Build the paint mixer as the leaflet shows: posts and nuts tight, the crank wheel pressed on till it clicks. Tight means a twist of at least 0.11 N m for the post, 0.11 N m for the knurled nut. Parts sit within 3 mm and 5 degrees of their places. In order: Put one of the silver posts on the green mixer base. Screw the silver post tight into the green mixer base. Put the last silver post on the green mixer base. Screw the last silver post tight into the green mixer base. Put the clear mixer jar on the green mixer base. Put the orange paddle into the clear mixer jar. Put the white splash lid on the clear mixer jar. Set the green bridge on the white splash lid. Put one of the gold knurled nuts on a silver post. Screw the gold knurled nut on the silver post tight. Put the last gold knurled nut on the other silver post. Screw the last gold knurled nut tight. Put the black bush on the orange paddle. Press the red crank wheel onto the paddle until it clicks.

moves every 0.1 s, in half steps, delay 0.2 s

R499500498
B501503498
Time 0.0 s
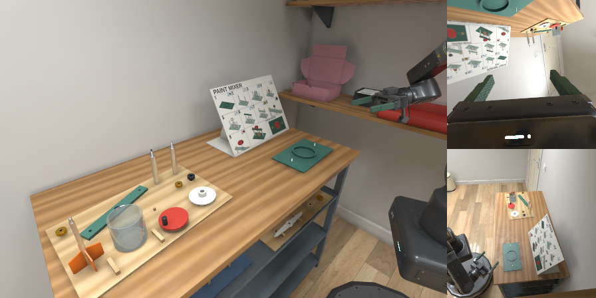C529 R624571459402520494503487401110e660483409

B504509494
B508518488
B512527483
B516536477
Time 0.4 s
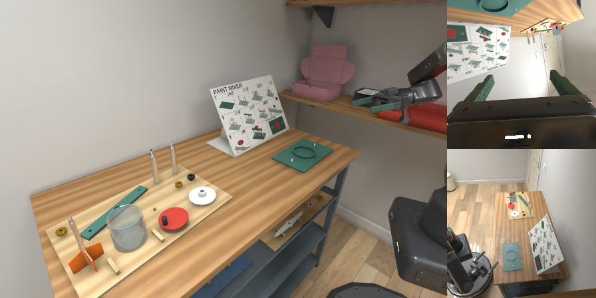C529 R623571457402520496502487401110e658483406

B520543472
B523549468
B525554466
B527558463
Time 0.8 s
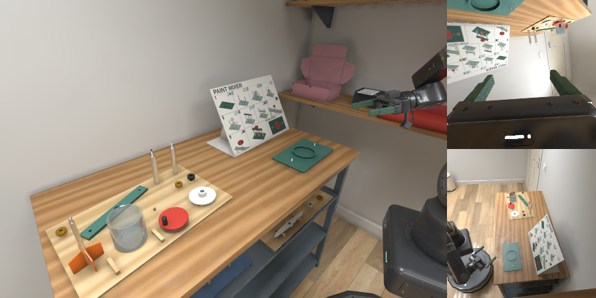C529 R615571445402520505492487401110e647483394

B528560461
B529561460
B528560460
B528559462
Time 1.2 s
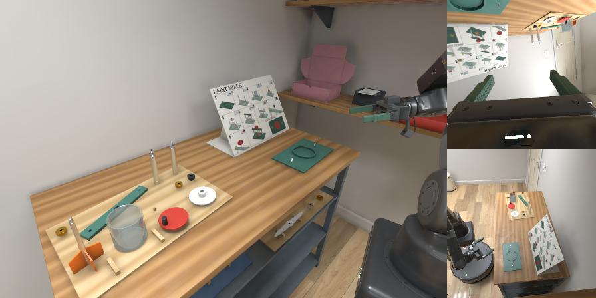C529 R604571432404520517480487403110e630484377

B526556464
B524551467
B521545470
B518539474
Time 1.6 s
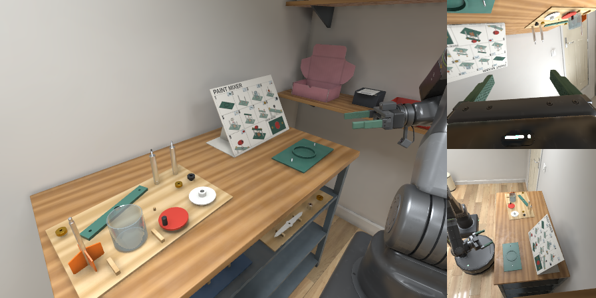C529 R592571421406520527470487405110e612484364

B514532480
B510523486
B506514491
hold
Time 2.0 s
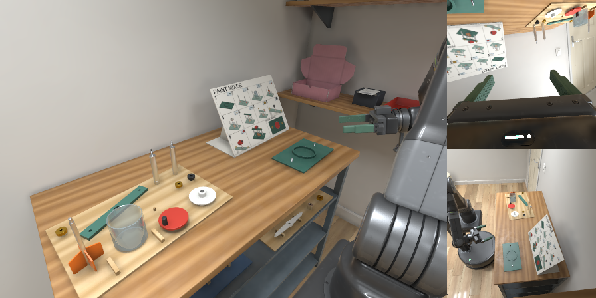C529 R586571416407520532465488407110e600484357

hold
R496500499501498499500 B500500500
R470508497500490492500
R445514496501482484500
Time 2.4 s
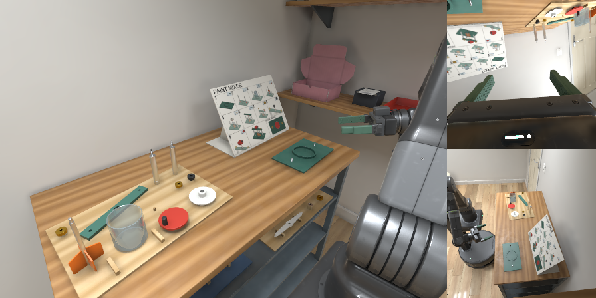C529 R586571416408520532465488407110e599484356

R440518495502478483500
R446516495502478483500
R443518492505478480500
R436520488506474478500
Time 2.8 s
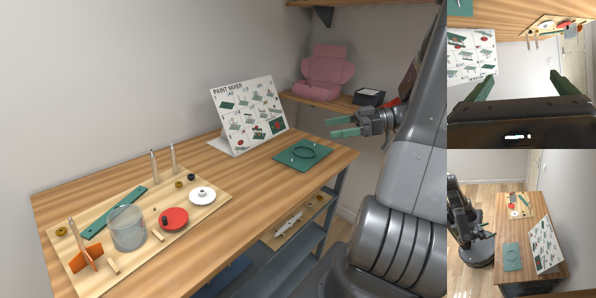C529 R574575415407531519478492403110e592482358

R437520487506472478500
R444518488506474478500
R447516485507472480500
R444516482510470480500
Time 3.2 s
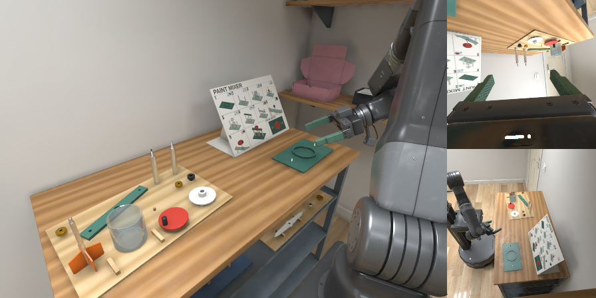C529 R561579413411546502497499400110e582480359

R444518482512470478500
R448516480512470478500
R452512481512470481500
R457510483512472484500
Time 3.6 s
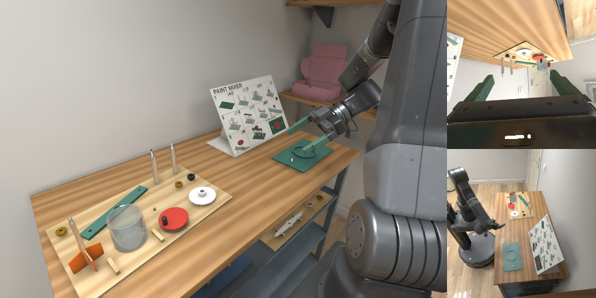C529 R549583409421560487520505402110e573478357

R461510484513474485500
R462510482515472484500
R459508482515470484500
R458508481516468485500
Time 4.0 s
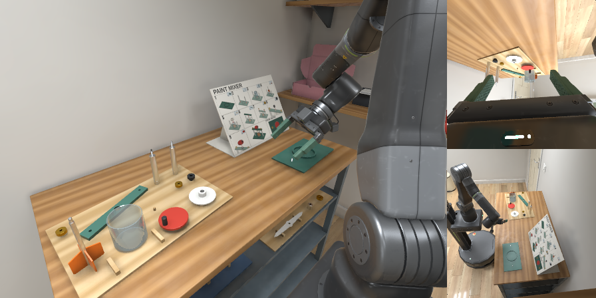C529 R539586405435572476545511411110e565477355

R461506484518470486500
R465504485518470486500
R467502486516472488500
R465502488516472488500
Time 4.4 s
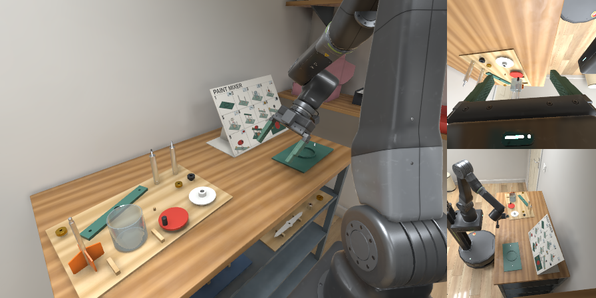C529 R531587402447580473563516424110e558475351

R464500486518470489500
R464500486518470492500
R465500488518470492500
R465498488518470492500
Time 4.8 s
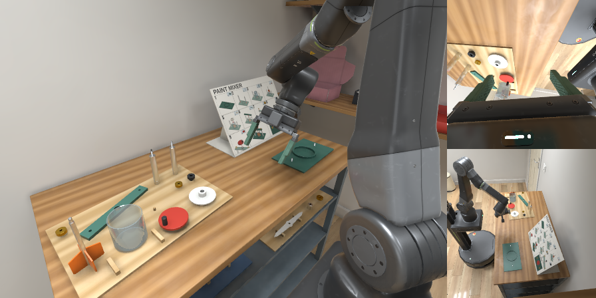C529 R523588400462589474581519445110e553474346

R465496488518470492500
R465494488518470492500
R462494488519470493500
R460492488518470495500
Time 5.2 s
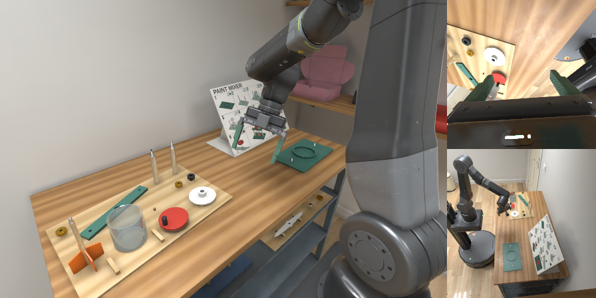C529 R515587397473594479593519468110e550473341

R460490488520470496500
R461490487520470496500
R460488485520468496500
R457486485520468496500
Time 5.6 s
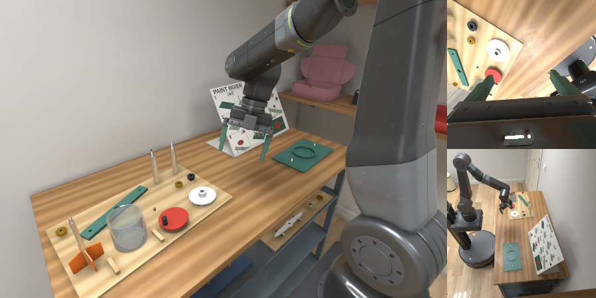C529 R506585395481597487598519493110e548472335

R457486483518468498500
R457486483518468500500
R455484481518468500500
R454482480520468499500
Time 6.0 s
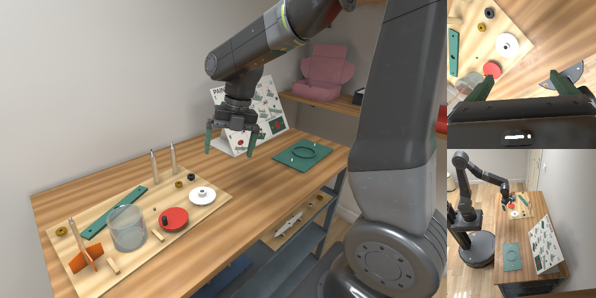C529 R497582392484599496597516517110e547471330

R452482479521468500500
R452480476520468502500
R456480474517470502500
R458482475514472502500
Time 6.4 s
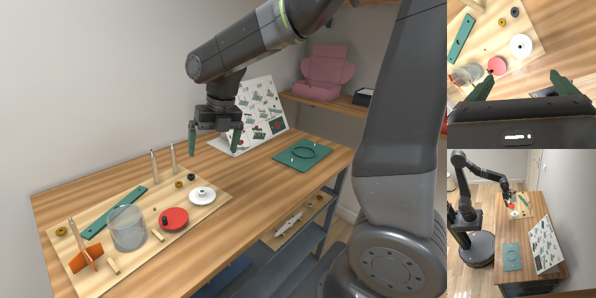C529 R485578386484598509588511546110e547470325

R455480473516470503500
R453478469519468503500
R460480470516472503500
R466482475513476504500
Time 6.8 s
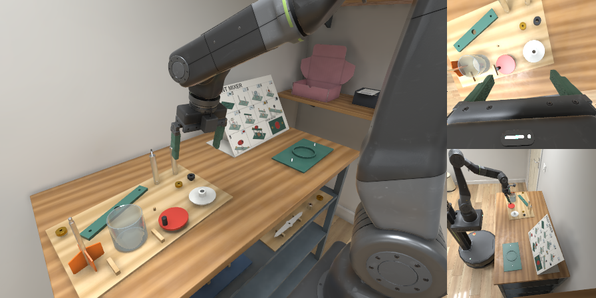C529 R475574380479596517575505565110e548469321

R466482472513476504500
R466482469512476505500
R478488480506486503500
R493494493501496501500
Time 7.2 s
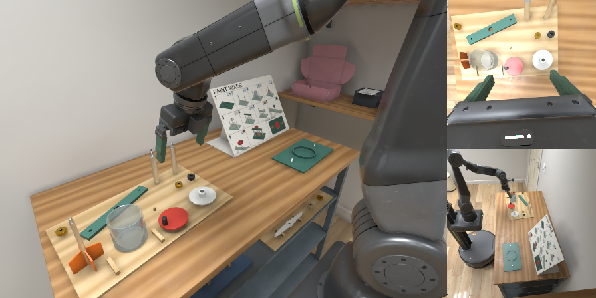C529 R468570375474594521564500577110e550469318

R500498500
hold
R503500500500500500500
hold
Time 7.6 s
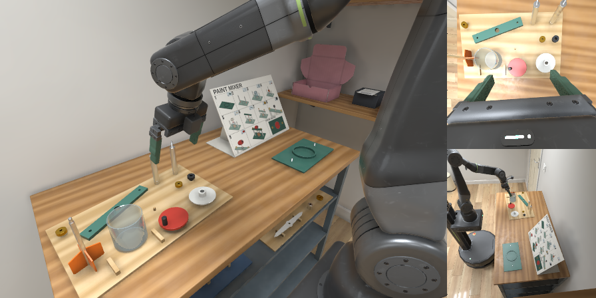C529 R467570374473594521563500578110e550469318

R492504512499500499460
R478514534498500496460
R463524553494500492460
R455530565491500489500
R452530572489500488500
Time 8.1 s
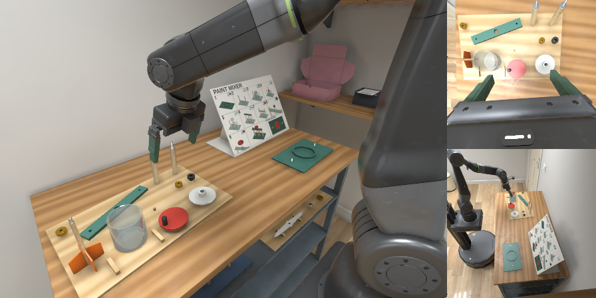C529 R464572379476595520562500578110e541471322

R450532574488502487460
R452532572488502484470
R452530572488502484500
R452530572488500487500
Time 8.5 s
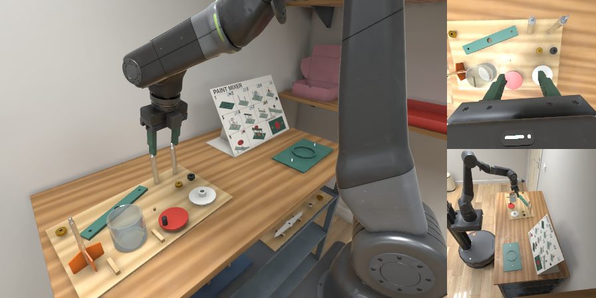C529 R453579394486598511563500578045e521479336

R452530572489500488500
R455528565492502488500
R463524556494502492500
R475514537497500497500
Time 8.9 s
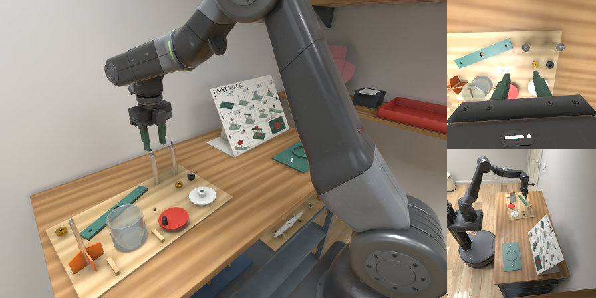C529 R441586412498600502564500577044e504494351

R491504516
hold
R503498500500500500500
hold
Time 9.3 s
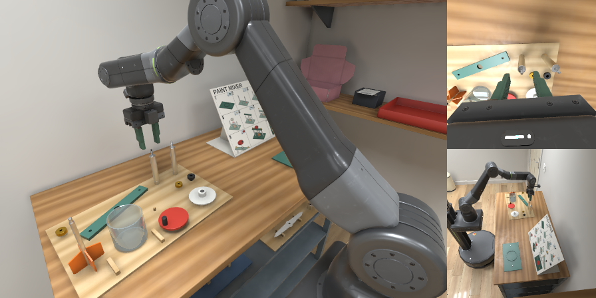C529 R437589417500600500564500577044e500500355

hold
R501526499
R501554499
R501568499
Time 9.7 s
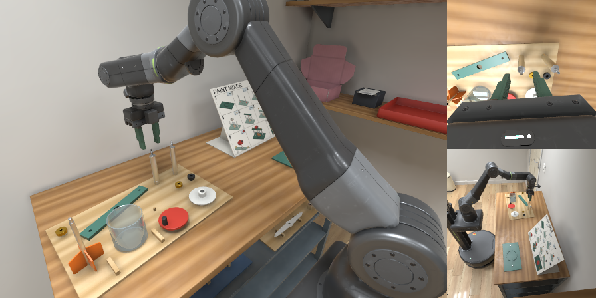C529 R437591417500600500564500577044e499501356

R501564499
R501552499
R504538498
R504518498
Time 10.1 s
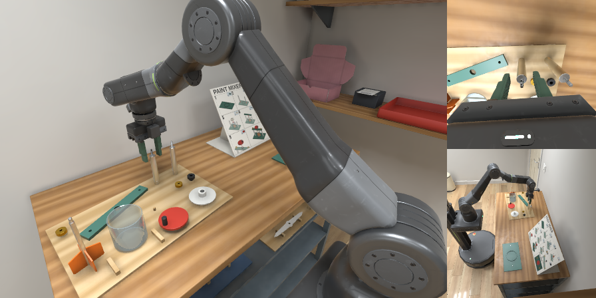C529 R437605417500600500564500577044e496505358

hold
hold
R501498499500500500460
R501500499500500500460
R501500499500500500460
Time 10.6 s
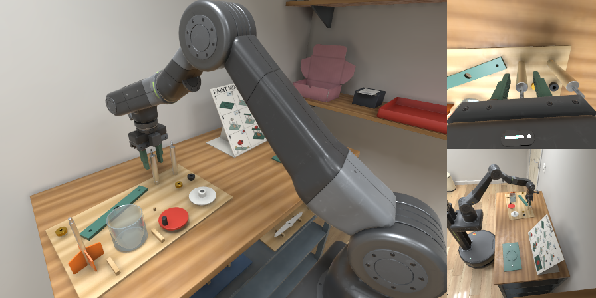C529 R437607417500600500564500577044e495506358

R503498500
R501498501500500500475
hold
hold
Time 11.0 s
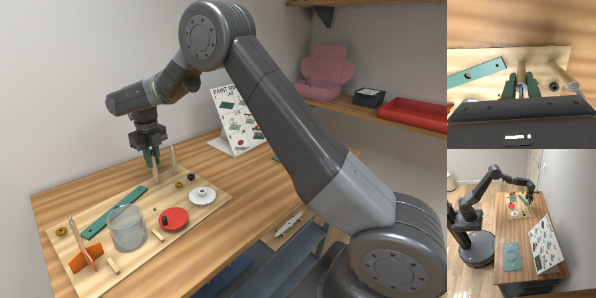C529 R437607417500600500564500577019e495506358

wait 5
R504496498
hold
hold
hold
R503464500
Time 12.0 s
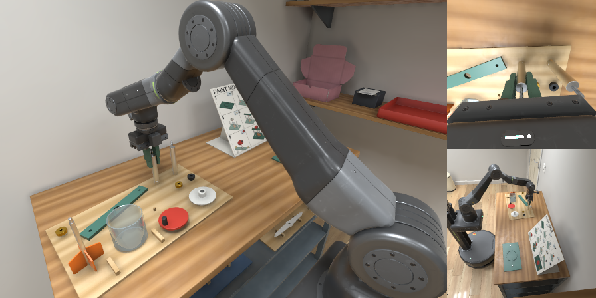C529 R438607417500600500564500577019e495506358

R504430498500498500500
R513406504501490501500
R525402509500484500500
R542406516500480500500
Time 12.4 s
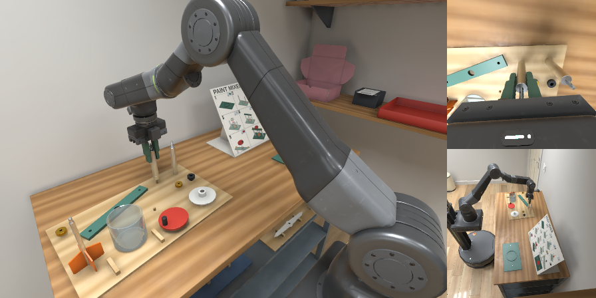C529 R438598417500600500562500578019e499501356

R558418522500478500500
R578434530500476500500
R588448533500474500500
R594462536499472499500
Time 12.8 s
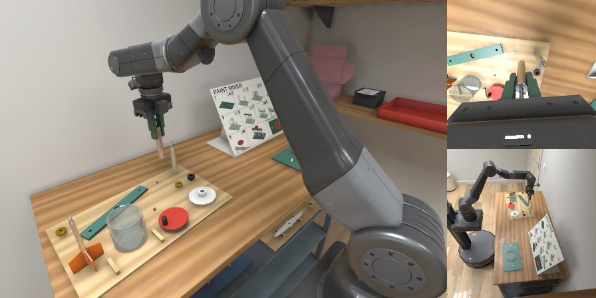C529 R451577422500600500547500588019e510493355

R597474538500470497500
R599484540501470499500
R600490538500468500500
R600496538500466500500
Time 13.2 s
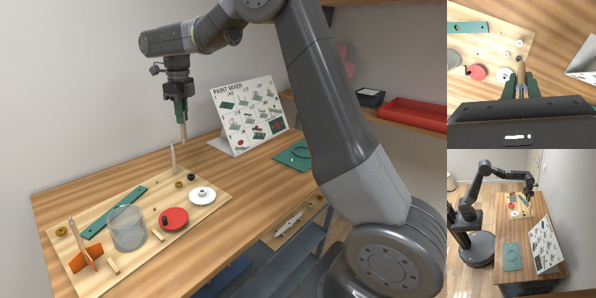C529 R471571431500600500526500596019e521487356

R600502538500466500500
R600504538500466500500
R600506538501464499500
R597510538501462499500
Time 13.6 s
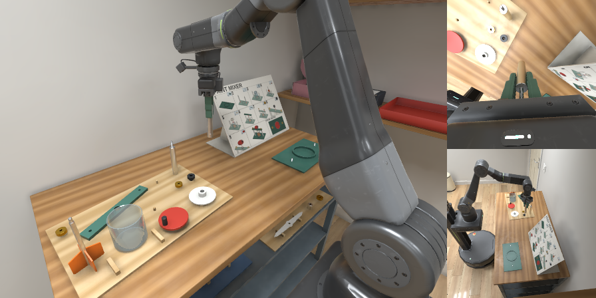C529 R490572438500600500504500600019e530485360

R598514537500462500500
R598516537500464500500
R598516537501464499500
R596516537501462499500
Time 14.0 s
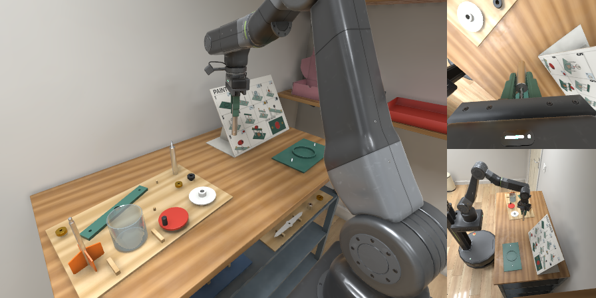C529 R515575448500600500472500596019e538485365

R596516537500462500500
R598518537500464500500
R598518537501466499500
R597516536501466499500
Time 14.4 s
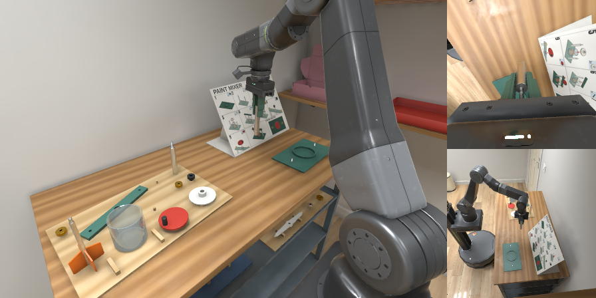C529 R533578456500600499449500586019e546487371

R595518534500466500500
R596518537500466500500
R596518537501468499500
R597516536503470500500
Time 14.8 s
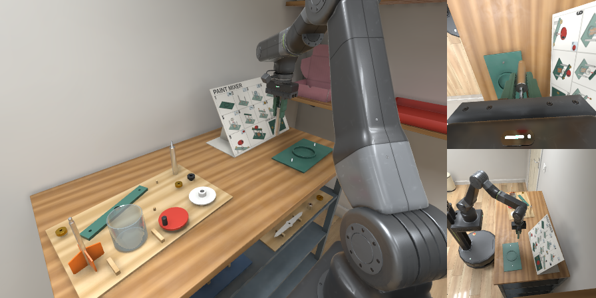C529 R555583465500600499429500570019e554492380

R597516536501470501500
R596516537500472500500
R596518537501476499500
R597520536501478499500
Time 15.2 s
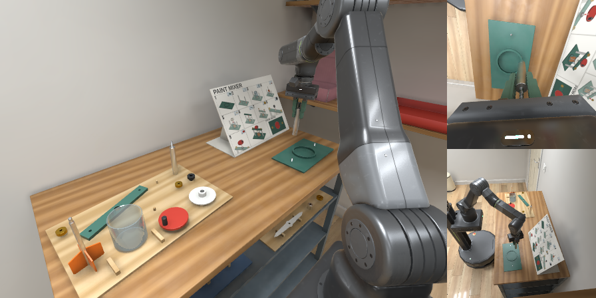C529 R579588475499600500413500550019e563499388

R593522534501480499500
R572532527500482500500
R548538519500488500500
R523526507501494499500
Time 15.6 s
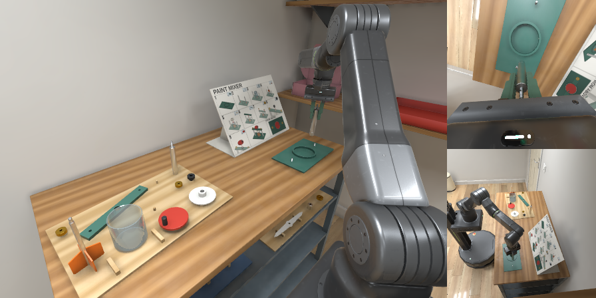C529 R598594483500600499407500536019e573509397

hold
hold
R500496497
hold
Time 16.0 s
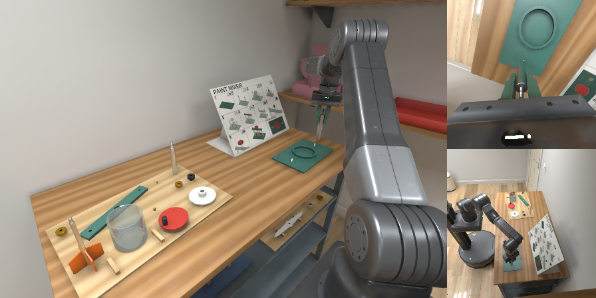C529 R601597484500600500406500533019e574512399

hold
R500498497
hold
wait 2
R498496496
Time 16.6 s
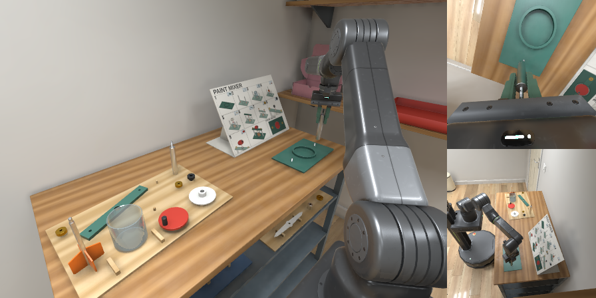C529 R601598484500600500406500533019e574512399

hold
R498496496
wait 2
R497510503
R493524507500498500500
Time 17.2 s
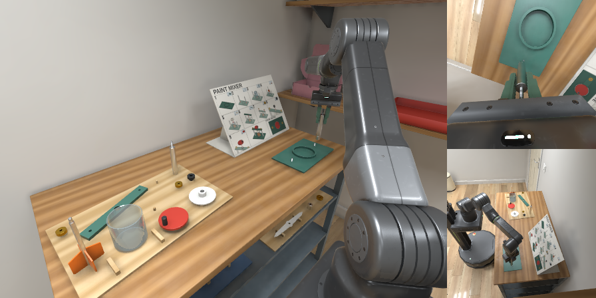C529 R601597484500600500406500533019e574512399

R495528506
R497522500
R500522497501500501500
R500520497
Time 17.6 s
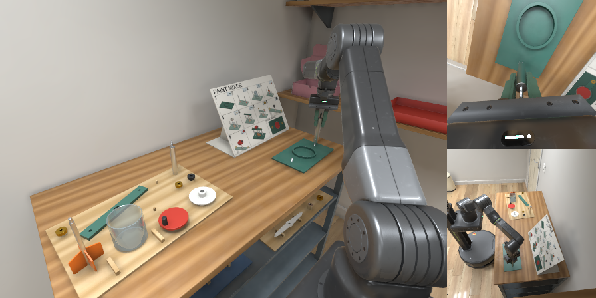C529 R600604485500600500405500532019e574515401

R500512497
hold
hold
R501500499500546500505
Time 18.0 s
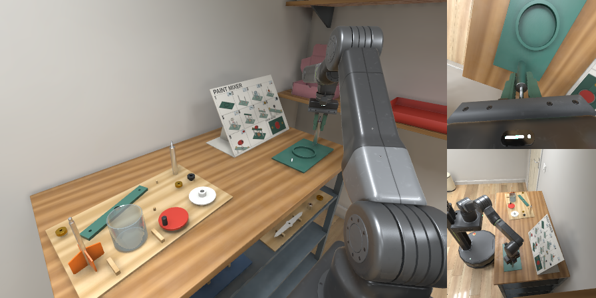C529 R600606485500600500405500532019e574516402

R501500499500594500500
R501500499500610500500
R501500499500610500500
R501500499500612500500
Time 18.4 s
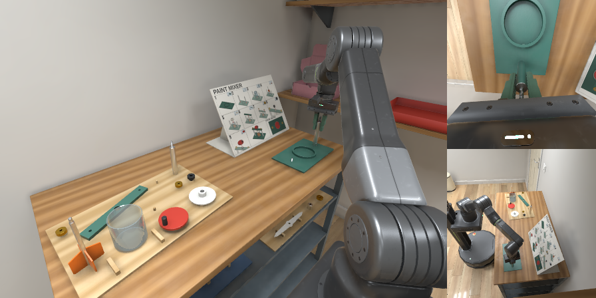C529 R600606485500600500436500577019e574516402

R501500499500612500500
R501498499500612500500
R501498499500612500500
R501498499500612500500
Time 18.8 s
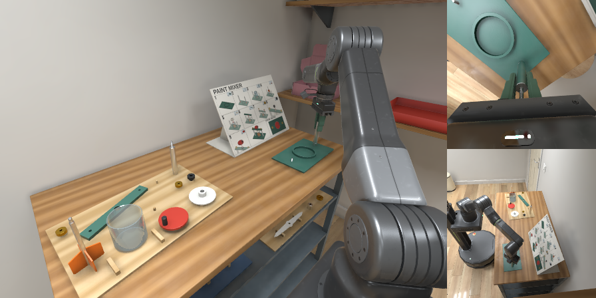C529 R600606485500600500524500597019e574516402

R501498499500612500500
R501498499500612500500
R501498499500610500500
R501498499500610500500
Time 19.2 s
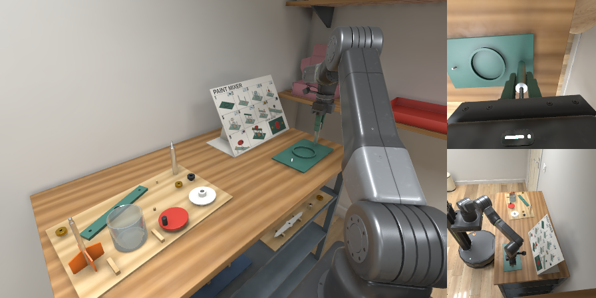C529 R600606485500600500588500547019e574516402

R500498497500612500500
R500498497500612500500
R500498497500612500500
R500498497500610500500
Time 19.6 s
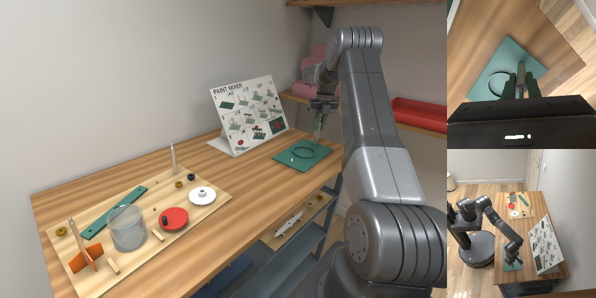C529 R600606485500600500597500475019e574516402

R501498499500610500500
R501498499500610500500
R500498497500610500500
R500498497500610500500
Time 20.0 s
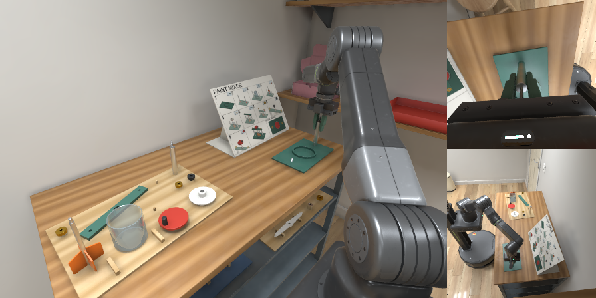C529 R600606485500600500547500412019e574516402

R500498497500610500500
R500498497500610500500
R501498499500610500500
R501498499500610500500
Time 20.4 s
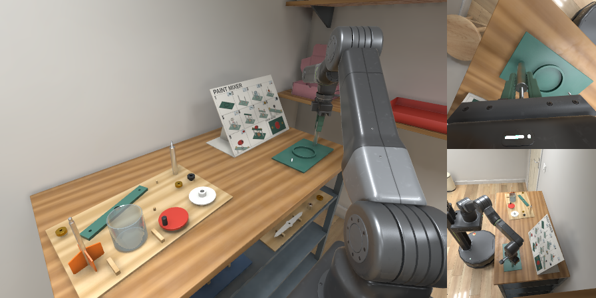C529 R600606485500600500466500406019e574516402

R501498499500610500500
R501498499500612500500
R501498499500604500510
R501498499500564500509
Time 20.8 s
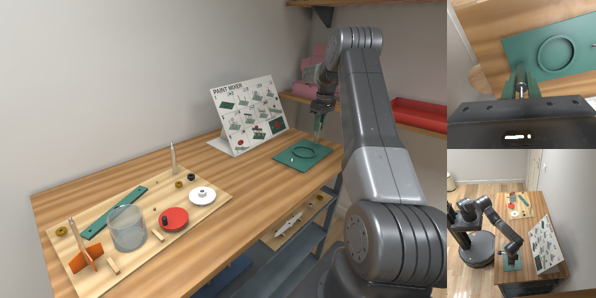C529 R600606485500600500407500463019e574516402

hold
hold
R500498497500492500500
R498498496500454500500
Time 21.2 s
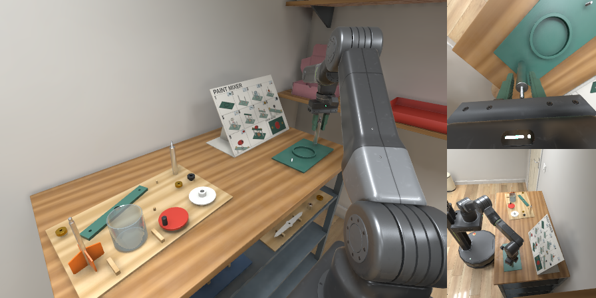C529 R600606485500600500401500490028e574516402

R498496496500412500500
R500496497500394500500
R500498497501390501500
R499498499501390501500
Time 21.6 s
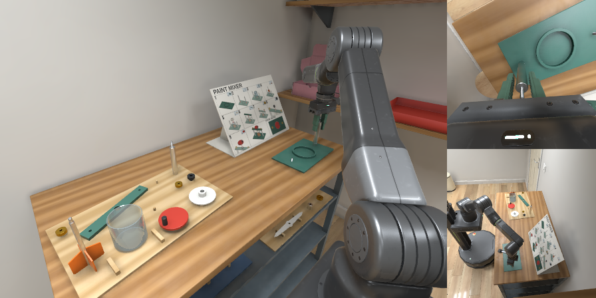C529 R600606485500600500420500440028e574516402

R500498497500390500500
R500498497500390500500
R500498497500390500500
R500498497500390500500
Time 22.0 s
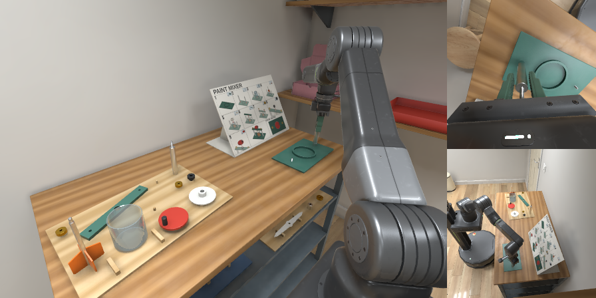C529 R600606485500600500491500400028e574516402

R500498497500390500500
R500498497500390500500
R500498497500390500500
R500498497500390500500
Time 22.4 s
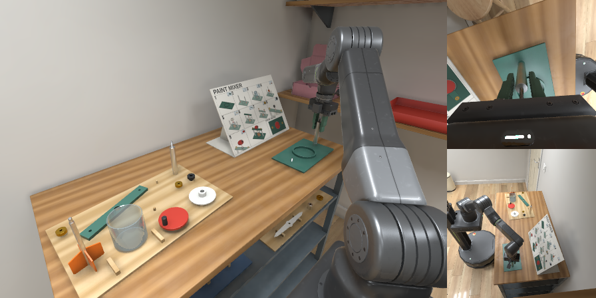C529 R600606485500600500568500427028e574516402

R500498497500390500500
R500498497500390500500
R500498497500390500500
R500496497500390500500
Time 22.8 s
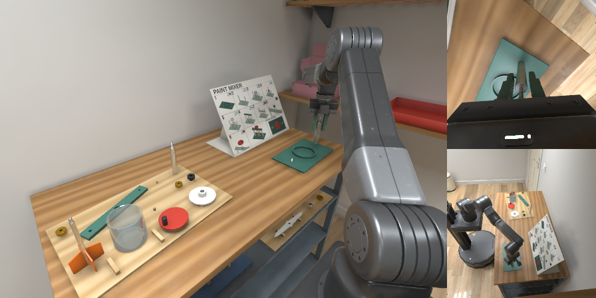C529 R600606485500600500599500512028e574516402

R500496497500390500500
R500498497500390500500
R500498497500390500500
R500498497500390500500
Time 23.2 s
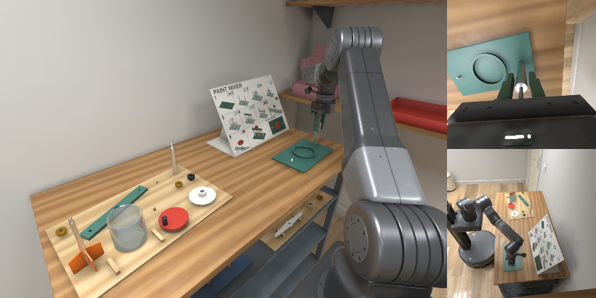C529 R600606485500600500566500575028e574516402

R500498497500390500500
R500498497500390500500
R500498497501390501500
R500498497501390501500
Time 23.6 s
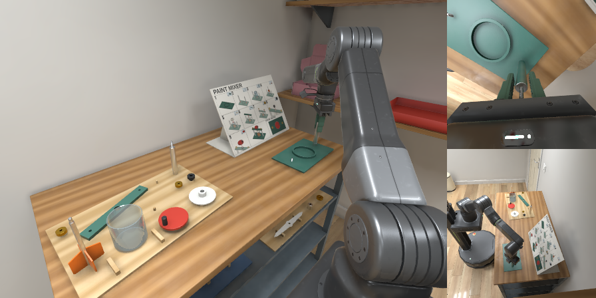C529 R600606485500600500488500599028e574516402

R501496499500396500500
R499498499500436500500
R499498499500478500500
hold
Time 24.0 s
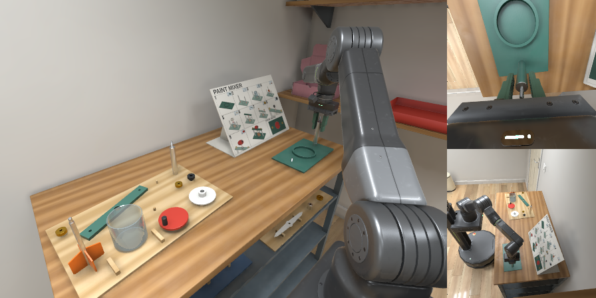C529 R600606485500600500428500569028e574516402

R500498497500500500486
hold
hold
hold
hold
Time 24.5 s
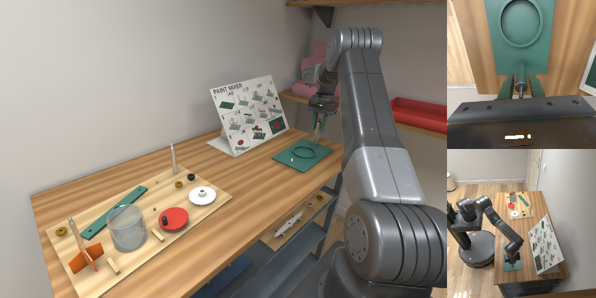C529 R600606485500600500427500568019e574516402

hold
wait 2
R500496497501546499500
R500496497501594499500
R500496497501610499500
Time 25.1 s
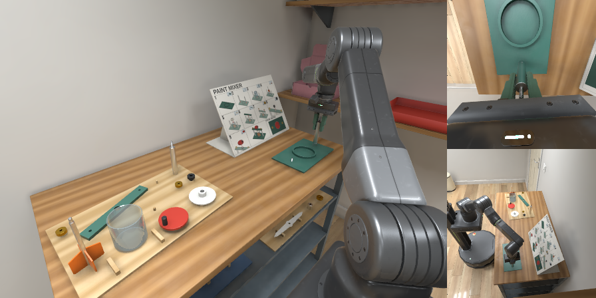C529 R600606485500600500445500583019e574516402

R500496497501610499500
R500496497500610500500
R500496497500610500500
R500496497500610500500
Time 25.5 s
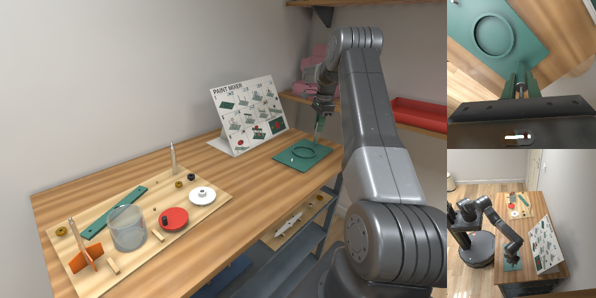C529 R600606485500600500515500599019e574516402

R500496497500610500500
R500496497500610500500
R500496500500610500500
R500496500500610500500
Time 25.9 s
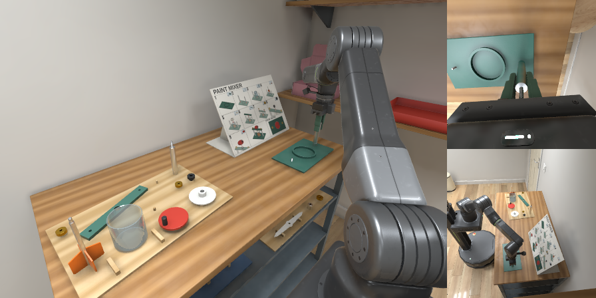C529 R600606485500600500583500555019e574516402

R501496499500610500500
R501496499500610500500
R501496499500610500500
R501496499500610500500
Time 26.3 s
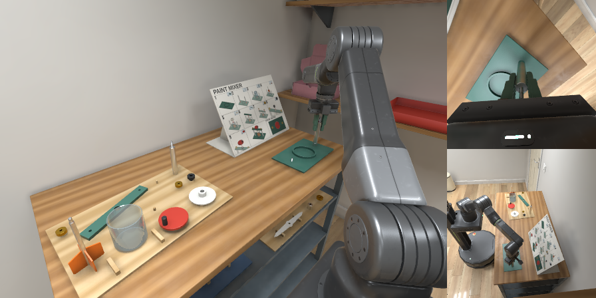C529 R600606485500600500597500475019e574516402

R501496499500610500500
R501496499500610500500
R501496499500610500500
R501496499500610500500
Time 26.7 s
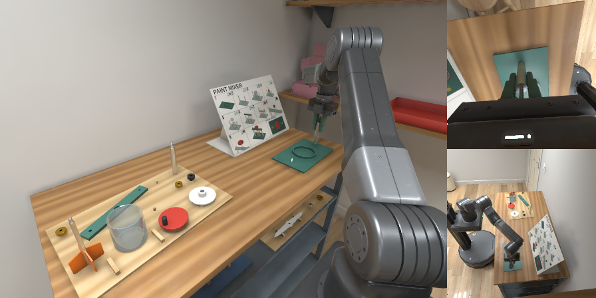C529 R600606485500600500547500412019e574516402

R501496499500612500500
R501496499500612500500
R503496497500610500500
R503496497500610500500
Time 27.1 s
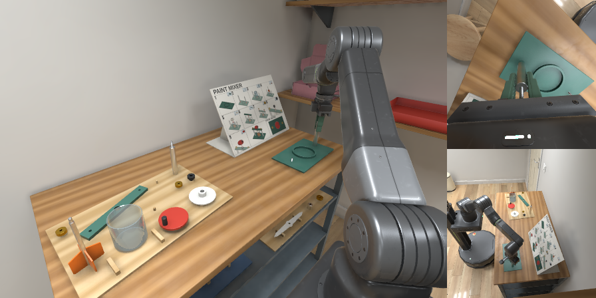C529 R600607485500600500465500406019e574516402

R503496497500610500500
R503496497500610500500
R501496496500602500510
R501496496500564500509
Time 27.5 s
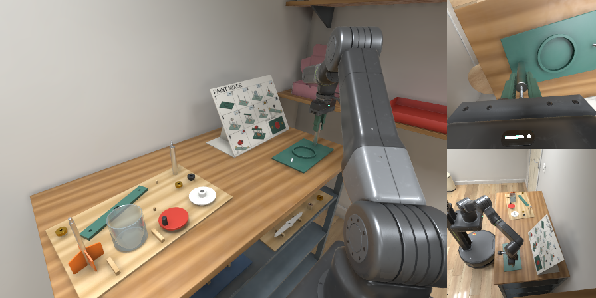C529 R600607485500600500404500472019e574516402

hold
R500496497500504500500
hold
hold
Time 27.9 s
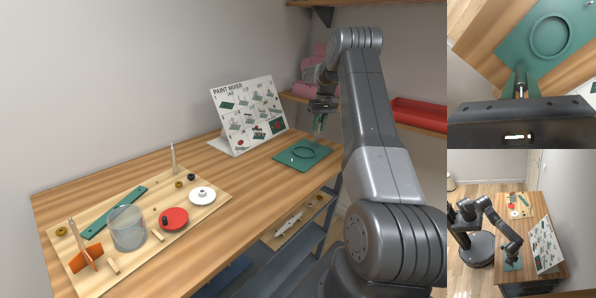C529 R600606485500600500400500491029e574516402

R500498497500492500500
R500498497500452500500
R500498497500412500500
R500498497500394500500
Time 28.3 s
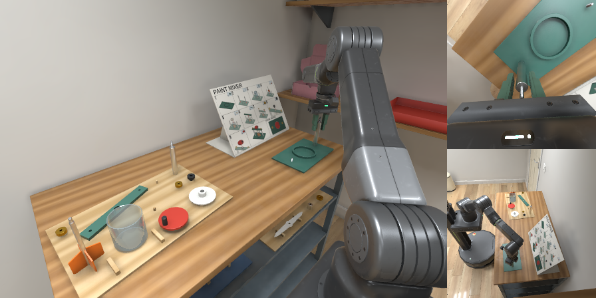C529 R600606485500600500406500467028e574516402

R500498497500390500500
R500498497500390500500
R500498497500390500500
R500498497500390500500
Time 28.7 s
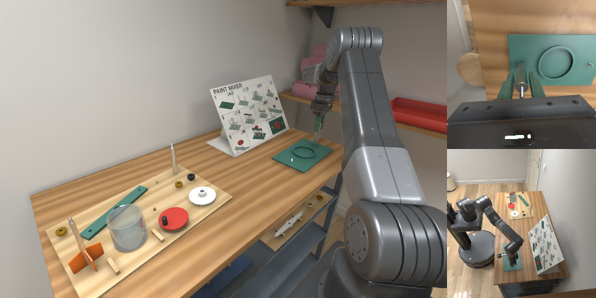C529 R600606485500600500461500408028e574516402

R500496497500390500500
R500496497500390500500
R500498497500390500500
R500498497500390500500
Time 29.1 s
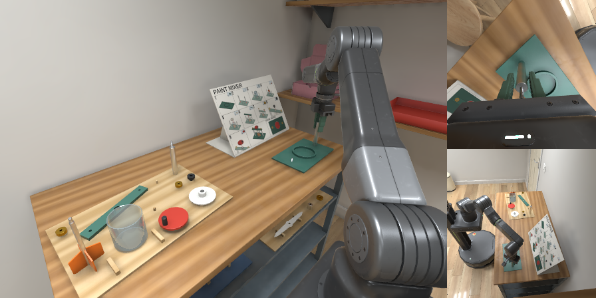C529 R600606485500600500542500409028e574516402

R500498497500390500500
R500498497500390500500
R500498497500390500500
R500498497500390500500
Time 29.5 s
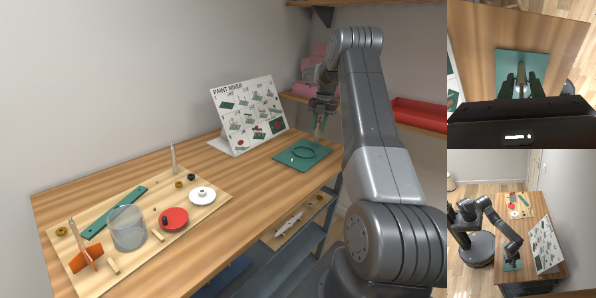C529 R600606485500600500592500461028e574516402

R500498497500390500500
R500498497500390500500
R500498497500390500500
R500498497500390500500
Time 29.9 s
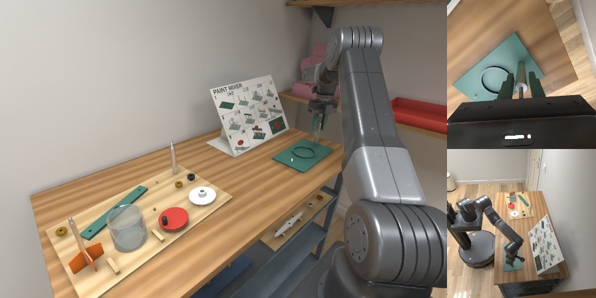C529 R600606485500600500591500542028e574516402

R500498497500390500500
R500498497500390500500
R500496497500390500500
R500496497501390499500
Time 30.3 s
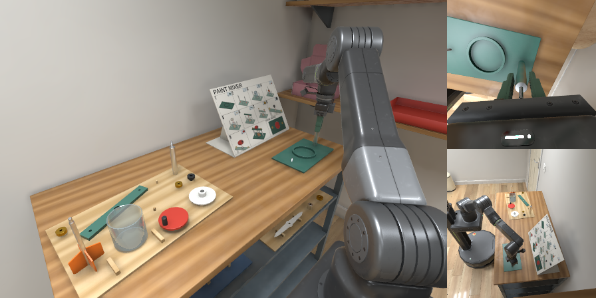C529 R600606485500600500520500598028e574516402

R500498497501390499500
R500498497500390500500
R500498497500396500500
R500498497500436500500
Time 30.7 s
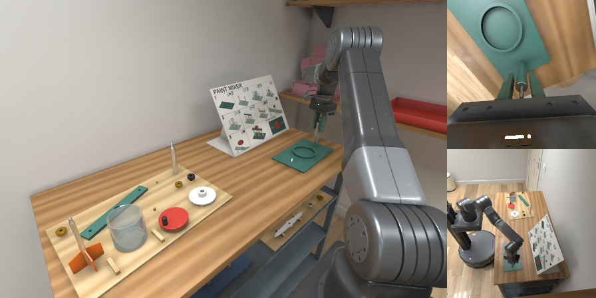C529 R600606485500600500441500581028e574516402

R500498497500478500500
hold
R500496497501500501486
R500496497
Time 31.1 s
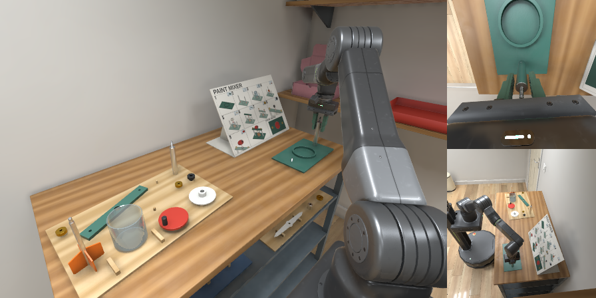C529 R600606485500600500426500568028e574516402

hold
hold
hold
hold
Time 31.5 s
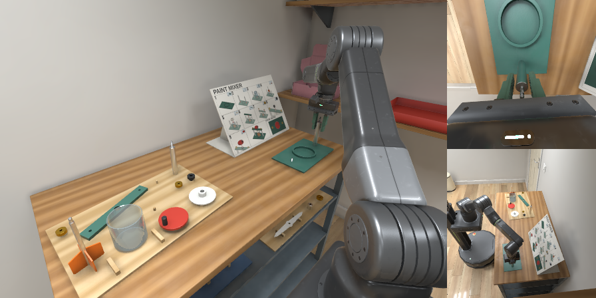C529 R600606485500600500426500568019e574516401

hold
hold
R500498497500548500500
R500498497500594500500
R500498497500608500500
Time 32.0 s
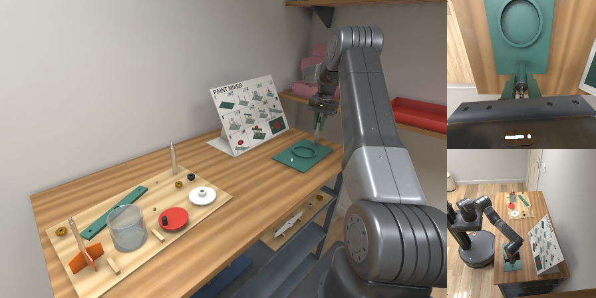C529 R600606485500600500437500578019e574516401

R500498497500610500500
R500498497500610500500
R500498497500610500500
R500498497500610500500
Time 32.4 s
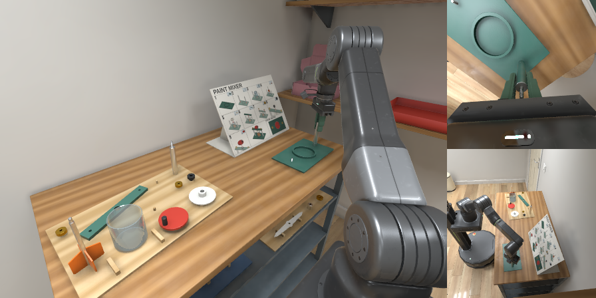C529 R600606485500600500515500599019e574516401

R500498497500610500500
R500498497500610500500
R501498499500610500500
R501498499500610500500
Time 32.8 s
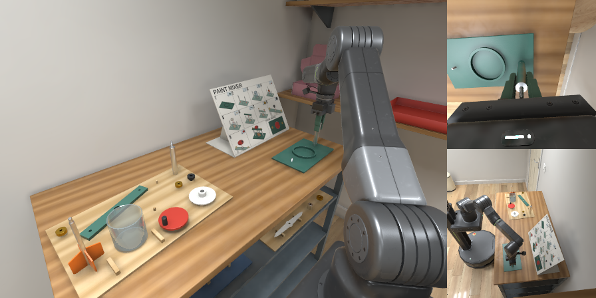C529 R600606485500600500589500546019e574516401

R501498499500610500500
R501498499500610500500
R501498499500610500500
R501498499500610500500
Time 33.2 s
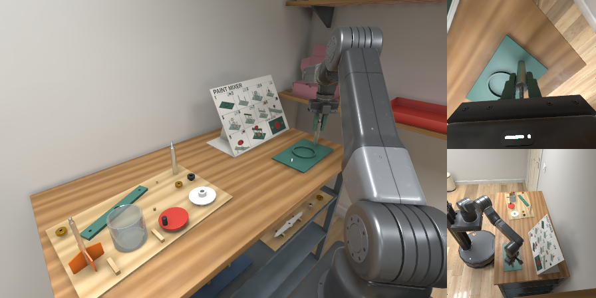C529 R600606485500600500594500466019e574516402

R501498499500610500500
R501498499500612500500
R501498499500612500500
R501498499500610500500
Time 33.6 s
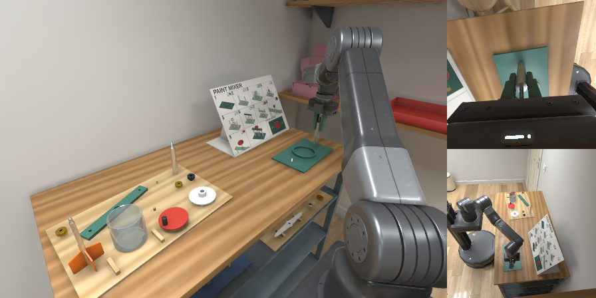C529 R600606485500600500546500411019e574516402

R501498499500610500500
R501498499500610500500
R501498499500610500500
R501498499500610500500
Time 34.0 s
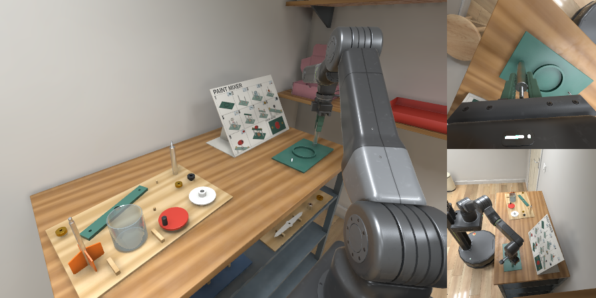C529 R600606485500600500465500406019e574516402

R501498499500610500500
R501498499500610500500
R501496499500602500510
R501496499500564500509
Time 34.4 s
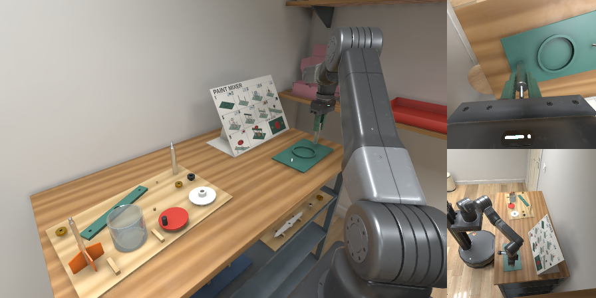C529 R600606485500600500404500472019e574516402

R500496497500524500500
hold
hold
R500498497
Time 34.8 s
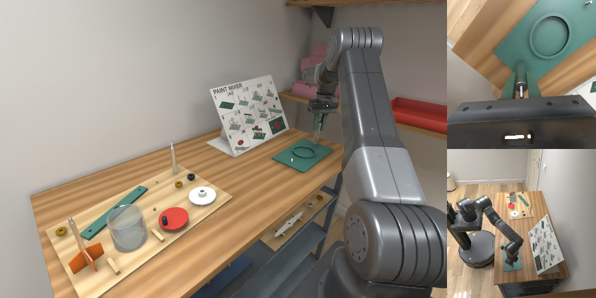C529 R600606485500600500400500491028e574516402

R500498497500492500500
R500498497500452500500
R500498497500412500500
R500498497500394500500
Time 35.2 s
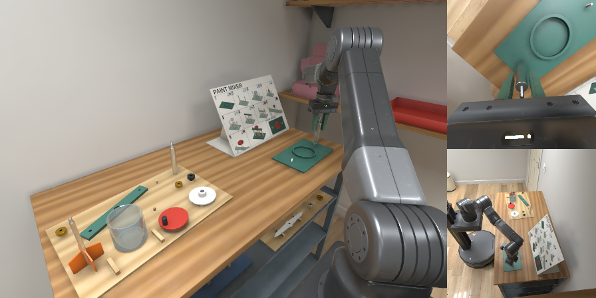C529 R600606485500600500406500467028e574516402

R500498497500390500500
R500498497500390500500
R500498497501390501500
R500498497501390501500
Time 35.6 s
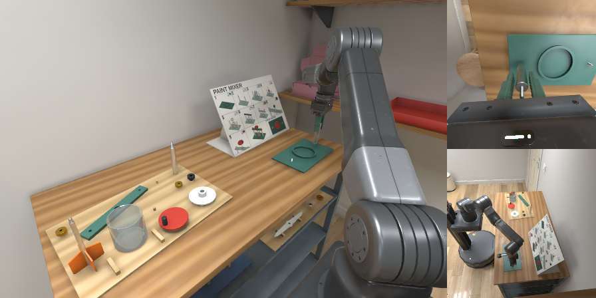C529 R600606485500600500451500413028e574516402

R500496497500390500500
R500498497500390500500
R500498497500390500500
R500498497500390500500
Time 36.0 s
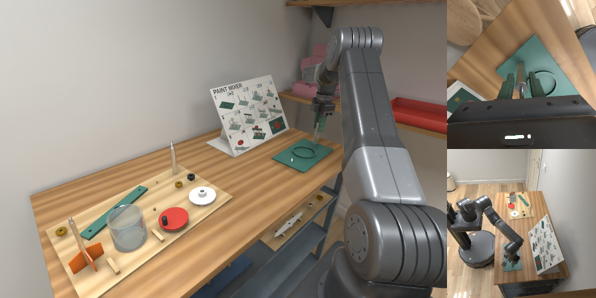C529 R600606485500600500542500409028e574516402

R500498497500390500500
R500498497500390500500
R500498497500390500500
R500498497500390500500
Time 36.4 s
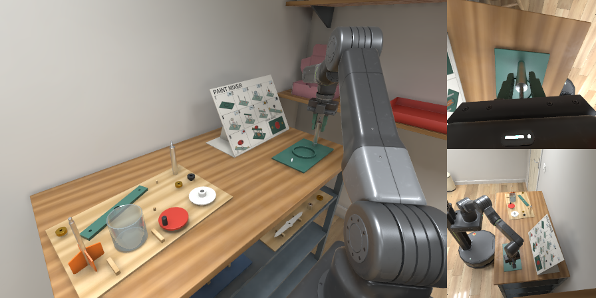C529 R600606485500600500596500470028e574516402

R500498497500396500500
R500498497500436500500
R500496497500478500500
hold
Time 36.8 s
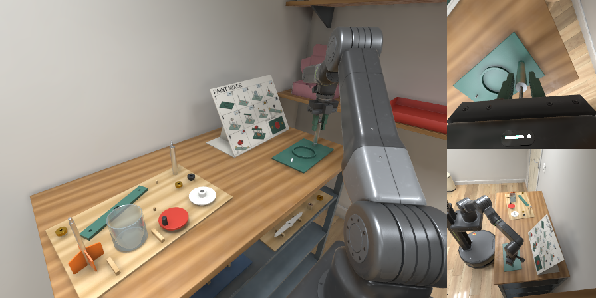C529 R600606485500600500596500528028e574516402

R500498497500500500484
hold
hold
hold
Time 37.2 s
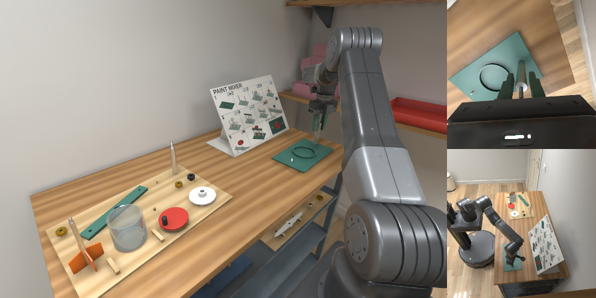C529 R600606485500600499595500530019e574516402

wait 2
R501496499503508500500
R501496499501542499500
R501496499500578500504
R501496499501596499500
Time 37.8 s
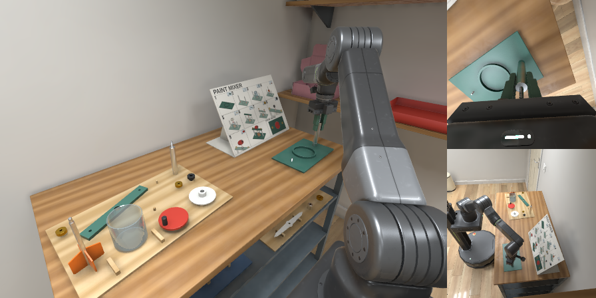C529 R600606485500600500597500524019e574516402

R501496499501600499500
R501496499501598499500
R501496499501598499500
R501496499501600499500
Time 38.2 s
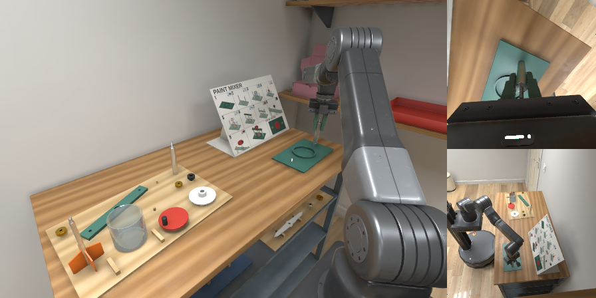C529 R600606485500600500589500454019e574516402

R501496499501600499500
R501496499501598499500
R501496499501598499500
R501496499501598499500
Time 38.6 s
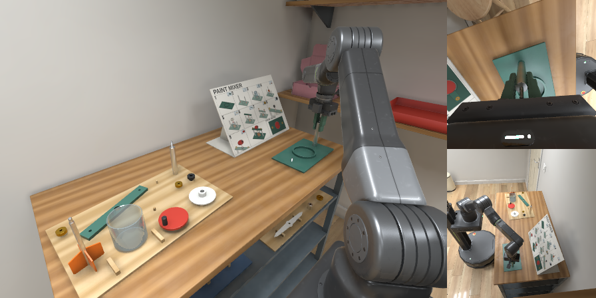C529 R600606485500600500525500403019e574516402

R501496499501600499500
R501496499500600500500
R500496497500592500500
R500496497500558500500
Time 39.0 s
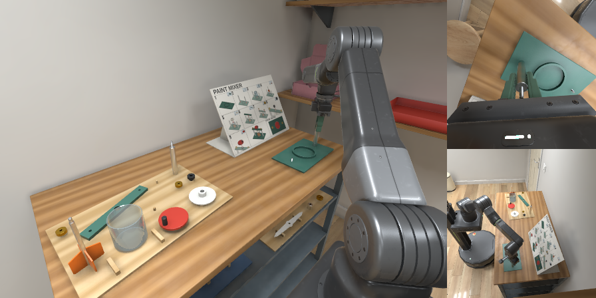C529 R600606485500600500461500408019e574516402

R499498499500522500500
hold
hold
R500498500500500500517
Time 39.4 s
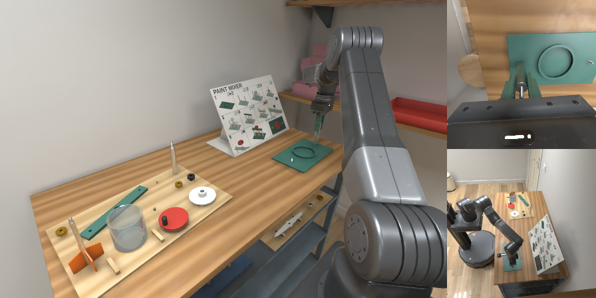C529 R600606485500600500431500427019e574516402

hold
hold
hold
hold
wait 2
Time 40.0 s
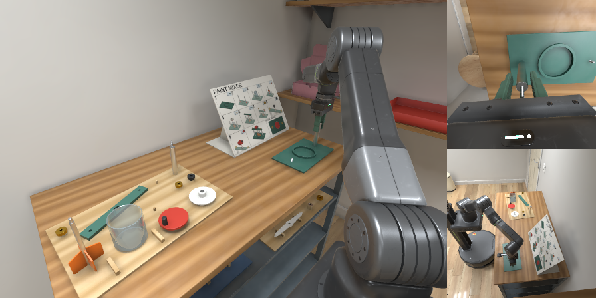C529 R600606485500600500431500427036e574516402

hold
R500464497
R498430496500498500508
R487410491503490500500
R469412486507480501500
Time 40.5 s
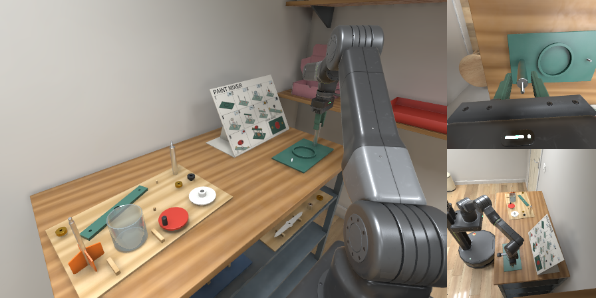C529 R600597485500600500432500426036e574513400

R441428479510470501500
R416452471513462501500
R403474467516456501500
R400484465516452501500
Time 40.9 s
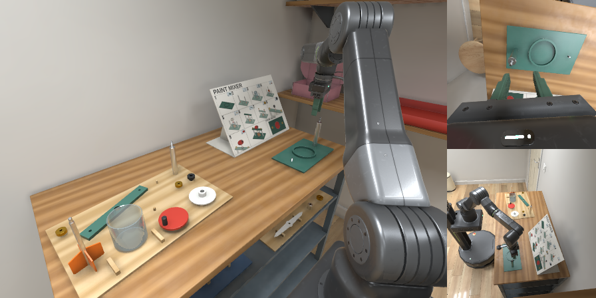C529 R585583481498600509453507412044e568501390

R399490466515448498500
R399492466518446495500
R399494466518442492500
R399494463518440492500
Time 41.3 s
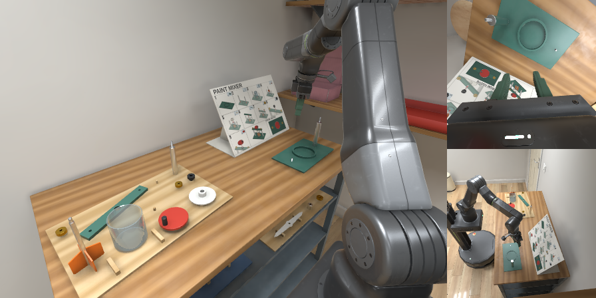C529 R566582474496598519486518403044e559490378

R400494465516438491500
R400492465515436486500
R399494463513434482500
R399494463512434481500
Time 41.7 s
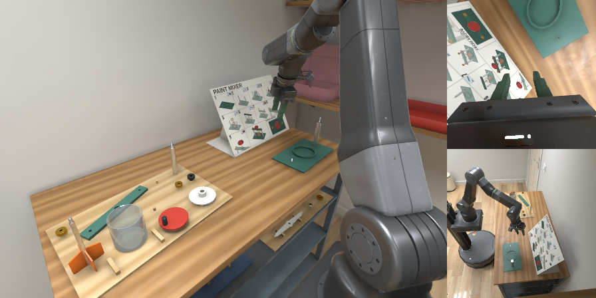C529 R544581467493596528533529410044e551484367

R400494462509434481500
R400496462506434481500
R400494462503434479500
R401494460500436479500
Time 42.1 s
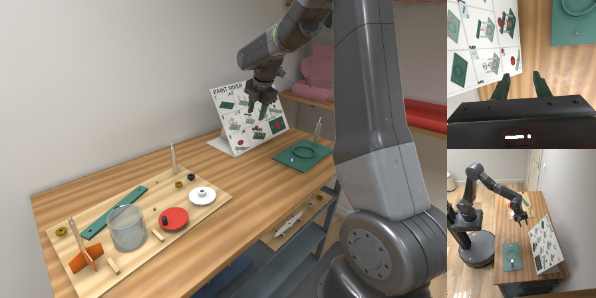C529 R522580459492595531576526441044e543482361

R401496460496436480500
R401496460493436481500
R403496459492438482500
R401496457489440482500
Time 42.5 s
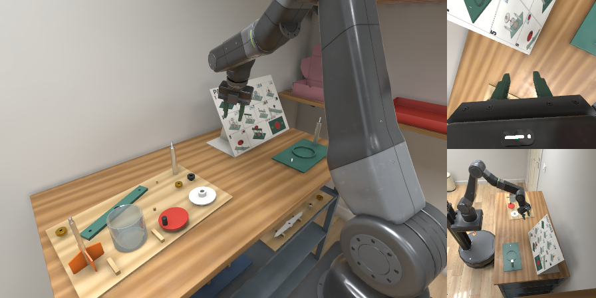C529 R500579451493596526598511485044e534483358

R401496457488442484500
R403498459487444488500
R403498459485446489500
R403500459487450491500
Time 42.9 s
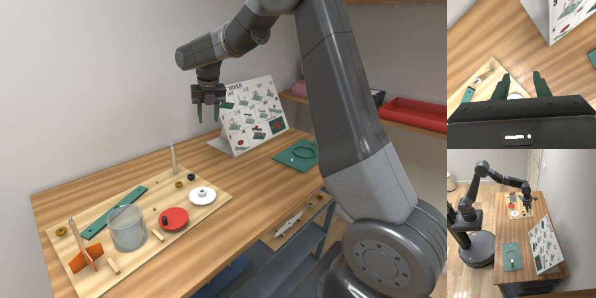C529 R475579441497599513594499534044e523487359

R404510460487454494500
R410520463488460495500
R433538473490468496500
R461548481491476498500
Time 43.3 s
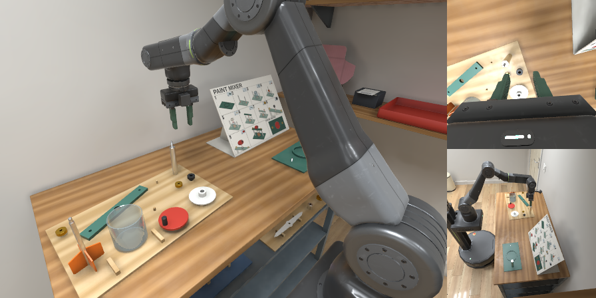C529 R455582433500600503578498563044e511495361

R484532491494488500500
hold
hold
hold
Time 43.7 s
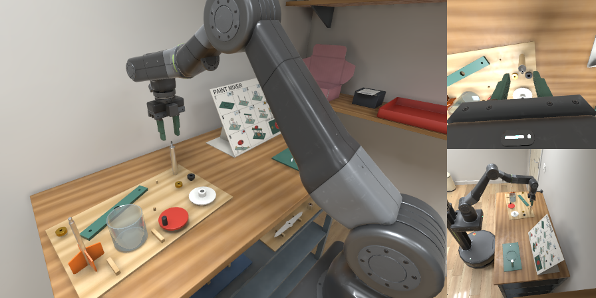C529 R451588431500600500572500569044e506500362

hold
R503500500
R504500501
hold
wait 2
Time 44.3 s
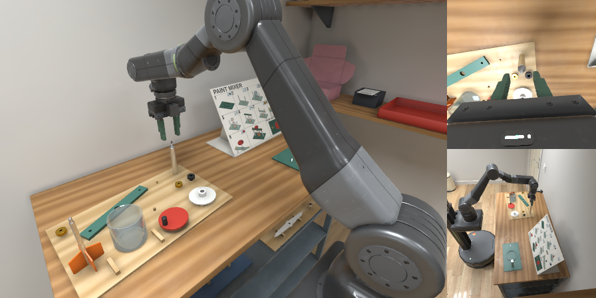C529 R451588432500600500572500569044e506500363

R501526499
R501556499
R500568500
R501566499
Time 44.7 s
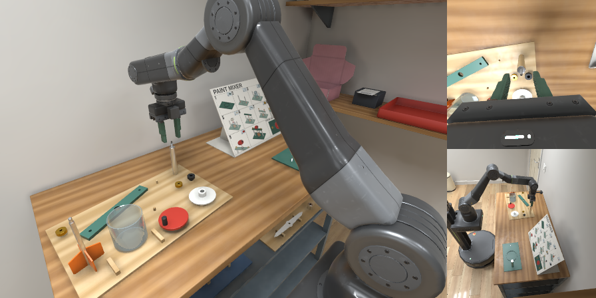C529 R451596432500600500572500569044e505502364

R501552499
R501538499
R501518499
R501504499
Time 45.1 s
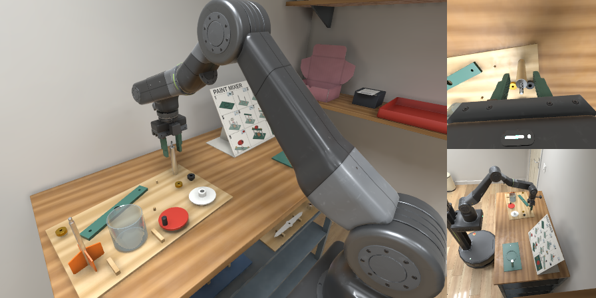C529 R451607432500600500572500569044e502506366

hold
R501498499500500500460
R501498499500500500460
R501498499500500500460
hold
R503498500500500500460
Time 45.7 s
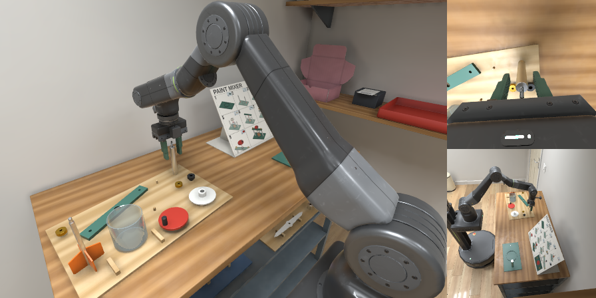C529 R451607431500600500572500569041e502506366

hold
hold
hold
hold
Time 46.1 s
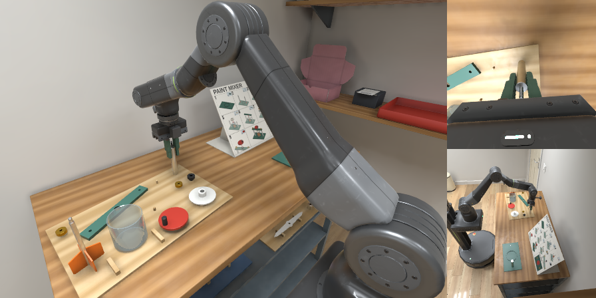C529 R451607431500600500572500569019e502506366

hold
R501468499
R506438500500496500500
R530424503501482501500
R559432509500470500500
R583452515500460500500
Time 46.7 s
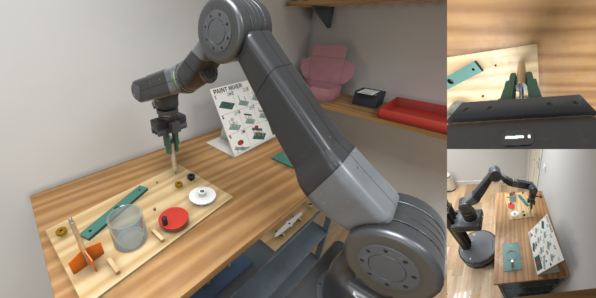C529 R454597432500600500568500573019e506501364

R596478516500454500500
R600494517500448500500
R602502518501444499500
R602504518501440499500
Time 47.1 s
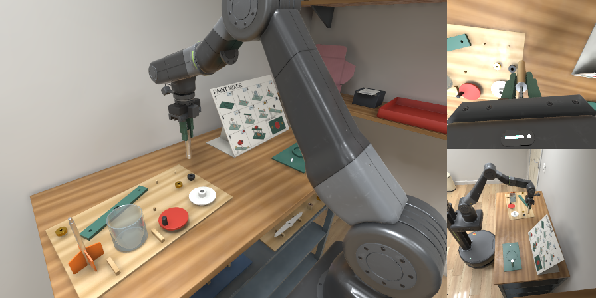C529 R470591435499600500544500590019e517493364

R601504516499436499500
R601504516500434500500
R601506516501432499500
R601506516501432499500
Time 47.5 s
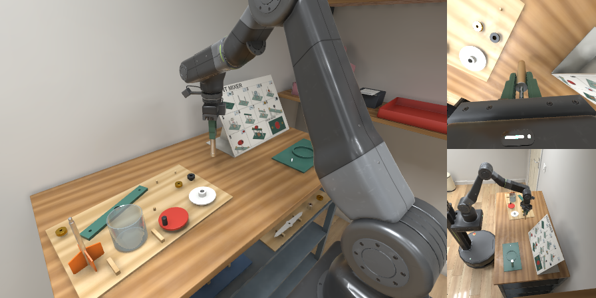C529 R493592439500600500499500600019e528489365

R600506517500432500500
R602504518500432500500
R603504517501432499500
R601506516501434499500
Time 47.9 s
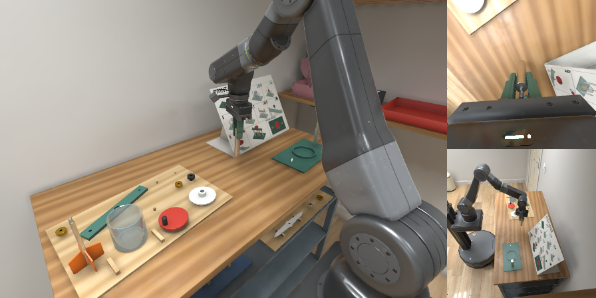C529 R515594443499600500450500586019e537487367

R601506516500438500500
R601506516500442500500
R600504517501444499500
R599504516501450499500
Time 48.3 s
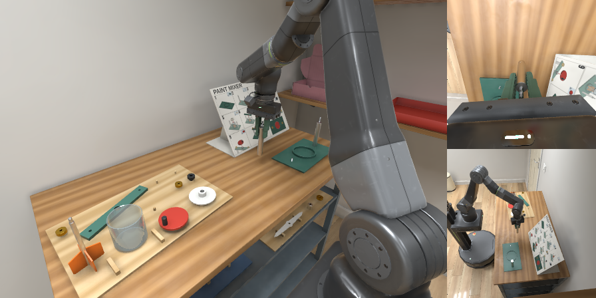C529 R537595448499600500415499553019e547486370

R597504514500456500500
R587504514500466500500
R569504510501476499500
R537500504501486499500
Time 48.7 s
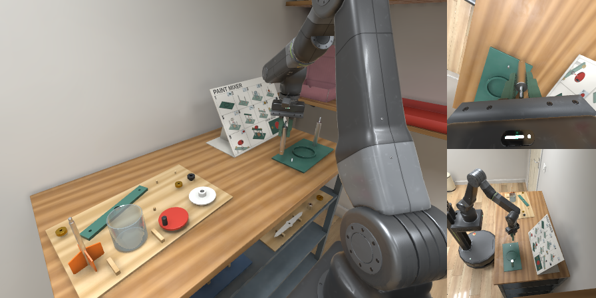C529 R559597451499600500402499520019e556488374

R511498499
hold
hold
hold
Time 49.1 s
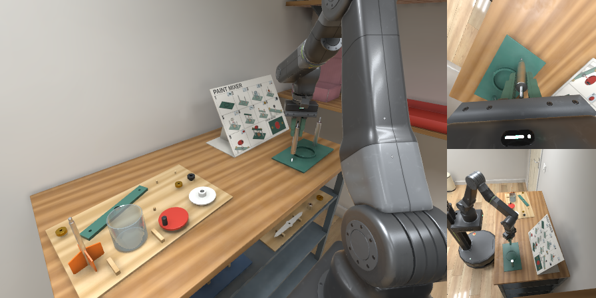C529 R566598453500600500401500511019e558488375

hold
R498496496
R497496495
hold
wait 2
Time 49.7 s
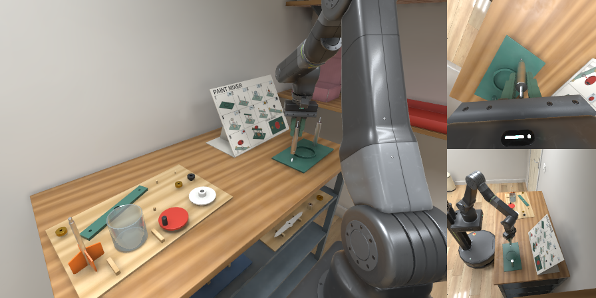C529 R566597452500600500401500511019e557488375

R500512497
R501526499
R501528499
R500522497
R498520496
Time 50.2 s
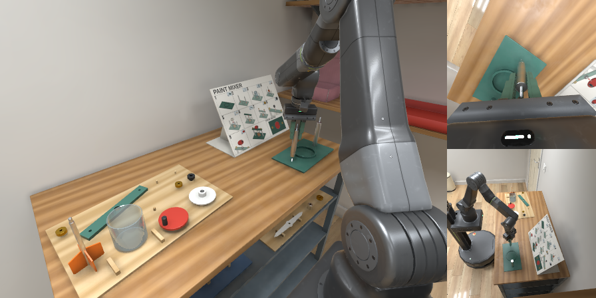C529 R566602453500600500401500511019e557490377

R500520497
R500522497
hold
hold
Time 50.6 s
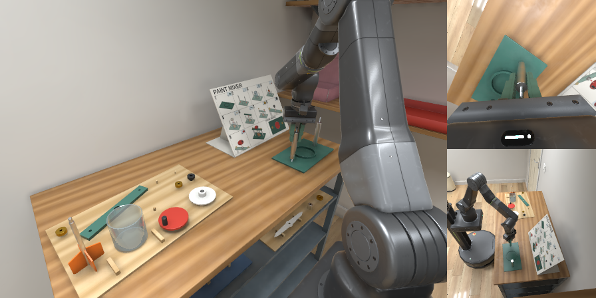C529 R566603453500600501401500511019e557490378

R500502497
R500480497
R498458496
R498448496
R500466497
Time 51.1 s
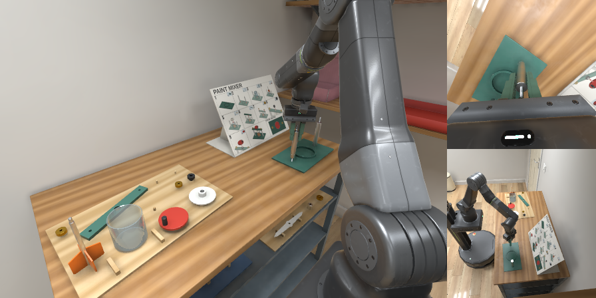C529 R566599453500600500401500511019e557489376

R500488497
hold
hold
R500516497
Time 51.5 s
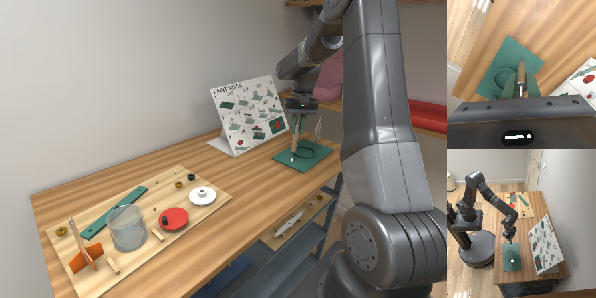C529 R566595453500600500401500511019e557487374

R501534499
R500536500
R500528497
R498526496
R500524497
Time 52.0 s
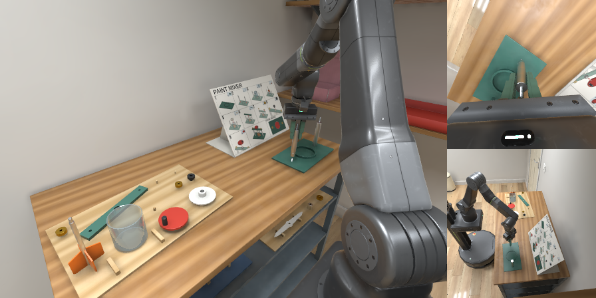C529 R566603453500600500401500511019e557490378

hold
R500502497
R500500500
hold
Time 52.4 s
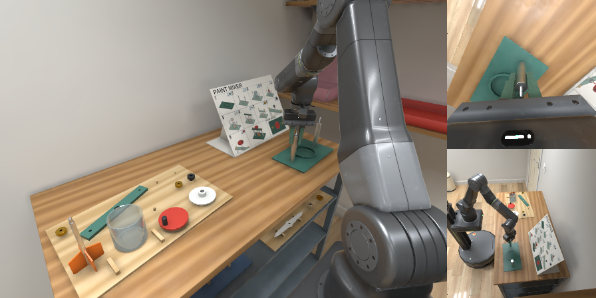C529 R566606452500600500401500511019e557491379

R500500500500506500505
R499500501500546500500
R499500501500588500500
R499500501500606500500
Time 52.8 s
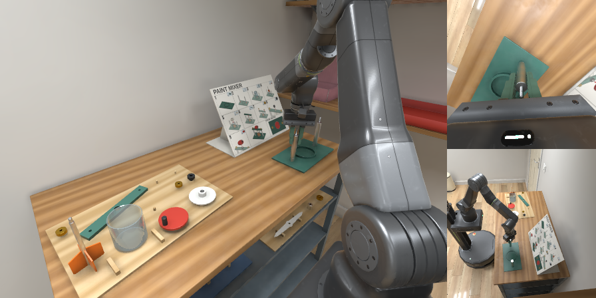C529 R566606452500600500406500534019e557491379

R499500501500610500500
R499500501501612499500
R499500501501612499500
R499500501500612500500
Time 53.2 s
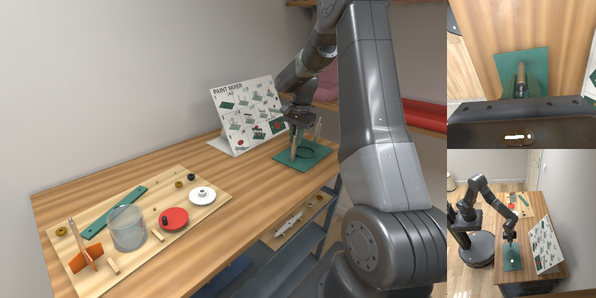C529 R566606452500600500452500588019e557491379

R499500501500612500500
R499500501500612500500
R499500501500612500500
R499500501500612500500
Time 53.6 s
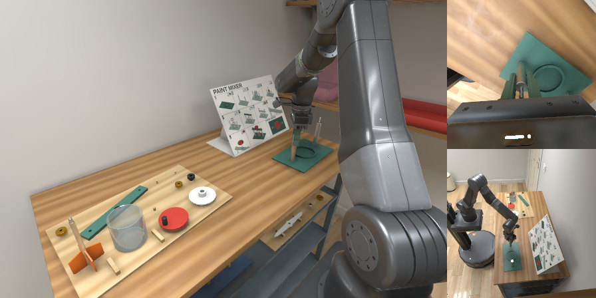C529 R566606452500600500533500594019e557491379

R497500503500612500500
R497500503500610500500
R499500504500610500500
R499500504500612500500
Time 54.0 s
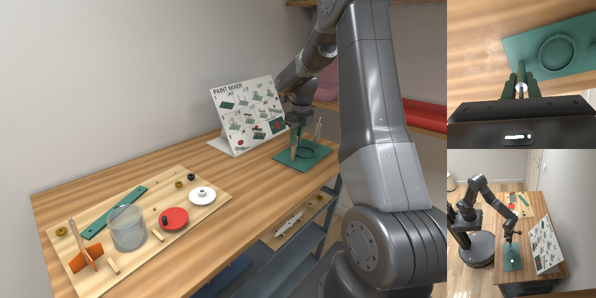C529 R566606452500600500596500529019e557491379

R499500504500612500500
R500498503500612500500
R500498503501612499500
R500498503501612499500
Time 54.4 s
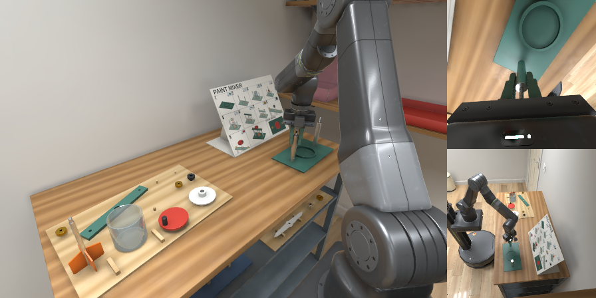C529 R566606452500600499590500457019e557491379

R500498503501610499500
R500498503501610499500
R500498503501612499500
R500498503501612499500
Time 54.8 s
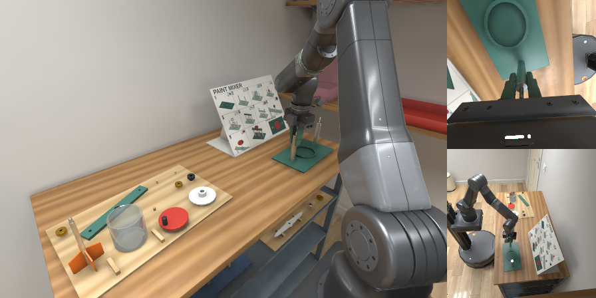C529 R566606452500600500529500404019e557491379

R500498503501612499500
R500498503501612499500
R500498503500612500500
R500498503500612500500
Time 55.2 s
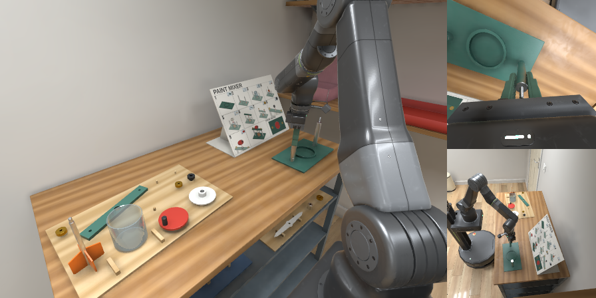C529 R566606452500600500439500421019e557491379

R500498503500604500510
R499498501500564500509
R499498501500522500500
R499498501500504500500
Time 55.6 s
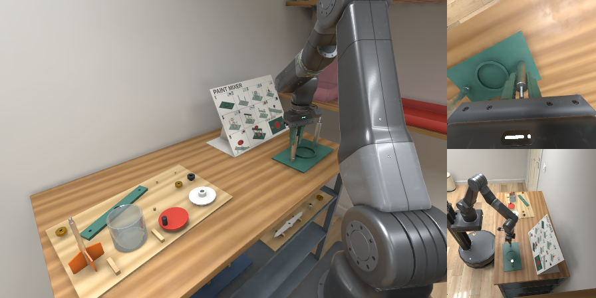C529 R566606452500600500405500468019e557491379

hold
R500498497
R501498496500492500500
R500498497500454500500
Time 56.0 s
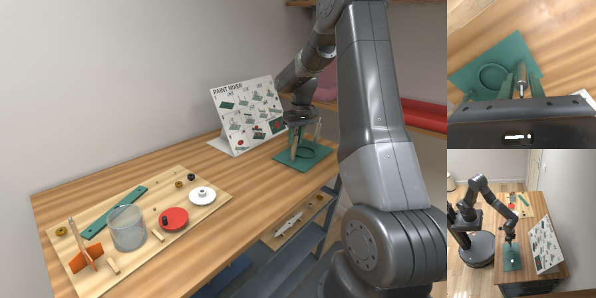C529 R566606453500600500405500468028e557491379

R500498497500412500500
R500498497500394500500
R500498497500390500500
R500498497501390501500
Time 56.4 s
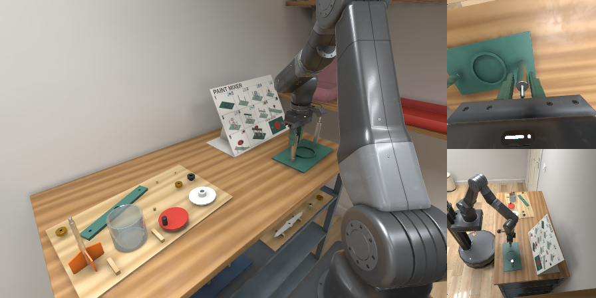C529 R566606453500600500444500417028e557491380

R500498497501390501500
R501498499500390500500
R500498497500390500500
R500498497500390500500
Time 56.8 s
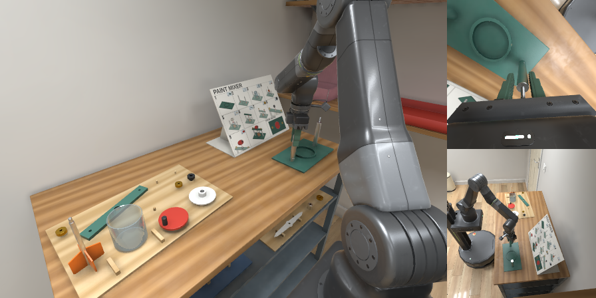C529 R566606453500600500524500403028e557491379

R500498497500390500500
R499498499500390500500
R499498499500390500500
R500498497500390500500
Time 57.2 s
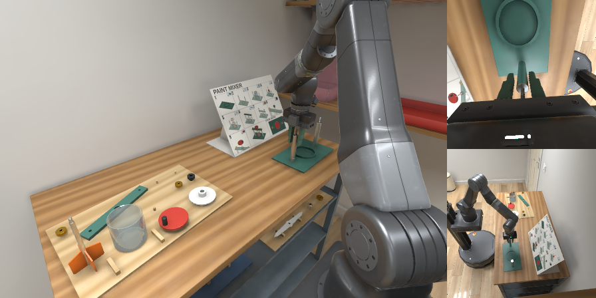C529 R566606453500600500582500443028e557491379

R500498497500390500500
R500498497500390500500
R500498497500390500500
R500498497500390500500
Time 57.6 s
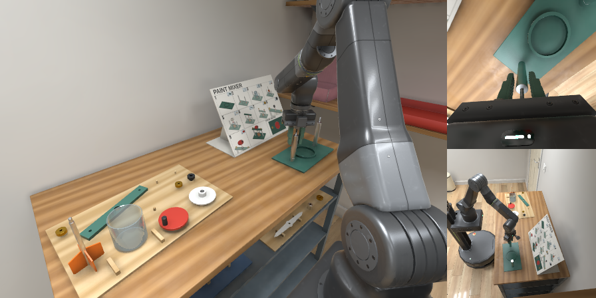C529 R566606453500600500597500523028e557491379

R500498497500390500500
R501498499500390500500
R501498499500390500500
R500498497500390500500
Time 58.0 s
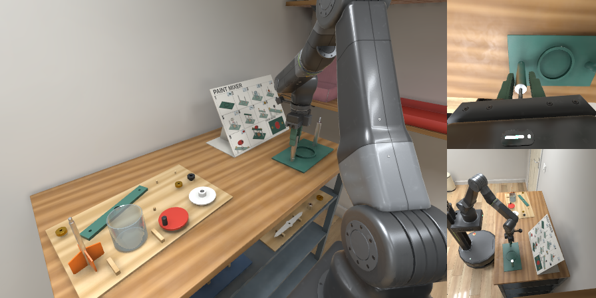C529 R566606453500600500538500592028e557491379

R500498497500390500500
R500498497500390500500
R500498497501390501500
R500498497501390501500
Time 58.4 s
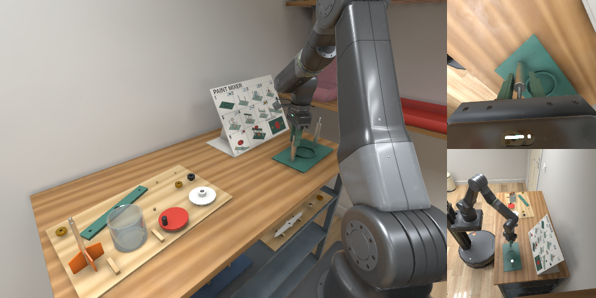C529 R566606453500600500467500594028e557492380

R500498497500398500500
R500498497500436500500
R500498497500478500500
hold
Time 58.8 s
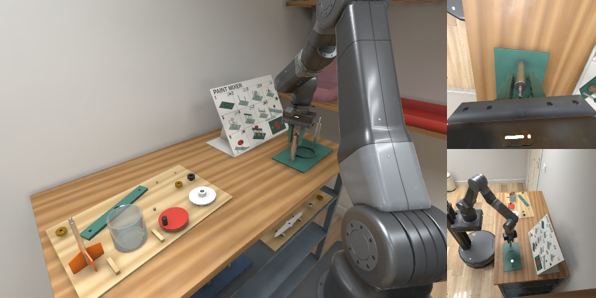C529 R566606453500600500414500550028e557491379

R500498497500500500486
hold
hold
hold
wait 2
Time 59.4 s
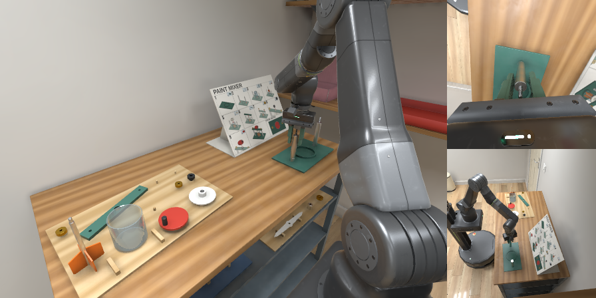C529 R566606453500600500414500550019e557491379

hold
hold
R499498499500546500500
R499498499501594499500
R499498499501610499500
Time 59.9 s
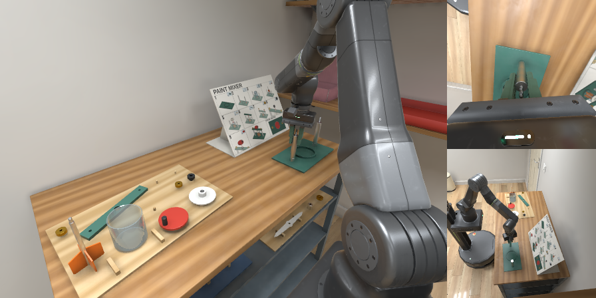C529 R566606453500600500421500561019e557491379

R497498500501610499500
R497498500500612500500
R497498500500612500500
R496498502501612499500
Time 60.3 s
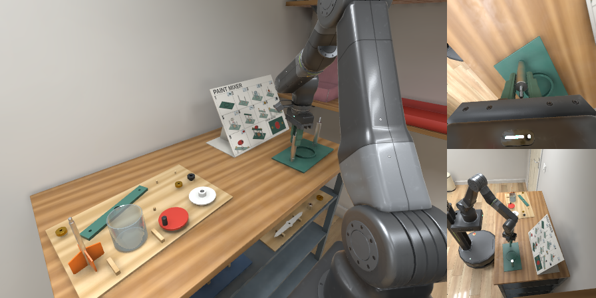C529 R566606452500600500503500600019e557491379

R496498502500612500500
R497498503500612500500
R496498504500612500500
R496498504500610500500
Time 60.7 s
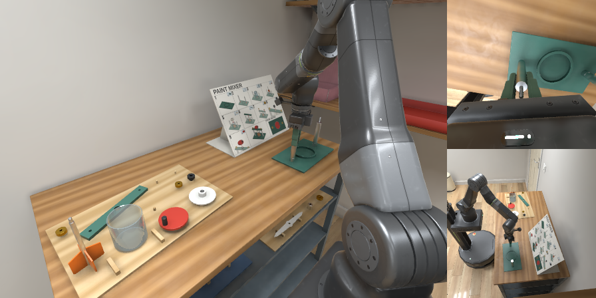C529 R566606452500600500569500572019e557491379

R497498506501610499500
R497498506501612499500
R497498506503612500500
R500498506503612500500
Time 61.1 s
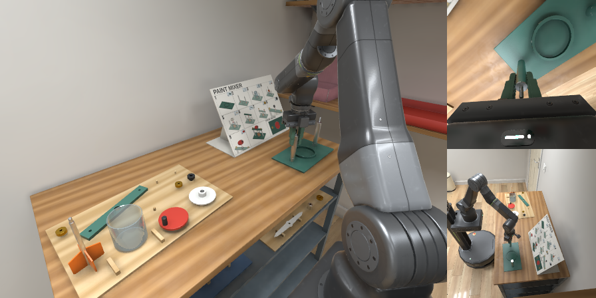C529 R566606452500600499600500498019e557491379

R500498506501612499500
R500498506501612499500
R502498504501612499500
R502498504501612499500
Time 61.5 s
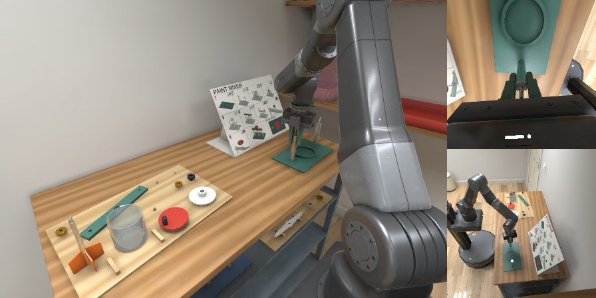C529 R565606452500600499557500418019e557491379

R502498504501612499500
R503498503501610499500
R503498503501610499500
R503498503501612499500
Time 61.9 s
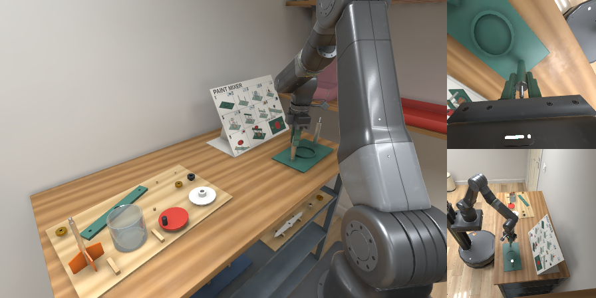C529 R565606452499600500477500403019e557491379

R503498500501612499500
R503496500500612497500
R503496500499604499510
R501496499500564500509
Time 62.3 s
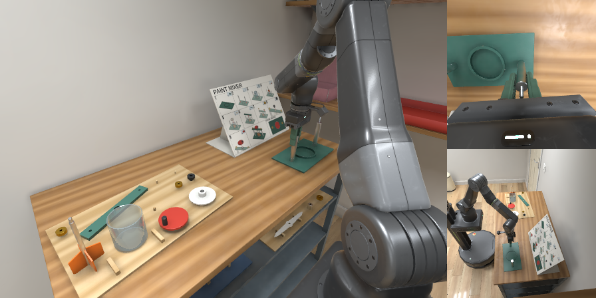C529 R566606453500600500418500443019e557491379

R501496499501524499500
hold
R500498497500492500500
R500498497500452500500
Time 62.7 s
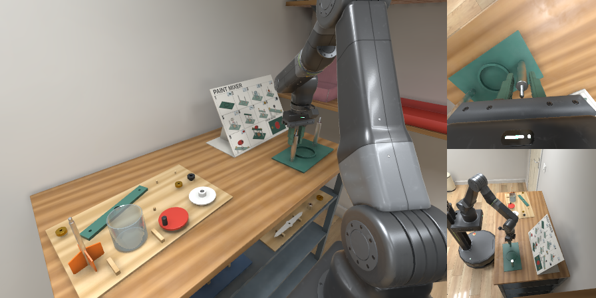C529 R566606453500600500405500470028e557491379

R500498497500412500500
R500498497500394500500
R500498497500390500500
R500498497500390500500
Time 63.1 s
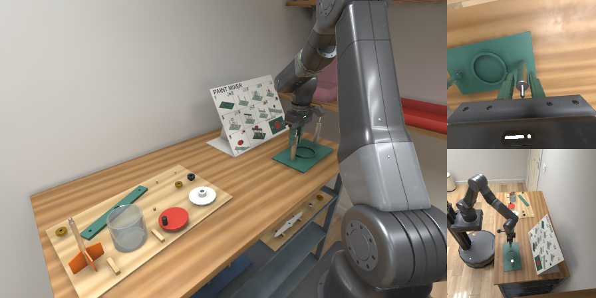C529 R566606453500600500435500424028e557491379

R500498497499390501500
R500498497499390501500
R500500497500390500500
R500498497500390500500
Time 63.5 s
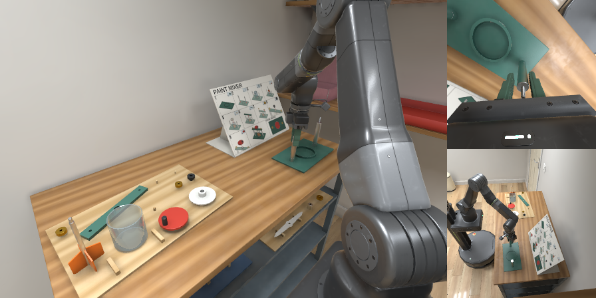C529 R566606453500600500513500401028e557491379

R500498497500390500500
R500498497500390500500
R500498497500390500500
R499498499500390500500
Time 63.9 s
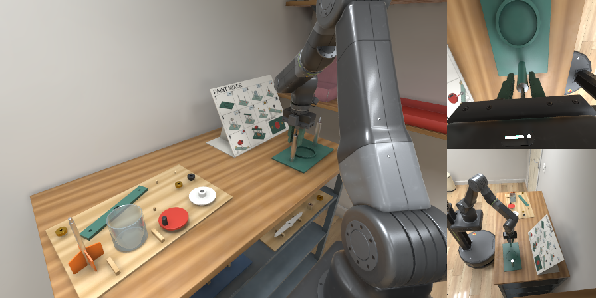C529 R566606453500600500588500452028e557491379

R500498497500390500500
R500498497500390500500
R501498499500390500500
R501498499500390500500
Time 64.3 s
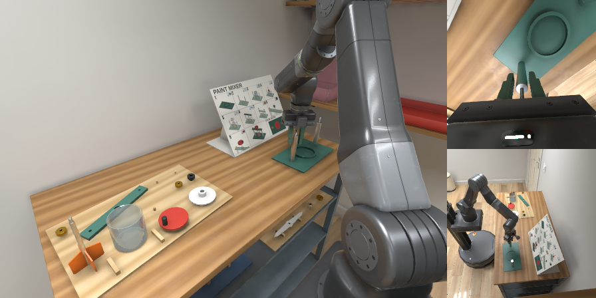C529 R566606453500600500594500533028e557491379

R500498497500390500500
R500498497500390500500
R500498497500390500500
R500498497500390500500
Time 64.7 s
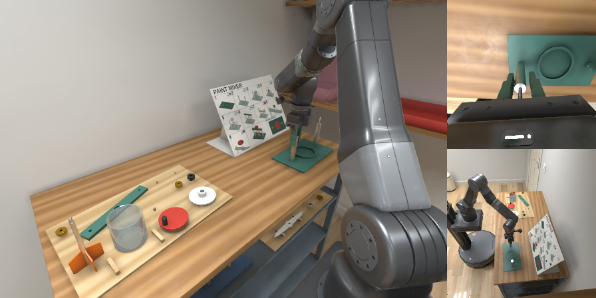C529 R566606453500600500548500588028e557491379

R500498497500390500500
R500498497500390500500
R499498499500390500500
R499498499500390500500
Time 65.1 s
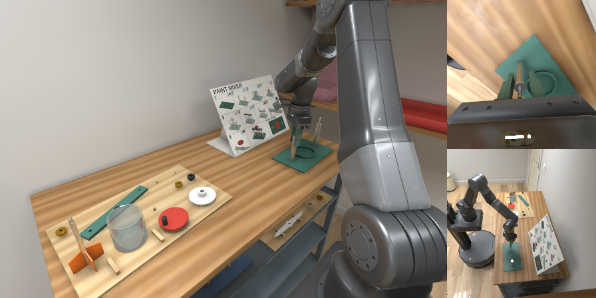C529 R566606453500600500467500594028e557491379

R500498497500396500500
R500498497500436500500
R500498497500478500500
hold
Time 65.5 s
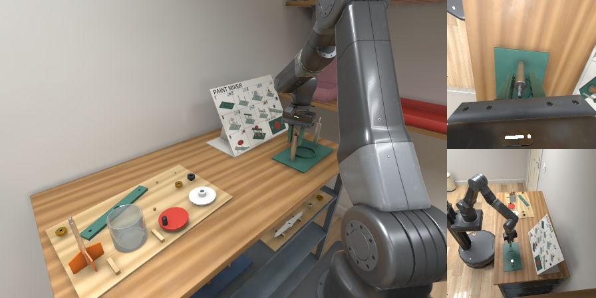C529 R566606453500600500414500552028e557491379

R500498497501500501486
hold
hold
hold
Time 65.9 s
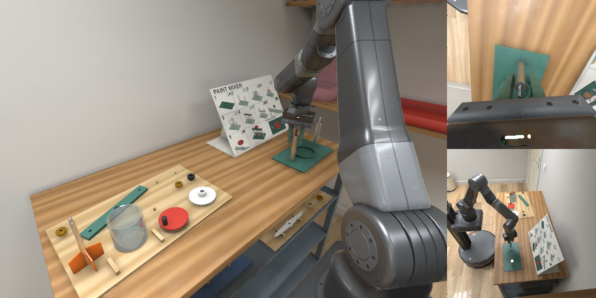C529 R566606453500600500413500550028e557491379

hold
hold
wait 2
R499498499500548500500
R499498499500594500500
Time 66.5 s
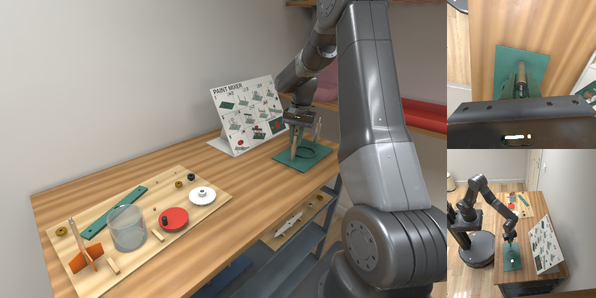C529 R566606453500600500413500550019e557491379

R499498499500610500500
R497498500500610500500
R497498500500610500500
R497498500500612500500
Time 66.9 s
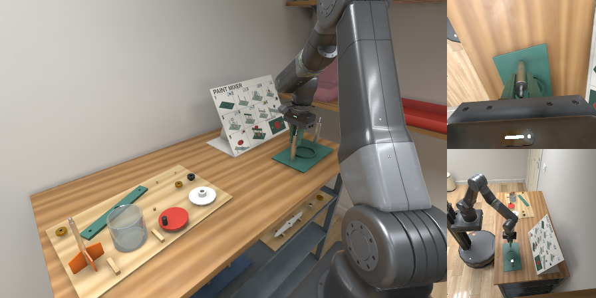C529 R566606452500600500462500592019e557491379

R496498502500612500500
R496498502500612500500
R497498503500612500500
R497498503500612500500
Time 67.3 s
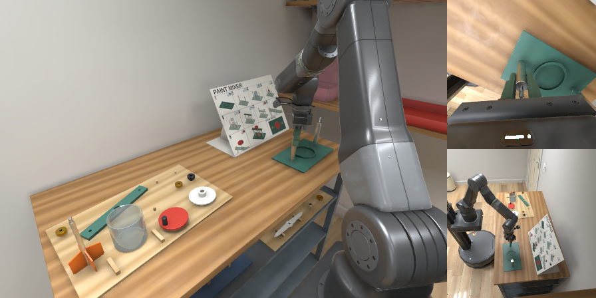C529 R566606452500600500543500590019e557491379

R497498503500612500500
R497498506500612500500
R499498504501612499500
R499498504501612499500
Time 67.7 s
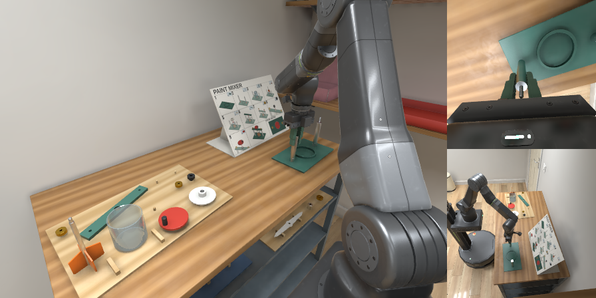C529 R566606452500600499598500518019e557491379

R500498506501610499500
R500498506501610499500
R500498506501612499500
R502498504501612499500
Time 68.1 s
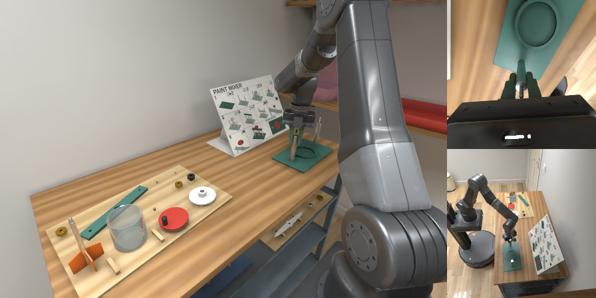C529 R566606452500600499580500440019e557491379

R502498504501612499500
R503498503501612499500
R503498503501612499500
R503498503501612499500
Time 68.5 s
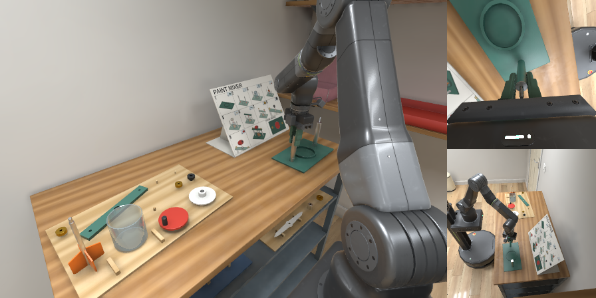C529 R565606452499600500508500400019e557491379

R503498503501612499500
R503498500500612497500
R503498500500610497500
R503496500500604500510
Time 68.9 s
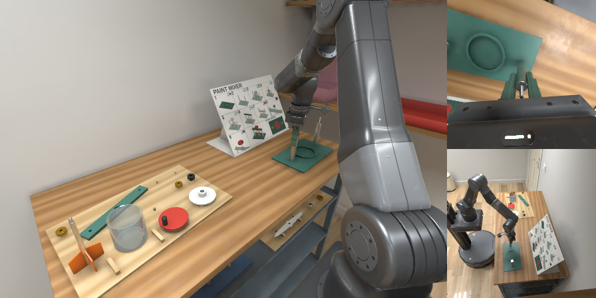C529 R565606452500600500439500421019e557491379

R503496500500566500509
hold
R501496499501504499500
hold
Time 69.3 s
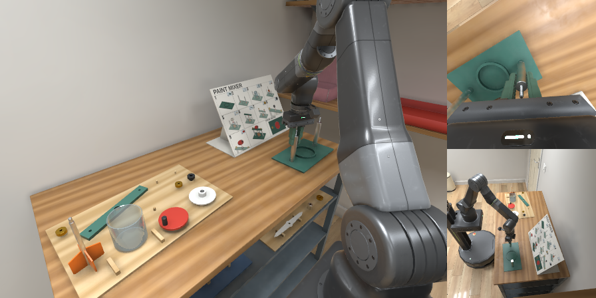C529 R566606453500600500405500469025e557491379

R500498497500500500500
R500498497500492500500
R500498497500454500500
R498498496500412500500
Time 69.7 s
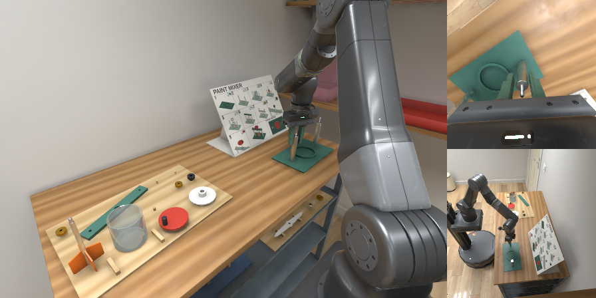C529 R566606453500600500405500468028e557491379

R500498497500394500500
R500498497500390500500
R500498497500390500500
R500498497500390500500
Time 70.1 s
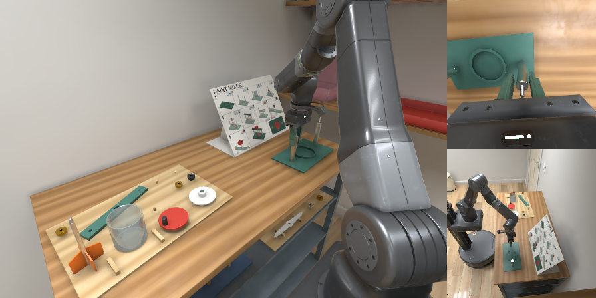C529 R566606453500600500453500412028e557491379

R500498497500390500500
R500498497499390501500
R500498497499390501500
R501498499500390500500
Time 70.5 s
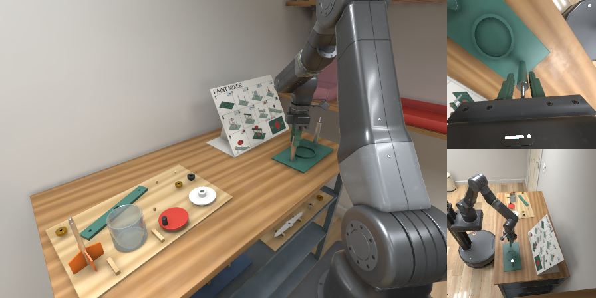C529 R566606453500600500524500403028e557491379

R500498497500390500500
R499498499500390500500
R499498499500390500500
R500500497500390500500
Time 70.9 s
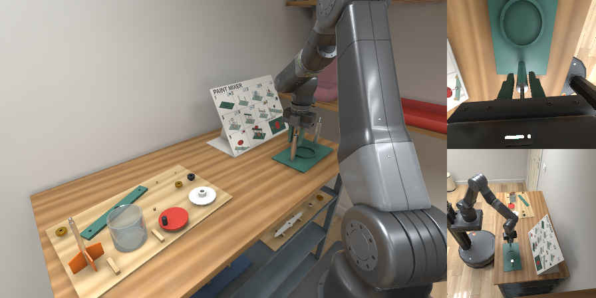C529 R566606453500600500592500462028e557491379

R500498497500390500500
R500498497500398500500
R500498497500436500500
R500498497500478500500
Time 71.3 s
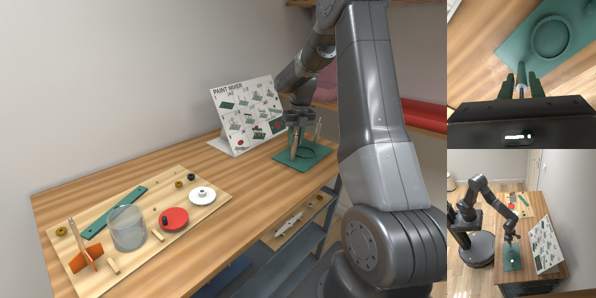C529 R566606453500600500591500541028e557491379

hold
R500498497500500500484
hold
hold
hold
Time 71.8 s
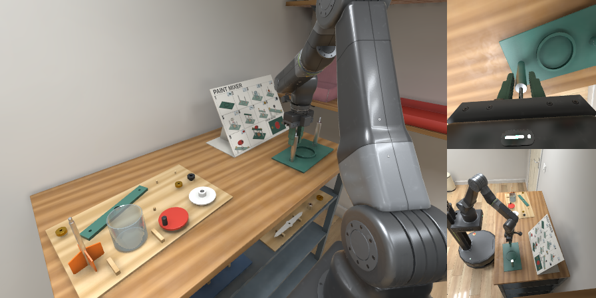C529 R566606453500600500587500550028e557491379

hold
hold
R501498499501508501500
R501498499501542499504
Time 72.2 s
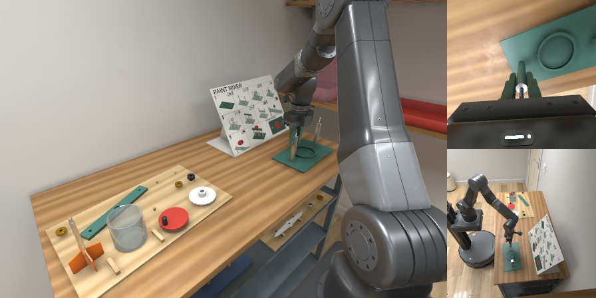C529 R566606453500600499587500549019e557491379

R501498499501578499500
R501498499500596500500
R501498499501598499500
R500498497501598499500
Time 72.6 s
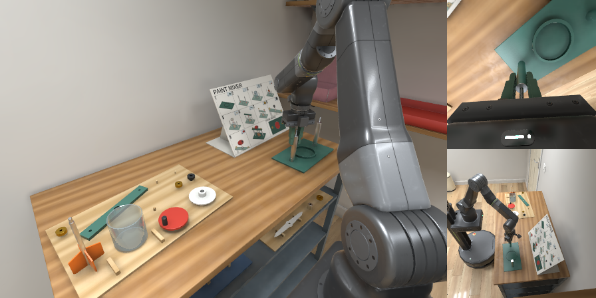C529 R566606453500600499600500493019e557492380

R500498497501600499500
R499498499501600499500
R499498499501598499500
R499498499501598499500
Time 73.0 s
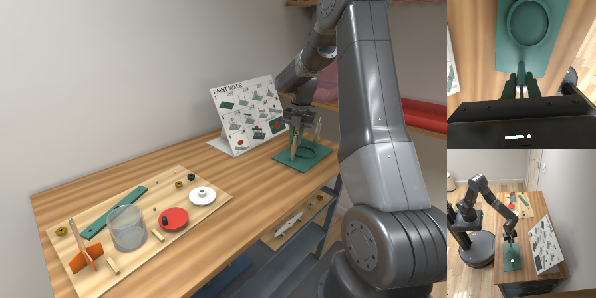C529 R566606453500600500568500427019e557491379

R497498500501598499500
R497498500501598499500
R497498500501598499500
R496498502500600500500
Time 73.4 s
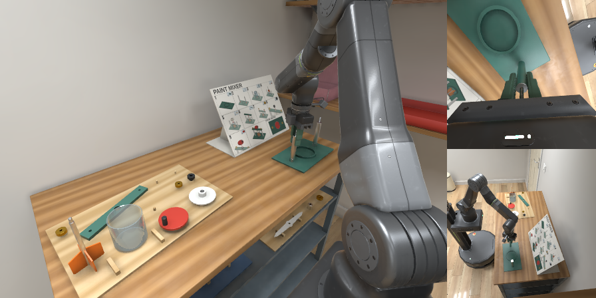C529 R566606452500600500501500400019e557491379

R499498501500594500500
R497498503500558500500
R499498501500520500500
hold
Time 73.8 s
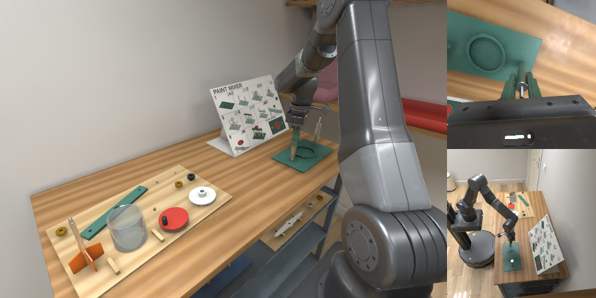C529 R566606452500600500450500413019e557491379

hold
R499498501500520500500
R499498501500536500500
R501498501500526500500
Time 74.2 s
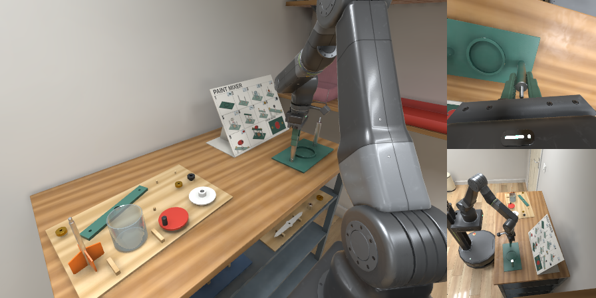C529 R566606452500600500441500420019e557491379

hold
hold
R501498501500500500517
hold
hold
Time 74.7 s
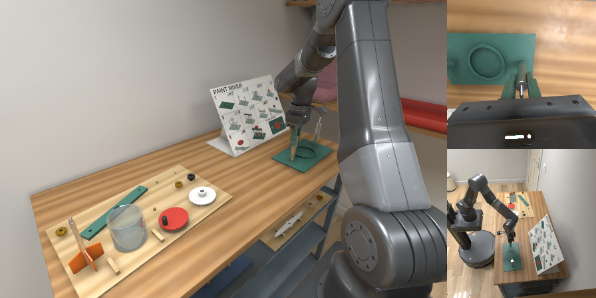C529 R566606452500600500435500424019e557491379

hold
hold
hold
hold
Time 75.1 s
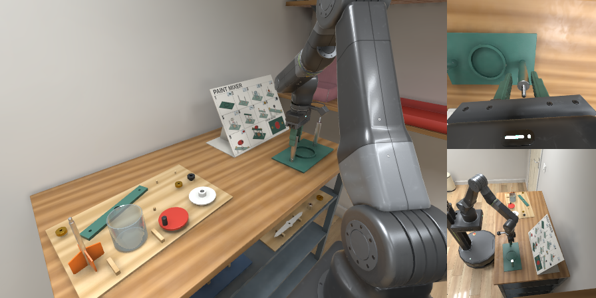C529 R566606453500600500435500424036e557492380

R498466496
R497432495501498499540
R488412487501490501540
R473412476500476503540
R447434461501464501540
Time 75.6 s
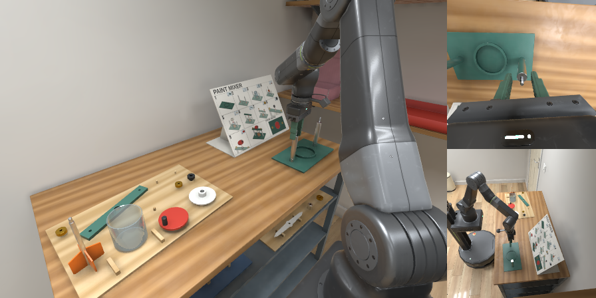C529 R565594452500600500437500422036e557487373

R425464443501454501540
R416488435500446503540
R414498434500442503523
R413504435500436503500
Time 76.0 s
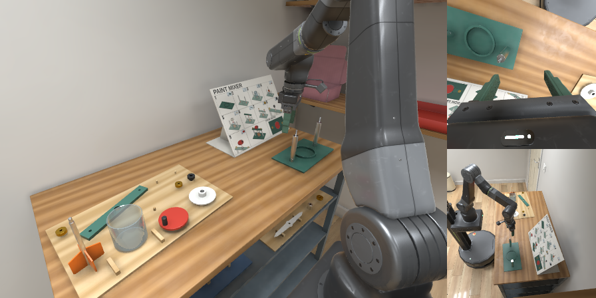C529 R548585439498600501472500404110e553480361

R413506435502432504500
R414508434503428505500
R414508434504426504500
R414508434504424504500
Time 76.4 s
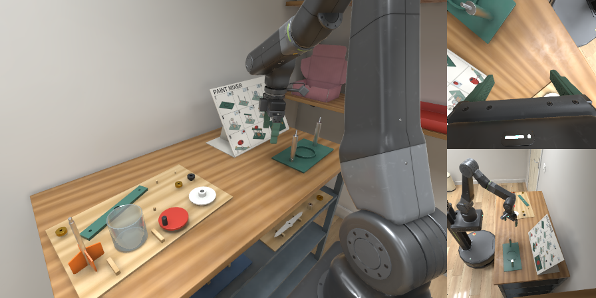C529 R531587427496600501518502402110e548476351

R413508436504420504500
R414508437504418504500
R413506436504418504500
R414506434507418504500
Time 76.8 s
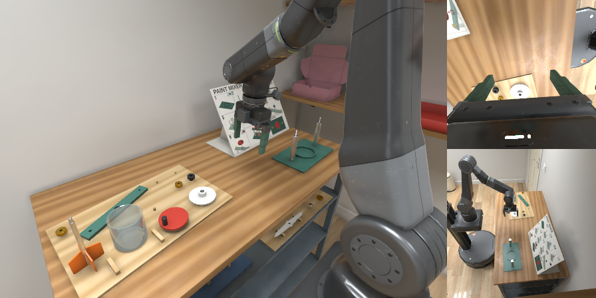C529 R512589413493600501571506430110e543475343

R416508435509418505500
R414508437509416505500
R414508437507416504500
R413508436509418502500
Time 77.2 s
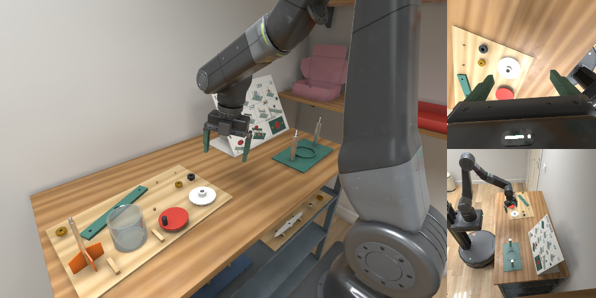C529 R493591399490599502598511486110e538474337

R413508436510422504500
R414508437510424504500
R416506435510424504500
R414506437510428504500
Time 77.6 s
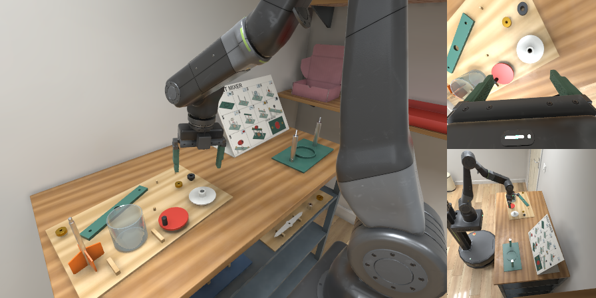C529 R474593385487599502588511546110e531475333

R414508437510432504500
R414508437510436504500
R416508438509442502500
R417508437509446502500
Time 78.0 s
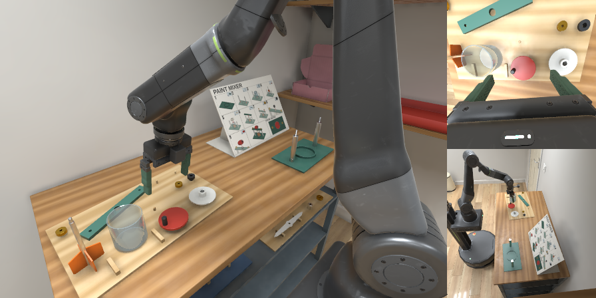C529 R452595369484599503548506588110e523477329

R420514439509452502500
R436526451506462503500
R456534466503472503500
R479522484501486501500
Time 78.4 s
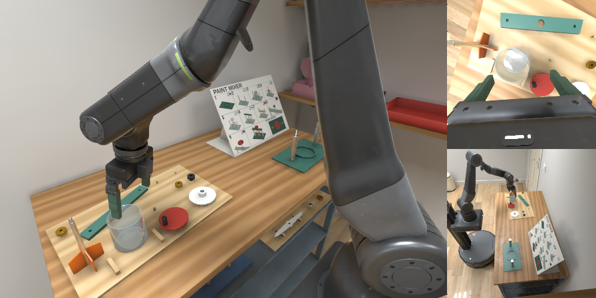C529 R437598358482598503519501598110e512482325

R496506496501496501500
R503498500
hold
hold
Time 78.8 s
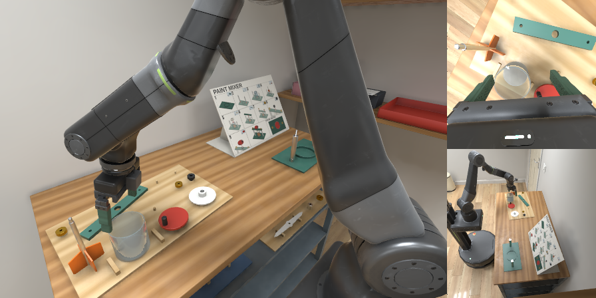C529 R434601356481598503512500599110e509484324

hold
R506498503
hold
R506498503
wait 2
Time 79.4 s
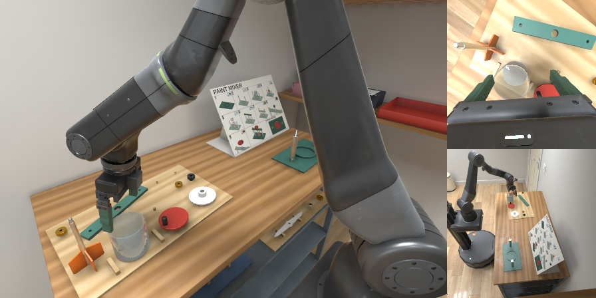C529 R435601356481598503512500599110e509483324

hold
R513504474500506500500
R524514452500512500500
R521536462500510500500
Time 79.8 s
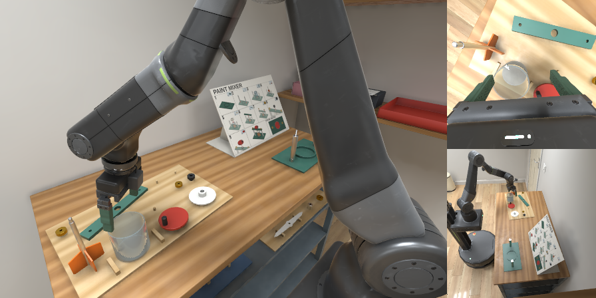C529 R436602353481598503516500599110e510483323

R509558487
R503558500
R501542501
R503520500
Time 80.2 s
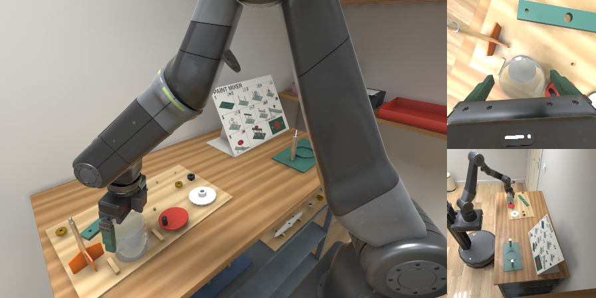C529 R438613350482598504519500598110e505486322

hold
hold
R503498500500500500460
R503498500500500500460
R501498501500500500460
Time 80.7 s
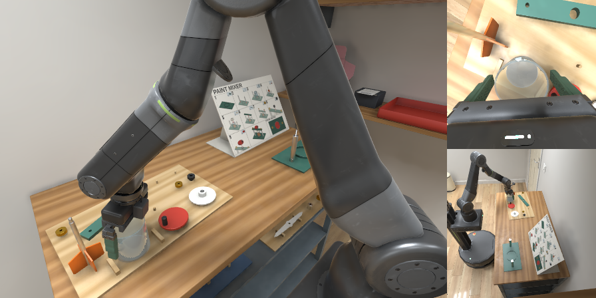C529 R438615350482598504519500598110e503487322

hold
hold
R503498500500500503460
R503498500500500503490
R501498499500500500490
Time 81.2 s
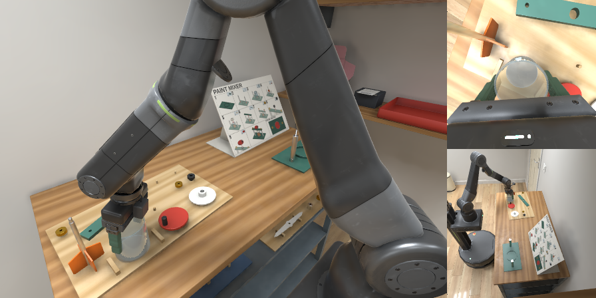C529 R438615350481598504519500598082e503487322

R501500499500500500490
R503498500500500500500
hold
hold
hold
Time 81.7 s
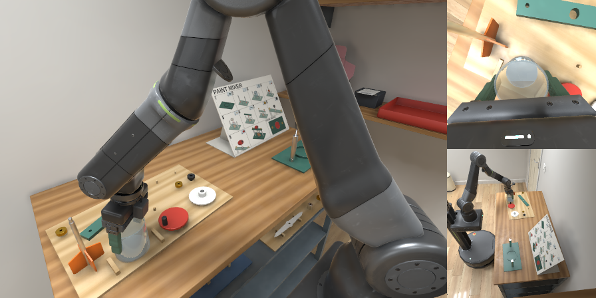C529 R438615350481598504519500598082e503487322

hold
R503466500500502500500
R506430503
R512406508500506500500
R521400516499512499500
R531400525499514499500
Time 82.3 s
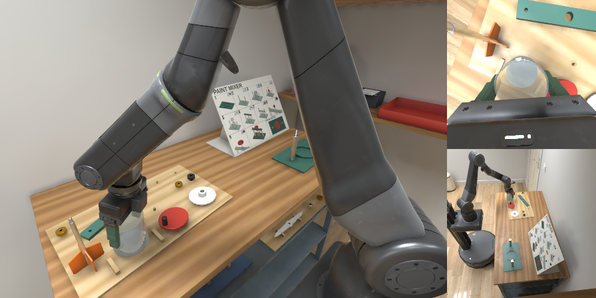C529 R439606350482598504520500598082e512482321

R544406534499514499500
R555414544499516499500
R562424550500516497500
R570434554500518497500
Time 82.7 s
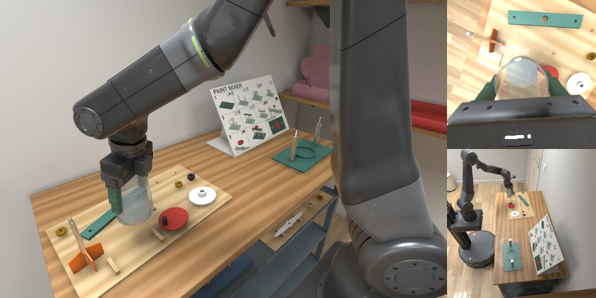C529 R448582358483598505532501595082e528474321

R574442558499518499500
R577450561499520499500
R579456565500520497500
R580464566500522497500
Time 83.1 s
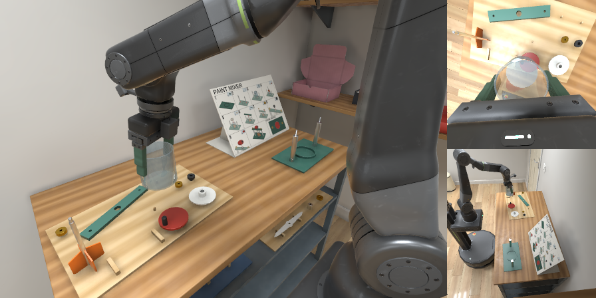C529 R461571369484599506543502590082e542470321

R580468566500522497500
R583472566500522497500
R583476569501524499500
R585480570501524499500
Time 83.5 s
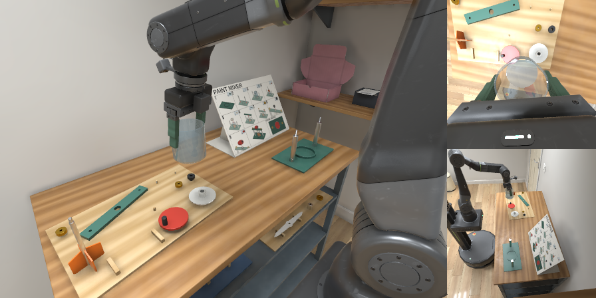C529 R481562385487599507559502581082e550469321

R583482569500524497500
R585484567500524497500
R585488570501524499500
R585490570501526499500
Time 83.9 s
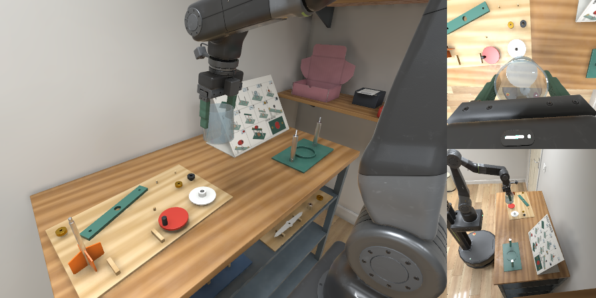C529 R499558400490599509572501569082e554469322

R585490570501526499500
R585494570501524499500
R585496570503524497500
R585500570503524497500
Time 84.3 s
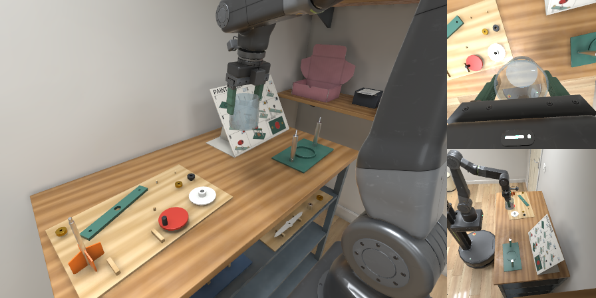C529 R515556413491599511583501556082e555469327

R585500570501524499500
R585504570501524499500
R585508570503524500500
R583514569503524500500
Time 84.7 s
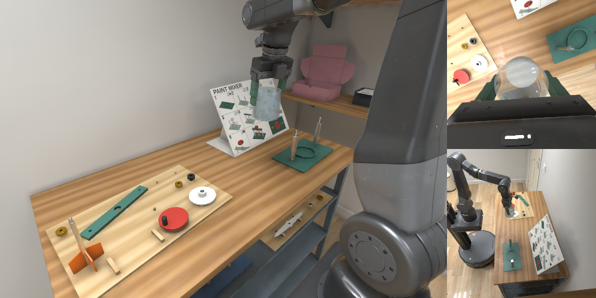C529 R534556429495599513592500540082e555471336

R583518569503524500500
R582524568501522499500
R582528565501522499500
R577538564503520500500
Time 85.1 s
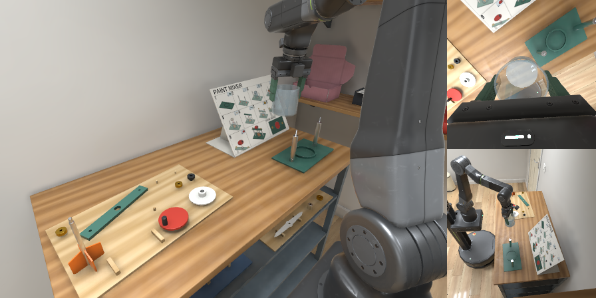C529 R554560446497599515598500521082e557474349

R574546561503520500500
R570556557503520500500
R567566551503518500500
R556578545504516498500
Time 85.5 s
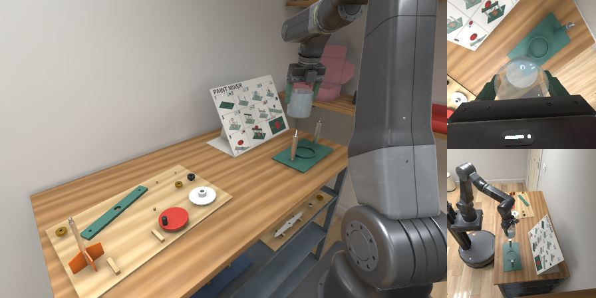C529 R569568458499599516600500507082e560481363

R546588538504516498500
R534594528503514500500
R524598518503512500500
R513590509503510500500
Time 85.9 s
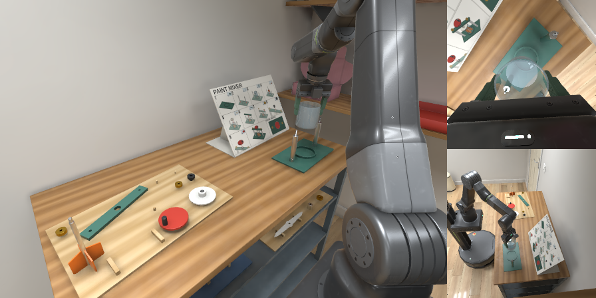C529 R581586468501598517600499495082e564489377

R506574503503508500500
R501540499
hold
R498498496
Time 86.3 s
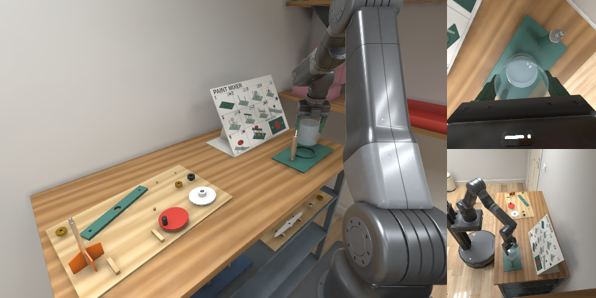C529 R584604470503598519599500488082e565495384

hold
hold
hold
hold
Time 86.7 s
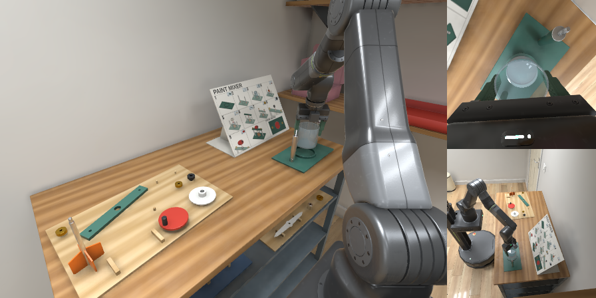C529 R583604470503598519599500488082e565495384

hold
R498498496
R497498495
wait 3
R500514497499500501500
R501532496
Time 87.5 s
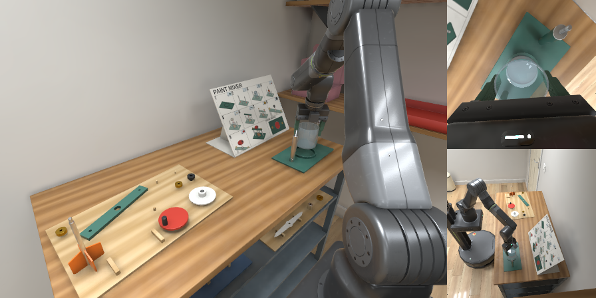C529 R583605470503598519599500488082e565495384

R500534497
R500526497
R500522497
R501520499
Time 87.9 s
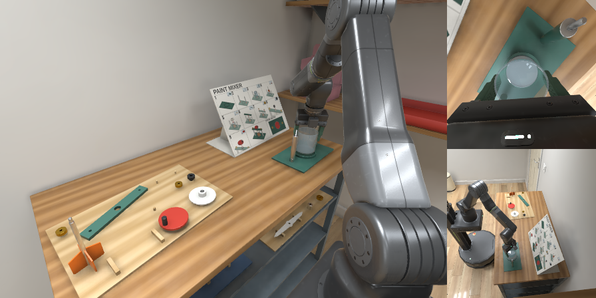C529 R583612470502598518599500488082e565498387

R500512497
hold
hold
R500500497500502500517
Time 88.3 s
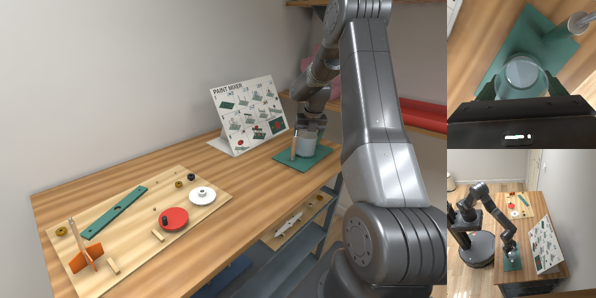C529 R583614470502598518599500488082e565499388

hold
hold
hold
hold
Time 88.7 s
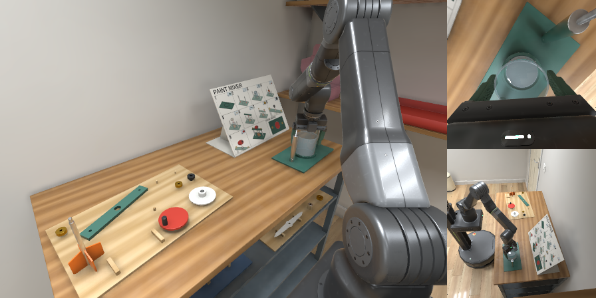C529 R583615470502598518599500487099e565499389

hold
R500464497
R500428497500498500460
R494404492500496500460
R485402487499494501460
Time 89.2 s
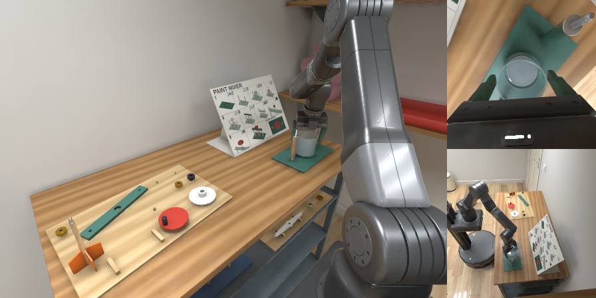C529 R583607470502598518599500488099e565496385

R462412471499490501500
R439432451497486500460
R424454438497484500466
R418470435499482501500
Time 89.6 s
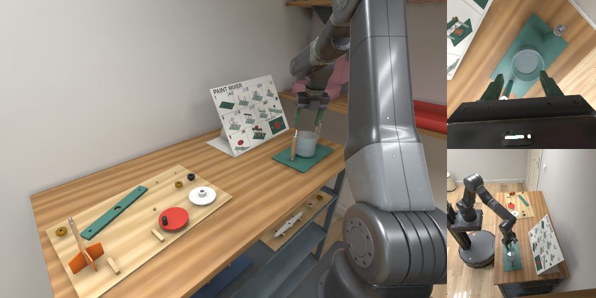C529 R573588462500599517600500497059e562487373

R415484433499480501500
R414492431497478503500
R412496430497478503500
R412498430499476501500
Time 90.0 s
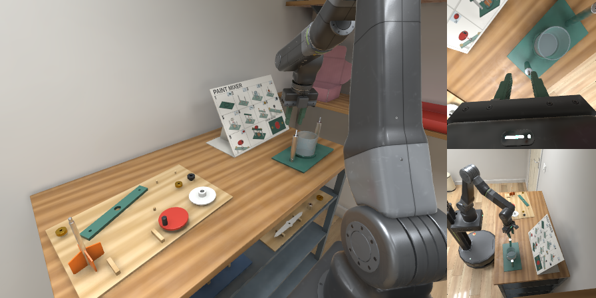C529 R557585449497599516599501510036e556479360

R412498430499474501500
R414498431499474504500
R414498431499474504500
R414498431499474504500
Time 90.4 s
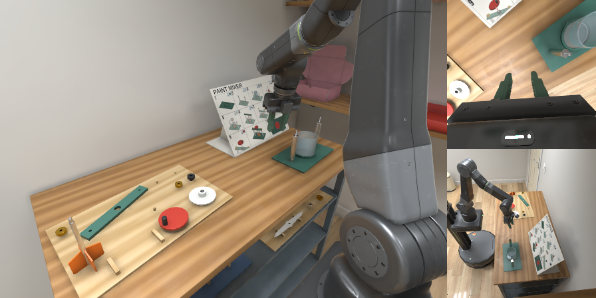C529 R535585433492599514595503531036e551475349

R411500431499472504500
R413500433500472503500
R414498431502472504500
R414500431500472506500
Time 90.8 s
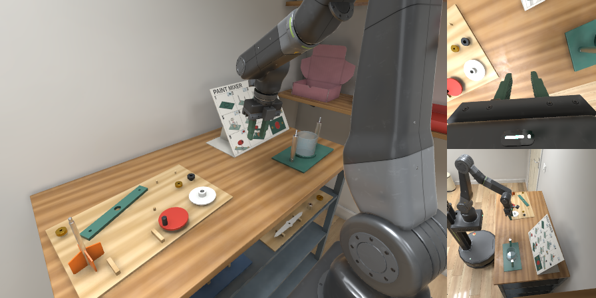C529 R518585420488599512588504548036e548473341

R413500433500470506500
R413500433502470504500
R413498433502472504500
R413498433502472504500
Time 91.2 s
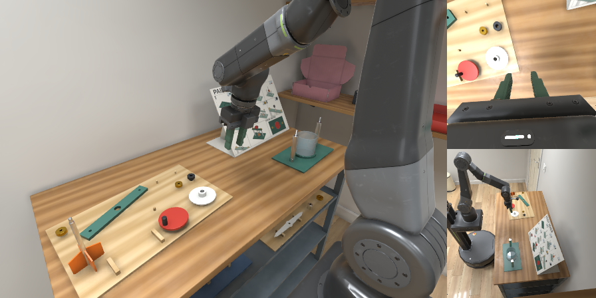C529 R497585403483598510573506568036e545472334

R413500433502472507500
R413500433502472507500
R414498431503472505500
R411498431503472505500
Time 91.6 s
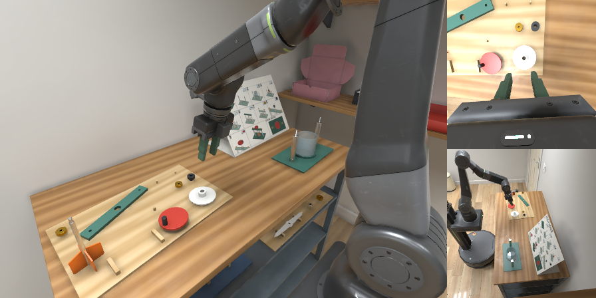C529 R478585388477597508557507582036e541472329

R411500431503474505500
R411500434505474507500
R411498434505474507500
R413498433503476505500
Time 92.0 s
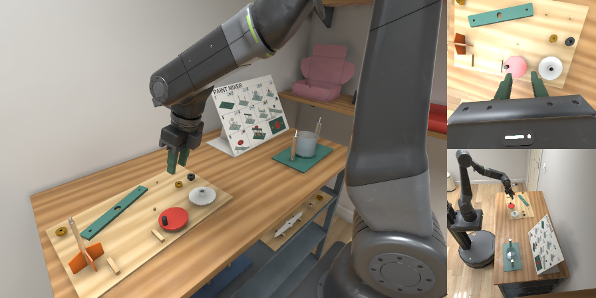C529 R461585375473596506541505591036e535473326

R413500433503478505500
R413500433503478505500
R414500434503480505500
R414498434506482505500
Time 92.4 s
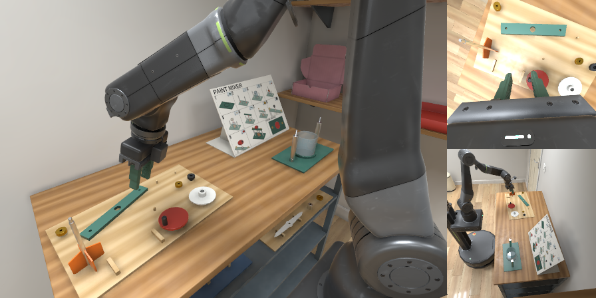C529 R442585360469595504524504597036e526475322

R414498434506484505500
R416498435503484505500
R426498442502488504500
R442498454500490503500
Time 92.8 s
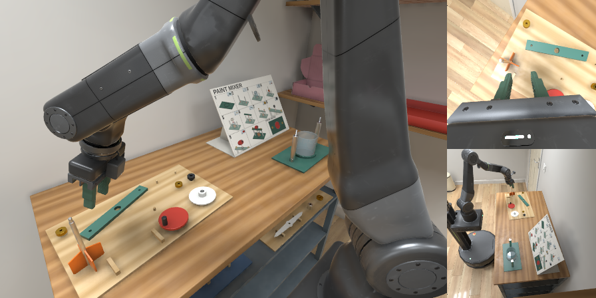C529 R420585343466594503511500599036e516479318

R469498475
R493498493
hold
R503498500
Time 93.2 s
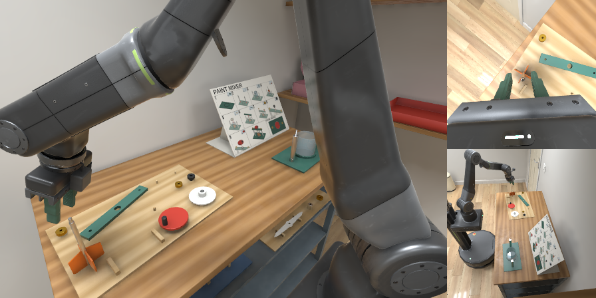C529 R414585339465594502507500600036e511482316

hold
hold
R504498501
R506498503
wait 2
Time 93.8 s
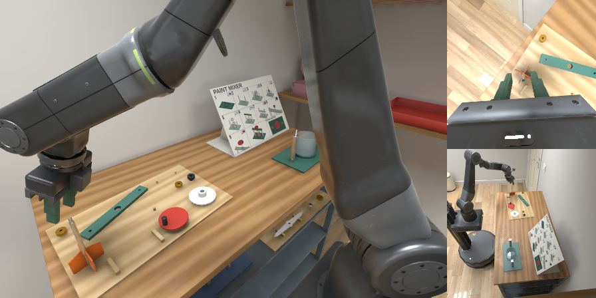C529 R414585339465594502507500600036e511482316

hold
R504524501
R504550501
R503560500501502501500
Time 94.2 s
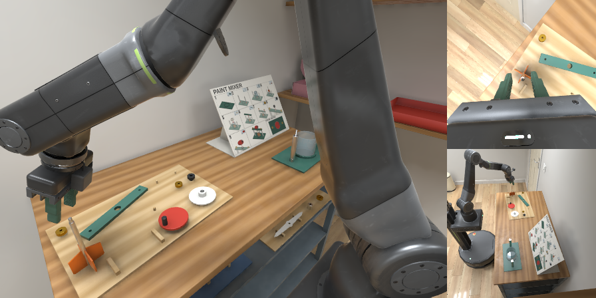C529 R415587339465594502507500600036e510482316

R503556500
R503546500500500500500
R504534501
R503516500
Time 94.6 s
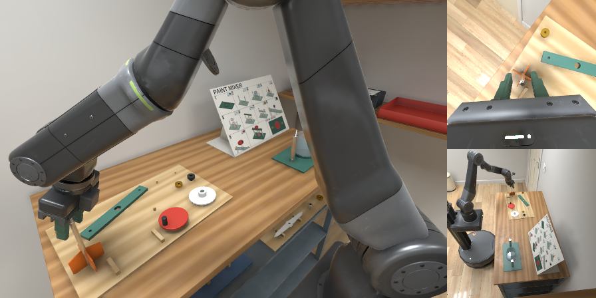C529 R415601339465594503508500600036e504486316

hold
hold
R503498500500500500464
hold
hold
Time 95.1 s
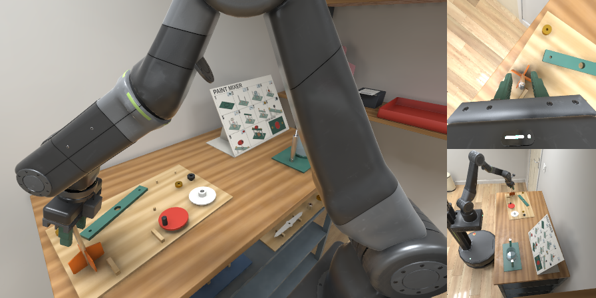C529 R415602339465594503508500600036e503487317

hold
hold
hold
hold
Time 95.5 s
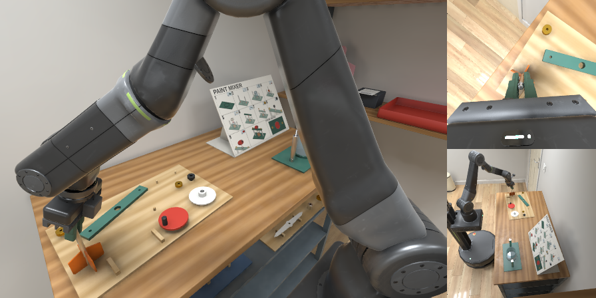C529 R415602339465594503508500600009e502487317

hold
R504464501
R509432505500502500500
R531418522499508499500
R555426541497512497500
R572444554497516497500
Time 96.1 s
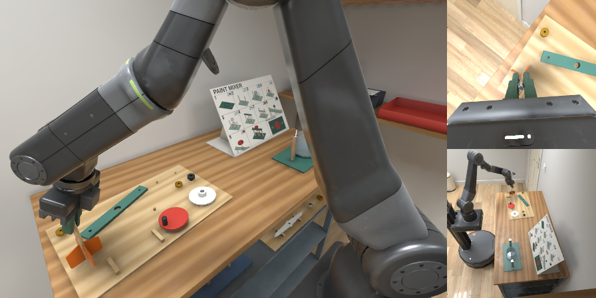C529 R417591341465594503511500599009e510482317

R583462560498518496500
R587474564498518496500
R587480567498520496500
R589482569498522496500
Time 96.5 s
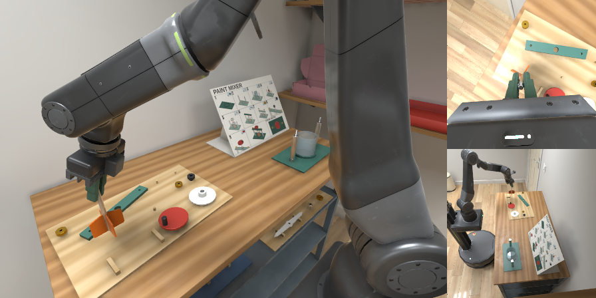C529 R434581354468595506523502597009e524476320

R590484567497522495500
R590484567498524493500
R587484567500526494500
R587484567498526496500
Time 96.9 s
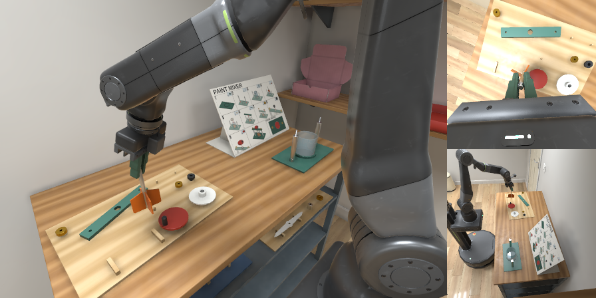C529 R451578367472596508537503593009e536472323

R589484569498526496500
R589484569500528494500
R589484569501528496500
R589484569501528496500
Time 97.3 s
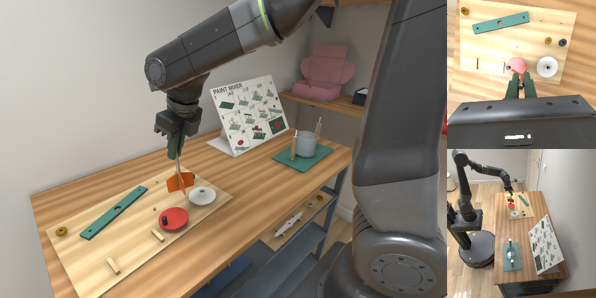C529 R470575382477597512555503584009e545470323

R589484569501530496500
R587484567501530496500
R587484567501530496500
R589484569503530497500
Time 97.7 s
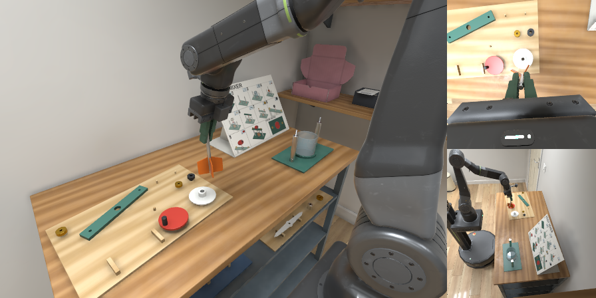C529 R491571399483597517573501568009e550469324

R589484569503530497500
R587484567503530497500
R586484569503530497500
R586484569504530498500
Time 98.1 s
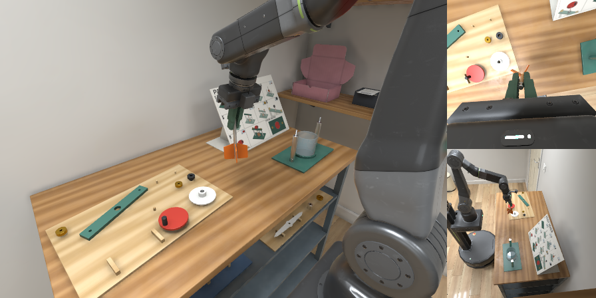C529 R511568413488597521587500550009e553469327

R588484570504530498500
R589484569504530498500
R587484567504528498500
R586482569506528500500
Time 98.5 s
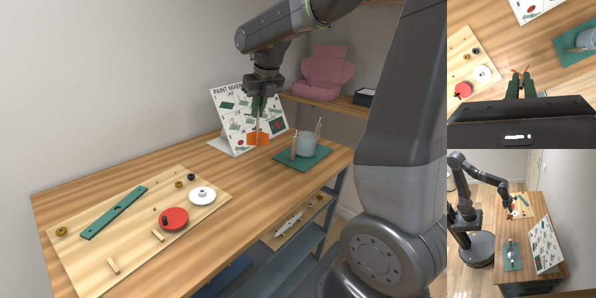C529 R530565428494597525596498529009e554470332

R586484569506526500500
R587484567506526500500
R587486567506524500500
R587488567506522500500
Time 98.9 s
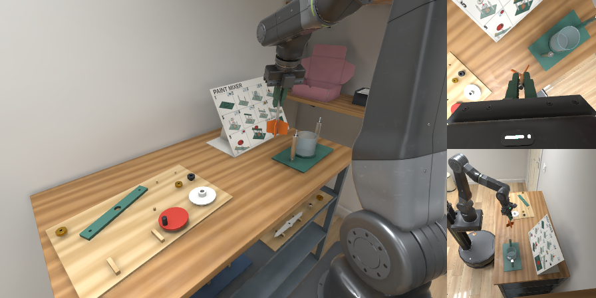C529 R546561441498596528599498512009e556472340

R587494567506522500500
R586502566506522500500
R584510565506520500500
R580528561506518500500
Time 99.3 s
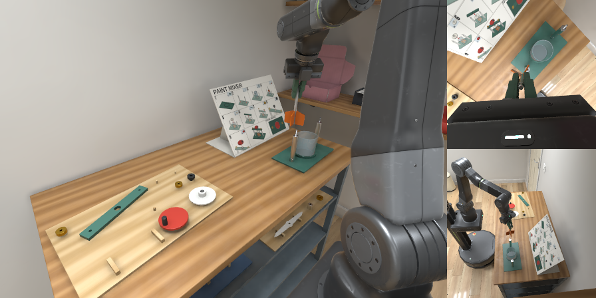C529 R568560458504595532600499492009e559475352

R570548554504516501500
R546560536504512501500
R525560517503508500500
R507536504503506500500
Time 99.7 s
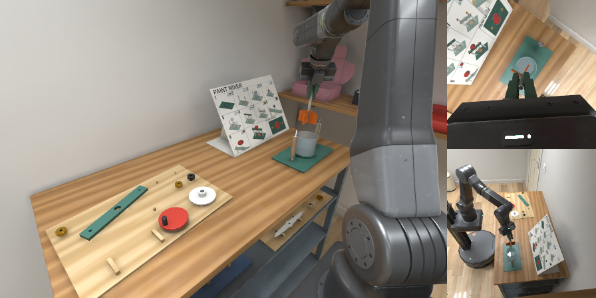C529 R583570470506594533598500481009e563482365

R501512499
hold
hold
hold
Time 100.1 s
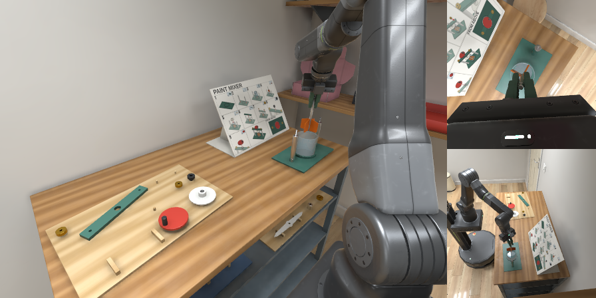C529 R584575471507594534598500478009e564483367

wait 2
R496498496
hold
R498496496
hold
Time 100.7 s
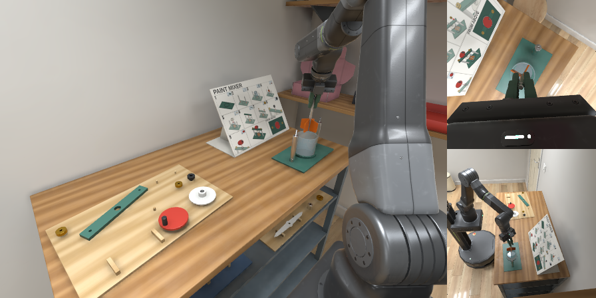C529 R583575471507594534598500478009e563483367

hold
R500516497
R498532496
R500536497
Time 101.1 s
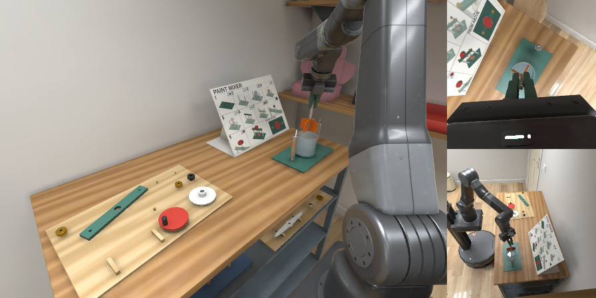C529 R583577471507594534598500478009e563483368

R500532497501498499500
R500538497
R498548496500500500500
R500558497
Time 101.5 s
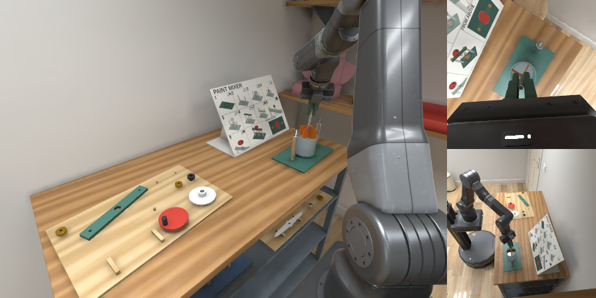C529 R583585471508594535598500479009e563485371

R500564497
R500556497
R500540497
R500520497
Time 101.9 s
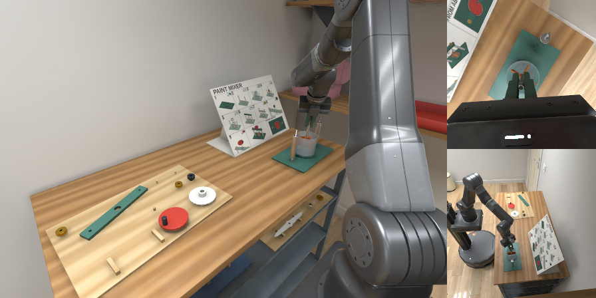C529 R583598471507594534598500479009e563489377

hold
hold
R500500497500500500519
hold
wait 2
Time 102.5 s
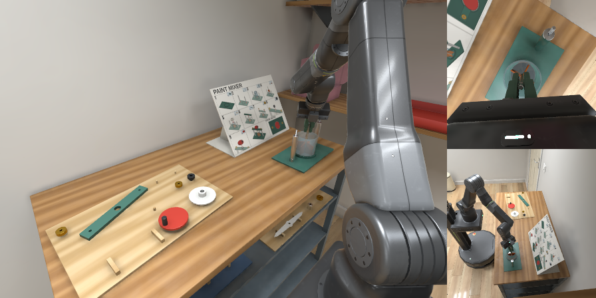C529 R583601471507594534598500479009e563490378

hold
hold
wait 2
R500464497
R498428496500500500522
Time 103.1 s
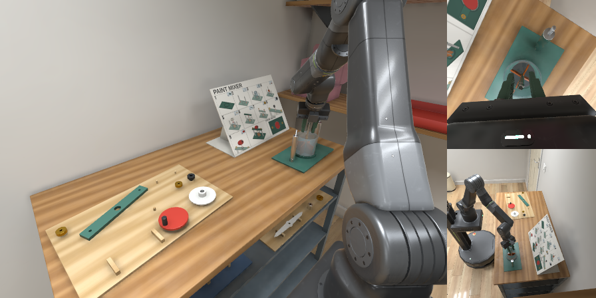C529 R583601471507594534598500479028e563490378

R494404492500498500500
R485404487500494500500
R456432468499490499500
R426468447497486500500
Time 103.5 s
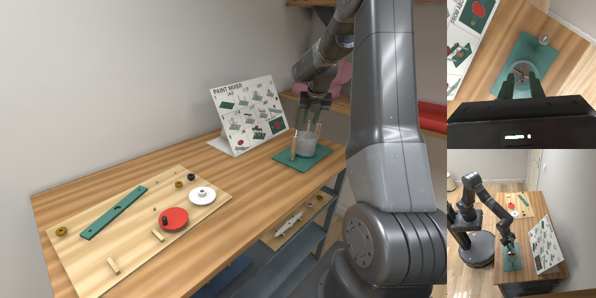C529 R582585470507594534598500480044e563484369

R410500438497480500500
R411518437496478499500
R411530437496476499500
R411532437497476500500
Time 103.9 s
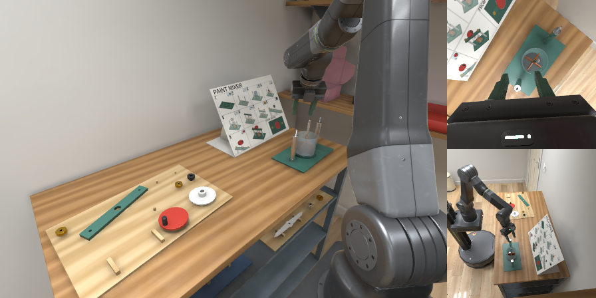C529 R564581457503594533600499494050e557479359

R411532437497474500500
R411532437497472500500
R411532437499472501500
R413532438497472503500
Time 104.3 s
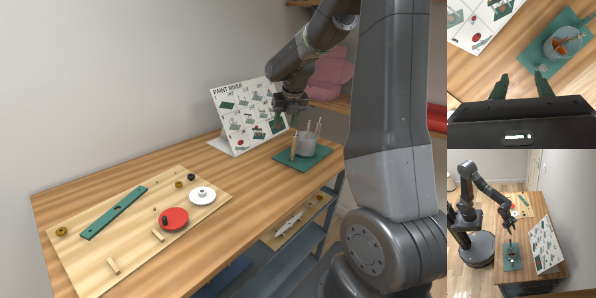C529 R545589444497595531599498514050e552476353

R413530438497470503500
R413530438499470501500
R411532437500470500500
R411532437500472503500
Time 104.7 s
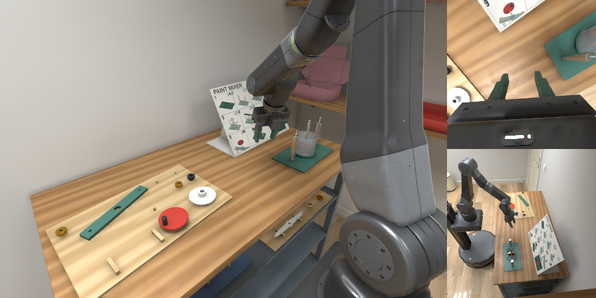C529 R528595432491595529594499533050e546476349

R413532438500472503500
R413532438500474503500
R411532437500476503500
R413532438501476501500
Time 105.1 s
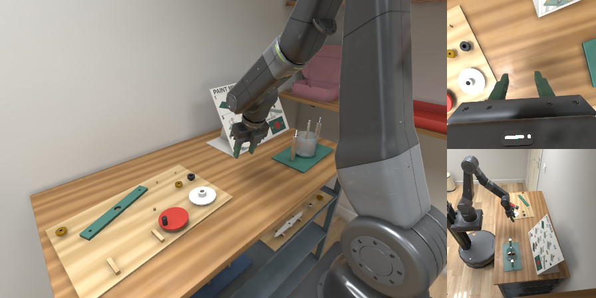C529 R509602419484595527585500552050e538477346

R413532438501478501500
R414532440500480503500
R423528448502486504500
R440522459501490501500
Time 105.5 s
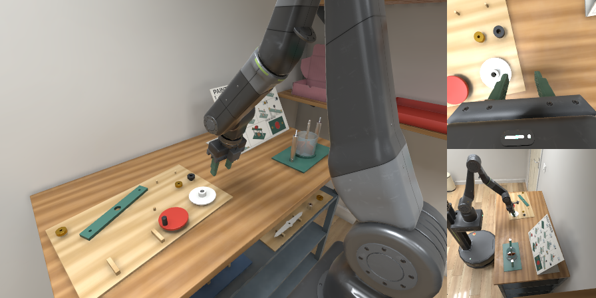C529 R487610404479595524574500567050e527479344

R468512476
R490504491500498503500
hold
R503498500
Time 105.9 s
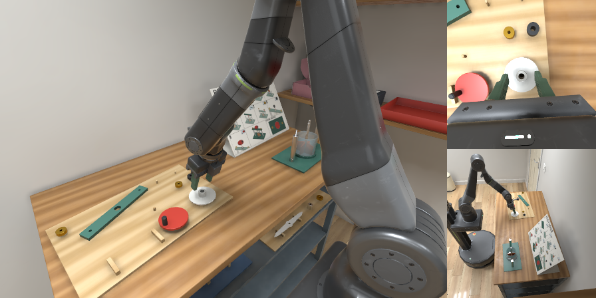C529 R478614398477594524571500571050e521481343

R503502500
R501520499
R501538499
R500540500
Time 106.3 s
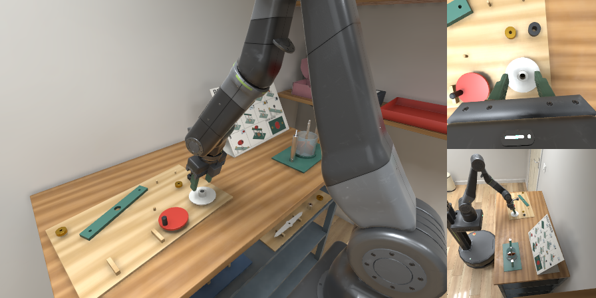C529 R479616398476594524571500571050e520482344

R500532500
R501516499
hold
hold
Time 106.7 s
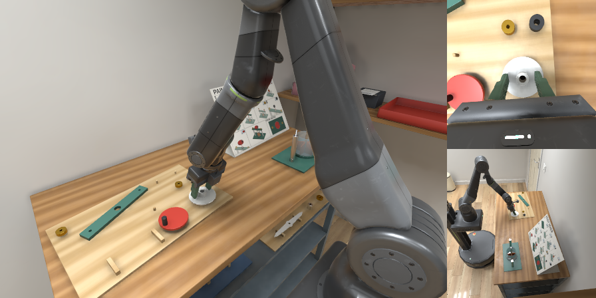C529 R478623398476594524571500571050e515486348

R503500500500500500460
R501500499500500500460
R501498499500500500460
hold
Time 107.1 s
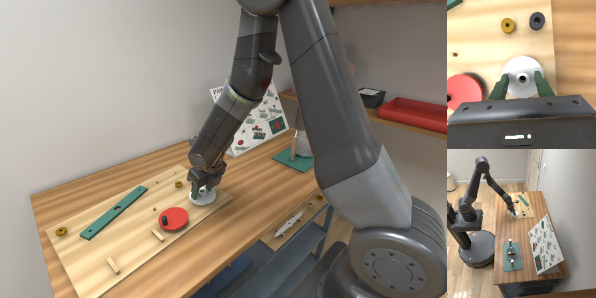C529 R478623398476594524571500571050e515486348

hold
R501498499500500500469
hold
hold
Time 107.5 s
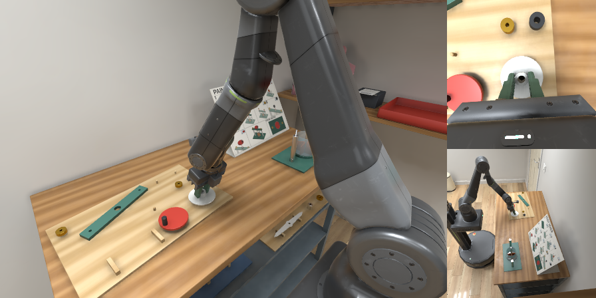C529 R478623398477594524571500571024e515486348

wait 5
R503500500
R504500501
hold
hold
hold
R504468501500502500500
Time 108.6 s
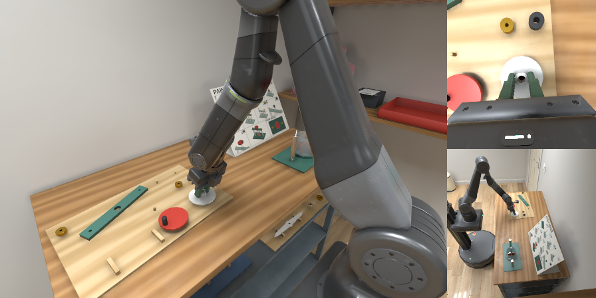C529 R479623398476594524571500571024e516486348

R510436504500504500500
R529422515499508499500
R549424533499512499500
R566438546499516499500
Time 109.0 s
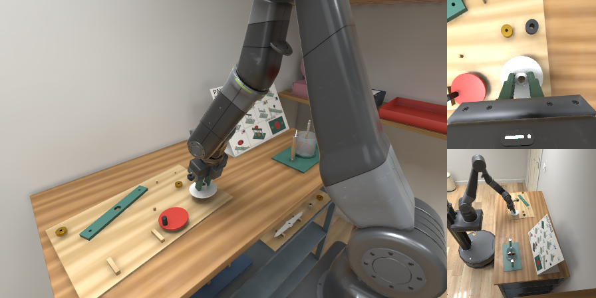C529 R481612400478594524573500568024e524480343

R579452552499518499500
R584462556499518499500
R585468558499520499500
R585470558499522499500
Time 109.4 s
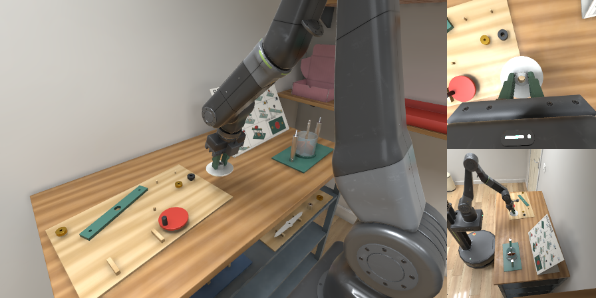C529 R498600411481595525581501559024e537476342

R587472556500522497500
R587472556500524497500
R587472556501526499500
R585472558501526499500
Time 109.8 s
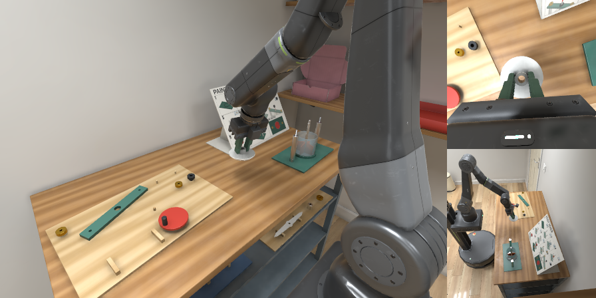C529 R519593425487595527591501542024e544474344

R585472558501524499500
R585472558501524499500
R587472556501526499500
R585472558501526499500
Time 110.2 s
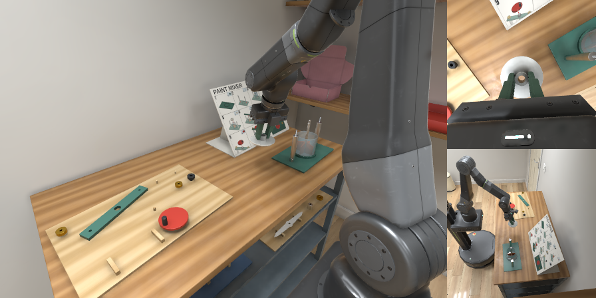C529 R535588436491595529596500527024e550475348

R585472558501524499500
R584472556501522499500
R585472555503522500500
R585472555503520500500
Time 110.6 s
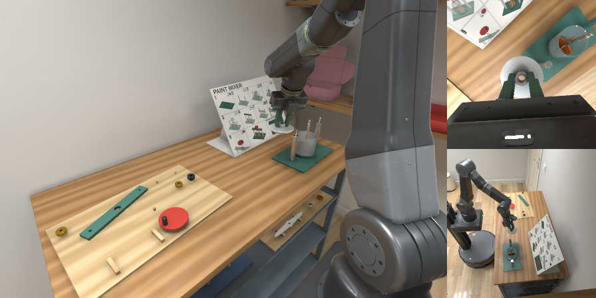C529 R556582451498595531600500507024e555476354

R584472556504518498500
R584472556504518498500
R581476554503516500500
R566496543503512500500
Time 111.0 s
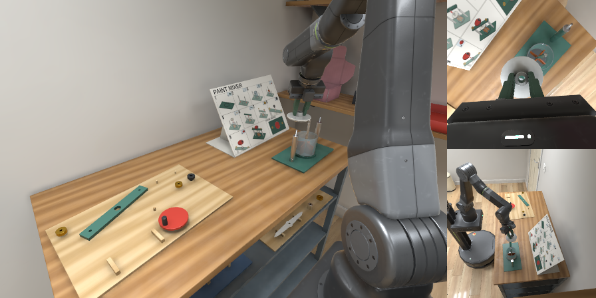C529 R575576464502595532600500493024e561479361

R548514530501508499500
R525514514501504499500
hold
hold
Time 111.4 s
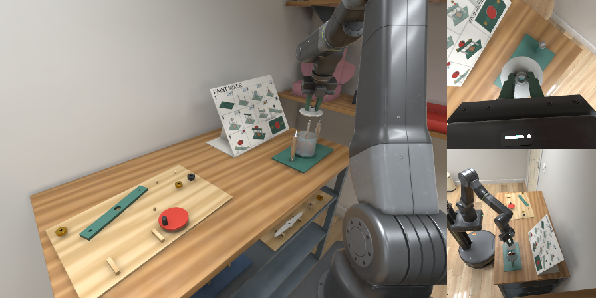C529 R584578470504594533599500488024e564483368

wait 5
R498498496
hold
hold
hold
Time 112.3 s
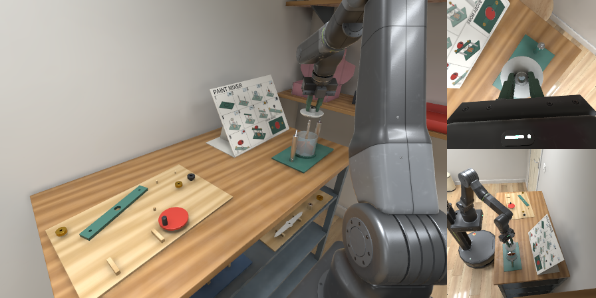C529 R583578469504594533599500488024e564483368

R499514499
R499532499
R499536499
R500532497
R498536496
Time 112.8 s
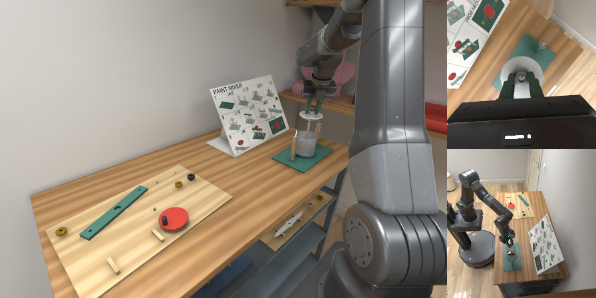C529 R583583470504594533599500488024e564485370

R500542497
R500552497
R501560496
R500552497
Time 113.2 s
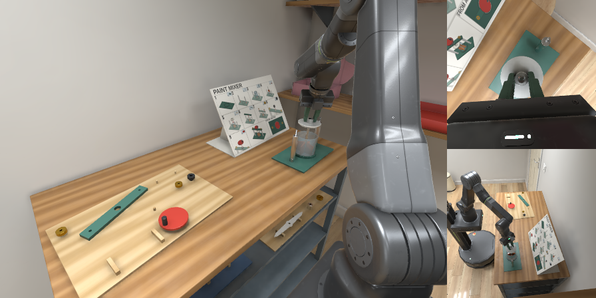C529 R583592470504594533599500488024e564487374

R500538497
R498518496
hold
R500500497
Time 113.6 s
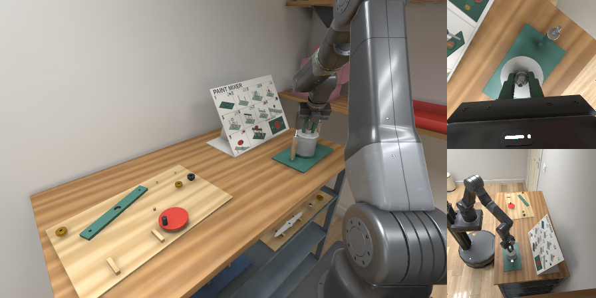C529 R583602469504594533599500488024e564490378

hold
R500500497500500500517
hold
hold
hold
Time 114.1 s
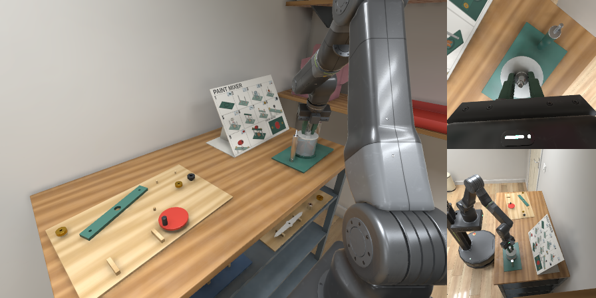C529 R583602469504594533599500488024e564490378

hold
hold
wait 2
R500464497
R496430496500502500516
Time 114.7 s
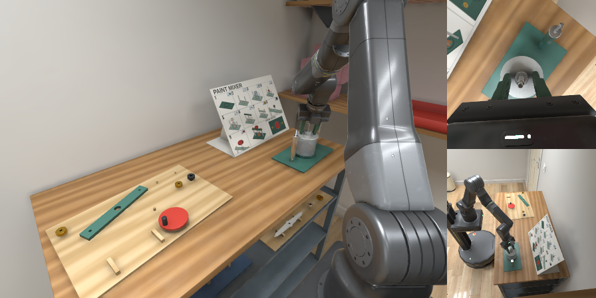C529 R583602469504594533599500488041e564490379

R481410488499502501500
R463412478496502502500
R439428467496504502500
R418452456496504502500
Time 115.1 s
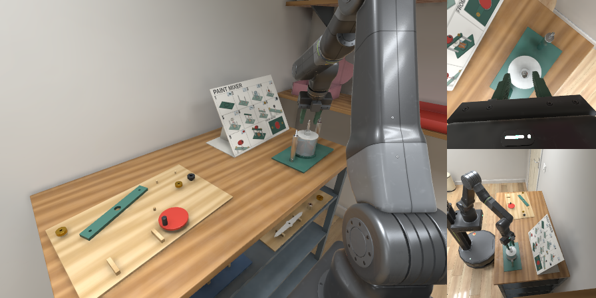C529 R577584466504595531599500486054e562484369

R408474450496502502500
R405490450496504502500
R404502449496504502500
R404510449495504503500
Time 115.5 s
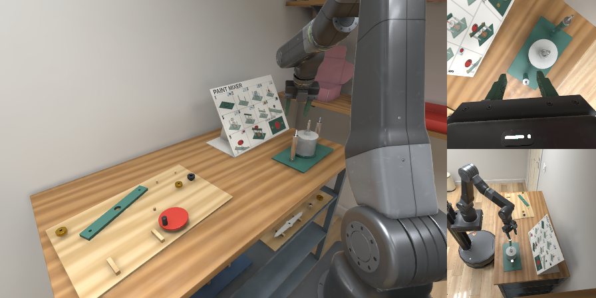C529 R560579457504596529599501484057e555479359

R404516449495504503500
R406520449495504503500
R406522449495506503500
R406524449493506502500
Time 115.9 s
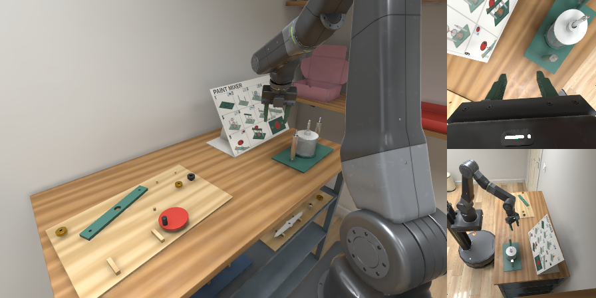C529 R536583445503597525598502480057e548477354

R405524450493504502500
R405526450495504503500
R406526449493506505500
R406526449493506505500
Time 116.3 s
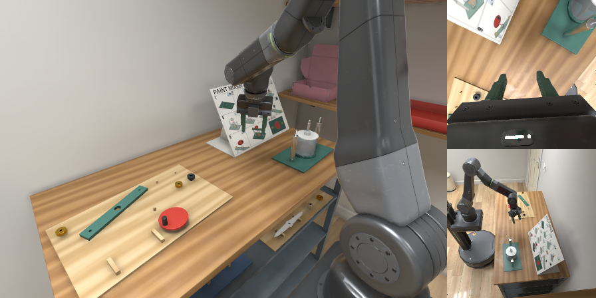C529 R518588436503598521597502476057e540478352

R408524450493506502500
R408524450493506502500
R405526450495506503500
R405526450495504503500
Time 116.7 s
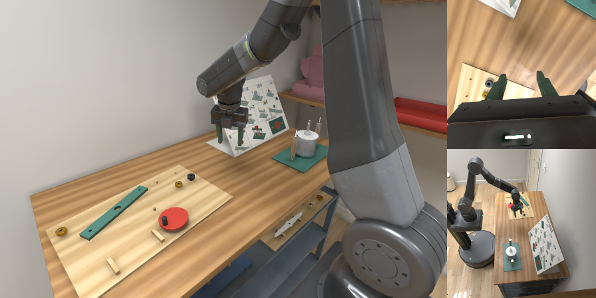C529 R494595424503599515596502471057e530481351

R408526450493504502500
R408524450492506503500
R407524451493506505500
R408526450495504503500
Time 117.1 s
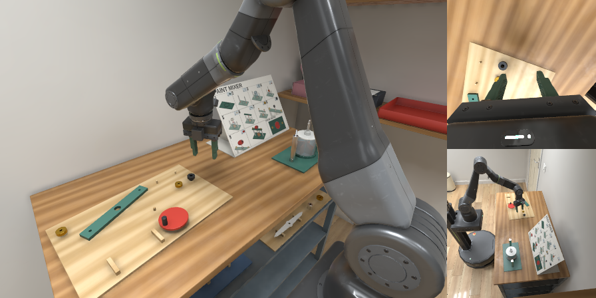C529 R476600414502599510594502467057e519485350

R408526450496504502500
R407524451495506503500
R407524451493506502500
R407526451494504500500
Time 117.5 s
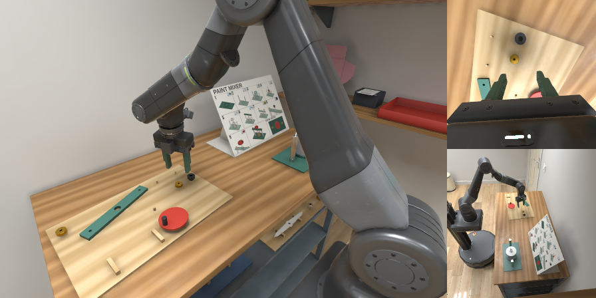C529 R455606403501600506593501463057e507491348

R408526450496504502500
R408524450495504503500
R408524453
R410526454496502502500
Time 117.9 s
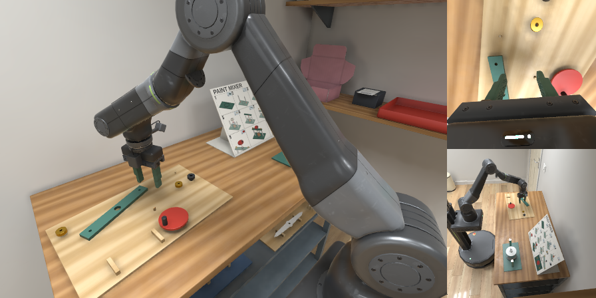C529 R432612391501600502592500460057e494500345

R420522458
R439516467499502501500
R466508481
hold
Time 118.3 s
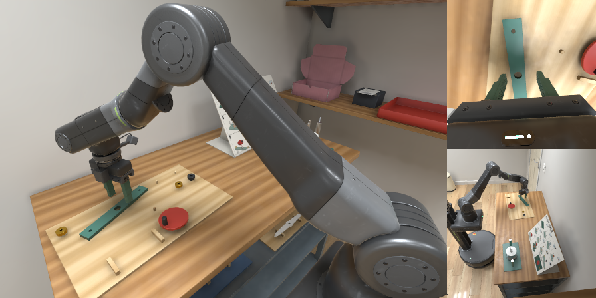C529 R417617383501600501591499459057e484510342

hold
hold
hold
hold
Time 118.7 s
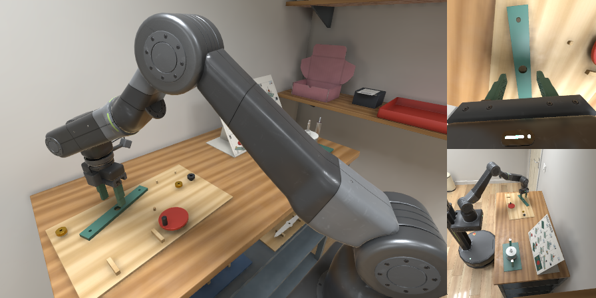C529 R415617383500600500591500459057e483510341

R504498501
R506498503
hold
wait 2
R504518501
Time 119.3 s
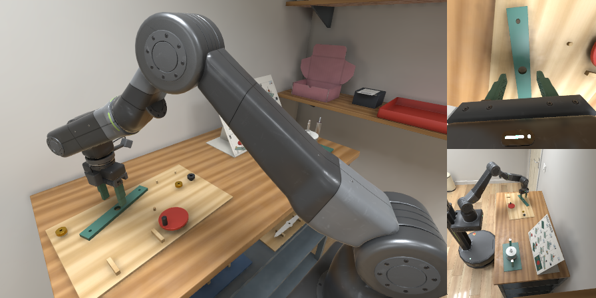C529 R416617383500600500591500459057e483510341

R507540501
R506544500499500501500
R504532498
R503516500
hold
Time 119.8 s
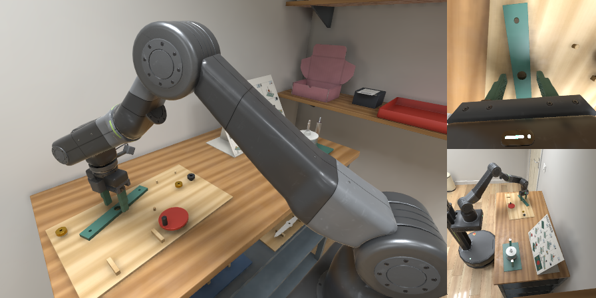C529 R416625383500600500591500459057e481514343

R503498500
R503498500500500500460
R503498500500500500460
R503498500500500500460
hold
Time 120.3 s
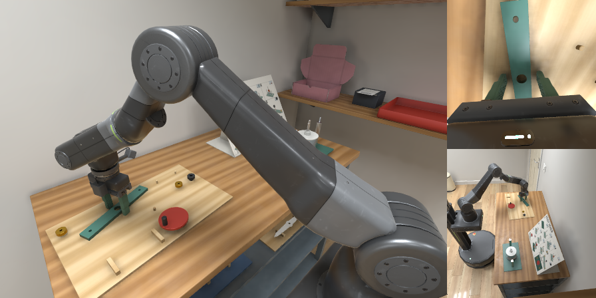C529 R416626383500600500591500459057e480514343

R501498499500500500460
R501498499500500500464
hold
R503498500
hold
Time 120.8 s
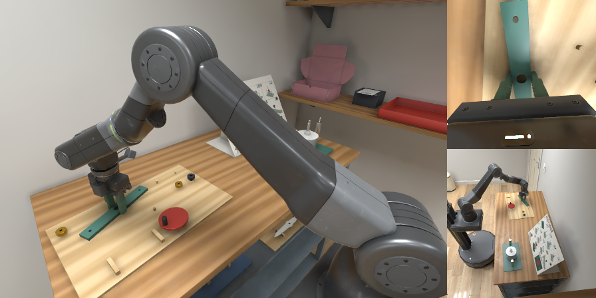C529 R416626383500600500591500459035e480514343

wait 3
R504464501
R513430506500502500500
R538416521
R566426535500504500500
R585442546500506500500
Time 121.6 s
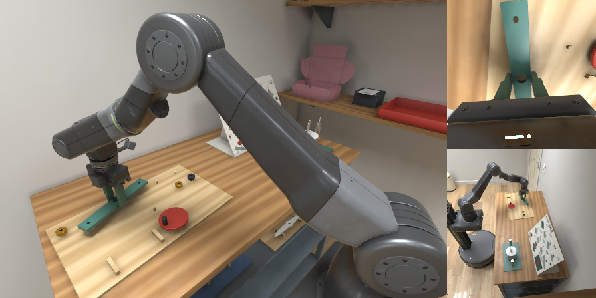C529 R422613386500600500591500458035e486507342

R592460550500506500500
R595472553500506500500
R598478553500506500500
R599480554500506500500
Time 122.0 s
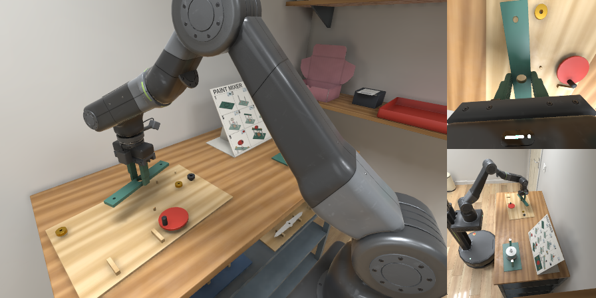C529 R439606396500600500589500454035e499496346

R599480554501506499500
R599480554501508499500
R598480553500508500500
R597478554500508500500
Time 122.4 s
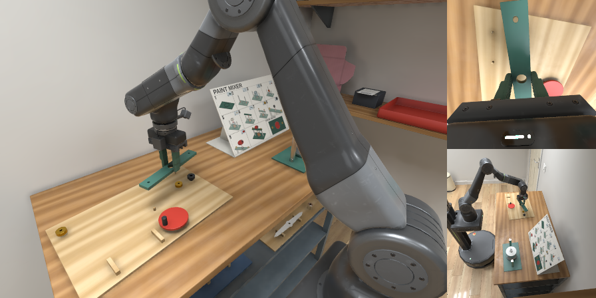C529 R463601409500600500586500449035e511490351

R597478554500508500500
R598480553501508499500
R598480553501508499500
R596480551500508500500
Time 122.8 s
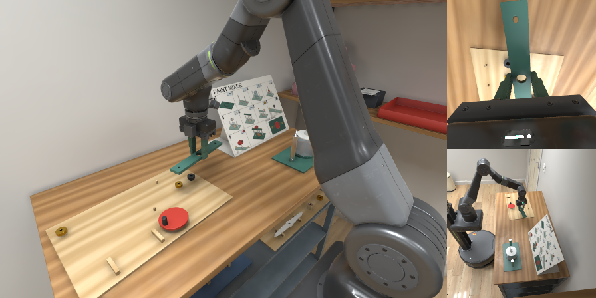C529 R482598420499600500583501444035e522486355

R597480554500508500500
R597480554500508497500
R596482551500508497500
R596482551500508500500
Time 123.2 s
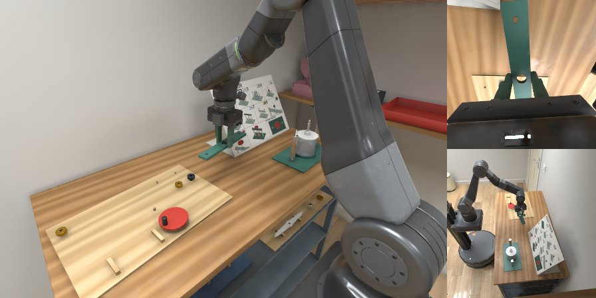C529 R503594432500600500579500439035e532485360

R596480551500508500500
R595480553501508499500
R595480553501508499500
R596480551500508500500
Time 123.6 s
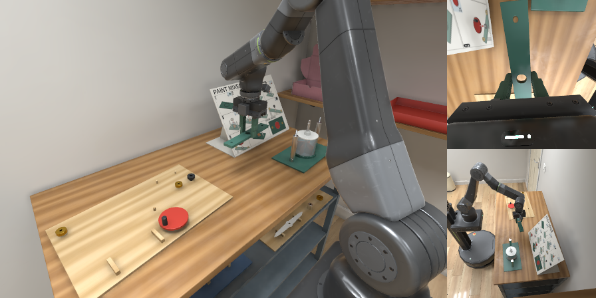C529 R524590444500600499576500435035e540485366

R596480551500506500500
R595480553501506499500
R595480553501506499500
R596480551500506500500
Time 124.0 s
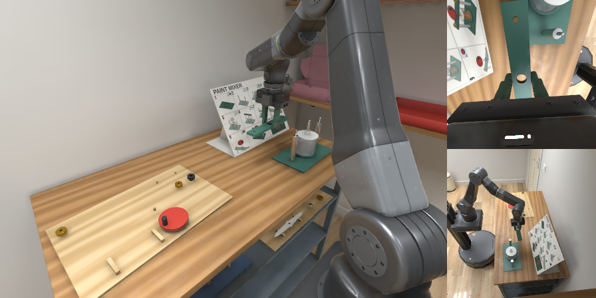C529 R548586458500600499572500430035e549488373

R593482549500504500500
R582482544501504499500
R566484535
R538490518
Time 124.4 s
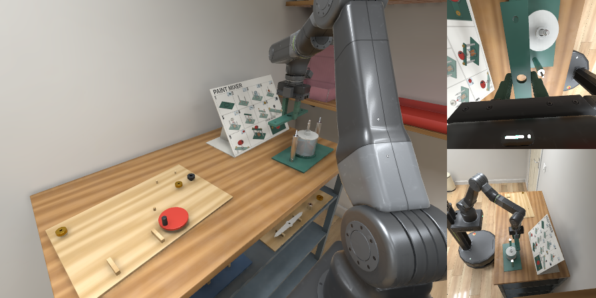C529 R565583467500600499570500428035e557493381

hold
R499496499
hold
hold
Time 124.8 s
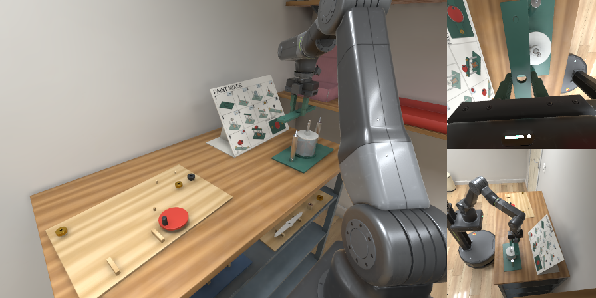C529 R570582470500600500569500428035e559494383

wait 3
R498496496
R497496495
R497496495
hold
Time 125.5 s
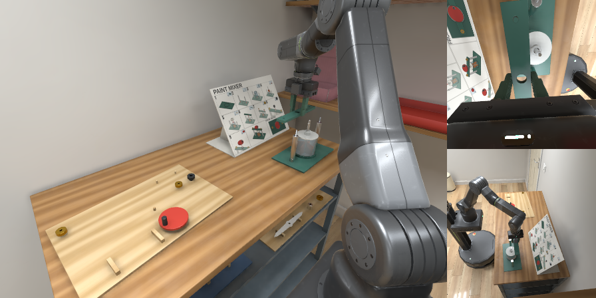C529 R570582470500600500569500428035e559494383

hold
R529496494
R556500491
R562510491
R552522493
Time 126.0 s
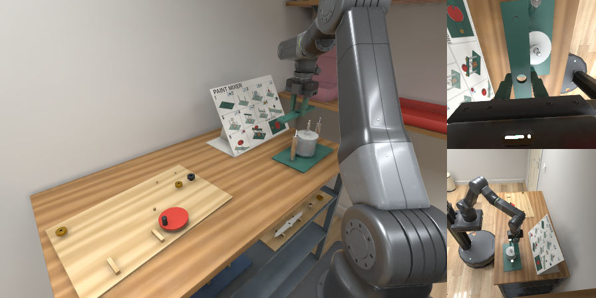C529 R575582469500600500569500428035e562494383

R532530494
R512534495
R503532497
R500528497
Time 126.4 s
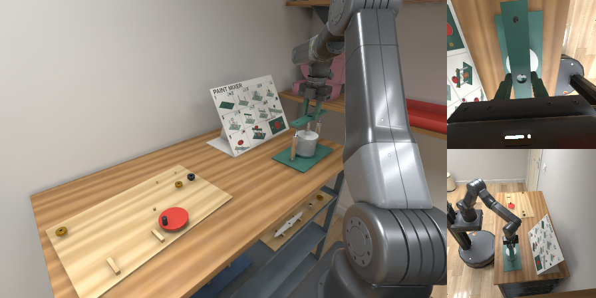C529 R583589469500600499569500428035e565495385

R500528497
R500528497
R500516497
hold
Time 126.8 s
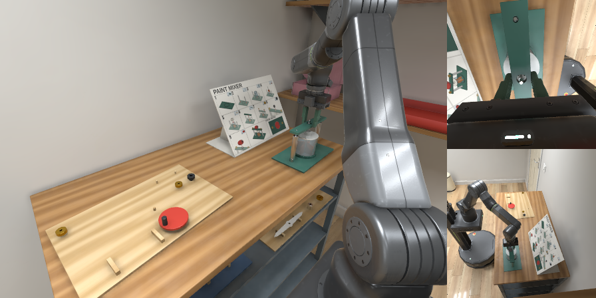C529 R583596469500600499569500428035e565498387

hold
R500498497500500500516
hold
hold
hold
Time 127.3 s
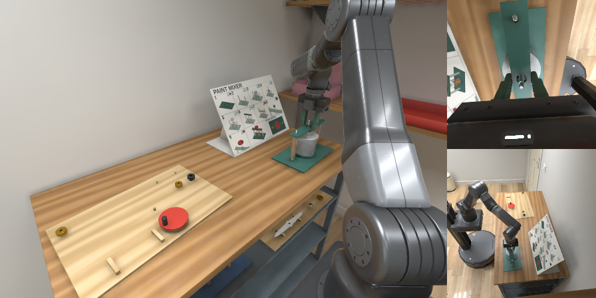C529 R583597469500600500569500428036e565498387

hold
hold
R498468496501498501494
R491438495504494501500
R468428485509482502500
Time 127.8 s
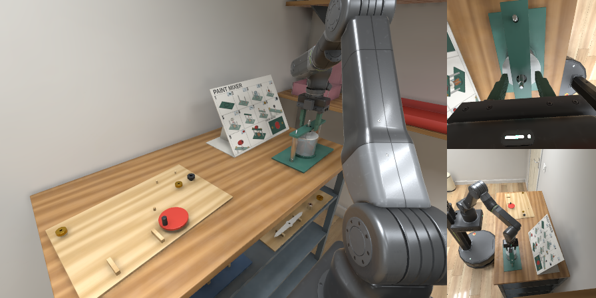C529 R583596469500600499569500428051e565497386

R438440474511472502500
R417466464514466502500
R409492461517462502500
R406508461518458500500
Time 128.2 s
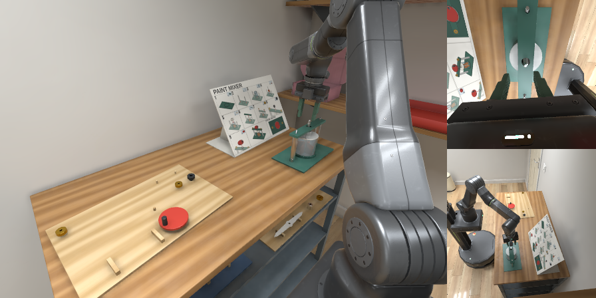C529 R571583464497600508582507443045e561488375

R406516461520454499500
R407522460520450499500
R407524460520450496500
R407526460518448492500
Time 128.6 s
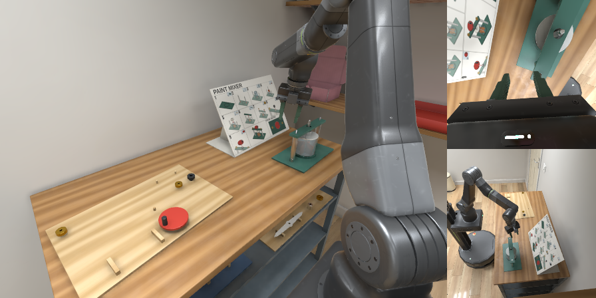C529 R550586456493598521596512476045e554481364

R408526458516446491500
R410526460513446488500
R410526460512446487500
R408528458509444484500
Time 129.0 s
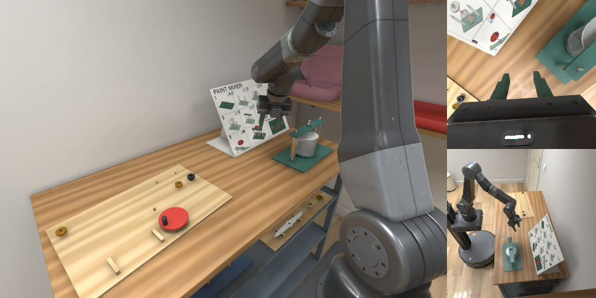C529 R533592448490595529599506512045e546479358

R410528457505444483500
R411530455500446482500
R411528455496446483500
R410528454493446483500
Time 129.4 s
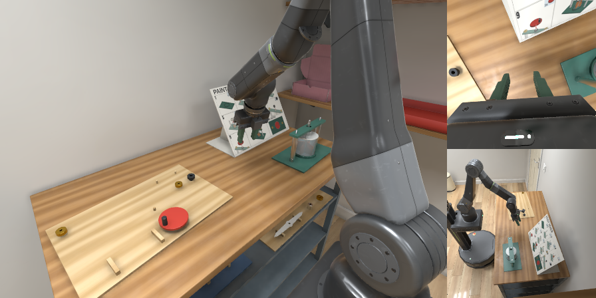C529 R513598440490595530585493552045e537481356

R412528454491448484500
R412530454488450484500
R411528455486452485500
R411528453485454489500
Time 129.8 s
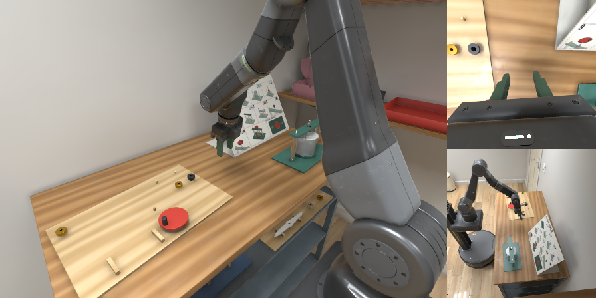C529 R490606429494598519552487584045e525485357

R411528453484456491500
R412528454485460492500
R414528455487466494500
R426524460488474495500
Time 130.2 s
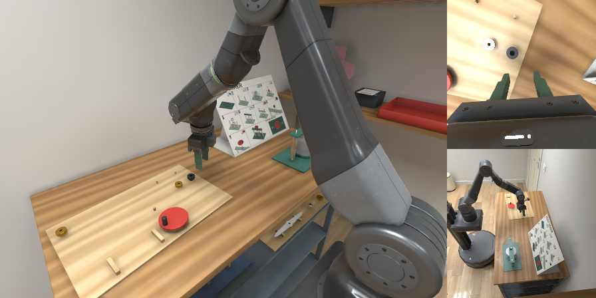C529 R473611420497600508524493597045e512493358

R440518468491480498500
R466510483
R491502495499498501500
hold
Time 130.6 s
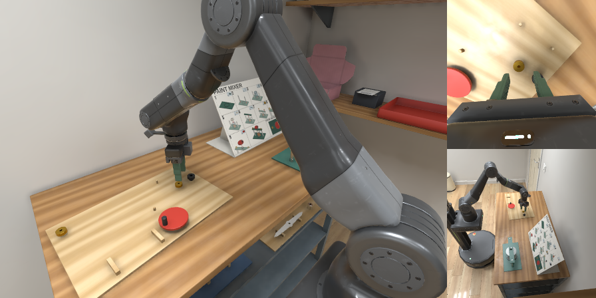C529 R458616412500600501505499600045e503498357

hold
R501498499500500500500
hold
R501510499500494500500
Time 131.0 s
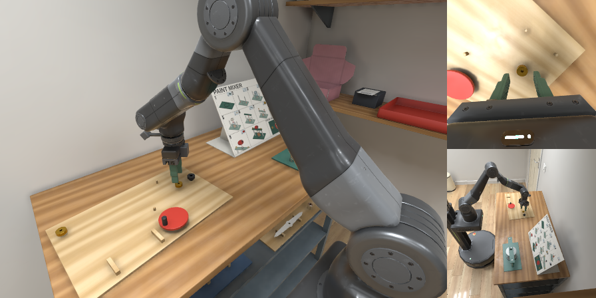C529 R457617412500600500505500600045e503498357

R503530500500484500500
R503542500500482500500
R501538499
R501524499
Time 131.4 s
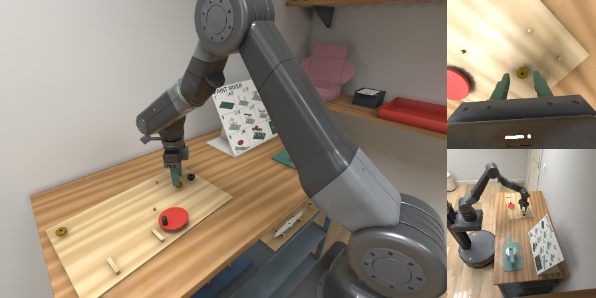C529 R457622412500600500496500600045e501501359

R501510499
hold
hold
R503498500500500500460
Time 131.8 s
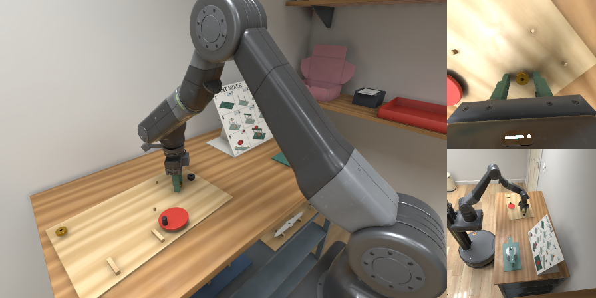C529 R457626412500600500496500600045e500503360

R503498500500500500460
R501498499500500500460
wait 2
R501498499500500500473
hold
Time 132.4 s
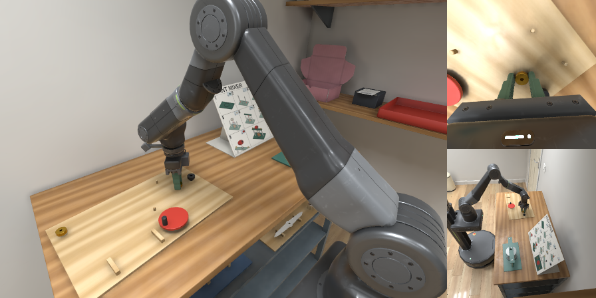C529 R457626412500600500496500600024e500503360

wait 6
R503498500
R504498501
hold
hold
hold
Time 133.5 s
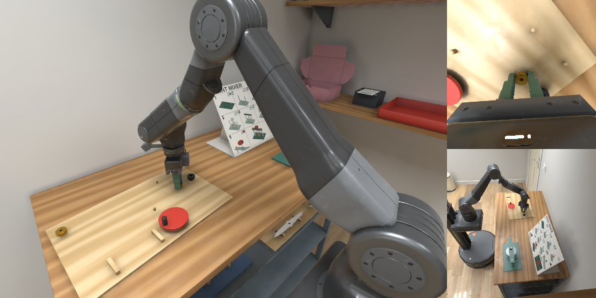C529 R458626412500600500496500600024e500503360

R504464501500498500500
R512432505500496500500
R538420518500492500500
R564428530500488500500
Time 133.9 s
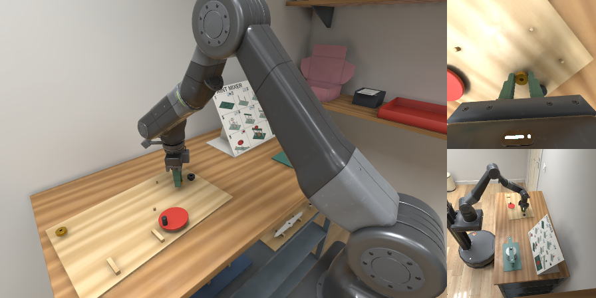C529 R459616413500600500493500600024e503499358

R583442542499484501500
R593458546500482500500
R598470547500480500500
R598474547500478500500
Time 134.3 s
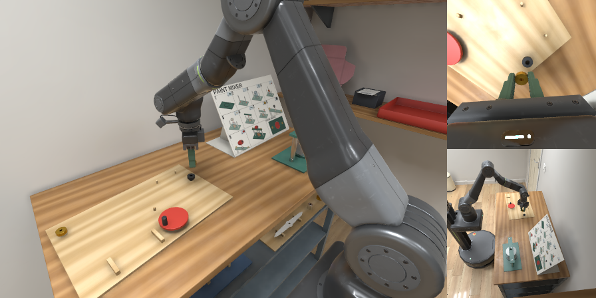C529 R478605422500600500481500598024e516491359

R599476548501478499500
R599476548501476499500
R598476547501474499500
R596478548500474500500
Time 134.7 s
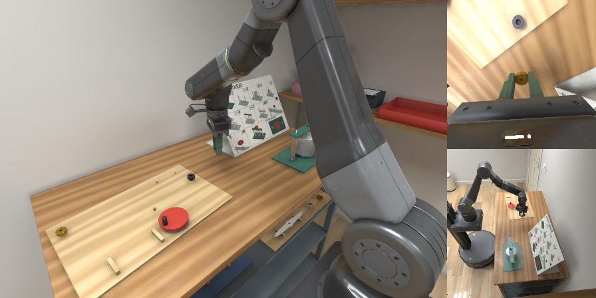C529 R497601432500600500466500594024e527488363

R596478548500474500500
R599476548501474499500
R598476547501472499500
R598476547500472500500
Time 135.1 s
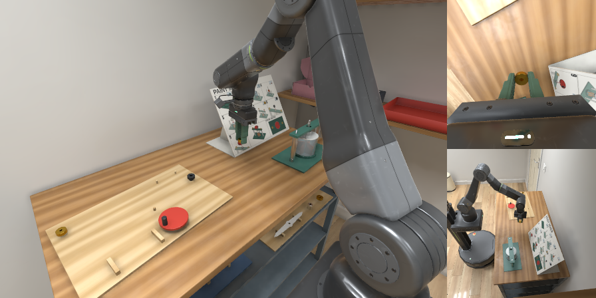C529 R521595444500600500445500584024e537487367

R596478548500472500500
R598478547501472499500
R598476547501474499500
R598476547501474499500
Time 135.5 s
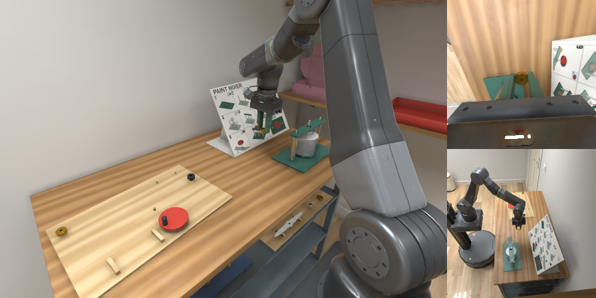C529 R542591455500600500429500570024e546488373

R595478547500474500500
R595478547500476500500
R598478547501476499500
R598476547501476499500
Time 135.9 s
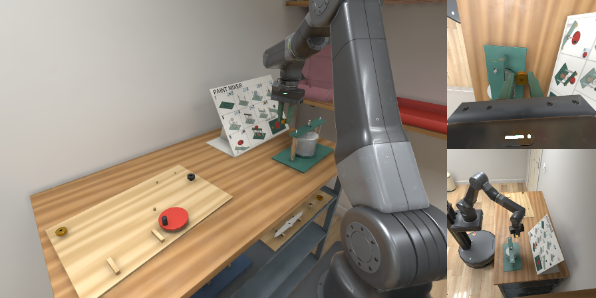C529 R561587465499600499418500557024e555492380

R596476546500478500500
R596476546500480500500
R596478546501482499500
R593482546501484499500
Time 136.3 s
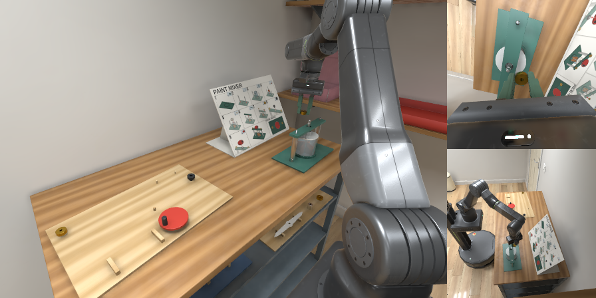C529 R582582476500600499409500542024e565499388

R577500537500488500500
R557518527500492500500
R529516513
R509504502503498500500
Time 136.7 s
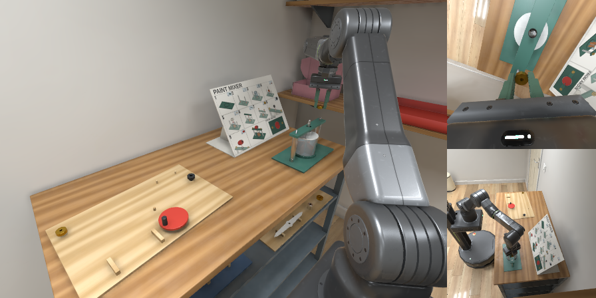C529 R600583485500600499406500533024e573509397

hold
hold
hold
hold
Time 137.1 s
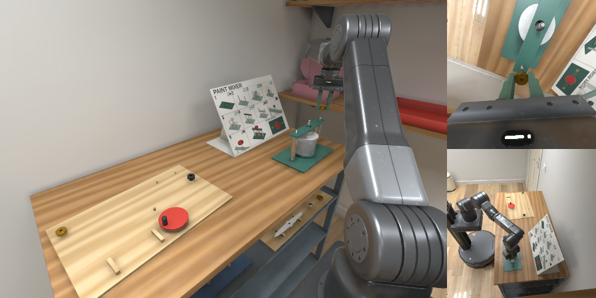C529 R601583485500600500405500532024e574510397

hold
R498496496
R497496495
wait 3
R500516497
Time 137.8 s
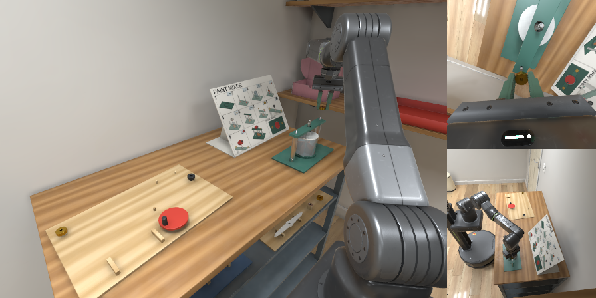C529 R600582485500600500405500533024e574509397

R500534497
R500536497
R500528497
R500524494
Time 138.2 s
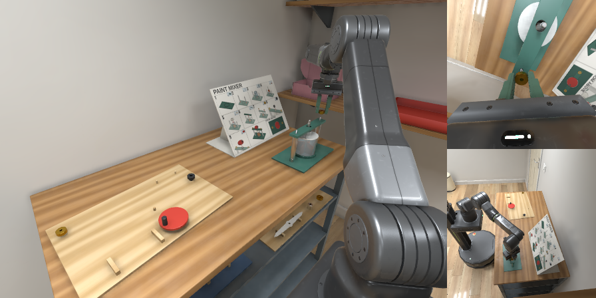C529 R600589485500600500405500533024e574511398

R500522497
hold
R501516496
R501502499
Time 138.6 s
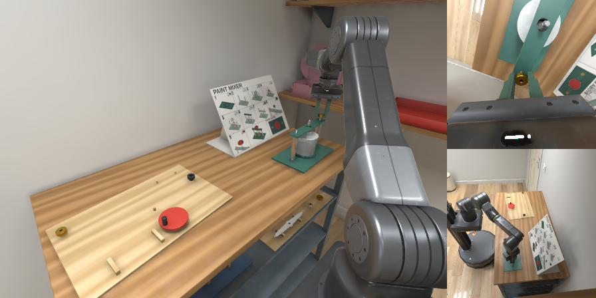C529 R600593485500600500405500533023e574512399

hold
R501502499500506500506
R501502499500546500500
R501502499499588499500
R501502499499606499500
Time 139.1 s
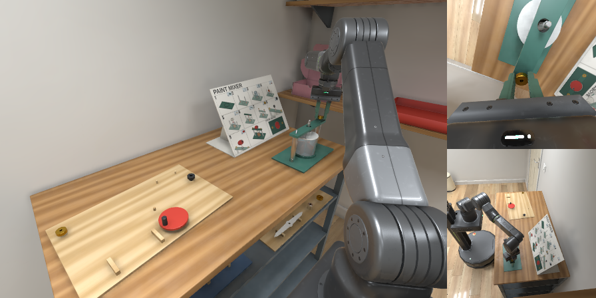C529 R600593485499600500408499538023e574512399

R501502499500610500500
R501502499501612499500
R501500499499612499500
R503498497500612500500
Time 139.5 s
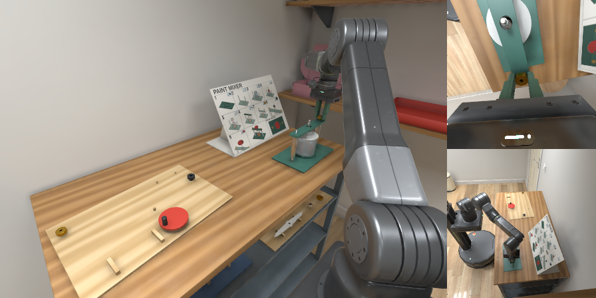C529 R600593485499600500462500593024e574512399

R503498497501612499500
R503498497499612499500
R503498497499610499500
R501498496500610500500
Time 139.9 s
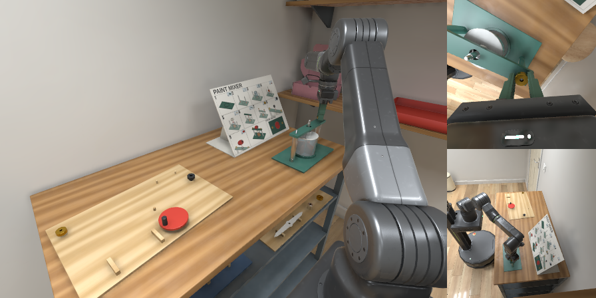C529 R600593485500600500553500585023e574512399

R501498496500612500500
R501498496499612499500
R501496496499610499500
R501496496500610500500
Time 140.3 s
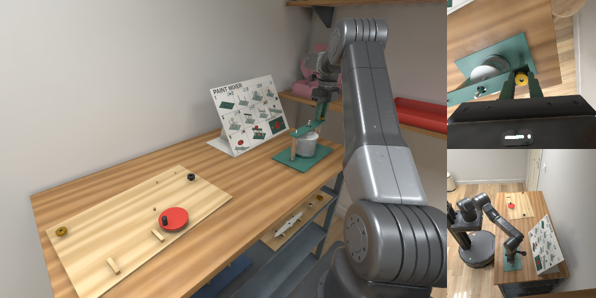C529 R600593485500600500596500527023e574512399

R500496494500610500500
R500496494500610500500
R500496494500610500500
R500496494500610500500
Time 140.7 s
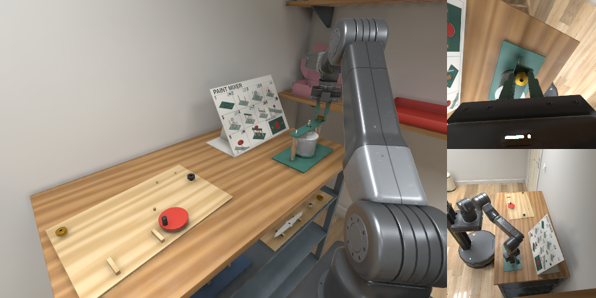C529 R600593485500600500579500438023e574512399

R498496496500610500500
R498496496500610500500
R498496496500610500500
R498496496500610500500
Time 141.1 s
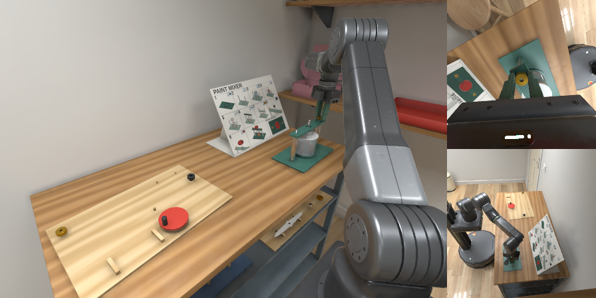C529 R600593485500600500517500401023e574512399

R499496499500610500500
R499496499500610500500
R499496499500610500500
R499496499500610500500
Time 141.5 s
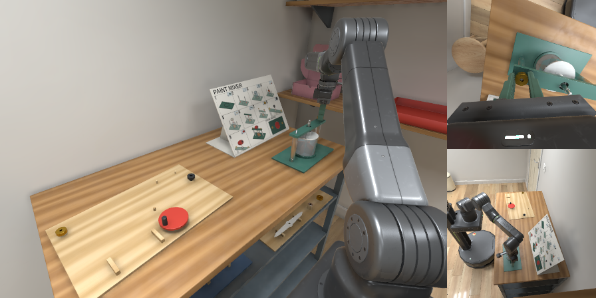C529 R600593485500600500431500428023e574512399

R499496499500604500510
R499496499500564500500
R500496500500522500500
hold
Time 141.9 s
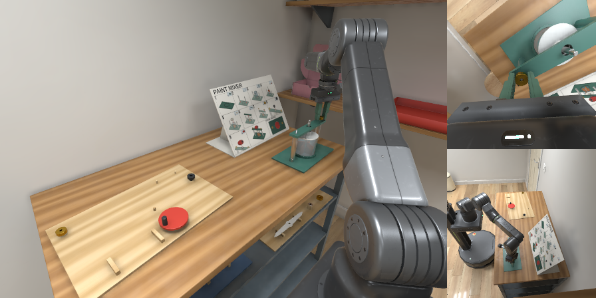C529 R600593485500600499401500489023e574512399

hold
hold
R501498496500492500500
R500498497501454501500
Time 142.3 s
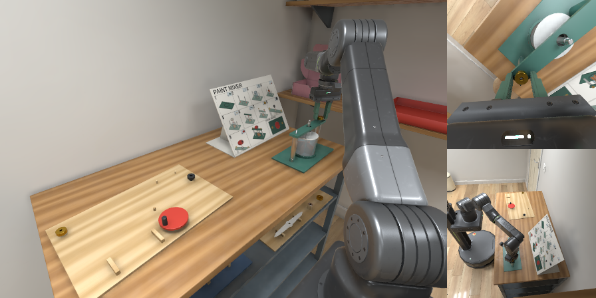C529 R600593485500600499400500490033e574512399

R500498497501412501500
R500498497500394500500
R500498497500390500500
R498498496500390500500
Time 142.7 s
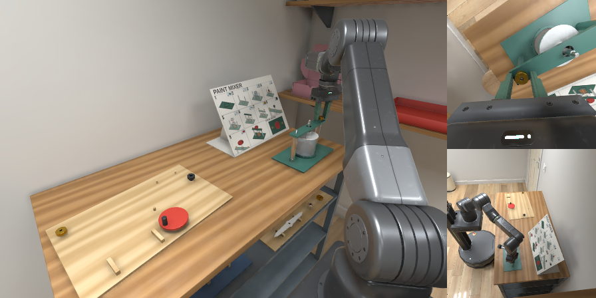C529 R600593485500600500414500448033e574512399

R498496496501390501500
R500496497501390501500
R501498499500390500500
R500500497500390500500
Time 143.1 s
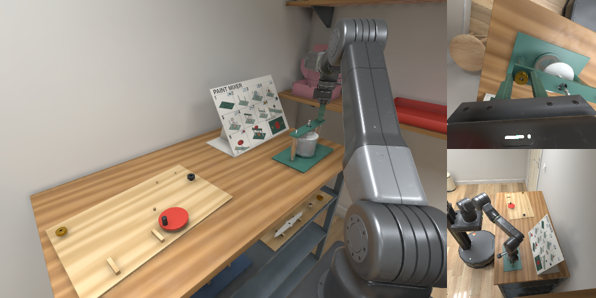C529 R600593485500600500481500402033e574512399

R500498497500390500500
R500496497500390500500
R500498497500390500500
R500500497500390500500
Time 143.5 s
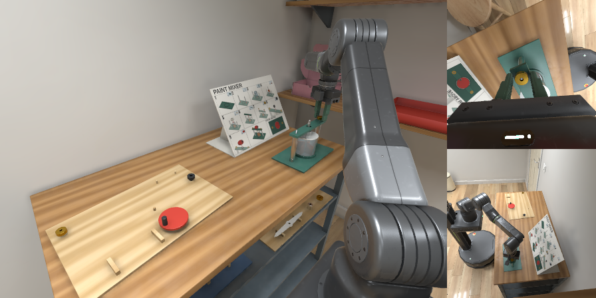C529 R600593485500600500568500427033e574512399

R500498497500390500500
R500498497500390500500
R500498497500390500500
R500498497500390500500
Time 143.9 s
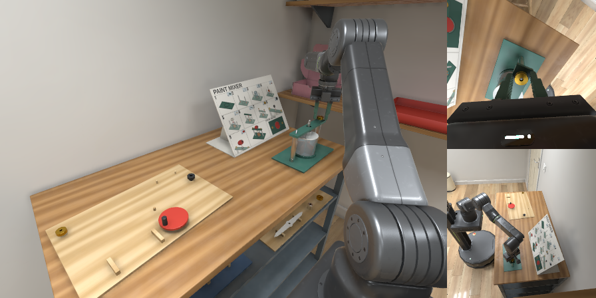C529 R600593485500600500600500491033e574512399

R500498497500390500500
R500496497500390500500
R500496497500390500500
R500498497501390501500
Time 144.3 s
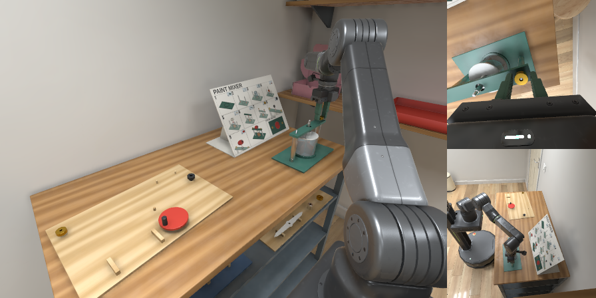C529 R600593485500600500573500568033e574512399

R500498497500390500500
R500498497500390500500
R498498496500390500500
R501498496500390500500
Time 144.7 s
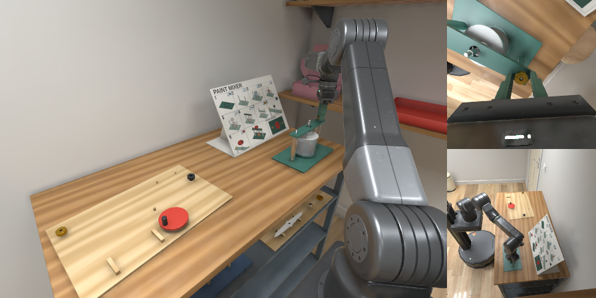C529 R600593485500600500499500600033e574512399

R500498497500396500500
R500498497500436500500
R500498497501478501500
hold
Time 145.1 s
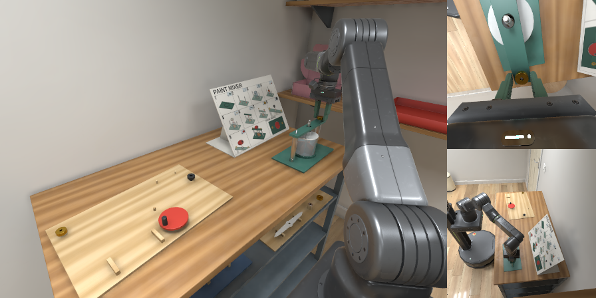C529 R600593485500600500427500569033e574512399

R500498497500500500486
hold
hold
hold
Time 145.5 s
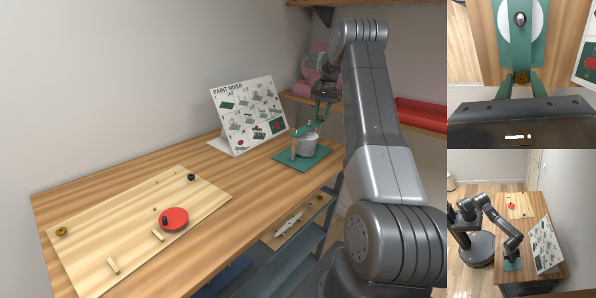C529 R600593485500600500426500568033e574512399

hold
hold
hold
hold
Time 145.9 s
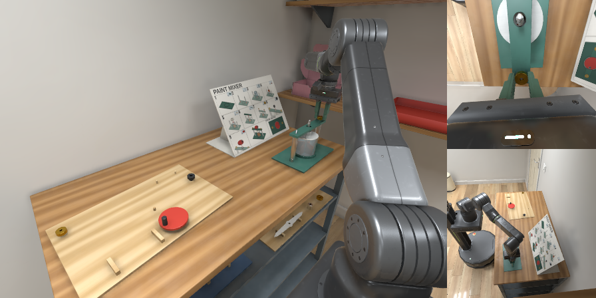C529 R600593485500600500426500568023e574512399

R500496497500546500500
R500496497500594500500
R500496497500610500500
R500496497500610500500
R500496497500610500500
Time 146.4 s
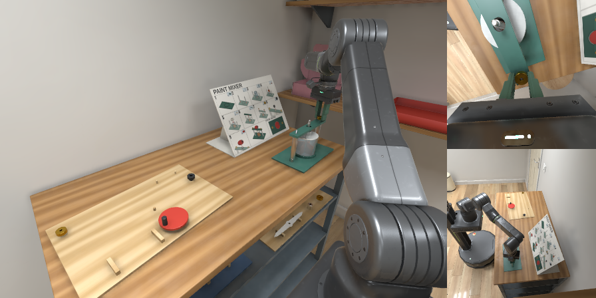C529 R600593485500600500473500596023e574512399

R500496497500610500500
R500496497500610500500
R500496497500610500500
R500496497499610499500
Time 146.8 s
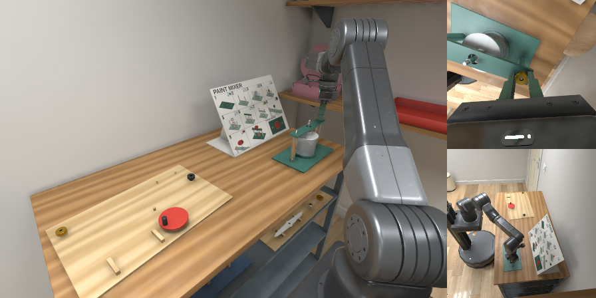C529 R600593485500600500553500584023e574512399

R500496497499610499500
R500496497500610500500
R500496497501610499500
R500496497501610499500
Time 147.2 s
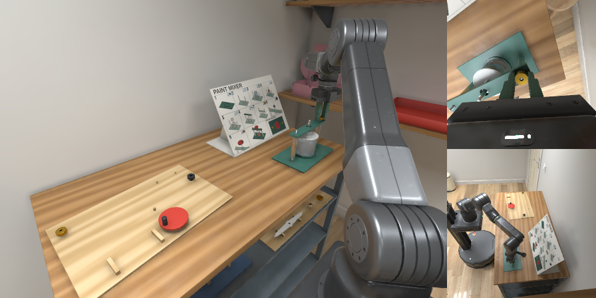C529 R600593485500600500599500517023e574512399

R500496497500610500500
R500496497500610500500
R500496497500610500500
R500496497500610500500
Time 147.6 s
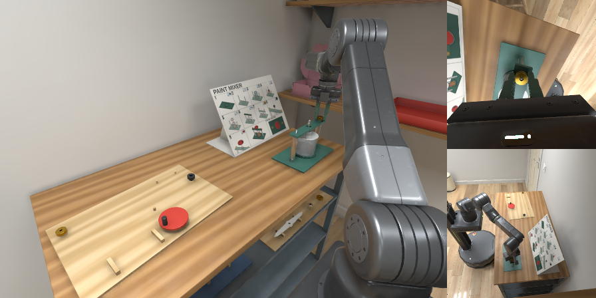C529 R600593485500600500579500438023e574512399

R500496497500610500500
R500496497500610500500
R500496497500610500500
R500496497500610500500
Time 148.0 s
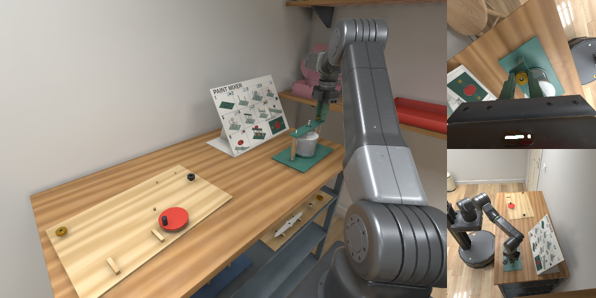C529 R600593485500600500507500400023e574512399

R500496497500610500500
R500496497500612500500
R500496497499612499500
R500496497499610499500
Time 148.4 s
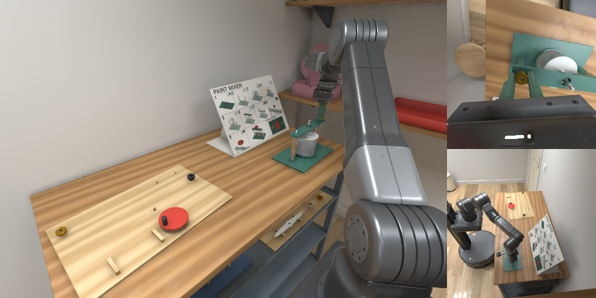C529 R600594485500600500430500428023e574512399

R500496497500602500510
R500496497501564499500
hold
R500496497500502500500
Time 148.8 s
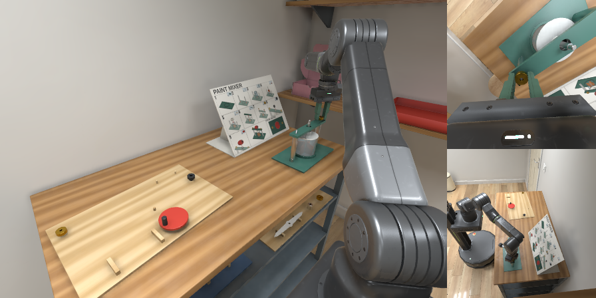C529 R600594485500600500401500489023e574512399

hold
R501498496500500500500
R500498497500492500500
R500498497500454500500
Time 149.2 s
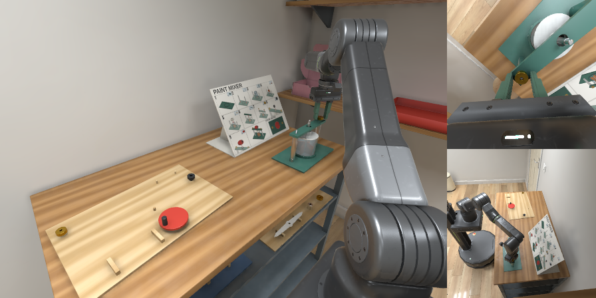C529 R600593485500600500401500490033e574512399

R500498497500412500500
R500498497500394500500
R500498497501390501500
R500498497501390501500
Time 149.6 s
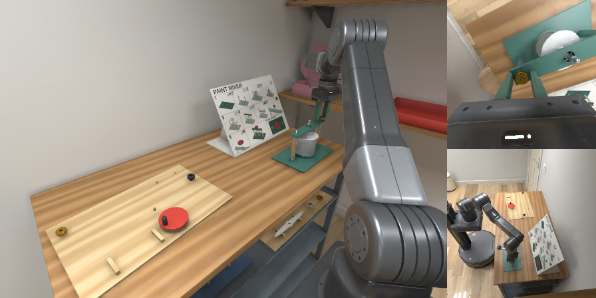C529 R600593485500600500420500440033e574512399

R500498497500390500500
R500498497500390500500
R500498497500390500500
R500498497500390500500
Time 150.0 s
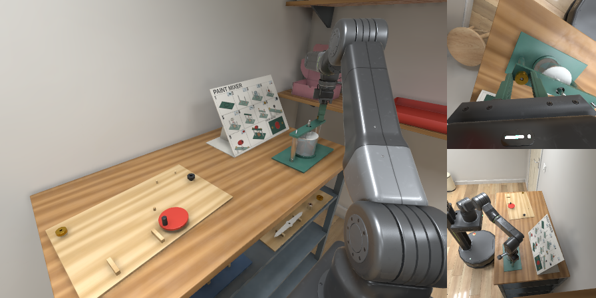C529 R600593485500600500491500400033e574512399

R498498496500390500500
R500498497500390500500
R500496497500390500500
R500498497500390500500
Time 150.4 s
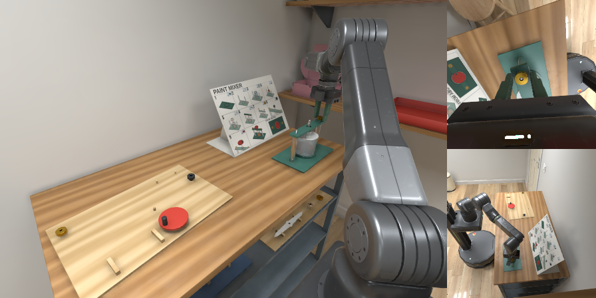C529 R600593485500600500576500434033e574512399

R500498497500390500500
R500498497500390500500
R500498497500390500500
R500498497500390500500
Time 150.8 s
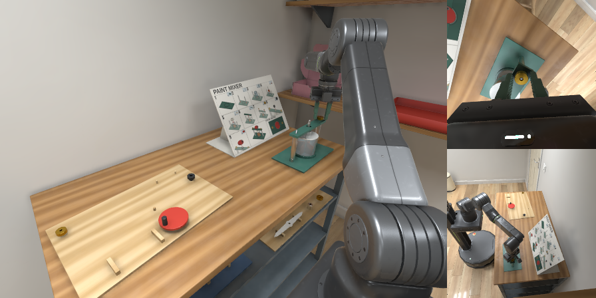C529 R600593485500600500600500502033e574512399

R500498497500390500500
R500498497500390500500
R500498497500390500500
R500498497500390500500
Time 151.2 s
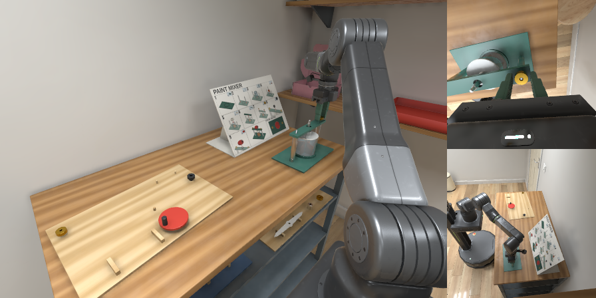C529 R600593485500600500566500575033e574512399

R500498497500390500500
R500496497500390500500
R500496497500390500500
R500498497501390501500
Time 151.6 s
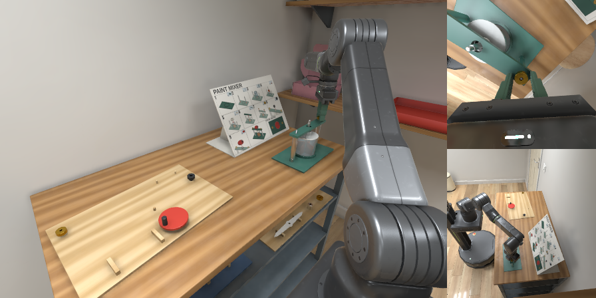C529 R600593485500600500488500599033e574512399

R500498497501398501500
R500498497500436500500
hold
R500498497500496500500
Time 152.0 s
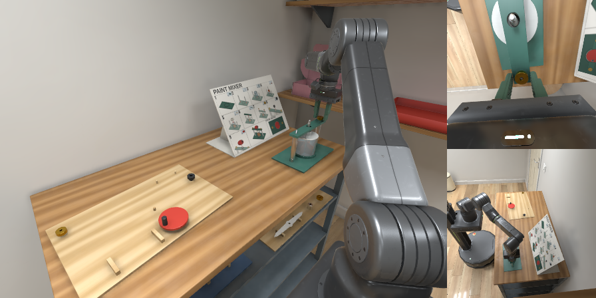C529 R600593485500600500427500568033e574512399

R500496497500500500486
hold
R500498497
hold
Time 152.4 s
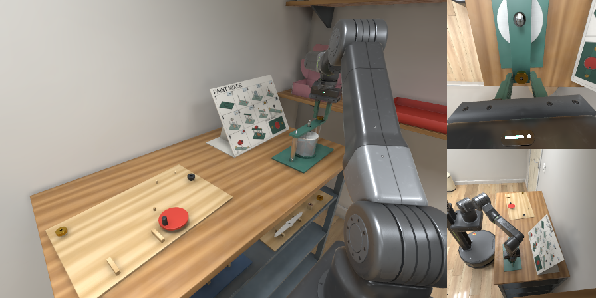C529 R600593485500600500427500568033e574512399

hold
hold
hold
hold
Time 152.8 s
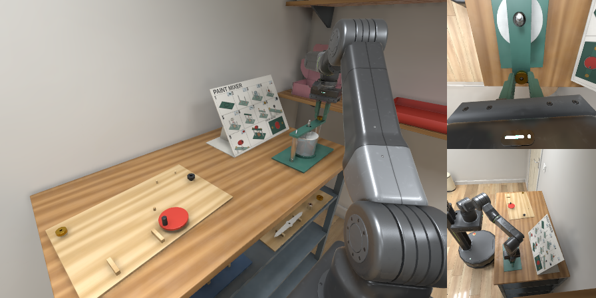C529 R600593485500600500427500568023e574512399

R500498497500546500500
R500498497500592500500
R500498497500608500500
R500498497501610499500
R500498497501610499500
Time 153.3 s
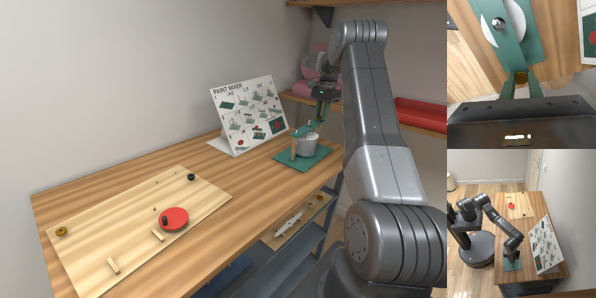C529 R600593485500600500473500596023e574512399

R500498497500610500500
R500498497500610500500
R500498497500610500500
R500498497500610500500
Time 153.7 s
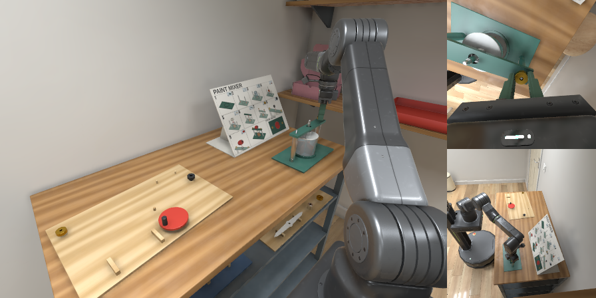C529 R600593485500600500562500579023e574512399

R500498497500610500500
R500498497500610500500
R500498497500610500500
R500498497500612500500
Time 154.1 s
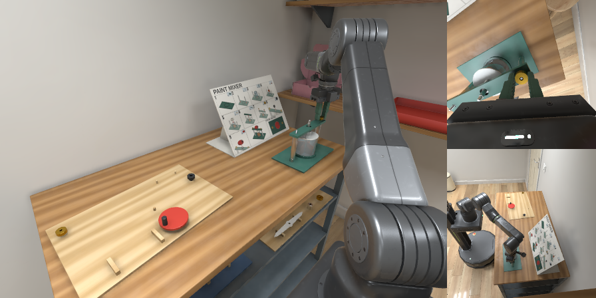C529 R600593485500600500600500507023e574512399

R500498497500612500500
R500498497500610500500
R500498497500610500500
R500498497500610500500
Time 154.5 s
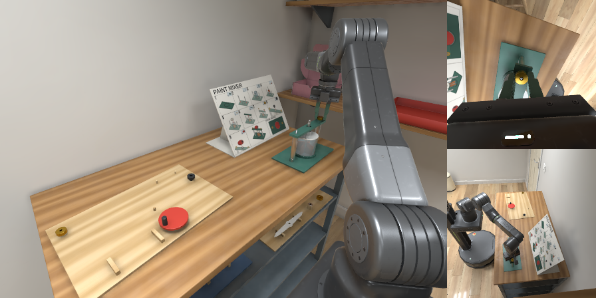C529 R600593485500600500578500438023e574512399

R500498497500610500500
R500498497500610500500
R500498497500610500500
R500498497500610500500
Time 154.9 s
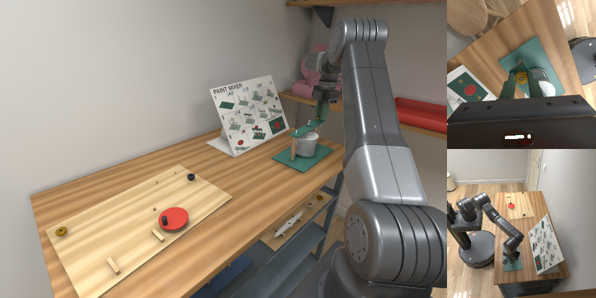C529 R600593485500600500496500400023e574512399

R501496496500610500500
R501496496500610500500
R501496496500610500500
R500496497500610500500
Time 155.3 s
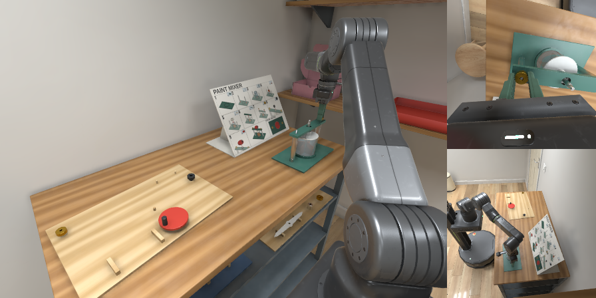C529 R600593485500600500430500428023e574511399

R500496497500602500510
R500496497500564500500
hold
R501496496500504500500
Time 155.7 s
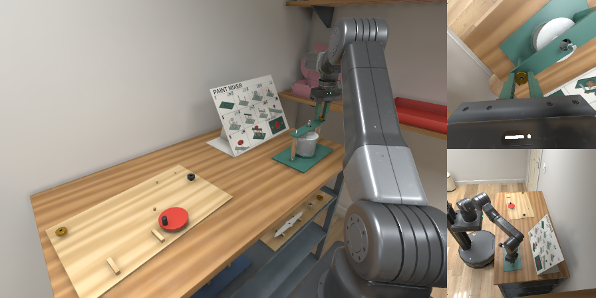C529 R600593485500600500400500490032e574512399

R500498497500492500500
R500500497500454500500
R500500497500412500500
R500498497500392500500
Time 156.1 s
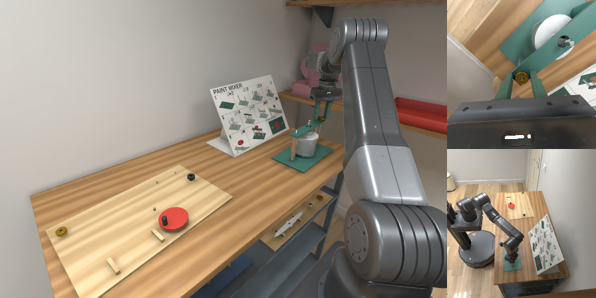C529 R600593485500600500403500476033e574512399

R500498497500390500500
R500498497500390500500
R500498497500390500500
R500498497500390500500
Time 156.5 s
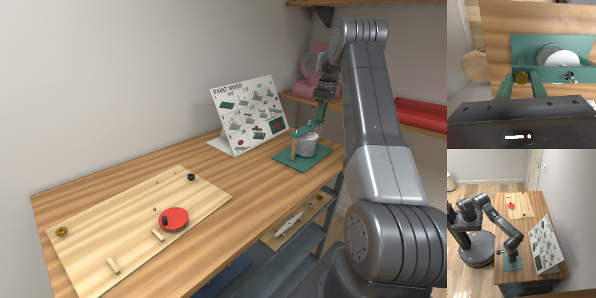C529 R600593485500600500461500408033e574512399

R500498497500390500500
R500496497500390500500
R500496497500390500500
R500498497500390500500
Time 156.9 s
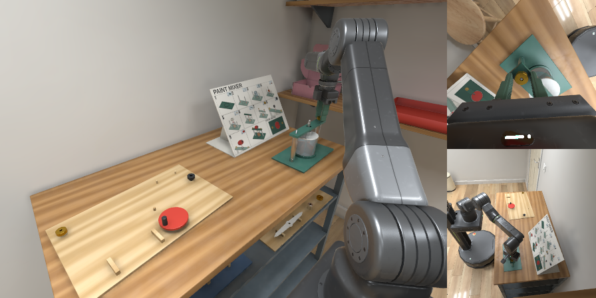C529 R600593485500600500533500406033e574512399

R500498497500390500500
R498498496500390500500
R498498496500390500500
R500498497500390500500
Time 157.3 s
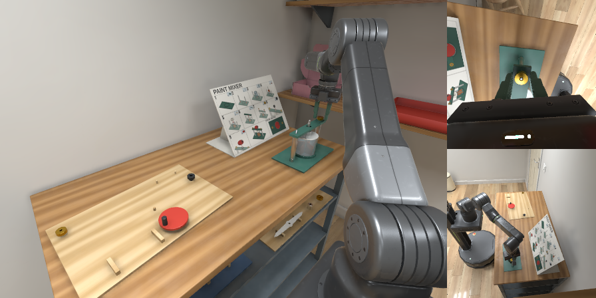C529 R600593485500600500592500461033e574512399

R500498497500398500500
R500498497500436500500
hold
hold
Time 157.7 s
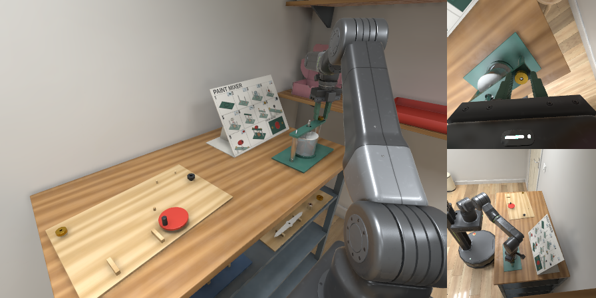C529 R600593485500600500596500529033e574512399

R500498497500500500485
hold
hold
hold
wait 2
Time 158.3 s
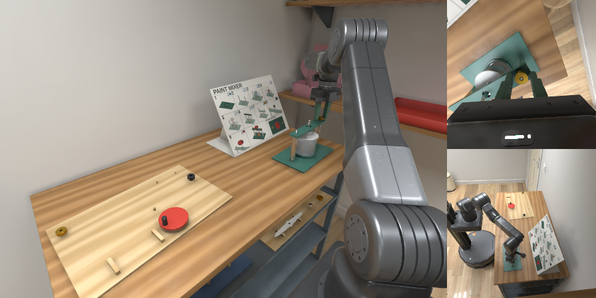C529 R600593485500600500595500530024e574512399

R500498497500508500500
R500498497500542500500
R500498497500580500500
R500498497500596500500
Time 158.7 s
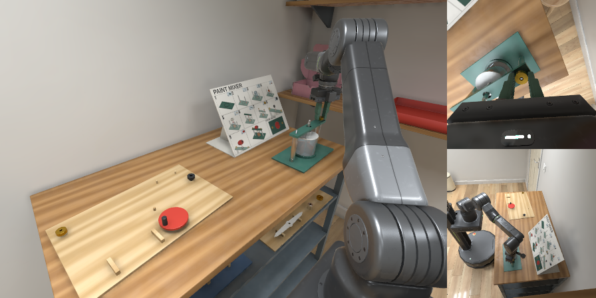C529 R600593485500600500599500517023e574512399

R500498497500600500500
R500498497500600500500
R500498497500600500500
R500498497500600500500
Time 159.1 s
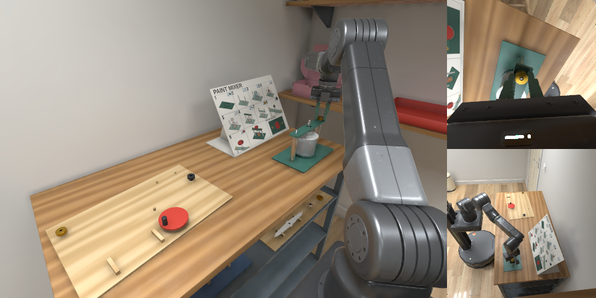C529 R600593485500600500578500438023e574512399

R500498497500600500500
R500496497500600500500
R500496497499600499500
R500496497499600499500
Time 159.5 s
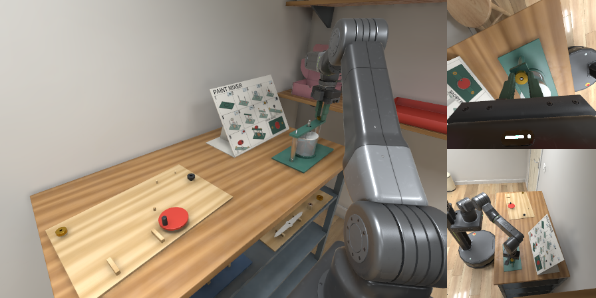C529 R600593485500600500513500401023e574512399

R500496497500600500500
R500496497500600500500
R500496497500594500500
R500496497500558500500
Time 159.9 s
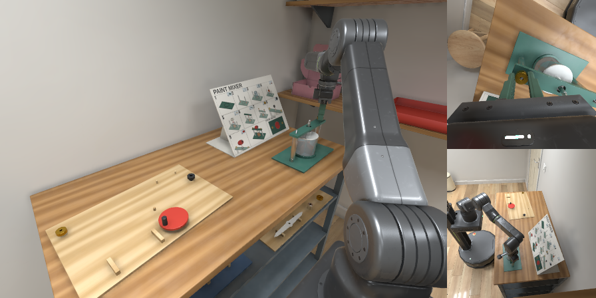C529 R600593485500600500449500414023e574512399

R500496497500520500500
hold
hold
hold
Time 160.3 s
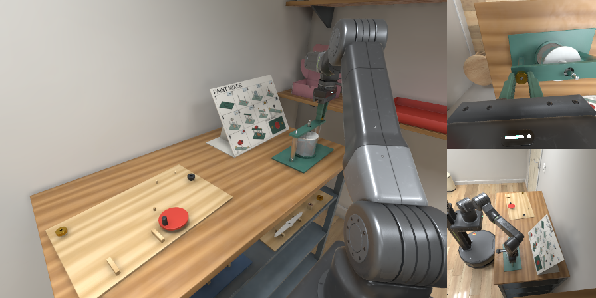C529 R600593485500600500429500430023e574512399

hold
R501496496
hold
hold
R500496497500520500500
R500496497500536500500
R500494497500526500500
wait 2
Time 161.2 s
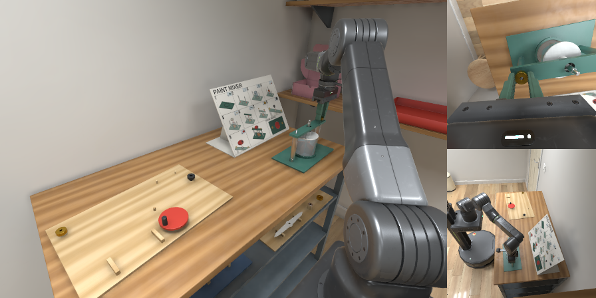C529 R600593485500600500419500442023e574512399

hold
hold
R501494496
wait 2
R501492496500520500500
R501492496500536500500
R501492496500526500500
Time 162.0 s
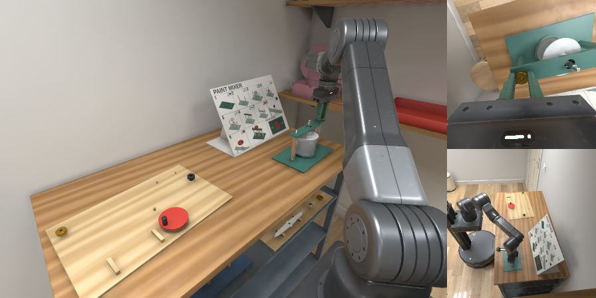C529 R600593485500600500417500445023e574512399

hold
hold
R500492497499520499500
R500492497499536499500
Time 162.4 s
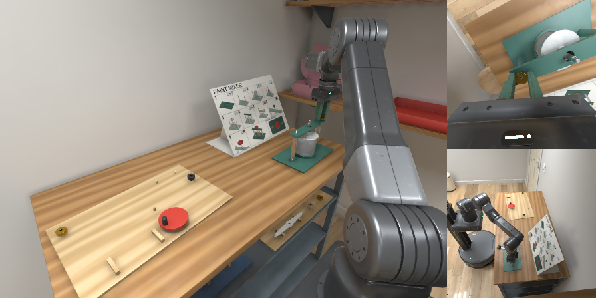C529 R600593485499600500409500458023e574512399

R501492496500526500500
hold
hold
R501492496501520499500
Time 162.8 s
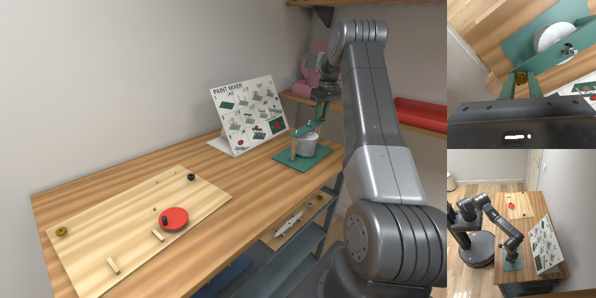C529 R600593485500600500403500474023e574512399

R501492496501536499500
R500494497500528500500
hold
hold
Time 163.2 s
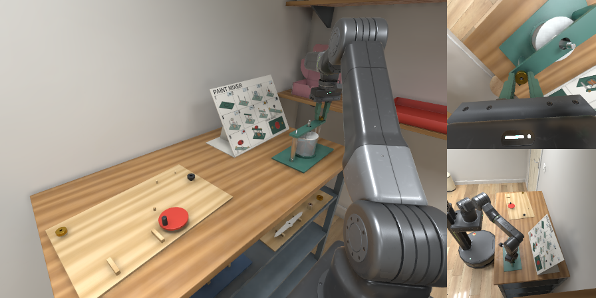C529 R600593485500600500400500491023e574512399

R501494496500502500517
hold
hold
hold
hold
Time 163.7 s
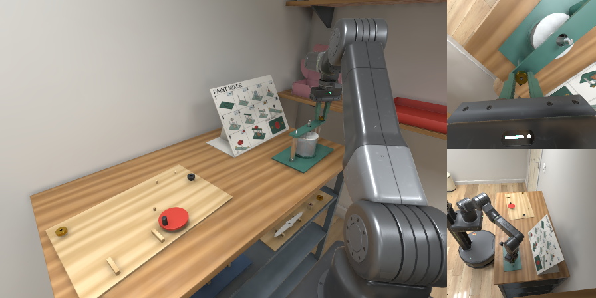C529 R600593485500600500400500492038e574512399

R499500499500500500500
R499500499
hold
hold
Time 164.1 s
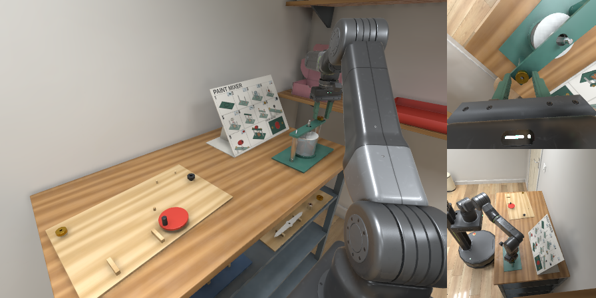C529 R600593485500600500400500492040e574512399

hold
hold
R500500497
R498502496
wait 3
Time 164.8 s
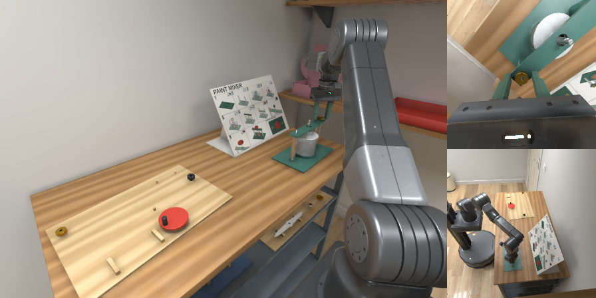C529 R600593485500600500400500492040e574512399

R497464497500496500505
R488434492501490501500
R459432474506480503500
R428452457507470504500
R409476448509464502500
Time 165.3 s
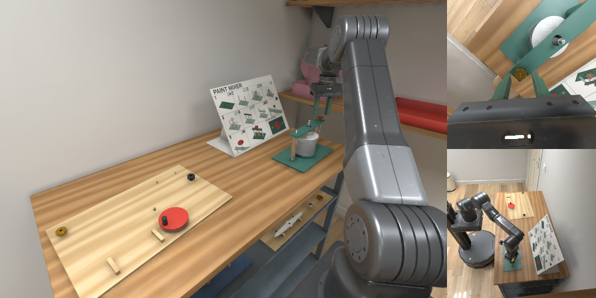C529 R598585484499600501401499486040e572506394

R406496446509462502500
R405508444509458502500
R405512444510456504500
R405514444511452502500
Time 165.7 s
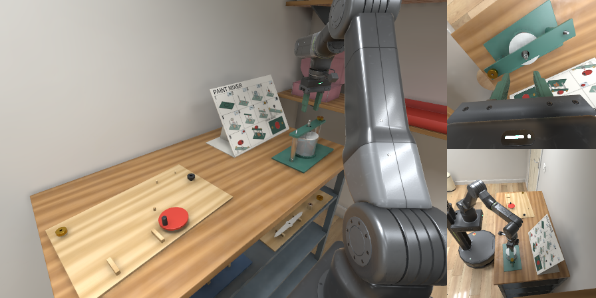C529 R576582472496600507410500456045e563492381

R406514446513450501500
R406514446514448499500
R405514444514446499500
R405514444515444498500
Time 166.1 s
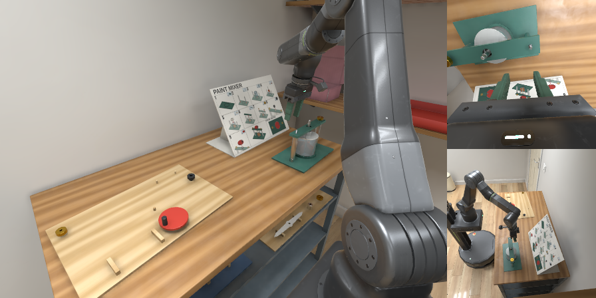C529 R555585460491599515433505426045e556484369

R406514446515442495500
R406514446515440495500
R405514444515440492500
R405514444516440491500
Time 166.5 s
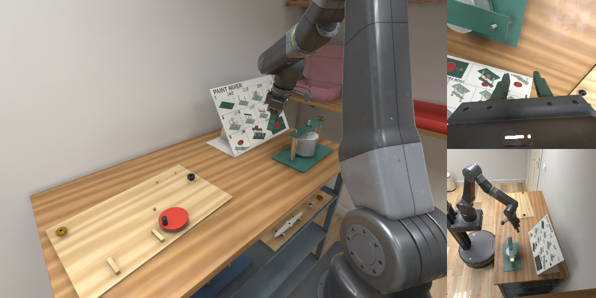C529 R537588450488597521466515407045e549480360

R405514444516438491500
R406514446515438489500
R406516446515436486500
R408516444513436485500
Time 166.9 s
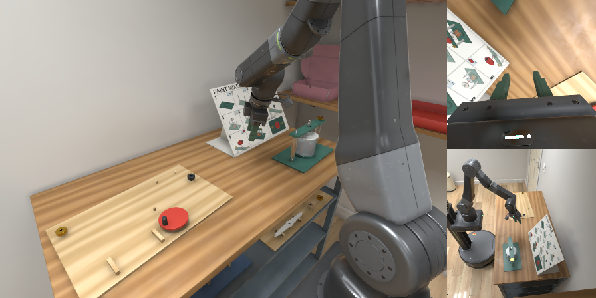C529 R513592437484595526519529406045e542478352

R408516444512436484500
R408516444512436484500
R408516444510436482500
R409516443509438481500
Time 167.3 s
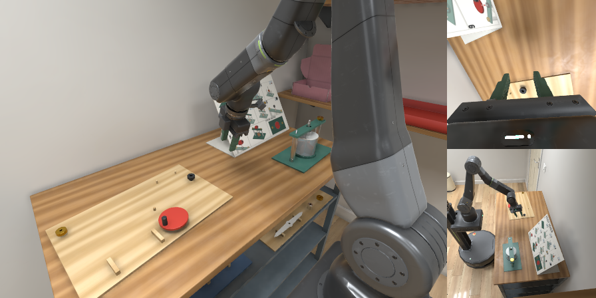C529 R492596425483595527564532431045e533478348

R408516444508438483500
R408516444506436481500
R409516443506436481500
R409516443503438481500
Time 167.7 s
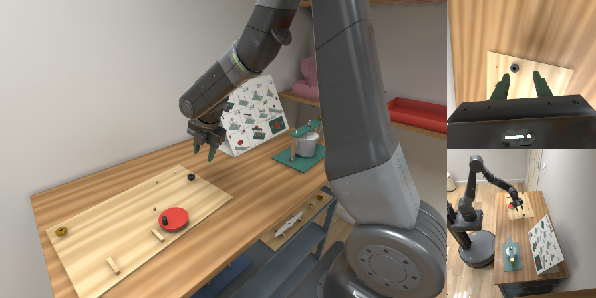C529 R472600413484595525593523471045e523481345

R409516443500440482500
R409518443499440483500
R409516443498440485500
R409516443498442485500
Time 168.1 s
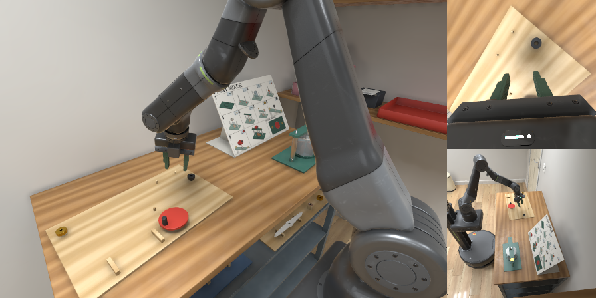C529 R454604402487597521599510512045e510487342

R409516443496444486500
R409516443495446488500
R410516444494448489500
R412516443494450489500
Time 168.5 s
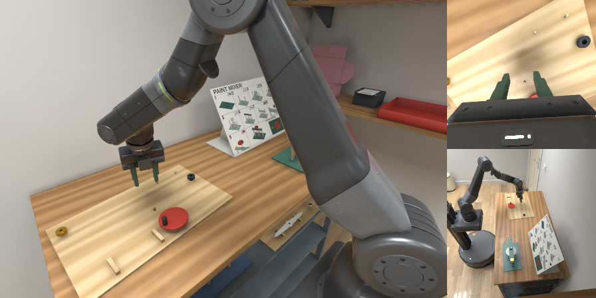C529 R433608389491599514585500553045e497495338

R410516441494452492500
R409516443494454492500
R410516444493458493500
R410516444493462493500
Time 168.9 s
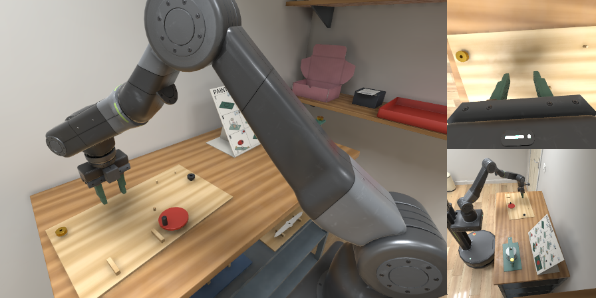C529 R413612377495600507559497581045e484507335

R412516445494464495500
R422514452494470497500
R438510461496478499500
R468504479497488500500
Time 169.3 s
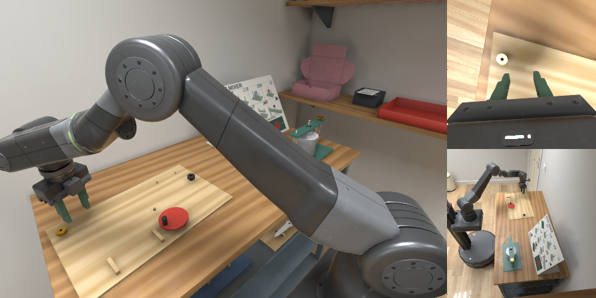C529 R393616364500600502533498594045e471523330

R493500493
hold
hold
hold
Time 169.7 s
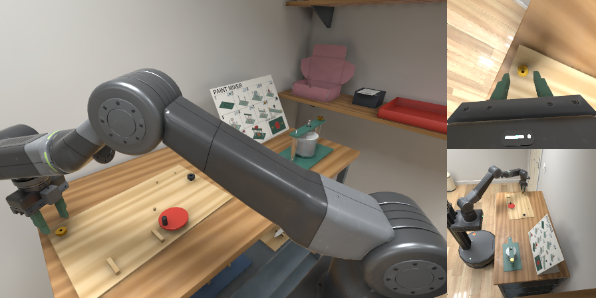C529 R387617360500600500526500597045e469527329

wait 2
R503498503
hold
R504498501
hold
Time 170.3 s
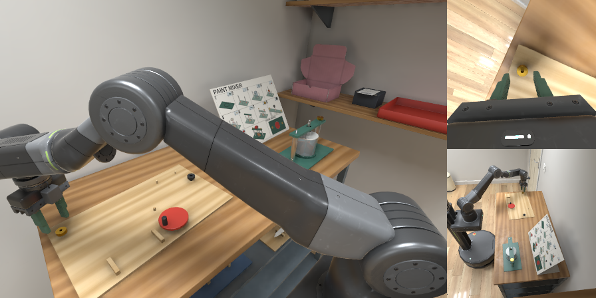C529 R387617361500600500526500597045e469527330

hold
R503518500
R504540501500502500500
R504542501
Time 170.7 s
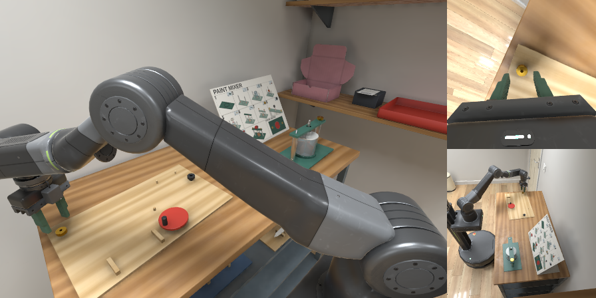C529 R387618361500600500526500597045e469528330

R503530500
R503516500
hold
hold
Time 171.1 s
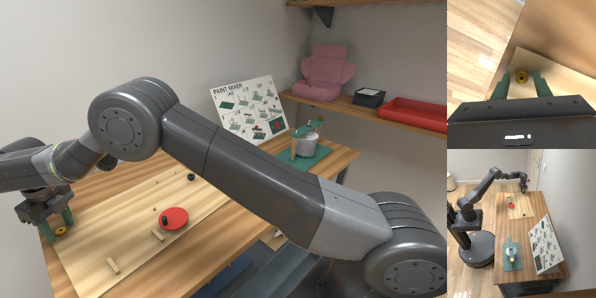C529 R387626361500600500527500596045e467531330

R503498500500500500460
R503498500500500500460
R503498500500500500460
hold
R501496499500500500465
hold
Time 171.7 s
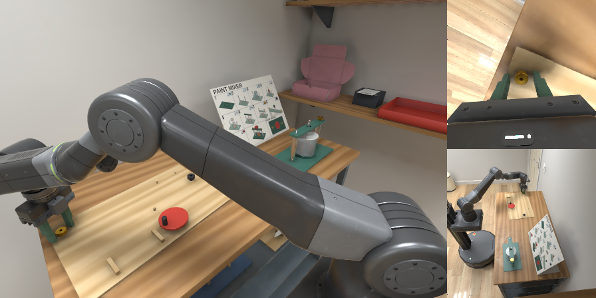C529 R387626361500600500527500596026e467531330

R503498500
hold
hold
hold
hold
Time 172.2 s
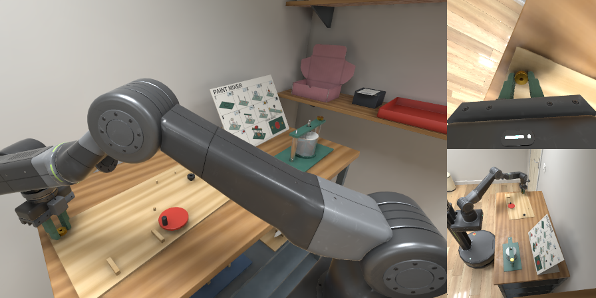C529 R387626361501600500527500596024e467531330

hold
R504462501500498500500
R512430505500494500500
R539420519500490503500
R567432533500486500500
R586444542500482500500
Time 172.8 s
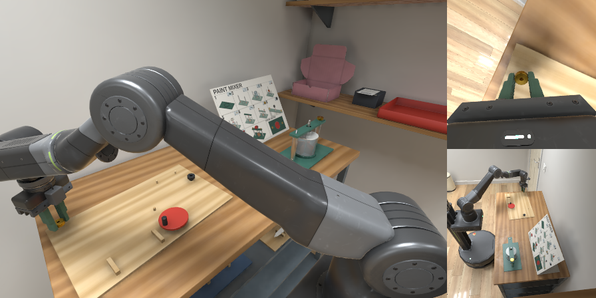C529 R393613364500600500521500598024e471523331

R596462546500480500500
R601476550500478500500
R601482550499476499500
R601482550500474497500
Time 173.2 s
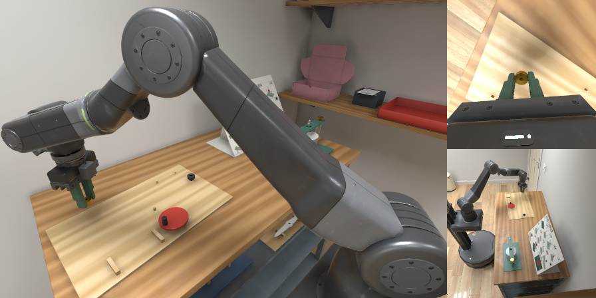C529 R410606373499600500508500600024e485506335

R601482550501474499500
R601482550500472500500
R601482550500472500500
R601482550500470500500
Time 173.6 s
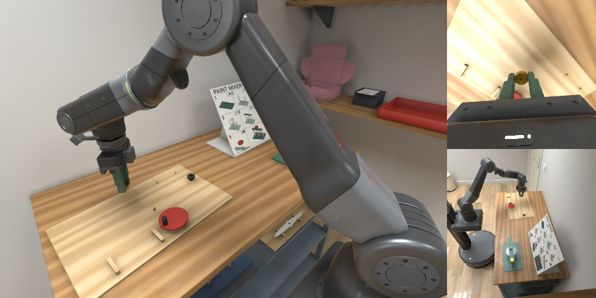C529 R432603384500600500487500599024e497495340

R601484550501470499500
R601484550501470499500
R602484548500468500500
R602482548500466500500
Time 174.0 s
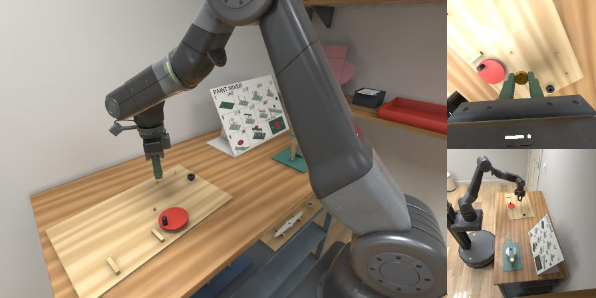C529 R457599397500600500462500593024e510488344

R601482550501468499500
R599484548501468499500
R599484548500466500500
R601484550500468500500
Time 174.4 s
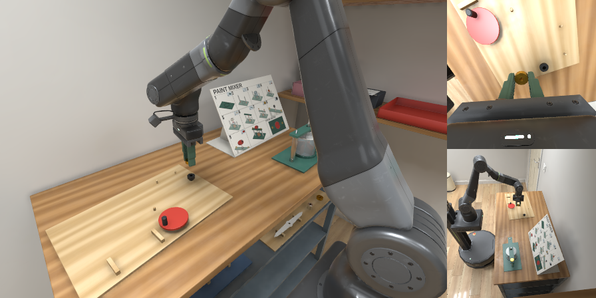C529 R476596406500600500443500582024e522483347

R601484550501468499500
R599484548501468499500
R599484548501468499500
R599484548501468499500
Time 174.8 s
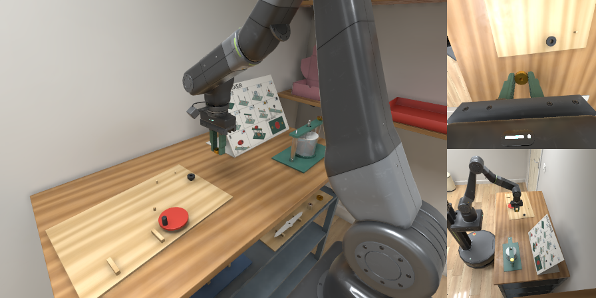C529 R497593417499600500424500565024e532480351

R599484548500470500500
R598484550500472500500
R599484548501472499500
R599484548501472499500
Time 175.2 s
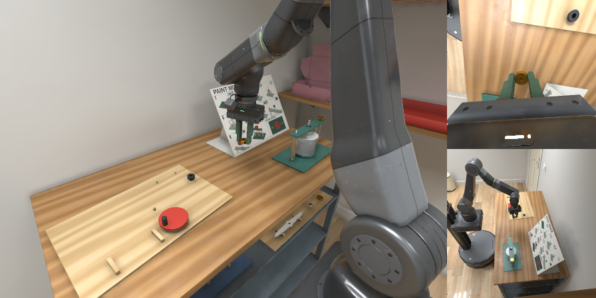C529 R519590428499600500411499546024e541479355

R599484548501474499500
R599484548500476500500
R598484547500478500500
R598482547501480499500
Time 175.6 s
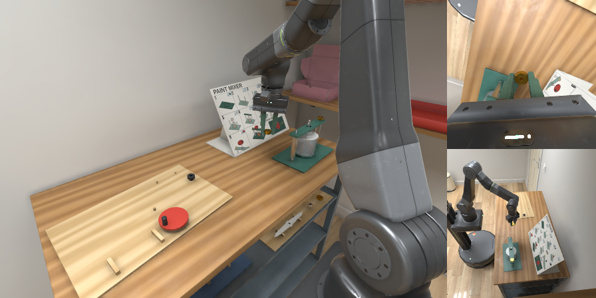C529 R541586440499600500404499528024e549480360

R595484547501482499500
R584486541501486499500
R568488532500490500500
R539492516500494500500
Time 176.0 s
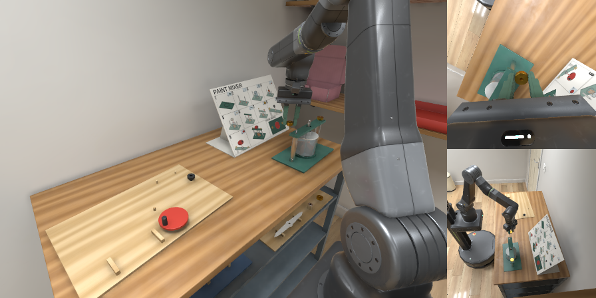C529 R563583451500600500401500514024e556483367

hold
hold
R499498499501500499500
hold
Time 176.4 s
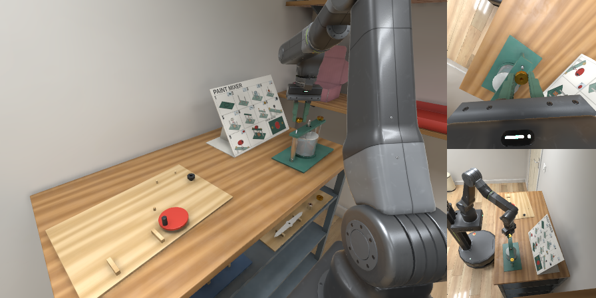C529 R566583453500600500401500512024e558484369

R500498497
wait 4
R498498496
R497498495
hold
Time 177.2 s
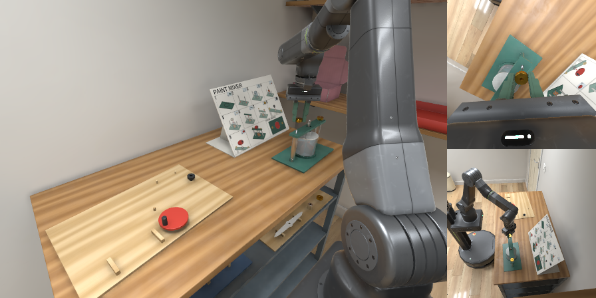C529 R566583453500600500401500512024e558484369

hold
hold
R500516497
R500534497500498500500
R500536497
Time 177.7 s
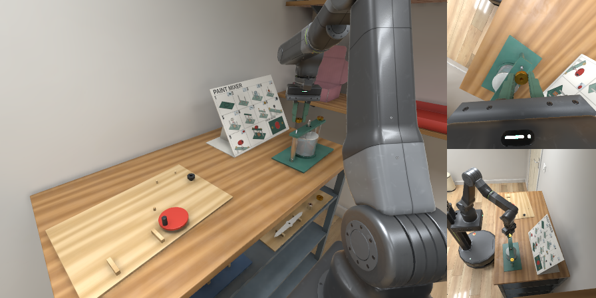C529 R566584452500600500401500512024e558484370

R498528496
R498524496
R500522497
R500514497
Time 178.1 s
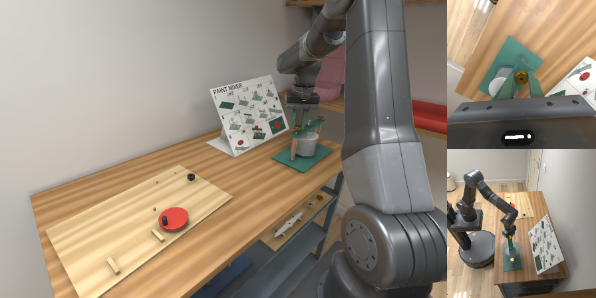C529 R566591452500600500401500511024e558486372

hold
hold
R501500499500546500504
R501500499500592500500
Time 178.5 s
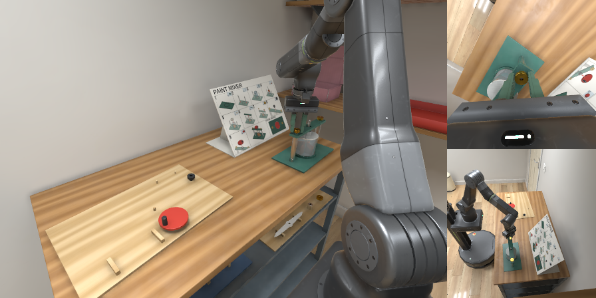C529 R566593452500600500401500511024e558487373

R500500497500610500500
R500500497500612500500
R500500497500612500500
R500500497500612500500
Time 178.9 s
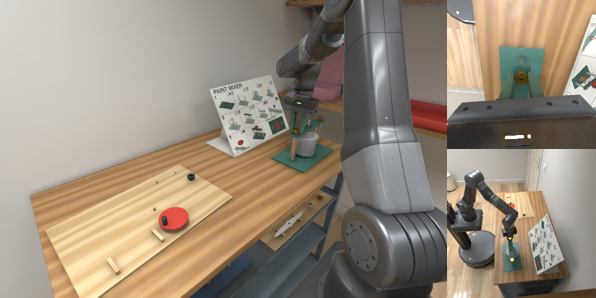C529 R566593452500600500435500576025e558487373

R501500499500612500500
R501500499500610500500
R501500499500610500500
R501500499500612500500
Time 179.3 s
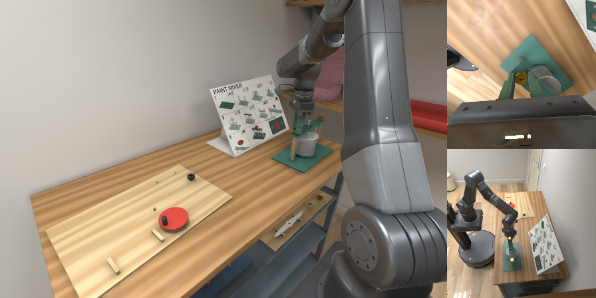C529 R566593452500600500513500599025e558487373

R501500499500612500500
R501500499499612499500
R501500499499612499500
R501500499500612500500
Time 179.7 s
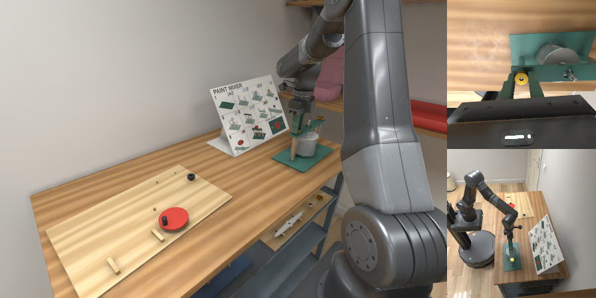C529 R566593452500600500588500548025e558487373

R501500499501612499500
R501500499501610499500
R501500499500610500500
R501500499500612500500
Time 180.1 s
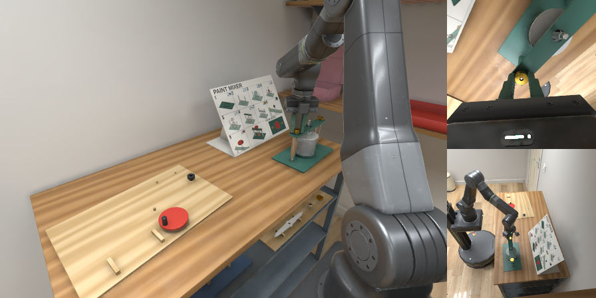C529 R566593452500600500597500477025e558487373

R501500499501612499500
R501498499501612499500
R501498499500612500500
R501498499500612500500
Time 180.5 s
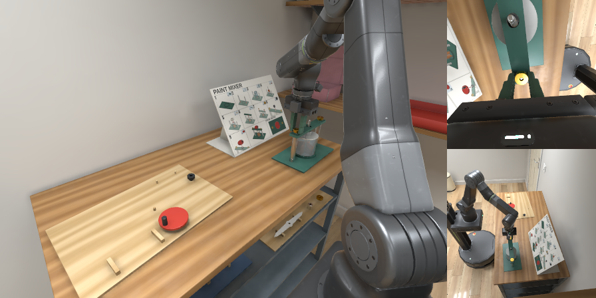C529 R566593452500600500548500412025e558487373

R501498499501610499500
R501498499501610499500
R501498499500610500500
R501498499500610500500
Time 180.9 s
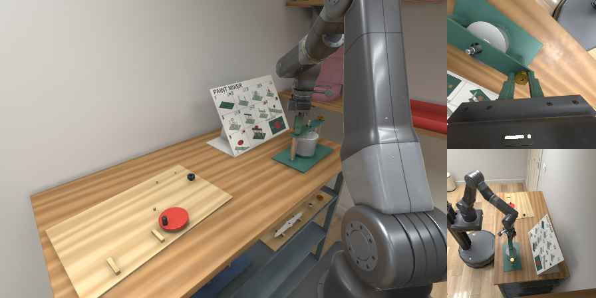C529 R566593452500600500457500410025e558487373

R501498499501610499500
R501498499500604500510
R501498499500564500508
R501498499501522499500
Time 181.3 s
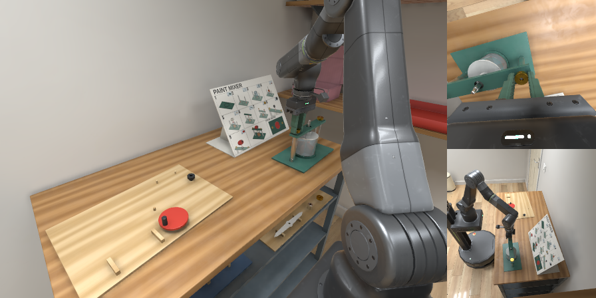C529 R566593452499600500408499460025e558487373

hold
R498498496500492500500
R498498496500452500500
R500498497500412500500
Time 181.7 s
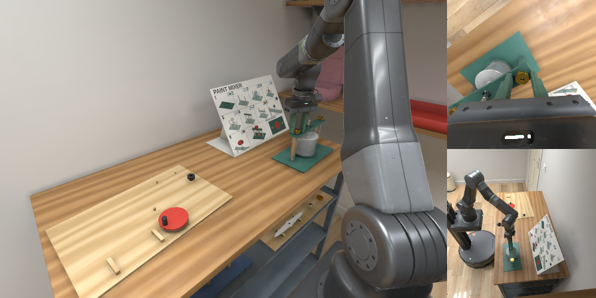C529 R566593452500600500406500467033e558487373

R500498497500394500500
R500498497500390500500
R500498497500390500500
R500498497500390500500
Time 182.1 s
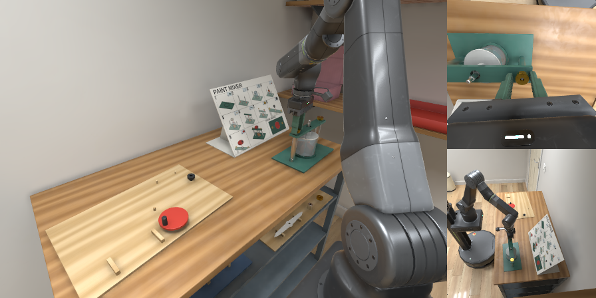C529 R566593452500600500452500412033e558487373

R500498497500390500500
R500498497500390500500
R500498497500390500500
R500498497500390500500
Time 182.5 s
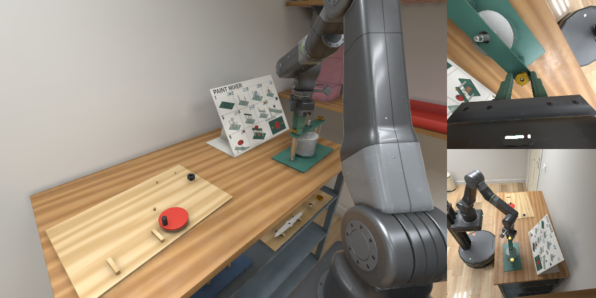C529 R566593452500600500543500410033e558487373

R500498497500390500500
R500498497500390500500
R500498497500390500500
R500498497500390500500
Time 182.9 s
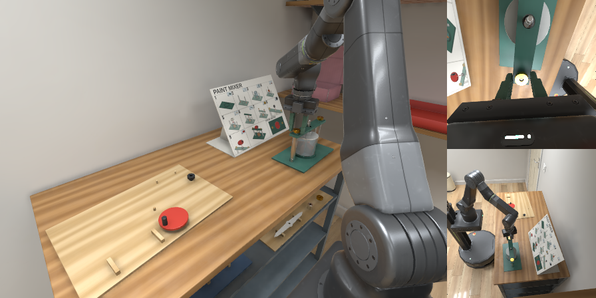C529 R566593452500600500596500471033e558487373

R500498497500390500500
R500498497500390500500
R500498497500390500500
R498498496500390500500
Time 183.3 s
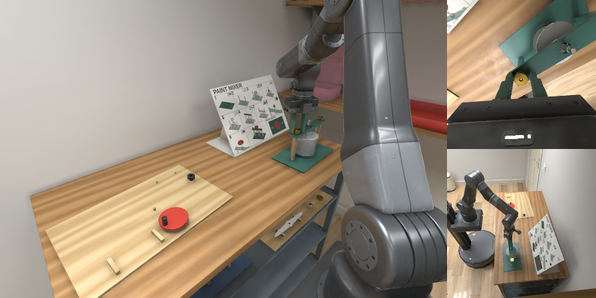C529 R566593452500600500585500552033e558487373

R498498496500390500500
R500498497500390500500
R501498499500390500500
R500498497500390500500
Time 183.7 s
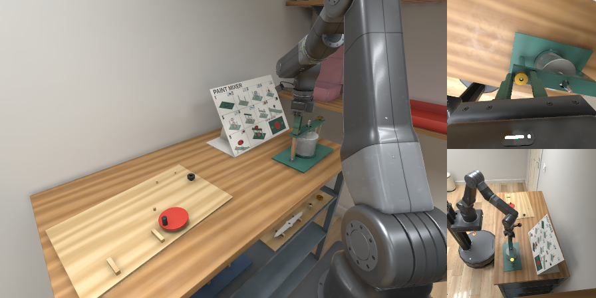C529 R566593452500600500529500596033e558487373

R500498497500390500500
R500498497500390500500
R500498497500390500500
R500498497501396501500
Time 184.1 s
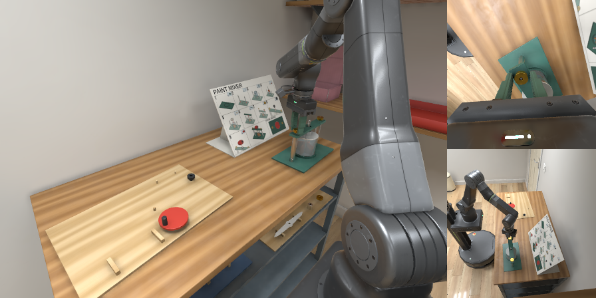C529 R566593452500600500439500580033e558487374

R500498497501436501500
R500498497500478500500
hold
R500498497500500500486
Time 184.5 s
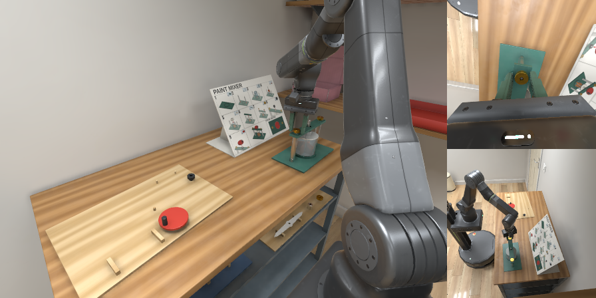C529 R566593452500600500413500550033e558487373

hold
hold
hold
hold
hold
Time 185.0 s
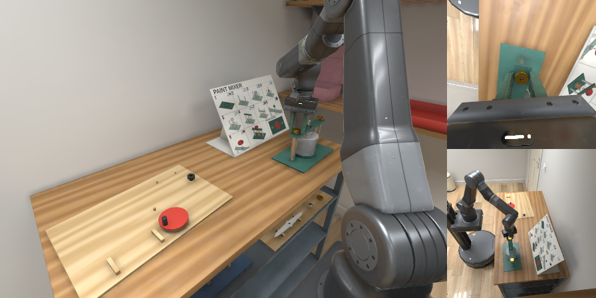C529 R566593452500600500413500550025e558487373

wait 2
R500498497500548500500
R500498497500594500500
R500498497501608499500
R500498497501610499500
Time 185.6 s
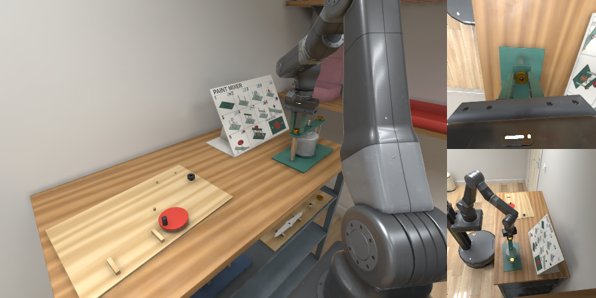C529 R566593452500600500444500583025e558487373

R500498497500610500500
R500498497500610500500
R500498497500610500500
R499498499500610500500
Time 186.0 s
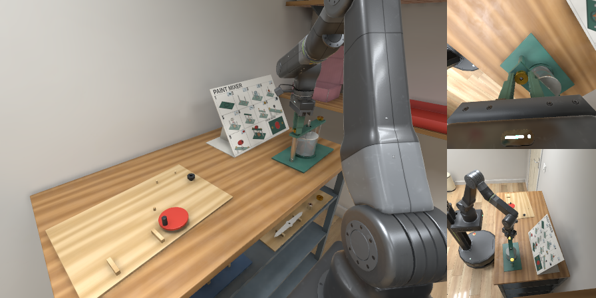C529 R566593452500600500524500597025e558487373

R499498499500610500500
R500498500500610500500
R500498500500610500500
R500498500501610499500
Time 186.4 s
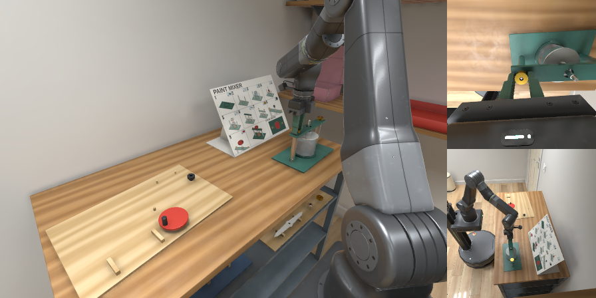C529 R566593452500600500583500556025e558487373

R500498500501610499500
R500498500500610500500
R500498500500610500500
R501498499501610499500
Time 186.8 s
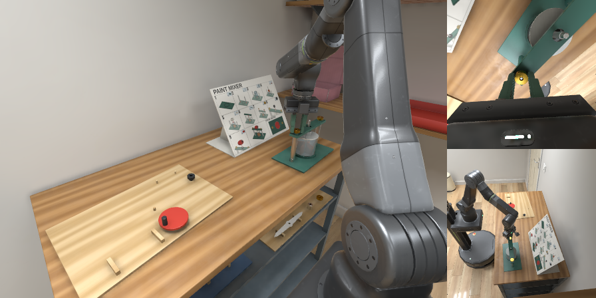C529 R566594452500600499597500476025e558487373

R503498500501610499500
R503498500501610499500
R503498500501610499500
R501498499501610499500
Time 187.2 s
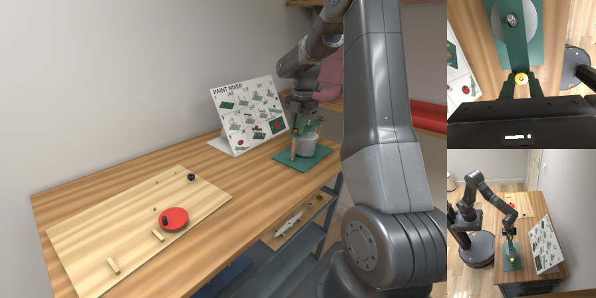C529 R566594452500600500538500408025e558487373

R501498499501612499500
R501498499500610500500
R503498497500610500500
R503498497500610500500
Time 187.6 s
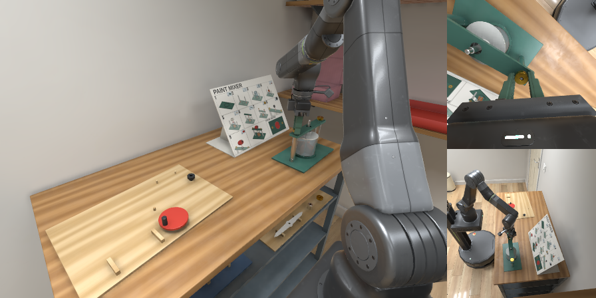C529 R566594452499600500457500410025e558487373

R503496497499610499500
R503496497499602499510
R503496497501564499508
R503496497501524499500
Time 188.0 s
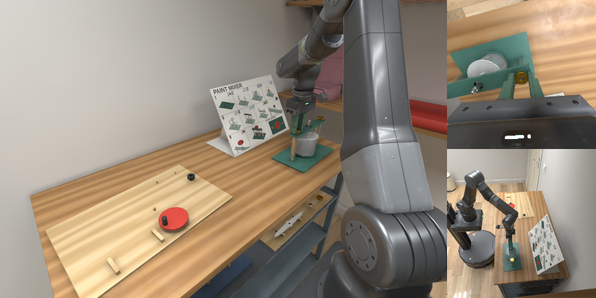C529 R566594452500600500406499465025e558487374

hold
R500500497500492500500
R497500497500452500500
R498498496500410500500
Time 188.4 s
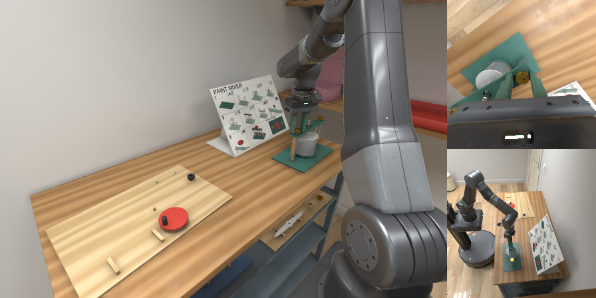C529 R566593452500600500405500468033e558487373

R500498497500392500500
R500498497500390500500
R500498497500390500500
R500498497500390500500
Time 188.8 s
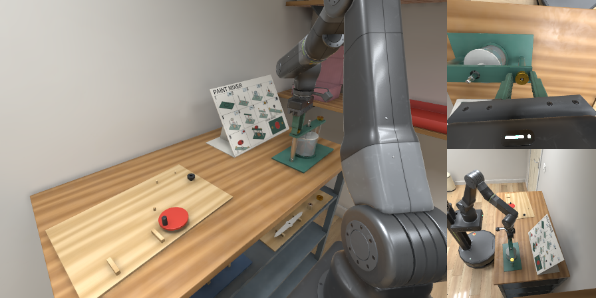C529 R566594452500600500453500412033e558487373

R500498497500390500500
R500498497500390500500
R500498497500390500500
R500498497500390500500
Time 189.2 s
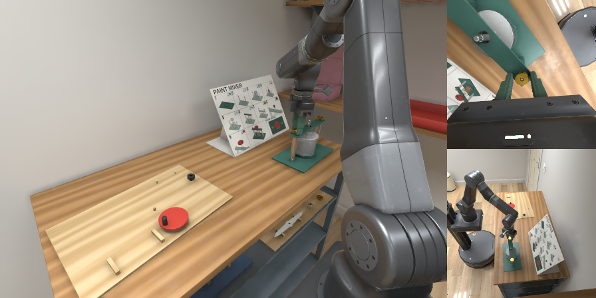C529 R566594452500600500543500410033e558487373

R500498497499390501500
R500498497499390501500
R500498497500390500500
R500498497500390500500
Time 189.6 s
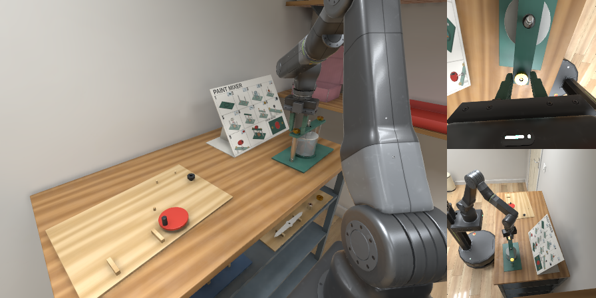C529 R566594452500600500596500472033e558487374

R500498497500390500500
R500498497500390500500
R500498497501390501500
R498498496501390501500
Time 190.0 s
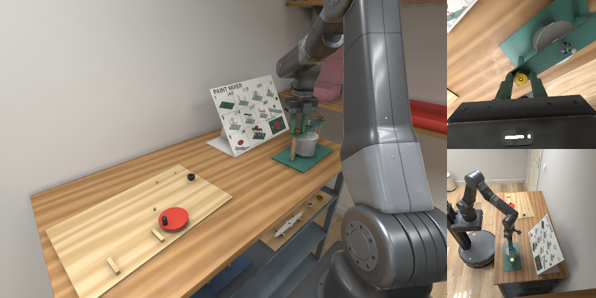C529 R566594452500600500585500552033e558487374

R500498497500390500500
R500498497500390500500
R500498497500390500500
R500498497500390500500
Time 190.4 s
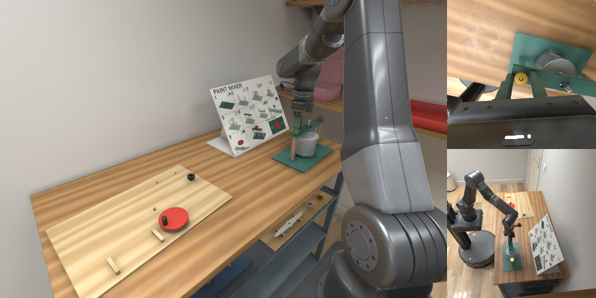C529 R566594452500600500528501596033e558487374

R500498497500390500500
R500498497501390501500
R500498497501390501500
R500498497500398500500
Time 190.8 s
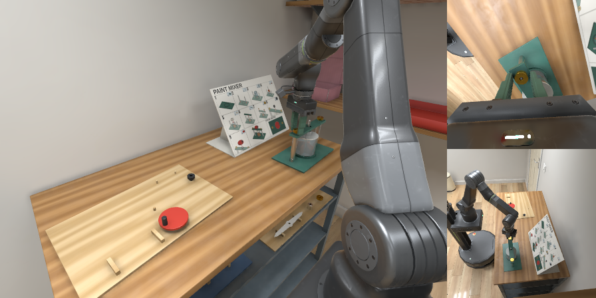C529 R566594452500600500439500579033e558487374

R500498497500436500500
hold
hold
R500498497500500500486
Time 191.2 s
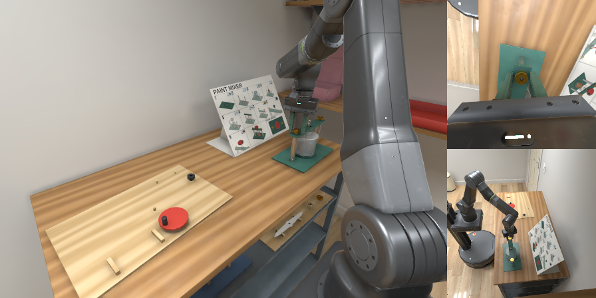C529 R566593452500600500414500550033e558487374

hold
hold
hold
hold
hold
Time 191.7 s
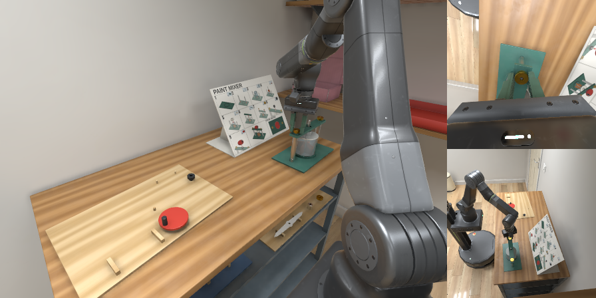C529 R566593452500600499414500550025e558487374

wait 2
R500498497501546499500
R500498497501594499500
R500498497500610500500
R500498497500610500500
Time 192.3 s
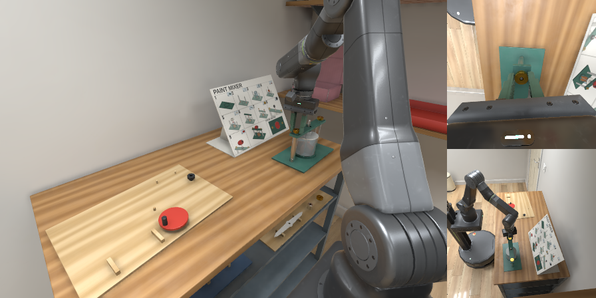C529 R566593452500600500444500583025e558487373

R500498497501610499500
R500498497501610499500
R500498497500610500500
R499498499500610500500
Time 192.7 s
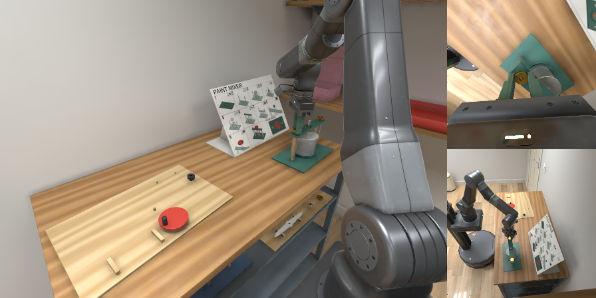C529 R566594452500600500514500599025e558487373

R499498499500610500500
R500498500500610500500
R500498500500610500500
R500498500501610499500
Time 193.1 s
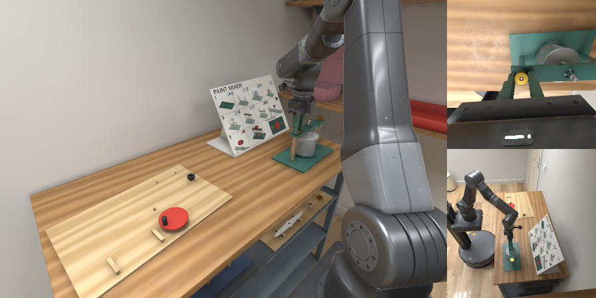C529 R566594452500600499583500556025e558487373

R500498500501610499500
R500498500501610499500
R501496499503610500500
R501496499503610500500
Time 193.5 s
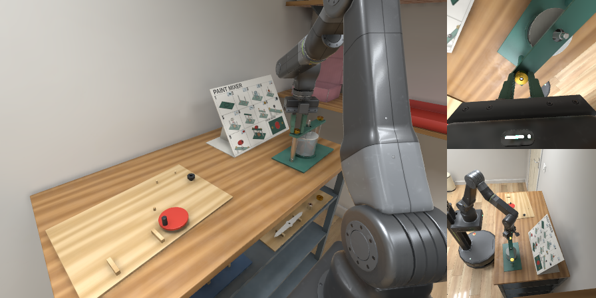C529 R566594452500600499597500476025e557487374

R501496499500610500500
R501496499500610500500
R501496499501610499500
R501496499501610499500
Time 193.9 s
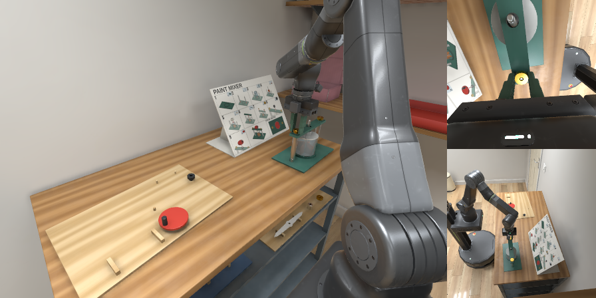C529 R566594452500600500538500408024e558487373

R501496499500610500500
R500496497500610500500
R499496499501612499500
R499496499501612499500
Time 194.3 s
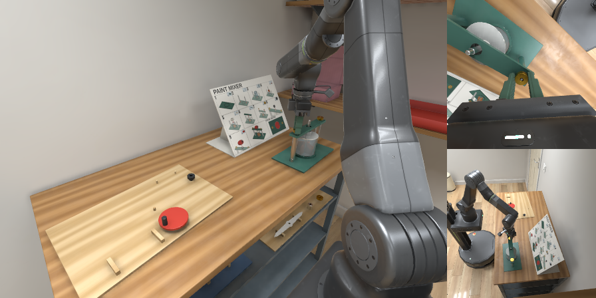C529 R566594452500600500467500406023e558487373

R500496500501610499500
R500496500500602500510
R500496500501564499500
R500496500501522499500
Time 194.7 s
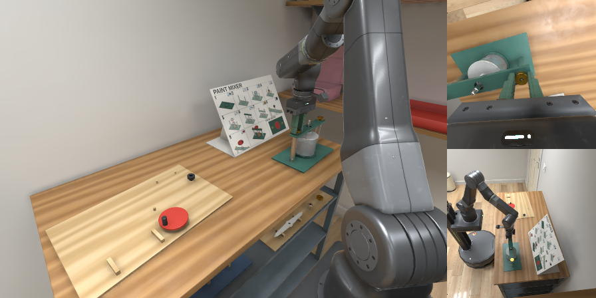C529 R566594452500600499406499466023e558487374

hold
hold
hold
R500498497501492501500
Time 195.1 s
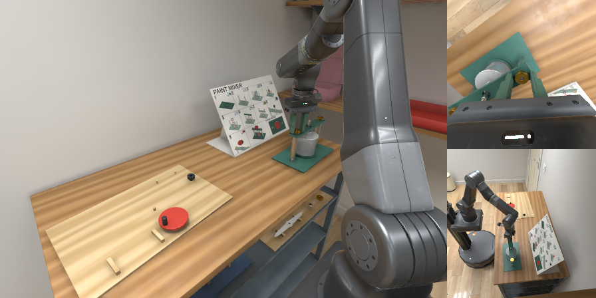C529 R566593452500600500405500469033e558487374

R500498497501454501500
R501498496500412500500
R498498496500392500500
R498500496500390500500
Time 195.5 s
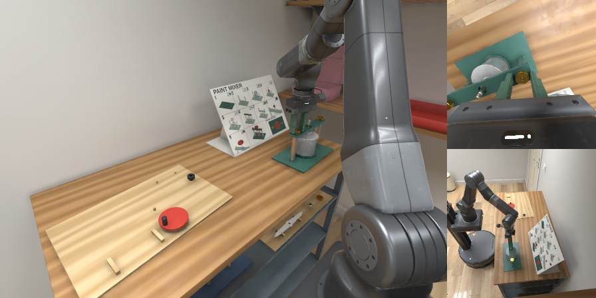C529 R566593452500600500428500431033e558487373

R500500497500390500500
R500498497500390500500
R500498497500390500500
R500498497500390500500
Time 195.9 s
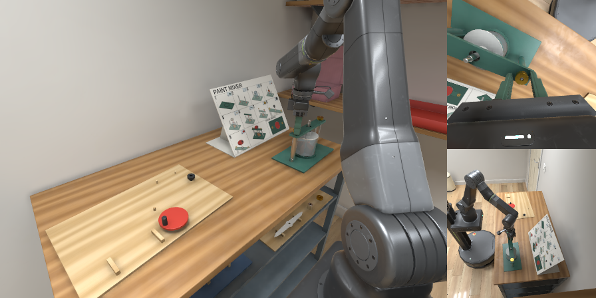C529 R566594452500600500503500400033e558487373

R500498497500390500500
R500498497500390500500
R500498497500390500500
R500496497500390500500
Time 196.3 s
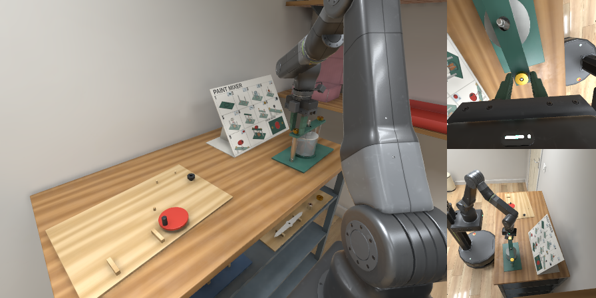C529 R566594452500600500576500435033e558487373

R500498497500390500500
R500498497500390500500
R500498497499390501500
R500498497500398500500
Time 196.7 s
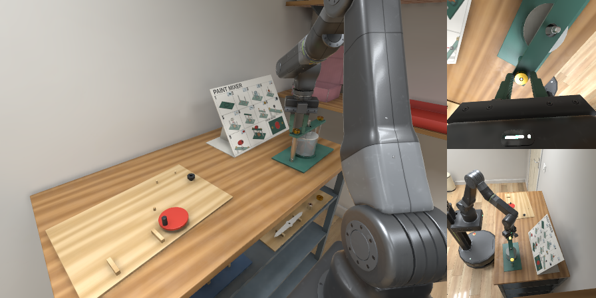C529 R566594452500600500600500503033e558487373

R500498497500436500500
R500498497500478500500
R500498497
R500498497500500500485
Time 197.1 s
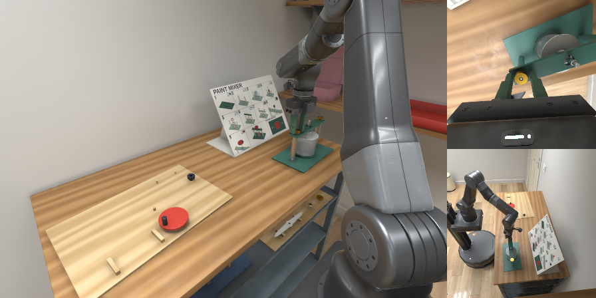C529 R566593452500600500587500550033e558487373

hold
hold
hold
hold
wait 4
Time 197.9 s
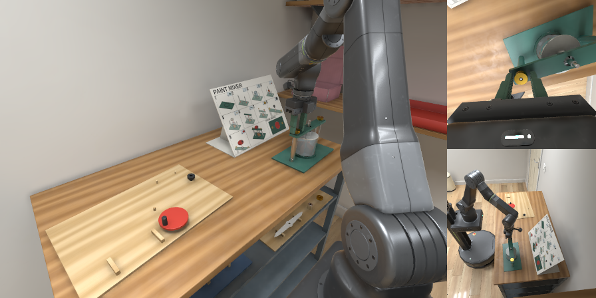C529 R566593452500600499587500550025e558487373

hold
R501498499500508500500
R501498499500542500500
R501498499501580499500
R501498499501598499500
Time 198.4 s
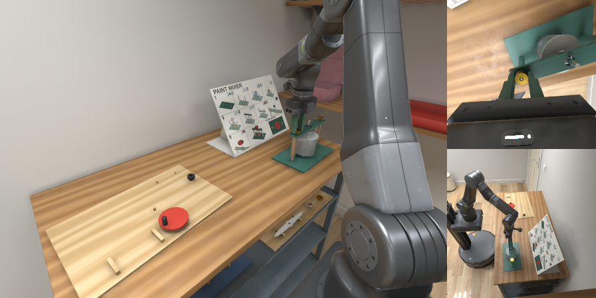C529 R566593452500600499590500544024e558487374

R501498499501600499500
R500498497500600500500
R500498497500600500500
R500498497501600499500
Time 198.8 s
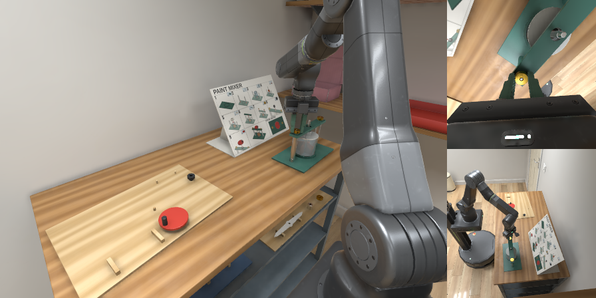C529 R566593452500600499594500465023e558487374

R500498497501600499500
R500498497500600500500
R500498497500600500500
R500498497501600499500
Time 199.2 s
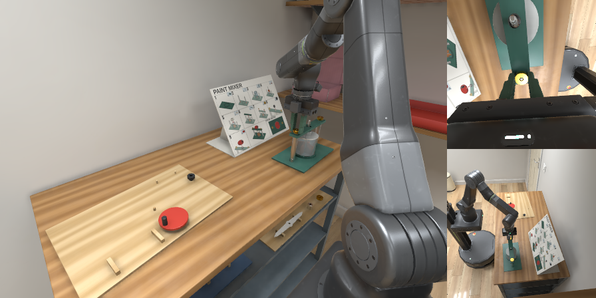C529 R566593452500600500552500414023e558487374

R500498497501600499500
R500498497500600500500
R500498497500594500500
R501498499501558499500
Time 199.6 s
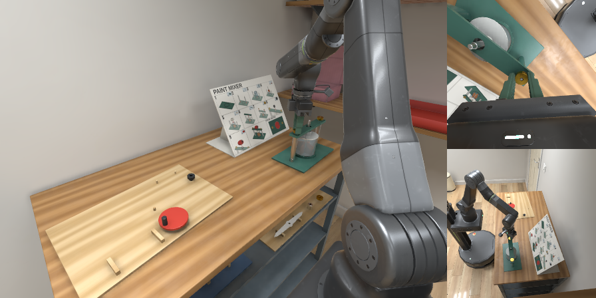C529 R566594452500600500479500402023e558487373

R500498500500520500500
hold
hold
R500498500501520499500
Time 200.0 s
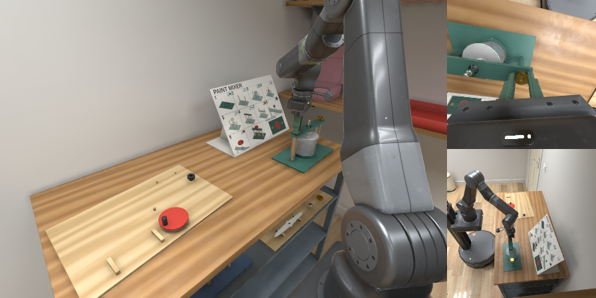C529 R566594452500600499446499416023e558487374

R500498500501536499500
R500498500500526500500
hold
hold
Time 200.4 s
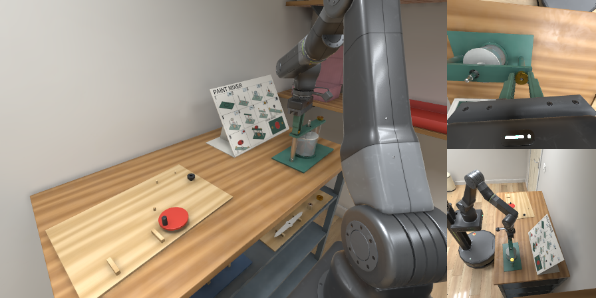C529 R566594452500600499433499426023e558487374

R500498500503518500500
R500498500503536500500
R500498500501526499500
R500498500500510500500
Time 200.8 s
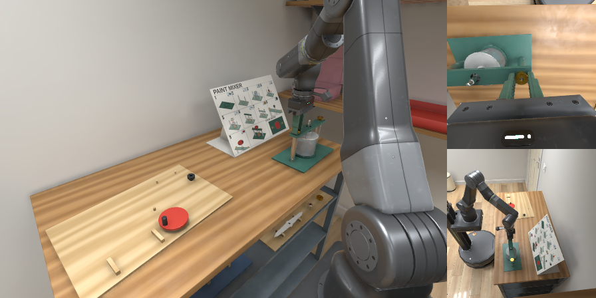C529 R566594452500600500425500433023e558487373

hold
hold
R501498499503500500517
hold
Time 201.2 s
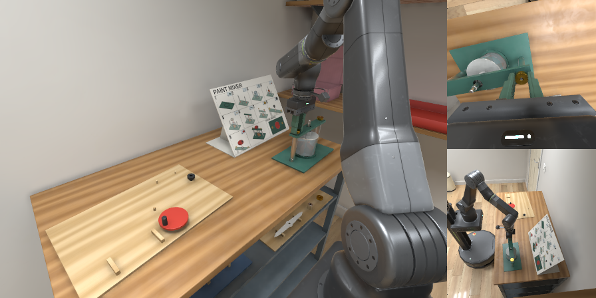C529 R566594452500600499420499440023e558487374

R500498500500500500500
hold
hold
hold
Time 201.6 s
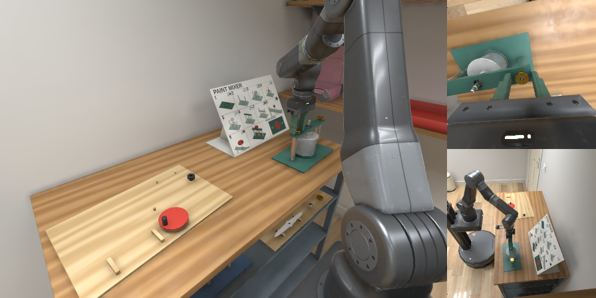C529 R566594453500600500420500440040e558487374

hold
R498464496501494501507
R490434493501486501500
R457438483504466501500
R421464475506444503500
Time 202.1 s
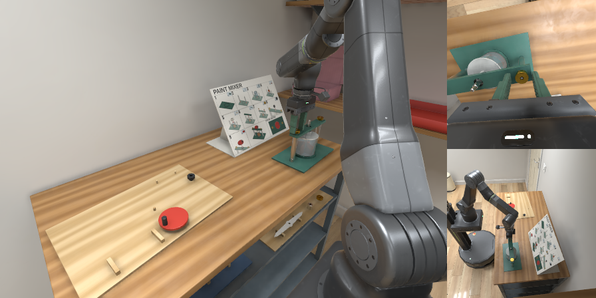C529 R566589452499600500422500437040e558485370

R402496469507426504500
R399520469510416504500
R402530469511410502500
R406532470513408501500
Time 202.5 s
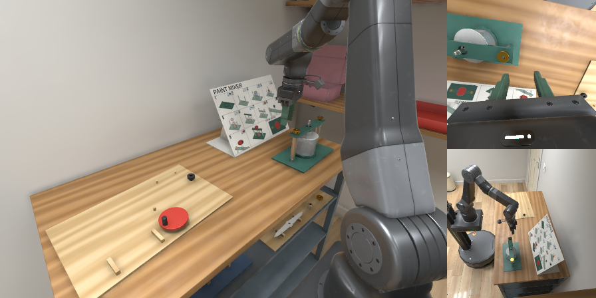C529 R548584447497600504458502409047e551481362

R411532471514408499500
R413530471514406499500
R415530472515406498500
R418530475518408498500
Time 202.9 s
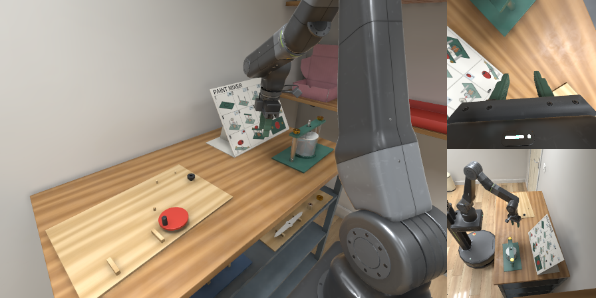C529 R526592440491599511535513407047e544480359

R419530473520408496500
R418530472519408493500
R415530472521408492500
R412530472524408492500
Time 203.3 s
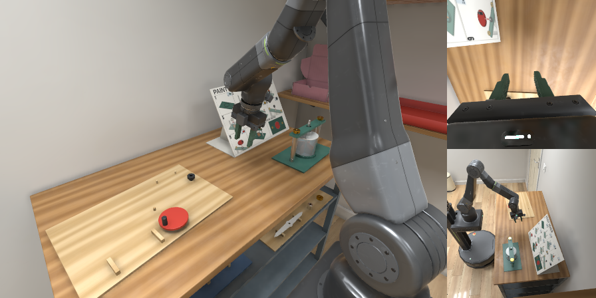C529 R507599435486598516587520455047e537482358

R408532471525410490500
R405534469525412487500
R402536469525420487500
R403536470523428489500
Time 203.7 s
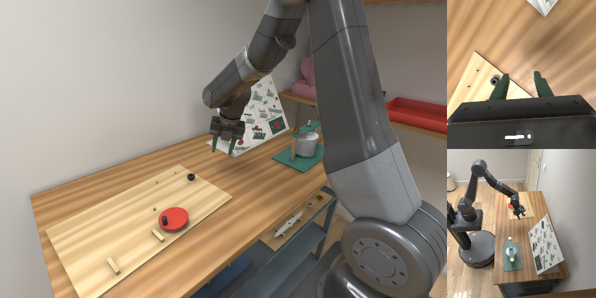C529 R489605430481596522598516516047e526485357

R415530472516442491500
R432524477512460492500
R464514486507480498500
R490502493
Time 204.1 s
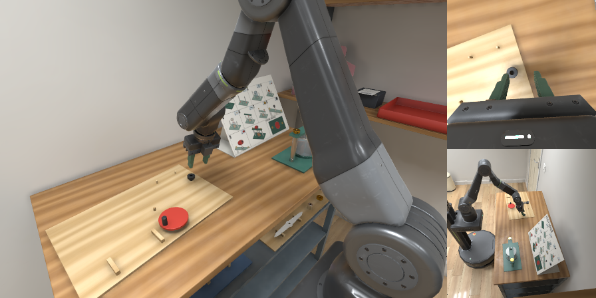C529 R468614423478594526577500564047e515490356

hold
R503498500500500500500
hold
R503504500
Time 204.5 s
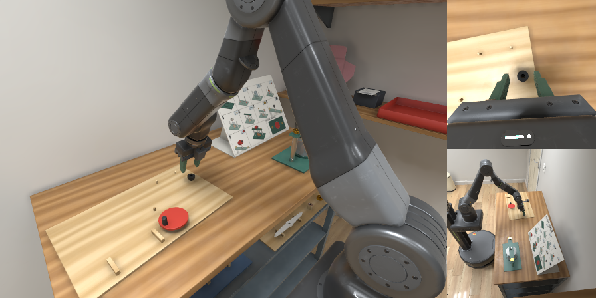C529 R466614423477594526575500566047e514490356

R501520501
R501538501
R501542501
R501534499
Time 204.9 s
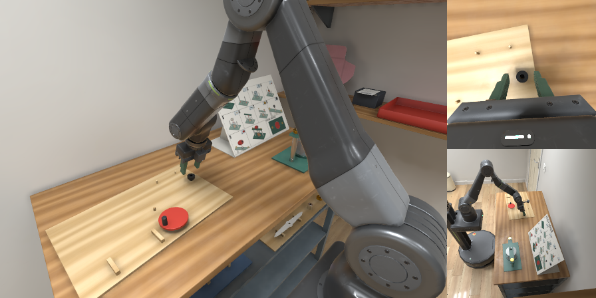C529 R466619423477594526575500566047e512493358

R501516499
hold
hold
R501498499500500500460
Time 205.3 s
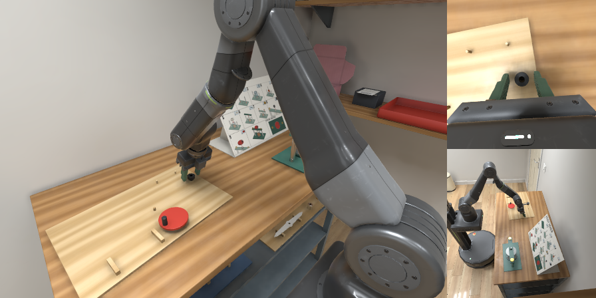C529 R467623423477594526575500566047e510495360

R501498499500500500460
R501498499500500500460
R501498499500500500465
hold
hold
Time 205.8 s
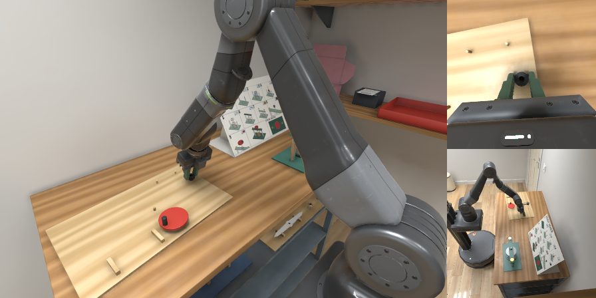C529 R466623423477594526575500566026e510495360

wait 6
R503500500
hold
hold
R504466501500502500500
R513432504500504500500
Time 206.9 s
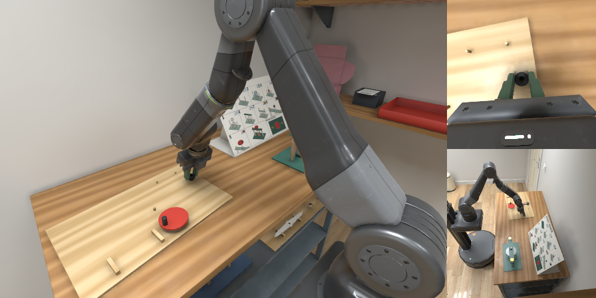C529 R467623423477594526575500566026e510495360

R538418512500508500500
R564426525499512499500
R585440533497516500500
R596456537499518499500
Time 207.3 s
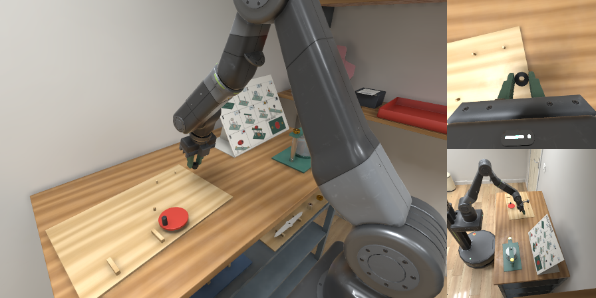C529 R474608426479594527579500562026e520487355

R600466538499520499500
R600472538499522499500
R603474538499522499500
R603474538500524497500
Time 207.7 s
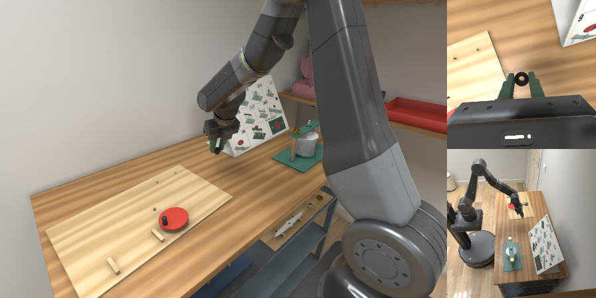C529 R496600435483594528587501549026e532482355

R603474538500524497500
R603474538500524497500
R601474540501526499500
R601472540501526499500
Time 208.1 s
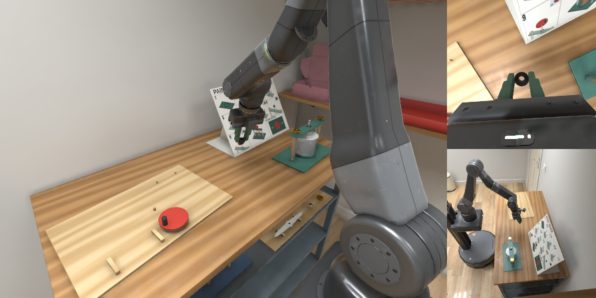C529 R521594445490595530595500531026e541480357

R603474538500526500500
R603474538501524499500
R601474537501524499500
R600474538501522499500
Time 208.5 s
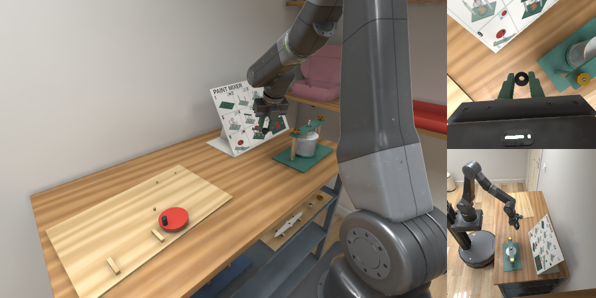C529 R543588454496595532599500512026e550479359

R603474538503522500500
R601474537503520500500
R600472538503518500500
R597474538501516499500
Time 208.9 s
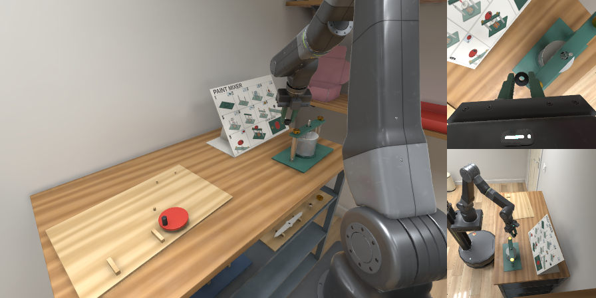C529 R566583462501594533600501497026e557481363

R587478532501514499500
R569480524504510498500
R540488512
hold
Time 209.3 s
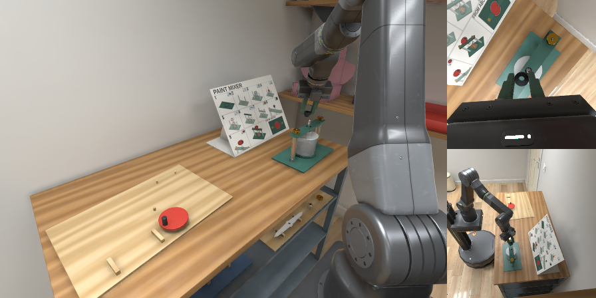C529 R582579469504594534599500488026e564483367

hold
hold
hold
hold
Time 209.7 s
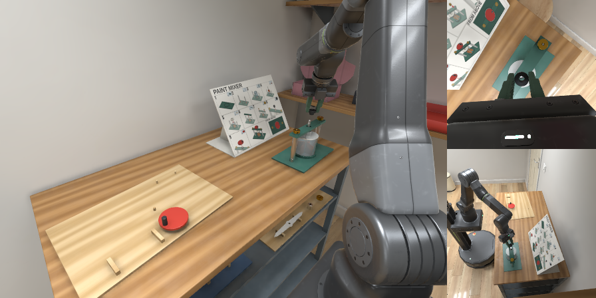C529 R584579470504594535599500488026e564483368

hold
R497496497
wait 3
R499516499
R497530497
R498532496
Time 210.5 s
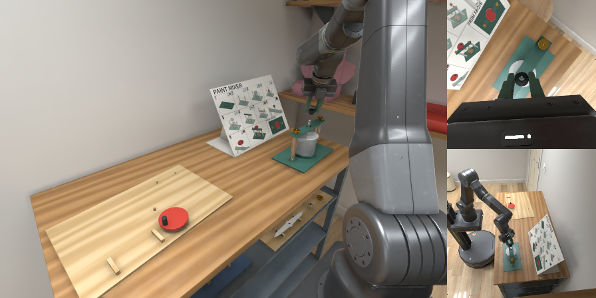C529 R583580470504594535599500488026e564483368

R500528497500500500500
R500532497
R500536497
R500534497
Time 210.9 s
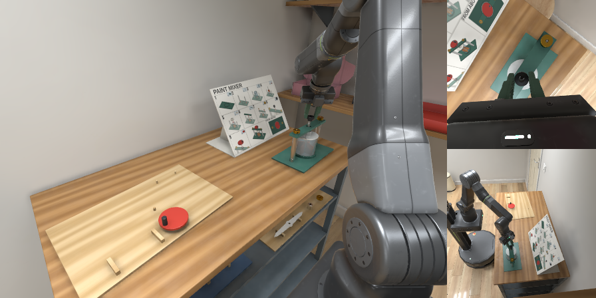C529 R583589470504594535599500488026e564485371

R500528497
R500516497
R500504497
hold
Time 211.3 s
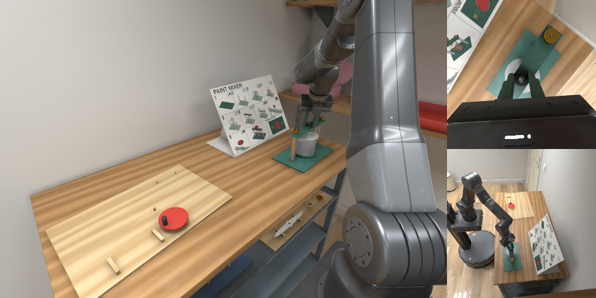C529 R583594470504594535599500488026e564487374

hold
R500500497500500500515
hold
hold
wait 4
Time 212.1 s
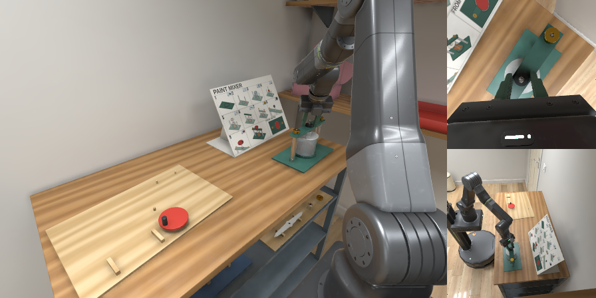C529 R583594470504594535599500488041e564487374

hold
R498466496499498499540
R491436492499494499540
R467432474498486496540
R443450452495478493528
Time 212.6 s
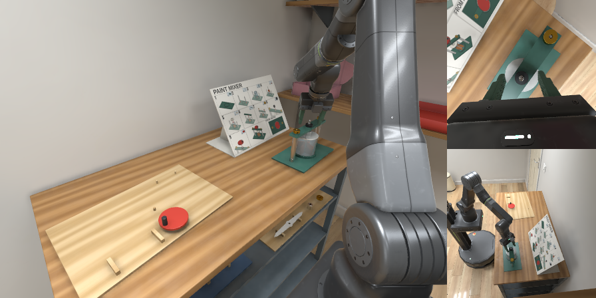C529 R582585468504594534600499491092e564485371

R426476439495472490500
R420500434494468489500
R418514432491464489500
R418520432491460489500
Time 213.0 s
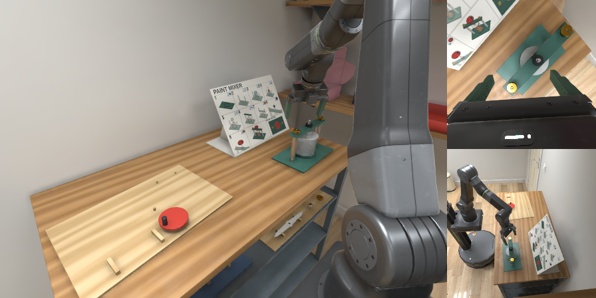C529 R565582455504595531599492514110e558479359

R418522432491458489500
R418522432491456489500
R420522431491454489500
R420522431491452489500
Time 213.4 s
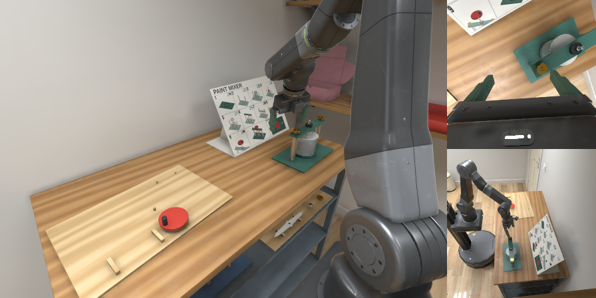C529 R547587441503597525588485545110e552476352

R418522432490450491500
R418524432490450491500
R418524432491450492500
R418522432491448492500
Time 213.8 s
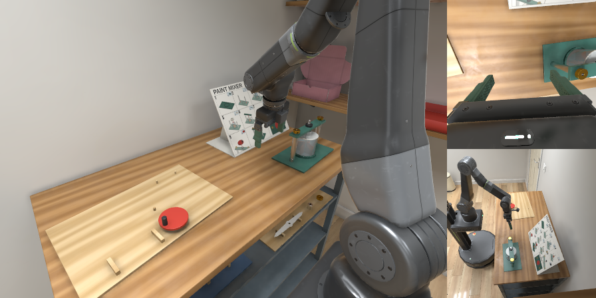C529 R529592426503598520563483575110e546475347

R418522432490448493500
R420522434490448493500
R420522434488448495500
R418522432490448496500
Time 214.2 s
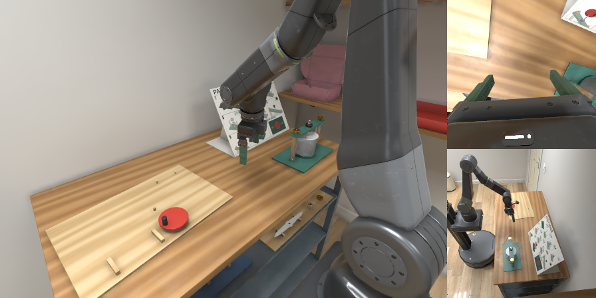C529 R514597413502599515532485593110e540475344

R417522434491450498500
R418522432491452498500
R418522435491454498500
R418522435493456499500
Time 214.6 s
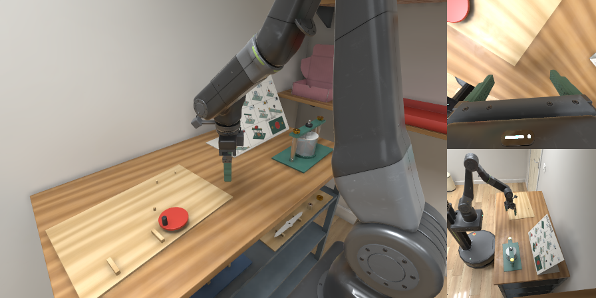C529 R494603397502600508490492599110e531477341

R420522434492460500500
R418522432492462500500
R417522434493466502500
R420522437496470502500
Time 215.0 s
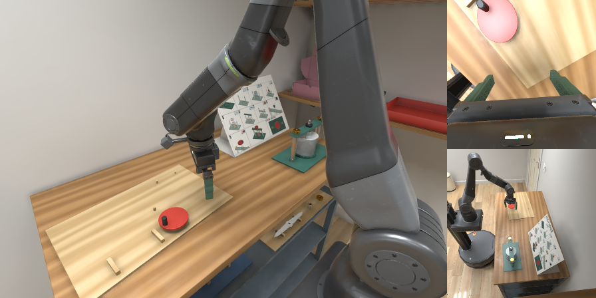C529 R478607384501600503463497593110e521480338

R429518445496476502500
R444514455496482502500
R470508476
R491502492499498501500
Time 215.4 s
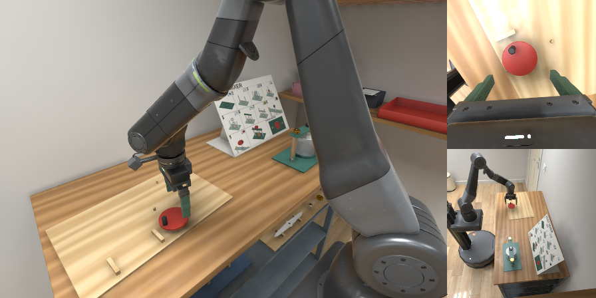C529 R461612371501600500445500584110e511484334

R501498499
hold
hold
hold
R504500501
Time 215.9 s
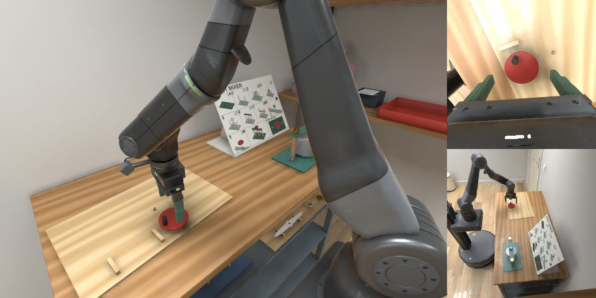C529 R461612371500600500445500584110e510484334

R506500503
hold
hold
hold
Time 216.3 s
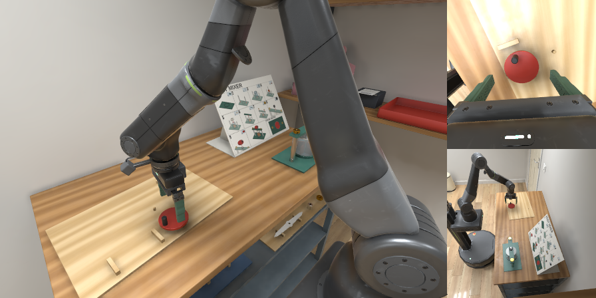C529 R461612371500600500445500584110e511484334

R501514499500478500500
R501532499500460500500
R501542499500470500500
R503542500
R503536500
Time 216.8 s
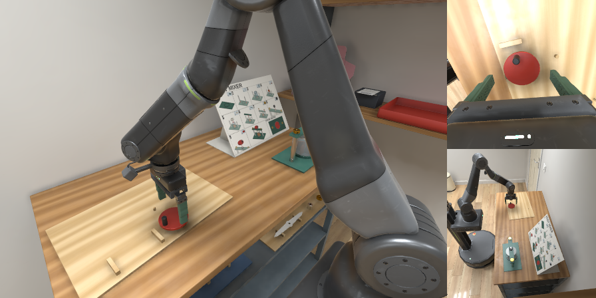C529 R461618371500600500430500572110e507487335

R503526500500500500460
R501512499500500500460
R503502500500500500460
R503498500501500501460
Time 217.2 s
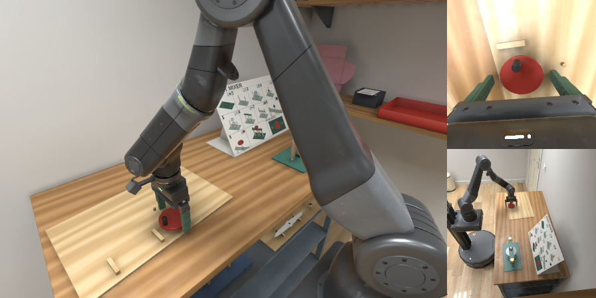C529 R461624371501600500430501571110e503490337

R503498500501500501460
R501498499500500500490
R501498499500500500490
R503498500499500501490
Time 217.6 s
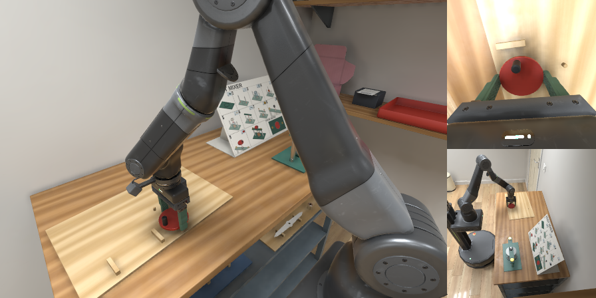C529 R461624371500600500430500571081e503490337

R503498500
R503498500500500500500
hold
hold
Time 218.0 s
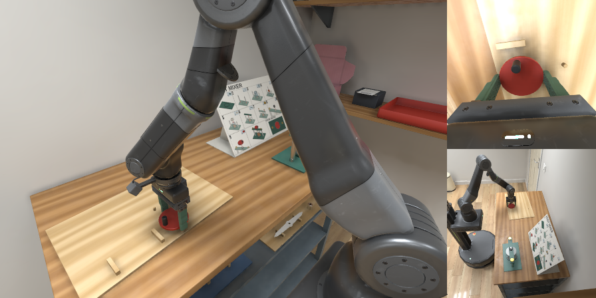C529 R461624371500600500430500571081e503490337

hold
R504466501500504500500
R509434505500512500500
R534420519500524500500
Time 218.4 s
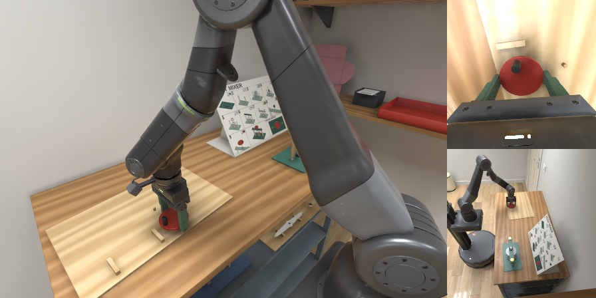C529 R461622371500600500431500572081e505489336

R559428536500536500500
R576444550500544500500
R584460556500550500500
R588470557500556500500
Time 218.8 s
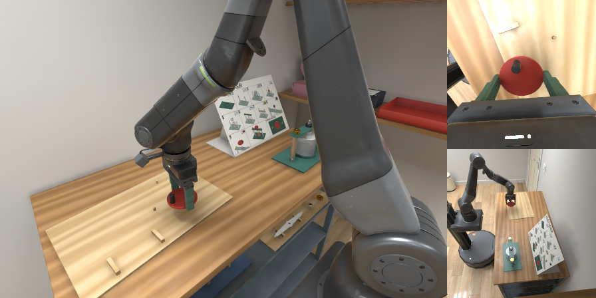C529 R472606378500600500451500587081e519480336

R591476557501560499500
R593478559501562499500
R593480559501566499500
R590480559501570499500
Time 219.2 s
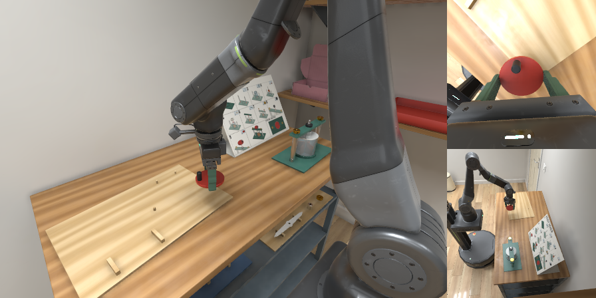C529 R492601391499600500493500600081e531476339

R590480559501572499500
R590480559500574500500
R590480559500576500500
R590480559500578497500
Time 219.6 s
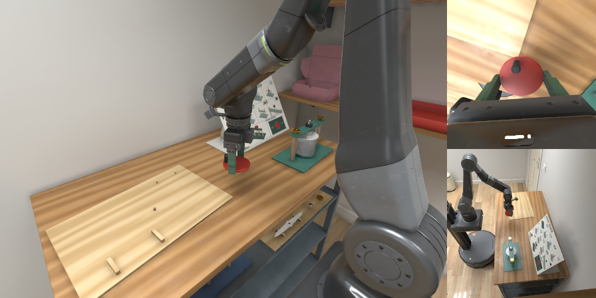C529 R514596406499600500553501585081e540475343

R590478559500578497500
R590480559501576499500
R590480559501576499500
R590480559501576499500
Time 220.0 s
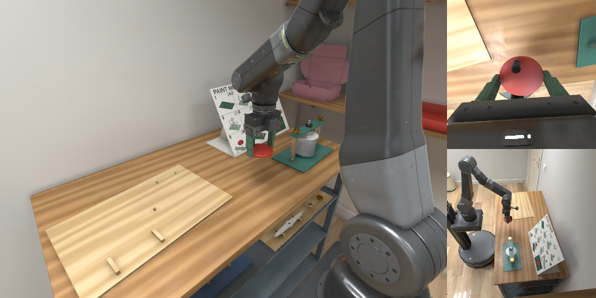C529 R531592417500600500588501548081e547475347

R590480559500576500500
R590480559500572500500
R588480557501570499500
R588478557500566497500
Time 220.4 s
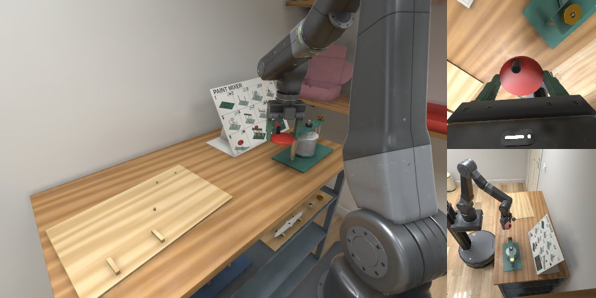C529 R553588432499600500599501486081e553477354

R588478557501564499500
R588480557501560499500
R587480556501556499500
R587478556500550500500
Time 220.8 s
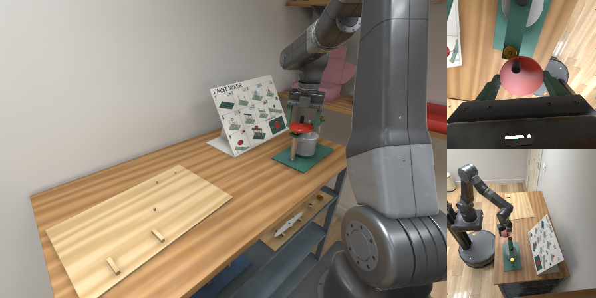C529 R570584444500600500584500446081e560481363

R585480555500544500500
R576482550501536499500
R562486539501526499500
R534490519501514499500
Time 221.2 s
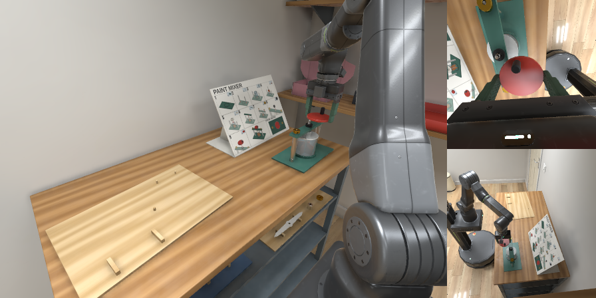C529 R590579457500600500559500420081e567486373

R510496504
hold
hold
hold
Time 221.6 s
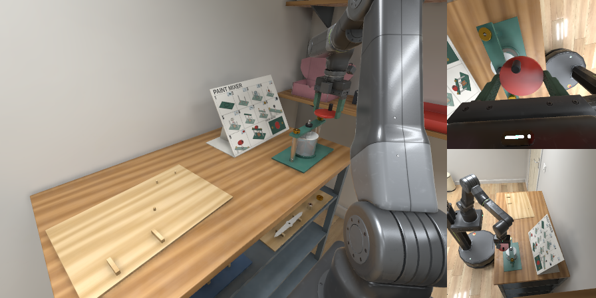C529 R593579459500600500556500417081e569488375

hold
hold
R497496495
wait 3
R478498518
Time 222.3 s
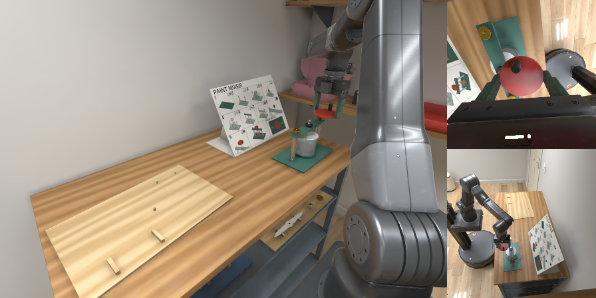C529 R593579459500600500556500417081e569488375

R458500538
R454510542
R464518535
R477526520
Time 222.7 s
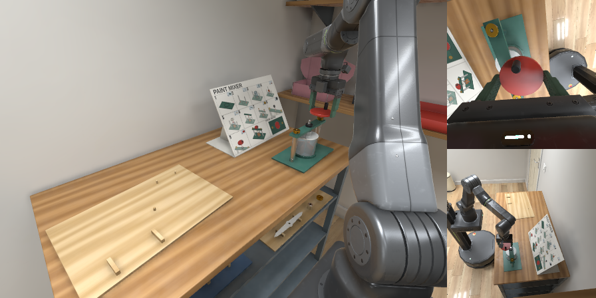C529 R586580465500600500556500417081e566491380

R489530506
R499528499
R500524497
R500514497
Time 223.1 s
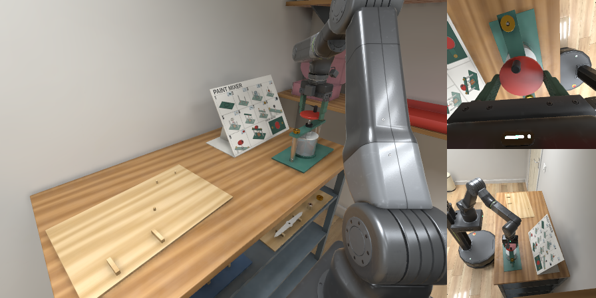C529 R583585468500600500556500417081e565494383

hold
hold
R500506497
R500510497
R500514497
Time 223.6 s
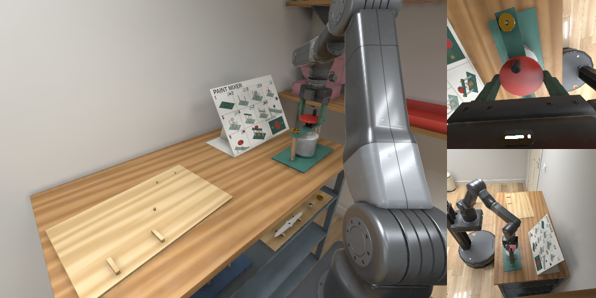C529 R583588468500600500556500417081e565495384

R500518497
R500522497
R500526497
hold
hold
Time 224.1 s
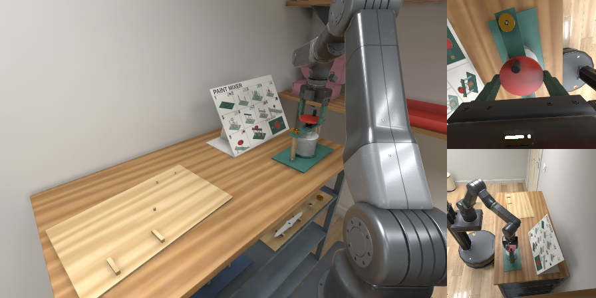C529 R583588469500600501556501417081e565495384

R498516496
R498506496
R498498496
R498490496499500501500
hold
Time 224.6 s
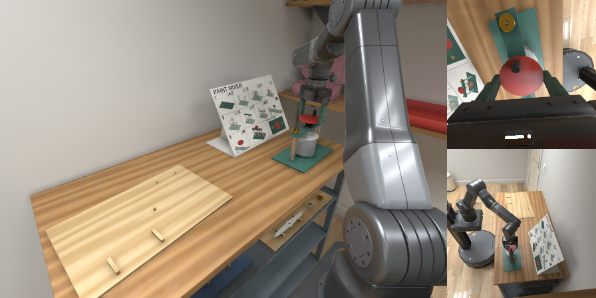C529 R583588469500600501556500417081e565495384

R500496497
R500504497
R500504497
hold
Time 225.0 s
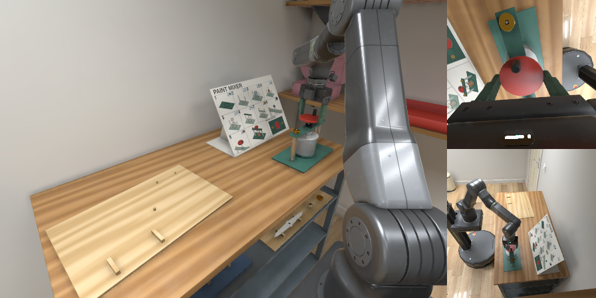C529 R583588468500600500556500417081e565495384

R501500499
hold
hold
R500502497500500500521
hold
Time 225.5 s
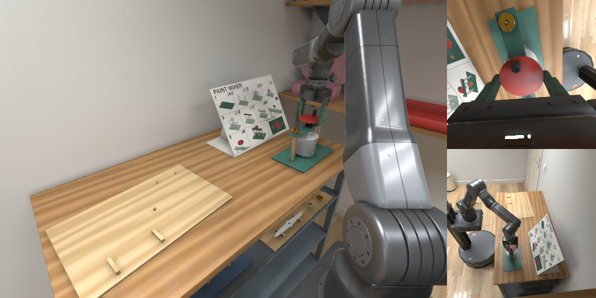C529 R583588469499600500556500417081e565495384

hold
hold
hold
hold
hold
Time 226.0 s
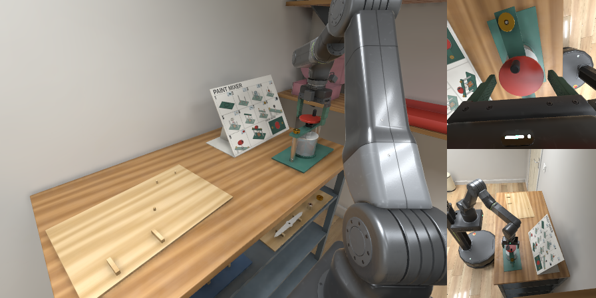C529 R583589469499600500556500417102e565495384

hold
hold
hold
hold
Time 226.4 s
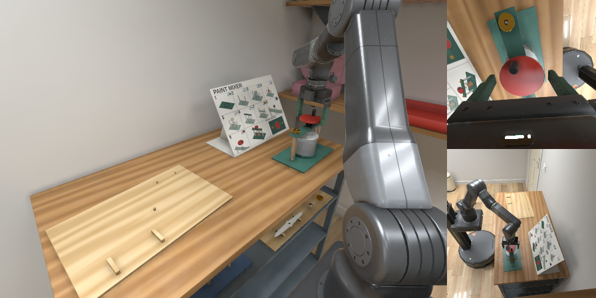C529 R583588469499600500556500417102e565495384

R501470496503496500500
R500446494506488500508
R498442485514470496500
R496452475519452493500
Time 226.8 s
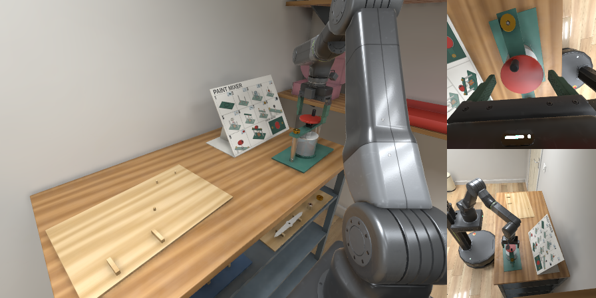C529 R583583468500600502560502420102e565493381

R497458468521444492500
R497466468521444489500
R495472466520446486500
R495474463522448485500
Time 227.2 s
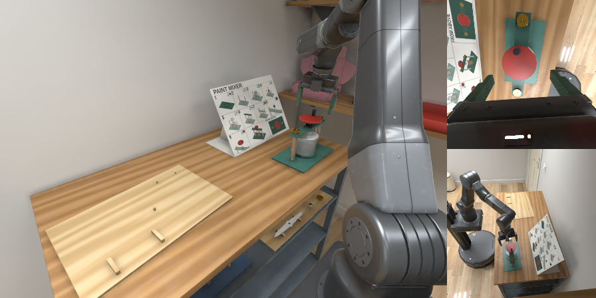C529 R582573462502598519589507455110e564483367

R495472461519452485500
R495472461516460485500
R497482473508476491500
R499494489503492497500
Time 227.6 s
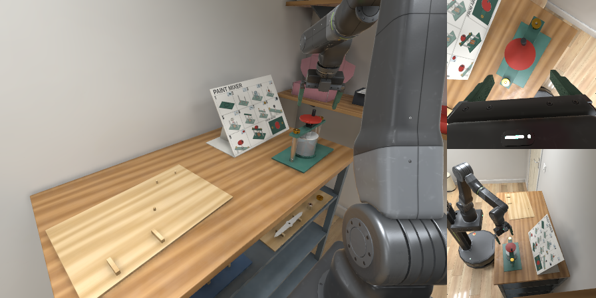C529 R581568455504594533599501485110e563475352

hold
hold
hold
hold
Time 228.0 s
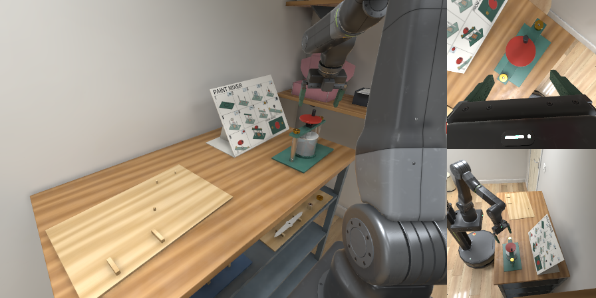C529 R581568454504594534599500488110e563475351

hold
hold
hold
hold
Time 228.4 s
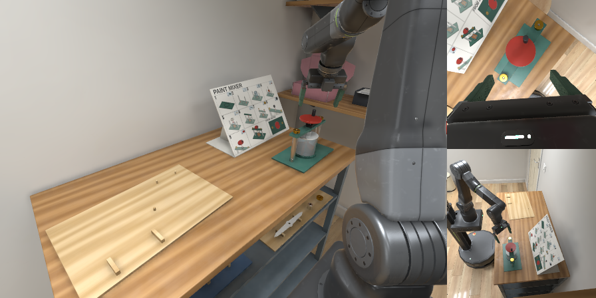C529 R581568454504594534599500488110e563475351

hold
hold
hold
hold
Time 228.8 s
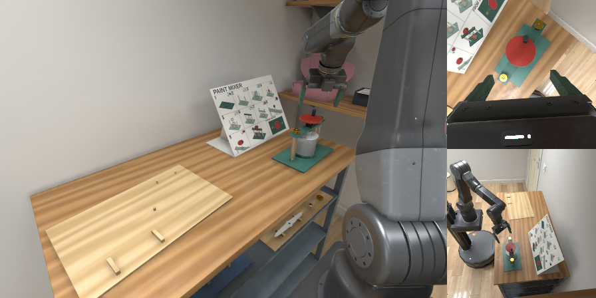C529 R581568454504594534599500488110e563475351

done
